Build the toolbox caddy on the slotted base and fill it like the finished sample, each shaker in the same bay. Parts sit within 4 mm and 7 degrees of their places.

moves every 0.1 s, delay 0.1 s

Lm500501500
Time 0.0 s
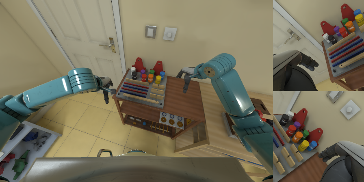C551 R565600346500600500500500600096t515488623i521606624m504606625e604590273 L462602331500600500500500400096t515512623i521394624m504394625e393572287 E500552

R501500502500498500500t500506501i500494501m500494500 L497501502500502500500t500494501i500506501m500506500
R504499504500495500500t500511501i500489501m500488500 L493503504501504499500t500489501i500511501m500512500
R508499509500491500500t500511501i500487501m500488500 L487505508503507499500t500488501i500512501m500512500
R511499513500487500500t500512500i500488500m500488500 L480507511505511498500t500487500i500512500m500512500
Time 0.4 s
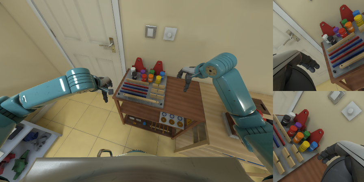C551 R567599348500600500493500600082t515498624i521594626m504596625e605589273 L459603333501600502494502400082t515502624i521405626m504405625e389571284 E500552

R514498515500485500500t500512500i500489500m500488500 L475509515505515498500t500488500i500511500m500512500
R515498515500484500500t500512500i500489500m500488500 L472511516505516497500t500488500i500511500m500512500
R512498513500486500500t500512500i500489500m500488500 L472511517506517497500t500488500i500511500m500512500
R509499510500490500500t500511500i500489500m500488500 L472511516506517497500t500489500i500511500m500512500
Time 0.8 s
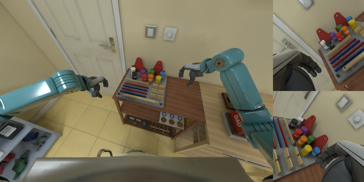C551 R573599354500600500471500596054t515512624i521580626m504581625e608585274 L448608340505599509472510405053t515487625i521419626m504419625e377566272 E500552

R505500506501494500500t500510500i500488500m500488500 L472510517506517497500t500490500i500512500m500512500
Rt500509500i500487500m500488500 L472510517506517497500t500491500i500513500m500512500
Rt500510500i500494500m500493500 L472510517507517497500t500491500i500506500m500505500
Rt500509500i500494500m500495500 L472510517507516497500t500491500i500506500m500505500
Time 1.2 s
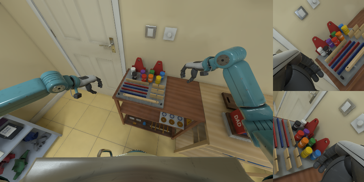C551 R574599356500600501466500594028t515524625i521566626m504567625e608584275 L436612347513598515450519416028t515476625i521433626m504433625e372561265 E500552

Rt500504499i500495499m500497499 L473510517506516498500t500496500m500504500
Rt501515495i499486496m500492497 L474509516506515498500t500500499i500502500m500501500
Rt500501500i500498500m500499500 L479507513505512498500t500494498i500506498m500503499
Rt501509498i500495499m500498500 L486505509504509499500t500498500i500501500m500501500
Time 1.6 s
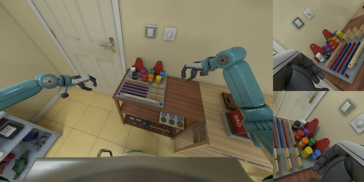C551 R574599356500600501466500594011t515534623i521558624m504562624e608584275 L425616354520596520434528431017t515469623i521439625m504436625e372561265 E500552

Rt499495502i501507501m500502501 L493503505502506499500t500496499i500503499m500502499
Ri500505501m500501501 L498501502t501492498i500505498m500503499
Lt500501500i500498500m500499500
Lt499503501m500499501
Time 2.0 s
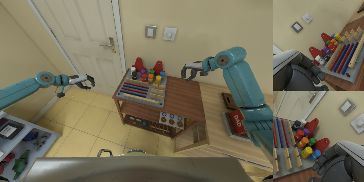C551 R574599356500600501466500594017t515531624i521563625m504563625e608584275 L424617355521596520431529434012t516466623i521440624m504438625e373563266 E500552

Lt499505502
B501500497
B503499491
R500500500 B505497482
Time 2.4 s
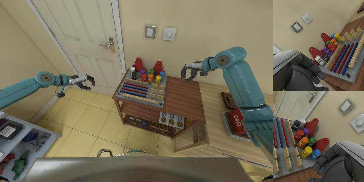C551 R574599356500600501466499594018t515530624i521563626m504563626e608584275 L424617355521596520431529434018t515470624i521437625m504437625e373563265 E500552

B508495473
B511494464
B514493456
B516491448
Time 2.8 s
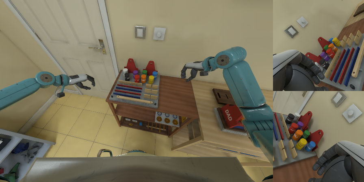C551 R574599355500600501466499594018t515530624i521563626m504563626e607584276 L424617355521596520431529434018t515470625i521437625m504437625e372563262 E500552

B518490441
B519489436
B520488431
B522488426
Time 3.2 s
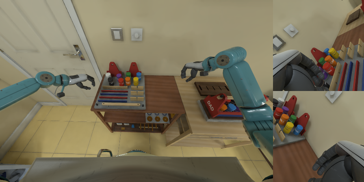C551 R574599355500600501466499594018t515530624i521563626m504563626e608584275 L424617355521596520431529434018t515470625i521437625m504437625e373563266 E500552

L500500500 B523487423
B523486422
B523486421
B523486420
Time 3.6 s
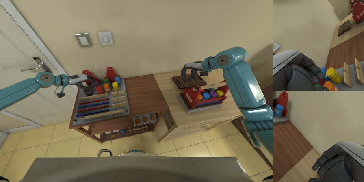C551 R574599355500600501466499594018t515530624i521563626m504563626e608584274 L424617355521596520431529433018t515470625i521437625m504437625e373563265 E500552

B523487421
B523487424
B522487427
B521488431
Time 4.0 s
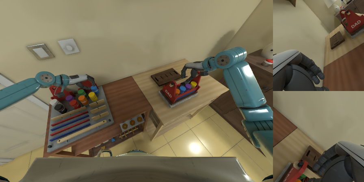C551 R574599355500600501466499594018t515530624i521563626m504563626e608584274 L424617355521596520431529433018t515470625i521437625m504437625e373563265 E500552

B519490436
B517491442
B515491449
B513492456
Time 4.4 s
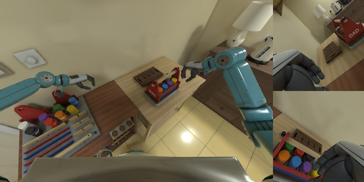C551 R574599355500600501466499594018t515530624i521563626m504563626e608584274 L424617355521596520431529433018t515470625i521437625m504437625e373563265 E500552

B511494464
B508496473
B505498482
B503499491
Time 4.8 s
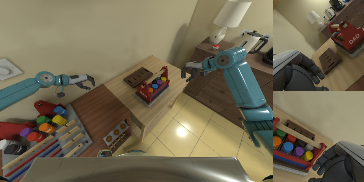C551 R574599355500600501466499594018t515530624i521563626m504563626e608584274 L424617355521596520431529433018t515470625i521437625m504437625e373563265 E500552

hold
hold
hold
hold
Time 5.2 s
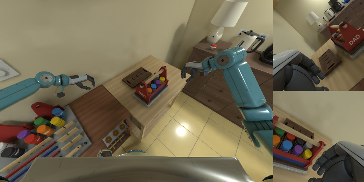C551 R574599355500600501466500594018t515530624i521563626m504563626e608584275 L424617355521596520431529433018t515470625i521437625m504437625e373563266 E500552

hold
hold
Re512487498
Re522475497
Re524470497
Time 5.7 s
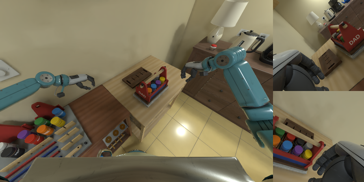C551 R574599356501600501466500594018t515530624i521563626m504563626e613579274 L424617355521596520431529433018t515470625i521437625m504437625e373563266 E500552

R500500500e520471497
Re517471498
Re515472498
Re513473499
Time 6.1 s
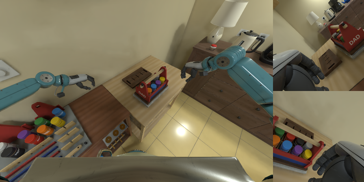C551 R574599355500600500466500594018t515530624i521563626m504563626e620567273 L424617355521596520431529433018t515470625i521437625m504437625e373563266 E500552

Re510474500
Re508476500
Re506477500
Re505478500
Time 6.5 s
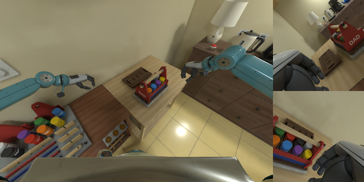C551 R574599355500600500466500594018t515530624i521563626m504563626e624556273 L424617355521596520431529433018t515470625i521437625m504437625e373563265 E500552

Re504479501
Re503480501
R500500500e502481501
Re501480502
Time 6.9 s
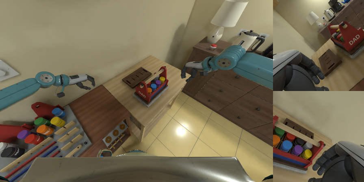C551 R574599356500600501466500594018t515530624i521563626m504563626e625548274 L424617355521596520431529433018t515470625i521437625m504437625e373563266 E500552

Re500481503
Re500482502
Re499483502
hold
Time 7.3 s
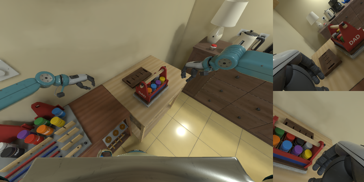C551 R574599355500600501466500594018t515530624i521563626m504563626e625540275 L424617355521596520431529434018t515470625i521437625m504437625e373563265 E500552

hold
hold
hold
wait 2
Re500500500 L500499500e499501500
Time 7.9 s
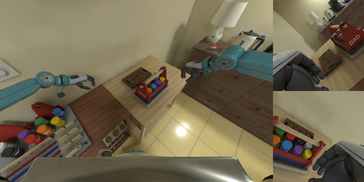C551 R574599356500600500466500594018t515530624i521563626m504563626e625539275 L424617355521596520431529433018t515470625i521437625m504437625e373563266 E500552

R500499500 Le498502500
hold
Re501506499 Le498504499
Re502508499 Le497506499
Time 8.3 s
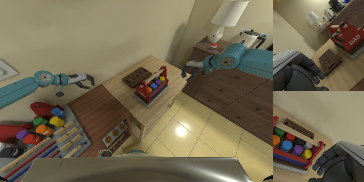C551 R574596355500600501466499594018t515530624i521563626m504563626e625538274 L424614355521596520431529433018t515470625i521437625m504437625e372562265 E500552

Re502510499 Le497508500
Re502510499 Le496507499
Re502511500 L500498500e496508500
R500499500e502512500 Le496509500
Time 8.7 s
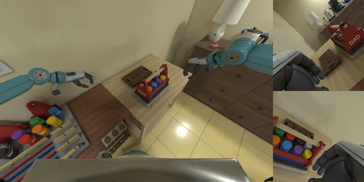C551 R574590353500600501466499594018t515530624i521563626m504563626e626536272 L424608353521596520431529433018t515470625i521437625m504437625e371558263 E500552

Re502513500 Le496509499
Re502514500 Le497511500
Re502515501 Le497512500
Re502515501 Le496512500
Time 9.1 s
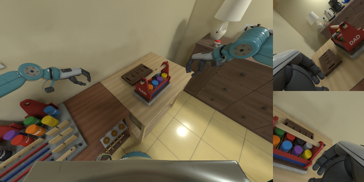C551 R574582351500600501466500594018t515530624i521563626m504563626e627535270 L424600350521596520431529433018t515470625i521437625m504437625e369555260 E500552

Re502516502 Le496513500
Re501517502 Le496514500
Re501518503 Le497514501
Re501517503 Le497513501
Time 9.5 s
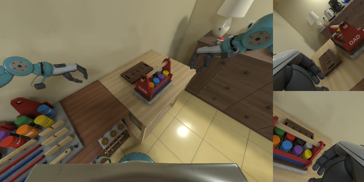C551 R574572347500600501466500594018t515530624i521563626m504563626e627532268 L424590347521596520431529433018t515470625i521437625m504437625e368551257 E500552

Re501516503 Le497514501
Re501517504 Le497515502
Re501518505 Le498516502
Re500516505 Le498515502
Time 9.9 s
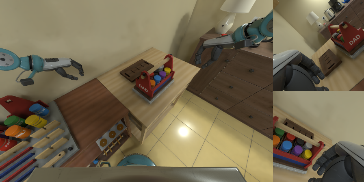C551 R574563343500600501466499594018t515530624i521563626m504563626e628530265 L424581343521596520431529433018t515470625i521437625m504437625e367548254 E500552

Re500516505 Le498514502
Re500516505 Le498515503
Re500516506 Le498516503
R500500500e500517507 Le498517503
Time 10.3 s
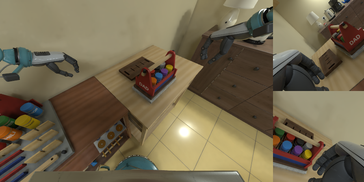C551 R574552339500600501466499594018t515530624i521563626m504563626e628526263 L424570338521596520431529434018t515470625i521437625m504437625e366544251 E500552

Re499517507 L500500500e499517504
Re499515507 Le499516504
Re499514507 Le499515505
R500501500e499513507 Le499514505
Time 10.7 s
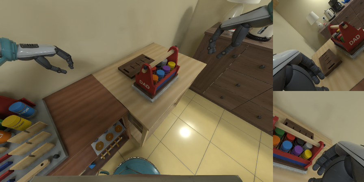C551 R574545335500600501466499594018t515530624i521563626m504563626e627525262 L424563335521596520431529433018t515470625i521437625m504437625e365543249 E500552

Re499511506 Le500513505
Re499509505 L500500500e500510504
Re499507504 L500501500e500508503
R500502501e499506504 Le500507503
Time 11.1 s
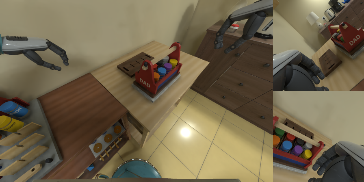C551 R574539332500600501466499594018t515530624i521563626m504563626e627524262 L424557332521596520431529433018t515470625i521437625m504437625e365542248 E500552

Re499505503 Le500506502
Re500504502 L500501500e500504502
hold
hold
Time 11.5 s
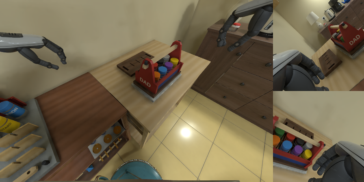C551 R574537331500600501466499594018t515530624i521563626m504563626e627523262 L424555331521596520431529434018t515470625i521437625m504437625e365542247 E500552

hold
E500494
E500479
E501463
E501460
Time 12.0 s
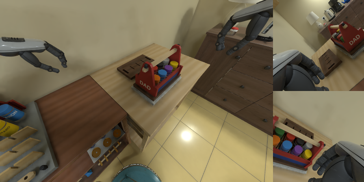C547 R574539330500600501466500594018t515530624i521563626m504563626e627524261 L424557330521596520431529434018t515470625i521437625m504437625e365543247 E500548

hold
hold
hold
hold
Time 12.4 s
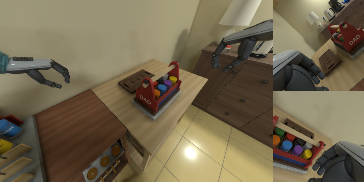C542 R574540329500600501466500594018t515530624i521563626m504563626e627526260 L424558329521596520431529434018t515470625i521437625m504437625e365544246 E500542

hold
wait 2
L505503505
L512507511
L521513520
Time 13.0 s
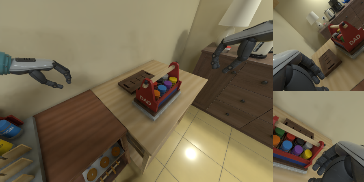C542 R574540329500600501466500594018t515530624i521563626m504563626e627526260 L426559332521596520431529434018t515470625i521437625m504437625e366546249 E500542

L527517527
L532520531
L534521532
L535521533
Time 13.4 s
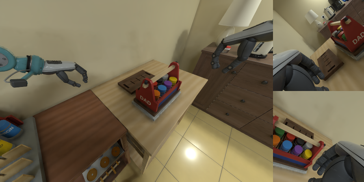C542 R574540329500600501466500594018t515530624i521563626m504563626e627526260 L439567344521596520431529434018t515470625i521437625m504437625e373553265 E500542

L535521533e524512536
L535521533
L534521533
L534521534501499500500
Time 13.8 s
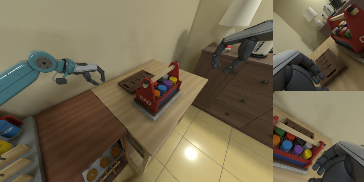C542 R574540329500600501466500594018t515530624i521563626m504563626e627525260 L454576358521596519431529434018t515470625i521437625m504437625e384558279 E500542

L534522534
L535522533
L534521533
L532520532
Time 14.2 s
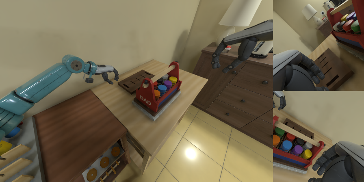C542 R574540329500600501466500594018t515530624i521563626m504563626e627525260 L469585372521596520431529433018t515470625i521437625m504437625e400562291 E500542

L529518529
L523514522
L515509515
L506505507
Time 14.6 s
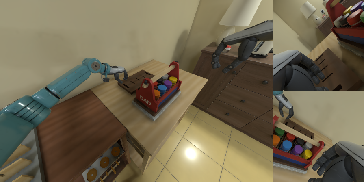C542 R574540329500600501466500594018t515530624i521563626m504563626e627526260 L479591382521596520431529433018t515470625i521437625m504437625e413563297 E500542

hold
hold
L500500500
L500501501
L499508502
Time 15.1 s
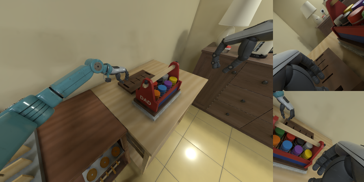C542 R574540329500600501466500594018t515530624i521563626m504563626e627526260 L479592382521596521432529433018t515470625i521437625m504437625e414564298 E500542

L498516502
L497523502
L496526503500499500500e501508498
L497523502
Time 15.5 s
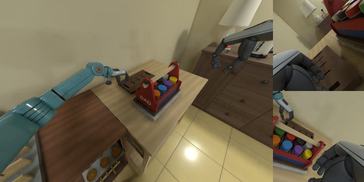C542 R574540329500600500466500594018t515530624i521563626m504563626e627526260 L478599383521596520432529433018t515470625i521437625m504437625e415567297 E500542

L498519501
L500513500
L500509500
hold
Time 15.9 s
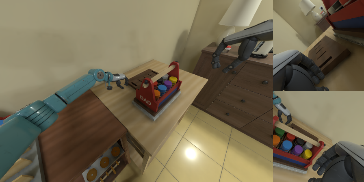C542 R574540329500600501466500594018t515530624i521563626m504563626e627525260 L478606384521596521432529433018t515470625i521437625m504437625e416569296 E500542

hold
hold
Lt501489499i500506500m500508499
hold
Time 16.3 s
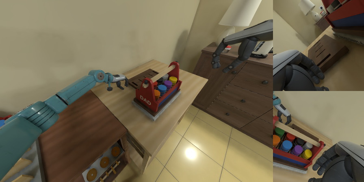C542 R574540329500600501466500594018t515530624i521563626m504563626e627525260 L478607384521596521432529433015t515468624i521438625m504438625e416570296 E500542

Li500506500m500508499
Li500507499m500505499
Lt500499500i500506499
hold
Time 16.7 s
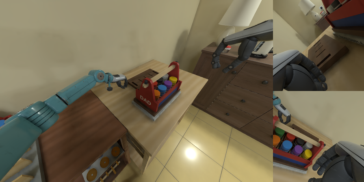C542 R574540329500600501466500594018t515530624i521563626m504563626e627525260 L478607384521596521432529433000t516459624i521447625m504447624e416569296 E500542

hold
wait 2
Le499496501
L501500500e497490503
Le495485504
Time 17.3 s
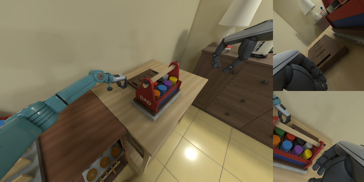C542 R574540329500600501466500594018t515530624i521563626m504563626e627525260 L478607384521596521432529433000t516460624i521447625m504447624e415568297 E500542

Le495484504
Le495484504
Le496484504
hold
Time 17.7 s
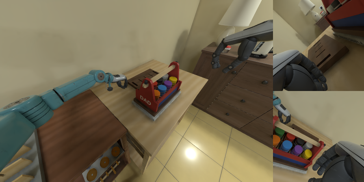C542 R574540329500600500466500594018t515530624i521563626m504563626e627526260 L478607384521596521432529433000t516460624i521447625m504447624e413561298 E500542

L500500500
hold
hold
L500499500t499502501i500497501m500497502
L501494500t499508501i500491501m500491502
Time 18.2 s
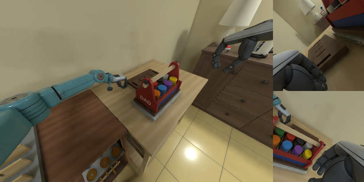C542 R574540329500600501466500594018t515530624i521563626m504563626e627525260 L478607384521596521432529433000t516460624i521447625m504447624e413560298 E500542

L503488501t499510500i500490501m500490501e501490503
L512485505500501500500i500493500
L522485509t500504500
L529491512500502500500
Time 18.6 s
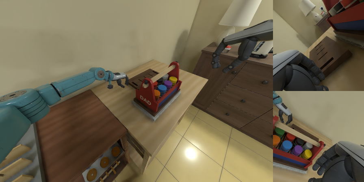C542 R574540329500600501466500594018t515530624i521563626m504563626e627526260 L483602386521596520431529433017t515469624i521437625m504437625e417557301 E500542

L530497512500502501500
L524500510
L516500507500501500500
L508500504
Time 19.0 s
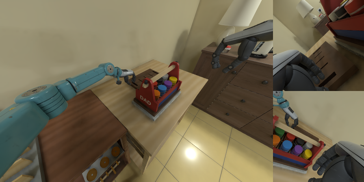C542 R574540329500600500466500594018t515530624i521563626m504563626e627525260 L492601389521596520430529435018t515470625i521437625m504437625e431556303 E500542

hold
L500500500
hold
hold
hold
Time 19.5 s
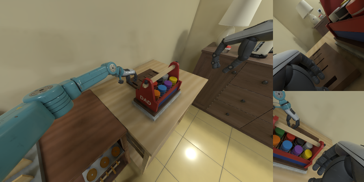C542 R574540329500600501466500594018t515530624i521563626m504563626e627526260 L494601390521596520430529435018t515470625i521437625m504437625e432557304 E500542

L500506500
L500511499501499500500
L501513499
L500510500
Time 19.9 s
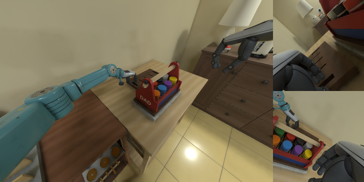C542 R574540329500600500466500594018t515530624i521563626m504563626e627526260 L494604390521596521430529435018t515470625i521437625m504437625e432559303 E500542

L500509500
L500507500
hold
hold
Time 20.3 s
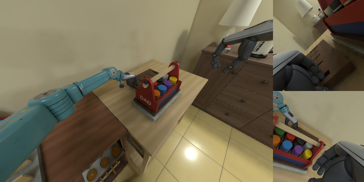C542 R574540329500600501466500594018t515530624i521563626m504563626e627526260 L494607390521596521430530435018t515470625i521437625m504437625e433560303 E500542

L500500500
hold
Lt501492500i500506500m500507500
Lt501489499m500508499
Li500506500m500508499
Lt501491498i500506499m500510497
Lt502486497i500507499
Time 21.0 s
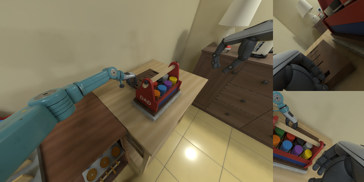C542 R574540329500600501466500594018t515530624i521563626m504563626e627526260 L494607390521595521430530435009t515465625i521440626m504440627e433560303 E500542

Lt502482495i500508499
Lt502480493
Lt501479493
hold
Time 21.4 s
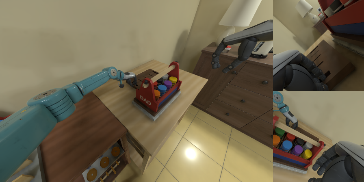C542 R574540329500600501466500594018t515530624i521563626m504563626e627526260 L494607390521595521430530435008t515463625i522440628m504440627e432560303 E500542

hold
L496502498
L492502494
L486503489
L480505486e469499495
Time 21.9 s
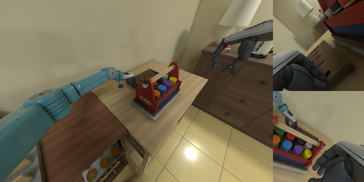C542 R574540329500600501466500594018t515530624i521563626m504563626e627526260 L491606388522595522430531435000t515451622i522441627m503438628e427560302 E500542

L475505482t497513502e463497492
L471506479498501501500t498514503m501510496e461498489
L469506478t498510503
L474506482t500502501m500509497
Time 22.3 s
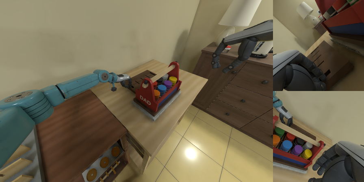C542 R574540329500600500466500594018t515530624i521563626m504563626e627525260 L482606380523595522430531436007t513460624i522440628m504436628e412559298 E500542

L484506489t500499500
Lt500498500
hold
L500500500500500500500m501508497
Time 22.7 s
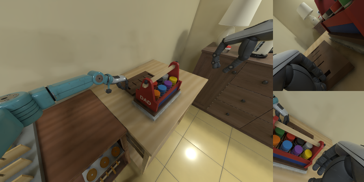C542 R574540329500600501466500594018t515530624i521563626m504563626e627525260 L479606378523595521430531436004t513459624i522441627m503438628e408559297 E500542

Lm501507498
hold
Lt501499499i500505499
Lt501499498i500505498m500503498
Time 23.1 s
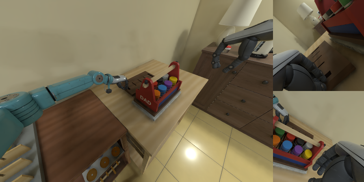C542 R574539329500600501466500594018t515530624i521563626m504563626e627525260 L479605378523595522430531436001t513459624i522446626m504441627e408559297 E500542

L499501500i500504499
L499500500t500501500i500501500m500501500
L499499500i500498501m500499501
L500497501t499502502i500496501m500498501
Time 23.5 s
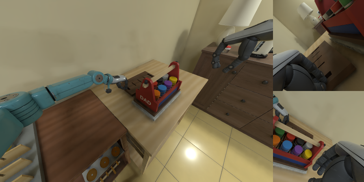C542 R574539329500600501466500594018t515530624i521563626m504563626e627525260 L479605378522595521430531436001t514460623i522447626m504441627e408559297 E500542

L502496502499501501500t500502501i500496500m500497500
L503496502t500506501i500492500m500495499
L502498502499501500500t501509500i499491499m500495498
L501499501499500500500m500497498
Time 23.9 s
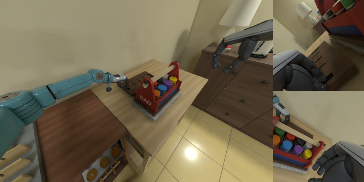C542 R574539329500600501466500594018t515530624i521563626m504563626e627525260 L480604379522596520429530437012t514465625i522440626m504437626e410558297 E500542

Lt501505500
Lt501502500i500499500
Lm500501500
hold
L500503500
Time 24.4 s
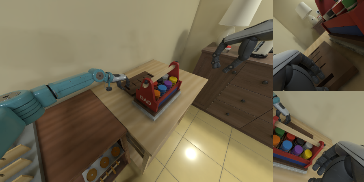C542 R574539329500600501466500594018t515530624i521563626m504563626e627525260 L480604379522596519429529436018t515470624i521436626m504436625e410558298 E500542

L500507499
L500509499
L500508500
L500504500
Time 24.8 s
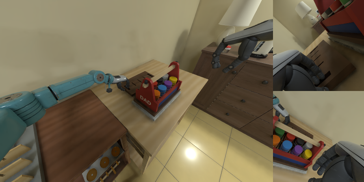C542 R574539329500600501466500594018t515530624i521563626m504563626e627525260 L480607379522596519429529436018t515470624i521436626m504437625e410559297 E500542

hold
hold
hold
Lt501489500i500506500m500508500
hold
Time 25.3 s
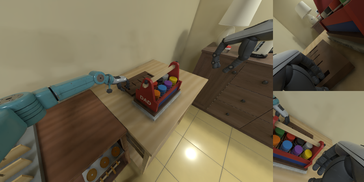C542 R574539329500600501466500594018t515530624i521563626m504563626e627525260 L480607379522596519429529436015t515468625i521438626m504438625e410560297 E500542

Li500507500m501508499
Lt501489498i500508499m501510497
L499502500t501485496i500509498m501510496
Li499510497
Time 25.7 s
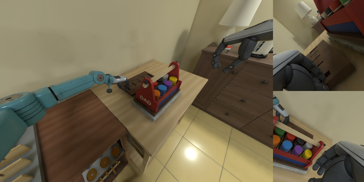C542 R574540329500600501466500594018t515530624i521563626m504563626e627525260 L480607379522596520429530436009t515465626i522441627m504441627e410559297 E500542

Lt500485495i499509497
hold
Lt499485495
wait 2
L498503499
L495503496
L491503493
L487504489
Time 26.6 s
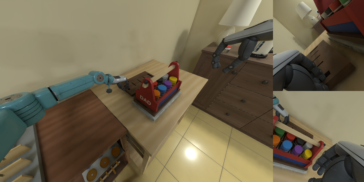C542 R574540329500600500466500594018t515530624i521563626m504563626e627525260 L479606378522595520429530436008t515463625i522440627m504440627e408560296 E500542

L483504486
L479505483t499495498
L476507481i499507498
L474507480t499508501m500508497
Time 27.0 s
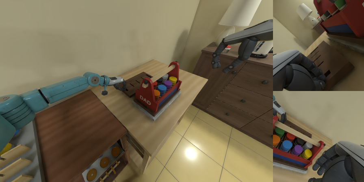C542 R574540329500600500466500594018t515530624i521563626m504563626e627525260 L472606372523595521429531437000t514455622i522441627m504439627e399559292 E500542

L473507479t499510502
L474506479t500504501
L499500500500500500500t500499500m500510496
hold
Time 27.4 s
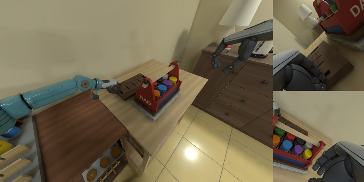C542 R574540329500600500466500594018t515530624i521563626m504563626e627526260 L465606366523595521429531437007t513462624i521441627m504438628e393559287 E500542

Lt500496500i500506498m500504499
Lt502490498m500501500
Lt503486497i500505498
Lt504485496m500501499
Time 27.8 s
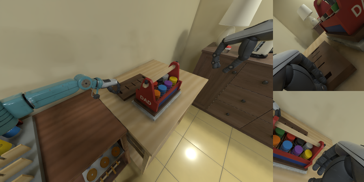C542 R574539329500600501466500594018t515530624i521563626m504563626e627525260 L467605368523595521429531437000t513461625i521450624m504446625e395559288 E500542

L502501501t501495499i500501500m500501500
L502499501t499505501i499500500m500499500
L502498500t500508501i500498500m500497501
L501497500499501500500t500509501i500496500m500495501
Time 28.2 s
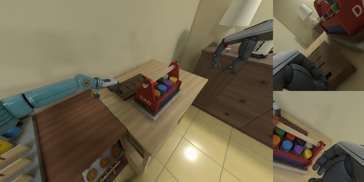C542 R574539329500600501466500594018t515530624i521563626m504563626e627525260 L468605369523595521429531437000t513459624i521449625m504446625e395559288 E500542

L500497501499501501500t501507500i500494500m500495500
Lt501507500i500491501m500493500
L501499501499500500500
L500500500499500500500t501503500i500495501
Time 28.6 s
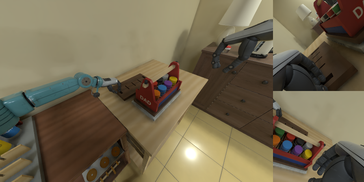C542 R574539329500600501466500594018t515530624i521563626m504563626e627525260 L468604369522595520428530437013t514468625i521441625m504439625e395558289 E500542

Lt501501500
hold
Li500499500
L500503500
L499507500
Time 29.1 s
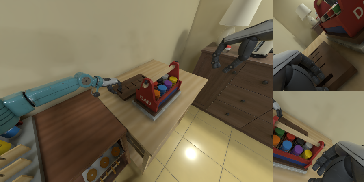C542 R574539329500600501466500594018t515530624i521563626m504563626e627525260 L468605369522596519428529437018t515470625i521437626m504437625e395558289 E500542

L499508500
L499507500
L500506500
L500506500
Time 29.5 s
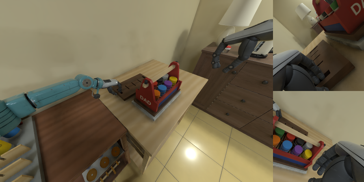C542 R574539329500600501466500594018t515530624i521563626m504563626e627525260 L468607369522596519428529437018t515470625i521437626m504436625e396560289 E500542

L500505500
hold
hold
L497502497
L494502494
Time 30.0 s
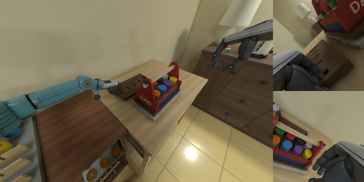C542 R574540329500600501466500594018t515530624i521563626m504563626e627525260 L468608369522596519428530437019t515470625i521436626m504437625e395561289 E500542

L490502491i500501499
L486502488i500504499
L481502484i500506498m500505498
L479502481i500507498m500507498
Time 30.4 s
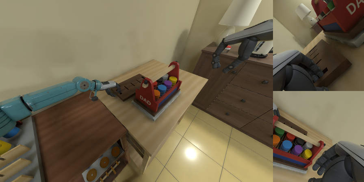C542 R574540329500600500466500594018t515530624i521563626m504563626e627525260 L463608364523595520428530437023t515470625i522432626m504432627e390560284 E500542

L478502479500499501500i499508498e479493481
L478502478i499509498m500508497
L477502478499499500500m500508497
L477502479i500509498m501508497
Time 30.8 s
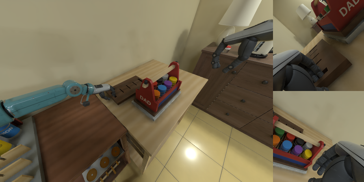C542 R574540329500600500466500594018t515530624i521563626m504563626e627526260 L454609356522595520429530437020t515470625i521435626m504435626e382558277 E500542

L477502479
L478502478499499501500m501508497
L478502477
L478502477499499500500i499508498
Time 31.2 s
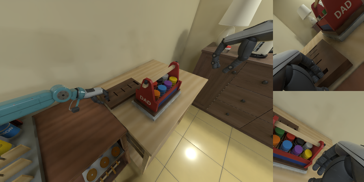C542 R574540329500600500466500594018t515530624i521563626m504563626e627526260 L447608349522595520429530436019t515470625i521436625m505436625e375557268 E500542

L479502476500498500500
L480502476m500506498
L480502476499499501500
L481502475499499501500m499506498
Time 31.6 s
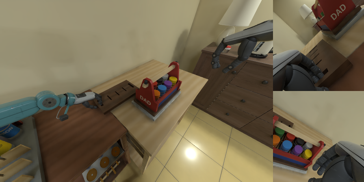C542 R574540329500600500466500594018t515530624i521563626m504563626e627526260 L439608340522595521431530435018t515470625i521437625m505437625e370554257 E500542

L481502474499498500500
L482502474499498500500
L483502474499498500500i500506498
L483502474499498500500m501505498
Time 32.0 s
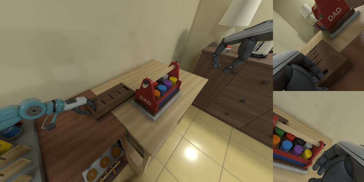C542 R574540329500600500466500594018t515530624i521563626m504563626e627526260 L432608330521595522432530433018t515470625i521437625m503437625e366550247 E500542

L483502473499498501500
L484502473499497501500
L484502473499497500500i500506498
L484502473
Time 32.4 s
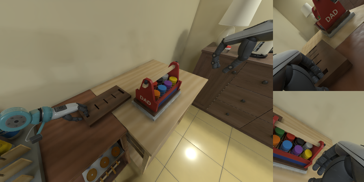C542 R574540329500600500466500594018t515530624i521563626m504563626e627526260 L426608320520595523435530430018t515470625i521437625m504437625e364545236 E500542

L484502474499498500500m500505498
L485502475
L487502478499498500500m500504498e501490478
L489502481m501504498e501494479
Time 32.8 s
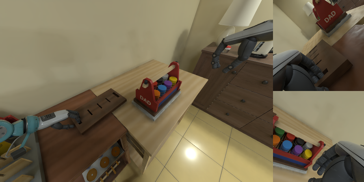C542 R574540329500600500466500594018t515530624i521563626m504563626e627526260 L420608311520595523437530429018t515470625i521437625m504437625e363539226 E500542

L491502486499499500500i500506499e501496484
L493501489e501497488
L496501493
hold
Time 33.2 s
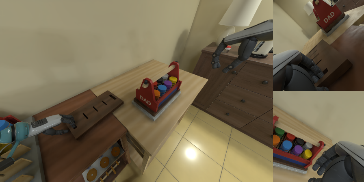C542 R574540329500600500466500594018t515530624i521563626m504563626e627526260 L417608306520595523438530428018t515470625i521437626m505437625e364538221 E500542

hold
Lm500504499
hold
Lm499502500
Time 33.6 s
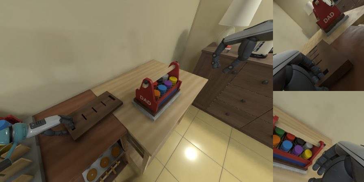C542 R574540329500600501466500594018t515530624i521563626m504563626e627526260 L417608306520595523438530428016t515470625i521439625m505439624e364538221 E500542

Li499503499m499501500
Li499502499m499500501
Li500501499m500499501
Rt501502500i500498500m500499500 Lm500498501
Rt501506499i500495499m500497499 Li500500499m500497501
R500501500500501500500t500502500i500498500m500499500 L500499499
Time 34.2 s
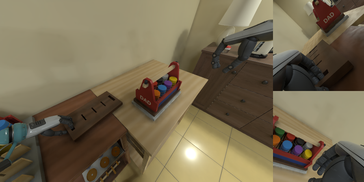C542 R574540329500600501466500594016t515531624i521562626m504563625e627526260 L417608306520595523438530428015t515470625i521439625m504440625e364538221 E500542

R500501500500504500500m500499500 L500492499i500499500m500496501
R500501500500507500500 L500481501499499501500
R500502500500511500500t500499500i500501500 L500470502
R501503501500513500500 L503464506497496501500i500499501m500500499
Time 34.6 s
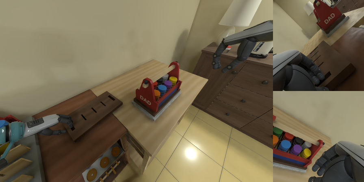C542 R574540329500600501473500596013t515533624i521561625m504561625e627525260 L417603306518596522438529427018t515470625i521438624m504436626e365535218 E500542

R501503501500515500500 L506461514495492502500m500501500
R501503500500515500500 L507460521493488503500
R500503500500516500500 L508460525492485503500
R500503500500516500500 L509461527492483503500
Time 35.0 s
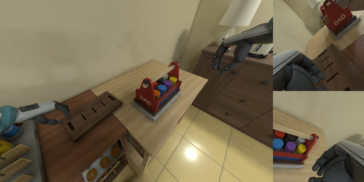C542 R575542329500600500498500600014t515533624i521562625m504561625e626524261 L420584313511598515449519416018t515470625i521437625m504437626e364535225 E500542

R500503500500515500500 L509461528492482504500
R501503500500513500500 L508462528491483504500
R501502500500509500500 L508464526491484504500e512517565
R500501501500506500500 L507469522492486504500e515507557
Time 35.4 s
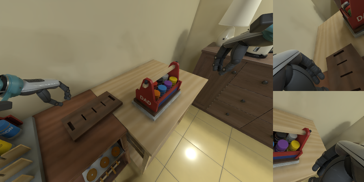C542 R575543329500600500516500599014t515533624i521562625m504561625e624523263 L423570323504600506468507405018t515470625i521437625m504437626e366544249 E500542

L505477516494490503500
L503486509496494502500
L502494504
L501499501
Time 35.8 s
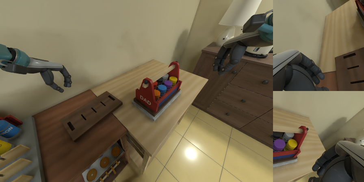C542 R575543329500600500519500598014t515533624i521562625m504561625e624523264 L425561329500600499481499402018t515470625i521437625m504437626e371544262 E500542

hold
hold
B500500501
B499500507
B498501517
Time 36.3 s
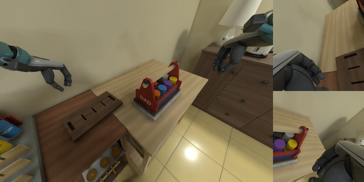C542 R575543329500600500519500598014t515533624i521562625m504561625e624523264 L425561329500600499481499402018t515470625i521437625m504437626e370544261 E500542

B496502527
B495502536
B494502544
B492503552
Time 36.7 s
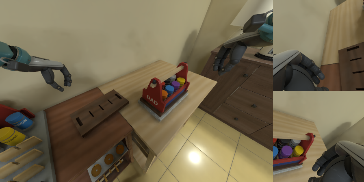C542 R575543329500600500519500598014t515533624i521562625m504561625e624523264 L425561329500600499481499402018t515470625i521437625m504437626e371544262 E500542

B491504560
B491504566
B490503571
B489504574
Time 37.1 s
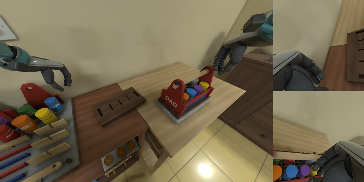C542 R575543329500600500519500598014t515533624i521562625m504561625e622523267 L425561329500600499481499402018t515470625i521437625m504437626e369544257 E500542

B489504577
B489504578
L500500500 B489504579
B489504578
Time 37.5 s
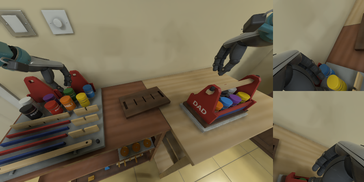C542 R575543329500600500519500598014t515533624i521562625m504561625e622523267 L425561329500600499481499402018t515470625i521437625m504437626e369544257 E500542

B489504576
B489504572
B490503567
B491503561
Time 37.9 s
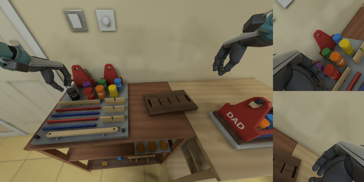C542 R575542329500600500519500598014t515533624i521562625m504561625e624523264 L425561329500600499481499402018t515470625i521437625m504437626e371544262 E500542

B492503555
B494503547
B495502539
B496502530
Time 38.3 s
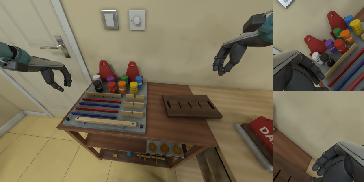C542 R575542329500600500519500598014t515533624i521562625m504561625e623523265 L425561329500600499481499402018t515470625i521437625m504437626e370544260 E500542

B497501521
B498501511
hold
hold
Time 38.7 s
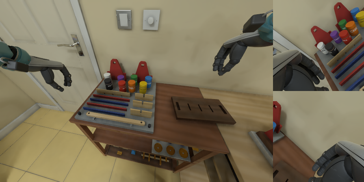C542 R575543329500600500519500598014t515533624i521562625m504561625e624523264 L425561329500600499481499402018t515470625i521437625m504437626e371544262 E500542

hold
hold
hold
R493504501 Lt500498500i500502500m500502500
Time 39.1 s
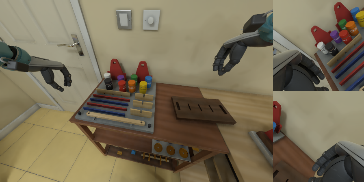C542 R575543329500600500519500598014t515533624i521562625m504561625e624523264 L425561329500600499481499402018t515470625i521437625m504437626e371544262 E500542

R485509502
R475515504
R466520505
R460524506
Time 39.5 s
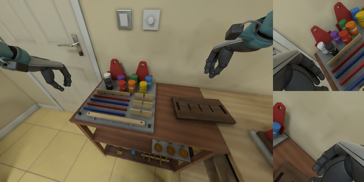C542 R565548331500600501519499598014t515533624i521562625m504561625e620522270 L425561329500600499481499402014t515468625i521439625m504439626e371544262 E500542

R457526506
R456526506e476497528
R456526506e471496528
R456526506
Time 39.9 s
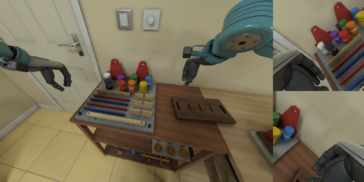C542 R546559333500600500519500598014t515533624i521562625m504561625e610521282 L425561329500600499481499402014t515468625i521439625m504439626e371544262 E500542

R456526506
R456526506
R457526506
R457526506
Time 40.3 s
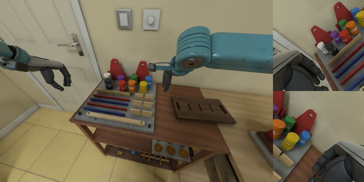C542 R528570336500600500519500598014t515533624i521562625m504561625e594524294 L425561329500600499481499402014t515468625i521439625m504439626e371544262 E500542

R456526506e460509520
R456526506e459509517
R458526506e460511514
R466527505
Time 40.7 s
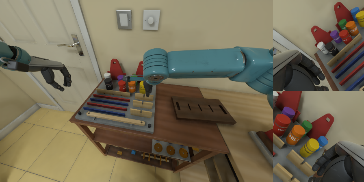C542 R509582339500600500519500598014t515533624i521562625m504561625e577529302 L425561329500600499481499402014t515468625i521439625m504439626e371544262 E500542

R477526504
R488521502500500501500
R495515500
R499508500
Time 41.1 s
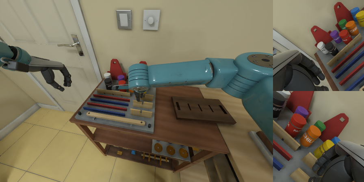C542 R502591339500600500519500598014t515533624i521562625m504561625e570534304 L425561329500600499481499402014t515468625i521439625m504439626e371544262 E500542

hold
hold
hold
hold
R501507500
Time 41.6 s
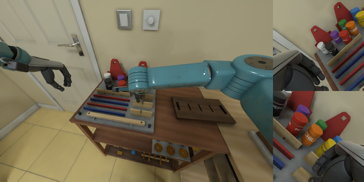C542 R502592339500600500519500598014t515533624i521562625m504561625e570534304 L425561329500600499481499402014t515468625i521439625m504439626e371544262 E500542

R501513499500500499500
R501515499
R500512500
hold
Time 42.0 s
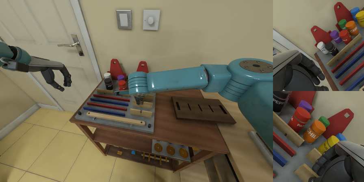C542 R503597339501600500519500598014t515533624i521562625m504561625e570538304 L425561329500600499481499402014t515468625i521439625m504439626e371544262 E500542

R500502500
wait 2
Rt500504501i501496500m500496500
Rt500506500i501495499
Rt501507499i500494499m500496500
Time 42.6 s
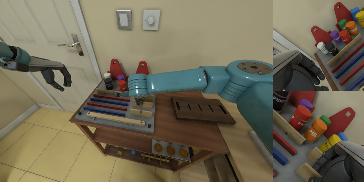C542 R503598339500600500519500598008t515535625i522559625m504559625e570538304 L425561329500600499481499402014t515468625i521439625m504439626e371544262 E500542

Rt501508499i499494499m500496500
Rt501507499i499494499
Rt501509498i499493498m500496500
Rt501513496i500492497m500494499
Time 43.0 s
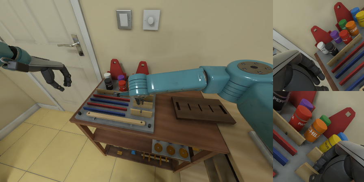C542 R503598339500600500519500598002t515539625i521555625m504556626e570538304 L425561329500600499481499402014t515468625i521439625m504439626e371544262 E500542

Rt501514496i500492497m500493498
Rt501514495i500492497m500493496
Rt501515495m500494497
Rt501515494m501495497
hold
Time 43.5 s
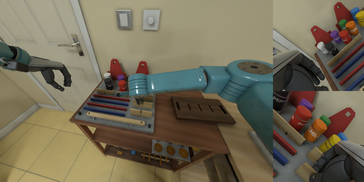C542 R503598339500600500519500598001t515539625i522555625m503555626e570538304 L425561329500600499481499402014t515468625i521439625m504439626e371544262 E500542

R500499500 L501500500
R500494500 L508503500
R500488500e501490499 L518506499
R501483500e501487499 L531510498
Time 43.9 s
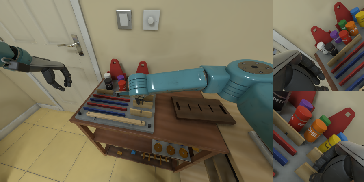C542 R503596339500600500519500598001t516539624i522555625m504556626e570536304 L427562329500600499481499402014t515468625i521439625m504439626e372545264 E500542

R503479499500502500500 L541513497
R512476498500507500500 L549516497
R522474496500512500500 L552516497
R530478494500516500500 L552516497
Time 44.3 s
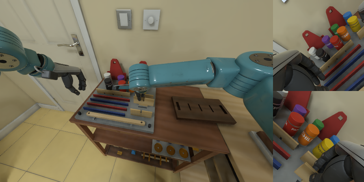C542 R506587338500600500526500597001t516539624i522555625m504556626e573530303 L445568328500600499481499402014t515468625i521439625m504439626e381548277 E500542

R534483493500518500500 L552517497
R535486494500519500500e517486493 L552517497501500500500e536506532
R534486494500519500500e515478491 L552517497
R534485493500519499500e514470488 L551516496
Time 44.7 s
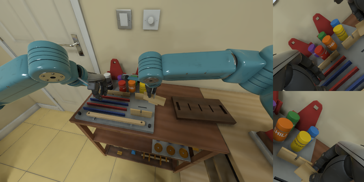C542 R520579336500600500550500587001t516539624i522555625m504556626e581524300 L467575326500600500481500402014t515468625i521439625m504439626e396551291 E500542

R534486493499519499500e514469486 L551517497
R534486493499519500500 L552516497
R534486493500519500500e512471483 L551517497
R535486494500519500500e509468481 L543520498
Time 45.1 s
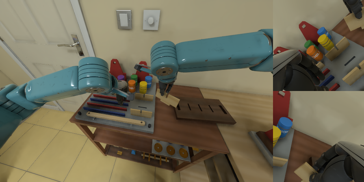C542 R535574333500600500572500569001t516539624i522555625m504556626e587513294 L489582325499600500481500402014t515468625i521439625m504439626e416555301 E500542

R534485494500519499500e511475482 L532521498
R533486493499518499500e512481483 L518520498
R531487494499517500500e511484484 L508516499
R523490495500513500500 L502509500
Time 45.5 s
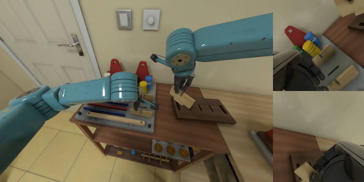C542 R550567330500600500588500547001t516539624i522555625m504556626e592503286 L501590324499600500481500402014t515468625i521439625m504439626e424558302 E500542

R515494497500508500500 L500503500
R508497499500504499500
hold
hold
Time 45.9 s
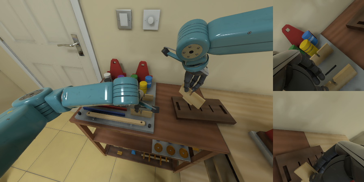C542 R555565329500600500593500537001t516539624i522555625m504556626e594503284 L501592324500600500481500402014t515468625i521439625m504439626e424559302 E500542

hold
R500500500 L500507500
L500514501
L500515501
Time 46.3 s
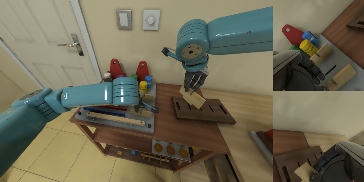C542 R555565329500600500593500537001t516539624i522555625m504556626e593503284 L501593324500600500481500402014t515468625i521439625m504439626e424561301 E500542

L500511500
L500506500
L500502500
hold
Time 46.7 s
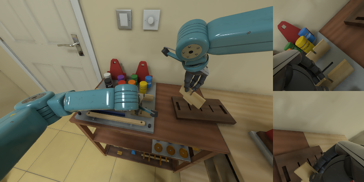C542 R555565329500600500593500537001t516539624i522555625m504556626e594503284 L501597324500600500481500402014t515468625i521439625m504439626e424562301 E500542

hold
Lt501492499i500505499m500504500
hold
Lt501492499i500505499m500504500
Lt501494499i500505499m500504499
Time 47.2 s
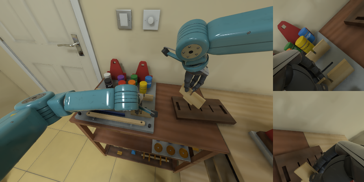C542 R555565329500600500593500537001t516539624i522555625m504556626e593503284 L501597324500600500481500402004t516462624i521443625m504442626e424562301 E500542

Lt501491498m500505499
Lt501490497i501505499m500505499
Lt500488497i501506499m500505499
Lt500487495i500507498m501506498
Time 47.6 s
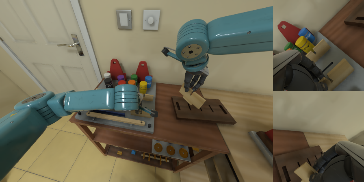C542 R555565329500600500593500537001t516539624i522555625m504556626e594503284 L501597324500600500481500402002t516460625i523444626m504444627e424562301 E500542

Lt500486495i499508497m501507497
Li498508497m501508496
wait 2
L500495500
L500488500
L501482500
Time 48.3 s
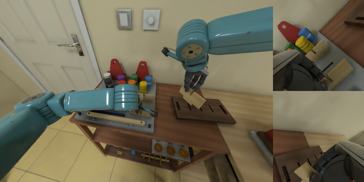C542 R555565329500600500593500537001t516539624i522555625m504556626e594503284 L501596324500600500481500402001t516460624i522444625m505444626e424561301 E500542

L501479501500502500500e501486503
L503476507500507500500e498483503
L506474513500512500500e497483503
L508478516500516500500
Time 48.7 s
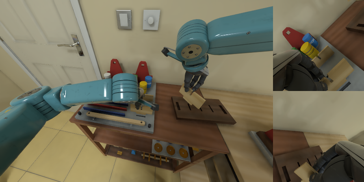C542 R555565329500600500593500537001t516539624i522555625m504556626e593503285 L502587326500600500474500403001t516460624i521444625m505444626e424555303 E500542

L509483518500518500500
L509485519500519499500
L509486519500519499500
L509486518501519499500
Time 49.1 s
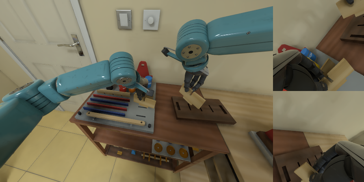C542 R555565329500600500593500537001t516539624i522555625m504556626e593503284 L506578335500600500447500415001t516460624i521444625m505444626e424551303 E500542

L509486518501519500500
L509486518500519500500
L509486518500519500500
L509486518501519500500
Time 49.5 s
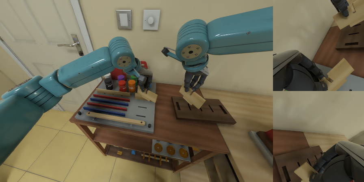C542 R555565329500600500593500537001t516539624i522555625m504556626e593503284 L510573342500600500428500431001t516460624i521444625m505444626e427548304 E500542

L509486518501519500500
L508487518500518500500
L508487517500517500500
L506490512500513500500
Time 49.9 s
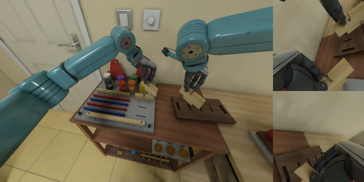C542 R555565329500600500593500537001t516539624i522555625m504556626e593503284 L513567349500600499412500453001t516460624i521444625m505444626e436544305 E500542

L504493508501508500500
L502497504501504500500
hold
hold
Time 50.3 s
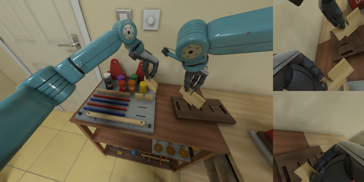C542 R555565329500600500593500537001t516539624i522555625m504556626e593503284 L515565352500600500407500463001t516460624i521444625m505444626e439543305 E500542

hold
B501501496
B503502486
B505504471
B508506457
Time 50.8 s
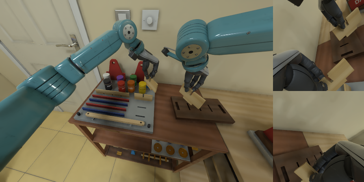C542 R555565329501600500593500537001t516539624i522555625m504556626e595503283 L515565352500600500407500463001t516460624i521444625m505444626e440543307 E500542

B510509445
B512510436
B513510431
B513510430
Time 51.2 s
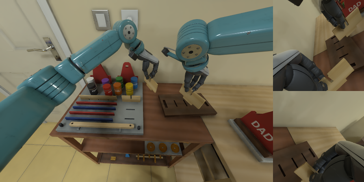C542 R555565329500600500593500537001t516539624i522555625m504556626e595503282 L515565352500600500407500463001t516460624i521444625m505444626e442543308 E500542

B513510431
B512510436
B510508445
B508506457
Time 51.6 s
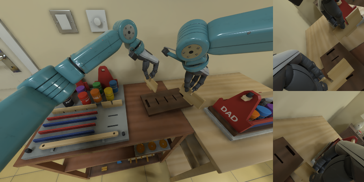C542 R555565329500600500593500537001t516539624i522555625m504556626e595503283 L515565352500600500407500463001t516460624i521444625m505444626e441543307 E500542

B506505470
L499500500500500499500 B503503485
L499500500
hold
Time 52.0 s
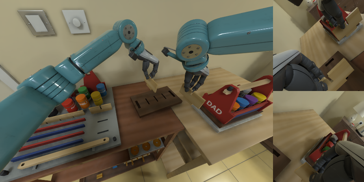C542 R555565329500600500593500537001t516539624i522555625m504556626e594503284 L515565352501600500407501463001t516460624i521444625m505444626e439543305 E500542

hold
hold
L500501500
L500508500500501499500
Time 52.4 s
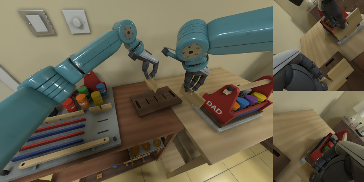C542 R555565329500600500593500537001t516539624i522555625m504556626e593503284 L515565352501600500407501463001t516460624i521444625m505444626e439543305 E500542

L499518501
L498533502500502498500
L499543502500503497500
L499545502499503497500
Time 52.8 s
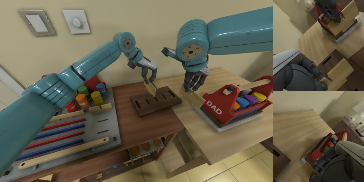C542 R555565329500600500593500537001t516539624i522555625m504556626e594503284 L515580353504600500406504466001t516460624i521444625m505444626e436552305 E500542

L499541501500502498500
L499530500500501499500
L500519500
L500509500
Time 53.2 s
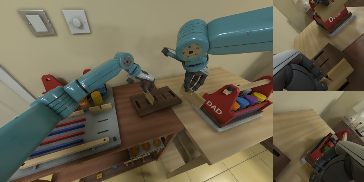C542 R555565329500600500593500537001t516539624i522555625m504556626e594503284 L515591353506600499406505467001t516460624i521444625m505444626e435560303 E500542

hold
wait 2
L500501501
L500503501
L500505500
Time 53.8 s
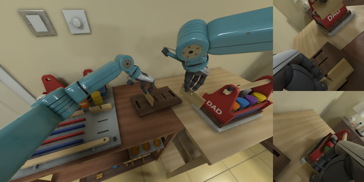C542 R555565329500600500593500537001t516539624i522555625m504556626e593503284 L515592353506600499406505467001t516460624i521444625m505444626e435561303 E500542

L499505500
L499505500
L500506500
L500506500
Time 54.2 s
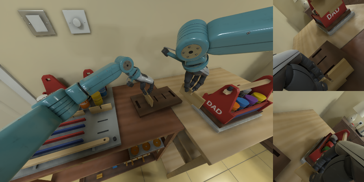C542 R555565329500600500593500537001t516539624i522555625m504556626e594503284 L514594353506600499406505467001t516460624i521444625m505444626e435562303 E500542

L500505500
L500504500
hold
hold
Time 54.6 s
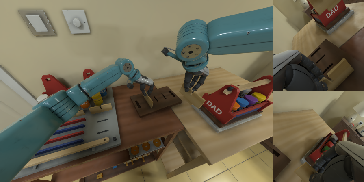C542 R555565329500600500593500537001t516539624i522555625m504556626e593503284 L514596353506600499406505467001t516460624i521444625m505444626e435563302 E500542

Lt499497499i499506498m499501499
Lt500499500i500502500m500501500
Lt500501500i500499500m500499500
Li500498500
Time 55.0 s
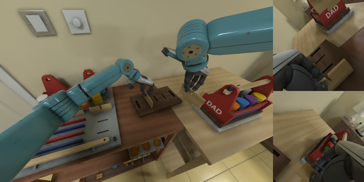C542 R555565329500600500593500537001t516539624i522555625m504556626e593503284 L515596353506600499406505467004t516462625i521443626m504443626e435563302 E500542

Lt500501500i500498500m500498500
Lt500502500i500497500m500497500
Lt500506500i500495500m500494500
Lt500507500i500494500m500494500
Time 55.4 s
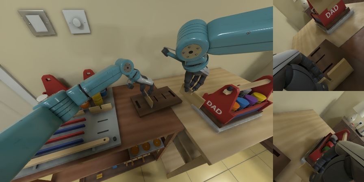C542 R555565329500600500593500537001t516539624i522555625m504556626e593503284 L514596353506600499406505467009t516464625i521440626m504440626e435563302 E500542

Li500497500m500496500
Lm500498499
hold
hold
R500500501 L500499500
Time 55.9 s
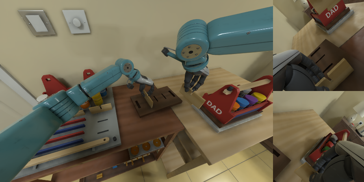C542 R555565329500600500593500537001t516539624i522555625m504556626e593503284 L514596353506600499406505467018t516470625i521437626m504436625e435563302 E500542

R497504507 L500494500
R494509515 L500486500
R490515526500500499500 L497477500500499500500t499501500e494486503
R487519536 L491473498501496500500
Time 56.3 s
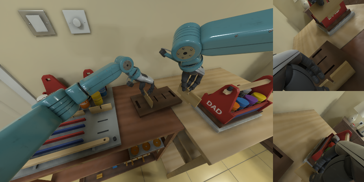C542 R553568335501600500593499537001t516539624i522555625m504556626e589505288 L514591353506600500406505467019t516470625i521437626m504436625e434560303 E500542

R485523542 L479477495502490499500
R484524544 L468484491502485498500
R484525545501500499500e463520520 L463491489502483497500
R484525544501499498500 L462493489502482498500
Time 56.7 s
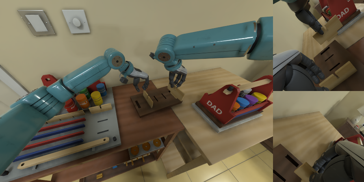C542 R547578353502600499593499537001t516539624i522555625m504556626e576514298 L502583350508600504414509450019t515470625i521437626m504436625e419559301 E500542

R487527536 L462494490502482498500
R491529525 L463494490502482498500
R495524514501500500500 L464494490502483498500
R498516506 L464494490502483498500
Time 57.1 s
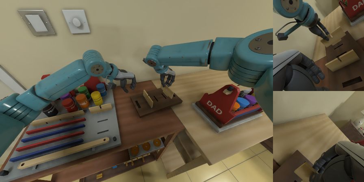C542 R542590365503600499593497537001t516539624i522555625m504556626e565524302 L486580346509599510431514429019t515470625i521437626m504436625e404560294 E500542

R500508501 L463493490503482498500
L463493490503482498500
R500500500 L465494490502483498500e474495481
L467495491501485499500
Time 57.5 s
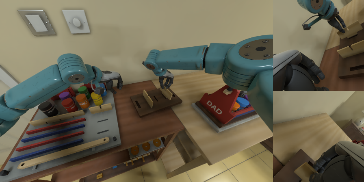C542 R542592365503600500593497537001t516539624i522555625m504556626e565525303 L469577342509598517454519413019t515470625i521437626m504436625e391560286 E500542

R500500500 L475496493501488499500
L484498495501492499500
L492499498500496500500
hold
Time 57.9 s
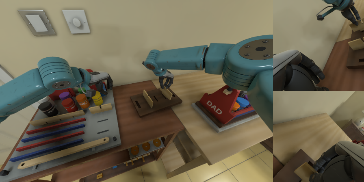C542 R542592365503600500593497537001t516539624i522555625m504556626e565525303 L463577340508598519463521409019t515470625i521437626m504436625e386559281 E500542

hold
hold
R499501500 Lt500497499i500502499
R499503501 Lt501493498i500504499m500502499
R499505501 Lt500498500i500501500m499500500
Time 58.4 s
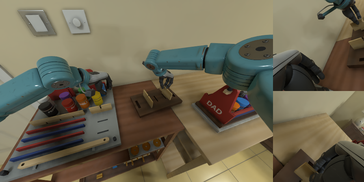C542 R542592365503600500593497537001t516539624i522555625m504556626e564526303 L463576340508598519463520409015t515468624i521438625m504436625e387559281 E500542

R500506500 Lt500495499i500503500m500502500
R500506500 Lt501491497i499506498m500503499
R500506500e501509502 Lt500502500i500499500m500502500
R500506500e502510502 Li500497501
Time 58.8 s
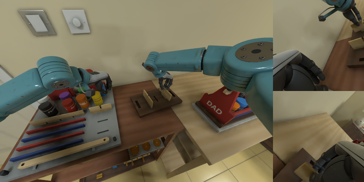C542 R542594366503600500593497537001t516539624i522555625m504556626e564528303 L463576340508598519463520409006t516461622i521443624m504439624e387559281 E500542

R500506500500501500500
R500505500
hold
hold
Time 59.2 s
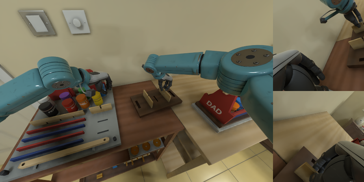C542 R542597366503600500593497537001t516539624i522555625m504556626e565530304 L463577340508598519463520409014t515468624i521438626m504439625e387559281 E500542

hold
Rt500502499i500496498m500499499
Rt501500500i500499500m500500501
Rt500499500i500501500m500501500
Rt500499500i500502500m500502500
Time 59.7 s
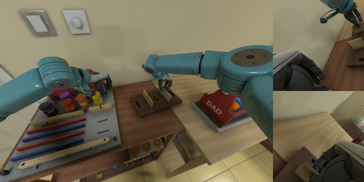C542 R542597366503600500593497537004t516537625i522556625m504556627e564530304 L463577340508598519463520409014t515468624i521438626m504439625e387559281 E500542

Rt500499500i500503500m500502500
Rt500498500i500503500m500503500
Rt500494499i500506500m500506499
Rt500495500i499504500m500505499
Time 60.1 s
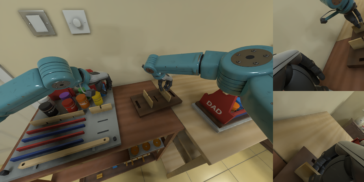C542 R542597366503600500593497537012t516534624i522561625m504561626e564530304 L463577340508598519463520409014t515468624i521438626m504439625e387559281 E500542

Rt500496500
Rm500501500
R500496500
R500490500
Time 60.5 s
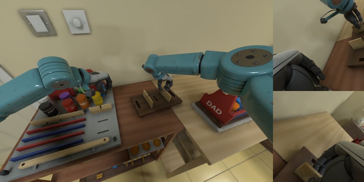C542 R542596366503600500593497537016t515531624i521562625m504563625e565530304 L463577340508598519463520409014t515468624i521438626m504439625e387559281 E500542

R500483499500499500500
R499476498500498500500
R498475495500494500500
R497479491499488501500
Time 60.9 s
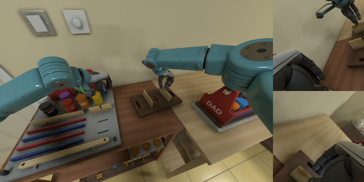C542 R542587364503600500591497541017t515531624i521562625m504563625e567525303 L463577340508598519463520409014t515468624i521438626m504439625e387559281 E500542

R496485487499484501500e521482492
R496490485500483501500e521484492
R495493485500483501500e520487492
R495494486499483501500
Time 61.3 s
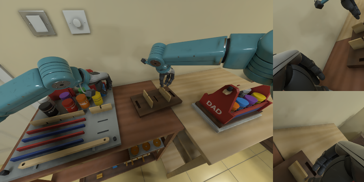C542 R540583359502600501579498561017t515531624i521562625m504563625e576518299 L463577340508598519463520409014t515468624i521438626m504439625e387559281 E500542

R495493487499483500500
R495493486499483500500
R495493486500483501500
R496493486500483501500
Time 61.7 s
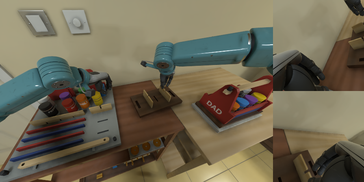C542 R538580353501600500561499579017t515531624i521562625m504563625e583515296 L463577340508598519463520409014t515468624i521438626m504439625e387559281 E500542

R496493487499483501500
R496494487499484501500e515494491
R496495489499488501500
R497496493500491500500
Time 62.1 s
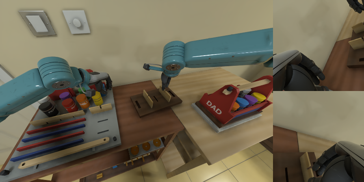C542 R536577348500600500542500591017t515531624i521562625m504563625e590513293 L463577341508598519463521409014t515468624i521438626m504439625e387559281 E500542

R499498496500495500500
hold
hold
hold
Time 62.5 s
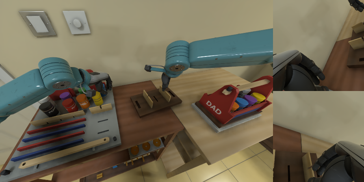C542 R535577346500600500537500593017t515531624i521562625m504563625e591513292 L463577340508598519463520409014t515468624i521438626m504439625e387559281 E500542

hold
B500499503
B499498512
B497495524
R499500500 B495493536
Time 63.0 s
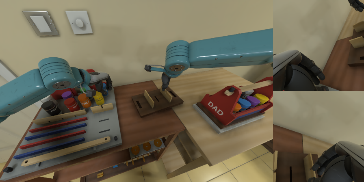C542 R536577346500600500538500593017t515531624i521562625m504563625e591513292 L463577340508598519463520409014t515468624i521438626m504439625e387559281 E500542

B494490547
B494488557
B494487564
B493486570
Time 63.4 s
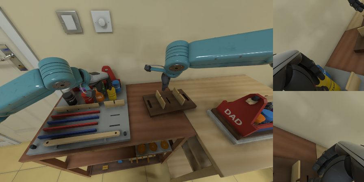C542 R535577347500600500538500593017t515531624i521562625m504563625e591513292 L463577340508598519463520409014t515468624i521438626m504439625e386559281 E500542

R500500500500499500500 B492485573
B492485575
B492485574
B493485571
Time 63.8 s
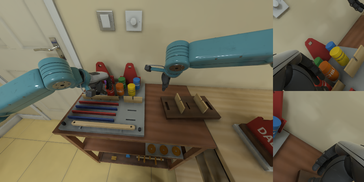C542 R535577347500600500537500593017t515531624i521562625m504563625e591513292 L463577340508598519463521409014t515468624i521438626m504439625e387559281 E500542

B493486565
B494488558
B495490549
B496493539
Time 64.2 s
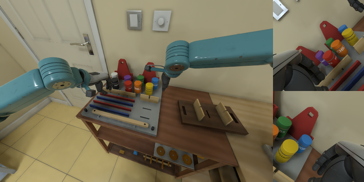C542 R535577347500600500537500593017t515531624i521562625m504563625e591513292 L463577340508598519463521409014t515468624i521438626m504439625e387559281 E500542

B497495528
B498497515
hold
hold
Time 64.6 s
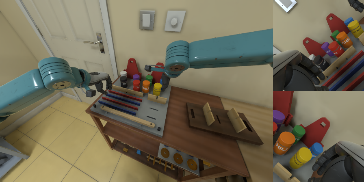C542 R535577347500600500537500593017t515531624i521562625m504563625e591513292 L463577340508598519463520409014t515468624i521438626m504439625e386559281 E500542

hold
hold
R500508500t500501500i500499500m500498500
R500518501t500504499i500498500
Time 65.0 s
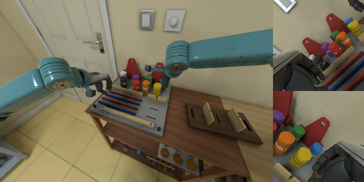C542 R535578347500600500537500593016t515531624i521562625m504563625e591514292 L463577340508598519463520409014t515468624i521438626m504439625e387559281 E500542

R500528502t500501500i500499500
R500532502
R500527501
R500518500e499507503
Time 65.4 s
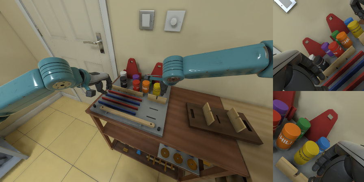C542 R535591347500600500537500593014t515532624i521561625m504561625e590520295 L463577340508598519463520409014t515468624i521438626m504439625e387559281 E500542

R500509500e498500501
Re500500500
hold
hold
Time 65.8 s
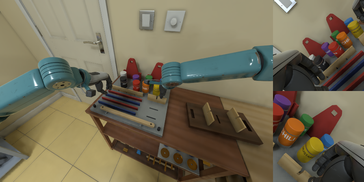C542 R535592347500600500537500593014t515532624i521561625m504561625e590521295 L463577341508598519463520409014t515468624i521438626m504439625e387559281 E500542

R500508500
R501514500
R501515500
R501511500501500500500
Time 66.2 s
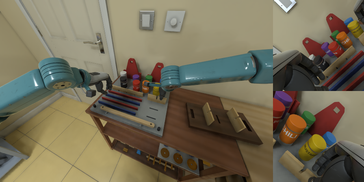C542 R536597347500600500537500593014t515532624i521561625m504561625e590524296 L463577341508598519463520409014t515468624i521438626m504439625e387559281 E500542

R500507499
hold
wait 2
Rt500507499i500496499m500496500
hold
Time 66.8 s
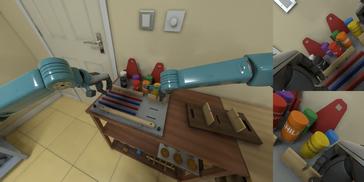C542 R536599347500600501537499593014t515532624i521561625m504561625e590525296 L463577341508598519463520409014t515468624i521438626m504439625e387559281 E500542

Rt501507499i500496499m500496500
Rt501506500i500496500m500496500
Rt501507500i500496500
Rt500508499m500495499
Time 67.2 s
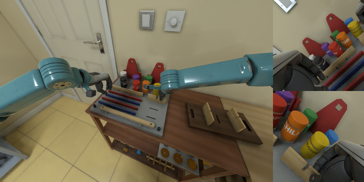C542 R536598347500600501537499593003t516539625i521557625m504557626e590525296 L463577341508598519463520409014t515468624i521438626m504439625e387559281 E500542

Rt501512496i500495499m500494498
Rt500511496i500493498m500493497
Rt500510496i499492497m500492496
Ri499492497
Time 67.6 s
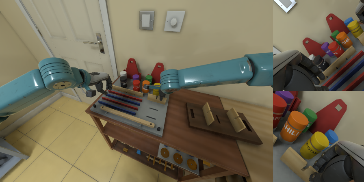C542 R536598347500600501537499593001t516540625i522556625m504556626e590525296 L463577341508598519463520409014t515468624i521438626m504439625e387559281 E500542

hold
hold
R500495500 L500502507
R500489500 L500505516
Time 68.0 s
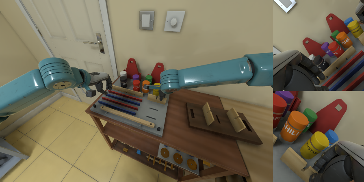C542 R536598347500600500537500593001t515539625i521555625m504555626e590524296 L463577341508598519463520409014t515468624i521438626m504439625e387559282 E500542

R500483501 L500508528
R500480500500502500500e500486496 L500510538
R500475498500506500500 L500512544
R499472496500511500500 L500513547501499500500
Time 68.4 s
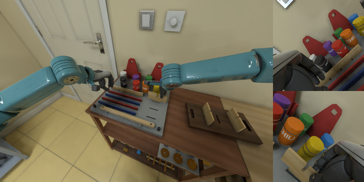C542 R536590347500600501539499592001t515539625i521555625m504555625e590519295 L463581354508598518463520409014t515468624i521438626m504439625e392561286 E500542

R499475494500515500500 L500514548
R500480494499517500500 L500516546
R500483494499518500500 L499520536e518502510
R499483494500518500500 L499523524
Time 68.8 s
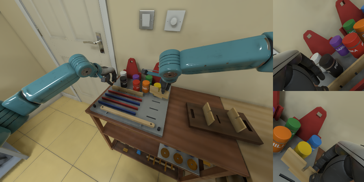C542 R536580345500600500558500581001t515539625i521555625m504555625e586514295 L463587373508598518464520409014t515468624i521438626m504439625e401562292 E500542

R499483493500518500500 L499521512
R500485494500518500500 L500517504
R499484494500518500500 L500508501
R499483494500518499500e484488499
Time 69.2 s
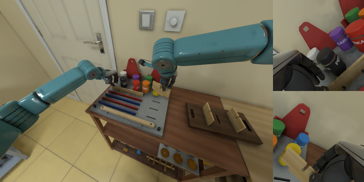C542 R535573342500600500580500560001t515539625i521555625m504555625e580511295 L463596378507598519464521409014t515468624i521438626m504439625e403565292 E500542

R499484494500518499500e484485497
R500486495500516500500e484484496
R500489496500512500500e487485495
R500492497500508500500e492490496
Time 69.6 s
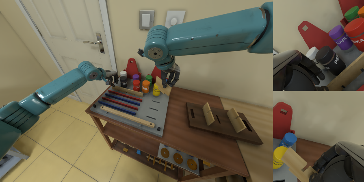C542 R535567340500600501591500542001t515539625i521555625m504555625e574505294 L463596378507598519464521409014t515468624i521438626m504439625e403565292 E500542

Re497496498
R500499499499501500500
hold
hold
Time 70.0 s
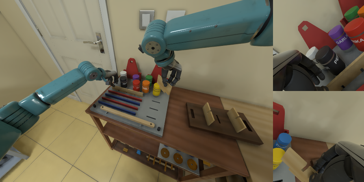C542 R535566339500600500593500537001t515539625i521555625m504555625e573504293 L463596378507598519464521409014t515468624i521438626m504439625e403565292 E500542

L500507500
L500514501
L500516501
L500512500
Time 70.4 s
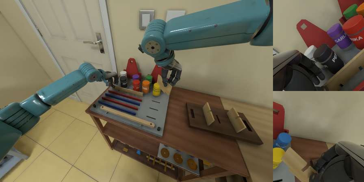C542 R535566339500600500593500537001t515539625i521555625m504555625e573504293 L463599378507598519464521409014t515468624i521438626m504439625e404567292 E500542

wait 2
L500500500
hold
Lt500494501i500505500m500505501
Lt501492500i500507499
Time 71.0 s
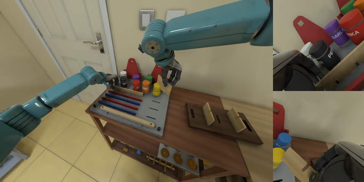C542 R535566339500600500593500537001t515539625i521555625m504555625e573504293 L463602378507598519464521409014t515468624i521439626m504439625e404568291 E500542

Lt501490499i500508498m500506500
Li500508497
Lt501490497i499510496m500503499
Lt501486496i499510496m501505499
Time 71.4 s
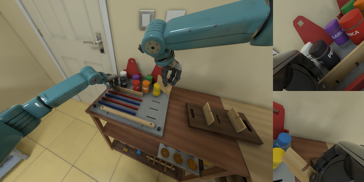C542 R535566339500600500593500537001t515539625i521555625m504555625e573504293 L463602378507598519464521409003t516462625i521445625m504444626e404568291 E500542

Lt502482494i499510496m501506498
Lm501506497
Lt501481493m500507496
Lt501480492
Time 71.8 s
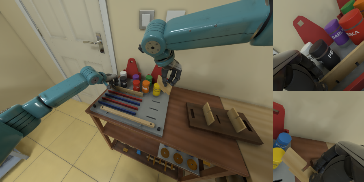C542 R535566339500600500593500537001t515539625i521555625m504555625e573504293 L463602378507598519464521409001t516461625i521445625m505445626e404568291 E500542

hold
hold
R504500505501500500500 L500494500
R509500510501499500500 L500487500
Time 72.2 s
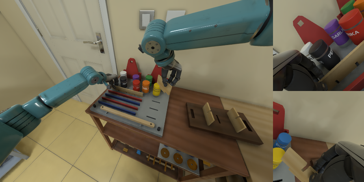C542 R536566340500600500593500537001t515539625i521555625m504555625e573504293 L463601378507598519464521409001t515460624i521445625m504445626e404568291 E500542

R515500517501498500500 L500482501
R518500522502498500500 L500478501
R520500524503498500500 L500467500
R520500523503498500500 L500456500e499477506
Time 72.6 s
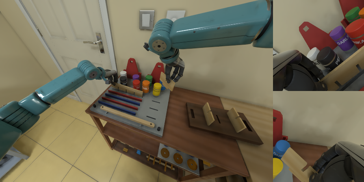C542 R543566348500600503592499540001t515539625i521555625m504555625e577506293 L463591378507598519464521409001t515460624i521445625m504445626e404564293 E500542

R516500518502498500500 L500449498500499500500e500473507
R511500512 L499449494500497500500e500475506
R505500506 L497463484500491499500e495485501
L495481473499484500500e489493495
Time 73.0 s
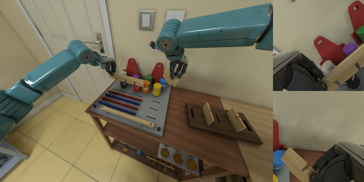C542 R548566354500600504591498541001t515539625i521555625m504555625e579507294 L462571375507598520470521407001t515460624i521445625m504445626e402554295 E500542

L494493467499481500500
L494497466500481500500
L494500466500481500500
R500500500 L494501466499481500500
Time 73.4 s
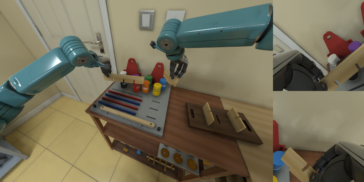C542 R548566354500600504591498541001t515539625i521555625m504555625e579507294 L460569361501598521496521402001t515460624i521445625m504445626e399554292 E500542

L494501467499481500500
L494501467499481500500
L495500467499481500500e504495504
L496500470499483500500e503491504
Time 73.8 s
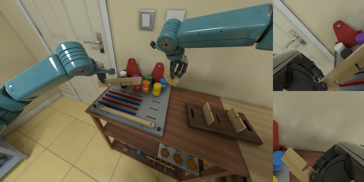C542 R548566354500600504591498541001t515539625i521555625m504555625e579507294 L457569346496598521523521405001t515460624i521445625m504445626e399554293 E500542

L497500477499487501500e502486504
L498501484499491501500e500483502
L498501492500495500500e498488500
hold
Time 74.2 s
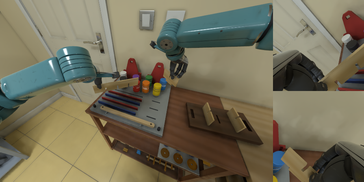C542 R548566354500600505591498541001t515539625i521555625m504555625e579507294 L455569339492598520537521409001t515460624i521445625m504445626e399548294 E500542

L500500500499500500500
hold
hold
L500500500 B500500499
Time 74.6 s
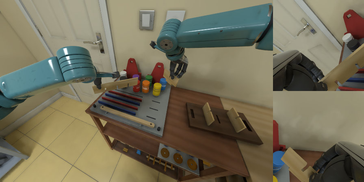C542 R548566354500600504591498541001t515539625i521555625m504555625e579507294 L455569339492598519537521409001t515460624i521445625m504445626e399548294 E500542

B501502493
B502507482
B503512470
R500500500 B505516458
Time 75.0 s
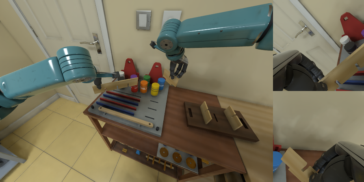C542 R548566354500600505591498541001t515539625i521555625m504555625e579507294 L455569339492598519537521409001t515460624i521445625m504445626e399548294 E500542

B507519448
B508522439
B508525432
B509527428
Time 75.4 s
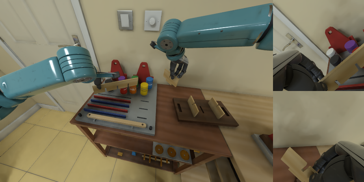C542 R548566354500600505591498541001t515539625i521555625m504555625e579507293 L455569339492598519537520409001t515460624i521445625m504445626e399548294 E500542

B509528426
B510527426
B509526428
B509524432
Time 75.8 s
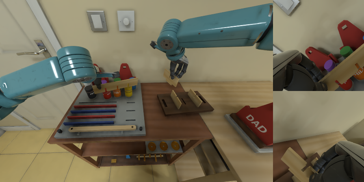C542 R548566354500600505591498541001t515539625i521555625m504555625e579507293 L455569339492598519537520409001t515460624i521445625m504445626e399548294 E500542

B508522439
B506520447
B505516457
B504511469
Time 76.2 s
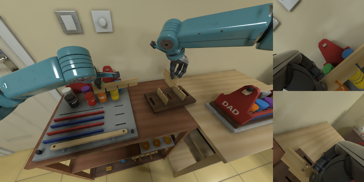C542 R548566354500600505591498541001t515539625i521555625m504555625e579507294 L455569339492598519537520409001t515460624i521445625m504445626e399548293 E500542

B502507481
hold
hold
hold
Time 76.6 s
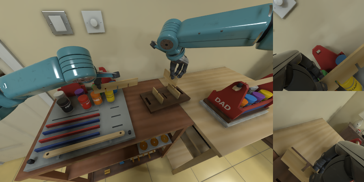C542 R548566354500600505591498541001t515539625i521555625m504555625e579507294 L455569339492598519537521409001t515460624i521445625m504445626e400548294 E500542

hold
hold
R500501500
R501508501
R501519502
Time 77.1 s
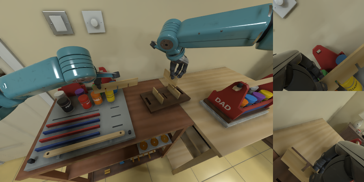C542 R548567354500600504591498541001t515539625i521555625m504555625e579508294 L455569339492598519537521409001t515460624i521445625m504445626e399548294 E500542

R502533503
R502543504
R502545503e499521509
R502540502500500501500e498516507
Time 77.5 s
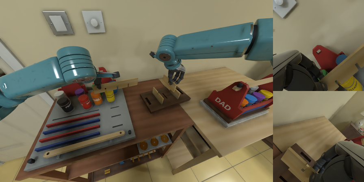C542 R549581356500600504591498541001t515539625i521555625m504555625e579516298 L455569339492598519537520409001t515460624i521445625m504445626e399548294 E500542

R501529501e498512505
R500520501
R500508501
R500503499
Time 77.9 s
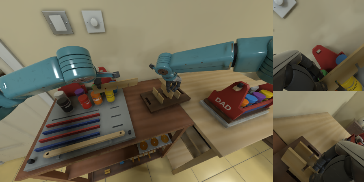C542 R549593356499600504591499541001t515539625i521555625m504555625e579520299 L455569339492598519537521409001t515460624i521445625m504445626e399548294 E500542

hold
hold
hold
R500501500
R500504501
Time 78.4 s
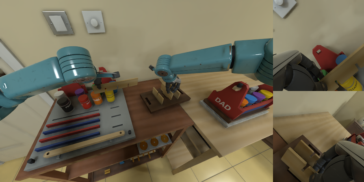C542 R549593356499600504591499541001t515539625i521555625m504555625e579520299 L455569339492598519537521409001t515460624i521445625m504445626e399548294 E500542

R500506501
R499506500
R500505500
R500506500
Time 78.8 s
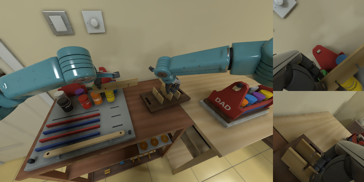C542 R549595356499600504591499541001t515539625i521555625m504555625e579521300 L455569339492598519537521409001t515460624i521445625m504445626e399548294 E500542

R500500501
hold
hold
hold
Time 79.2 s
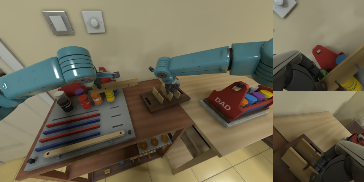C542 R549595356499600504591499541001t515539625i521555625m504555625e579521300 L455569339492598519537520409001t515460624i521445625m504445626e399548294 E500542

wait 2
R500496500
R500492500
R500493500
hold
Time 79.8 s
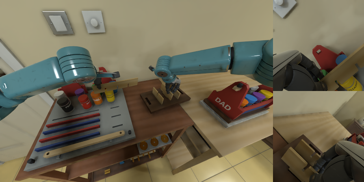C542 R549593356499600504591499541001t515539625i521555625m504555625e579520299 L455569339492598519537521409001t515460624i521445625m504445626e399548294 E500542

hold
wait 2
R499501501499500499500
R499502501
R499503501498500499500
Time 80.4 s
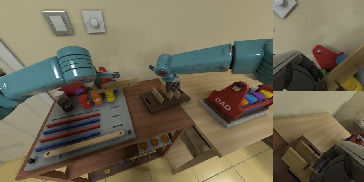C542 R549593356500600503591499541001t515539625i521555625m504555625e578521300 L455569339492598519537521409001t515460624i521445625m504445626e399548294 E500542

R500504500
R500505500
R500506500
R500506500
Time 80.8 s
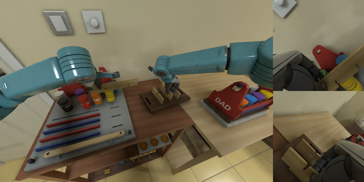C542 R549595356501600502591499541001t515539625i521555625m504555625e577522300 L455569339492598519537521409001t515460624i521445625m504445626e399548294 E500542

R500500500
hold
hold
hold
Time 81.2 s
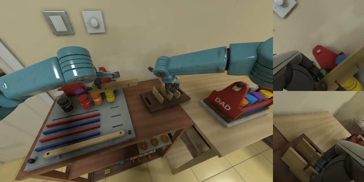C542 R549595356500600502591499541001t515539625i521555625m504555625e578522300 L455569339492598519537520409001t515460624i521445625m504445626e399548294 E500542

hold
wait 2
R500496500
R500493500
R500494500
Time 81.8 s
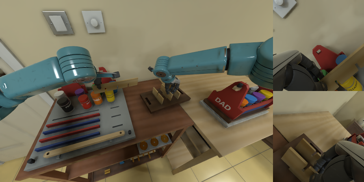C542 R549593356500600502591499541001t515539625i521555625m504555625e578521300 L455569339492598519537521409001t515460624i521445625m504445626e399548294 E500542

hold
hold
hold
R499501500
R499503501499500501500
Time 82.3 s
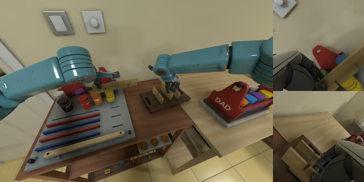C542 R549593356500600502591499541001t515539625i521555625m504555625e578521300 L455569339492598519537521409001t515460624i521445625m504445626e399548294 E500542

R499504501
R499505500
R500506500
R500506500
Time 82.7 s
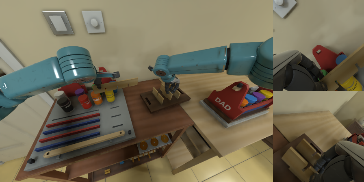C542 R548595356500600501591500541001t514539625i521555625m504555625e578522300 L455569339492598519537521409001t515460624i521445625m504445626e399548294 E500542

R500500500
hold
hold
hold
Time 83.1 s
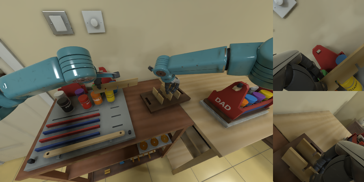C542 R548595356500600501591500541001t515539625i521555625m504554625e578522300 L455569339492598519537521409001t515460624i521445625m504445626e399548294 E500542

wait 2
R500497501
R500494501
R500495500
hold
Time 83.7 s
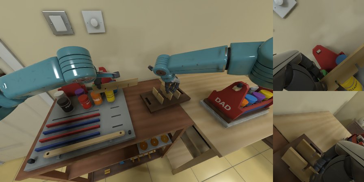C542 R548593356500600501591500541001t515539625i521555625m504554625e578522300 L455569339492598519537521409001t515460624i521445625m504445626e399548294 E500542

hold
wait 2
R502502500
R502504500499500501500
R502506500
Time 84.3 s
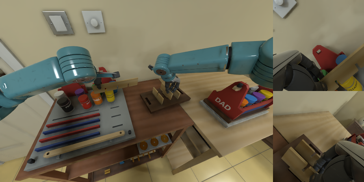C542 R549594356499600501591500541001t515539625i521555625m504554625e578522300 L455569339492598519537521409001t515460624i521445625m504445626e399548294 E500542

R501506500
R500506500
R500505500
R500505500
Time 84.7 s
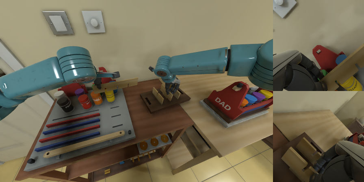C542 R549596356499600500591501541001t515539625i521555625m504554625e578524300 L455569339492598519537521409001t515460624i521445625m504445626e399548294 E500542

R500504500
hold
R500501500
hold
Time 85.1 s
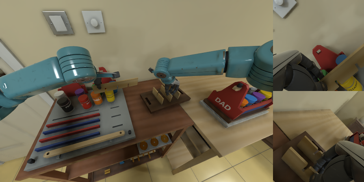C542 R549597356499600500591501541001t515538625i521555625m504554625e578524300 L455569339492598519537521409001t515460624i521445625m504445626e399548294 E500542

hold
Rt500503499i500497499m501500500
Rt499500500i500499500m500499500
Rt500499500i500501500m500501500
Rt500499500i500502500m499502500
Rt500498500i500503500m500503500
Rt500498500i500503500m500503500
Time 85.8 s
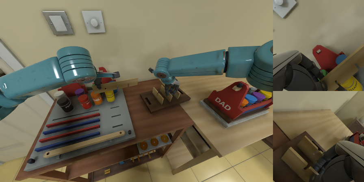C542 R549597356499600500591501541006t514536625i522557625m503557626e578524300 L455569339492598519537521409001t515460624i521445625m504445626e399548294 E500542

Rt500493500i500507500m500507500
Ri500505500
Rt501496499
hold
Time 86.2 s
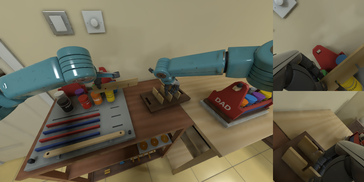C542 R549598356499600500591501541018t514530625i522563625m503563626e578524300 L455569339492598519537521409001t515460624i521445625m504445626e399548294 E500542

Rm501501500
hold
R500496500
R500490500
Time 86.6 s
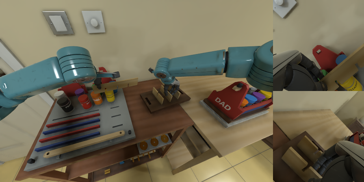C542 R549597356499600500591501541019t515530624i522563625m504564626e578524300 L455569339492598519537521409001t515460624i521445625m504445626e399548294 E500542

R499481500501499499500 L504500502
R498472499501497499500 L511500506499500499500e507491505
R496473498502492499500 L522499513498501498500e514482509
R494482496503487498500 L533499519498501496500e524475513
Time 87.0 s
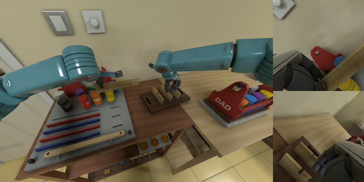C542 R548587356500600502589499546019t515530624i522563625m504564626e580519298 L460569342494598518536519409001t515460624i521445625m504445626e403544296 E500542

R493491496504484497500 L539500523498501496500e530473514
R493495496504483497500 L541500525498501495500e533476513
R492494495504482497500e508490493 L536499522498501496500e530486510
R492495495504482497500e509491493 L526499516499501497500
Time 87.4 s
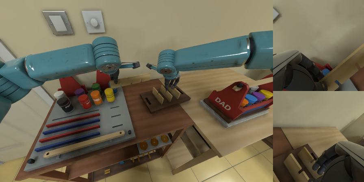C542 R545583354503599510572491569019t515530624i522563625m504564626e583515296 L478569352500599514536513408001t515460624i521445625m504445626e416535301 E500542

R492495495505482497500e508491493 L515499509
R492496496505482497500e511494493 L506500504500500499500
R492495496504482497500e511497494 L501500501500500499500
R493495495504483497500e512496493
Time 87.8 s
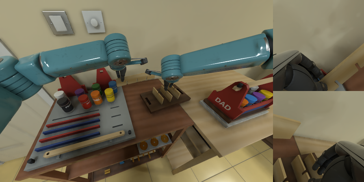C542 R542582353505599516553484583019t515530624i522563625m504564626e587512293 L481569354501599513536512408001t515460624i521445625m504445626e420535303 E500542

R493495495504483497500e511496493
R493495496504482497500e511497493
R493495496504482498500e512497492
R492495495505482498500
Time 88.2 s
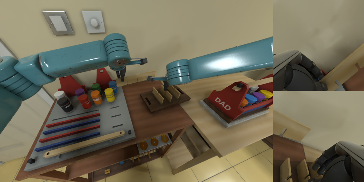C542 R539579351504597524529476593019t515530624i522563625m504564626e592510290 L481569354501599513536512408001t515460624i521445625m504445626e420535302 E500542

R493495495505483497500
R494495496504484497500
R494496497503486498500
R496498498502490499500
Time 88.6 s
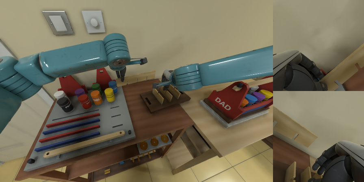C542 R536577350501595530506470595019t515530624i522563625m504564626e597510287 L480569354501599513536512408001t515460624i521445625m504445626e420535302 E500542

R498499499501494499500
R499499499
hold
hold
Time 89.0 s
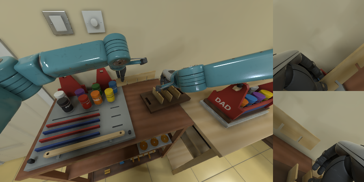C542 R535577349500595531501469595019t515530624i522563625m504564626e598510286 L480569354501599513536512408001t515460624i521445625m504445626e420535302 E500542

hold
B500496500
B500486500
B500472499
B500458499
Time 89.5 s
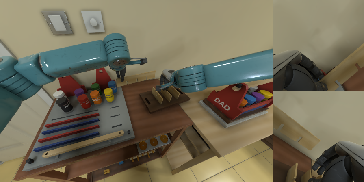C542 R535577349501595531501469595019t515530624i522563625m504564626e601510286 L481569354502599513536512408001t515460624i521445625m504445626e422535302 E500542

B500448499
B500443499
B500443499
B501447500
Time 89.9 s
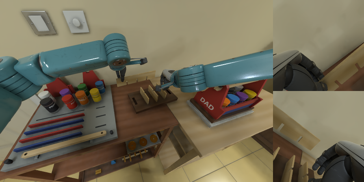C542 R535577349500595531501469595019t515530624i522563625m504564626e598510286 L480569354501599513536512408001t515460624i521445625m504445626e419535302 E500542

B501455500
L499500500 B500467499
B500481499
hold
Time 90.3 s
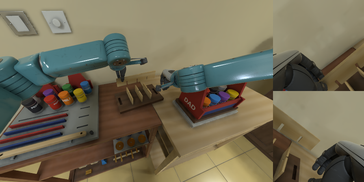C542 R535577349500595531501469595019t515530624i522563625m504564626e598511286 L480569354501599513536512408001t515460624i521445625m504445626e419535303 E500542

hold
hold
hold
hold
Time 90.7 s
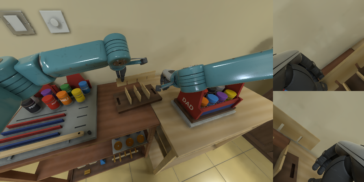C542 R535577349500595531501469595019t515530624i522563625m504564626e598510286 L481569354501599513536512408001t515460624i521445625m504445626e420535302 E500542

hold
hold
Rt500496500i499505500m500504499 L500508500
L500517499
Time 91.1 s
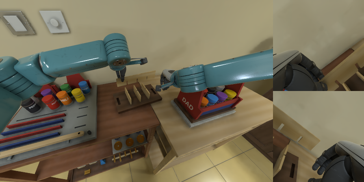C542 R535577349500595531501469595020t515529624i521564625m504565625e598510286 L481570354501599514536512408001t515460624i521445625m504445626e419536303 E500542

Rm500503500 L500526499
Ri500501500 L500529500
L500526500
L500518500
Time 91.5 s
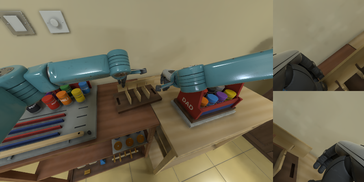C542 R535577349500595531501469595027t515526624i521568625m504568625e598510286 L481582354501599513536512408001t515460624i521445625m504445626e419542303 E500542

hold
L500502500
hold
hold
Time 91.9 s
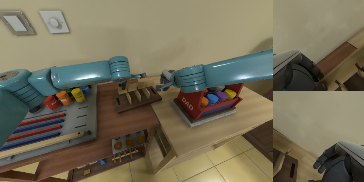C542 R535577349500595531501469595027t515526624i521568625m504568625e598510286 L481583354501599513536512408001t515460624i521445625m504445626e419543303 E500542

L499501500
L499503500499500500500
L499505500
L499506500
L499505500500500499500
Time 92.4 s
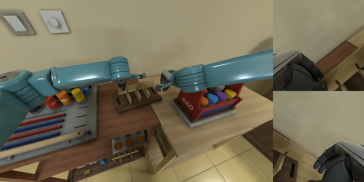C542 R535577349500595531501469595027t515526624i521568625m504568625e598510286 L480585354501599512536511407001t515460624i521445625m504445626e419544302 E500542

L500505500
L501505500e500499500
L501506500
L500505500
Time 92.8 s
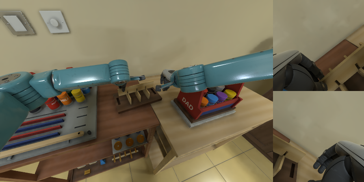C542 R535577349500595531501469595027t515526624i521568625m504568625e598510286 L480587354502599512536511407001t515460624i521445625m504445626e418545302 E500542

L500506500
L500506500
L500505500
L500505500
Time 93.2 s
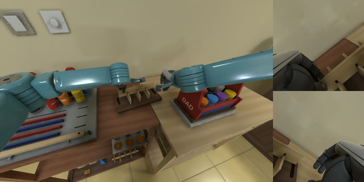C542 R535577349500595531501469595027t515526624i521568625m504568625e598510286 L480590354502599512536511407001t515460624i521445625m504445626e418546302 E500542

L500506500
L500506500
L500505500
L500505500
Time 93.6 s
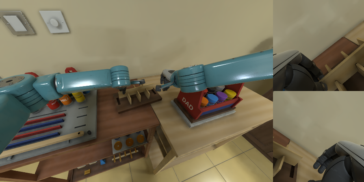C542 R535577349500595531501469595027t515526624i521568625m504568625e598510286 L480592354502599512536511407001t515460624i521445625m504445626e418548302 E500542

L500506500
L500506500
L500506500
L500505500
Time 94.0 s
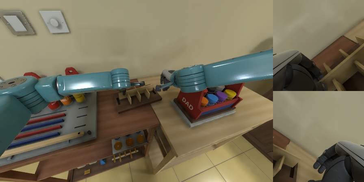C542 R535577349500595531501469595027t515526624i521568625m504568625e598510286 L480595354502599512536511407001t515460624i521445625m504445626e418549302 E500542

L500505500
L500505500
L500505500
L500504500
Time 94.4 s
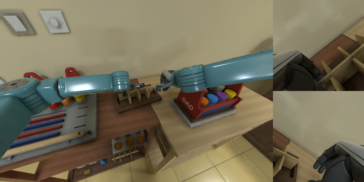C542 R535577349500595531501469595027t515526624i521568625m504568625e598510286 L480597354502599512536511407001t515460624i521445625m504445626e418550302 E500542

hold
hold
Lt499498499i500505498m500501500
Lt500501500i500501500m500501500
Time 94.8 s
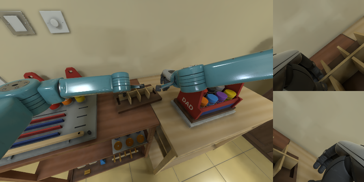C542 R535577349500595531501469595027t515526624i521568625m504568625e598511286 L480597354502599513536511407001t515461625i521445625m504445626e418550302 E500542

Li500499500m500499500
Lt500500499i500498500m500498500
Lt500501500i500497500m500497500
Lt500502500i500497500m500497500
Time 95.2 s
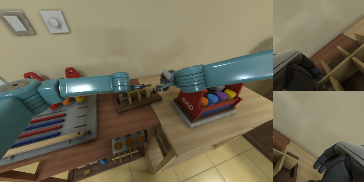C542 R535577349500595531501469595027t515526624i521568625m504568625e598511286 L480598354502599512536511407006t515463624i522443625m504442626e418551302 E500542

Lt500507500i500493500m500494499
Lt500506500i500495501
Li500498501m500497500
hold
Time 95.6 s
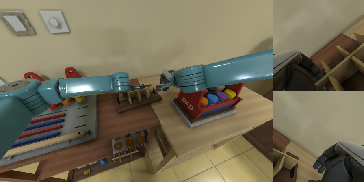C542 R535577349500595531501469595027t515526624i521568625m504568625e598510286 L480598354502599512536511407017t515469624i522437625m504437625e418551302 E500542

L500497500
L500491500
R498498501 L499482500500501500500
R493495504 L498475500e496484500
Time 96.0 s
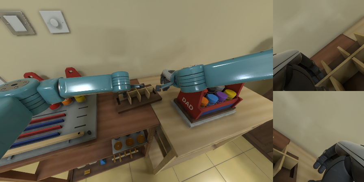C542 R535577349500595531501469595027t515526624i521568625m504568625e598510286 L480595354502599512536511407017t515469624i522438626m504437625e418549302 E500542

R487491507 L494472498502504502500
R482487510 L488474495505510503500
R482486510 L482479494507514504500
R485488508 L480484494508515504500
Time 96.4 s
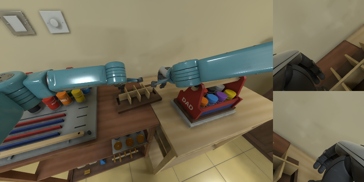C542 R529573352500595531501469595027t515526624i521568625m504568625e592508289 L476584353501599517526516405017t515469624i522438626m504437625e410543300 E500542

R490493505 L481488493508514504500
R496497502 L482489493507513504500
L485491494505511503500
L490494496504508502500
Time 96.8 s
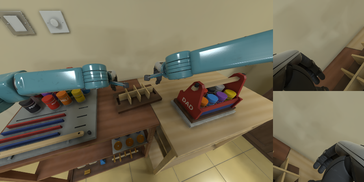C542 R526570354500595531501469595027t515526624i521568625m504568625e590507289 L469579350499596528506528404017t515469624i522438626m504437625e398541293 E500542

L494497498502505501500
hold
hold
L501500500500500500500
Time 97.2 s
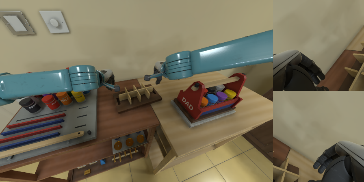C542 R526570354500595531501469595027t515526624i521568625m504568625e590507289 L466577349500595531499531405017t515469624i522438626m504437625e395541291 E500542

hold
L500500500 B500503502
B501511506
B502523513
B502535520
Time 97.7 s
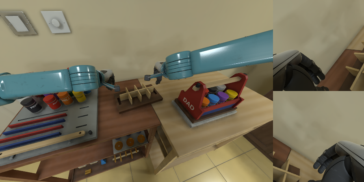C542 R526570354500595531501469595027t515526624i521568625m504568625e587507290 L466577349500595531499531405017t515469624i522438626m504437625e392541291 E500542

B503545525
B503553529
B503559533
B503562536
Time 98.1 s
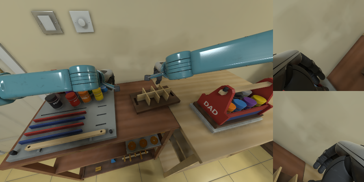C542 R526570354500595531501469595027t515526624i521568625m504568625e585507291 L466577349500595531499531405017t515469624i522438626m504437625e390541290 E500542

B503563537
B503562536
B503559534
B503554530
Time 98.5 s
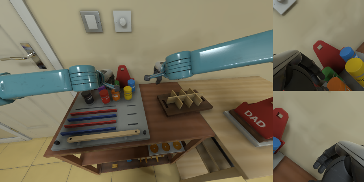C542 R526570354500595531501469595027t515526624i521568625m504568625e586507291 L466577349500595531499531405017t515469624i522438626m504437625e391541290 E500542

B503546526
B503536521
B502525515
B501514508
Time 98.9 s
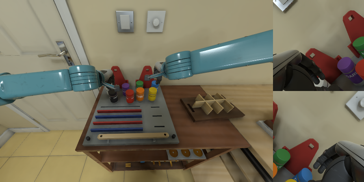C542 R526570354501595531501469595027t515526624i521568625m504568625e589507290 L467577349500595531499531405017t515469624i522438626m504437625e394541291 E500542

hold
hold
hold
hold
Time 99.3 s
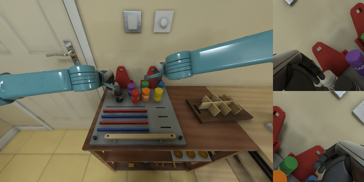C542 R526570354500595531501469595027t515526624i521568625m504568625e590507289 L466577349500595531499531405017t515469624i522438626m504437625e395541291 E500542

hold
hold
hold
R500496507 Lt500504500i500496500m500496500
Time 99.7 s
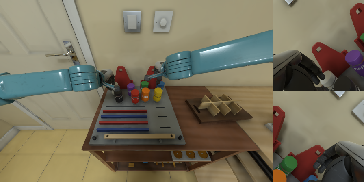C542 R526570354500595531501469595027t515526624i521568625m504568625e590507289 L466577349500595531499531405017t515469624i522438626m504437625e395541291 E500542

R499492515 Lt500505500i500494500m500495500
R498486526
R498481535
R498477541500499500500e485499506
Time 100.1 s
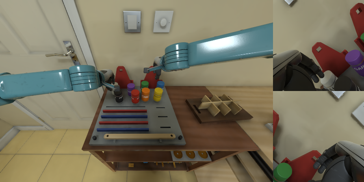C542 R525564364500595531501469595027t515526624i521568625m504568625e587508291 L466577349500595531499531405027t515474624i522432626m504432625e395541291 E500542

R498478543e481499507
R498484539e482503508
R498493533e483507509
R499502520
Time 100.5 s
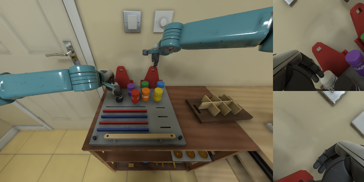C542 R524558381500595530500470595027t515526624i521568625m504568625e579509294 L466577349500595531499531405027t515474624i522432626m504432625e395541291 E500542

R500509509
R500507502
hold
hold
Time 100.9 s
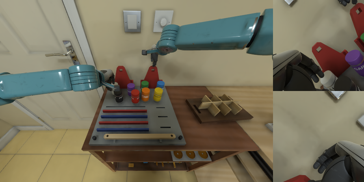C542 R524560383500595531500469595027t515526624i521568625m504568625e578510295 L466577349500595531499531405027t515474624i522432626m504432625e395541291 E500542

hold
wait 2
R501507500
R501515499
R501522499
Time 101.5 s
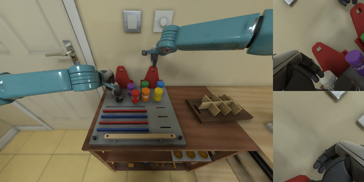C542 R525562383500595531500469595027t515526624i521568625m504568625e579512296 L466577349500595531499531405027t515474624i522432626m504432625e395541291 E500542

R500524500
R500525500
R500523500e500509503
R500517500e498506503
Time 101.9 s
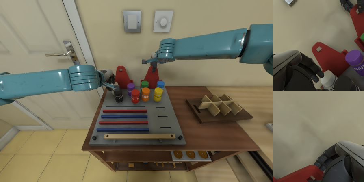C542 R525572383500595531500469595027t515526624i521568625m504568625e579516298 L466577349500595531499531405027t515474624i522432626m504432625e395541291 E500542

R499511500e498504502
R500507500
hold
hold
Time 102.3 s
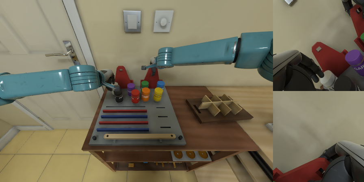C542 R525576383500595531500469595027t515526624i521568625m504568625e579517298 L466577349500595531499531405027t515474624i522432626m504432625e395541291 E500542

hold
Rt501506500i500495500m500494500
Rt500507501i501495500m499495501
R500500500t500507501i501495500m499495501
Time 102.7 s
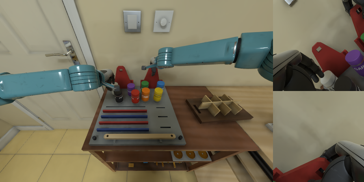C542 R525576383500595531500469595019t515530624i521564625m504564626e578517298 L466577349500595531499531405027t515474624i522432626m504432625e395541291 E500542

Rt501508500i500495500m500494499
Rt501509499i500495500m501493498
Rt501511498i500495500m501492498
Rt501514497i500495500
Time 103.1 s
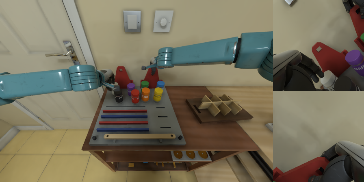C542 R525576383500595531500469595011t516535625i522561626m504561626e578517298 L466577349500595531499531405027t515474624i522432626m504432625e395541291 E500542

Rt501517495m500493498
Ri499495500
Rt500517495i499493499
Rt499517495
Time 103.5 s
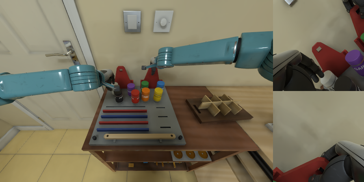C542 R525576383500595530500470595010t515535626i522561627m504560626e578517298 L466577349500595531499531405027t515474624i522432626m504432625e395541291 E500542

hold
R500500501 L500500501
R500495501 L502496506
R500489501 L504491513
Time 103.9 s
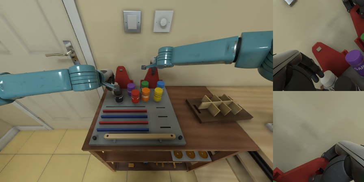C542 R525575382500595530500470595010t515535626i521560627m504560626e578517298 L467576351500595531499531405027t515474624i522432626m504432625e395541291 E500542

R500482501500500501500 L506485522
R500478500499500500500 L508479530
R500469499496500500500 L510475536e520486511
R500458498493499500500t498508496 L511473539e524485512
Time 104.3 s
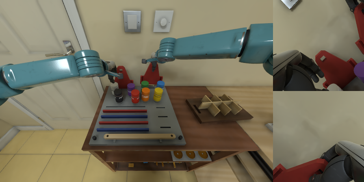C542 R525564382500597526500474597009t514536626i522561627m504560627e578513297 L471567364500595530499530405027t515474624i522432626m504432625e402537295 E500542

R500450496491500500500t498509496 L511472539501499500500e527486512
R500449492490499500500t498510496 L510474539e528488511
R503458482491495500500t499517494 L509483535
R508470473493491500500t500520494 L508492528
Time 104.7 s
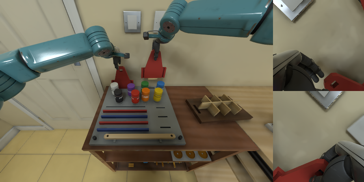C542 R525547378499599514497486599010t513535625i521559627m504560626e577506293 L474559379500595530500530405027t515474624i522432626m504432625e414532300 E500542

R514484472495487500500 L505502517
R517494475498484500500 L502508508
R517500478500482500500 L500507502
R517500479500481500500e534508486 L500503500
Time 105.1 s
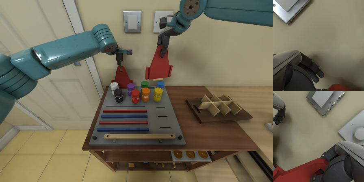C542 R532543366497599510472490595009t513537625i522561627m504561627e591506288 L476560383500595531500531405027t515474624i522432626m504432625e417534302 E500542

R517500479500481500500e531509486
R517500480500481500500e528509486
R516501481499481500500e524512489
R516500481499482500500
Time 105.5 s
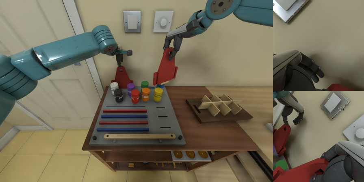C542 R538543358494599509450489586009t513537625i522561627m504561627e603510282 L476560383500595531500531405027t515474624i522432626m504432625e417534302 E500542

R516501481499482500500
R516500481500481500500
R516500480500481500500
R515500481500481500500
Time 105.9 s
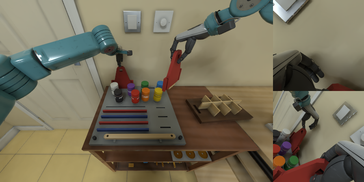C542 R545543350492599507428489569009t513537625i522561627m504561627e612516278 L476560383500595531500531405027t515474624i522432626m504432625e417534302 E500542

R515500481500481500500
R516500482500482499500
R516500481499482499500
R515500481499481500500e507505493
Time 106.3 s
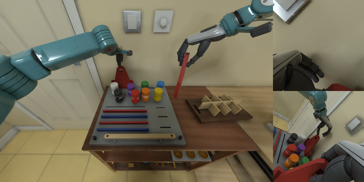C542 R553543341491599504411490544009t513537625i522561627m504561627e616521275 L476560383500595531500531405027t515474624i522432626m504432625e417534302 E500542

R515500481499481500500
R516499481500481500500
R516500480500481500500
R516501480500482500500
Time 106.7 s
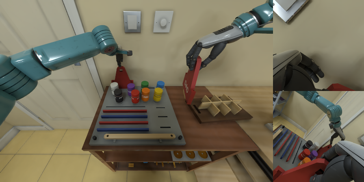C542 R559543332490599502402489518009t513537625i522561627m504561627e619524272 L476561383500595531500531405027t515474624i522432626m504432625e417534302 E500542

R517500480500482500500
R517500480499482499500
R516500480499482499500
R515500481500484500500
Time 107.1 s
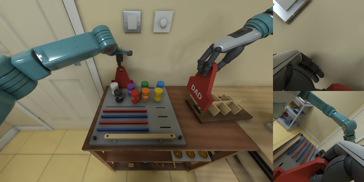C542 R566543323490599499401490491009t513537625i522561627m504561627e621526271 L476561383500595531500531405027t515474624i522432626m504432625e417534302 E500542

R512500485500488500500
R508500490499492499500
R504499495499495500500
hold
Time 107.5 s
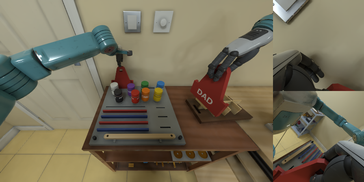C542 R569543320490599498402490481009t513537625i522561627m504561627e622527270 L476561383500595531500531405027t515474624i522432626m504432625e417534302 E500542

hold
hold
L500507499
L500514499500500499500
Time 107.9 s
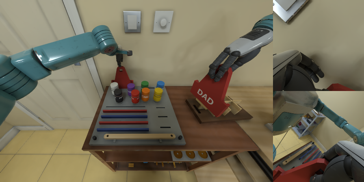C542 R569543320490599498402489481009t513537625i522561627m504561627e622527270 L476561383500595531500531405027t515474624i522432626m504432625e417534302 E500542

L500521500
L500524500
L500525500e498509500
Re501497498 L500523500
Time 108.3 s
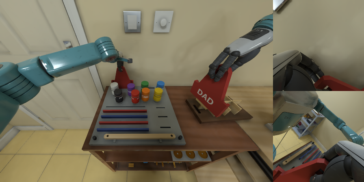C542 R569543320490599497402489481009t513537625i522561627m504561627e622527270 L476571383500595531500531405027t515474624i522432626m504432625e416539302 E500542

L500517500
L500511499
L500505500
hold
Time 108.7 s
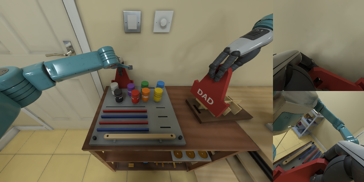C542 R569543320490599498402490481009t513537625i522561627m504561627e622526270 L476576383500595531500531405027t515474624i522432626m504432625e415541302 E500542

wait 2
Lt501492501i500505501m500505501
hold
Lt501491500i500505500m500506500
Lt501490499i500508499m500507499
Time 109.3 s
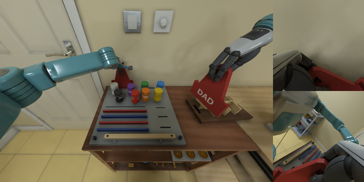C542 R569543320490599498402490481009t513537625i522561627m504561627e622526270 L476576383501595531500531405015t516467625i522436627m504437626e416541302 E500542

Lt501490498i500508498m500508498
Lt501484496i500508499m500508498
Lt501483495i499509498m500509497
Lt500483495i499509497m500509496
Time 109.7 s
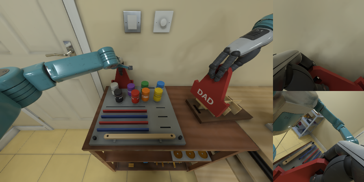C542 R569543320490599498402490481009t513537625i522561627m504561627e622526270 L476576383501595531500531405010t516466626i522440627m504441626e416541302 E500542

hold
Lt499482495m501509496
hold
hold
R500493500500501500500 L500495500
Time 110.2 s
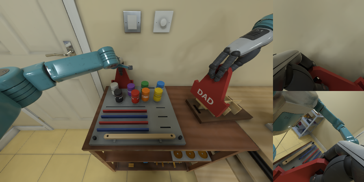C542 R569543320490599497402490481009t513537625i522561627m504561627e622526270 L476576383501595530500530405010t515466626i522441626m504441626e416541302 E500542

R500485500500501501500 L500489500
R500473500500501503500 L500482500500500500500
R500464500500502504500 L500477499498500500500
R500460499500502505500 L500467499495500500500
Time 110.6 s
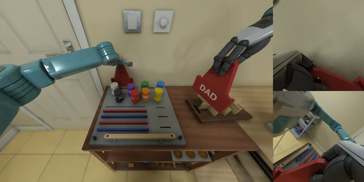C542 R569533320486599498402486483009t513537625i522561627m504561627e620523271 L476570383500596529500529404009t515466626i522441626m504442626e416538302 E500542

R501461499499502505500e492485502 L500458497493500500500
R501470499e492484502 L500450495491500500500
R500480500500501502500 L500449492490501500500
R500490500 L499458484491504501500
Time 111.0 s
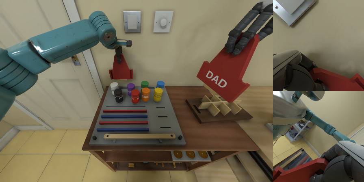C542 R569520320481598497403481485009t513537625i522561627m504561627e617517272 L476551380501599517500517401009t515466626i522441626m504442626e422527302 E500542

L498471475493509501500
L496484475496514501500e482491493
L494495480498517500500
L494500483499518500500
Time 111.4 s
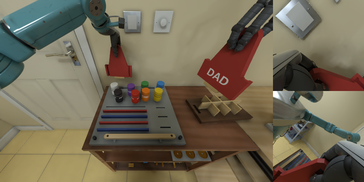C542 R569519320480598498403480485009t513537625i522561627m504561627e617517272 L474543371502599510481510402009t515466626i522441626m504442626e415523299 E500542

L494501484500518500500
L495500484500519500500
L495500483500519500500
L495500483500518500500
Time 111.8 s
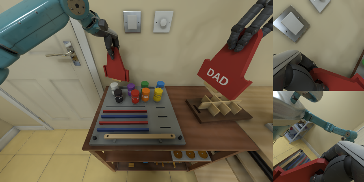C542 R569520320480598498403480485009t513537625i522561627m504561627e617517272 L472543363504599510455510411009t515466626i522441626m504442626e407527296 E500542

L494501484499518500500
L495500484499518500500
L496501485500517500500
L496500489500512500500
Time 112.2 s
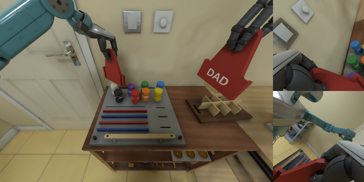C542 R569520320480598498403480485009t513537625i522561627m504561627e617517272 L470543357506599508434510426009t515466626i522441626m504442626e401530294 E500542

L497500493500508500500
L499500496
L500499498499501500500
L500499500
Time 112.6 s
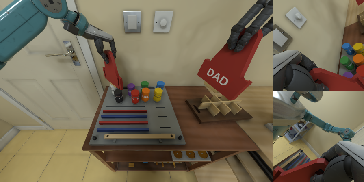C542 R569520320480598498403480485009t513537625i522561627m504561627e617517272 L469544355507600507429510431009t515466626i522441626m504442626e400531294 E500542

hold
B500499499
B501495493
B502488483
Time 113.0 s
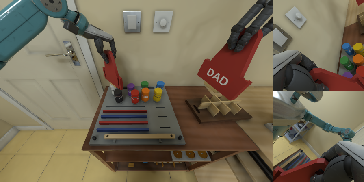C542 R569519320481598498403481485009t513537625i522561627m504561627e617517272 L469544355507600507429510431009t515466626i522441626m504442626e401531294 E500542

B504479470
B505471458
B506464448
B506458439
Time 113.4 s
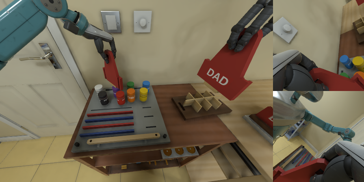C542 R569520320481598498403481485009t513537625i522561627m504561627e617517272 L469544355507600507429510431009t515466626i522441626m504442626e401531294 E500542

B507454432
B507451428
B507449426
B507449426
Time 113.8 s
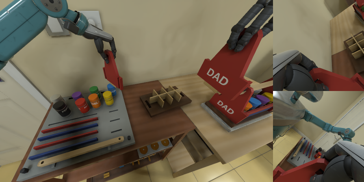C542 R569520320481598498403480485009t513537625i522561627m504561627e617517272 L469544355507600507429509431009t515466626i522441626m504442626e401531293 E500542

B506451427
B506453431
B506457438
B506463446
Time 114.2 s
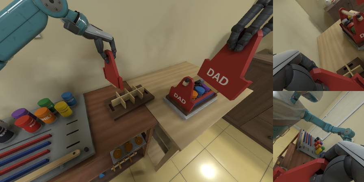C542 R569520320480598498403480485009t513537625i522561627m504561627e616517272 L469544355506600507429509431009t515466626i522441626m504442626e400531294 E500542

B505470456
B504478467
B502486479
B501494491
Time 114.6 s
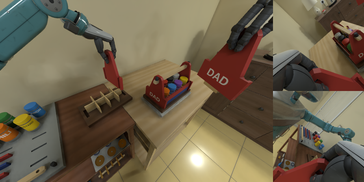C542 R569520320480598498403480485009t513537625i522561627m504561627e616517272 L469544355506600507429509431009t515466626i522441626m504442626e400531294 E500542

hold
hold
hold
hold
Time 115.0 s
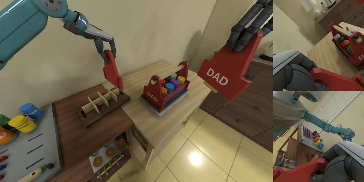C542 R569520320481598498403480485009t513537625i522561627m504561627e617517272 L469544355507600507429510431009t515466626i522441626m504442626e400531294 E500542

hold
hold
L501503506
L503508515501501499500
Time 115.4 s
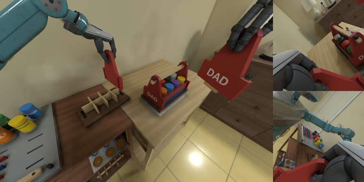C542 R569520320481598498403480485009t513537625i522561627m504561627e617517272 L469544356507600507429510431009t515466626i522441626m504442626e401531294 E500542

L506514525501502499500
L507521532501502498500
L507532528
L505541520501501499500
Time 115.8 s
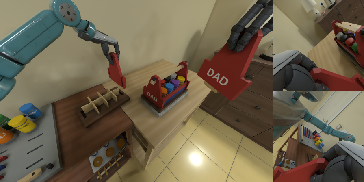C542 R569520320481598498403480485009t513537625i522561627m504561627e616517272 L473556368509599507427512433009t515466626i522441626m504442626e407536298 E500542

L502541510
L500536503501500500500
L499526499e493511497
L500516499
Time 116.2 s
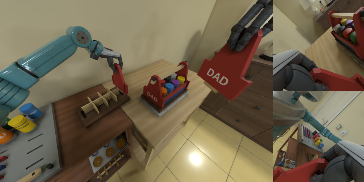C542 R569519320480598498403480485009t513537625i522561627m504561627e617517272 L473569370509599508427513433009t515466626i522441626m504442626e406544298 E500542

L501507500
L500502500
hold
hold
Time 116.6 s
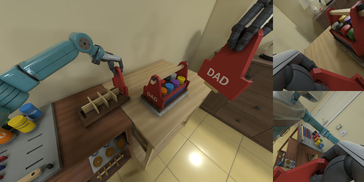C542 R569519319480598498403480485009t513537625i522561627m504561627e616517272 L473570370509599509427513433009t515466626i522441626m504442626e406545297 E500542

hold
hold
L499501499
L497502498
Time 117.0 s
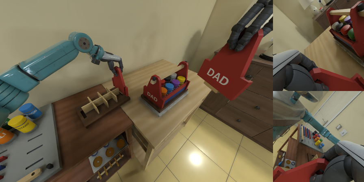C542 R569519319480598498403480485009t513537625i522561627m504561627e616517272 L473571370509599509427513433009t515466626i522441626m504442626e405545297 E500542

L497503498
L499503499
L500504499
L500505499
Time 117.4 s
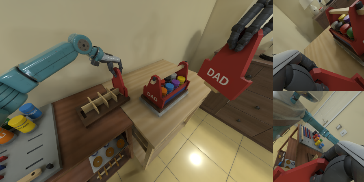C542 R569519319480598498403480485009t513537625i522561627m504561627e616517272 L472572369509599509427513433009t515466626i522441626m504442626e404546297 E500542

L500505500
L500504500
L500504500
L500504500
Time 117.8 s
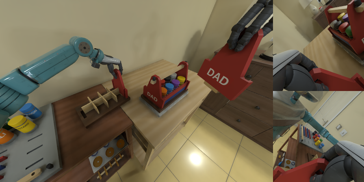C542 R569519319480598498403480485009t513537625i522561627m504561627e616517272 L472574369509599509427513433009t515466626i522441626m504442626e404547297 E500542

L500503500
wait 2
Lt499496499i500504499m500504499
Lt499500500i500501500m500501500
Lt500501500i500499500m500499500
Lt500500499i500498500m500498500
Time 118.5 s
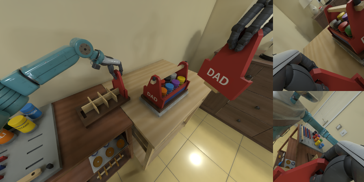C542 R569519320480598498403480485009t513537625i522561627m504561627e616517272 L472575369509599509427513433012t515468627i522441626m504441626e404548297 E500542

Lt500501500i500497500m500497500
Lt500502500i500497500m500497500
Lt500508499i500493500m500492500
Lt500507498i500493499m500493499
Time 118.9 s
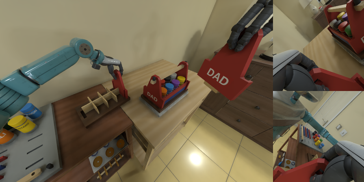C542 R569519319480598498403480485009t513537625i522561627m504561627e616517272 L472575369509599509427513433022t515472626i522435626m503435626e404548297 E500542

Lt500504498i499496499m501496499
Lt500500499
hold
Li500501500
R496499502 L500496500
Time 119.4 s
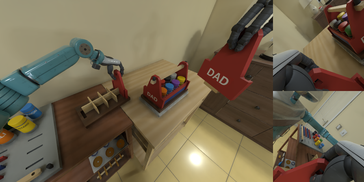C542 R569519320480598498403480485009t513537625i522561627m504561627e616517272 L472575369509599509427513433026t515474624i521433625m504433625e404548297 E500542

R489499505 L500490500
R477498510 L500481500
R466497515 L500472500
R457497520e476491520 L497467496499498500500
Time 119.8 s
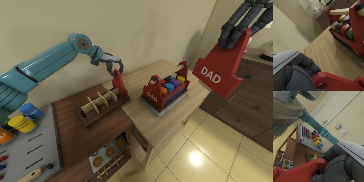C542 R560519324481598497403481485009t513537625i522561627m504561627e612515277 L472568369509599509427513433026t515474624i521434625m504433625e405544297 E500542

R453497522e471490522 L491468490498494501500
R451496521e467490523 L483480483497489502500
R451496522e463490522 L477501477496485502500
R452496522e460490521 L474516474495483502500
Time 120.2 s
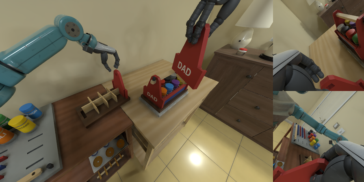C542 R540518333481598497403480485009t513537625i522561627m504561627e598511287 L466560362506600506437509423026t515474624i521434625m504433625e399539294 E500542

R455497521e460492517 L473522473495483503500
R463497517500500501500e464494513 L474521472495482503500
R473498512 L474521472495482503500
R484499507 L474521473494483503500
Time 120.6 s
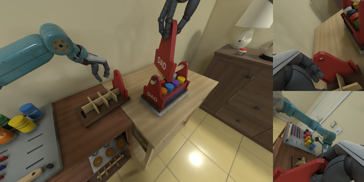C542 R523517341480598497403480485009t513537625i522561627m504561627e582508293 L453570349501600499462500407026t515474624i521434625m504433625e388542285 E500542

L476519475495484502500
R499499500 L480516479496486502500
R501499499501500500500 L485512485497490502500
R500499500 L491507491497494501500
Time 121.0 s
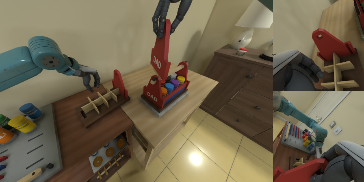C542 R522517341480598498403480485009t513537625i522561627m504561627e581508294 L445577341499600494480494402026t515474624i521434625m504433625e382543279 E500542

hold
hold
hold
hold
B500500501
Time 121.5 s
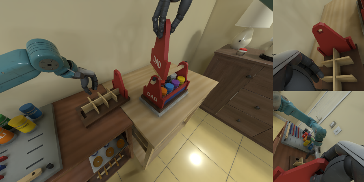C542 R522516341480598498403480485009t513537625i522561627m504561627e580508294 L444577340499600493481493402026t515474624i521434625m504433625e382543279 E500542

B500502507
B500504519
B499506533
B499508546
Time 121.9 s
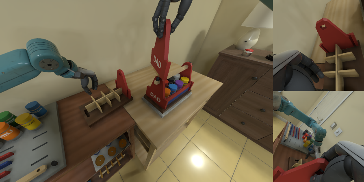C542 R522516341480598498403480485009t513537625i522561627m504561627e580508294 L444577340499600493481493402026t515474624i521434625m504433625e381543279 E500542

L499500499 B499511557
B499512564
B499513569
B499513572
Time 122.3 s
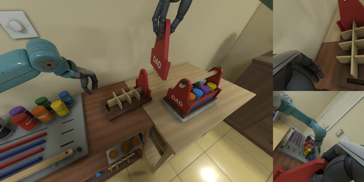C542 R522516341480598497403480485009t513537625i522561627m504561627e580508294 L444577340499600493481493402026t515474624i521434625m504433625e381543278 E500542

B499513573
B499513570
B499512563
B499510555
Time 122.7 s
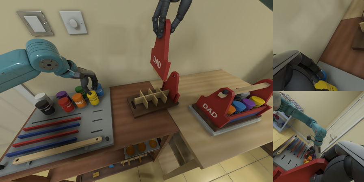C542 R522516341480598497403480485009t513537625i522561627m504561627e583508292 L444577340499600493481493402026t515474624i521434625m504433625e384543281 E500542

B499508545
B499506533
B500504519
hold
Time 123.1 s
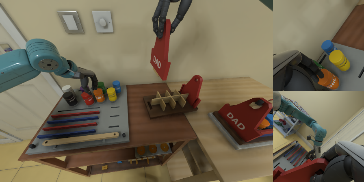C542 R522516341480598498403480485009t513537625i522561627m504561627e581508294 L444577340499600493481493402026t515474624i521434625m504433625e382543279 E500542

hold
hold
hold
hold
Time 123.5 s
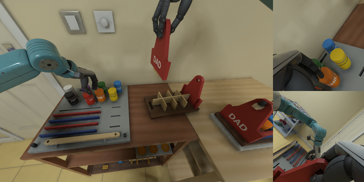C542 R522516341480598498403480485009t513537625i522561627m504561627e580508294 L444577340499600493481493402026t515474624i521434625m504433625e381543279 E500542

hold
R500507500 Lt500499500m500501500
R499516500 Lt500495500i500504500m500505500
R499527500
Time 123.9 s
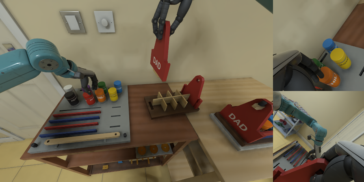C542 R522520341480598498403480485009t513537625i522561627m504561627e583510294 L444577340499600493481493402023t515472624i521434625m504434625e381543279 E500542

R499536500 Lt500496500i500504500m500504500
R499544500e521521500 Lt501495499
R498548500e519523500 Lt500499500
R498549499e516523501 Lt500496499i500503500m500502500
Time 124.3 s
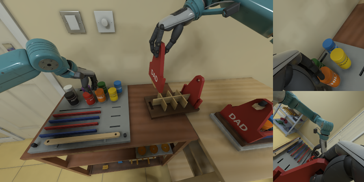C542 R521538341480598498403480485009t513537625i522561627m504561627e591519294 L444577340499600493481493402014t515467624i521438625m504438625e381543279 E500542

R499549499e514522500 Lt500501500i500500501m499500500
R499549500 Li500499500
R499547500 Li500499500m500499500
R500541500
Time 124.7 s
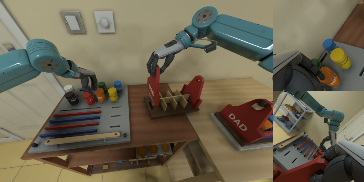C542 R521559341480598498403480485009t513537625i522561627m504561627e596530295 L444577340499600493481493402014t515468624i521438625m504438625e381543279 E500542

R500534500
R500524500e502509501
R500515500e501505501
R501506500e501502500
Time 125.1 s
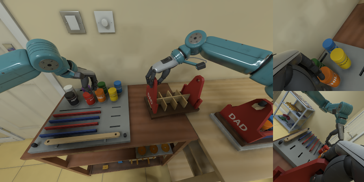C542 R521570341480598498403480485009t513537625i522561627m504561627e597534294 L444577340499600493481493402015t515468624i521438625m504438625e381543279 E500542

hold
R500500500
hold
hold
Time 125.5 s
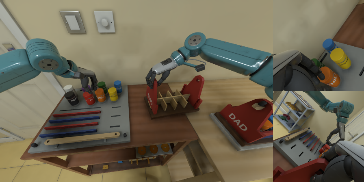C542 R521571341480598498403480485009t513537625i522561627m504561627e597535294 L444577340499600493481493402015t515468624i521438625m504438625e381543279 E500542

hold
R501499500
R503500500
R504502501499500501500
R502503500
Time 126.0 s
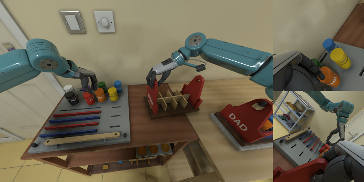C542 R522571341479598497403479485009t513537625i522561627m504561627e598535294 L444577340499600493481493402015t515468624i521438625m504438625e381543279 E500542

R501504500
R500504500
R500505500
R500505500
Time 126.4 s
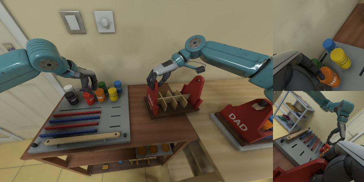C542 R522573341479598497403479485009t513537625i522561627m504561627e598537294 L444577340499600493481493402015t515468624i521438625m504438625e381543279 E500542

R500504500
R500504500
R500504500
hold
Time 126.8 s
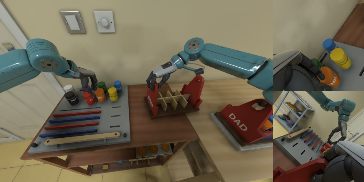C542 R522575341479598497403479485009t513537625i522561627m504561627e598538294 L444577340499600493481493402015t515468624i521438625m504438625e381543279 E500542

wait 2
Rt499503499i500497499m500496498
Rt501500500i500499500m500499500
Rt500499500i500501500m500501500
Rt500500499i500502500m500502500
Rt500499500i500503500m500503500
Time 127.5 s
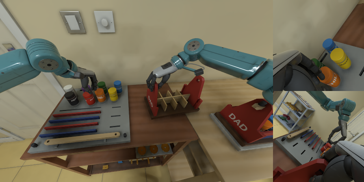C542 R522575341479598497403479485013t513535625i522562627m504563627e598538294 L444577340499600493481493402015t515468624i521438625m504438625e381543279 E500542

Rt500498500i500503500m500503500
Rt501493500i499506499m500506499
Rt501492499i499505498
Rt502494499i500503498m500502498
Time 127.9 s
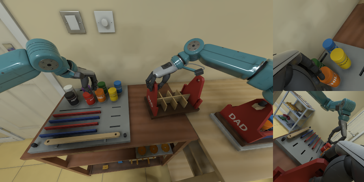C542 R522575341479598497403479485025t514528625i521568626m504569626e598538294 L444577340499600493481493402015t515468624i521438625m504438625e381543279 E500542

Ri500500499m500499499
hold
hold
R500497500
R500490500
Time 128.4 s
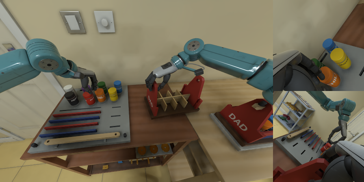C542 R522574341479598497403479485026t515526624i521567625m504567625e598538294 L444577340499600493481493402015t515468624i521438625m504438625e381543279 E500542

R500480500
R499472500e497483500
R499466499500502499500
R498462499499505499500
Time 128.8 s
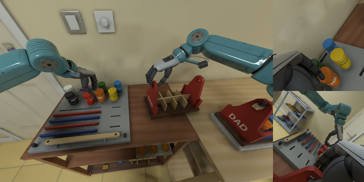C542 R522564341480598497403479486026t515526624i521567625m504567625e597531294 L444577340499600493481493402015t515468624i521438625m504438625e381543279 E500542

R496469499499510499500
R494487498499515499500
R493500498499518498500
R493504498498518498500e509489491
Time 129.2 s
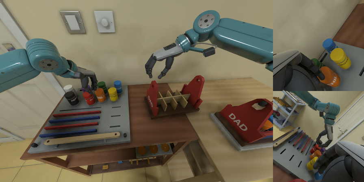C542 R519556341482598499402482506026t515526624i521567625m504567625e600526291 L444577340499600493481493402015t515468624i521438625m504438625e381543279 E500542

R493503498498518499500e508487491
R493503498498518499500e508487490
R494504498498519498500
R494503498499519498500
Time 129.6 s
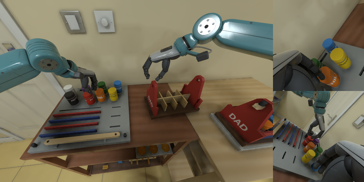C542 R517558340484599501407485532026t515526624i521567625m504567625e602520288 L444577340499600493481493402015t515468624i521438625m504438625e381543278 E500542

R493503498499518499500
R493503498498518499500
R493503498498518499500
R494503498499518499500e490474493
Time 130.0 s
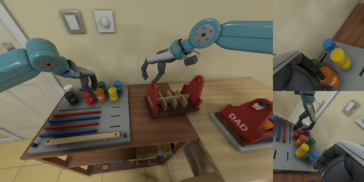C542 R514559339487599503420487559026t515526624i521567625m504567625e601513285 L444577340499600493481493402015t515468624i521438625m504438625e381543279 E500542

R494503498498519498500
R493503498498519498500
R493503499498519498500
R494503499498518499500
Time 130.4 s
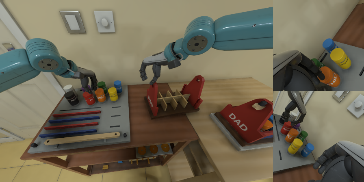C542 R511561338490599504436491577026t515526624i521567625m504567625e594502283 L444577340499600493481493402015t515468624i521438625m504438625e381543279 E500542

R494503498498518499500e483488501
R493503498499519498500e483491503
R493503499499519498500e480491503
R493503499498519499500e480492503
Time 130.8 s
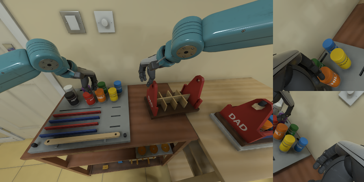C542 R509562338494600504459494591026t515526624i521567625m504567625e587497284 L444577340499600493481493402015t515468624i521438625m504438625e381543279 E500542

R494503499498518499500e481497506
R493502498498518498500e480497506
R493504498498518498500
R493504498498519498500
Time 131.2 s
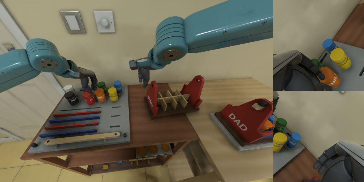C542 R506564337497600502485498599026t515526624i521567625m504567625e578495286 L444577340499600493481493402015t515468624i521438625m504438625e381543279 E500542

R493503499499519498500
R493503498499518498500e477502507
R493511498499516499500e483514514
R495525499498513499500e486522518
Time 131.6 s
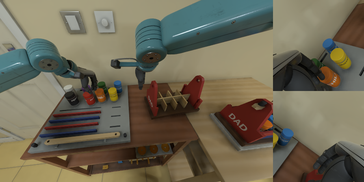C542 R503566336499600501511499599026t515526624i521567625m504567625e568497289 L444577340499600493481493402015t515468624i521438625m504438625e382543279 E500542

R497530500499508499500
R498525500500504500500
R499516499500501500500
R500508499
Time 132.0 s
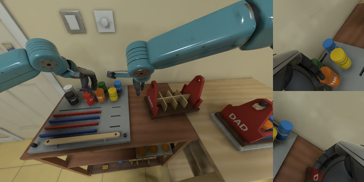C542 R502576336500600499519501598026t515526624i521567625m504567625e565502294 L444576340499600493481493402015t515468624i521438625m504438625e381543279 E500542

hold
hold
hold
B500503503
B500513511
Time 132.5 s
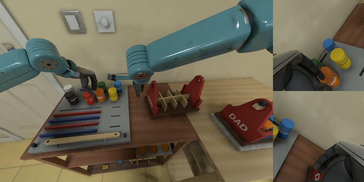C542 R502577336500600499519501598026t515526624i521567625m504567625e564503294 L444577340499600493481493402015t515468624i521438625m504438625e381543279 E500542

B501527523
B501541534
B501551542
B500557547
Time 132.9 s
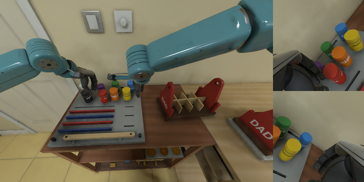C542 R502577336500600499519501598026t515526624i521567625m504567625e564503294 L444577340499600493481493402015t515468624i521438625m504438625e381543278 E500542

B500559550
B500558549
B500552544
B500543536
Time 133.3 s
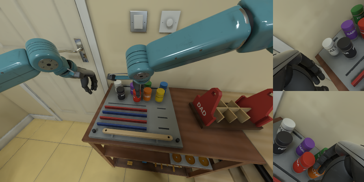C542 R503577336500600499519501598026t515526624i521567625m504567625e565503294 L444577340499600493481493402015t515468624i521438625m504438625e382543278 E500542

B500532527
B500519516
hold
hold
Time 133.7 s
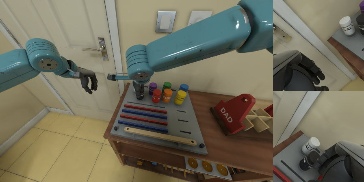C542 R503577336500600499519500598026t515526624i521567625m504567625e565503294 L444577340499600493481493402015t515468624i521438625m504438625e381543278 E500542

hold
hold
hold
hold
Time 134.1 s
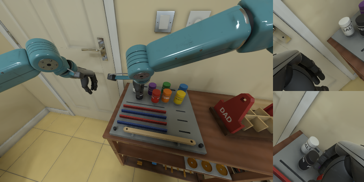C542 R502577336500600500519500598026t515526624i521567625m504567625e565503294 L444577340499600493481493402015t515468624i521438625m504438625e381543279 E500542

hold
hold
R500506500t500504500i500495500m500495500
R500512501t500505500
R499521501
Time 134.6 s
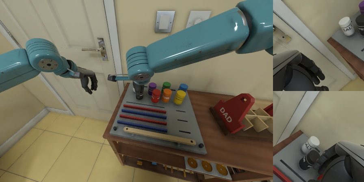C542 R502579336500600499519500598020t515529624i521564625m504564625e564504295 L444577340499600493481493402015t515468624i521438625m504438625e381543279 E500542

R499527501500501500500i500498499e497522512
R499528501t501508498i500494498m501497499e499524512
R500525501t500501500i500499500m500499500e498519509
R500519500501500500500t500505498i500497499m500498499e499513507
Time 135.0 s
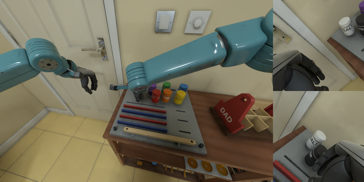C542 R502590336500600499520501598010t516535623i521559624m504561625e563512298 L444576340499600493481493402015t515468624i521438625m504438625e381543278 E500542

R500511499t499497501i500503501m500501500e500510504
R500507499e501508503
hold
hold
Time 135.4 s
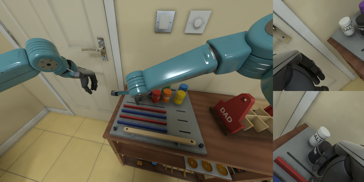C542 R502594337500600500520500598014t515532624i521562625m504562625e563516300 L444577340499600493481493402015t515468624i521438625m504438625e381543279 E500542

hold
R500508500
R501516500e502514505
R501522500e503525508
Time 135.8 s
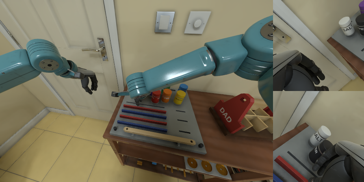C542 R502598336500600500519500598015t515532624i521562625m504562625e563518301 L444576340499600493481493402015t515468624i521438625m504438625e381543279 E500542

R500524500499500500500e501524507
R500519500e498515504
R500513499e497508502
R500507500e499504501
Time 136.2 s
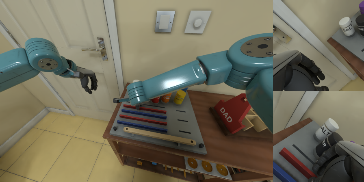C542 R502605336500600499519500598015t515532624i521562625m504562625e563525303 L444576340499600493481493402015t515468624i521438625m504438625e381543279 E500542

Re500501500
hold
hold
Rt500504500i501497500m500496500
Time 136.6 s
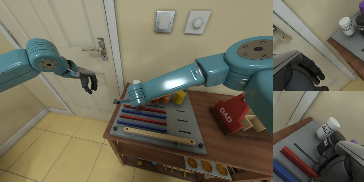C542 R502606336500600500519500598015t515532624i521562625m504562625e563526303 L444577340499600493481493402015t515468624i521438625m504438625e381543279 E500542

hold
R500500500t500505500i500497500
Rt501506500i500497500m500496500
Rt501506499i500497500m500496499
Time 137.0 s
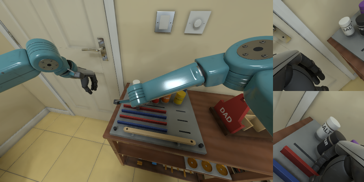C542 R502606336500600500519500598006t515537625i522558625m504558625e563526303 L444577340499600493481493402015t515468624i521438625m504438625e381543279 E500542

Rt501508499i500497500m500495499
Rt501510497i499496499m500495498
Rt501511497i499496499m500494498
Ri499495499m500494497
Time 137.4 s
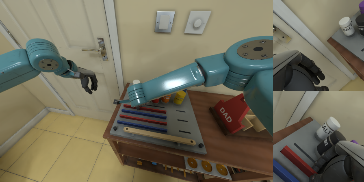C542 R502605336500600499519500598004t515538625i521557626m504557625e563526303 L444577340499600493481493402015t515468624i521438625m504438625e381543279 E500542

Rt500511497m501493497
Ri500493498
hold
R500500500
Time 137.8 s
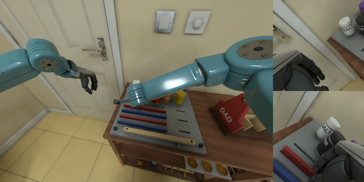C542 R502605336500600500519500598003t515538625i522556626m505556625e563526303 L444577340499600493481493402015t515468624i521438625m504438625e381543279 E500542

R500495500
R500488500 L501500500
R500482500 L507502498
R501477501 L515505496
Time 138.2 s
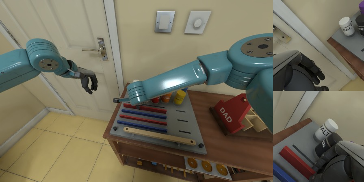C542 R502601336500600500519500598003t515538625i522556626m505556625e564523303 L445577340499600493481493402015t515468624i521438625m504438625e382543279 E500542

R504467502500498500500e510479493 L526509494
R509458505500496500500e516474490 L536511492
R522458511500492500500 L543513491
R533463517500489500500 L546514490
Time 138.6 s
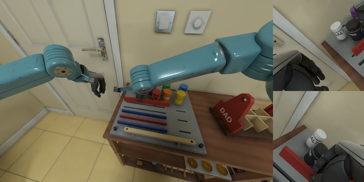C542 R507585339500600500513500599003t515537625i522556626m505556625e572514299 L459581337499600493481493402015t515468624i521438625m504438625e389545287 E500542

R540466520500487500500 L548514490
R541466521500486500500 L547514490e534505523
R540467521500485500500 L547515490e538504522
R540468521500485500500 L547515490
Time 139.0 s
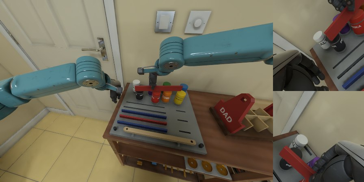C542 R524571348500600500493500600003t515538625i522556626m505556625e592512291 L479587333499600493481493402015t515468624i521438625m504438625e404548296 E500542

R541468521500486500500 L547515489
R541467521500486500500e524500484 L545515490
R539469519500486499500 L537517492
R535471518500487499500 L526520494
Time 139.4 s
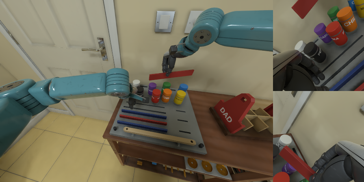C542 R541557356500600500473500596003t515538625i522556626m505556625e602513284 L498594328499600493481493402015t515468624i521438625m504438625e420552302 E500542

R527478514500490499500 L514519497
R518485510500493500500 L505514499
R509493505 L500507500
hold
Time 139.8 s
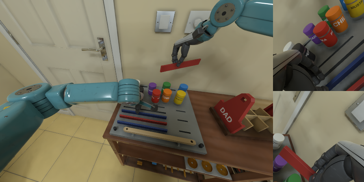C542 R549550361500600500463500593003t515538625i522556626m505556625e605514283 L502600328499600493481493402015t515468624i521438625m504438625e424555303 E500542

hold
L500500500
L500501500
L500506500
L500511500501501501500
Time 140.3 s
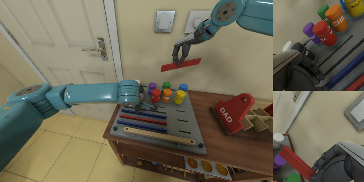C542 R550550361500600500463500593003t515538625i522556626m505556625e605514283 L502601328499600493481493402015t515468624i521438625m504438625e424556302 E500542

L500512501
L501509500
L500505500
L500502500
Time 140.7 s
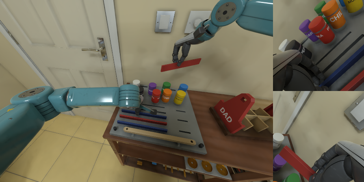C542 R550550361500600500463500593003t515538625i522556626m505556625e605514283 L502605328498600494480494402015t515468624i521438625m504438625e424558302 E500542

hold
hold
Lt500497501i500503500m500504500
hold
Lt500496500i500503500m500504500
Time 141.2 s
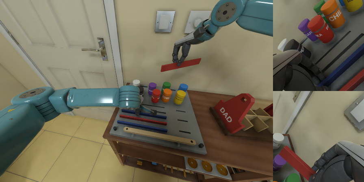C542 R550550361500600500463500593003t515538625i522556626m505556625e605514283 L502605328498600494480494402012t515467625i521440626m504440625e424558302 E500542

Lt501493499i500503500m500505499
Li500504500m500505499
Lt501493499i500505499m500505498
Lt500491498i500506498m500506498
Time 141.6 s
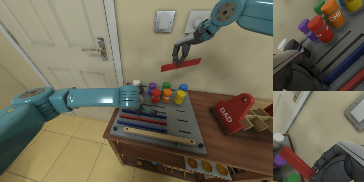C542 R550550361500600500463500593003t515538625i522556626m505556625e605514283 L502605328498600494480494402005t516463625i521443626m504443625e424558302 E500542

Lt500490497i500507497m500506497
Lt500489497m500507497
Lt499488497i500507498
Li499506498m501507497
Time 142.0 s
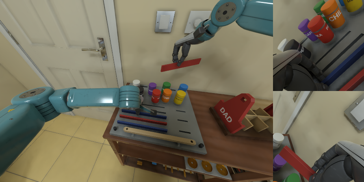C542 R550550361500600500463500593003t515538625i522556626m505556625e605514283 L502605328498600494480494402004t515463625i522445625m504445625e424558302 E500542

hold
L500499500
L500495500e499494501
L500489500e500491502
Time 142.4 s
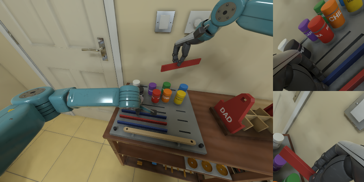C542 R550550361500600500463500593003t515538625i522556626m505556625e605514283 L502604328498600494480494402003t515463626i521445625m504445625e424557302 E500542

L500485500e500490502
L499481501500499500500
L498472506500496500500
L496464511500493500500
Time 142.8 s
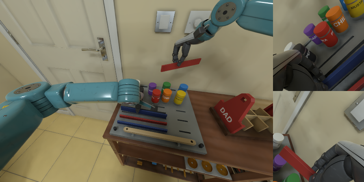C542 R550550361500600500463500593003t515538625i522556626m505556625e605514283 L501594329498600494484494402003t515463626i521445625m504445625e424552303 E500542

L493459518500489500500
L491458523500486500500
L490457526500484500500e508473502
L489457527500483500500e509471501
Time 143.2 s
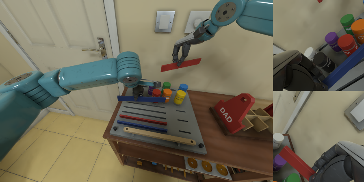C542 R550550361500600500463500593003t515538625i522556626m505556625e605514283 L498578338500600493502493400003t515463626i521445625m504445625e427543304 E500542

L489457526500483500500e510466500
L489458526500483500500e510458497
L490459525500484500500e513457495
L491462522501486500500e514460493
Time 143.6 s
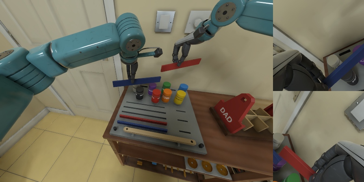C542 R550550361500600500463500593003t515538625i522556626m505556625e605514283 L493560349502600493526493404003t515463626i521445625m504445625e432526303 E500542

L493472517501489500500e512473494
L495481512501493500500e509484496
R500500500 L498491506500497500500e506495499
Le502499500
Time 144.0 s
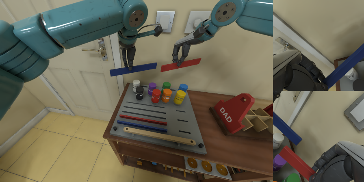C542 R550550361500600500463500593003t515538625i522556626m505556625e605514283 L491551354502600493537493407003t515463626i521445625m504445625e436518302 E500542

hold
hold
B500499499
B498494495
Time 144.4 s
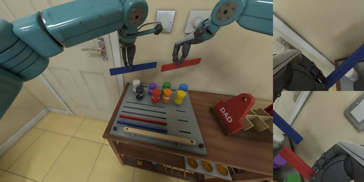C542 R550550361500600500463500593003t515538625i522556626m505556625e605514283 L491551354502600494537493407003t515463626i521445625m504445625e436518301 E500542

B496485486
B493473476
B489463466
B486455458
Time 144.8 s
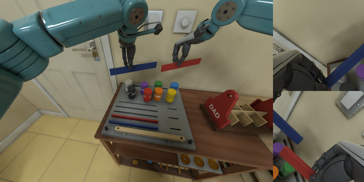C542 R550550360500600499463501593003t515538625i522556626m505556625e601514285 L491551354502600493537493407003t515463626i521445625m504445625e432518301 E500542

B484448452
B482443448
B481439444
B480438442
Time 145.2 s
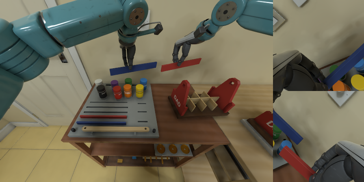C542 R550550361500600499463500593003t515538625i522556626m505556625e605514283 L491551354502600493537493407003t515463626i521445625m504445625e436518301 E500542

B480439443
B481442446
B483446450
B486453456
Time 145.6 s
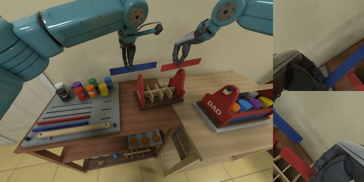C542 R550550361500600500463500593003t515538625i522556626m505556625e604514283 L491551354502600493537493407003t515463626i521445625m504445625e435518301 E500542

B488461463
B491469471
B494479481
R499500500500500499500 B497490491
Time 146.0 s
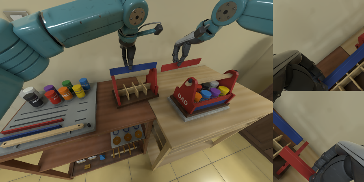C542 R549550361499600500463500593003t515538625i522556626m505556625e603514284 L491551354502600494537493407003t515463626i521445625m504445625e434518301 E500542

hold
hold
hold
hold
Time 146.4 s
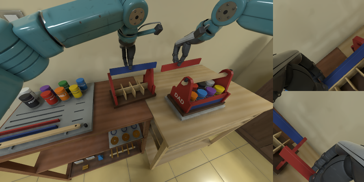C542 R550550360500600500463500593003t515538625i522556626m505556625e605514283 L491551354502600494537493407003t515463626i521445625m504445625e436518301 E500542

hold
L499500500
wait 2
L500506500500500499500
L500514500500500498500
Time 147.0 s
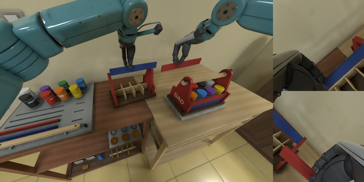C542 R550550360500600500463500593003t515538625i522556626m505556625e605514283 L491552354503600494537493407003t515463626i521445625m504445625e435519302 E500542

L500525500500501497500
L500534499500501496500
L499541499501501495500
L500543500501501495500
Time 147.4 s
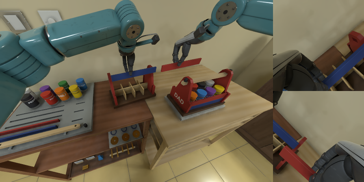C542 R550550360500600500463500593003t515538625i522556626m505556625e605514283 L491563354507600494535492407003t515463626i521445625m504445625e430527303 E500542

L500538500500501496500e490519502
L500530500
L500521499500500499500
L500514499
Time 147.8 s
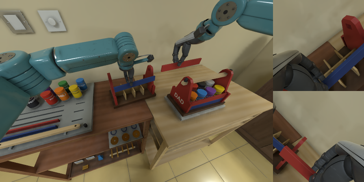C542 R550550360500600500463500593003t515538625i522556626m505556625e605514283 L491578354512599494534490406003t515463626i521445625m504445625e427534304 E500542

L500507500
hold
hold
hold
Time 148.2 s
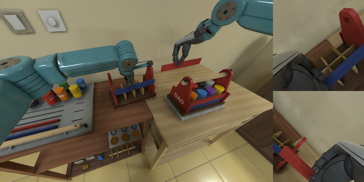C542 R550550360500600500463500593003t515538625i522556626m505556625e605514283 L491581354512599494534490406003t515463626i521445625m504445625e427535304 E500542

L499501501
L498503502501500501500
L498506502
L499506500
L498505499
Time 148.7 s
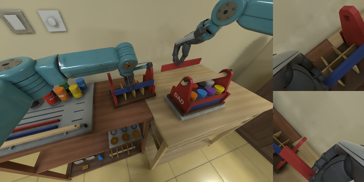C542 R550550360500600500463500593003t515538625i522556626m505556625e605514283 L491583354511599495534492406003t515463626i521445625m504445625e426536304 E500542

L498504499
L499504500500500501500
L500504500499500502500
L500503500499500502500
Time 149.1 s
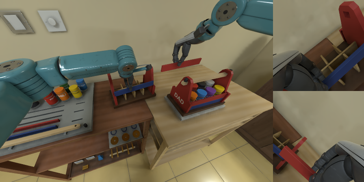C542 R550550360500600500463500593003t515538625i522556626m505556625e605514283 L490585354509599494534492406003t515463626i521445625m504445625e426537304 E500542

L501503500499500502500
L501504500
L502505500500501501500
L501503501500501501500
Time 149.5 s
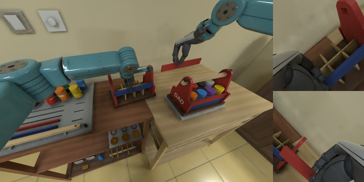C542 R550550360500600500463500593003t515538625i522556626m505556625e605514283 L491586354507600494534492406003t515463626i521445625m504445625e428538304 E500542

hold
L500500500
hold
hold
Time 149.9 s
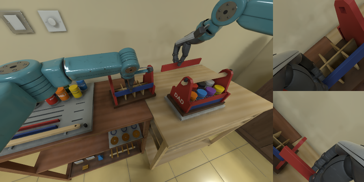C542 R550550360500600500463500593003t515538625i522556626m505556625e605514283 L491587354507600494534492406003t515463626i521445625m505445625e428538304 E500542

L500505500
L500510500
L500514500
L500515500
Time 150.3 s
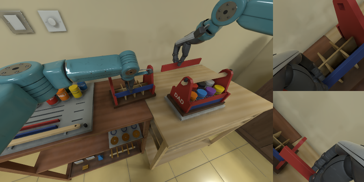C542 R550550360500600500463500593003t515538625i522556626m505556625e605514283 L491590354507600494534492406003t515463626i521445625m505445625e428540304 E500542

L500516500
L500515500
L500515500e501505500
L500515500e501504500
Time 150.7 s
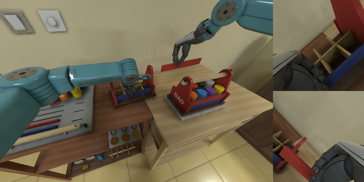C542 R550550360500600500463500593003t515538625i522556626m505556625e605514283 L491597354507600494534492406003t515463626i521445625m505445625e428543305 E500542

L500511500
L500508500
hold
hold
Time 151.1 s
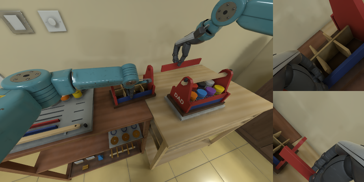C542 R550550360500600500463501593003t515538625i522556626m505556625e605514283 L491601354507600494534492406003t515463626i521445625m505445625e428544305 E500542

hold
L500501500t499498499i500502499m500501499
L500499500t500501500i500501500m500501500
L500493500i500499500m500499500
L500485500t500501500i500498500m500498500
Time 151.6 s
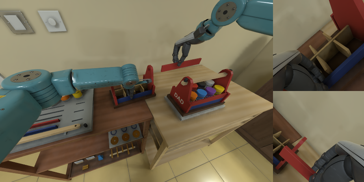C542 R550550360500600500463501593003t515538625i522556626m505556625e605514283 L491600354507600494534492406006t515466626i521444625m504445625e428544305 E500542

L500475500t500501500i500497500m500497500
L500465500t500502500i500497500m500497500
L500455500t500505499i500495500m500495500e501475499
R499500500 L500448500t500503499i500497500e502470498
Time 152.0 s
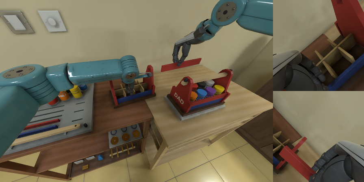C542 R550550360500600500463500593003t515538625i522556626m505556625e605514283 L491588354507600494534492406011t515467626i521441625m504442625e428537304 E500542

R493503499 L500445500
R484506498 L499446499t500500499
R471511497500500499500 L493450497499503500500t500499499
R460515495 L486456495499507501500
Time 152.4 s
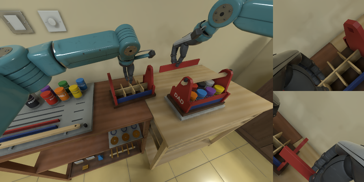C542 R543553360501600499463501593003t515538625i522556626m505556625e602514285 L490563354507600493532491406015t515469624i521439625m504438625e428526303 E500542

R453517494501500499500e476495514 L475474492499513501500
R451518494501499499500e472495515 L468491489499517501500
R450518494500499499500e469496515 L463499488498518501500
R451519494500500499500 L463501488498519501500
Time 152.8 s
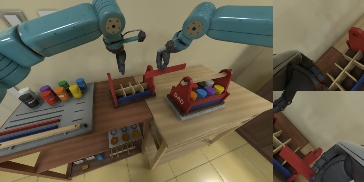C542 R523560357502600500462501593003t515538625i522556626m505556625e590512292 L477556350503600491511490401015t515468624i521439625m504438625e414524299 E500542

R451519494500500499500 L464501488498519501500e459506483
R451519494500500499500 L465500488498519502500
R451519494501499499500 L465499488498519502500
R453520494501499499500 L465502488498519501500
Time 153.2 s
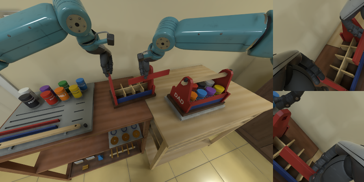C542 R505567355504600500462502593003t515538625i522556626m505556625e574513298 L464556345499599488486488402015t515468624i521439625m504438625e398527291 E500542

R463524496e465506508 L467511489498517501500
R475527497500500499500e475509506 L472523490499514501500
R488522499e486508504 L483536494499509501500
R496516499e496508503 L494543498
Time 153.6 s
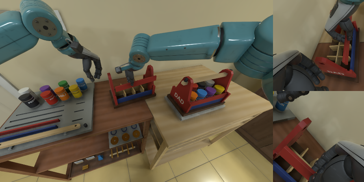C542 R491578353506600500462502592003t515538625i522556626m505556625e563517301 L451562340495599488464486408015t515468624i521439625m504438625e387534284 E500542

R500508500e500503501 L499536500
Re501503501 L500525500
R500499500 L500512500
hold
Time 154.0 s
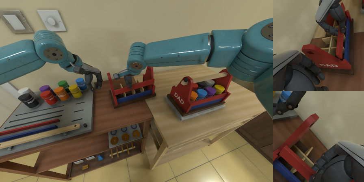C542 R490581353506600500462502592003t515538625i522556626m505556625e563518301 L450576340494599487463486408015t515468624i521439625m504438625e385539282 E500542

hold
L500500500
R500500500
R500502501501500500500
R500504502501500501500
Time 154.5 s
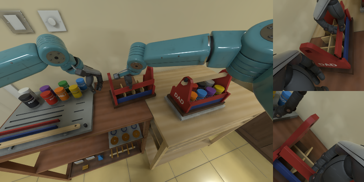C542 R490581353506600501462501592003t515538625i522556626m505556625e563518301 L450576340494599487463486408015t515468624i521439625m504438625e385539283 E500542

R499506501501500501500
R500506500
R499505499
R498504499
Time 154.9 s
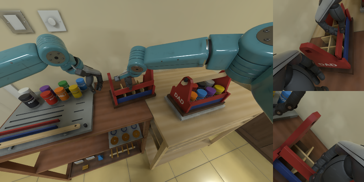C542 R490584354505600502462500592003t515538625i522556626m505556625e563520302 L450576340494599487463486408015t515468624i521439625m504438625e385539283 E500542

R498504499499500501500
R499503500499500502500
R501503501499500502500
R501503500499500502500
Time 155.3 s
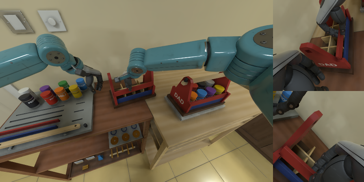C542 R489585354502600500462501592003t515538625i522556626m505556625e564521302 L450576340494599487463486408015t515468624i521439625m504438625e385539283 E500542

R501504500
R501505501500500501500
R501504501500500501500
R501501500
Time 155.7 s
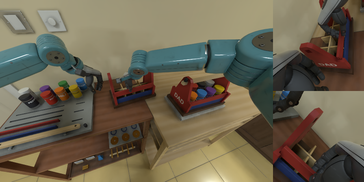C542 R490587354501600500462500592003t515537625i522556626m505556625e565522302 L450576340494599487463486408015t515468624i521439625m504438625e385539283 E500542

hold
hold
R500504500
R500509500
R500512500
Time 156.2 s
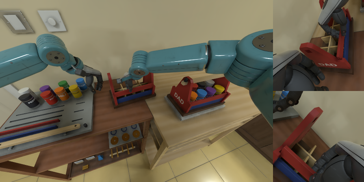C542 R490588354501600500462500592003t515537625i522556626m505556625e565523302 L450576340494599487463486408015t515468624i521439625m504438625e385539283 E500542

R500511500e498503501
R500508500e498500500
R500505500
R500503500
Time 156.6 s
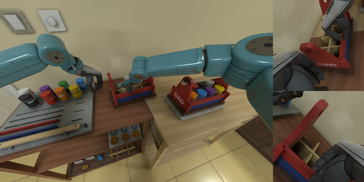C542 R490592354501600500462500592003t515537625i522556626m505556625e564524303 L450576340494599487463486408015t515468624i521439625m504438625e385539283 E500542

hold
hold
hold
Rt500502499i500498499m500498499
R500499500t500499500i500499500m500499500
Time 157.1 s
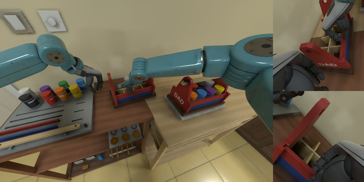C542 R490593354501600500462500592003t515537625i522556626m505556625e564525303 L450576340494599487463486408015t515468624i521439625m504438625e385539283 E500542

R500493500i500501500m500501500
R500485500t500499500i500502500m500502500
R502476498500502500500t500499500i500503500m500503500
R504470495499506500500t500498500i500503500m500503500
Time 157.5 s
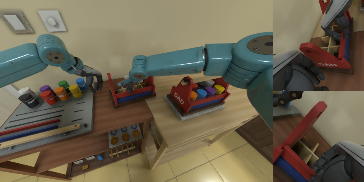C542 R490587353501600500463500593008t515535626i522558626m505558625e565522302 L450576340494599487463486408015t515468624i521439625m504438625e385539283 E500542

R507474490499511500500t500495499i500505500m500505500
R510483485498516500500t500496499i500503500m500503500
R512489483498519500500t500498499e502481494
R513490483498519500500
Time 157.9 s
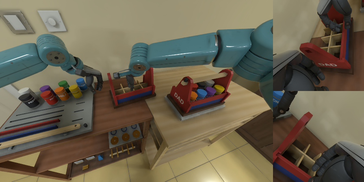C542 R493579349500600498480502598016t515531625i522562626m505562625e566514299 L450576340494599487463486408015t515468624i521439625m504438625e385539283 E500542

R512491483498519500500i499500500
R512491483498519500500
R512491483498519500500
R512490483498519500500
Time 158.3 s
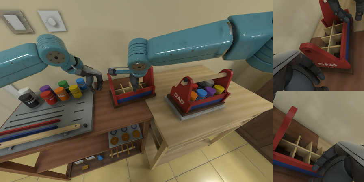C542 R499575341499600496508504600015t515531624i521562626m505562625e566509297 L450576340494599487463486408015t515468624i521439625m504438625e385539283 E500542

R512491483498518499500e497486493
R511492485498516499500
R509494488499512500500
R506496492499508500500
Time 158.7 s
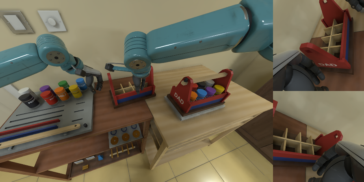C542 R503571335498600494532506594015t515531624i521562626m505562625e566504295 L450576340494599487463486408015t515468624i521439625m504438625e385539283 E500542

R503498496499504500500
R500499499
hold
R500500501500500499500
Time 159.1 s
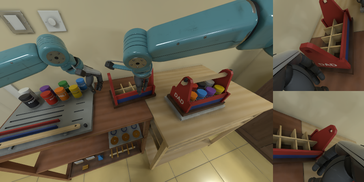C542 R504570333497600494537507592015t515531624i521562626m505562625e566504294 L450576340494599487463486408015t515468624i521439625m504438625e385539283 E500542

hold
R500500500
B500501501
B501504506
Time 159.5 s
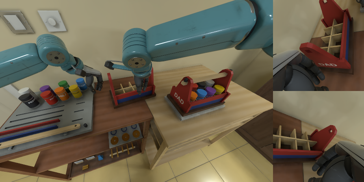C542 R504570333498600494538507592015t515531624i521562626m505562625e565504294 L450576340494599487463486408015t515468624i521439625m504438625e385539282 E500542

B503509517
B506516530
R498500500500500500500 B508523542
B509529552
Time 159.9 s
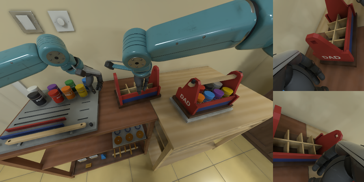C542 R504570333497600494537507592015t515531624i521562626m505562625e562504296 L450576340494599487463486408015t515468624i521439625m504438625e382539281 E500542

R499500500 B509533560
B510537567
B511540572
B512541574
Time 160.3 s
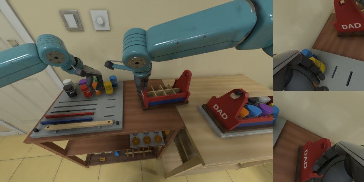C542 R504570333497600494537507592015t515531624i521562626m505562625e560504297 L450576340494599487463486408015t515468624i521439625m504438625e380539280 E500542

B512541575
B511540573
B510538570
B510535564
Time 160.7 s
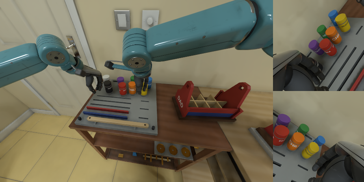C542 R505570333498600493538507592015t515531624i521562626m505562625e561504297 L450576340494599487463486408015t515468624i521439625m504438625e381539280 E500542

B509531556
B508526547
B506520536
B504513525
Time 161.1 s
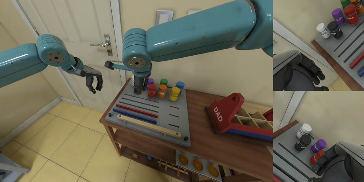C542 R505570333498600493538507592015t515531624i521562626m505562625e564504295 L450576340495599487463486408015t515468624i521439625m504438625e384539281 E500542

B502506512
hold
hold
hold
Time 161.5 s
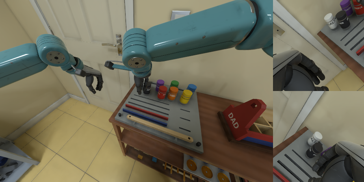C542 R505570333497600494538507592015t515531624i521562626m505562625e566504294 L450576340494599487463486408015t515468624i521439625m504438625e385539283 E500542

hold
hold
hold
R500506500
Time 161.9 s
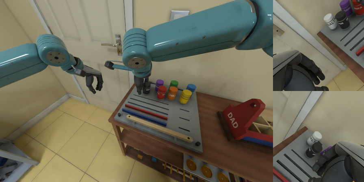C542 R504570333497600494538507592015t515531624i521562626m505562625e566504294 L450576340494599487463486408015t515468624i521439625m504438625e385539283 E500542

R499514500
R498526500
R498534500
R498541500
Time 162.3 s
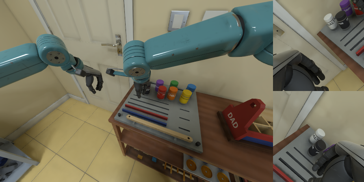C542 R504580333497600493538507592015t515531624i521562626m505562625e564509297 L450576340494599487463486408015t515468624i521439625m504438625e385539283 E500542

R497543500e490518509
R498538500
R499530500
R500522500
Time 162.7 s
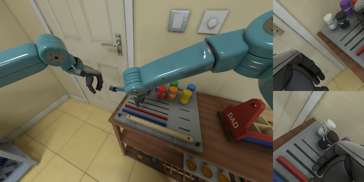C542 R503596333498600493537507592015t515531624i521562626m505562625e561516300 L450576340494599487463486408015t515468624i521439625m504438625e385539283 E500542

R500514500
R500507500
hold
hold
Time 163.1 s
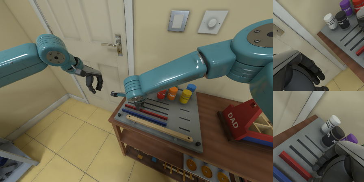C542 R503600333497600494537507592015t515531624i521562626m505562625e560519301 L450576340494599487463486408015t515468624i521439625m504438625e385539283 E500542

hold
R501506500
R502511499e501510503
R501512499e503514504
R501509500e503515504
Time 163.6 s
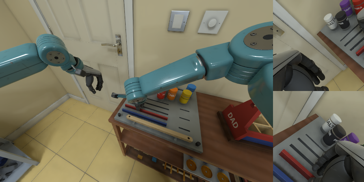C542 R504603333497600493538507592015t515531624i521562626m505562625e561522302 L450576340494599487463486408015t515468624i521439625m504438625e385539283 E500542

R500506500
R500502500
hold
hold
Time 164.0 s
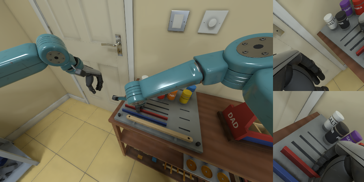C542 R504605333497600494537507592015t515531624i521562626m505562625e561524303 L450576340494599487463486408015t515468624i521439625m504438625e385539283 E500542

Rt500505500i501497500m499496500
hold
Rt500505500i500496500m500496500
Rt501506499i500496499m500495498
Ri500495499m500495499
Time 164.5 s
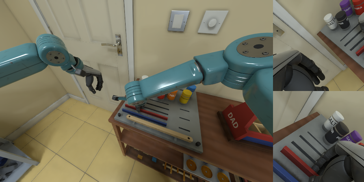C542 R504605333497600494537507592006t515536624i521558626m504557625e561524303 L450576340494599487463486408015t515468624i521439625m504438625e385539283 E500542

Rt501507499i500494498m500494498
Rt500507499
Rt500508498i499494498m501494497
Rt500511497m501493496
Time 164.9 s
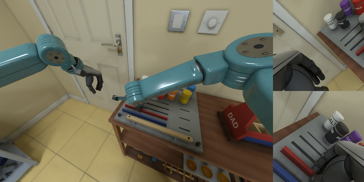C542 R504605333497600494537507592004t515536625i522556625m504556625e561524303 L450576340494599487463486408015t515468624i521439625m504438625e385539283 E500542

hold
Ri499494498
hold
R500499500
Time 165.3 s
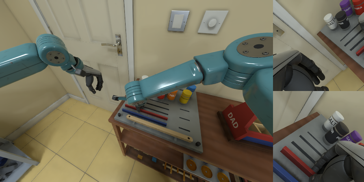C542 R504605333497600494537507592004t515537625i521555625m504555625e562524303 L450576340494599487463486408015t515468624i521439625m504438625e385539283 E500542

R500495500
R500490500
R500485500
R501482501 L501501500
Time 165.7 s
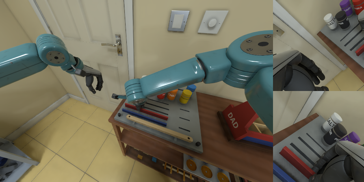C542 R504600333497600494538507592003t515536625i521555625m504555624e562522302 L450576340494599487463486408015t515468624i521439625m504438625e385539283 E500542

R504475504500498500500 L507503498
R509468508500495500500e516482493 L515507495
R516463515500491500500e524481491 L527511492
R521462520500488500500e530483489 L537516489
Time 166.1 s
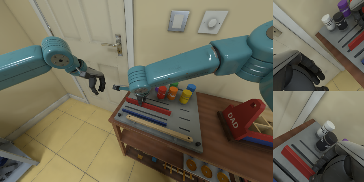C542 R507588336498600494531507595003t515536625i521555625m504555624e569516300 L456579339494599487463486408015t515468624i521439625m504438625e388540285 E500542

R524463523500486500500e532486488 L543520487
R525463523500486500500 L545519486
R525463522500486500500 L546520486
R525463523500486500500 L547520486
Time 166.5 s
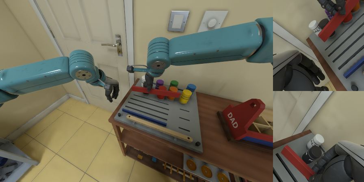C542 R518573346499600493511507599003t515536625i521555625m504555624e582511295 L475587333494599487463486408015t515468624i521439625m504438625e399543294 E500542

R524463523500486500500 L547520486
R524463523500486500500 L545520486e537508517
R523465522500486500500 L540518488500501499500e533507513
R521469519500487500500 L534514490
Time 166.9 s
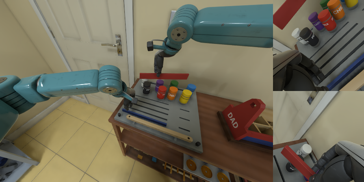C542 R529555357500600493488507599003t515536625i521555625m504555624e590510291 L495596326494599487463486408015t515468624i521439625m504438625e414547301 E500542

R515477514500491499500 L524510493
R510485509501494499500 L515507495
R504492505 L507504498
hold
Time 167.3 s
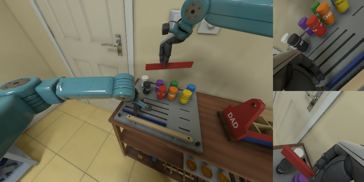C542 R533550360501600494481506598003t515536625i521555625m504555624e591510290 L501599325495599487462486408015t515468624i521439625m504438625e421549303 E500542

hold
hold
L500506500
L500513500501499500500
L500515500
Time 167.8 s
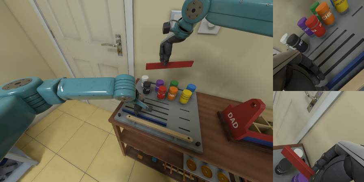C542 R533550360501600494481506598003t515536625i521555625m504555624e591510291 L501601325495599487463486408015t515468624i521439625m504438625e421551303 E500542

L500512499
hold
hold
L500500500
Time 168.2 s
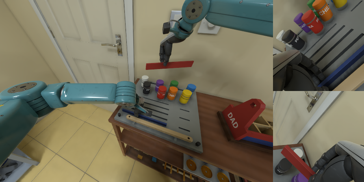C542 R533550360501600494481506598003t515536625i521555625m504555624e591510291 L501605325495599488463487408015t515468624i521439625m504438625e421553302 E500542

hold
Lt500496501i500503500m499504500
hold
Lt500495500i500503500m500504500
Lt501493499i500503500m501504499
Li500504500m501505499
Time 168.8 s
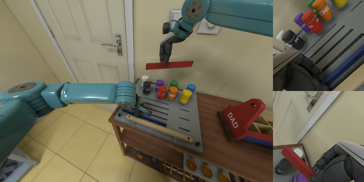C542 R533550360501600494481506598003t515536625i521555625m504555624e591510291 L501605325495599488463487408006t515464625i521442625m504442625e421553302 E500542

Lt501491498i500504499
Lt501490498i500506499m500505499
Lt500489497i500507498m499506498
Lt500489497m499507497
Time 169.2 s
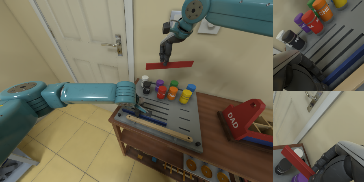C542 R533550360501600494481506598003t515536625i521555625m504555624e591510291 L501604325495599488463487408004t516462625i522444626m504443626e421553302 E500542

hold
Lt499488496i499507497
hold
hold
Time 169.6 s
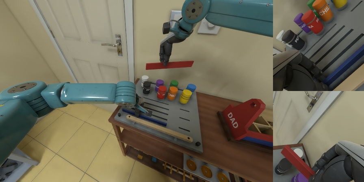C542 R533550360501600494481506598003t515536625i521555625m504555624e591510291 L501605325495599488463487408003t514463625i522444625m503444625e421553302 E500542

L500495500
L500488500
L500482500
L498479502500499500500
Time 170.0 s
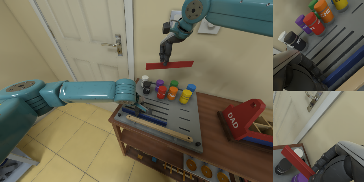C542 R533550360501600494481506598003t515536625i521555625m504555624e591510290 L501600325495599488463487408003t514463625i521444625m503444625e421551303 E500542

L493472507500494500500e497482501
L487466512500490500500e495478500
L482466516500485500500e494479499
L479469519499482500500
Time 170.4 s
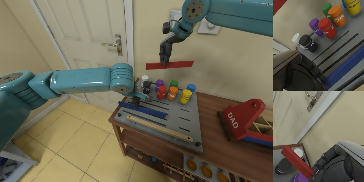C542 R533550360501600494481506598003t515536625i521555625m504555624e591510291 L497587329497599487476487404003t514463625i521444625m503444625e419543303 E500542

L478471521500481500500
L477472520500482500500
L478472520500482500500
L478471520500481501500
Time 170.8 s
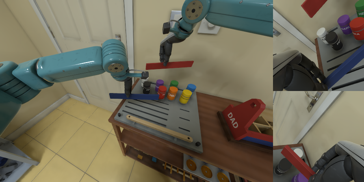C542 R533550360501600494481506598003t515536625i521555625m504555624e591510291 L487575338501599486503486401003t514463625i521444625m503444625e417536302 E500542

L478471520500481501500
L478472520500481500500
L477472520500481500500e501479497
Re500497499 L478472519500482501500e502470495
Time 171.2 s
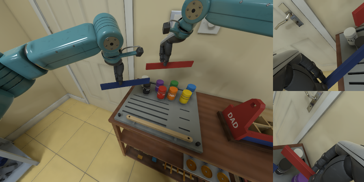C542 R533550360501600494481506598003t515536625i521555625m504555624e591510290 L478563346505599486531486406003t514463625i521444625m503444625e418529301 E500542

L479472519501482501500e504467493
L481474518501484500500e504473493
L485480514500488500500
L489487509500492500500
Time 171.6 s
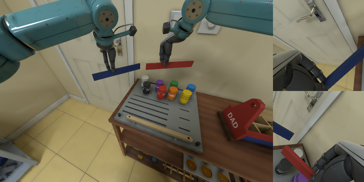C542 R533550360501600494481506598003t515536625i521555625m504555624e591510290 L470552354507599488551486415003t514463625i521444625m503444625e420518299 E500542

L495494505
L498498501501498500500
L500500500
hold
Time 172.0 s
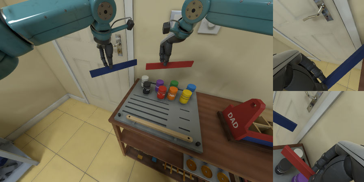C542 R533550360501600494481506598003t515536625i521555625m504555624e591510290 L468551355508599489555486418003t514463625i521444625m503444625e420517299 E500542

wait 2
B500499497
B500497490
B501494480
B502491469
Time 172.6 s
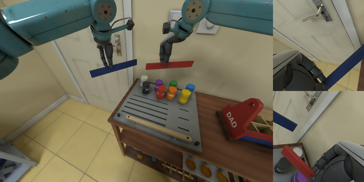C542 R533550360502600494481506598003t515536625i521555625m504555624e592510289 L468551355508599489555486418003t514463625i521444625m503444625e422517300 E500542

B503488459
B503485451
B503483443
R501500499 B503481436
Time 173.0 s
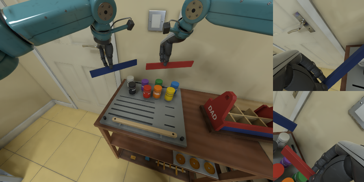C542 R533550360501600494481506598003t515536625i521555625m504555624e594510288 L468551355508599489555486418003t514463625i521444625m503444625e424517301 E500542

B503479430
R501500500 B503478426
B503477423
B503477422
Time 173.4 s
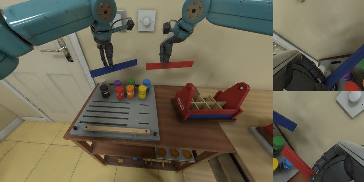C542 R533550360501600494481506598003t515536625i521555625m504555624e595510287 L468551355508599489555486418003t514463625i521444625m503444625e425517301 E500542

B503477422
B504477424
B504478427
B503480432
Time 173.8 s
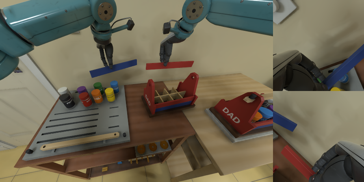C542 R533550360501600494481506598003t515536625i521555625m504555624e594510288 L468551355508599489555486418003t514463625i521444625m503444625e424517301 E500542

B502482438
B502484445
B503486453
B503489462
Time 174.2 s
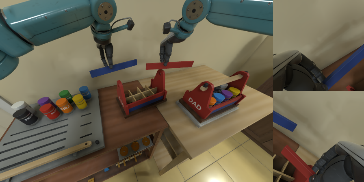C542 R533550360501600494481506598003t515536625i521555625m504555624e593510289 L468551355507599489555486418003t514463625i521444625m503444625e422517300 E500542

B502492471
B501495482
B500497492
hold
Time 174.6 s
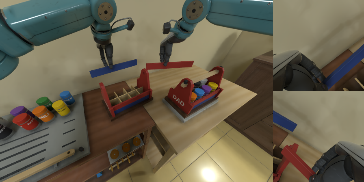C542 R533550360501600494481506598003t515536625i521555625m504555624e591510290 L468551355507599489555487418003t514463625i521444625m503444625e420517299 E500542

hold
hold
hold
hold
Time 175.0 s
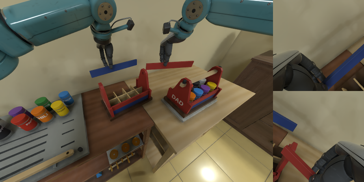C542 R533550360501600494481506598003t515536625i521555625m504555624e591510290 L468551355508599489555486418003t514463625i521444625m503444625e420517299 E500542

L500506502501500500500
L501514506502500500500
L502525510503501499500
L503533514504501499500
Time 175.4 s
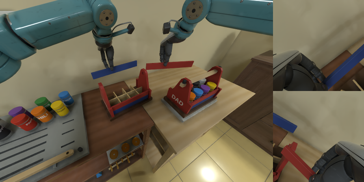C542 R533550360501600494481506598003t515536625i521555625m504555624e591510290 L469557357508599491554488417003t514463625i521444625m503444625e419521300 E500542

L503539515505501499500
L503541515505501499500
L502538511e498519503
L501532506502500499500e498513502
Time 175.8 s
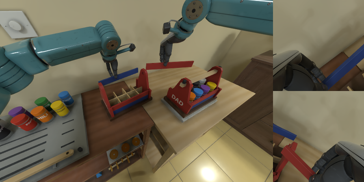C542 R533550360501600494481506598003t515536625i521555625m504555624e591510290 L470573363509600497553492416003t514463625i521444625m503444625e419530301 E500542

L501522503
L500515501
L500507500
hold
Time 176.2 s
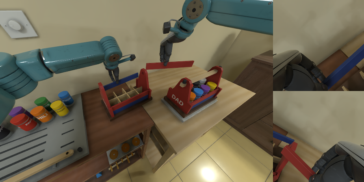C542 R533549360501600494481506598003t515536625i521555625m504555624e591510290 L470580364510599498553493416003t514463625i521444625m503444625e418533302 E500542

hold
L500501499
L500502499499501499500
L499503499
L499503499499500499500
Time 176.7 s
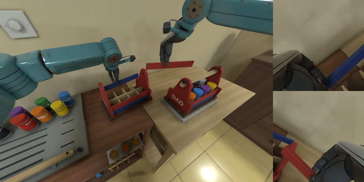C542 R533549360501600494481506598003t515536625i521555625m504555624e591510290 L470581364511599497552492415003t514463625i521444625m503444625e418533302 E500542

L499504500
L500505500
L499505499499500501500
L498504499
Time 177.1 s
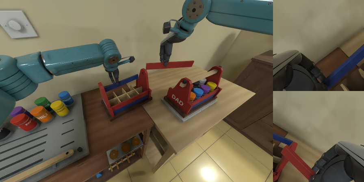C542 R533549360501600494481506598003t515536625i521555625m504555624e591510290 L470583363511599496553491415003t514463625i521444625m503444625e418534302 E500542

L498503499499500501500
L500503500499500501500
L501503500499500502500
L501503500
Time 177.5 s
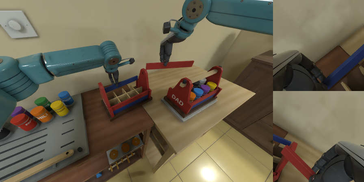C542 R533549360501600494481506598003t515536625i521555625m504555624e591510290 L470584363509599495553490416003t514463625i521444625m503444625e419535302 E500542

L501504501499500501500
L501505501499500501500
hold
hold
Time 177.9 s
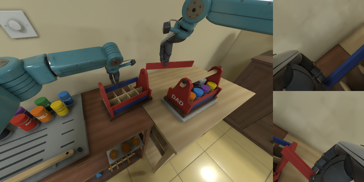C542 R533549360501600494481506598003t515536625i521555625m504555624e591510290 L470586363507600493553491416003t514463625i521444625m503444625e420535302 E500542

hold
L501505500
L501511500
L500514500
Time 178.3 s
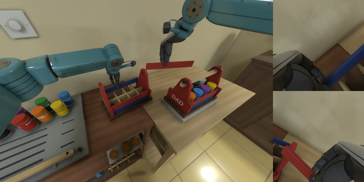C542 R533549360501600494481506598003t515536625i521555625m504555624e591510290 L470589363507600493553491416003t514463625i521444625m503444625e420537303 E500542

L500515500
L500516500
L500515500
L500515500
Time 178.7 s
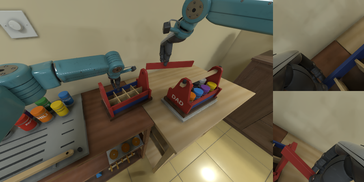C542 R533549360501600494481506598003t515536625i521555625m504555624e591510290 L470595363507600493553491416003t514463625i521444625m503444625e420540303 E500542

L500514500e501504500
L500511500
L500507500
hold
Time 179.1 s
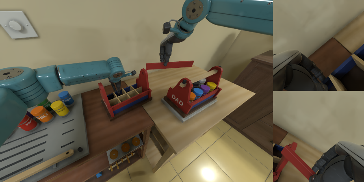C542 R533550360501600494481506598003t515536625i521555625m504555624e591510290 L470600364507600493553491416003t514463625i521444625m503444625e420542303 E500542

L500501500
hold
hold
Lt499498499i500503499m500503499
R500500499 Lt500499500i500501500m500501500
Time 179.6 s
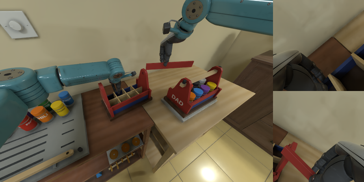C542 R533550360501600494481506598003t515536625i521555625m504555624e591510290 L470600364507600493553491416004t514463625i522444625m503444625e420542303 E500542

R500498495498499499500 L500494500t500501500i500499500m500499500
R500496490497497499500 L500487500t500501500i500498500m500498500
R500495487496496499500 L500478499500502500500t500501500i500497500m500497500
R501495488496497499500 L499472499501505501500t500502500i500497500m500497500
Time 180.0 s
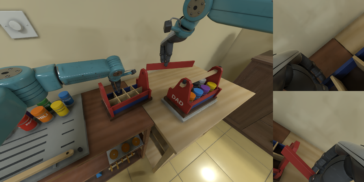C542 R533548357503599490478510597003t515536625i521555625m504555624e591509289 L470595363507600493552491415008t514465625i522442626m502442625e420540303 E500542

R500497493 L498474499501510501500t500505499i500495500m501496500
L496479498501514501500t501504499i500497500
L496483497501517500500t501502499m501498500
L497484498502518500500e481491492
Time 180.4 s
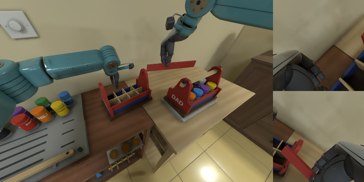C542 R533548355503599488477512596003t515536625i521555625m504555624e592509289 L469585363505600494535493407016t515469624i522438626m503439625e414536301 E500542

L497486498502518501500t500499500
L497487497502517501500
L497486497502517500500
L496486498501517500500
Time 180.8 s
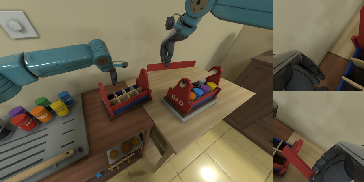C542 R533548355503599488477512596003t515536625i521555625m504555624e592509289 L467579362503600496510496401015t515468625i522438626m504438625e407533298 E500542

L496486498501517501500
L497486497502518501500
L497486497502518500500
L496486498502517500500
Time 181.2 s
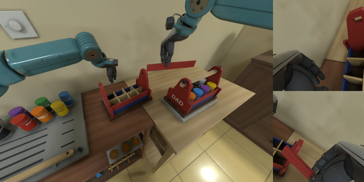C542 R533548355503599488477512596003t515536625i521555625m504555624e592509289 L466573361501600498484499401015t515468625i522438626m504438625e402532295 E500542

L496487498501516501500e491496494
L497488497501515501500e492495494
L498490498501511500500
L498494499501507500500
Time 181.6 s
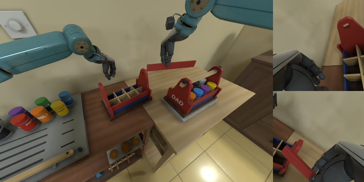C542 R533548355503599488477512596003t515536625i521555625m504555624e592509289 L465568360500600500464500407015t515468625i522438626m504438625e398531293 E500542

L499498500
L499500500500501500500
hold
L500500500
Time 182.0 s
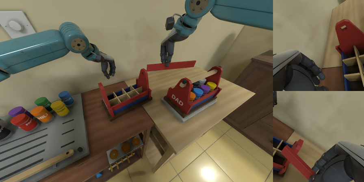C542 R533548355503599488477512596003t515536625i521555625m504555624e592509289 L464568360500600501461501408015t515468625i522438626m504438625e398531292 E500542

B500500501
B498500509
B494499524
B490498540
B487497553
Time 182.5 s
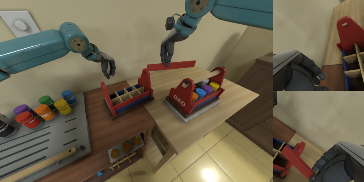C542 R533548355503599488477512596003t515536625i521555625m504555624e590509290 L464568360500600501461501408015t515468625i522438626m504438625e396531289 E500542

B485497562
B484496566
B484496566
B485497561
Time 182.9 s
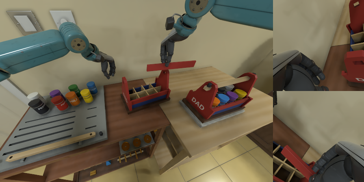C542 R533548355504599488477513596003t515536625i521555625m504555624e592509289 L464568360500600501461501408015t515468625i522438626m504438625e398531292 E500542

R501500500 B487498551
B491498538
B495499522
hold
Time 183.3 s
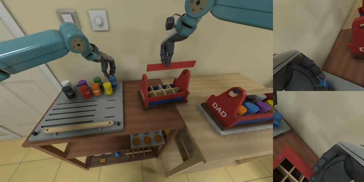C542 R533548355504599488477512596003t515536625i521555625m504555624e591509290 L464568360500600501461501408015t515468625i522438626m504438625e398531292 E500542

hold
hold
hold
hold
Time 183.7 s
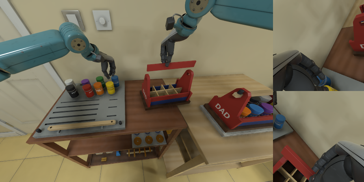C542 R533548355503599488477512596003t515536625i521555625m504555624e592509289 L464568360500600501461501408015t515468625i522438626m504438625e398531292 E500542

R500504506 Lt500504500i499496500m501496500
R500509514500500499500 Lt500510500i499490500m501490500
R499515524500500498500 Lt500514500i500486500m500486500
R499521531501500498500 Lt500517500i500483500m500483500
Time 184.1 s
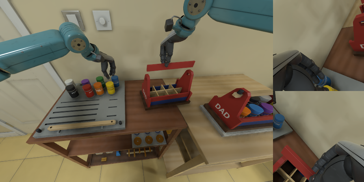C542 R533550359504599488477513596003t515536625i521555625m504555624e588511292 L464568360500600501461501408028t515474625i521432626m504432625e398531292 E500542

R499526536501500498500
R499530537501500497500
R499536528e481519513
R500542516e493518508
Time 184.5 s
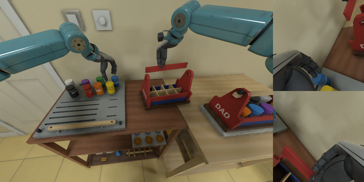C542 R533562373508599488477513596003t515536625i521555625m504555624e579519299 L464568360500600501461501408056t515488625i521418626m504418625e398531292 E500542

R501540507
R500535502
R499525500
R500516499
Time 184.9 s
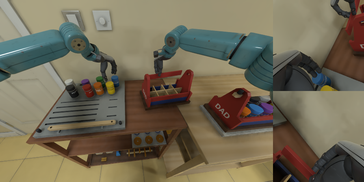C542 R533578376508599489477513597003t515536625i521555625m504555624e579526300 L464568360500600501461501408056t515489625i521417626m504417625e398531292 E500542

R500507500
hold
hold
hold
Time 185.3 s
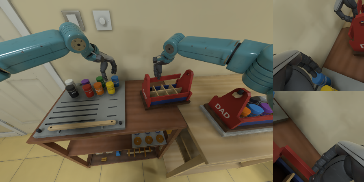C542 R533581376508599489477513597003t515536625i521555625m504555624e580527301 L464568360500600501461501408056t515489625i521417626m504417625e398531292 E500542

R501502500500499499500
R502504500
R502506500
R501505500
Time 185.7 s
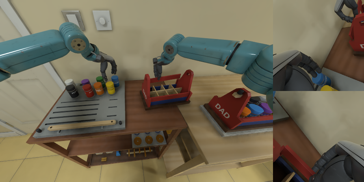C542 R533582376509599489476513596003t515536625i521555625m504555624e580527301 L464568360500600501461501408056t515489625i521417626m504417625e398531292 E500542

R499505500
R497504500500500501500
R498504500500500502500
R500503500
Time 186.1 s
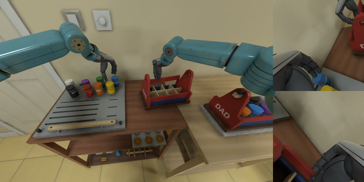C542 R533584376507599489476512596003t515536625i521555625m504555624e580528301 L464568360500600501461501408056t515489625i521417626m504417625e398531292 E500542

R501503500500500502500
R500503500500500502500
R501504500500500502500
R502504500
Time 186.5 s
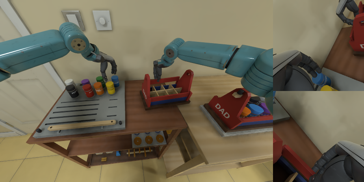C542 R533586376505599489476512596003t515536625i521555625m504555624e581530301 L464568360500600501461501408056t515489625i521417626m504417625e398531292 E500542

R502503500
hold
hold
hold
R500505500
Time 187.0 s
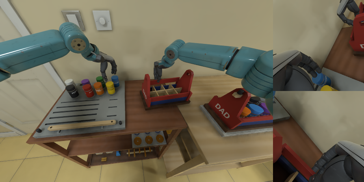C542 R533586376505599489476512596003t515536625i521555625m504555624e582530301 L464568360500600501461501408056t515489625i521417626m504417625e398531292 E500542

R500509500
R500512500
R500512500
R500510500e499502501
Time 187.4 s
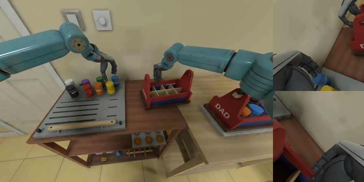C542 R533591376505599489476512596003t515536625i521555625m504555624e582532301 L464568360500600501461501408056t515489625i521417626m504417625e398531292 E500542

R500506500e499501501
R500502500e499500501
R500501500e500500500
Re499500501
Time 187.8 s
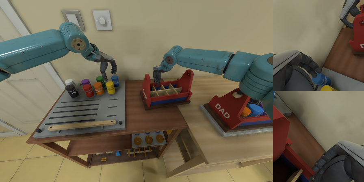C542 R533592376505599489476512596003t515536625i521555625m504554624e582532301 L464568360500600501461501408056t515489625i521417626m504417625e398531292 E500542

hold
Rt500504499i500497499m500498500
Rt500501500i500499500m500499500
R500500500t500499500i500501500m500501500 L500501499
R500494500i500501500 L500503494
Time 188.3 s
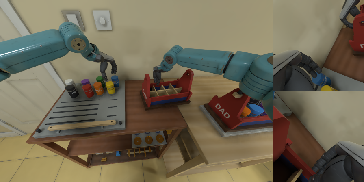C542 R533592376505599489476512596006t515535626i521556626m504555625e582532301 L464568360500600501461501408056t515489625i521417626m504417625e398531292 E500542

R500486500t500499500i500502500m500502500 L500506488
R500476500t500498500i500503500m500503500 L500509478
R500468500t500494499i500505500m500505500 L501513469
R500458500t500496499i500504500 L501515466499500500500
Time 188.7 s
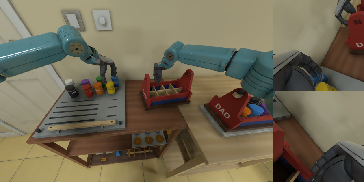C542 R533585376505599489476512596010t515533626i521558625m504558625e582529300 L464571353500600501461501408056t515489625i521417626m504417625e393533289 E500542

R499451500t500499499e494476496 L501514468
R499448499m500501501e492476496 L500511475
R496450497500498501500m500501501e491478497 L500508483
R488463492500492501500 L500504491
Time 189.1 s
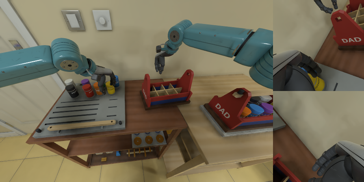C542 R533565376504599489476512596015t515531624i521562625m504561625e579519299 L464576341500600501461501408056t515489625i521417626m504417625e389535286 E500542

R479480487501486501500
R474492483502482502500
R473497482502482502500
R474500483502482502500
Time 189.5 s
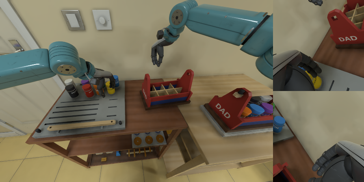C542 R524556370504600492456509589015t515531624i521562625m504562625e580517298 L464576339500600500461500408056t515489625i521417626m504417625e389535285 E500542

R474501483501482502500
R474500483501482503500
R473500483502482503500e498502501
R474500483502482502500
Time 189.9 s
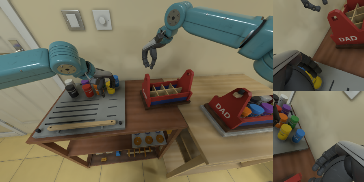C542 R513556363503600496434505575015t515531624i521562625m504562625e579519299 L464576339500600500461500408056t515489625i521417626m504417625e389535285 E500542

R474501482502482502500
R474508482501482502500
R476515485501484502500
R484528490501490501500
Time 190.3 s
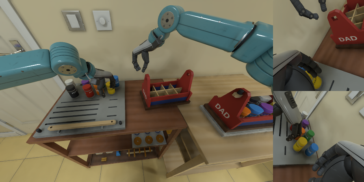C542 R500560355501600499415501553015t515531624i521562625m504562625e577523301 L465577339500600500461500408056t515489625i521417626m504417625e389535286 E500542

R493537496500496501500
R499534499
R501524500500500500500e503508501
R501512500
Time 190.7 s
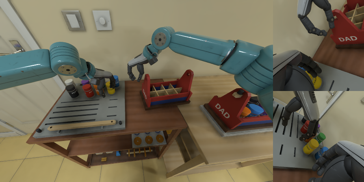C542 R499573354500600499413501549015t515531624i521562625m504562625e578530302 L465577339500600500461500408056t515489625i521417626m504417625e389535285 E500542

R500503500
hold
hold
B502503504
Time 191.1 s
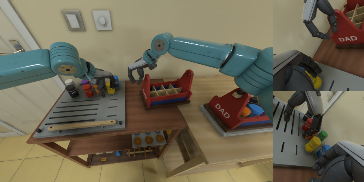C542 R499574354500600499413500549015t515531624i521562625m504562625e578530302 L465577339500600500461500408056t515489625i521417626m504417625e389535286 E500542

B506511517
B512521535
B517531550
B521538559
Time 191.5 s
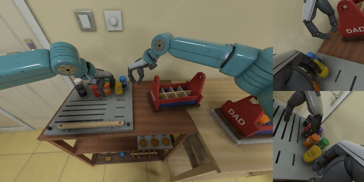C542 R498574354500600499413500549015t515531624i521562625m504562625e578530302 L464577339500600500461500408056t515489625i521417626m504417625e388535286 E500542

B521539561
B519536557
B516529547
B511520532
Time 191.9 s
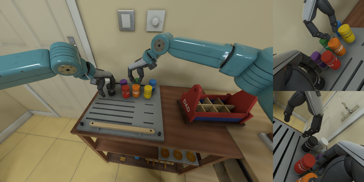C542 R499574354501600499413501549015t515531624i521562625m504562625e579530301 L465577339500600500461500408056t515489625i521417626m504417625e389535285 E500542

B505508514
hold
L503499499
hold
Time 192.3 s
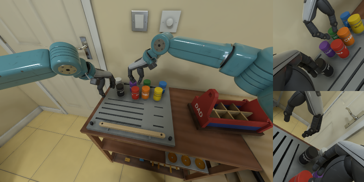C542 R499574354500600499413500549015t515531624i521562625m504562625e578530302 L464577339500600500461500408056t515489625i521417626m504417625e388535286 E500542

hold
hold
hold
R498505502t500496500i500505500m500505500
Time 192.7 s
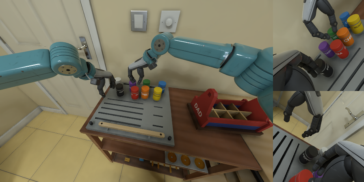C542 R499574354500600499413500549015t515531624i521562625m504562625e578530302 L465577339500600500461500408056t515489625i521417626m504417625e389535286 E500542

R495511504500499500500t500490500i500511500m500511500
R495517505t500485500i500515500m500515500
R496520505501499500500t501483500i500516500m500516500
R498517503
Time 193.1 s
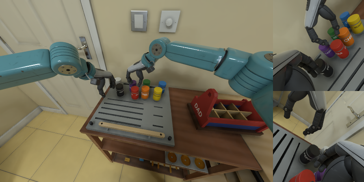C542 R497580356500600500412500548045t515517625i521577626m504577626e576533303 L465577339500600500461500408056t515489625i521417626m504417625e389535286 E500542

R499513501
Rt500498500
R500502500
hold
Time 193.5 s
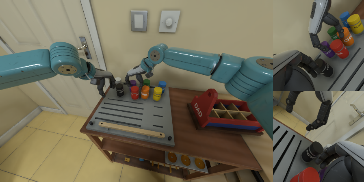C542 R497583356500600500412500548056t515511625i521582625m504582626e576535303 L465577339500600500461500408056t515489625i521417626m504417625e389535286 E500542

hold
R500506500
R500512499499500501500
R501513500
R501510500
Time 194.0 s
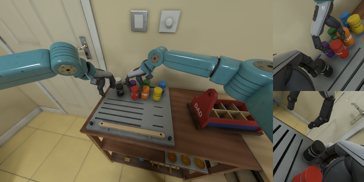C542 R497587356499600499412500548056t515511625i521582625m504582626e576538303 L465577339500600500461500408056t515489625i521417626m504417625e389535286 E500542

R500506500
hold
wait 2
Rt501511500i501495500m500495500
hold
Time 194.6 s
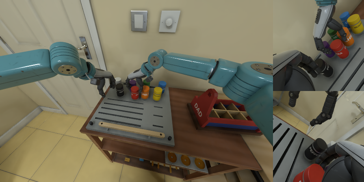C542 R497589356499600499412500548053t515513625i521581625m504581626e576539303 L465577339500600500461500408056t515489625i521417626m504417625e389535286 E500542

Rt501510500i500495500
Rt501508499i500495500m500495500
Rt501510499
Rt501511499m500496500
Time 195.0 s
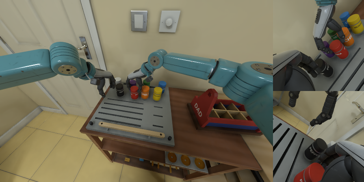C542 R497589356499600499412500548040t517522625i522578626m504577626e576538303 L465577339500600500461500408056t515489625i521417626m504417625e389535286 E500542

Rt501511499i500496500m500495500
R500500500t500511499
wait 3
R500495500
R500489500 L500500501
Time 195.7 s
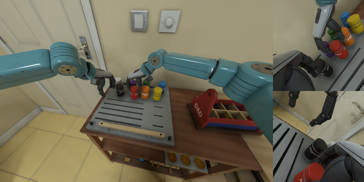C542 R497588356499600499412500548040t517522626i522578626m504577627e576538303 L465577339500600500461500408056t515489625i521417626m504417625e389535286 E500542

R500481500e500488499 L502500506
R500474500e499483499 L505500512
R500463500 L509501522
R502457500500501500500 L512502530
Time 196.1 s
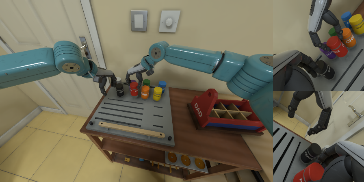C542 R497577356499600499412500548040t517522626i522578626m504577627e576532302 L467577344500600500461500408056t515489625i521417626m504417625e392535288 E500542

R511457496500504500500 L514502536
R522464490500508500500 L515503538
R535477485500513500500e536481484 L513508532
R543489482500516500500e545484478 L509513522
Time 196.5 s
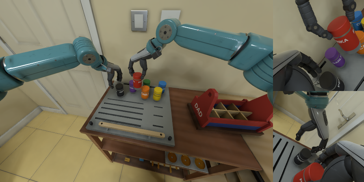C542 R505562352499600500418500558040t517523626i522578626m504577627e584523298 L473579359500600499461499408056t515489625i521417626m504417625e403537296 E500542

R546495480500517500500e545489476 L504514512
R546496480499516500500e540493476 L501512505
R543496482499516499500e536495475 L500507501
R539495483499514500500e531496476 L500502500500499500500
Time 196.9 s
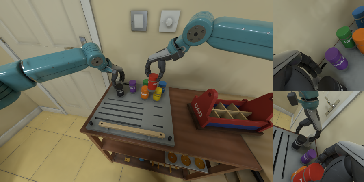C542 R525560344499600500435500576040t517522626i522578626m504577627e602520287 L474583362500600500461500408056t515489625i521417626m504417625e405539297 E500542

R530496487500511500500
R520499492500507499500
R509500497499503499500
R503499499
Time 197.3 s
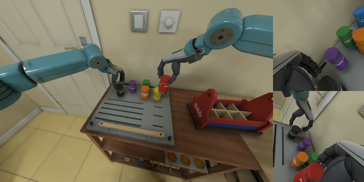C542 R534560340500600500444500583040t517522626i522578626m504577627e609520282 L474584363500600500461500408056t515489625i521417626m504417625e405539297 E500542

R500499500500500500500
hold
hold
L500506500
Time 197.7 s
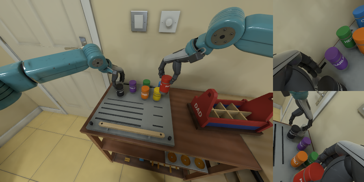C542 R534559340499600500444500583040t517522626i522578626m504577627e609520282 L474584363500600500461500408056t515489625i521417626m504417625e405539297 E500542

L500512499
L500513499500501500500
L500509500
L500505500
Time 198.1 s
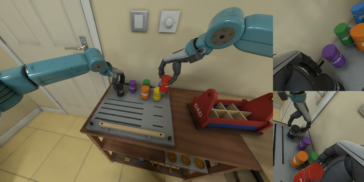C542 R534559340500600500444500583040t517522626i522578626m504577627e609520282 L474588363500600500461500408056t515489625i521417626m504417625e405541297 E500542

hold
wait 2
Lt502489500i501506500m500505500
L500500500
Lt502490500i500505500
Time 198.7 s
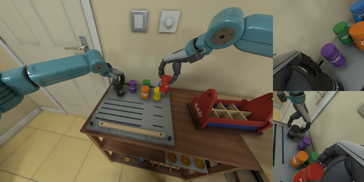C542 R534559340500600500444500583040t517522626i522578626m504577627e609520282 L474589363500600500461500408049t516484625i522420626m504420626e405542297 E500542

Lt501491499i500505500m500505500
Lt501489499
Lt501489499m500504500
Lt500489499i499505500m499505500
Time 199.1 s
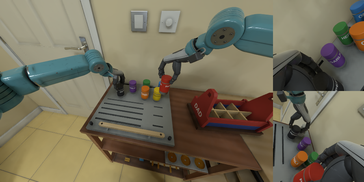C542 R534559340500600500444500583040t517522626i522578626m504577627e609520282 L474589363500600500461500408041t517478625i522422626m504423626e405542297 E500542

Lt500489499m499505500
L500501500t499490499
Lt499491499
hold
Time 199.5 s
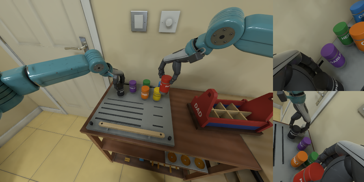C542 R534559340500600500444500583040t517522626i522578626m504577627e609520282 L474588363500600500461500408040t517478626i521422626m503423627e405542297 E500542

hold
R500498493 L500496500
R500496484501500500500 L500489500
R500494474 L503480499e501487500
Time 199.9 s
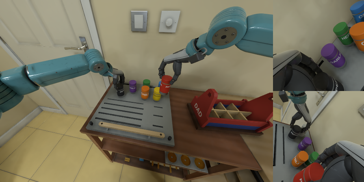C542 R534559337500600500444499583040t517522626i522578626m504577627e611519280 L474587362500600500461500408040t516478626i521422626m503423627e405541297 E500542

R500493468501500500500 L506472498
R500494471501500500500 L512463496501499500500
R500496480501500500500 L517457495500498500500
R500498490 L521454493
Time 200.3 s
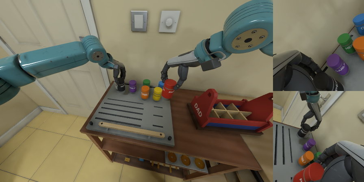C542 R534556326500600503444498583040t517522626i522578626m504577627e615519276 L478572361500600500462500408040t516478626i521422626m503423627e408533298 E500542

L523454493500499500500
L524453492500498500500e522472502
L523454492500498500500e524471501
L523456492e524475500
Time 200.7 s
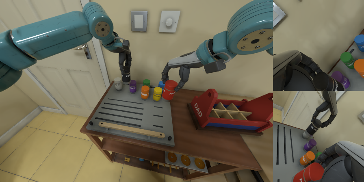C542 R534556325500600502444498583040t517522626i522578626m504577627e615518275 L488553358500600500464500407040t516478626i521422626m503423627e418522299 E500542

L521460494500499500500e524478499
L515469496e519481498
R500499499e499497499 L510479496
Re499497499 L505491498
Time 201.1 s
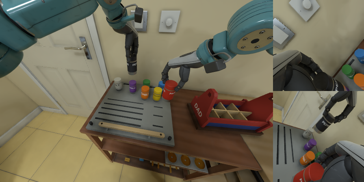C542 R534556325500600502444498583040t517522626i522578626m504577627e615518275 L495539355500600500465500406040t516478626i521422626m503423627e426514299 E500542

R500499500
L500500500
hold
B499499499
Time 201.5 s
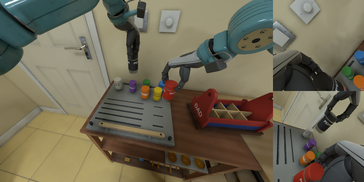C542 R534556325500600502444498583040t517522626i522578626m504577627e615518275 L495538355500600500465500406040t516478626i521422626m503423627e426513298 E500542

B498495492
B494488479
B490479464
B486472450
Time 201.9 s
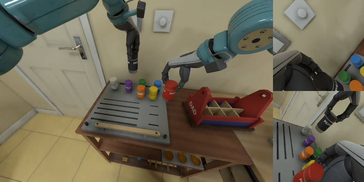C542 R534556325500600502444498583040t517523626i522578626m504577627e615518275 L495538355500600500465500406040t516478626i521422626m503423627e427514298 E500542

L502499499 B482466440
L500499500500499500500 B480463434
L500499499 B479461430
B479461430
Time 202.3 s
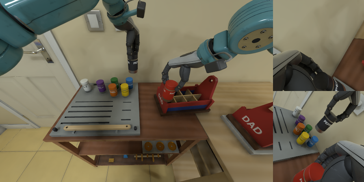C542 R534556325500600502444498583040t517523626i522578626m504577627e615518275 L495538355500600500466500406040t516478626i521422626m503423627e426513298 E500542

B480464434
B483468442
B486473452
B490480464
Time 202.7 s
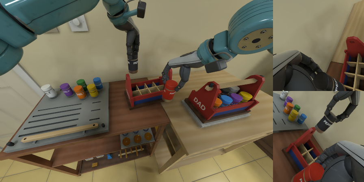C542 R534556325499600502444498583040t517523626i522578626m504577627e615518275 L495538355500600500466500406040t516478626i521422626m503423627e426513299 E500542

B494488478
hold
hold
hold
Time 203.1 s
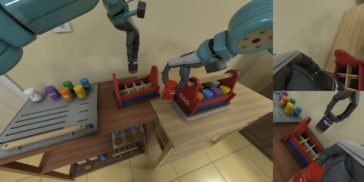C542 R534556325499600502444498583040t517523626i522578626m504577627e615518275 L495538355500600500466500406040t516478626i521422626m503423627e426513298 E500542

hold
hold
hold
hold
L500506501
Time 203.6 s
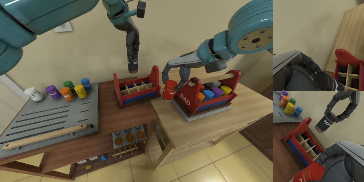C542 R534556325500600502444498583040t517523626i522578626m504577627e615518275 L495538355500600500466500406040t516478626i521422626m503423627e426514298 E500542

L501515502
L501527504
L501536505
L502542506500501501500
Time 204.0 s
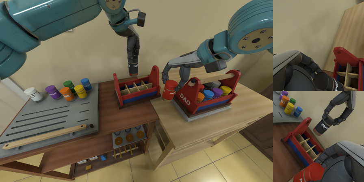C542 R534556325500600502444498583040t517523626i522578626m504577627e615518275 L495547356500600500466500406040t516478626i521422626m503423627e425519300 E500542

L502544506e497520505
L502540504501500500500e495517503
L501533502
L500523501500500500500
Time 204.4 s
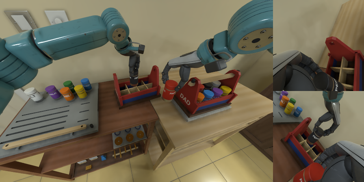C542 R534556325500600502444498583040t517523626i522578626m504577627e615518275 L496564359499600501465500406040t516478626i521422626m503423627e423527302 E500542

L500514501
L500507500
hold
hold
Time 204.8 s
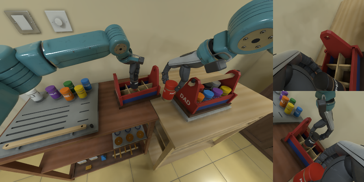C542 R534556325500600502444498583040t517523626i522578626m504577627e615518275 L496570359499600500465500406040t516478626i521422626m503423627e423529302 E500542

hold
L499505500
L499512499
L499518499
L500521500501500500500
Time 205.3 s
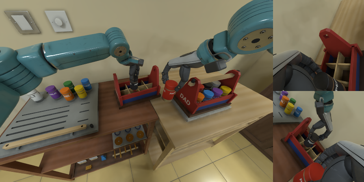C542 R534556325500600502444498583040t517523626i522578626m504577627e615518275 L496573359499600500465500406040t516478626i521422626m503423627e422532303 E500542

L500522500
L500523500
L500519500e500506501
L500515500
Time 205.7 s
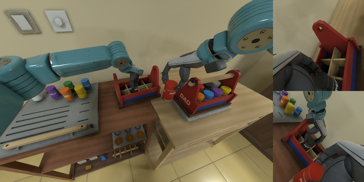C542 R534556325500600502444498583040t517523626i522578626m504577627e615518275 L496583359499600501465501406040t516478626i521422626m503423627e422536303 E500542

L500509500
L499507500
L499504500
hold
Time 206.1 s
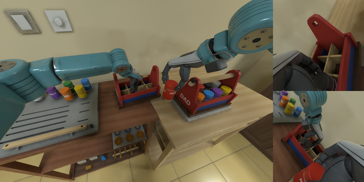C542 R534556325500600502444498583040t517523626i522578626m504577627e615518275 L496587359499600501465501406040t516478626i521422626m503423627e421537303 E500542

hold
hold
Lt499499500i500503500m500502500
Lt499500500i500501500m500501500
Lt500501500i500499500m500499500
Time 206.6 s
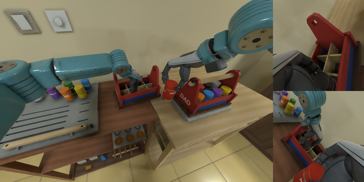C542 R534556325500600502444498583040t517523626i522578626m504577627e615518275 L496587359499600501465501406042t516480626i521422626m503423627e421537303 E500542

Lt500501500i500498500m500498500
Lt501501500i500497500m500497500
Lt500502500i500497500m500497500
Lt500509499i500494499m500494499
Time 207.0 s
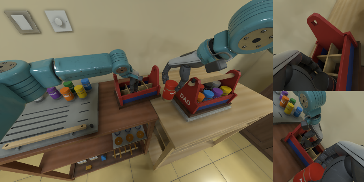C542 R534556325500600502444498583040t517523626i522578626m504577627e615518275 L496587359499600501465501406046t516481626i521420626m503420627e421537303 E500542

Lt499507499i500497499m501497499
Lt499504499i500501500m501501499
Li500504500
R498500504 L500496500t500499499
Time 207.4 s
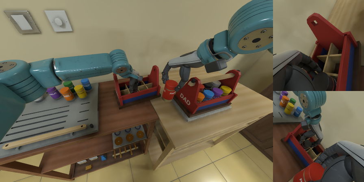C542 R534556325500600502444498583040t517523626i522578626m504577627e615518275 L496587359499600501465501406053t515487625i521419626m504419626e421537303 E500542

R493502511 L500490500
R486504521 L500480500
R480506532 L500470500
R475508541 L500460500
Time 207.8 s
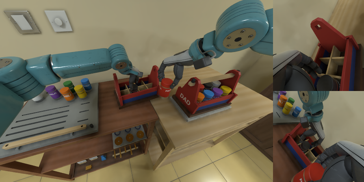C542 R529558334500600502444498583040t517523626i522578626m504577627e609518281 L496579359499600501465501406052t515486624i521420626m504420626e422534303 E500542

R473509545e465500528 L499452500e504475497
R472509546e463501527 L491454496500500502500e497474494
R472509545e460505525 L476464488501501504500e483479491
R473512542e462509523 L462479482502502506500e467487486
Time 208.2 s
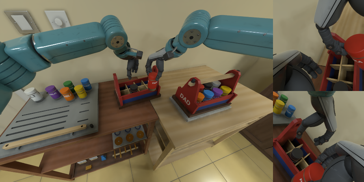C542 R516562355500600501444499583040t517523626i522578626m504577627e593519293 L489560356495600503464501407052t515486624i521420626m504420626e419524300 E500542

R477515536e467511518 L454491479502502507500e461494484
R485517524e477511512 L451499477502501508500e459498482
R493516513 L451500477503501508500e459498478
R498511504 L452504477502502508500
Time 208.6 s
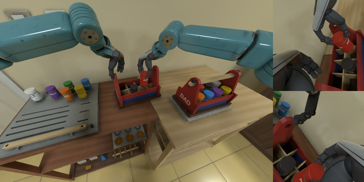C542 R510569364500600502444498583040t517523626i522578626m504577627e582523299 L471559347486599507462501407052t515486624i521420626m504420626e402522292 E500542

R500505501 L453509478502502508500
L463521483501501506500
R500500500 L480535491500500504500
L493539497500500502500
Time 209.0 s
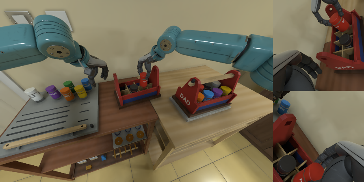C542 R510570364500600502444498583040t517523626i522578626m504577627e582524299 L455567341478597509461500408052t515486624i521420626m504420626e389527285 E500542

L499531500e497511500
L500519500
hold
hold
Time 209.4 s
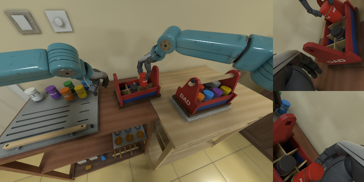C542 R510570364500600502444498583040t517523626i522578626m504577627e582524299 L455576340477597509461500408052t515486624i521420626m504420626e388531285 E500542

L500500500
hold
R500503500 Lt500503500i500497499m500498499
R499508500501500499500
R499515500 Li500498500
R499520500
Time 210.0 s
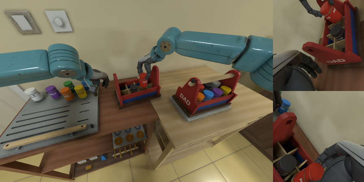C542 R510572364500600503444498583040t517523626i522578626m504577627e582525300 L455576340477597509461500408056t515488624i521418625m504418625e388531285 E500542

R500522500
R500523500
R500521500
R500517500
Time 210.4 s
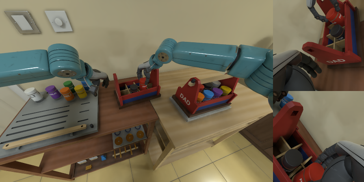C542 R510583364500600503444498583040t517523626i522578626m504577627e583530300 L455576340477597509461500408056t515489624i521418625m504418625e388531285 E500542

R500513500
R500509500e500501500
R500506500
hold
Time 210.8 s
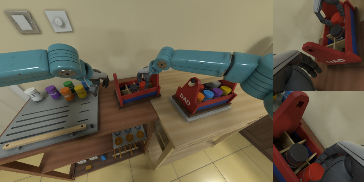C542 R510587364500600503444498583040t517523626i522578626m504577627e583532301 L455576340477597509461500408056t515489624i521418625m504418625e388531285 E500542

hold
hold
Rt499501500i500498500m500497500
Rt499500500i500499500m500499500
Rt500499500i500501500m500501500
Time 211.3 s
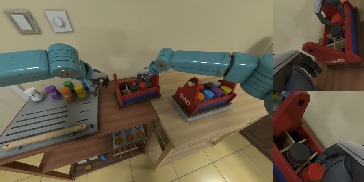C542 R510587364500600503444498583041t516521626i522578626m504577627e583532301 L455576340477597509461500408056t515489624i521418625m504418625e388531285 E500542

Rt500499500i500502500m500502500
Rt501499500i500503500m500503500
Rt500498500i500503500m500503500
Rt500492499i500506500m500505499
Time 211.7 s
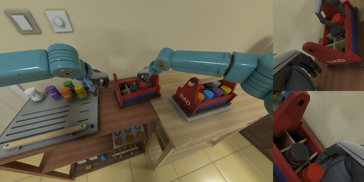C542 R510587364500600503444498583045t517520626i522580626m504580627e583532301 L455576340477597509461500408056t515489624i521418625m504418625e388531285 E500542

Rt499493499i499503500m500502499
Ri499499499m500499499
Rt499499499i499496499
R500497500m500498499
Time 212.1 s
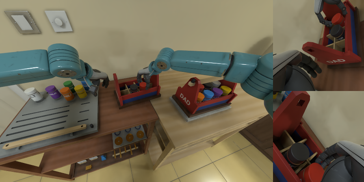C542 R510587364500600503444498583054t516513625i521582626m504582626e583532301 L455576340477597509461500408056t515489624i521418625m504418625e388531285 E500542

R500490500
R500481499500501500500
R501473499
R504466495501503497500
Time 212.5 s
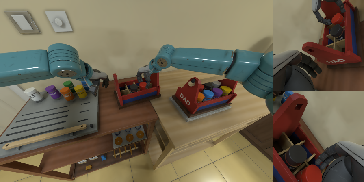C542 R510580364500600503445497583052t515513624i521580625m504580625e583528300 L455576340477597509461500408056t515489624i521418625m504418625e388531285 E500542

R508459489503505493500e501469492
R510456484504507490500e500463489
R512458482505509488500
R511466484504508489500
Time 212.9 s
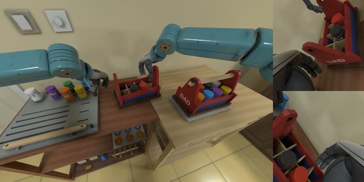C542 R514564359511599507451499587052t515513624i521580625m504580625e583515296 L455576340477597509461500408056t515489624i521418625m504418625e388531285 E500542

R507475488503506493500
R504486493501504496500
hold
R500499500500500499500
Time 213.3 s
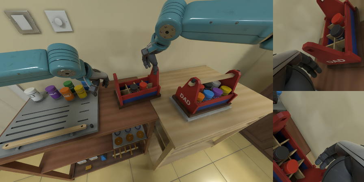C542 R517555355522597510459500591052t515513624i521580625m504580625e582509294 L455576340477597509461500408056t515489624i521418625m504418625e388531285 E500542

hold
hold
B501502504
B503509514
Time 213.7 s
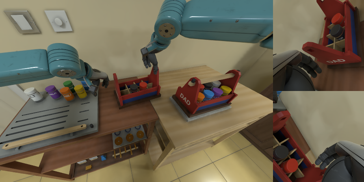C542 R517555355522597510459500591052t515513624i521580625m504580625e581509294 L455576340477597509461500408056t515489624i521418625m504418625e388531284 E500542

B507517529
L498501500 B510526544
B512533555
R499500500 B514538563
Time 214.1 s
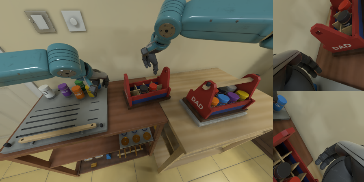C542 R517555355522597510458500591052t515513624i521580625m504580625e577509296 L455576340477597509461500408056t515489624i521418625m504418625e384531283 E500542

B515541569
B514542571
B514540569
B513537563
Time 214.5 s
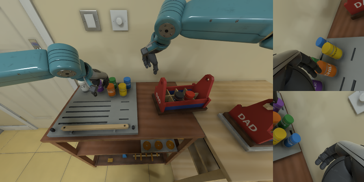C542 R517555355522597510459500591052t515513624i521580625m504580625e577509296 L455576340477597509461500408056t515489624i521418625m504418625e384531282 E500542

B511532554
B509525542
B507516529
B503508514
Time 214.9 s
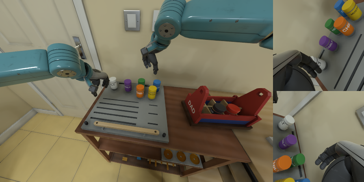C542 R517555355522597510459500591052t515513624i521580625m504580625e581509295 L455576340478597509461500408056t515489624i521418625m504418625e388531284 E500542

hold
hold
hold
hold
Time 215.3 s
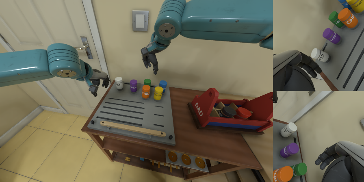C542 R517555355522597510459500591052t515513624i521580625m504580625e582509294 L455576340477597509461500408056t515489624i521418625m504418625e388531285 E500542

hold
hold
R500506505t500499500i500501500m500501500
R499513512t500497500i500502500m500503500
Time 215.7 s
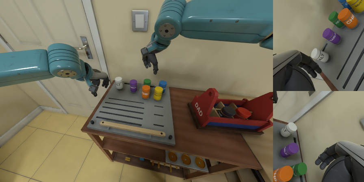C542 R517555355522597510459500591052t515513624i521580625m504580625e582510294 L455576340477597509461500408056t515489624i521418625m504418625e389531285 E500542

R499523521
R498530527i500502500
R498536531
R498538532500499500500
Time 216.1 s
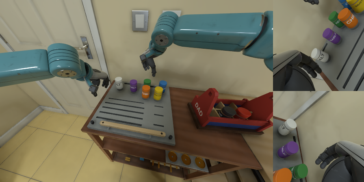C542 R516568366522597510459500591057t515511624i521583625m504583625e577518299 L455576340477597509461500408056t515489624i521418625m504418625e389531285 E500542

R499536527e486520509
R499532519
R499524510
R500517504
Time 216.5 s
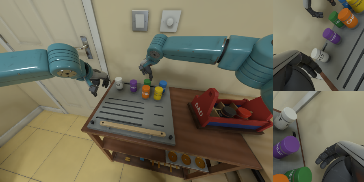C542 R516580374522597509458501591057t515511624i521583625m504583625e572526302 L455576340477597509461500408056t515489624i521418625m504418625e389531285 E500542

R500509501501500500500
hold
hold
hold
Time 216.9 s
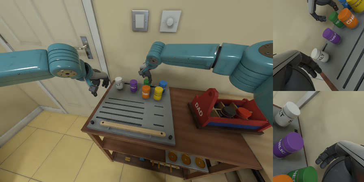C542 R516584375522597510458500591057t515511624i521583625m504583625e572527302 L455576340477597509461500408056t515489624i521418625m504418625e389531285 E500542

R501505499
R501511498
R501512499
R501509500
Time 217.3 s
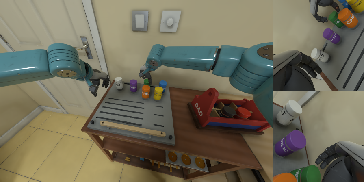C542 R516587375522597510458500591057t515511624i521583625m504583625e573529303 L455576340477597509461500408056t515489624i521418625m504418625e389531285 E500542

R500505500
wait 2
R500500500
Rt501509500i500494500m500495500
Rt501510501i501495501m500496501
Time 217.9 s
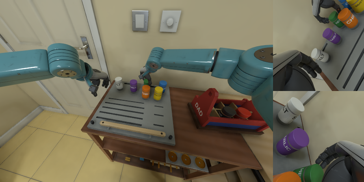C542 R516588375522597510458500591057t515511624i521583625m504583625e573529303 L455576340477597509461500408056t515489624i521418625m504418625e389531285 E500542

Rt501509501i501495501m500496501
Rt501508500i500495500m500496500
Rt501509500i500494500m500495500
Rt501510499i500493499m500495500
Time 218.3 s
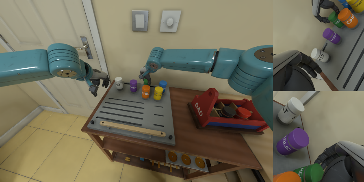C542 R516588375522597510458500591041t517521625i522577626m504577626e573529303 L455576340477597509461500408056t515489624i521418625m504418625e389531285 E500542

Ri500493499m500495500
Rt500509499m501494499
hold
Rt499508499
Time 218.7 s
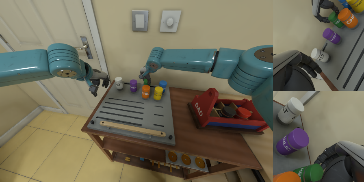C542 R516588375522597510458500591040t517520626i522576626m504575626e573529303 L455576340477597509461500408056t515489624i521418625m504418625e389531285 E500542

Ri499494499
hold
hold
R500495500 L503500507
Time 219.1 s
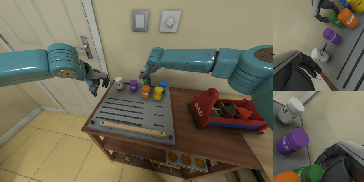C542 R516588375522597510458500591040t516520626i521575626m504575626e573529303 L455576340477597509461500408056t515489624i521418625m504418625e389531285 E500542

R500489500 L506501517
R500481501 L511501529
R500474500 L514501538
R500465500e498481496 L516502545
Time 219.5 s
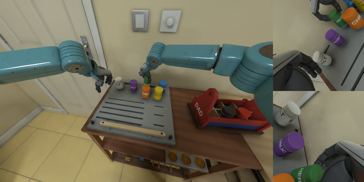C542 R516581375522597510458500591040t516520626i521575626m504575626e573526302 L459576351477597509461499408056t515489624i521418625m504418625e396531290 E500542

R501457498 L517502548
R505457489500498500500 L518501549e537501520
R512463479500497500500 L518502548e539501518
R518476468500496500500 L516507541
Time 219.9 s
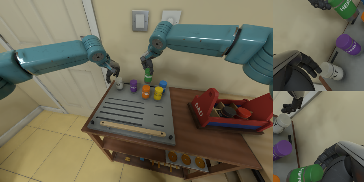C542 R520563369521597512455499589040t516520626i521575626m504575626e577517299 L467578374477597509461499408056t515489624i521418625m504418625e411532299 E500542

R521489459500495500500 L512513532
R523495455499495500500 L506515519501500499500
R523495455499495500500e539494478 L502513508
R521495458499495500500e536496477 L500508502
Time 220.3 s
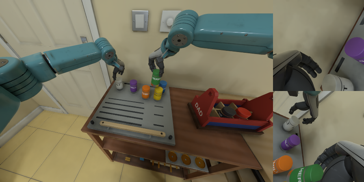C542 R528560352521597513449499586040t516520626i521575626m504575626e595514290 L470583381478597509461499408056t515489624i521418625m504418625e420536302 E500542

R519497462499496500500e532499478
R515499471499497500500e523500483
R510498481499498500500e516499487
R505498490
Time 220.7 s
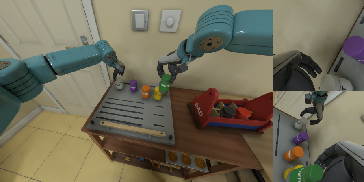C542 R534559340520597514445499584040t516520626i521575626m504575626e605513282 L470583381478597509461500408056t515489624i521418625m504418625e419536303 E500542

hold
hold
hold
hold
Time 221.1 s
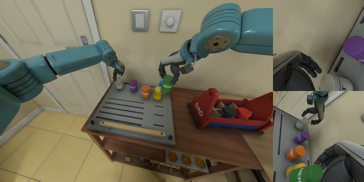C542 R535559339520597513445500584040t516520626i521575626m504575626e606513282 L470583381478597509461500408056t515489624i521418625m504418625e419536302 E500542

hold
R500500500500499500500 L500506500
L501512499
L501513499
L500510500
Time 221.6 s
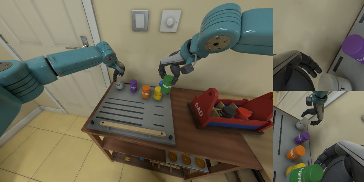C542 R535559339520597513444500583040t516520626i521575626m504575626e606513282 L470586381478597509461500408056t515489624i521418625m504418625e419538303 E500542

L499505500
L500502500
R500500500
hold
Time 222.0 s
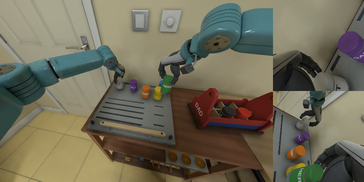C542 R535559339520597513444500583040t516520626i521575626m504575626e606513282 L470588381478597509461500408056t515489624i521418625m504418625e419539303 E500542

Lt501491500i500506500m500505500
Li500505500m500504501
Lt501491500i500505500m500504501
Lt501492500i500505500m500504501
Lt501491500m500505500
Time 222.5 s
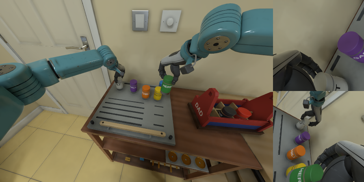C542 R535559339520597513444500583040t516520626i521575626m504575626e606513282 L470588381478597509461500408043t516480624i521423626m504423626e419539303 E500542

Lt501489499i501504500m500505500
Lt501489499i501505500m500506499
Lt500489499
Lt500489499
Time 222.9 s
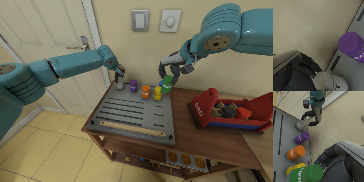C542 R535559339520597513444500583040t516520626i521575626m504575626e606513282 L470588381478597509461500408040t517478625i522423626m504425626e419539303 E500542

Lt499489499
hold
hold
hold
R500498493500500499500 L499495500
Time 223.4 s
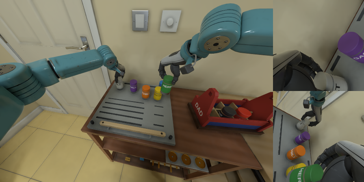C542 R535559339520597513444500583040t516520626i521575626m504575626e606513282 L470588381478597509461500408040t516478626i522423626m504424626e419539303 E500542

R499497484 L500488499500499501500
R499495474501501498500 L500478497501498500500
R500494468 L502470494501496500500e500482498
R500494472500500498500 L503463486500491500500e501475497
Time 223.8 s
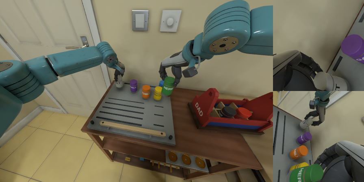C542 R535557329522597514445500583040t516520626i521575626m504575626e608511279 L470580379477597509464500407040t516478626i522423626m503424626e419535302 E500542

R500495480 L506457477500487500500
R499498490 L506455472500484500500
R500499497 L505455472500482500500
L506455471499482500500
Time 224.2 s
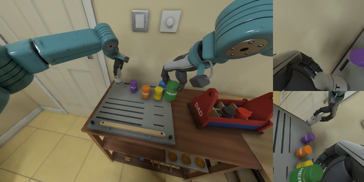C542 R535556324523596514445501583040t516520626i521575626m504575626e608510278 L472562369476597504485501401040t516478626i522423626m503424626e420523300 E500542

L507454471499482500500e514468493
L506456472499483500500
L505460475500485501500
L504470481500489501500
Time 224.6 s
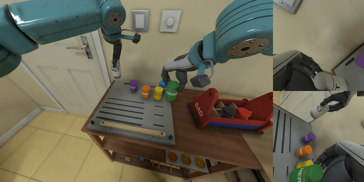C542 R535556324523596514445501583040t516520626i521575626m504575626e608510277 L475543357476597498510500400040t516478626i522423626m503424626e426511298 E500542

L503480487500492500500
L501490493
hold
hold
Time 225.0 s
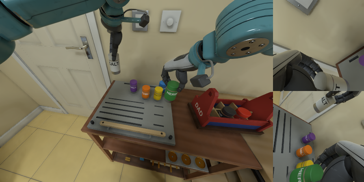C542 R535556324523596514445501583040t516520626i521575626m504575626e608510277 L475538353476597496517500401040t516478626i522423626m503424626e428508296 E500542

hold
B499497496
B496490486
B492480471
B487470456
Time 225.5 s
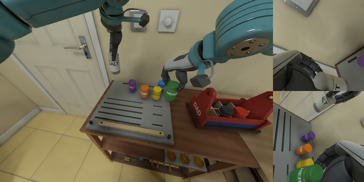C542 R535556324523596514445502583040t516520626i521575626m504575626e609510277 L475538353476597496517500401040t516478626i522423626m503424626e429508296 E500542

B483462444
B481457436
B479454432
B479453430
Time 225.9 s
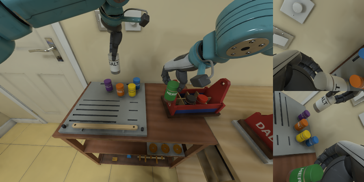C542 R535556324523596514445501583040t516520626i521575626m504575626e613510273 L475538353476597496517500401040t516478626i522423626m503424626e434508297 E500542

B479454432
B481459438
B484465448
B489473460
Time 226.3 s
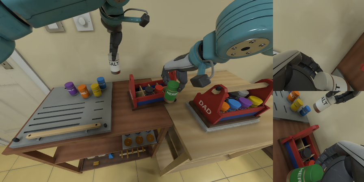C542 R535556324523596514445501583040t516520626i521575626m504575626e611510275 L475538353476597496517500401040t516478626i523423626m503424626e431508297 E500542

B493483474
B497493489
R497500500
hold
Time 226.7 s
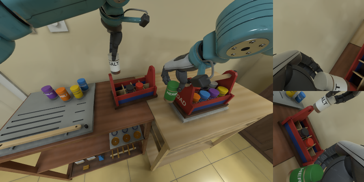C542 R535556324523596514445501583040t516520626i521575626m504575626e608510278 L475538353476597496517501401040t516478626i523423626m503424626e428508297 E500542

hold
hold
hold
hold
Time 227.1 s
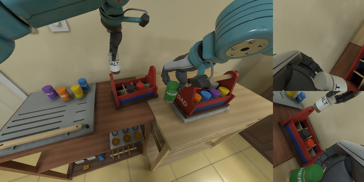C542 R535556324523596514445501583040t516520626i521575626m504575626e608510278 L475538353476597496517500401040t516478626i523423626m503424626e428508296 E500542

L504505500500500499500
L508512500499501498500
L508524500499501498500
L505535500
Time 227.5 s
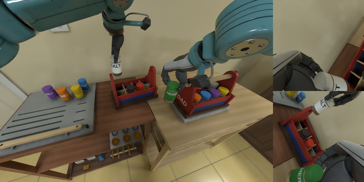C542 R535556324523596514445501583040t516520626i521575626m504575626e608510278 L478544353478597496516499401040t516478626i523423626m503424626e428511298 E500542

L502543500500500499500
L501546500e492520506
L500542499
L500534499
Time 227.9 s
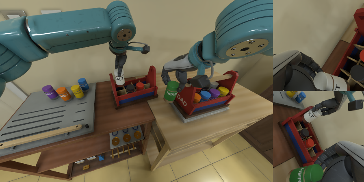C542 R535556324523596514445501583040t516520626i521575626m504575626e608510278 L478562353479598496516499401040t516478626i523423626m503424626e425520301 E500542

L500524500
L500515500
L500507500
hold
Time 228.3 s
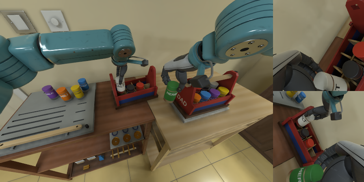C542 R535556324523596514445501583040t516520626i521575626m504575626e608510278 L478570353479598496516499401040t516478626i523423626m503424626e425524302 E500542

L500500500
hold
L500500500
L498505500499500500500
L497511499
L497517499
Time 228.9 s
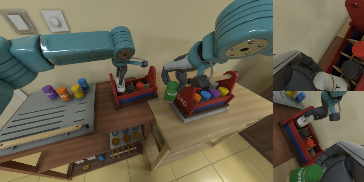C542 R535556324523596514445501583040t516520626i521575626m504575626e608510278 L478571353479598495516498401040t516478626i523423626m503424626e424525302 E500542

L499521500
L500523500
L500522500e498508501
L500520499
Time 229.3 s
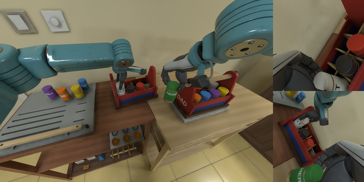C542 R535556324523596514445501583040t516520626i521575626m504575626e608510278 L477581353479598495516498401040t516478626i523423626m503424626e423530303 E500542

L500515500
L500511500
L500508500
hold
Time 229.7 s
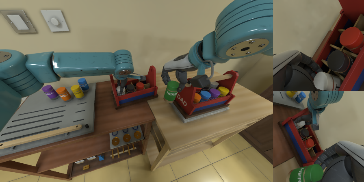C542 R535556324523596514445501583040t516520626i521575626m504575626e608510277 L477586353479598495516498401040t516478626i523423626m503424626e423532303 E500542

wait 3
L500500500t499498499i500504500m500504499
Lt500499500i500501500m500501500
Lt501500500i500499500m500499500
Lt501500500i500498500m500498500
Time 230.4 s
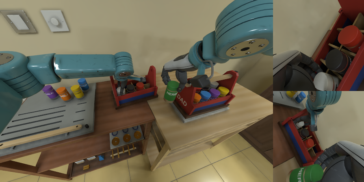C542 R535556324523596514445501583040t516520626i521575626m504575626e608510277 L477587353479598495516498401042t516480626i523423626m503425626e423532303 E500542

Lt500501500i500497500m500497500
Lt500502500i500497500m500497500
Lt500506499i500495499m500495499
Lt499507499i499495499m500495499
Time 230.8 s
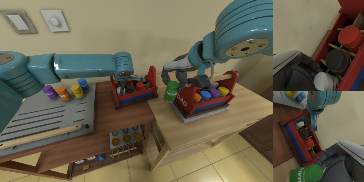C542 R535556324523596514445501583040t516520626i521575626m504575626e608510278 L477587353479598495516498401047t516482626i523420626m503421626e423532303 E500542

Lt499505499i499499499m501499499
Lt499501499i499502500
R500499501 L500499500i499504500m501502500
R498497506 L500494500
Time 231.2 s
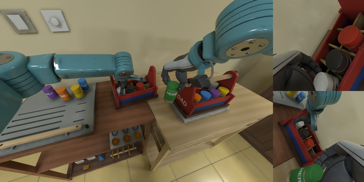C542 R535556324523596514445501583040t516520626i521575626m504575626e608510278 L477587353479598495516498401054t515487625i522418625m504419625e423532303 E500542

R494495514 L500486500m500501500
R490491525 L500478500
R487487534 L500471500
R485485540 L500460500e500478495
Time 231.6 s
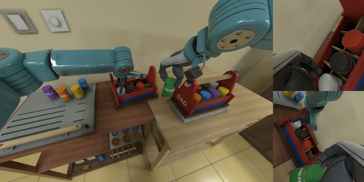C542 R531552334523596513445502583040t516520626i521575626m504575626e602509282 L477578353479598495516498401051t515486624i521420625m504420625e423528302 E500542

R483484543 L499454499500501499500e500474494
R483483544 L492456496500504498500
R483483544e466495516 L483466493499509497500
R482484544 L476480490499513495500
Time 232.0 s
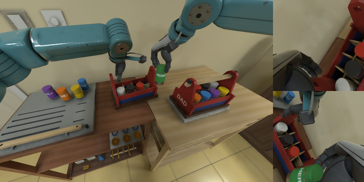C542 R525546350523596513445502583040t516520626i521575626m504575626e589507290 L475562351481598496511498401051t515486624i521420625m504420625e418519299 E500542

R483488542501501500500 L472493488500515494500
R487506535 L470500487500516493500
R491526526 L470500488499516493500
R495540514 L470500487499516494500
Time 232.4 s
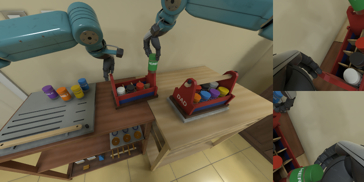C542 R519546366523596513445502584040t516520626i521575626m504575626e577511296 L464559347489599499489498401051t515486624i521420625m504420625e399524291 E500542

R499545505e505517506 L471502487499517494500
R500542500e508514503 L472508488500516494500
R501535499e505513504 L475517490500514494500
R500526499e505511502 L484530494499508496500
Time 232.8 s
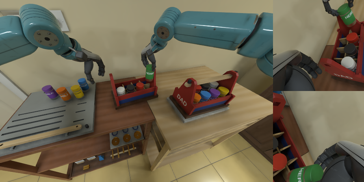C542 R518563368523596514445501584040t516520626i521575626m504575626e579518298 L452561342498600501466500406051t515486624i521420625m504420625e383531279 E500542

R500516500e502508502 L493537498499503498500
R500508500e500503501 L499533499
L500523499
L500511500
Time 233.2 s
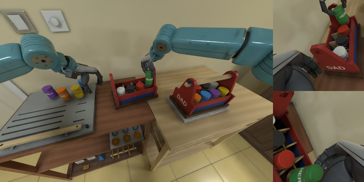C542 R518570368523596514445501584040t516520626i521575626m504575626e579520299 L449576340501600500461500408051t515486624i521420625m504420625e380537276 E500542

R500499500
hold
hold
R501506501 L500500500t500503500i500497500m500497500
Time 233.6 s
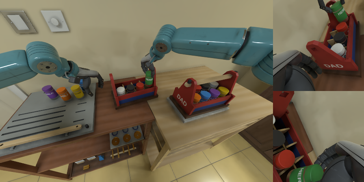C542 R518570368523596514445501584040t516520626i521575626m504575626e579520299 L449576341501600500461500408051t515486624i521420625m504420625e380538276 E500542

R501512501
R501518501
R500521500
R500523500
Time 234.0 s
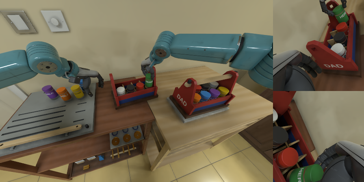C542 R518577369523596514445501584040t516520626i521575626m504575626e579523300 L449577341501600500461500408057t515489624i521418625m504417625e380538276 E500542

R500523500
R501520500
R501515500e500504501
R500510500
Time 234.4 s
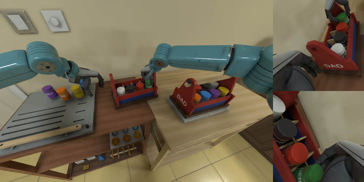C542 R518585369523596513445501584040t516520626i521575626m504575626e580527301 L449576340501600500461500408057t515489624i521418625m504417625e380538276 E500542

R499507500
hold
R500501500
hold
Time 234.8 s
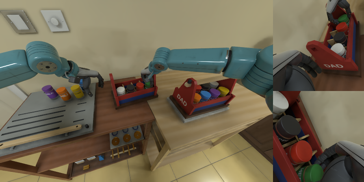C542 R518587369523596514445501584041t516519626i521575626m504575626e579528301 L449576340501600500461500408057t515489624i521418625m504417625e380538276 E500542

hold
Rt500502500i500497500m500498500
Rt501500500i500500501m500499500
Rt500499500i500501500m500501500
Rt500499500i500502500m500502500
Rt500498500i500503500m500503500
Rt500498500i500503500m500503500
Rt500493499i500506499m500506499
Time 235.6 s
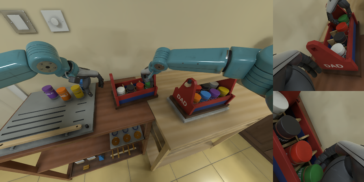C542 R518587369523596514445501584046t516517626i522578626m504578627e579527301 L449576340501600500461500408057t515489624i521418625m504417625e380538276 E500542

Rt499495499i500504499m500503499
Rt499498499i500500499m500500499
hold
R500497500
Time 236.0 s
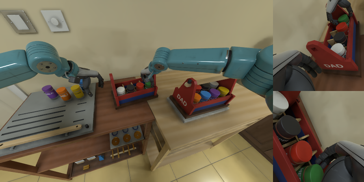C542 R518587369523596514445501584052t515513625i522580625m504580625e579527301 L449576340501600500461500408057t515489624i521418625m504417625e380538276 E500542

R500491500
R500482500
R500474500
R501468498499502501500
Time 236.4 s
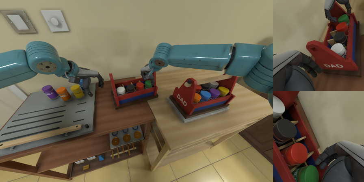C542 R518578369523596513446501584052t515513625i522580625m504580625e580525300 L449576340501600500461500408057t515489624i521418625m504417625e380538276 E500542

R504462495499506503500e503481494
R506465492499510505500e506480492
R507474490499513506500
R508483488498515507500
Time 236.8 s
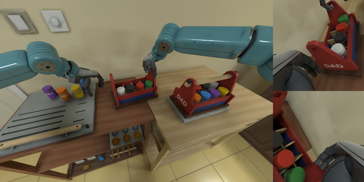C542 R520567366518598510457499590052t515513625i522580625m504580625e582518298 L449577341501600500461500408057t515489624i521418625m504417625e380538277 E500542

R509487488498516508500
R509486488498516508500
R509485488498516507500
R508486488498515507500
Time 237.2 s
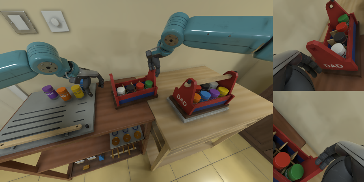C542 R523561360508600504479498598052t515513625i522580625m504580625e586515295 L449577341501600500461500408057t515489624i521418625m504417625e380538277 E500542

R508488488498514507500
R507489490498512505500e505490493
R505492493498508504500
R503496496499505502500
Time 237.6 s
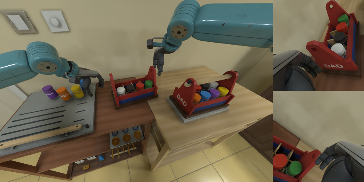C542 R526556356500600500496500600052t515513625i522580625m504580625e589511292 L449577341501600500461500408057t515489624i521418625m504417625e380538277 E500542

hold
R500499500
hold
hold
hold
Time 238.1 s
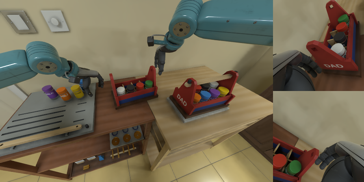C542 R526555355500600500498500600052t515513625i522580625m504580625e589511291 L449576341501600500461500408057t515489624i521418625m504417625e380538277 E500542

B500501501
B503504508
B507510522
B511518537
B515525550
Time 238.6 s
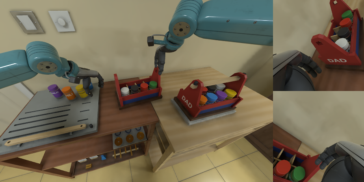C542 R526555355500600500498500600052t515513625i522580625m504580625e589511291 L449576340500600500461500408057t515489624i521417625m504417625e379538277 E500542

B518529560
B519532567
B520534570
B520534569
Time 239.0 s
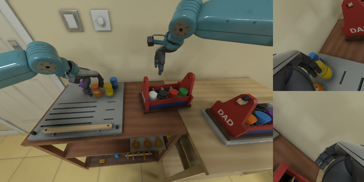C542 R526555355500600500498500600052t515513625i522580625m504580625e589511291 L449576340500600500461500408057t515489624i521417625m504417625e380538276 E500542

B518532565
B516527557
B513521545
B510515532
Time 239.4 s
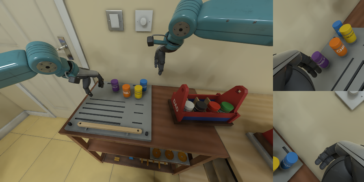C542 R526555355500600500498500600052t515513625i522580625m504580625e590511291 L449577340501600500461500408057t515489624i521417625m504417625e380538276 E500542

B505508517
hold
hold
hold
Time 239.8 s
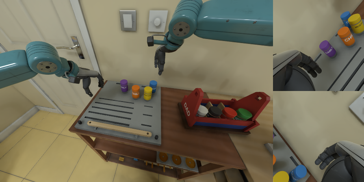C542 R526555355500600500498500600052t515513625i522580625m504580625e589511292 L449576341501600500461500408057t515489624i521417625m504417625e380538277 E500542

hold
hold
hold
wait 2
R499506504t500498500i500503501m500503500
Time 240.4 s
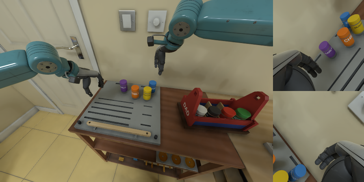C542 R526555355500600500498500600052t515513625i522580625m504580625e589511291 L449576341501600500461500408057t515489624i521417625m504417625e380538277 E500542

R499513509
R498523516
R498530522
R497537525
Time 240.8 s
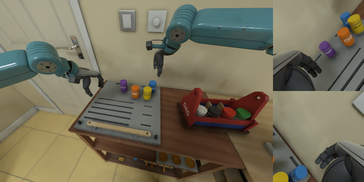C542 R525564362500600500498500600056t515512625i522583626m504583625e587516295 L449576341501600500461500408057t515489624i521417625m504417625e380538277 E500542

R497539525e487520512
R497536520e489517509
R498530513
R499523507
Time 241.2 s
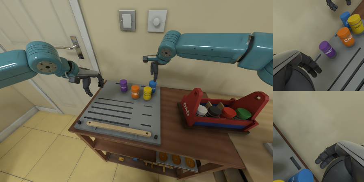C542 R524578370500600500498500600056t515512625i522583626m504583625e582524299 L449576340501600500461500408057t515489624i521417625m504417625e380537276 E500542

R500516503
R500507501
hold
hold
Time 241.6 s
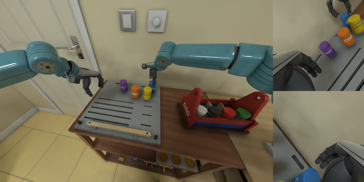C542 R524583371500600500498500600056t515512625i522583626m504583625e582526300 L449576341501600500461500408057t515489624i521417625m504417625e380538277 E500542

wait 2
R501506499500499500500
R502512499
R502513499
R500509500
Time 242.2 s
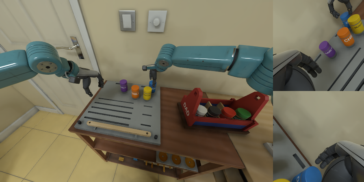C542 R525587371500600500497500600056t515512625i522583626m504583625e582528300 L449576341501600500461500408057t515489624i521417625m504417625e380538276 E500542

R499505500
R500502500
hold
hold
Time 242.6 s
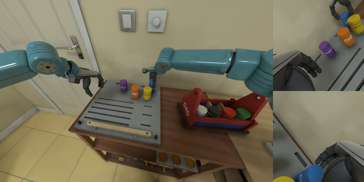C542 R525588371500600500497500600056t515512625i522583626m504583625e582529300 L449576341501600500461500408057t515489624i521417625m504417625e380538277 E500542

Rt501506500i499494500m500495500
Rt502512500i500493500m500496501
Rt501512500i500493500m500496501
Ri500494499m500495500
Rt501507499i500493499m500494499
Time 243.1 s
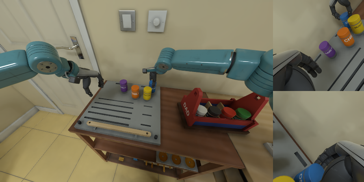C542 R525588371500600500497500600042t516521625i521577626m504578626e582529300 L449576341501600500461500408057t515489624i521417625m504417625e380538277 E500542

Rt501507499m500494499
Rt500508499m500494499
Rt500510499
Rt500511499
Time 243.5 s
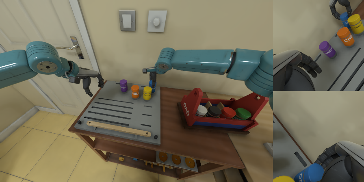C542 R525588371500600500497500600040t517520625i522575626m504575626e583529300 L449576341501600500461500408057t515489624i521417625m504417625e380538277 E500542

Rt499512499
hold
hold
R500495500 L505500506
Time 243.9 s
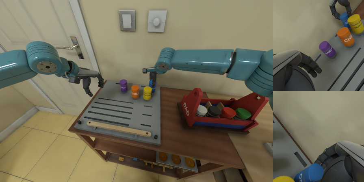C542 R525588371500600500497500600040t516521626i522575626m504575626e582529300 L449576341501600500461500408057t515489624i521417625m504417625e380538277 E500542

R500488499500499500500 L512500513
R501480497500497500500 L521501523
R502476494500494500500e507487495 L528501531
R503478490500489500500e512487493 L533501536
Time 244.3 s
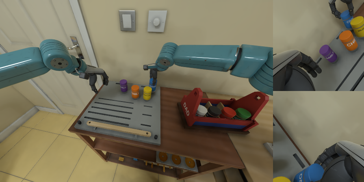C542 R525581369500600500493500600040t516521626i522575626m504575626e584525299 L457577350501600499461499408057t515489624i521417625m504417625e388537285 E500542

R505484486500484500500 L535501539
R506487484500482500500 L536501540
R506488483500482500500 L535502538
R505488483500482500500 L529507533
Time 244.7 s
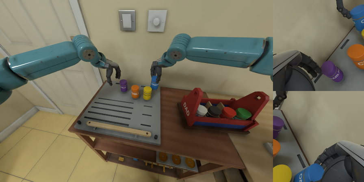C542 R528574362500600501466500594040t516521626i522575626m504575626e593523294 L474577367500600499461499408057t515489624i521417625m504417625e406537298 E500542

R505488483499481500500 L523512526e532502513
R505489484499481500500 L513514515
R505489484500482500500 L505513506
R505489483500482500500 L500509502
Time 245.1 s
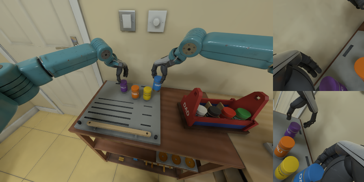C542 R530570356500600501444500583040t516521626i522575626m504575626e600524291 L479583373500600499461499408057t515489624i521417625m504417625e415539302 E500542

R505488483499481500500
R506488484499481500500
R505489484500482500500e510502493
R505489483500482500500e508500494
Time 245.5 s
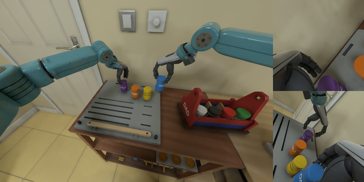C542 R532565349500600500424500565040t516521626i522575626m504575626e605525287 L479583373501600500461500408057t515489624i521417625m504417625e415540301 E500542

R505488483500481500500e507502495
R505488484500482500500e505501496
R505490486499484500500
R504492489499488500500
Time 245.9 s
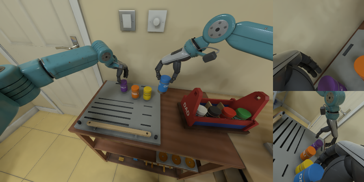C542 R534560342500600501410500543040t516521626i522575626m504575626e608526285 L478583373501600500461500408057t515489624i521417625m504417625e415540302 E500542

R503495492499492500500
R501497496500496500500
hold
hold
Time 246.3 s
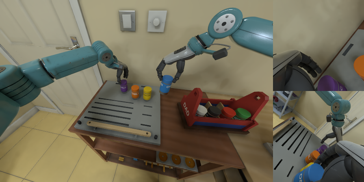C542 R535559340500600500407500536040t516521626i522575626m504575626e608526285 L479584373501600500461500408057t515489624i521417625m504417625e415540301 E500542

hold
L501506500501499501500
L501511500
L501512500
L500510500
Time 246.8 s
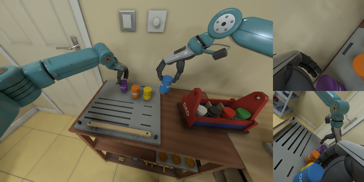C542 R535559340500600500407500536040t516521626i522575626m504575626e608526285 L479586373500600500462500408057t515489624i521417625m504417625e416541302 E500542

hold
L500502500
hold
hold
Lt501490500i501505500m500504500
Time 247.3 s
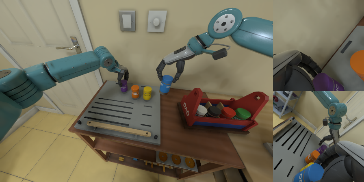C542 R535559340500600500407500536040t516521626i522575626m504575626e608526285 L479589373500600500462500408057t515489624i521418625m504417625e416542302 E500542

hold
Lt501491500i500505500m500504500
Lt501491500i500504500m500504500
Lt501490499i500504500m500504500
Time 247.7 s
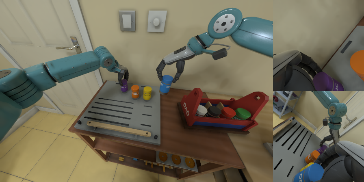C542 R535559340500600500407500536040t516521626i522575626m504575626e608526285 L479589373500600500462500408042t516479625i522422625m504422625e416542302 E500542

Lt501489499i500504501m500504501
Lt501489499i500503501m499504501
hold
Lt500490499m499506500
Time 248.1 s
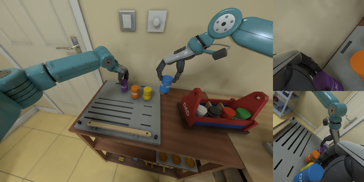C542 R535559340500600500407500536040t516521626i522575626m504575626e608526285 L479588373500600501462500408040t517477625i522421627m503422627e416542302 E500542

Lt499491499m500506499
Lt499493499
hold
R500499500 L500500500
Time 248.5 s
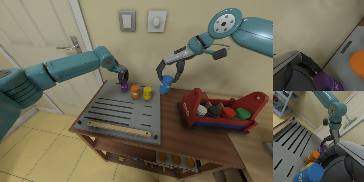C542 R535559340500600500407500536040t516521626i522575626m504575626e608526285 L479588373500600501462500408040t517477626i522422627m503423627e416542302 E500542

R500493500 L500496500
R500486500 L500490499
R500476500500500499500 L501481498500499500500
R500469500 L502475496500498500500
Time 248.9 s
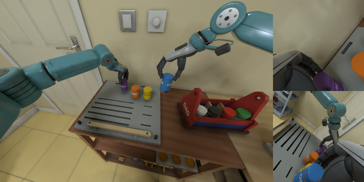C542 R535554340500600500407500536040t516521626i522575626m504575626e607524285 L479584373500600500462500407040t517477626i522422627m503423627e415540301 E500542

R500465500500499499500 L506467491500496500500
R500466500500499498500e489481501 L509460486500493500500e503489500
R500473500 L511455482500490500500e506471499
R500482500 L512456480500489500500e507465497
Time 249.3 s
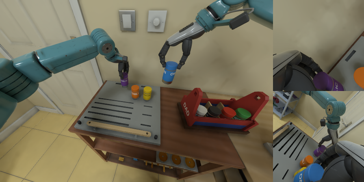C542 R535540340503600500406502535040t516521626i522575626m504575626e603517286 L482568367500600500471500404040t517477626i522422627m503423627e417532301 E500542

R500491500 L512454480500489500500e511467497
R500497500 L513456480499489500500e514473497
L512459481500490500500e514473496
L511463483500491500500
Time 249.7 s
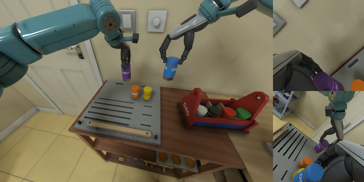C542 R535538340503600500406502535040t516521626i522575626m504575626e602516286 L487550359500600500487500401040t517477626i522422627m503423627e422519300 E500542

L508471487500493501500
L505481491499496501500
L502491496500498500500
hold
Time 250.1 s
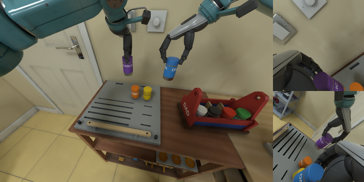C542 R535538340503600500406502535040t516521626i522575626m504575626e602516286 L490541355499600500494500400040t517477626i522422627m503423627e426514299 E500542

L500500500500500500500
hold
B500500499
B500500493
B501500482
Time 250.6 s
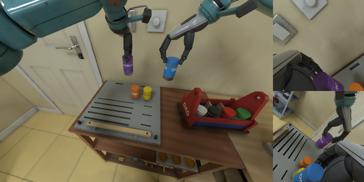C542 R535538340503600500406502535040t516521626i522575626m504575626e602516286 L490541355499600500494500400040t517477626i522422627m503423627e426514299 E500542

B501500470
B502500458
B502500447
B503500438
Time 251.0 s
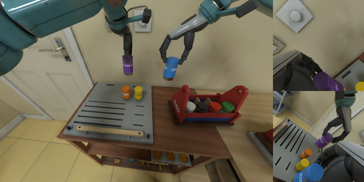C542 R535538340503600500406502535040t516521626i522575626m504575626e602516286 L490541355499600500494500400040t517477626i522422627m503423627e426514298 E500542

B503500432
B503500428
B503500426
B503500426
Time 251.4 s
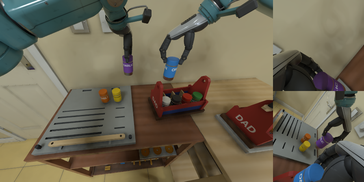C542 R535538340502600500406502535040t516521626i522575626m504575626e600516289 L490541355499600500494500400040t517477626i522422627m503423627e423514296 E500542

B503500428
B503500432
B503500439
B503500448
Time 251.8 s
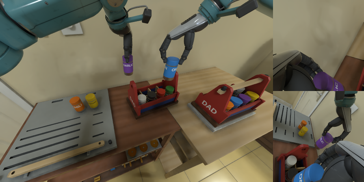C542 R535538340502600500406502535040t516521626i522575626m504575626e602516286 L490541355499600500494500400040t517477626i522422627m503423627e426514299 E500542

B502500458
B501500470
B500500482
hold
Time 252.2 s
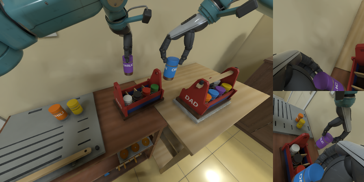C542 R535538340502600500406502535040t516521626i522575626m504575626e602516286 L490541355499600500494500400040t517477626i522422627m503423627e426514299 E500542

hold
hold
hold
hold
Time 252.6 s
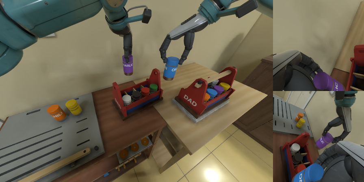C542 R535538340503600500406502535040t516521626i522575626m504575626e602516286 L490541355499600500494500400040t517477626i522422627m503423627e426514299 E500542

L501506500
L501513501
L502524502
L503532502
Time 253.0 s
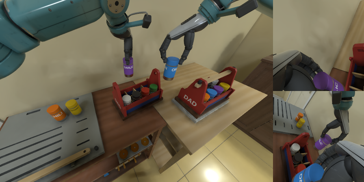C542 R535538340503600500406502535040t516521626i522575626m504575626e602516286 L490546355499600500494500400040t517477626i522422627m503423627e425517300 E500542

L504539502501500500500
L504541501
L502536501e496515503
L501529501
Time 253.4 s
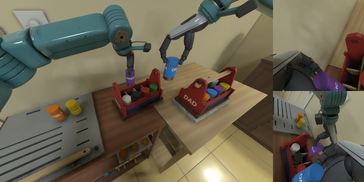C542 R535538340503600500406502535040t516521626i522575626m504575626e602516286 L492563356499600501494501400040t517477626i522422627m503423627e424525302 E500542

L500520501
L501514500500501499500
L500506500
L500502499500500500500
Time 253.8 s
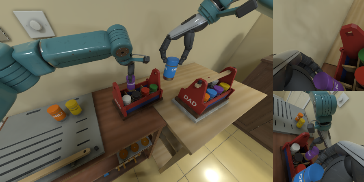C542 R535538340503600500406502535040t516521626i522575626m504575626e602516286 L492569356500600501494501400040t517477626i522422627m503423627e423528302 E500542

hold
hold
L499505500
L498512500
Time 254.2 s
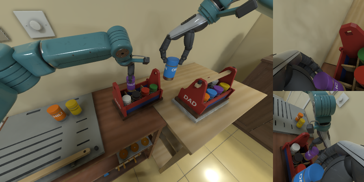C542 R535538340503600500406502535040t516521626i522575626m504575626e602516286 L492570356500600501494501400040t517477626i522422627m503423627e423528302 E500542

L498518500501500500500
L500521500
L500523500
L500522500
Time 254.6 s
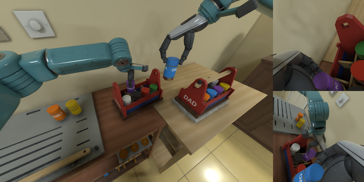C542 R535538340503600500406502535040t516521626i522575626m504575626e602516286 L492579356500600502494502400040t517477626i522422627m503423627e422533303 E500542

L500519500e500507501
L500515500
L500510500
L500507500
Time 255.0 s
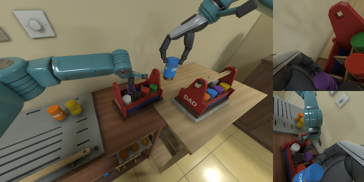C542 R535538340503600500406502535040t516521626i522575626m504575626e602516286 L492586356500600502494502400040t517477626i522422627m503423627e422536303 E500542

hold
hold
hold
L500500500t499499500i500502500m500503500
Lt499500500i500501500m500501500
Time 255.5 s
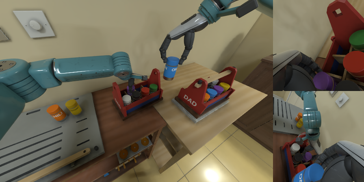C542 R535538340503600500406502535040t516521626i522575626m504575626e602516286 L492587356500600502494502400040t516478626i522422627m503423627e422537303 E500542

Lt500501500i500499500m500499500
Lt500501500i500498500m500498500
Lt500501500i500497500m500497500
Lt500502500i500496500m500497500
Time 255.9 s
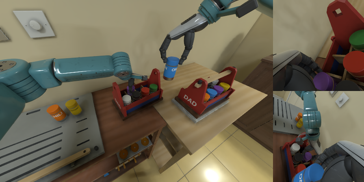C542 R535538340503600500406502535040t516521626i522575626m504575626e602516286 L492587356500600502494502400044t516480626i522420627m503421627e422537303 E500542

Lt500509499i500494499m500494499
Lt499507499i499499499m501497499
Li499502499m501501498
Lt499501499m501503499
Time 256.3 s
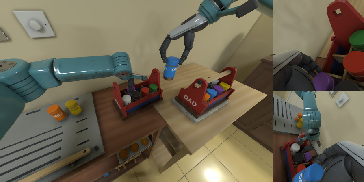C542 R535538340503600500406502535040t516521626i522575626m504575626e602516286 L492587356500600502494502400054t515487625i521418626m504418626e422537303 E500542

R498502502 L500497500i500502499
R493505505 L500490500i500502500
R486511511 L499481500i500501500m500501500
R479517516 L499473500
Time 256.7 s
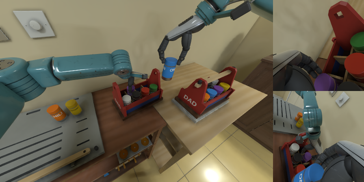C542 R531541343503600500406502535040t516521626i522575626m504575626e600517288 L491581356500600502494502400052t515487624i521420625m504420626e422535303 E500542

R474522521 L500464500
R470525524500501500500 L500454500e504475497
R469526525 L492455496499502499500e492475493
R469526525 L479463490498506496500
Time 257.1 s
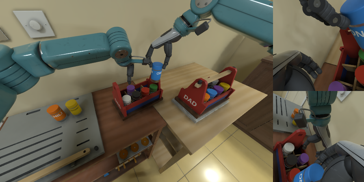C542 R520550352503600499407503536040t516521626i522575626m504575626e588520296 L490565356500600502493502400052t515487624i521420625m504420626e421526301 E500542

R468526525 L465477485498509494500
R468527525 L456490482498512492500
R473526521 L451498480497513491500
R481525515e477510507 L450500479496513491500
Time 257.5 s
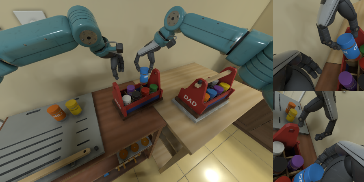C542 R507562362503600499407503536040t516521626i522575626m504575626e573526302 L474559348511599498477501403052t515487624i521420625m504420626e399529292 E500542

R489522509501501500500 L452504479496512491500
R495517504 L456511481497512492500e458516463
R499510501 L466523486498509494500
R500504500 L483535493
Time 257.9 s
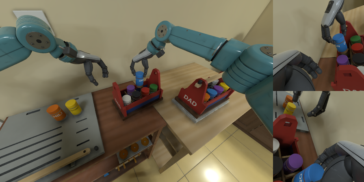C542 R504569364503600500407503537040t516521626i522575626m504575626e570529303 L456564340522597492462501408052t515487624i521420625m504420626e381536278 E500542

L495538498
L500530500499501500500
L500517500
L500507500
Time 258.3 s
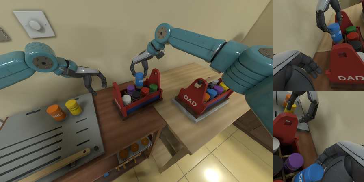C542 R504570365503600500407502537040t516521626i522575626m504575626e570529303 L454576340522597490460500408052t515487624i521420625m504420626e379542276 E500542

hold
hold
hold
R500506500 Lt500503500i500497500m500497500
R500513501
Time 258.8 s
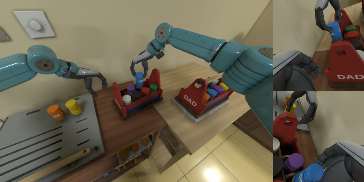C542 R504570365503600500407502537040t516521626i522575626m504575626e570530303 L455577340522597490460500408052t515487624i521420625m504420626e379542276 E500542

R500519501 Lt500502500
R500521500
R500522500
R500522500
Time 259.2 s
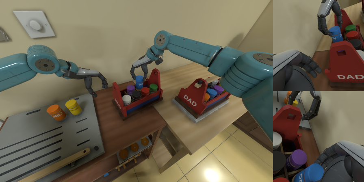C542 R504578365503600500407503537040t516521626i522575626m504575626e571535304 L455577340522597490460500408057t515489624i521417625m504417626e379542276 E500542

R500519500
R500515499
R500511500
R500508500
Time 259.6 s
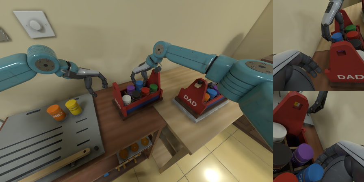C542 R504586365503600500407502537040t516521626i522575626m504575626e572538304 L455576340522597490460500408057t515489624i521417625m504417626e379542276 E500542

hold
hold
hold
R500500500t499502500i500497500m500497500
Rt499500500i500499500m500499500
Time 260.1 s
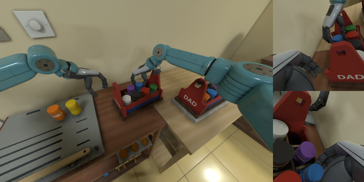C542 R504587365503600500407502537040t516520626i522575626m504576626e572539304 L455576340522597490460500408057t515489624i521417625m504417626e379542276 E500542

Rt500499500i500501500m500501500
Rt500499500i500502500m500502500
Rt501499500i500503500m500503500
Rt500498500i500503500m500503500
Rt500491499i500507500m500507500
Rt500494498i500505499m500504499
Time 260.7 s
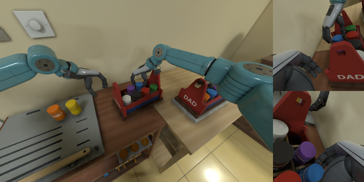C542 R504587365503600500407502537047t516517626i522579626m504579626e572539304 L455577340522597490460500408057t515489624i521417625m504417626e379542276 E500542

Rt500497499i499501500m500501499
Rt500501499i499497500m500497499
R500496500 L500496500
R500489500e500491499 L500490500
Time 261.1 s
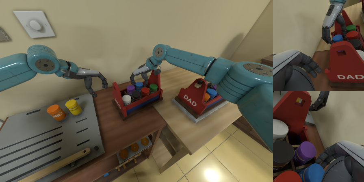C542 R504587365503600500407502537052t516513625i521580626m504580625e572539304 L455576340522597490460500408057t515489624i521417625m504417626e379542276 E500542

R501479499e502487498 L503480502
R503471498500502501500e505483498 L508471504
R507470495500507502500 L518470509
R513476490499514503500 L530475514
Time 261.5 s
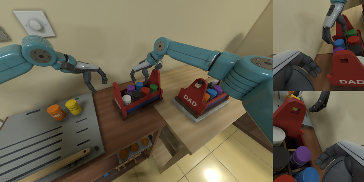C542 R505577364502600500408502539051t516513624i521580626m504580625e575532303 L457567341522597490460500408057t515489624i521417625m504417626e383538280 E500542

R517483487498517503500 L538481518e532484529
R519487487497518504500 L541484520
R518489486497519504500 L540486520501499500500
R518490486497519504500 L537488519
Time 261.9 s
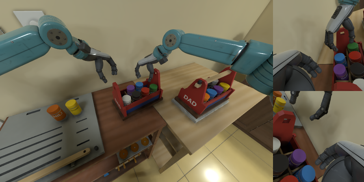C542 R511570359496600498420498561051t516513624i521580626m504580625e588526298 L473559349522597490460499408057t515489624i521417625m504417626e397532292 E500542

R517489487498519504500 L530490515
R517489487498519504500 L521492510
R517489486498519504500 L512496506
R517490486497518504500e518485484 L505498503
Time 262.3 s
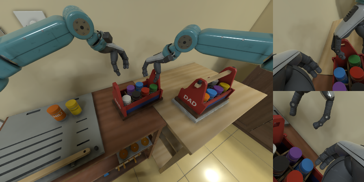C542 R519566353490599497441496580051t516513624i521580626m504580625e598521291 L484555354522597490461500408057t515489624i521417625m504417626e407530297 E500542

R517490486497518503500e516487484
R517489487497519503500e514489485
R517490487498519504500e514489484
R517489486498519504500e514491484
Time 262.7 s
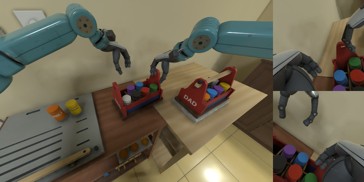C542 R526561347483599497465497594051t516513624i521580626m504580625e605515284 L485555355522597491461500408057t515489624i521417625m504417626e407530297 E500542

R517489485497518504500e513493485
R517490487497517503500 L500501500
R514491489498515503500
R510494492499511502500
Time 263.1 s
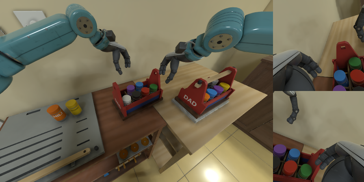C542 R533557341478597499490498600051t516513624i521580626m504580625e609513278 L485555355522597491461500408057t515489624i521417625m504417626e407530297 E500542

R506497495499506501500
hold
hold
hold
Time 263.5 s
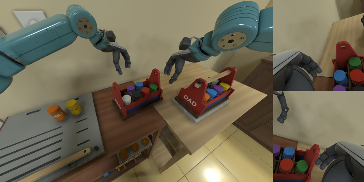C542 R535556339476597500498499600051t516513624i521580626m504580625e610512277 L485555355522597491461500408057t515489624i521417625m504417626e407530297 E500542

B500500503
B499498512
B499496524
R500499500 B498494536
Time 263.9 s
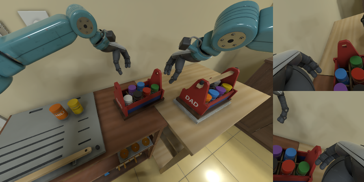C542 R535556340476597500498499600051t516513624i521580626m504580625e610512277 L485555355522597491461500408057t515489624i521417625m504417626e407530297 E500542

B497492547
B497490557
B497489565
B497488570
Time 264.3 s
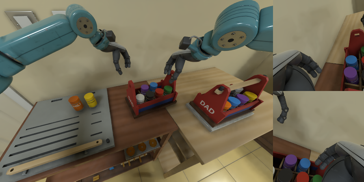C542 R535555340476597500498499600051t516513624i521580626m504580625e610512277 L485555355522597491461500408057t515489624i521417625m504417626e407530297 E500542

B497488573
B496488574
B496488574
B497488571
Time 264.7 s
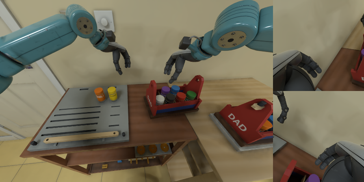C542 R535556340476597500498500600051t516513624i521580626m504580625e610512277 L485555355522597491461500408057t515489624i521417625m504417626e407530297 E500542

B497489566
B497490558
B498492549
B498494539
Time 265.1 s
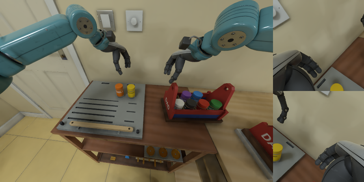C542 R535555340476597500498499600051t516513624i521580626m504580625e610512277 L485555355522597491461500408057t515489624i521417625m504417626e407530297 E500542

B498495528
B499497515
hold
hold
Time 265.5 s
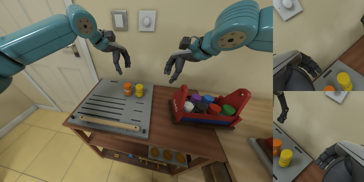C542 R535555340476597500498499600051t516513624i521580626m504580625e610512277 L485555355522597491461500408057t515489624i521417625m504417626e407530297 E500542

hold
hold
Rt499498500i500503500m500503500 L500506503
L500514506
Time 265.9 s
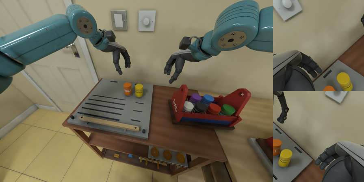C542 R535555340476597500498499600052t515513624i521580626m504580625e610512277 L485556355522597491461500408057t515489624i521417625m504417626e407530297 E500542

Rt500498500 L500524511
L501532515
Rt500499500 L501538517
L501540518
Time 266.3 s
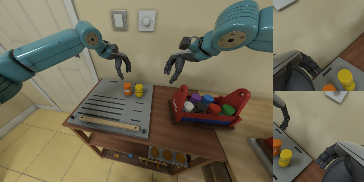C542 R535556340476597500498499600056t515511624i521583626m504583625e610512277 L485568361522597490461500408057t515489624i521417625m504417626e409537299 E500542

L500537514
L500531508e503512502
L500522504
L500514502
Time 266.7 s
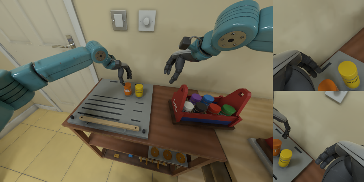C542 R535555340476597500498499600056t515511624i521583626m504583625e610512277 L485582365522597490461500408057t515489624i521417625m504417626e410543300 E500542

L500507500
hold
hold
L500500500500501500500
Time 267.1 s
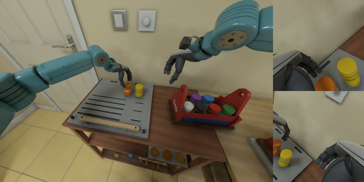C542 R535555340476597500498499600056t515511624i521583626m504583625e610512277 L485583365522597491461500408057t515489624i521417625m504417626e410544300 E500542

hold
hold
L501505500
L501511500500499500500
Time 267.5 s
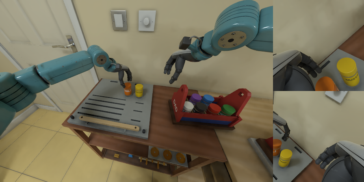C542 R535555340476597500498499600056t515511624i521583626m504583625e610512277 L485584365522597490460500408057t515489624i521417625m504417626e410545300 E500542

L500512500
L500510500
hold
hold
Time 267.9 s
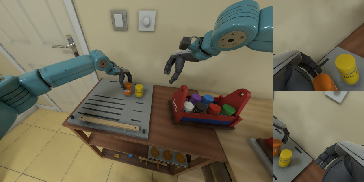C542 R535555340476597500498499600056t515511624i521583626m504583625e610512277 L486588365522597491461500408057t515489624i521417625m504417626e410547299 E500542

L500500500
hold
Lt502490500i500506500m500506500
Li500505500m500505500
Lt501491500i500505500m500505500
Lt501492500i500505500m500505500
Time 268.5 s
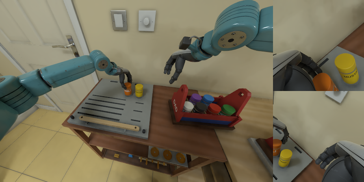C542 R535555340476597500498499600056t515511624i521583626m504583625e610512277 L486588365522597491461500408043t516480624i521422625m504422626e410547299 E500542

Lt501491500i500505500
Lt501489499m500504500
Lt501489499i501505500m500505500
Lt500489499
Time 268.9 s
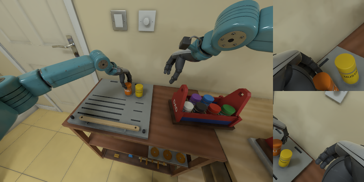C542 R535555340476597500498499600056t515511624i521583626m504583625e610512277 L486588365522597491461500408040t517478625i522423626m504423626e410547299 E500542

hold
Lt499490499
Lt498491499
hold
hold
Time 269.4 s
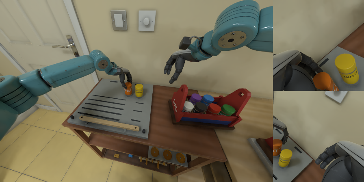C542 R535555340476597500498499600056t515511624i521583626m504583625e610512277 L486588365522597491461500408040t517478626i522423626m504424627e410547300 E500542

R494504504 L500496500
R486509510 L499490500
R476516517 L498482498500499500500
R469522521 L495476494500496500500
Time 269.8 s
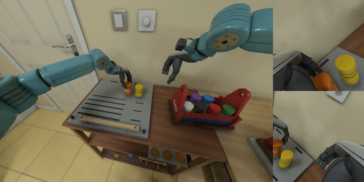C542 R531558342476597500498499600057t515511624i521583626m504583625e605513282 L485585365522597490461500408040t515478626i522424626m504423627e410545299 E500542

R464525524500501500500 L489473486500491500500
R462526526e461507528 L482473479500486500500
R461527527e459509526 L478475474500484500500
R463527526e458512524 L477476472500483500500
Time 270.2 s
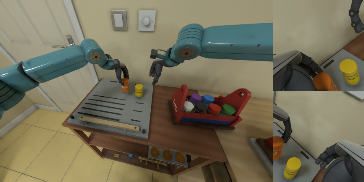C542 R516569353476597500499500600057t515511624i521583626m504583625e590516294 L480574358523597494475500403040t515478626i522424626m504423627e401539295 E500542

R469528522 L478477472499483500500e478483485
R477528517 L478477472499483500500e481483485
R487522510 L479478474499483500500e484485486
R495515504 L481480476500485500500e488487488
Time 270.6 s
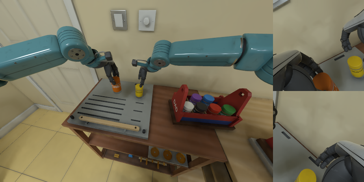C542 R504580361476597499499500600057t515511624i521583626m504583625e578522300 L470565347524597500500500400040t515478626i522424626m504424627e393532289 E500542

R499509501 L486486482500489500500
L491490488499493500500
L495495494499496501500
hold
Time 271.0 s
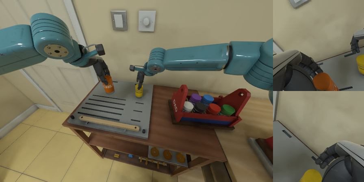C542 R503584362476597500499500600057t515511624i521583626m504583625e577523300 L465559340524597504515500401040t515478626i522424626m504424627e390529286 E500542

hold
hold
hold
R500506499499500500500
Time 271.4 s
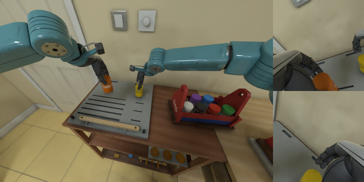C542 R503584362476597500499500600057t515511624i521583626m504583625e577523300 L464559340523597504516500401040t515478626i522424626m504424627e391529286 E500542

R501512498
R500513499
R500510500
L500499500
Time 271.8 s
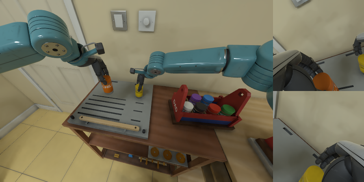C542 R503588362476597499499501600057t515511624i521583626m504583625e577526301 L464559340523597504516500401040t515478626i522424626m504424627e391529286 E500542

hold
R500500500
hold
Rt501507500i500493500m500495500
Rt501511500i501494500m500496501
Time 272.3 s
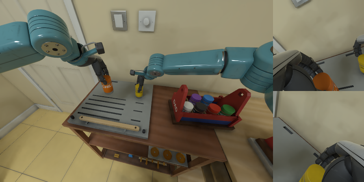C542 R503589362476597499499501600054t515512625i521581626m504582625e577526301 L464559340523597504516500401040t515478626i522424626m504424627e391529286 E500542

Ri501494500m500496501
Rt501508500i500495500m500496500
Rt501510499i500495500m500495500
Rt501511499i499495500m500495500
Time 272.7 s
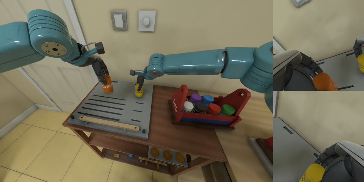C542 R503589362476597499499501600041t516520625i522576626m504577626e577526301 L464559340523597504516500401040t515478626i522424626m504424627e391529286 E500542

Rt501511499m500495500
Rt501511499
Rt500511499
hold
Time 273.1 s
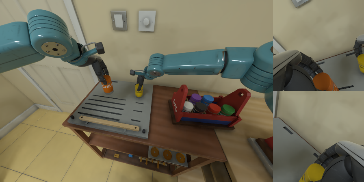C542 R503588362476597499499500600040t517522626i521576626m504577627e577526301 L464559340523597504516500401040t515478626i522424626m504424627e391529286 E500542

Rt499510499i500494499
hold
hold
R500496500
R500490499
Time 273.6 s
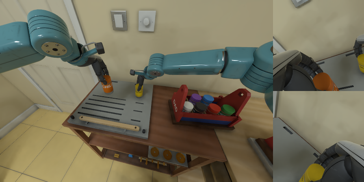C542 R503588362476597499499501600040t516521626i521576626m504577627e577526301 L464559340523597504516500401040t515478626i522424626m504424627e391529286 E500542

R499482499500501501500
R499475499
R498466497
R496458495500501500500e498476493
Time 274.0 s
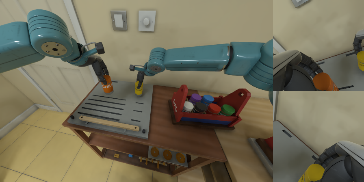C542 R503580361475597499500501600040t516521626i521576626m504577627e578521300 L464559340523597504516500401040t515478626i522424626m504424627e391529286 E500542

R495453493
R494451493500501499500
R494451493500502500500
R494452492500502500500e492477491
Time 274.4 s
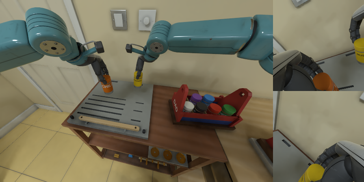C542 R500557358475597500502500600040t516521626i521576626m504577627e576511296 L464558340523597504516500401040t515478626i522424626m504424627e391529286 E500542

R495455493e491478491
R495459494500501500500
R496470495
R498480497
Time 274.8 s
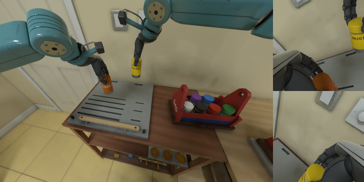C542 R498542355476597500504501600040t516521626i521576626m504577627e572503293 L464559340523597504516500401040t515478626i522424626m504424627e391529286 E500542

R499489498
hold
R500500500
hold
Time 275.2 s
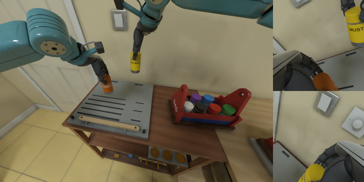C542 R498538355476597500504501600040t516521626i521576626m504577627e572502293 L464559340523597504516500401040t515478626i522424626m504424627e391529286 E500542

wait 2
B500501496
B499502486
B498504471
B497507457
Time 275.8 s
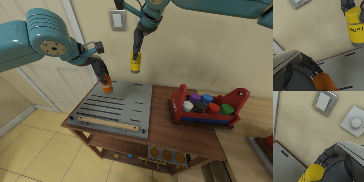C542 R498538355476597500504501600040t516521626i521576626m504577627e572503293 L464559340523597504516500401040t515478626i522424626m504424627e391529286 E500542

B496509445
B496510437
B496511432
B496511430
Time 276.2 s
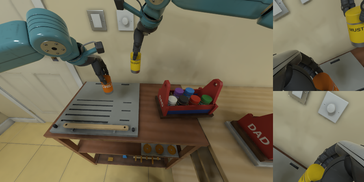C542 R498538355475597500504501600040t516521626i521576626m504577627e574503290 L464559340523597504516500401040t515478626i522424626m504424627e393529289 E500542

B496510431
B496510436
B496509445
B497507457
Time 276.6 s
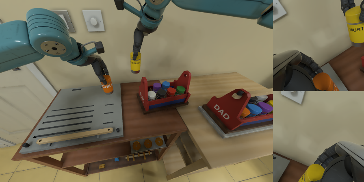C542 R498538355475597500504501600040t516521626i521576626m504577627e573503291 L464559340523597504516500401040t515478626i522424626m504424627e392529288 E500542

B498504470
B499502485
hold
hold
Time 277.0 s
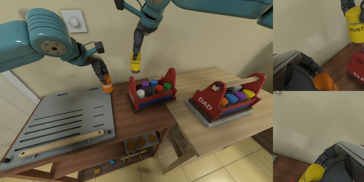C542 R498538355475597500503501600040t516521626i521576626m504577627e572503293 L464559340523597504516500401040t515478626i522424626m504424627e391529286 E500542

hold
hold
hold
hold
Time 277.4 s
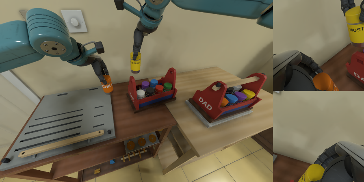C542 R498538355476597500504501600040t516521626i521576626m504577627e572503293 L464559340523597504516500401040t515478626i522424626m504424627e391529286 E500542

R501503507500500499500
R503508513499500498500
R503521515499500498500
R502534513499501498500
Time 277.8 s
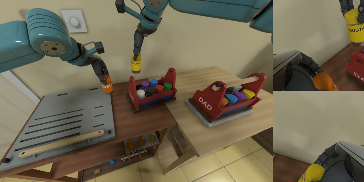C542 R499542359478597499503501600040t516521626i521576626m504577627e570505295 L464559340523597504516500401040t515478626i522424626m504424627e391529286 E500542

R502544508
R501548503e505516507
R501544500e505514506
R500536500e503513505
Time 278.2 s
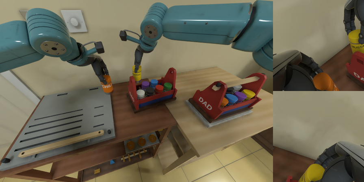C542 R499561361479598499504502600040t516521626i521576626m504577627e572513298 L464559340523597504516500401040t515478626i522424626m504424627e391529286 E500542

R500526500
R500517500
R500507499
hold
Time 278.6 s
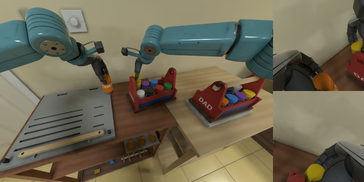C542 R499569361479598499504502600040t516521626i521576626m504577627e572516299 L464559340523597504516500401040t515478626i522424626m504424627e391529286 E500542

hold
hold
R499505501
R498512500500499500500
R498518500
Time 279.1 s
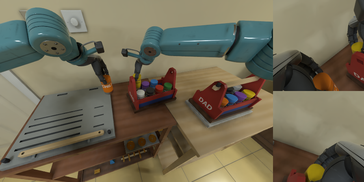C542 R499571361479598499504502600040t516521626i521576626m504577627e572517300 L464558340523597504516500401040t515478626i522424626m504424627e391529286 E500542

R499521500
R499523500
R500523499e498508503
R500519499
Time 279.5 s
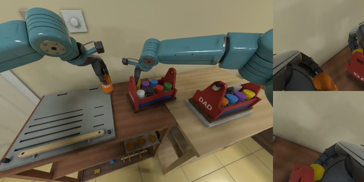C542 R499581361479598499504502600040t516521626i521576626m504577627e572521301 L464559340523597504516500401040t515478626i522424626m504424627e391529286 E500542

R500515500
R500511500
R500507500
R500504500
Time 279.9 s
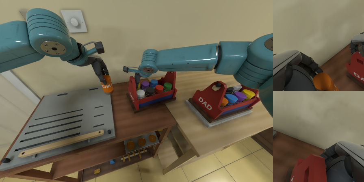C542 R499586361479598499503502600040t516521626i521576626m504577627e572524302 L464559340523597504516500401040t515478626i522424626m504424627e391529286 E500542

R500501500
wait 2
Rt500501500i500497500m500498500
Rt501500500i500499500m500499500
R500500500t500499500i500501500m500501500
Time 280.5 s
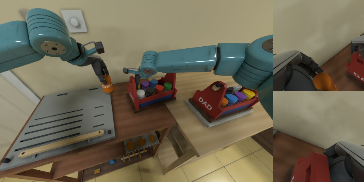C542 R499587361479598499503502600041t516520626i521576626m503577627e571524302 L464559340523597504516500401040t515478626i522424626m504424627e391529286 E500542

Rt500499500i500502500m500502500
Rt500499500i500503500m500503500
Rt500498500i500503500m500503500
Rt500491499i500507500m500507499
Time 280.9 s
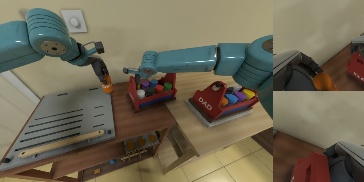C542 R499587361479598499503502600045t516519626i522578626m503579627e571524302 L464559340523597504516500401040t515478626i522424626m504424627e391529286 E500542

Rt499493498i500504499m500503498
Rt499496498i500500499m501500498
Rt499500499m501497499
Rt500501500i500498500
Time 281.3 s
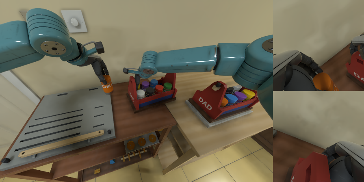C542 R499587361479598499503502600054t515512624i522581625m504582625e571524302 L464559340523597504516500401040t515478626i522424626m504424627e391529286 E500542

Rt500501500m500498500
R500496500t500501500
R500490500
R500482500
R500475500
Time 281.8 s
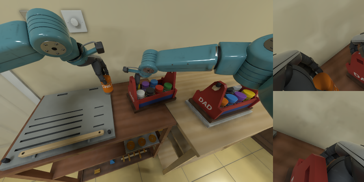C542 R499584361478598499503502600052t515513624i521580625m504580625e572522301 L464559340523597504516500401040t515478626i522424626m504424627e391529286 E500542

R500466500e500481494
R500457500
R502452500 L502497501
R506451500500501499500 L506493504
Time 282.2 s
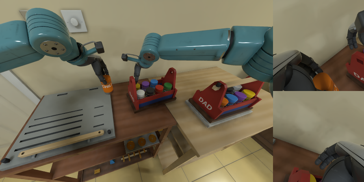C542 R499568361478598499503502600052t515513624i521580625m504580625e572514299 L465559340523597504516500401040t515478626i522424626m504424627e391529286 E500542

R518461499500503497500 L513487509
R534477498500504494500e516484489 L519480514
R546490498499505492500e522488489 L524475518499500500500
R549496499500506492500e524492489 L527472520
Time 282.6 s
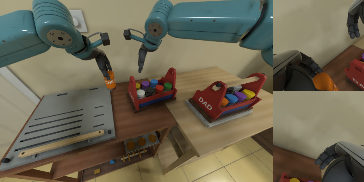C542 R509555361484599500508502600052t515513624i522580625m504580625e578508294 L471552345523597503516500401040t515478626i522424626m504424627e400524292 E500542

R547499499500507492500e523496490 L528471520499500500500
R545499499500506492500e520495490 L526473519
R538499498499505493500 L521477515
R526499498500503495500 L514484510
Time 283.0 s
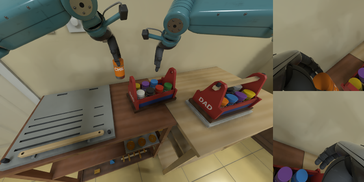C542 R529554360496600501517500599052t515513624i521580625m504580625e587506290 L482541353523597502516498401040t515478626i522424626m504424627e414518296 E500542

R515500500500502497500 L508492507500500500500
hold
hold
L500499499
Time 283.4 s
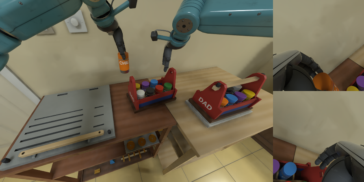C542 R535554360499600500520500598052t515513624i522580625m504580625e588506289 L485538355523597501516498401040t515478626i522424626m504424627e417516297 E500542

hold
B501496495
B504485481
R502501500 B508471463
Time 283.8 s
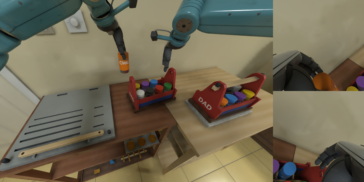C542 R535554360500600501520500598052t515513624i522580625m504580625e592506289 L485537355524597502516498401040t515478626i522424626m504424627e420516299 E500542

L505500501500500501500 B510461450
B510459447
B509464453
R498498498500500499500 B506476468
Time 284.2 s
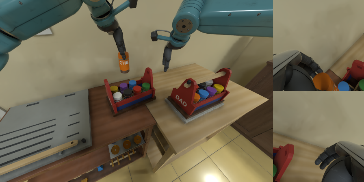C542 R535554360499600500520500598052t515513624i522580625m504580625e588506289 L485537355523597502516498401040t515478626i522424626m504423627e417516297 E500542

B502490488
R496499499
hold
L500500500
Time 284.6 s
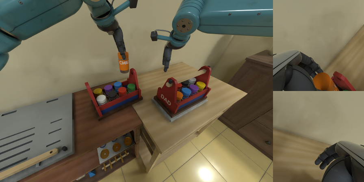C542 R535554360500600500520500598052t515513624i522580625m504580625e589506289 L485537355523597502516498401040t515478626i522424626m504423627e418516297 E500542

hold
hold
hold
hold
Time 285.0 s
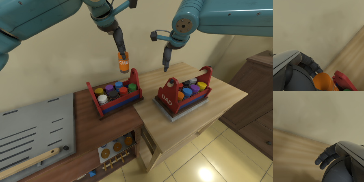C542 R535554360500600500520500598052t515513624i522580625m504580625e588506289 L485537355523597502516498401040t515478626i522424626m504423627e417516297 E500542

Ri500499500 L500500501
Rt500506500i500494500m500494500 L500500508
Rt500511500i500489500m500489500 L500501517
Rt500504500i500498500m500499500 L500504529
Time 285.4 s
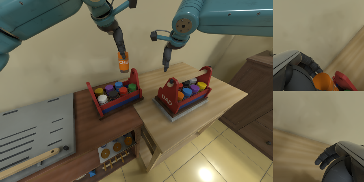C542 R535554360500600500520500598046t515516624i521577626m504577625e588506289 L485537357523597502516498401040t515478626i522424626m504423627e419517298 E500542

Ri500499500m500499500 L500508537
Rt500503500i500497500m500497500 L499520535
Rm500495500 L499534526
Rm500496500 L499545514e496521505
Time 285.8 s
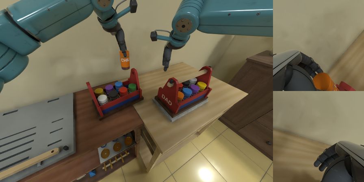C542 R535554360500600500520500598036t515521624i521572626m504572625e588506289 L485544371523597501516497401040t515478626i522424626m504423627e425522301 E500542

Rt500504499i500497499 L500549505
Rt500501500i500499500 L500544500
Rt500503500i500498500m500499500 L500537499
Rt500499500i500501500 L500526499
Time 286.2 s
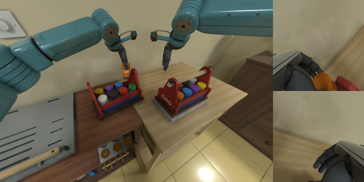C542 R535554360500600500520500598029t515525624i521568625m504569625e588506289 L485563373523597502516498401040t515478626i522424626m504423627e421531302 E500542

L500516500
L500507500
Rm500501500
hold
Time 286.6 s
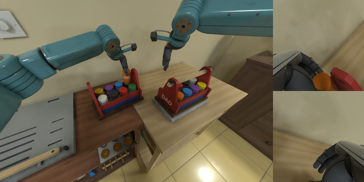C542 R535554360500600500520500598030t515524624i521569625m504569625e588506289 L485569373523597502516498401040t515478626i522424626m504423627e421534303 E500542

L500500500
L500501500500501500500
L500505500501501500500
L501510501
L501517501
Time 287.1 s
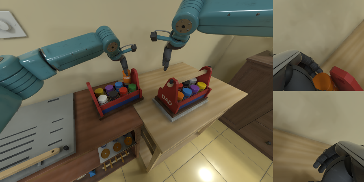C542 R535554360500600500520500598031t515524624i521569625m504570625e588506289 L485572374523597502515499401040t515478626i522424626m504423627e420535303 E500542

L500521500e497507500
L499523500
L499522500
L500520500
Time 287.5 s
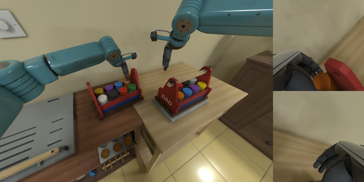C542 R535554360500600500520500598031t515524624i521569625m504570625e588506289 L485580373523597502515499401040t515478626i522424626m504423627e419539303 E500542

L500516500
L500511500
L500507500
L500504500
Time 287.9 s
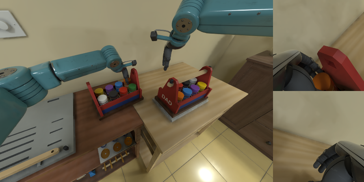C542 R535554360500600500520500598031t515524624i521569625m504570625e588506289 L485586373523597502515499401040t515478626i522424626m504423627e419542303 E500542

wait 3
Lt500499500i500502500m500503500
Lt500499500i500501500m500501500
Lt500501500i500499500m500499500
Lt500501500i500498500m500498500
Lt500502500i500497500m500497500
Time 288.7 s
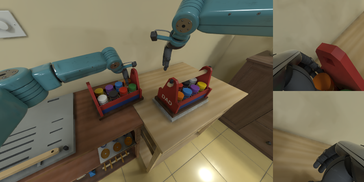C542 R535554360500600500520500598031t515524624i521569625m504570625e588506289 L485586374523597502515499401044t515481626i523422626m504422627e419542303 E500542

Lt500503500i500497500m500497500
Lt500509499i499493499m500493499
Lt500506498i499496499m500497498
Li499500500m500500499
Lt500500499i499503500m500503499
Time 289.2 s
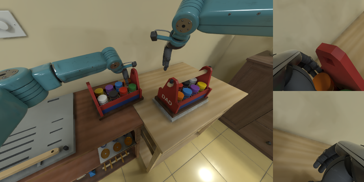C542 R535554360500600500520500598031t515524624i521569625m504570625e588506289 L485586374523597502515499401055t515487625i522417625m504417626e419542303 E500542

R498502498 L500496500t500499500
R494505494 L500490500
R488510487 L500481500i500501500
R481516480 L500473500
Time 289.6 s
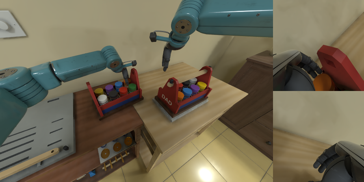C542 R533555358500600500520500598031t515524624i521569625m504570625e588506289 L485584374523597502515499401052t515487624i521419626m504419625e419540303 E500542

R475521475 L500464500e502480499
R472523472 L500455500e504475499
R471524470 L494453497500501499500e497476496
R471524470 L485459491500504495500
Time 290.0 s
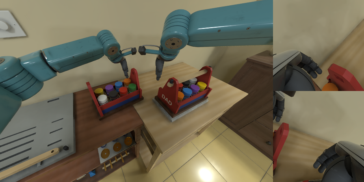C542 R521565345500600501520499598031t515524624i521569625m504570625e583506291 L484565373524597502515499401052t515486624i521420626m504419625e420531302 E500542

R472523471 L472472485500506491500
R474522474 L460488480499508487500
R479518479e481500505 L454498477498509485500
R485513485 L453502476498510484500
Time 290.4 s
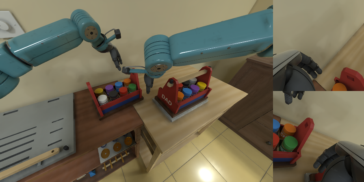C542 R511574335500600500520500598031t515524624i521569625m504570625e575507294 L472557366537593499505497400052t515486624i521420626m504419625e400534294 E500542

R491507491 L454502475499510484500
R497503496 L454502476499510485500
L454502476498510485500e464515462
L455502476498510484500e470513463
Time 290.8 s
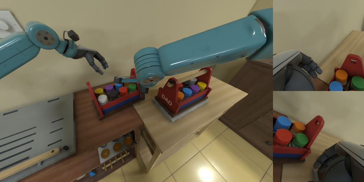C542 R508577332500600500520500598031t515524624i521569625m504570625e573507295 L453557356556582491490496401052t515486624i521420626m504419625e381543278 E500542

L454502477498510484500e475513464
L454502477498510485500
L456506477499510485500
L459513478499509486500
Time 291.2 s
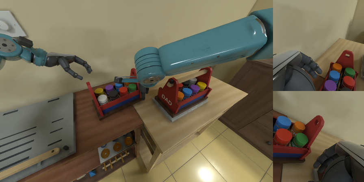C542 R508576332500600500520500598031t515524624i521569625m504570625e573507295 L434558345571567480475498403052t515486624i521420626m504419625e372548264 E500542

L469524484499507490500
L485536492499504495500
L496537497
L500529499
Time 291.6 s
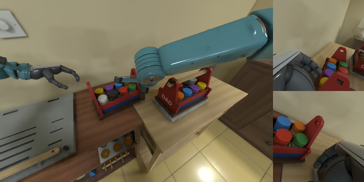C542 R508576332500600500520500598031t515524624i521569625m504570625e573507295 L424569339577558474467501405052t515486624i521420626m504419625e370553259 E500542

L500517500
L500508501500500500500
hold
hold
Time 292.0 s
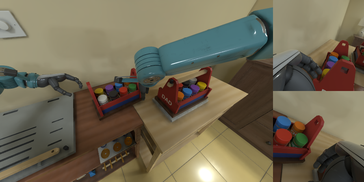C542 R508576332500600500520500598031t515524624i521569625m504570625e573507295 L424575340577558474467501405052t515486624i521420626m504419625e370554259 E500542

hold
Lt500501500i500499500m500501500
Lt500506501i499492501m500510497
Lt500515501i497483501m501529479
Lt500521499i495481499m502534460
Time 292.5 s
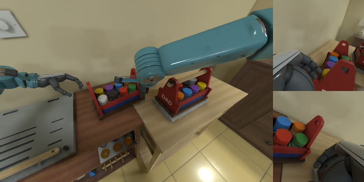C542 R508576332500600500520500598031t515524624i521569625m504570625e573507295 L424575340577558474467501405058t515497626i519407627m504441612e370554259 E500542

Lt500519498i495484497m502522461
Li497491497m501509475
Lm501502487
hold
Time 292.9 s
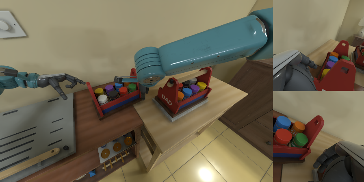C542 R508576332500600500520500598031t515524624i521569625m504570625e573507295 L424575340577558474467501405071t515511623i515395624m506457578e370554259 E500542

Lm500500496
hold
B500501501
B498503507
B494507518
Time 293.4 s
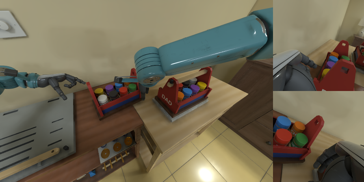C542 R508576332500600500520500598031t515524624i521569625m504570625e573507295 L424575339577558474467501405071t515512623i515395624m506457575e370554258 E500542

L499500499 B490513530
B487518542
B483522553
B480525561
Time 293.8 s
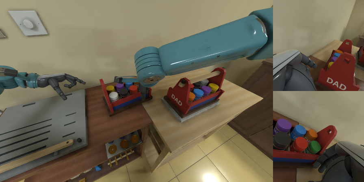C542 R508576332500600500520500598031t515524624i521569625m504570625e569507295 L424575339577558474467501405071t515512623i515395624m506457575e367554254 E500542

B478528568
B476529572
B475530575
B475530575
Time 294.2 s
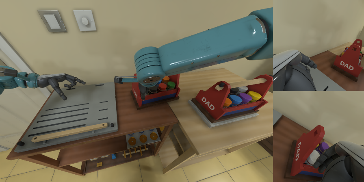C542 R508576332500600500520500598031t515524624i521569625m504570625e568507296 L424575339577558474467501405071t515512623i515395624m506457575e367554253 E500542

B476529573
B478527568
B480525562
B483522553
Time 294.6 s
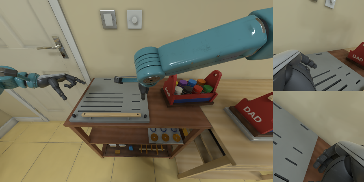C542 R508576332500600500520500598031t515524624i521569625m504570625e569507296 L424575339577558474468501405071t515512623i515395624m506457575e368554255 E500542

B486518544
B490513533
B494508520
B498503508
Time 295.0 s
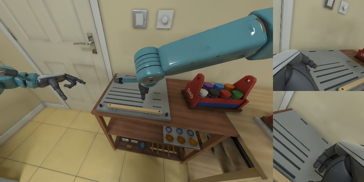C542 R508576332500600500520500598031t515524624i521569625m504570625e572507295 L424575340578558474468501405071t515512623i515395624m506457575e370554258 E500542

hold
hold
hold
hold
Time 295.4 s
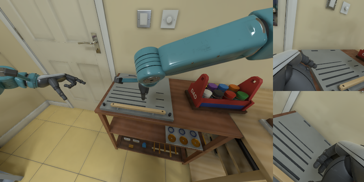C542 R508576332500600500520500598031t515524624i521569625m504570625e573507295 L424575339577558474467501405071t515512623i515395624m506457575e370554259 E500542

hold
hold
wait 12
R499507500 Lt500491502i500510502
R499516500 Lt500486502i500516502
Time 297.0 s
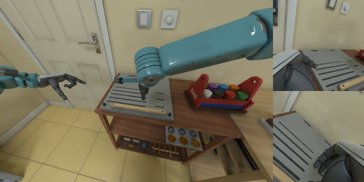C542 R508577332500600500520500598031t515524624i521569625m504570625e573507295 L424575339577558474467501405068t515510624i515397624m506457575e370554259 E500542

R498529500 Lt500485501i500516501
R497538500500499500500 Lt500489500i500512500
R497539500e491518509 Lt500491499i500511500
R498534500 Lt500490500i500512500
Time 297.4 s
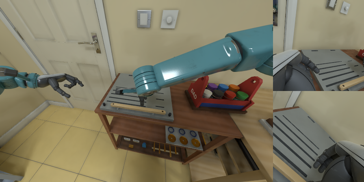C542 R507592332500600500519500598031t515524624i521569625m504570625e570515299 L424575339577558474467501405042t515494625i515416625m506457575e370554259 E500542

R499524500500500500500 Lt500489500i500512500
R499516500 Lt500489500i500512500
R500508500 Lt500491500i500505500
Lt500491500i500505500
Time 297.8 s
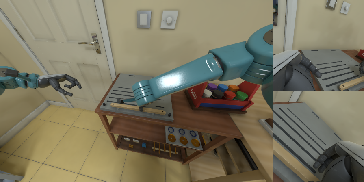C542 R507600332500600500519500598031t515524624i521569625m504570625e568519301 L424576340577558474467501405023t515481625i515430626m506457574e370554259 E500542

Lt500500499i500504499
Lt501496499i501510498m500500498
Lt500497500i500501500m500499500
Lt500497500i500501500m500499500
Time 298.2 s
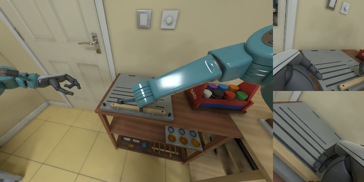C542 R507600332500600500519500598031t515524624i521569625m504570625e568520301 L424576340577558474467501405015t515476624i516436625m506457573e370554259 E500542

R500499501 Lt500493499i500505499m500500498
Lt500501500i499499500m500500501
Lt500496500i500502500m500501500
R501500500 Lt500501501i500495501m500500502
Li500497501
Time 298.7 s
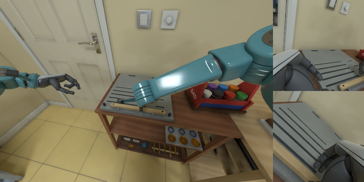C542 R507599333500600500519500598031t515524624i521569625m504570625e568519301 L424576340577558474467501405011t515473624i516436625m506457574e370554259 E500542

hold
R500503500
R500507499
R500510499e502513504
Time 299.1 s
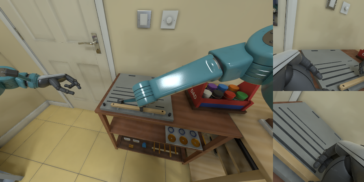C542 R507601332500600500519500598031t515524624i521569625m504570625e568520301 L424576340577558474467501405014t515474625i516433626m506456575e370554259 E500542

R500509499e503515504
R501507500499500500500e503510502
Re501505501
hold
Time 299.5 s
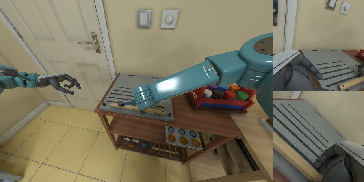C542 R507603332500600499519500598031t515524624i521569625m504570625e569525302 L424575340577558474467501405014t515474625i516433626m506456575e370554259 E500542

hold
hold
Rt500507501i500495500m500495501
hold
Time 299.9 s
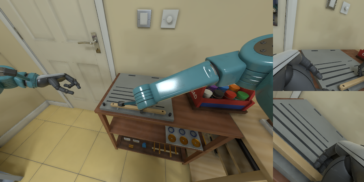C542 R507603332500600499519501598030t515524624i521569625m504570625e569524302 L424575339577558474467501405014t515474625i516433626m506456575e370554259 E500542

Rt500508501i500495501m500494501
Rt501510499i500495500m500493499
Rt501508499i500495500
Rt501509499i500495500m500495499
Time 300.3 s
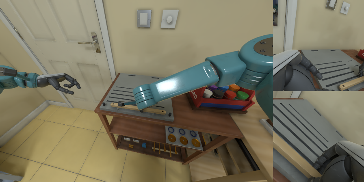C542 R507603332500600499519501598015t516533625i522563626m504563626e569524302 L424575339577558474467501405014t515474625i516433626m506456575e370554258 E500542

Rt501514497i500495500m500493498
Rt501517496m500491497
Ri500495500m500490496
Rt500516495
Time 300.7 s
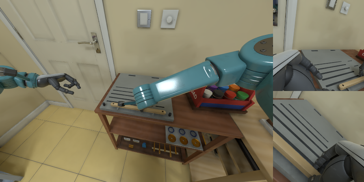C542 R507603332500600499519501598013t516534626i522563627m504562627e569524302 L424575339577558474467501405014t515474625i516433626m506456575e370554258 E500542

Rt499515496i499494499
hold
R500500500
R500495500
R500487500 L502500500
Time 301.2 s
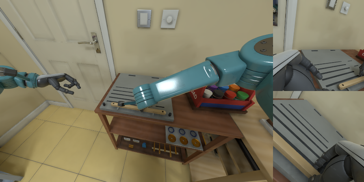C542 R507602332500600499519501598013t515534626i521563628m503562627e570524302 L424575339577558474467501405014t515474625i516433626m506456575e370554258 E500542

R500477500 L509500500
R500468500 L518501500
R500457500e506473490 L532502501
R501449501 L543502501
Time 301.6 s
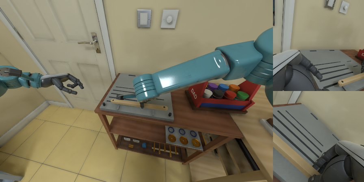C542 R507589332500600499519501598013t515534626i521563628m503562626e572517299 L432576340577558474467500405014t515474625i516433626m506456575e371555260 E500542

R506446501500499500500 L550502501
R516452503 L553503501
R532466507500497500500 L553502501
R546481510500495500500e547497481 L548501501500500500500
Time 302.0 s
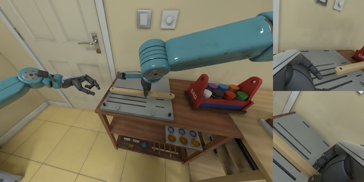C542 R515570334500600500517500599013t515534626i521563628m503562626e582509294 L453577340577558474467500406014t515474625i516433626m506456575e375558266 E500542

R554490511500494500500e551503478 L537501501e509501516
R555492511500495500500e550507476 L524501501e507498512
R554492510500495500500e546510474 L511500500
R554492511500495500500 L504501499
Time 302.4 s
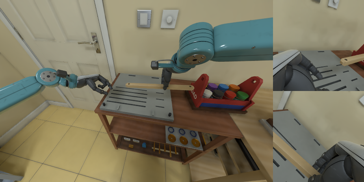C542 R540565338500600500508500600013t515534626i521563628m503562626e602511283 L465577340577558473467500406014t515474625i516433626m506456575e378557271 E500542

R554492512500495499500
R555492511500495499500
R554492510500495500500e529514473
R554493511500495500500e525512473
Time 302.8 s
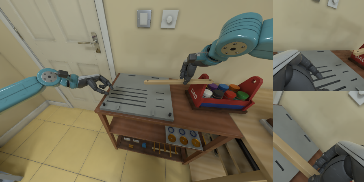C542 R561562343500600500501500600013t515534626i521563628m503562626e617518271 L465577340577558473467500406014t515474625i516433626m506456575e378558271 E500542

R554492511500494500500
R554492511500494499500
R554491512500495499500
R554492511500495500500
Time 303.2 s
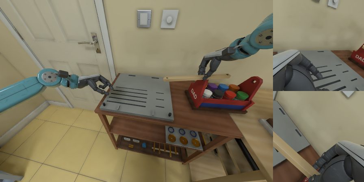C542 R584559347500600499493501600013t515534626i521563628m503562626e624523263 L465577340577558473467500406014t515474625i516433626m506456575e378558271 E500542

R554492511500494500500e507507489
R554493511500494499500e504504493
R552492511500495499500e500500499
R548493510500496500500
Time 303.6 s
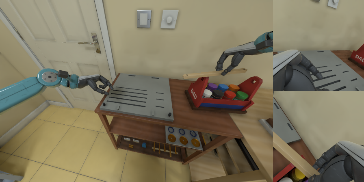C542 R607556352500600499485501599013t515534626i521563628m503562626e626525261 L465577340577558473467500406014t515474625i516433626m506456575e378558271 E500542

R537494508501496500500
R525496505
R512498502500499499500
hold
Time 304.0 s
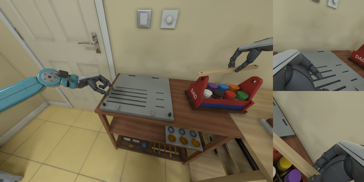C542 R618554354500600500481500598013t515534626i521563628m503562626e625525262 L465577340577558473467500406014t515474625i516433626m506456575e378558271 E500542

R500500500
hold
B501499499
B505493493
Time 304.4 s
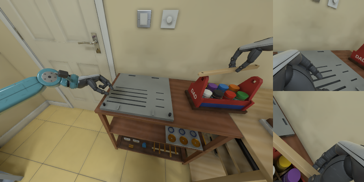C542 R618554354501600500482500598013t515534626i521563628m503562626e625525263 L465577340577558473467500406014t515474625i516433626m506456575e378558271 E500542

B512483483
B520472471
B527462461
B532455454
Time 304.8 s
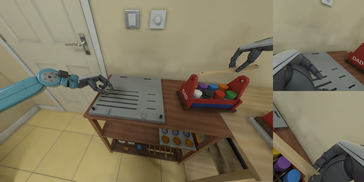C542 R619554354501600500482500598013t515534626i521563628m503562626e626525262 L465577340577558473467500406014t515474625i516433626m506456575e378558271 E500542

B533452451
B532453452
B530458457
B525466464
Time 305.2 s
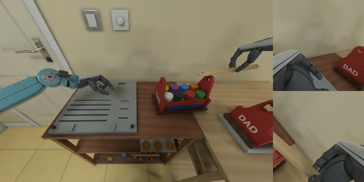C542 R618554354500600500482500598013t515534626i521563628m503562626e625525262 L465577340577558473467500406014t515474625i516433626m506456575e377558271 E500542

B518476474
B509487486
L498499499500500499500
hold
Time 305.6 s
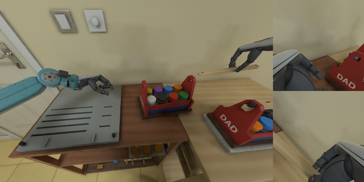C542 R618554354500600500482500598013t515534626i521563628m503562626e625525262 L465577340577558473467500406014t515474625i516433626m506456575e378558271 E500542

hold
hold
hold
hold
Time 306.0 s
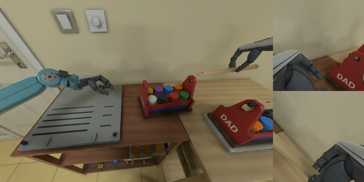C542 R618554354500600500482501598013t515534626i521563628m503562626e625525262 L465577340578557473467500406014t515474625i516433626m506456575e378558271 E500542

hold
hold
R502502505499499501500 L508501499
R504506510499499503500 L519503497
R507515515498498504500 L533505496
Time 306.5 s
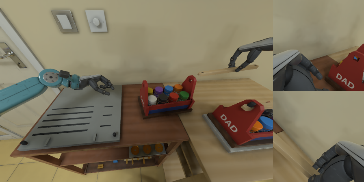C542 R619555356498600499481501598013t515534626i521563628m503562626e624525265 L469578340577557473467500406014t515474625i516433626m506456575e379558273 E500542

R508523516498498504500 L542506494500501500500
R505526512 L547506493
R502524505500499501500 L546506493
R501519501 L536504495e516498517
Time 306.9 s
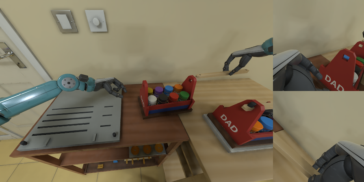C542 R621566361494600497478502598013t515534626i521563628m503562626e622529270 L489580337577557472466500406014t515474625i516433626m506456575e386560281 E500542

R500513500 L524503496
R500507500 L512502498
hold
hold
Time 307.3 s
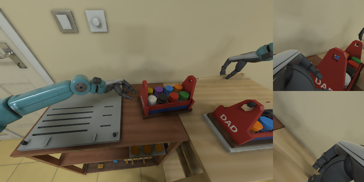C542 R621569361494600497478502598013t515534626i521563628m503562626e622530270 L494581336577557472466500406014t515474625i516433626m506456575e389559284 E500542

hold
hold
hold
R499499499 L499500500
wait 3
R498500500
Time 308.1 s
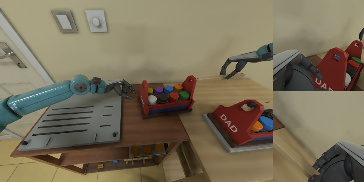C542 R621569361494600497478502598013t515534626i521563628m503562626e622530269 L494581336577557472466500406014t515474625i516433626m506456575e389559284 E500542

R496500500499500500500
R495500500
R495500500
R495500500
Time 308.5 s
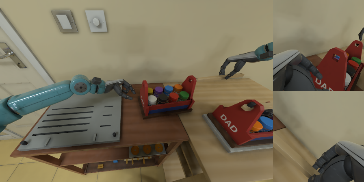C542 R619569361495600496478503598013t515534626i521563628m503562626e622530270 L494581336577557472466500406014t515474625i516433626m506456575e389559284 E500542

R495500499
R494500499
R494500499
R495500499
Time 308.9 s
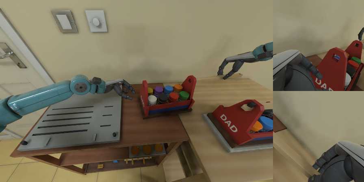C542 R617569361495600496478503598013t515534626i521563628m503562626e623530269 L494581336577557472466500406014t515474625i516433626m506456575e389559284 E500542

R495500499
R495499499
R495499499
R495500499
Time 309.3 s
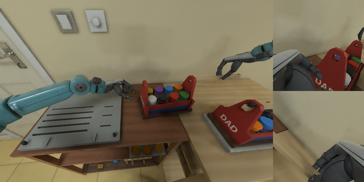C542 R615569360495600496478503598013t515534626i521563628m503562626e623530268 L494581336577557472466500406014t515474625i516433626m506456575e389559284 E500542

R495500499
R496500499
hold
R499500500
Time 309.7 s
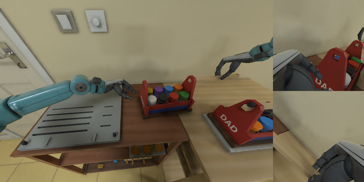C542 R613569360495600496478503598013t515534626i521563628m503562626e623530268 L494581336577557472466500406014t515474625i516433626m506456575e389559284 E500542

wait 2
R493500499499500500500
R485500498e500495498
R478499496
R474499495
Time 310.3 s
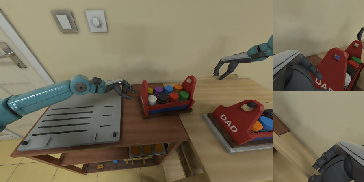C542 R609569359495600495478504598013t515534626i521563628m503562626e623528267 L494581336577557472466500406014t515474625i516433626m506456575e389559284 E500542

R472500495
R471500495
R471499495
R472499495
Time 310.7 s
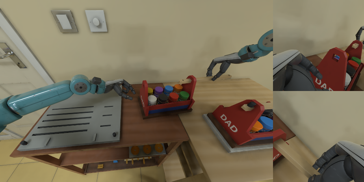C542 R597569357495600495478504598013t515534626i521563628m503562626e624528267 L494581336577557472466500406014t515474625i516433626m506456575e389559284 E500542

R471500495
R471500495e498494504
R472500495e496493503
R474500495e496495504
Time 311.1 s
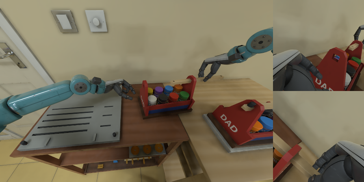C542 R583569355495600495478504598013t515534626i521563628m503562626e622526268 L494581336577557472466500406014t515474625i516433626m506456575e389559284 E500542

R480500496e497497503
R487500498e497497503
R493500499
hold
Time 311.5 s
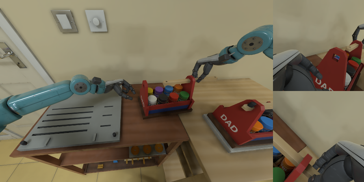C542 R577568353495600495478504598013t515534626i521563628m503562626e621524269 L494581336577557472466500406014t515474625i516433626m506456575e389559284 E500542

hold
hold
Rt499502499i500497499m500499499 L508500502
R500499500t499500500i500499500m500499500 L516500503
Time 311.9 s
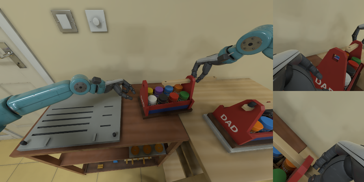C542 R577568353495600495478504598014t515534626i521563628m503562626e621524269 L495581336577557472466500406014t515474625i516433626m506456575e390559285 E500542

R501493500t500499500i500501500m500501500 L518500504
R499484500t500499500i500502500m500502500 L516500503
R491475498501500499500t500499500i500503500m500502500 L512500502
R482472496501501498500t500498500i500503500m500503500 L509500502
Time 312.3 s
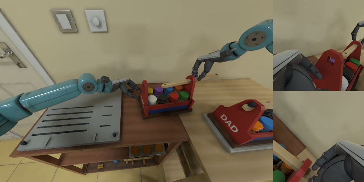C542 R576562353495600495478503598018t515532626i521565628m503564627e620522270 L501581337577557472466500406014t515474625i516433626m506456575e395560288 E500542

R466481494502502497500t500494498i500504498m500507499 L506500501
R455496492503503496500t500490498i500507498m501511499e487485510
R463516493503502497500t500492498i500505498m501507499e489492510 L500500500
R480528496502501498500t500496500m501502500
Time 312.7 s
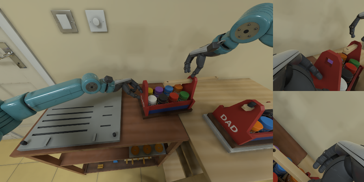C542 R561560351500600499482500598034t515524624i521571626m504573626e616517274 L503581338577557472466500406014t515474625i516433626m506456575e396560289 E500542

R494529499t500499500m500497500
R498520500i500499500
R499509500t501501500
R500503500
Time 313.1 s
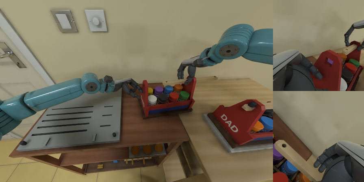C542 R559569350500600500482500598033t515523625i521571625m504571626e616520275 L503581338577557472466500406014t515474625i516433626m506456575e396560289 E500542

hold
hold
hold
hold
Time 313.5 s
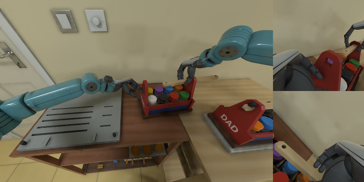C542 R559569350500600500482500598032t515523625i521570625m504571626e616520275 L503581338577557472466500406014t515474625i516433626m506456575e396560289 E500542

hold
hold
hold
hold
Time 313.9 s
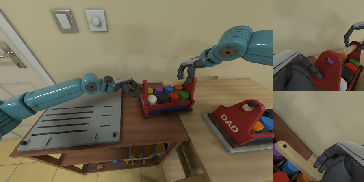C542 R559569350500600500482500598032t515523625i521570625m504571626e616520275 L503581338577557472466500406014t515474625i516433626m506456575e396560289 E500542

hold
hold
Rt500508500i500496500m500496501
Rt500507501i501496501
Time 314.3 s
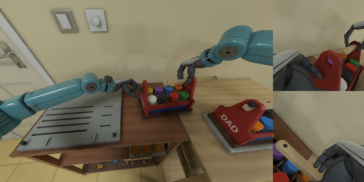C542 R559569350500600500482500598030t515525625i521569625m504570626e616520275 L503581338577557472466500406014t515474625i516433626m506456575e396560289 E500542

Rt500507500i501496500m500496500
Rt501508499i500496500m500494499
Rt501508499i500496500m500494499
Ri500496500m500495499
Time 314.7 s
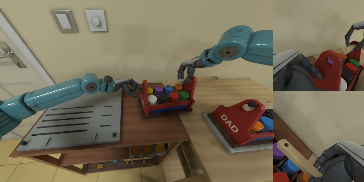C542 R559569350500600500482500598015t516534625i522565626m504564626e616520275 L503581338577557472466500406014t515474625i516433626m506456575e396560289 E500542

Rt501509499i500496500m500495499
Rt500511498i499496500m500494499
Rt500513497
Rt499513497i499496500m501493498
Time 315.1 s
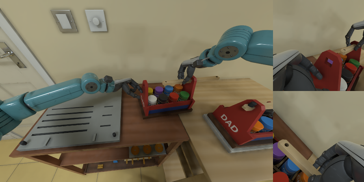C542 R559569350500600500482500598013t516535625i522565627m504563627e616520275 L503581338577557472466500406014t515474625i516433626m506456575e396560289 E500542

Rt499511497
Rt498509497
hold
R500499499500498502500
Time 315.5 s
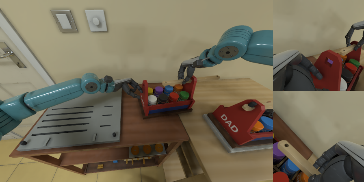C542 R559569350500600500482500598014t515535626i521564627m504563627e616520275 L503581338577557472466500406014t515474625i516433626m506456575e396560289 E500542

R498499498500496503500
R491499497500496502500
R483500496500497502500
R476500495
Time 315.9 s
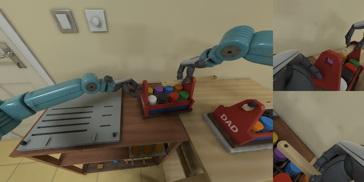C542 R555569349497600500477499597014t515535625i521564627m504563627e616520275 L503581338577557472466500406014t515474625i516433626m506456575e396560289 E500542

R473500495
R472499495
R474500495e486490510
R481500496e489491507
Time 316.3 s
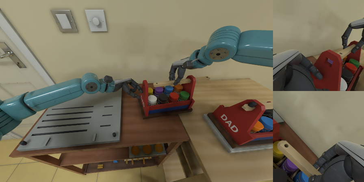C542 R544569347497600500477500597014t515535625i521564627m504563627e611518280 L503581338577557472466500406014t515474625i516433626m506456575e396560289 E500542

R487499498e493496505 L500500500
R493500499
hold
R500499500500499500500
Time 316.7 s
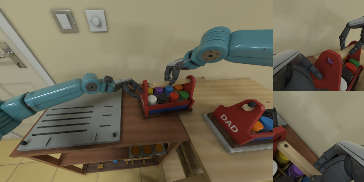C542 R540569346496600500477499597013t515535625i521564627m504563627e608517281 L503581338577557472466500406014t515474625i516433626m506456575e396560289 E500542

hold
hold
hold
R498500500
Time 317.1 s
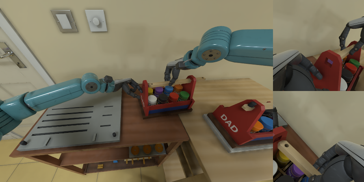C542 R540569346496600500476499597013t515535625i521564627m504563627e609517281 L503581338577557472466500406014t515474625i516433626m506456575e396560289 E500542

R496500500501501500500
R495500499
R495500499
R494500499501500501500
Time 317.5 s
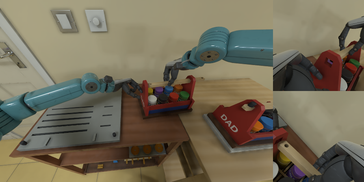C542 R538569346496600501477498597013t515535625i521564627m504563627e608516282 L503581338577557472466500406014t515474625i516433626m506456575e396560289 E500542

R494500499
R494500499500500500500
R495500499
R495500499
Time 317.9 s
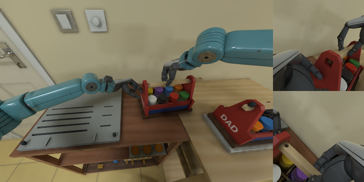C542 R536569346496600501477498597014t515535625i521564627m504563627e606516283 L503581338577557472466500406014t515474625i516433626m506456575e396560289 E500542

R494500499
R493500499 Li499499500
R494500499
R495500499
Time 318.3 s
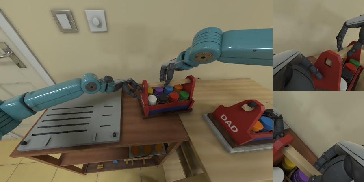C542 R533569345496600501477498597014t515535625i521564627m504563627e605516284 L503581338577557472466500406014t515474625i515433626m506456575e396560289 E500542

R495500499
R494500499
R494500499
R495500499
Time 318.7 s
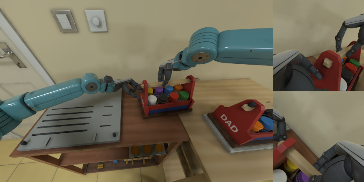C542 R531569345496600501477498597014t515535625i521564627m504563627e603515285 L503581338577557472466500406014t515474625i515433626m506456575e396560289 E500542

R495500499
R494500499
R494500499
hold
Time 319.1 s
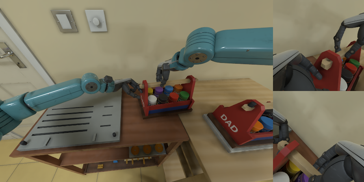C542 R529569344496600501477498597014t515535625i521564627m504563627e602515286 L503581338577557472466500406014t515474625i515433626m506456575e396560289 E500542

R499500500
hold
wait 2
R499500500
hold
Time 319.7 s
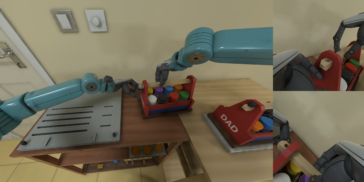C542 R528569344496600501477498597014t515535625i521564627m504563627e601515286 L503581338577557472466500406014t515474625i515433626m506456575e396560289 E500542

hold
hold
Rt499502500i500498500m500497499
Rt500499500i500499500m500499500
Ri500501500m500501500
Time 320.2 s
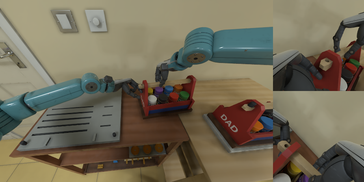C542 R528569344496600501477498597015t515533626i521564628m504563627e601515286 L503581338577557472466500406014t515474625i515432626m506456575e396560289 E500542

Rt500499500i500502500m500502500
Rt500499500i500503500m500503500
Rt500498500i500503500m500503500
Rt500492499i500505499m500507499
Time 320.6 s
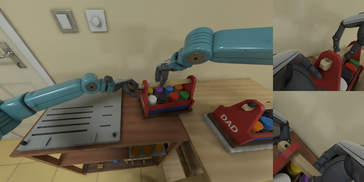C542 R528569344496600501477498597020t515532626i521567628m504566627e601515286 L503581338577557472466500406014t515474625i515432626m506456575e396560289 E500542

Ri500504499m500505499
Rt500495499i500501499m500501499
Ri500499499m500498499
hold
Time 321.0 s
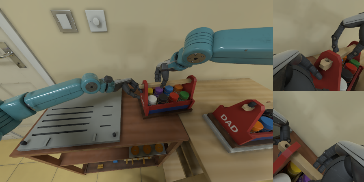C542 R528569344496600501477498597028t515525625i521569626m504569626e601515286 L503581338577557472466500406014t515474625i515432626m506456575e396560289 E500542

Ri500499499
R500497500 L496500499
R500491500 L488500498500500501500
R501483498500501500500e501491495 L476499498500500502500
R502478495500503501500e502487492 L464498500501500504500
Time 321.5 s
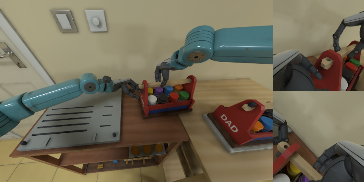C542 R528566344496600501477498597028t515525625i521568625m504568625e601513285 L499581337577558472466500406014t515474625i515432626m506456575e392559287 E500542

R504482491500508503500 L456497503502499507500
R507493486499512505500 L452496507503498511500e479483483
R509503482499515506500 L451496511504497514500e482480486
R509507481499516507500 L451495513504497515500
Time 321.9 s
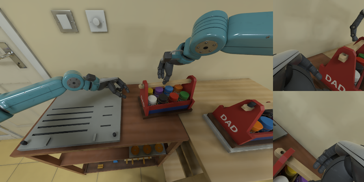C542 R530561340491600501490498599028t515525625i521568625m504568625e604511282 L480580340570568477469499405014t515474625i515432626m506456575e383553279 E500542

R509509481499516506500 L451496513503497515500
R509508483499515506500 L451495513504497515500
R507506485499512505500 L451495512504497516500
R505504489499509503500 L451495512504497516500
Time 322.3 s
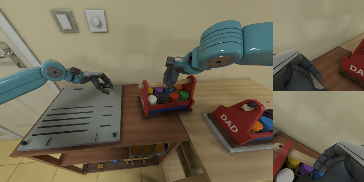C542 R533564332482598504513499599028t515525625i521568625m504568625e608512279 L459579345554583484473499404014t515474625i515432626m506456575e378548274 E500542

R502503494499505502500 L451496513504497515500
L451496512504497515500e494489492
R500500500500500500500 L453496512504497515500e495489493
L456496512504498514500e496492494
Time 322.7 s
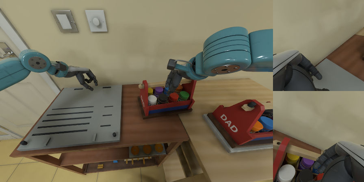C542 R534565330479598504519500598028t515525625i521568625m504568625e609512278 L437577351535593491478499402014t515474625i515432626m506456575e376544271 E500542

L463498509503498511500
L473498507502498508500
L485498504501499505500
L494499502
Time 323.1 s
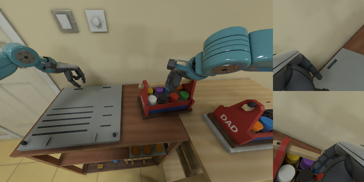C542 R534565330480598504519500598028t515525625i521568625m504568625e609512278 L423576355521598495481500402014t515474625i515432626m506456575e375542269 E500542

hold
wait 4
L501500500
hold
hold
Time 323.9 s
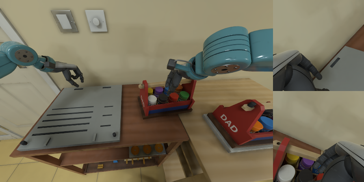C542 R534565330480598504519500598028t515525625i521568625m504568625e609512278 L422576355520598496481500402014t515474625i515432626m506456575e375542270 E500542

hold
Ri500502501m500499500
Rt500492501i499511502m500491494
Rt500478502i497524502m501478477
Rt500468499i495529499m501478462
Rt501471497i495525496m502489461
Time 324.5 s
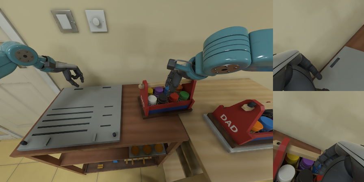C542 R534565330480598504519500598043t514511627i519586628m504551610e609512278 L422576355520598496481500402014t515474625i515432626m506456575e375542270 E500542

Rm501497473
Rm500500488
Rm500499495
hold
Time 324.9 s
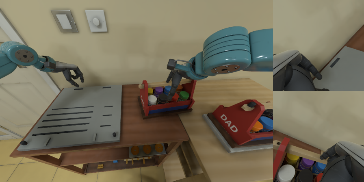C542 R534565330480598504519500598071t515488623i515605624m506544575e609512278 L422576355520598496481500402014t515474625i515432626m506456575e375542270 E500542

R500497500
R500491500
R500487500
R500486499
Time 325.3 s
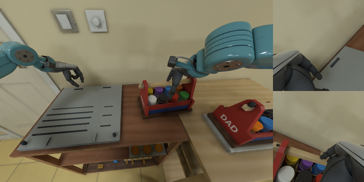C542 R534562330480598504519500598071t515488623i515605624m506544574e609511278 L422576355520598496481500402014t515474625i515432626m506456575e375542270 E500542

R500490499e500493496
R500495500
hold
hold
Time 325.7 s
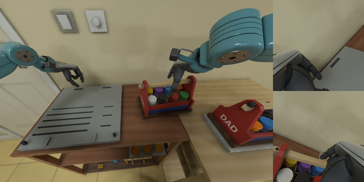C542 R534559330480598504519500598071t515488623i515605624m506544574e608509277 L422576355520598496481500402014t515474625i515432626m506456575e375542270 E500542

hold
hold
B499500501
B491501508
B478503522
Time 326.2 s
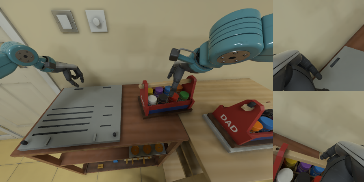C542 R534560330480598504519500598071t515488623i515605624m506544574e608509276 L422577355520598495481499402014t515474625i515432626m506456575e375542269 E500542

B463505537
B451505548
B445505554
B445505555
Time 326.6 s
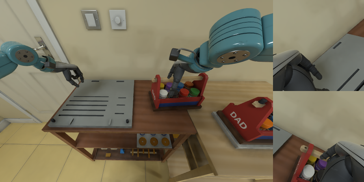C542 R534559330480598504519500598071t515488623i515605624m506544574e608509277 L422576355520598496481500402014t515474625i515432626m506456575e375542270 E500542

B450505550
B459505541
B472503528
B487501513
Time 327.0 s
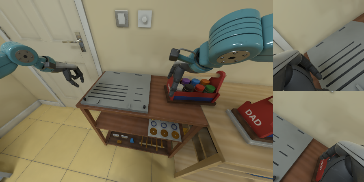C542 R534559330480598504519499598071t515488623i515605624m506544574e609510278 L422576355520598496481500402014t515474625i515432626m506456575e375543270 E500542

hold
hold
L500500500
hold
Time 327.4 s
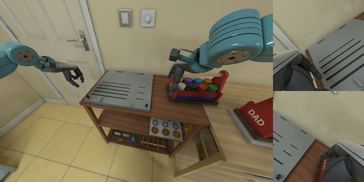C542 R534559330480598504519500598071t515488623i515605624m506544574e608509277 L422576355520598496481500402014t515474625i515432626m506456575e375542270 E500542

hold
hold
Rt500504501i500496501 L500508501
Rt500509501i500490501 L499517502
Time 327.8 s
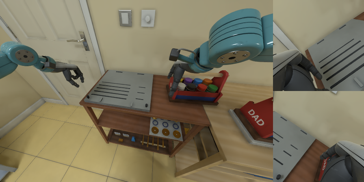C542 R534559330480598504519500598070t515489623i515604624m506544574e608509277 L422577355520598496481500402014t515474625i515432626m506456575e375543270 E500542

Rt500513501i500489501 L499529503
Rt500513500i500487500 L499537504
Rt500512500i500487500 L499539504
Rt500512500i500487500 L499535504
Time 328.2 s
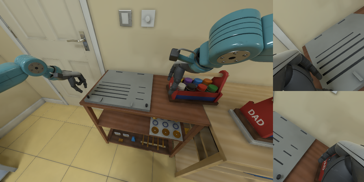C542 R534559330480598504519500598043t516506624i515585625m506544574e608509277 L422593357520598495481499402014t515474625i515432626m506456575e375548270 E500542

Rt500514500i500487500 L499525503501499500500
Rt500512500i500488500 L499516502
Rt500510500i500488500 L499508500
Rt500509500i500495500 L500503500
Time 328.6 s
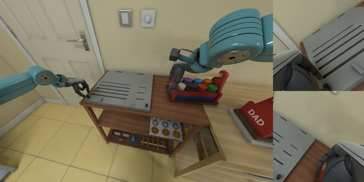C542 R534559330480598504519500598024t516519624i515572625m506544574e608509277 L421599357520598496481500402014t515474625i515432626m506456575e376551270 E500542

Rt500507500i500495500
Rt500501499i500495499
Rt499500500i500498500
Rt500502500i500498500
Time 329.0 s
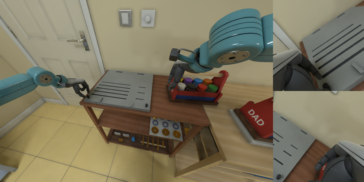C542 R534559330480598504519500598016t515524624i516567625m506544574e608509277 L421600357520598496481500402014t515474625i515432626m506456575e376551270 E500542

Rt500509499i500493499m500500498
R501500501t500501500i499500500m501500500 L500500501
Rt500499500m500500501
hold
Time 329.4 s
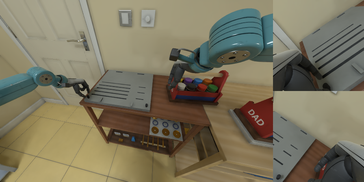C542 R535559330480598504519500598012t515527624i515566625m507544574e609510277 L421600358520598496481500402014t515474625i515432626m506456575e376551270 E500542

hold
Ri500501500
L501502500
L501506500
L501509500
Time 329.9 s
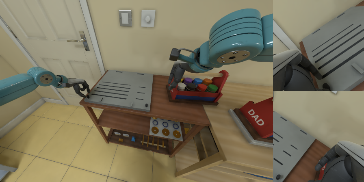C542 R535559330480598504519500598014t515526624i515567625m506544575e609510277 L422601358520598496481500402014t515474625i515432626m506456575e376551270 E500542

L500509500
L500506500
L500503500
hold
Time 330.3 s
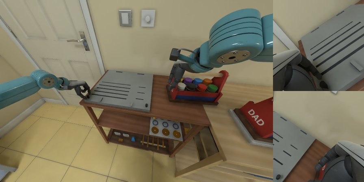C542 R535559330480598504519500598014t515526624i515567625m506544575e609510277 L422603358520598496481500402014t515474625i515432626m506456575e376552270 E500542

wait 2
Lt500494500i501506500
hold
Lt500494500i501506500
Lt500495500i500506500
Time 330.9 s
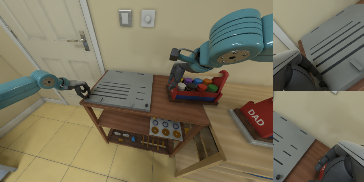C542 R535559330480598504519500598014t515526624i515567625m506544575e609510277 L422603358520598496481500402006t515468625i516438626m506456575e376552270 E500542

Lt500495500i500506500
Lt500495500i501506500
Lt500496498i501504498m500500499
Lt500492497i501508497m500500497
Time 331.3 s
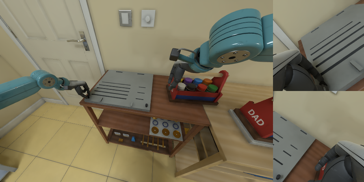C542 R535559330480598504519500598014t515526624i515567625m506544575e609510277 L422603358520598496481500402003t515466625i516441627m506456575e376552270 E500542

hold
Lt501491497i501509497m500500497
Lm500500497
Lm500500497
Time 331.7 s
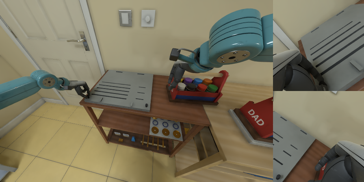C542 R535559330480598504519500598014t515526624i515567625m506544575e609510277 L422603358520598496481500402002t515465624i516442626m506456570e376552270 E500542

hold
R498504501 L500497500m500500497
R494510502 L500491500
R489520505 L500485500e499491500
R485531507 L501480500m500500497
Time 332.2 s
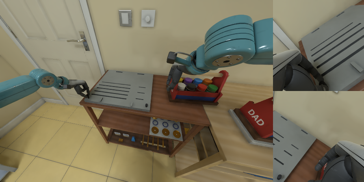C542 R532564331480598504519500598014t515526624i515567625m506544575e606511280 L422600358520598497481500402002t515465624i516442626m506456567e376550270 E500542

R481539509 L508475500499497499500
R478543510 L519468501499493499500
R477544511e475518525 L529463502500489500500m500499498
R478544511e474518523 L538463501500485501500
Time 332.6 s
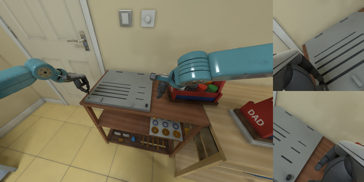C542 R523581335480598504519500598014t515526624i515567625m506544575e598518290 L429587358521598498491500400002t515465624i516442626m506455564e377546273 E500542

R479542510e477519520 L542466501500484500500
R482537509 L542468502500484500500
R486527507 L535473502500486500500
R491519504 L525480501500490500500
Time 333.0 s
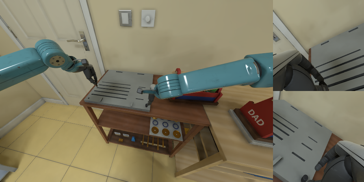C542 R515598339480598504519500598014t515526624i515567625m506544575e588526297 L447573359520598503515500401002t515465624i516442626m506455563e386540283 E500542

R494511502 L514488500500494500500
L506495500
hold
hold
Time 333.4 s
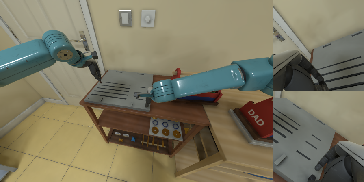C542 R514600340480598504519500598014t515526624i515567625m506544575e587528299 L449571359520598504519500402002t515465624i516442626m506455563e389539286 E500542

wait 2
R501504501
R501508501
R501510500
R500508500
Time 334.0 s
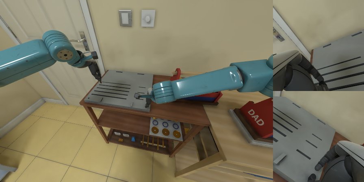C542 R514603340480598504519500598014t515526624i515567625m506544575e587529299 L449571359520598504519500402002t515465624i516442626m506455563e389539286 E500542

hold
hold
hold
Rt500504500i500496500
hold
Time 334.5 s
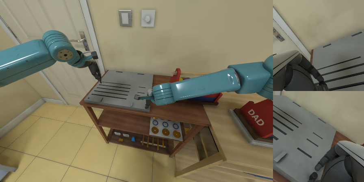C542 R514603340480598504519500598013t515527624i515566625m506544575e587530299 L449571359520598504519500402002t515465624i516442626m506455563e389539286 E500542

Rt500504500i500495500
Rt500504500i501495500
Ri501495500
R500501500t500503500i501495500
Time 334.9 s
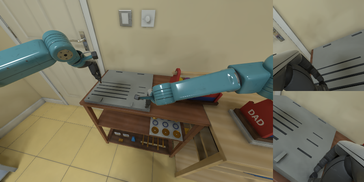C542 R514603340480598504519500598005t516532624i516560625m506544575e587530299 L449571359520598504519500402002t515465624i516442626m506455563e389539286 E500542

Rt500504500i500495500
Rt499500500i500499500
R500500500t500503499i500496498m500500499
Rt500507498i501493497m500500497
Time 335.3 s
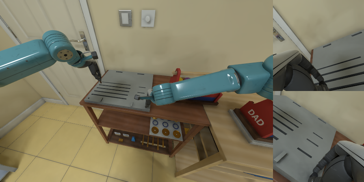C542 R514603340480598504519500598004t515532624i516558626m506544574e587530299 L449571359520598504519500402002t515465624i516442626m506455563e389539286 E500542

Rt501508498
Rt501508498m500500497
Ri501494498m500500497
Rm500500497
Rm500500497
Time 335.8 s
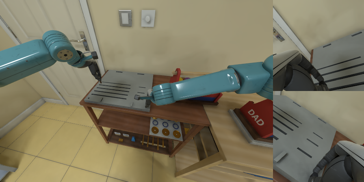C542 R514603340480598504519500598002t515533624i516557625m506544569e586530299 L449571359520598504519500402002t515465624i516442626m506455563e389539286 E500542

R500497500
R500492500m500500497e499493499
R500486500e502487497
R500483500500499500500m500500497
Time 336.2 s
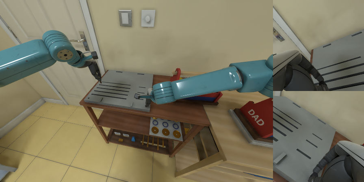C542 R514600340480598504519500598003t515533624i516557625m506544567e587528298 L449571359520598504519500402002t515465624i516442626m506455563e389539286 E500542

R503476502500498500500
R508468506500496500500m500500497
R513461510500493500500
R520458515499489500500e523481482
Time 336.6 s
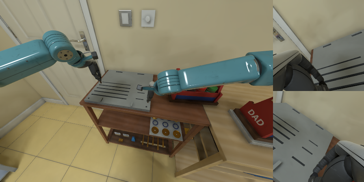C542 R517588342479598503513500599003t515533624i516557625m506544564e592522295 L449571359520598504519500402002t515465624i516442626m506455563e389539286 E500542

R524458518499487500500e526483480
R525457518500486500500e524489480
R524459517500486500500e519493484
R522461517500487500500e514494487
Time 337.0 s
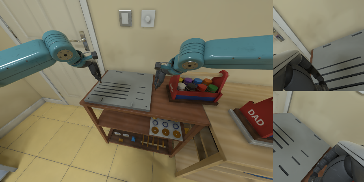C542 R527570349479598498493501600003t515533624i516557625m506544563e602516287 L449571359520598504519500402002t515465624i516442626m506455563e389539286 E500542

R519467514501489500500
R513477509501492500500
R508487506500495500500
hold
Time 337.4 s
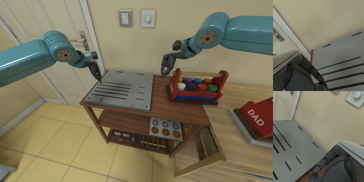C542 R533559354479598496481500598003t515533624i516557625m506544563e604515284 L449571359520598504519500402002t515465624i516442626m506455563e389539286 E500542

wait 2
R500500500
B501499499
B503492492
B506479480
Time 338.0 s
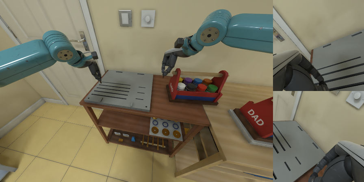C542 R534559354479598496481500598003t515533624i516557625m506544563e606515284 L449571359521598504519500402002t515465624i516442626m506455563e390539287 E500542

B510465466
B513454455
B514448449
B514446447
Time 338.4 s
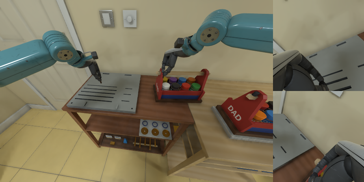C542 R534559354479598496481500598003t515533624i516557625m506544563e609515283 L449571359521598504518500402002t515465624i516442626m506455563e394539289 E500542

B514448449
B512455456
B509466466
B506480479
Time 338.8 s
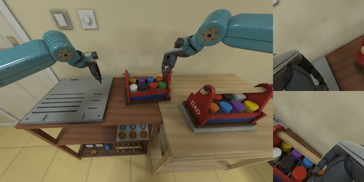C542 R534559354479598496481500598003t515533624i516557625m506544563e606515283 L449571359520598503519500402002t515465624i516442626m506455563e391539287 E500542

R497499499500500499500
Lt502492498m500500499
hold
hold
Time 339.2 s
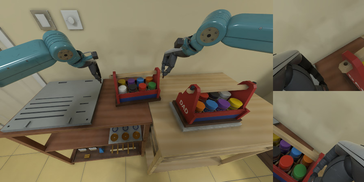C542 R534559354480598496481500598003t515533624i516557625m506544563e605515284 L449571359520598504519500402003t516466624i516442626m506455563e389539286 E500542

hold
hold
hold
hold
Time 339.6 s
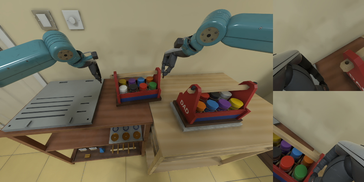C542 R534559354480598496481500598003t515533624i516557625m506544563e604515284 L449571359520598504519500402003t516466624i516442626m506455563e389539286 E500542

R501497508
R501493518499500500500
R502489532498501500500
R503487541497501500500
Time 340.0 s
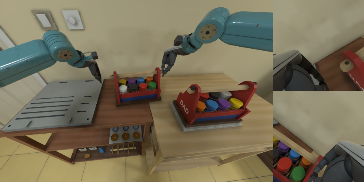C542 R534556361480598494481502598003t515533624i516557625m506544563e600516288 L449571359520598504519500402003t516466624i516442626m506455563e389539286 E500542

R502494541
R502504535498500500500
R502511521
R501513509e495504504
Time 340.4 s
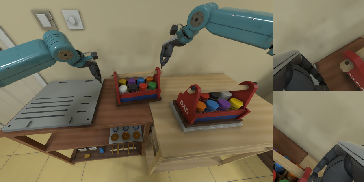C542 R535556375480597491481505598003t515533624i516557625m506544563e589519295 L449571359520598504519500402003t516466624i516442626m506455563e389539286 E500542

R500509502
R500503500
hold
hold
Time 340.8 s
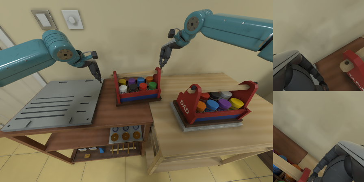C542 R535558375480598491481505598003t515533624i516557625m506544563e589519295 L449570359520598504519500402003t516466624i516442626m506455563e389539286 E500542

R500501501500501500500
R500502501499501500500
R500503501
R500504500
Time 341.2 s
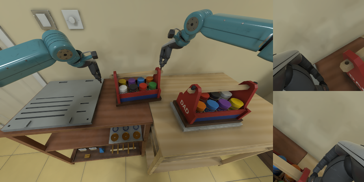C542 R535559376480597491482506598003t515533624i516557625m506544563e589519295 L449570359520598504519500402003t516466624i516442626m506455563e389539286 E500542

R500504500
R500504500
hold
hold
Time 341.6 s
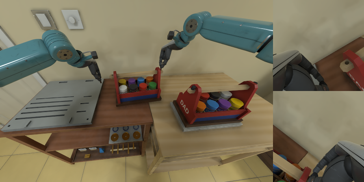C542 R535560376480597491482506598003t515533624i516557625m506544563e589520295 L449570359520598504519500402003t516466624i516442626m506455563e389539286 E500542

Lt500491498
hold
Rt502508498i501495499m500501499
hold
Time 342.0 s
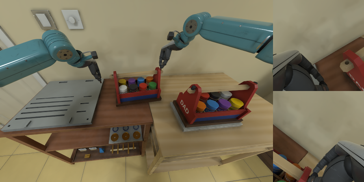C542 R535560376480597491482506598003t515533624i516557625m506544563e589520295 L449570359520598504519500402002t515466625i516442626m506455563e389539286 E500542

hold
R499500500t501507498i501493498
hold
hold
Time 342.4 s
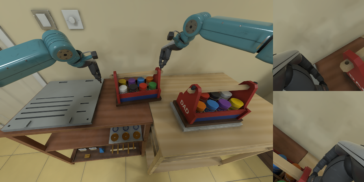C542 R535560376480597491482506598002t516534624i516559626m506545562e589520295 L449570359520598504519500402002t515466625i516442626m506455563e389539286 E500542

hold
R500501499
R501503499
R501504499501500501500
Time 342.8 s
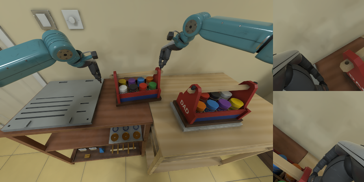C542 R535561376480597491482506598002t516534624i516559626m506545562e589520295 L449570359520598504519500402002t515466625i516442626m506455563e389539286 E500542

R501505499501500502500
R501505499
R500505499
R500506500
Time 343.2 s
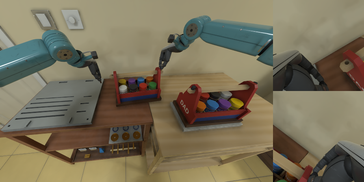C542 R535563375478597492482504598002t516534624i516559626m506545562e591521295 L449570359520598504519500402002t515466625i516442626m506455563e389539286 E500542

R500506500
R500505500
hold
hold
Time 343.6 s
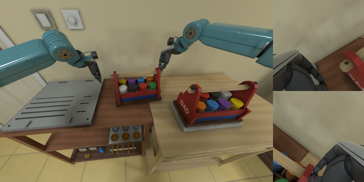C542 R535565375478597492482504598002t516534624i516558626m506545562e591522295 L449570359520598504519500402002t515466625i516442626m506455563e389539286 E500542

Rt500505498i500494498
R500501500501500500500t500502499i500498499
Rt500499500i500501500
R501500500500500500500i500502500
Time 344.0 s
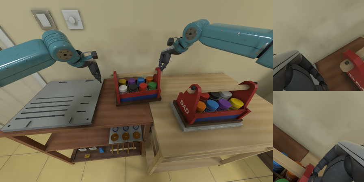C542 R535565375478597493482504598003t516533624i516559625m506545562e592522295 L449570359520598504519500402002t515466625i516442626m506455563e389539286 E500542

Rt500498500i500502500
Rt500498500i500503500
R499500500t500495500i500506500m500500502
Rt500497500i499505500m500497504
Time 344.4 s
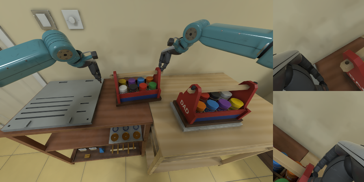C542 R535565375478597492482504598007t516531624i516562626m506545562e592522295 L449570359520598504519500402002t515466625i516442626m506455563e389539286 E500542

Ri499503500m500499505
Rm500499508
R500499500 L501499500
R500494500m500500505 L504495501
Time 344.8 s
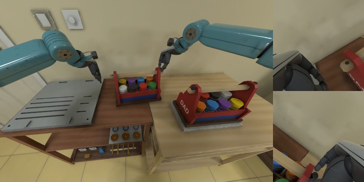C542 R535565375478597492482504598011t516529624i515566626m506543571e591522295 L449570359520598504519500402002t515466625i516442626m506455563e389539286 E500542

R501486499 L509488502
R503478496m500500502 L517479504
R506474491 L523471505
R513478477e521486484 L527466506499500499500
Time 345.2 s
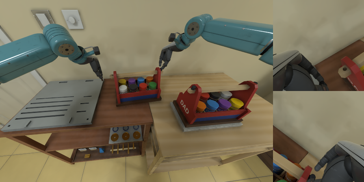C542 R536558374478597492482504598011t516529624i515566626m506543573e592519293 L454564360521598504519500402002t515466625i516442626m506455563e395535290 E500542

R521485464e534487474 L528467507
R526491457 L524484505
R526495456 L517504503
R525497456 L508514503
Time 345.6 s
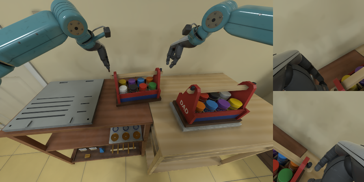C542 R545553360478597493482503598011t516529624i515566626m506543574e608517282 L465555363521598503519499402002t515466625i516442626m506455563e403531296 E500542

R526495455 L503513501
R526495454 L500508499
R526495455e528507462
R525496458
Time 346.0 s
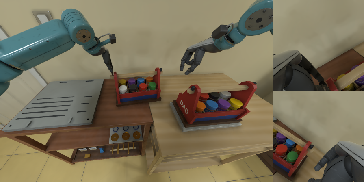C542 R555551340478597493482503598011t516529624i515566626m506543574e622520266 L466560363521598503519499402002t515466625i516442626m506455563e403533296 E500542

R522497462
R517497471
R511498480
R506499491 L500500501
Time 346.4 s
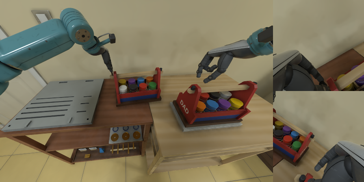C542 R564549325478597493482503598011t516529624i515566626m506543574e628524255 L466559363521598503519499402002t515466625i516442626m506455563e403533296 E500542

R502500497
hold
hold
hold
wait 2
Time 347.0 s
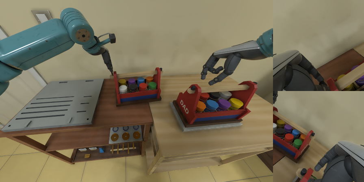C542 R565549324478597492482504598011t516529624i515566626m506543574e629524254 L466559363521598503519499402002t515466625i516442626m506455563e403533296 E500542

L499500499
hold
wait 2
L501501501
L502502501499500500500
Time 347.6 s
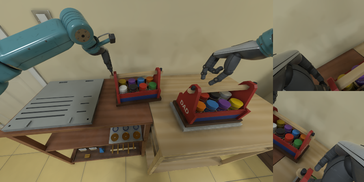C542 R565549324478597492482504598011t516529624i515566626m506543574e629524254 L466559363521598503519499402002t515466625i516442626m506455563e403533296 E500542

L502503501
L501504500
L500504500
L499504500
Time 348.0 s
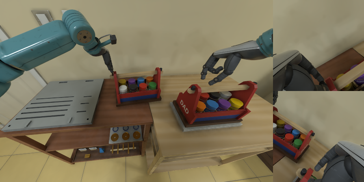C542 R565549324478597492482504598011t516529624i515566626m506543574e629524254 L467560363521598502519498402002t515466625i516442626m506455563e404533296 E500542

hold
L500501500
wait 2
L500501500
L500503500499500500500
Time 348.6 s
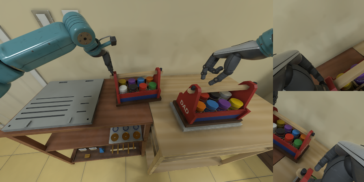C542 R565549324478597492482504598011t516529624i515566626m506543574e629524254 L467561363521598502519498402002t515466625i516442626m506455563e403534296 E500542

L500505500
L500506500
L500505500
L500505500
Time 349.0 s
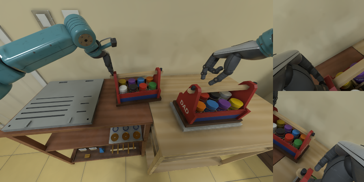C542 R565549324478597492482504598011t516529624i515566626m506543574e629524254 L467563363521598501519497402002t515466625i516442625m506455563e403535296 E500542

L500505500e500498500
L500505500
L500503500
hold
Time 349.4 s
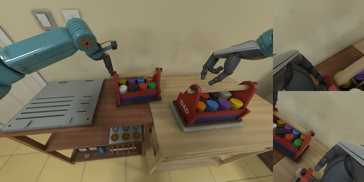C542 R565549324478597492482504598011t516529624i515566626m506543574e629524254 L467565363521598501519497402002t515466625i516442625m506455563e403535296 E500542

hold
Lt501493498i501506498
Lt500498499i500502499
Lt500501500i500499500
Lt500501500i500499500
Lt500502500i500498500
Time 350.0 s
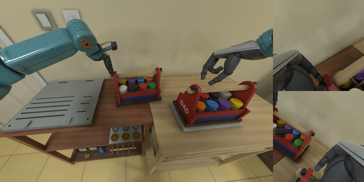C542 R565549324478597492482504598011t516529624i515566626m506543574e629524254 L467565363521598501519497402005t515467625i516441626m506455563e403535296 E500542

Lt500502500i499498500
Lt500506500i499494500m500500502
Lt500504500
Li500497500m500501505
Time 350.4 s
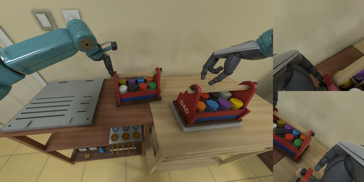C542 R565549324478597492482504598011t516529624i515566626m506543574e629524254 L467565363521598501519497402012t515472625i515436625m506455564e403535296 E500542

Li500499500m500502508
R501500500 L500499500m500500505
R504500495 L500493500m500499504
R508500489 L500486499m500500502
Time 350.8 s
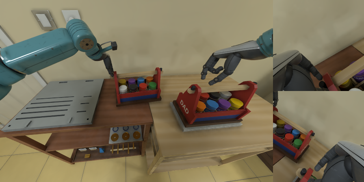C542 R566549323478597492482504598011t516529624i515566626m506543574e629525253 L467564363521598501519497402012t515472625i515434626m507456570e403534296 E500542

R513499481 L497478496m500500502
R518499474 L492474491m500500502
R520499471 L482477479
R520500472 L473485467m500500502
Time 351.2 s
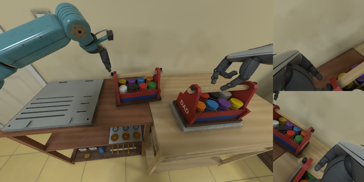C542 R572549314478597493482503598011t516529624i515566626m506543574e633531244 L463555358521598501519497402012t515472625i515434626m507456573e400531293 E500542

R515500478 L466491461499500500500
R510500485 L465493460e463499469
R505500493 L466494460e464500466
L466495459e468501465
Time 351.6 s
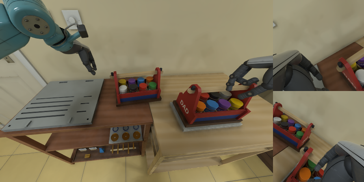C542 R577549307478597493482503598011t516529624i515566626m506543574e634536237 L449551342522598501519497402012t515472625i515434626m507456574e385531281 E500542

L467495461e471502464
L470495465
L477497473
R500500500 L485498482
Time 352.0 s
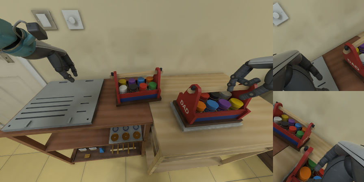C542 R577549307478597492482504598011t516529624i515566626m506543574e635536238 L436549327521598501519497402012t515472625i515434626m507456574e374532267 E500542

L493499491
hold
hold
L500500501
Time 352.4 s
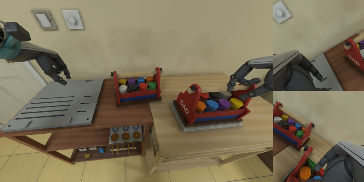C542 R577549307478597492482504598011t516529624i515566626m506543574e634536238 L435549325521598501519497402012t515472625i515434626m507456574e373532264 E500542

hold
hold
hold
hold
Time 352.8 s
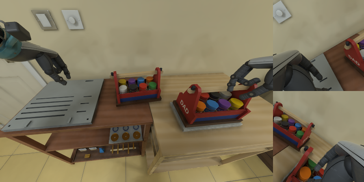C542 R577549307478597492482504598011t516529624i515566626m506543574e634536238 L435549325521598500519496402012t515472625i515434626m507456574e373532264 E500542

hold
hold
hold
hold
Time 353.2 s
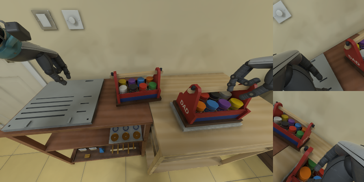C542 R577549307478597492482504598011t516529624i515566626m506543574e634536238 L435549325521598500519496402012t515472625i515434626m507456574e373532264 E500542

done
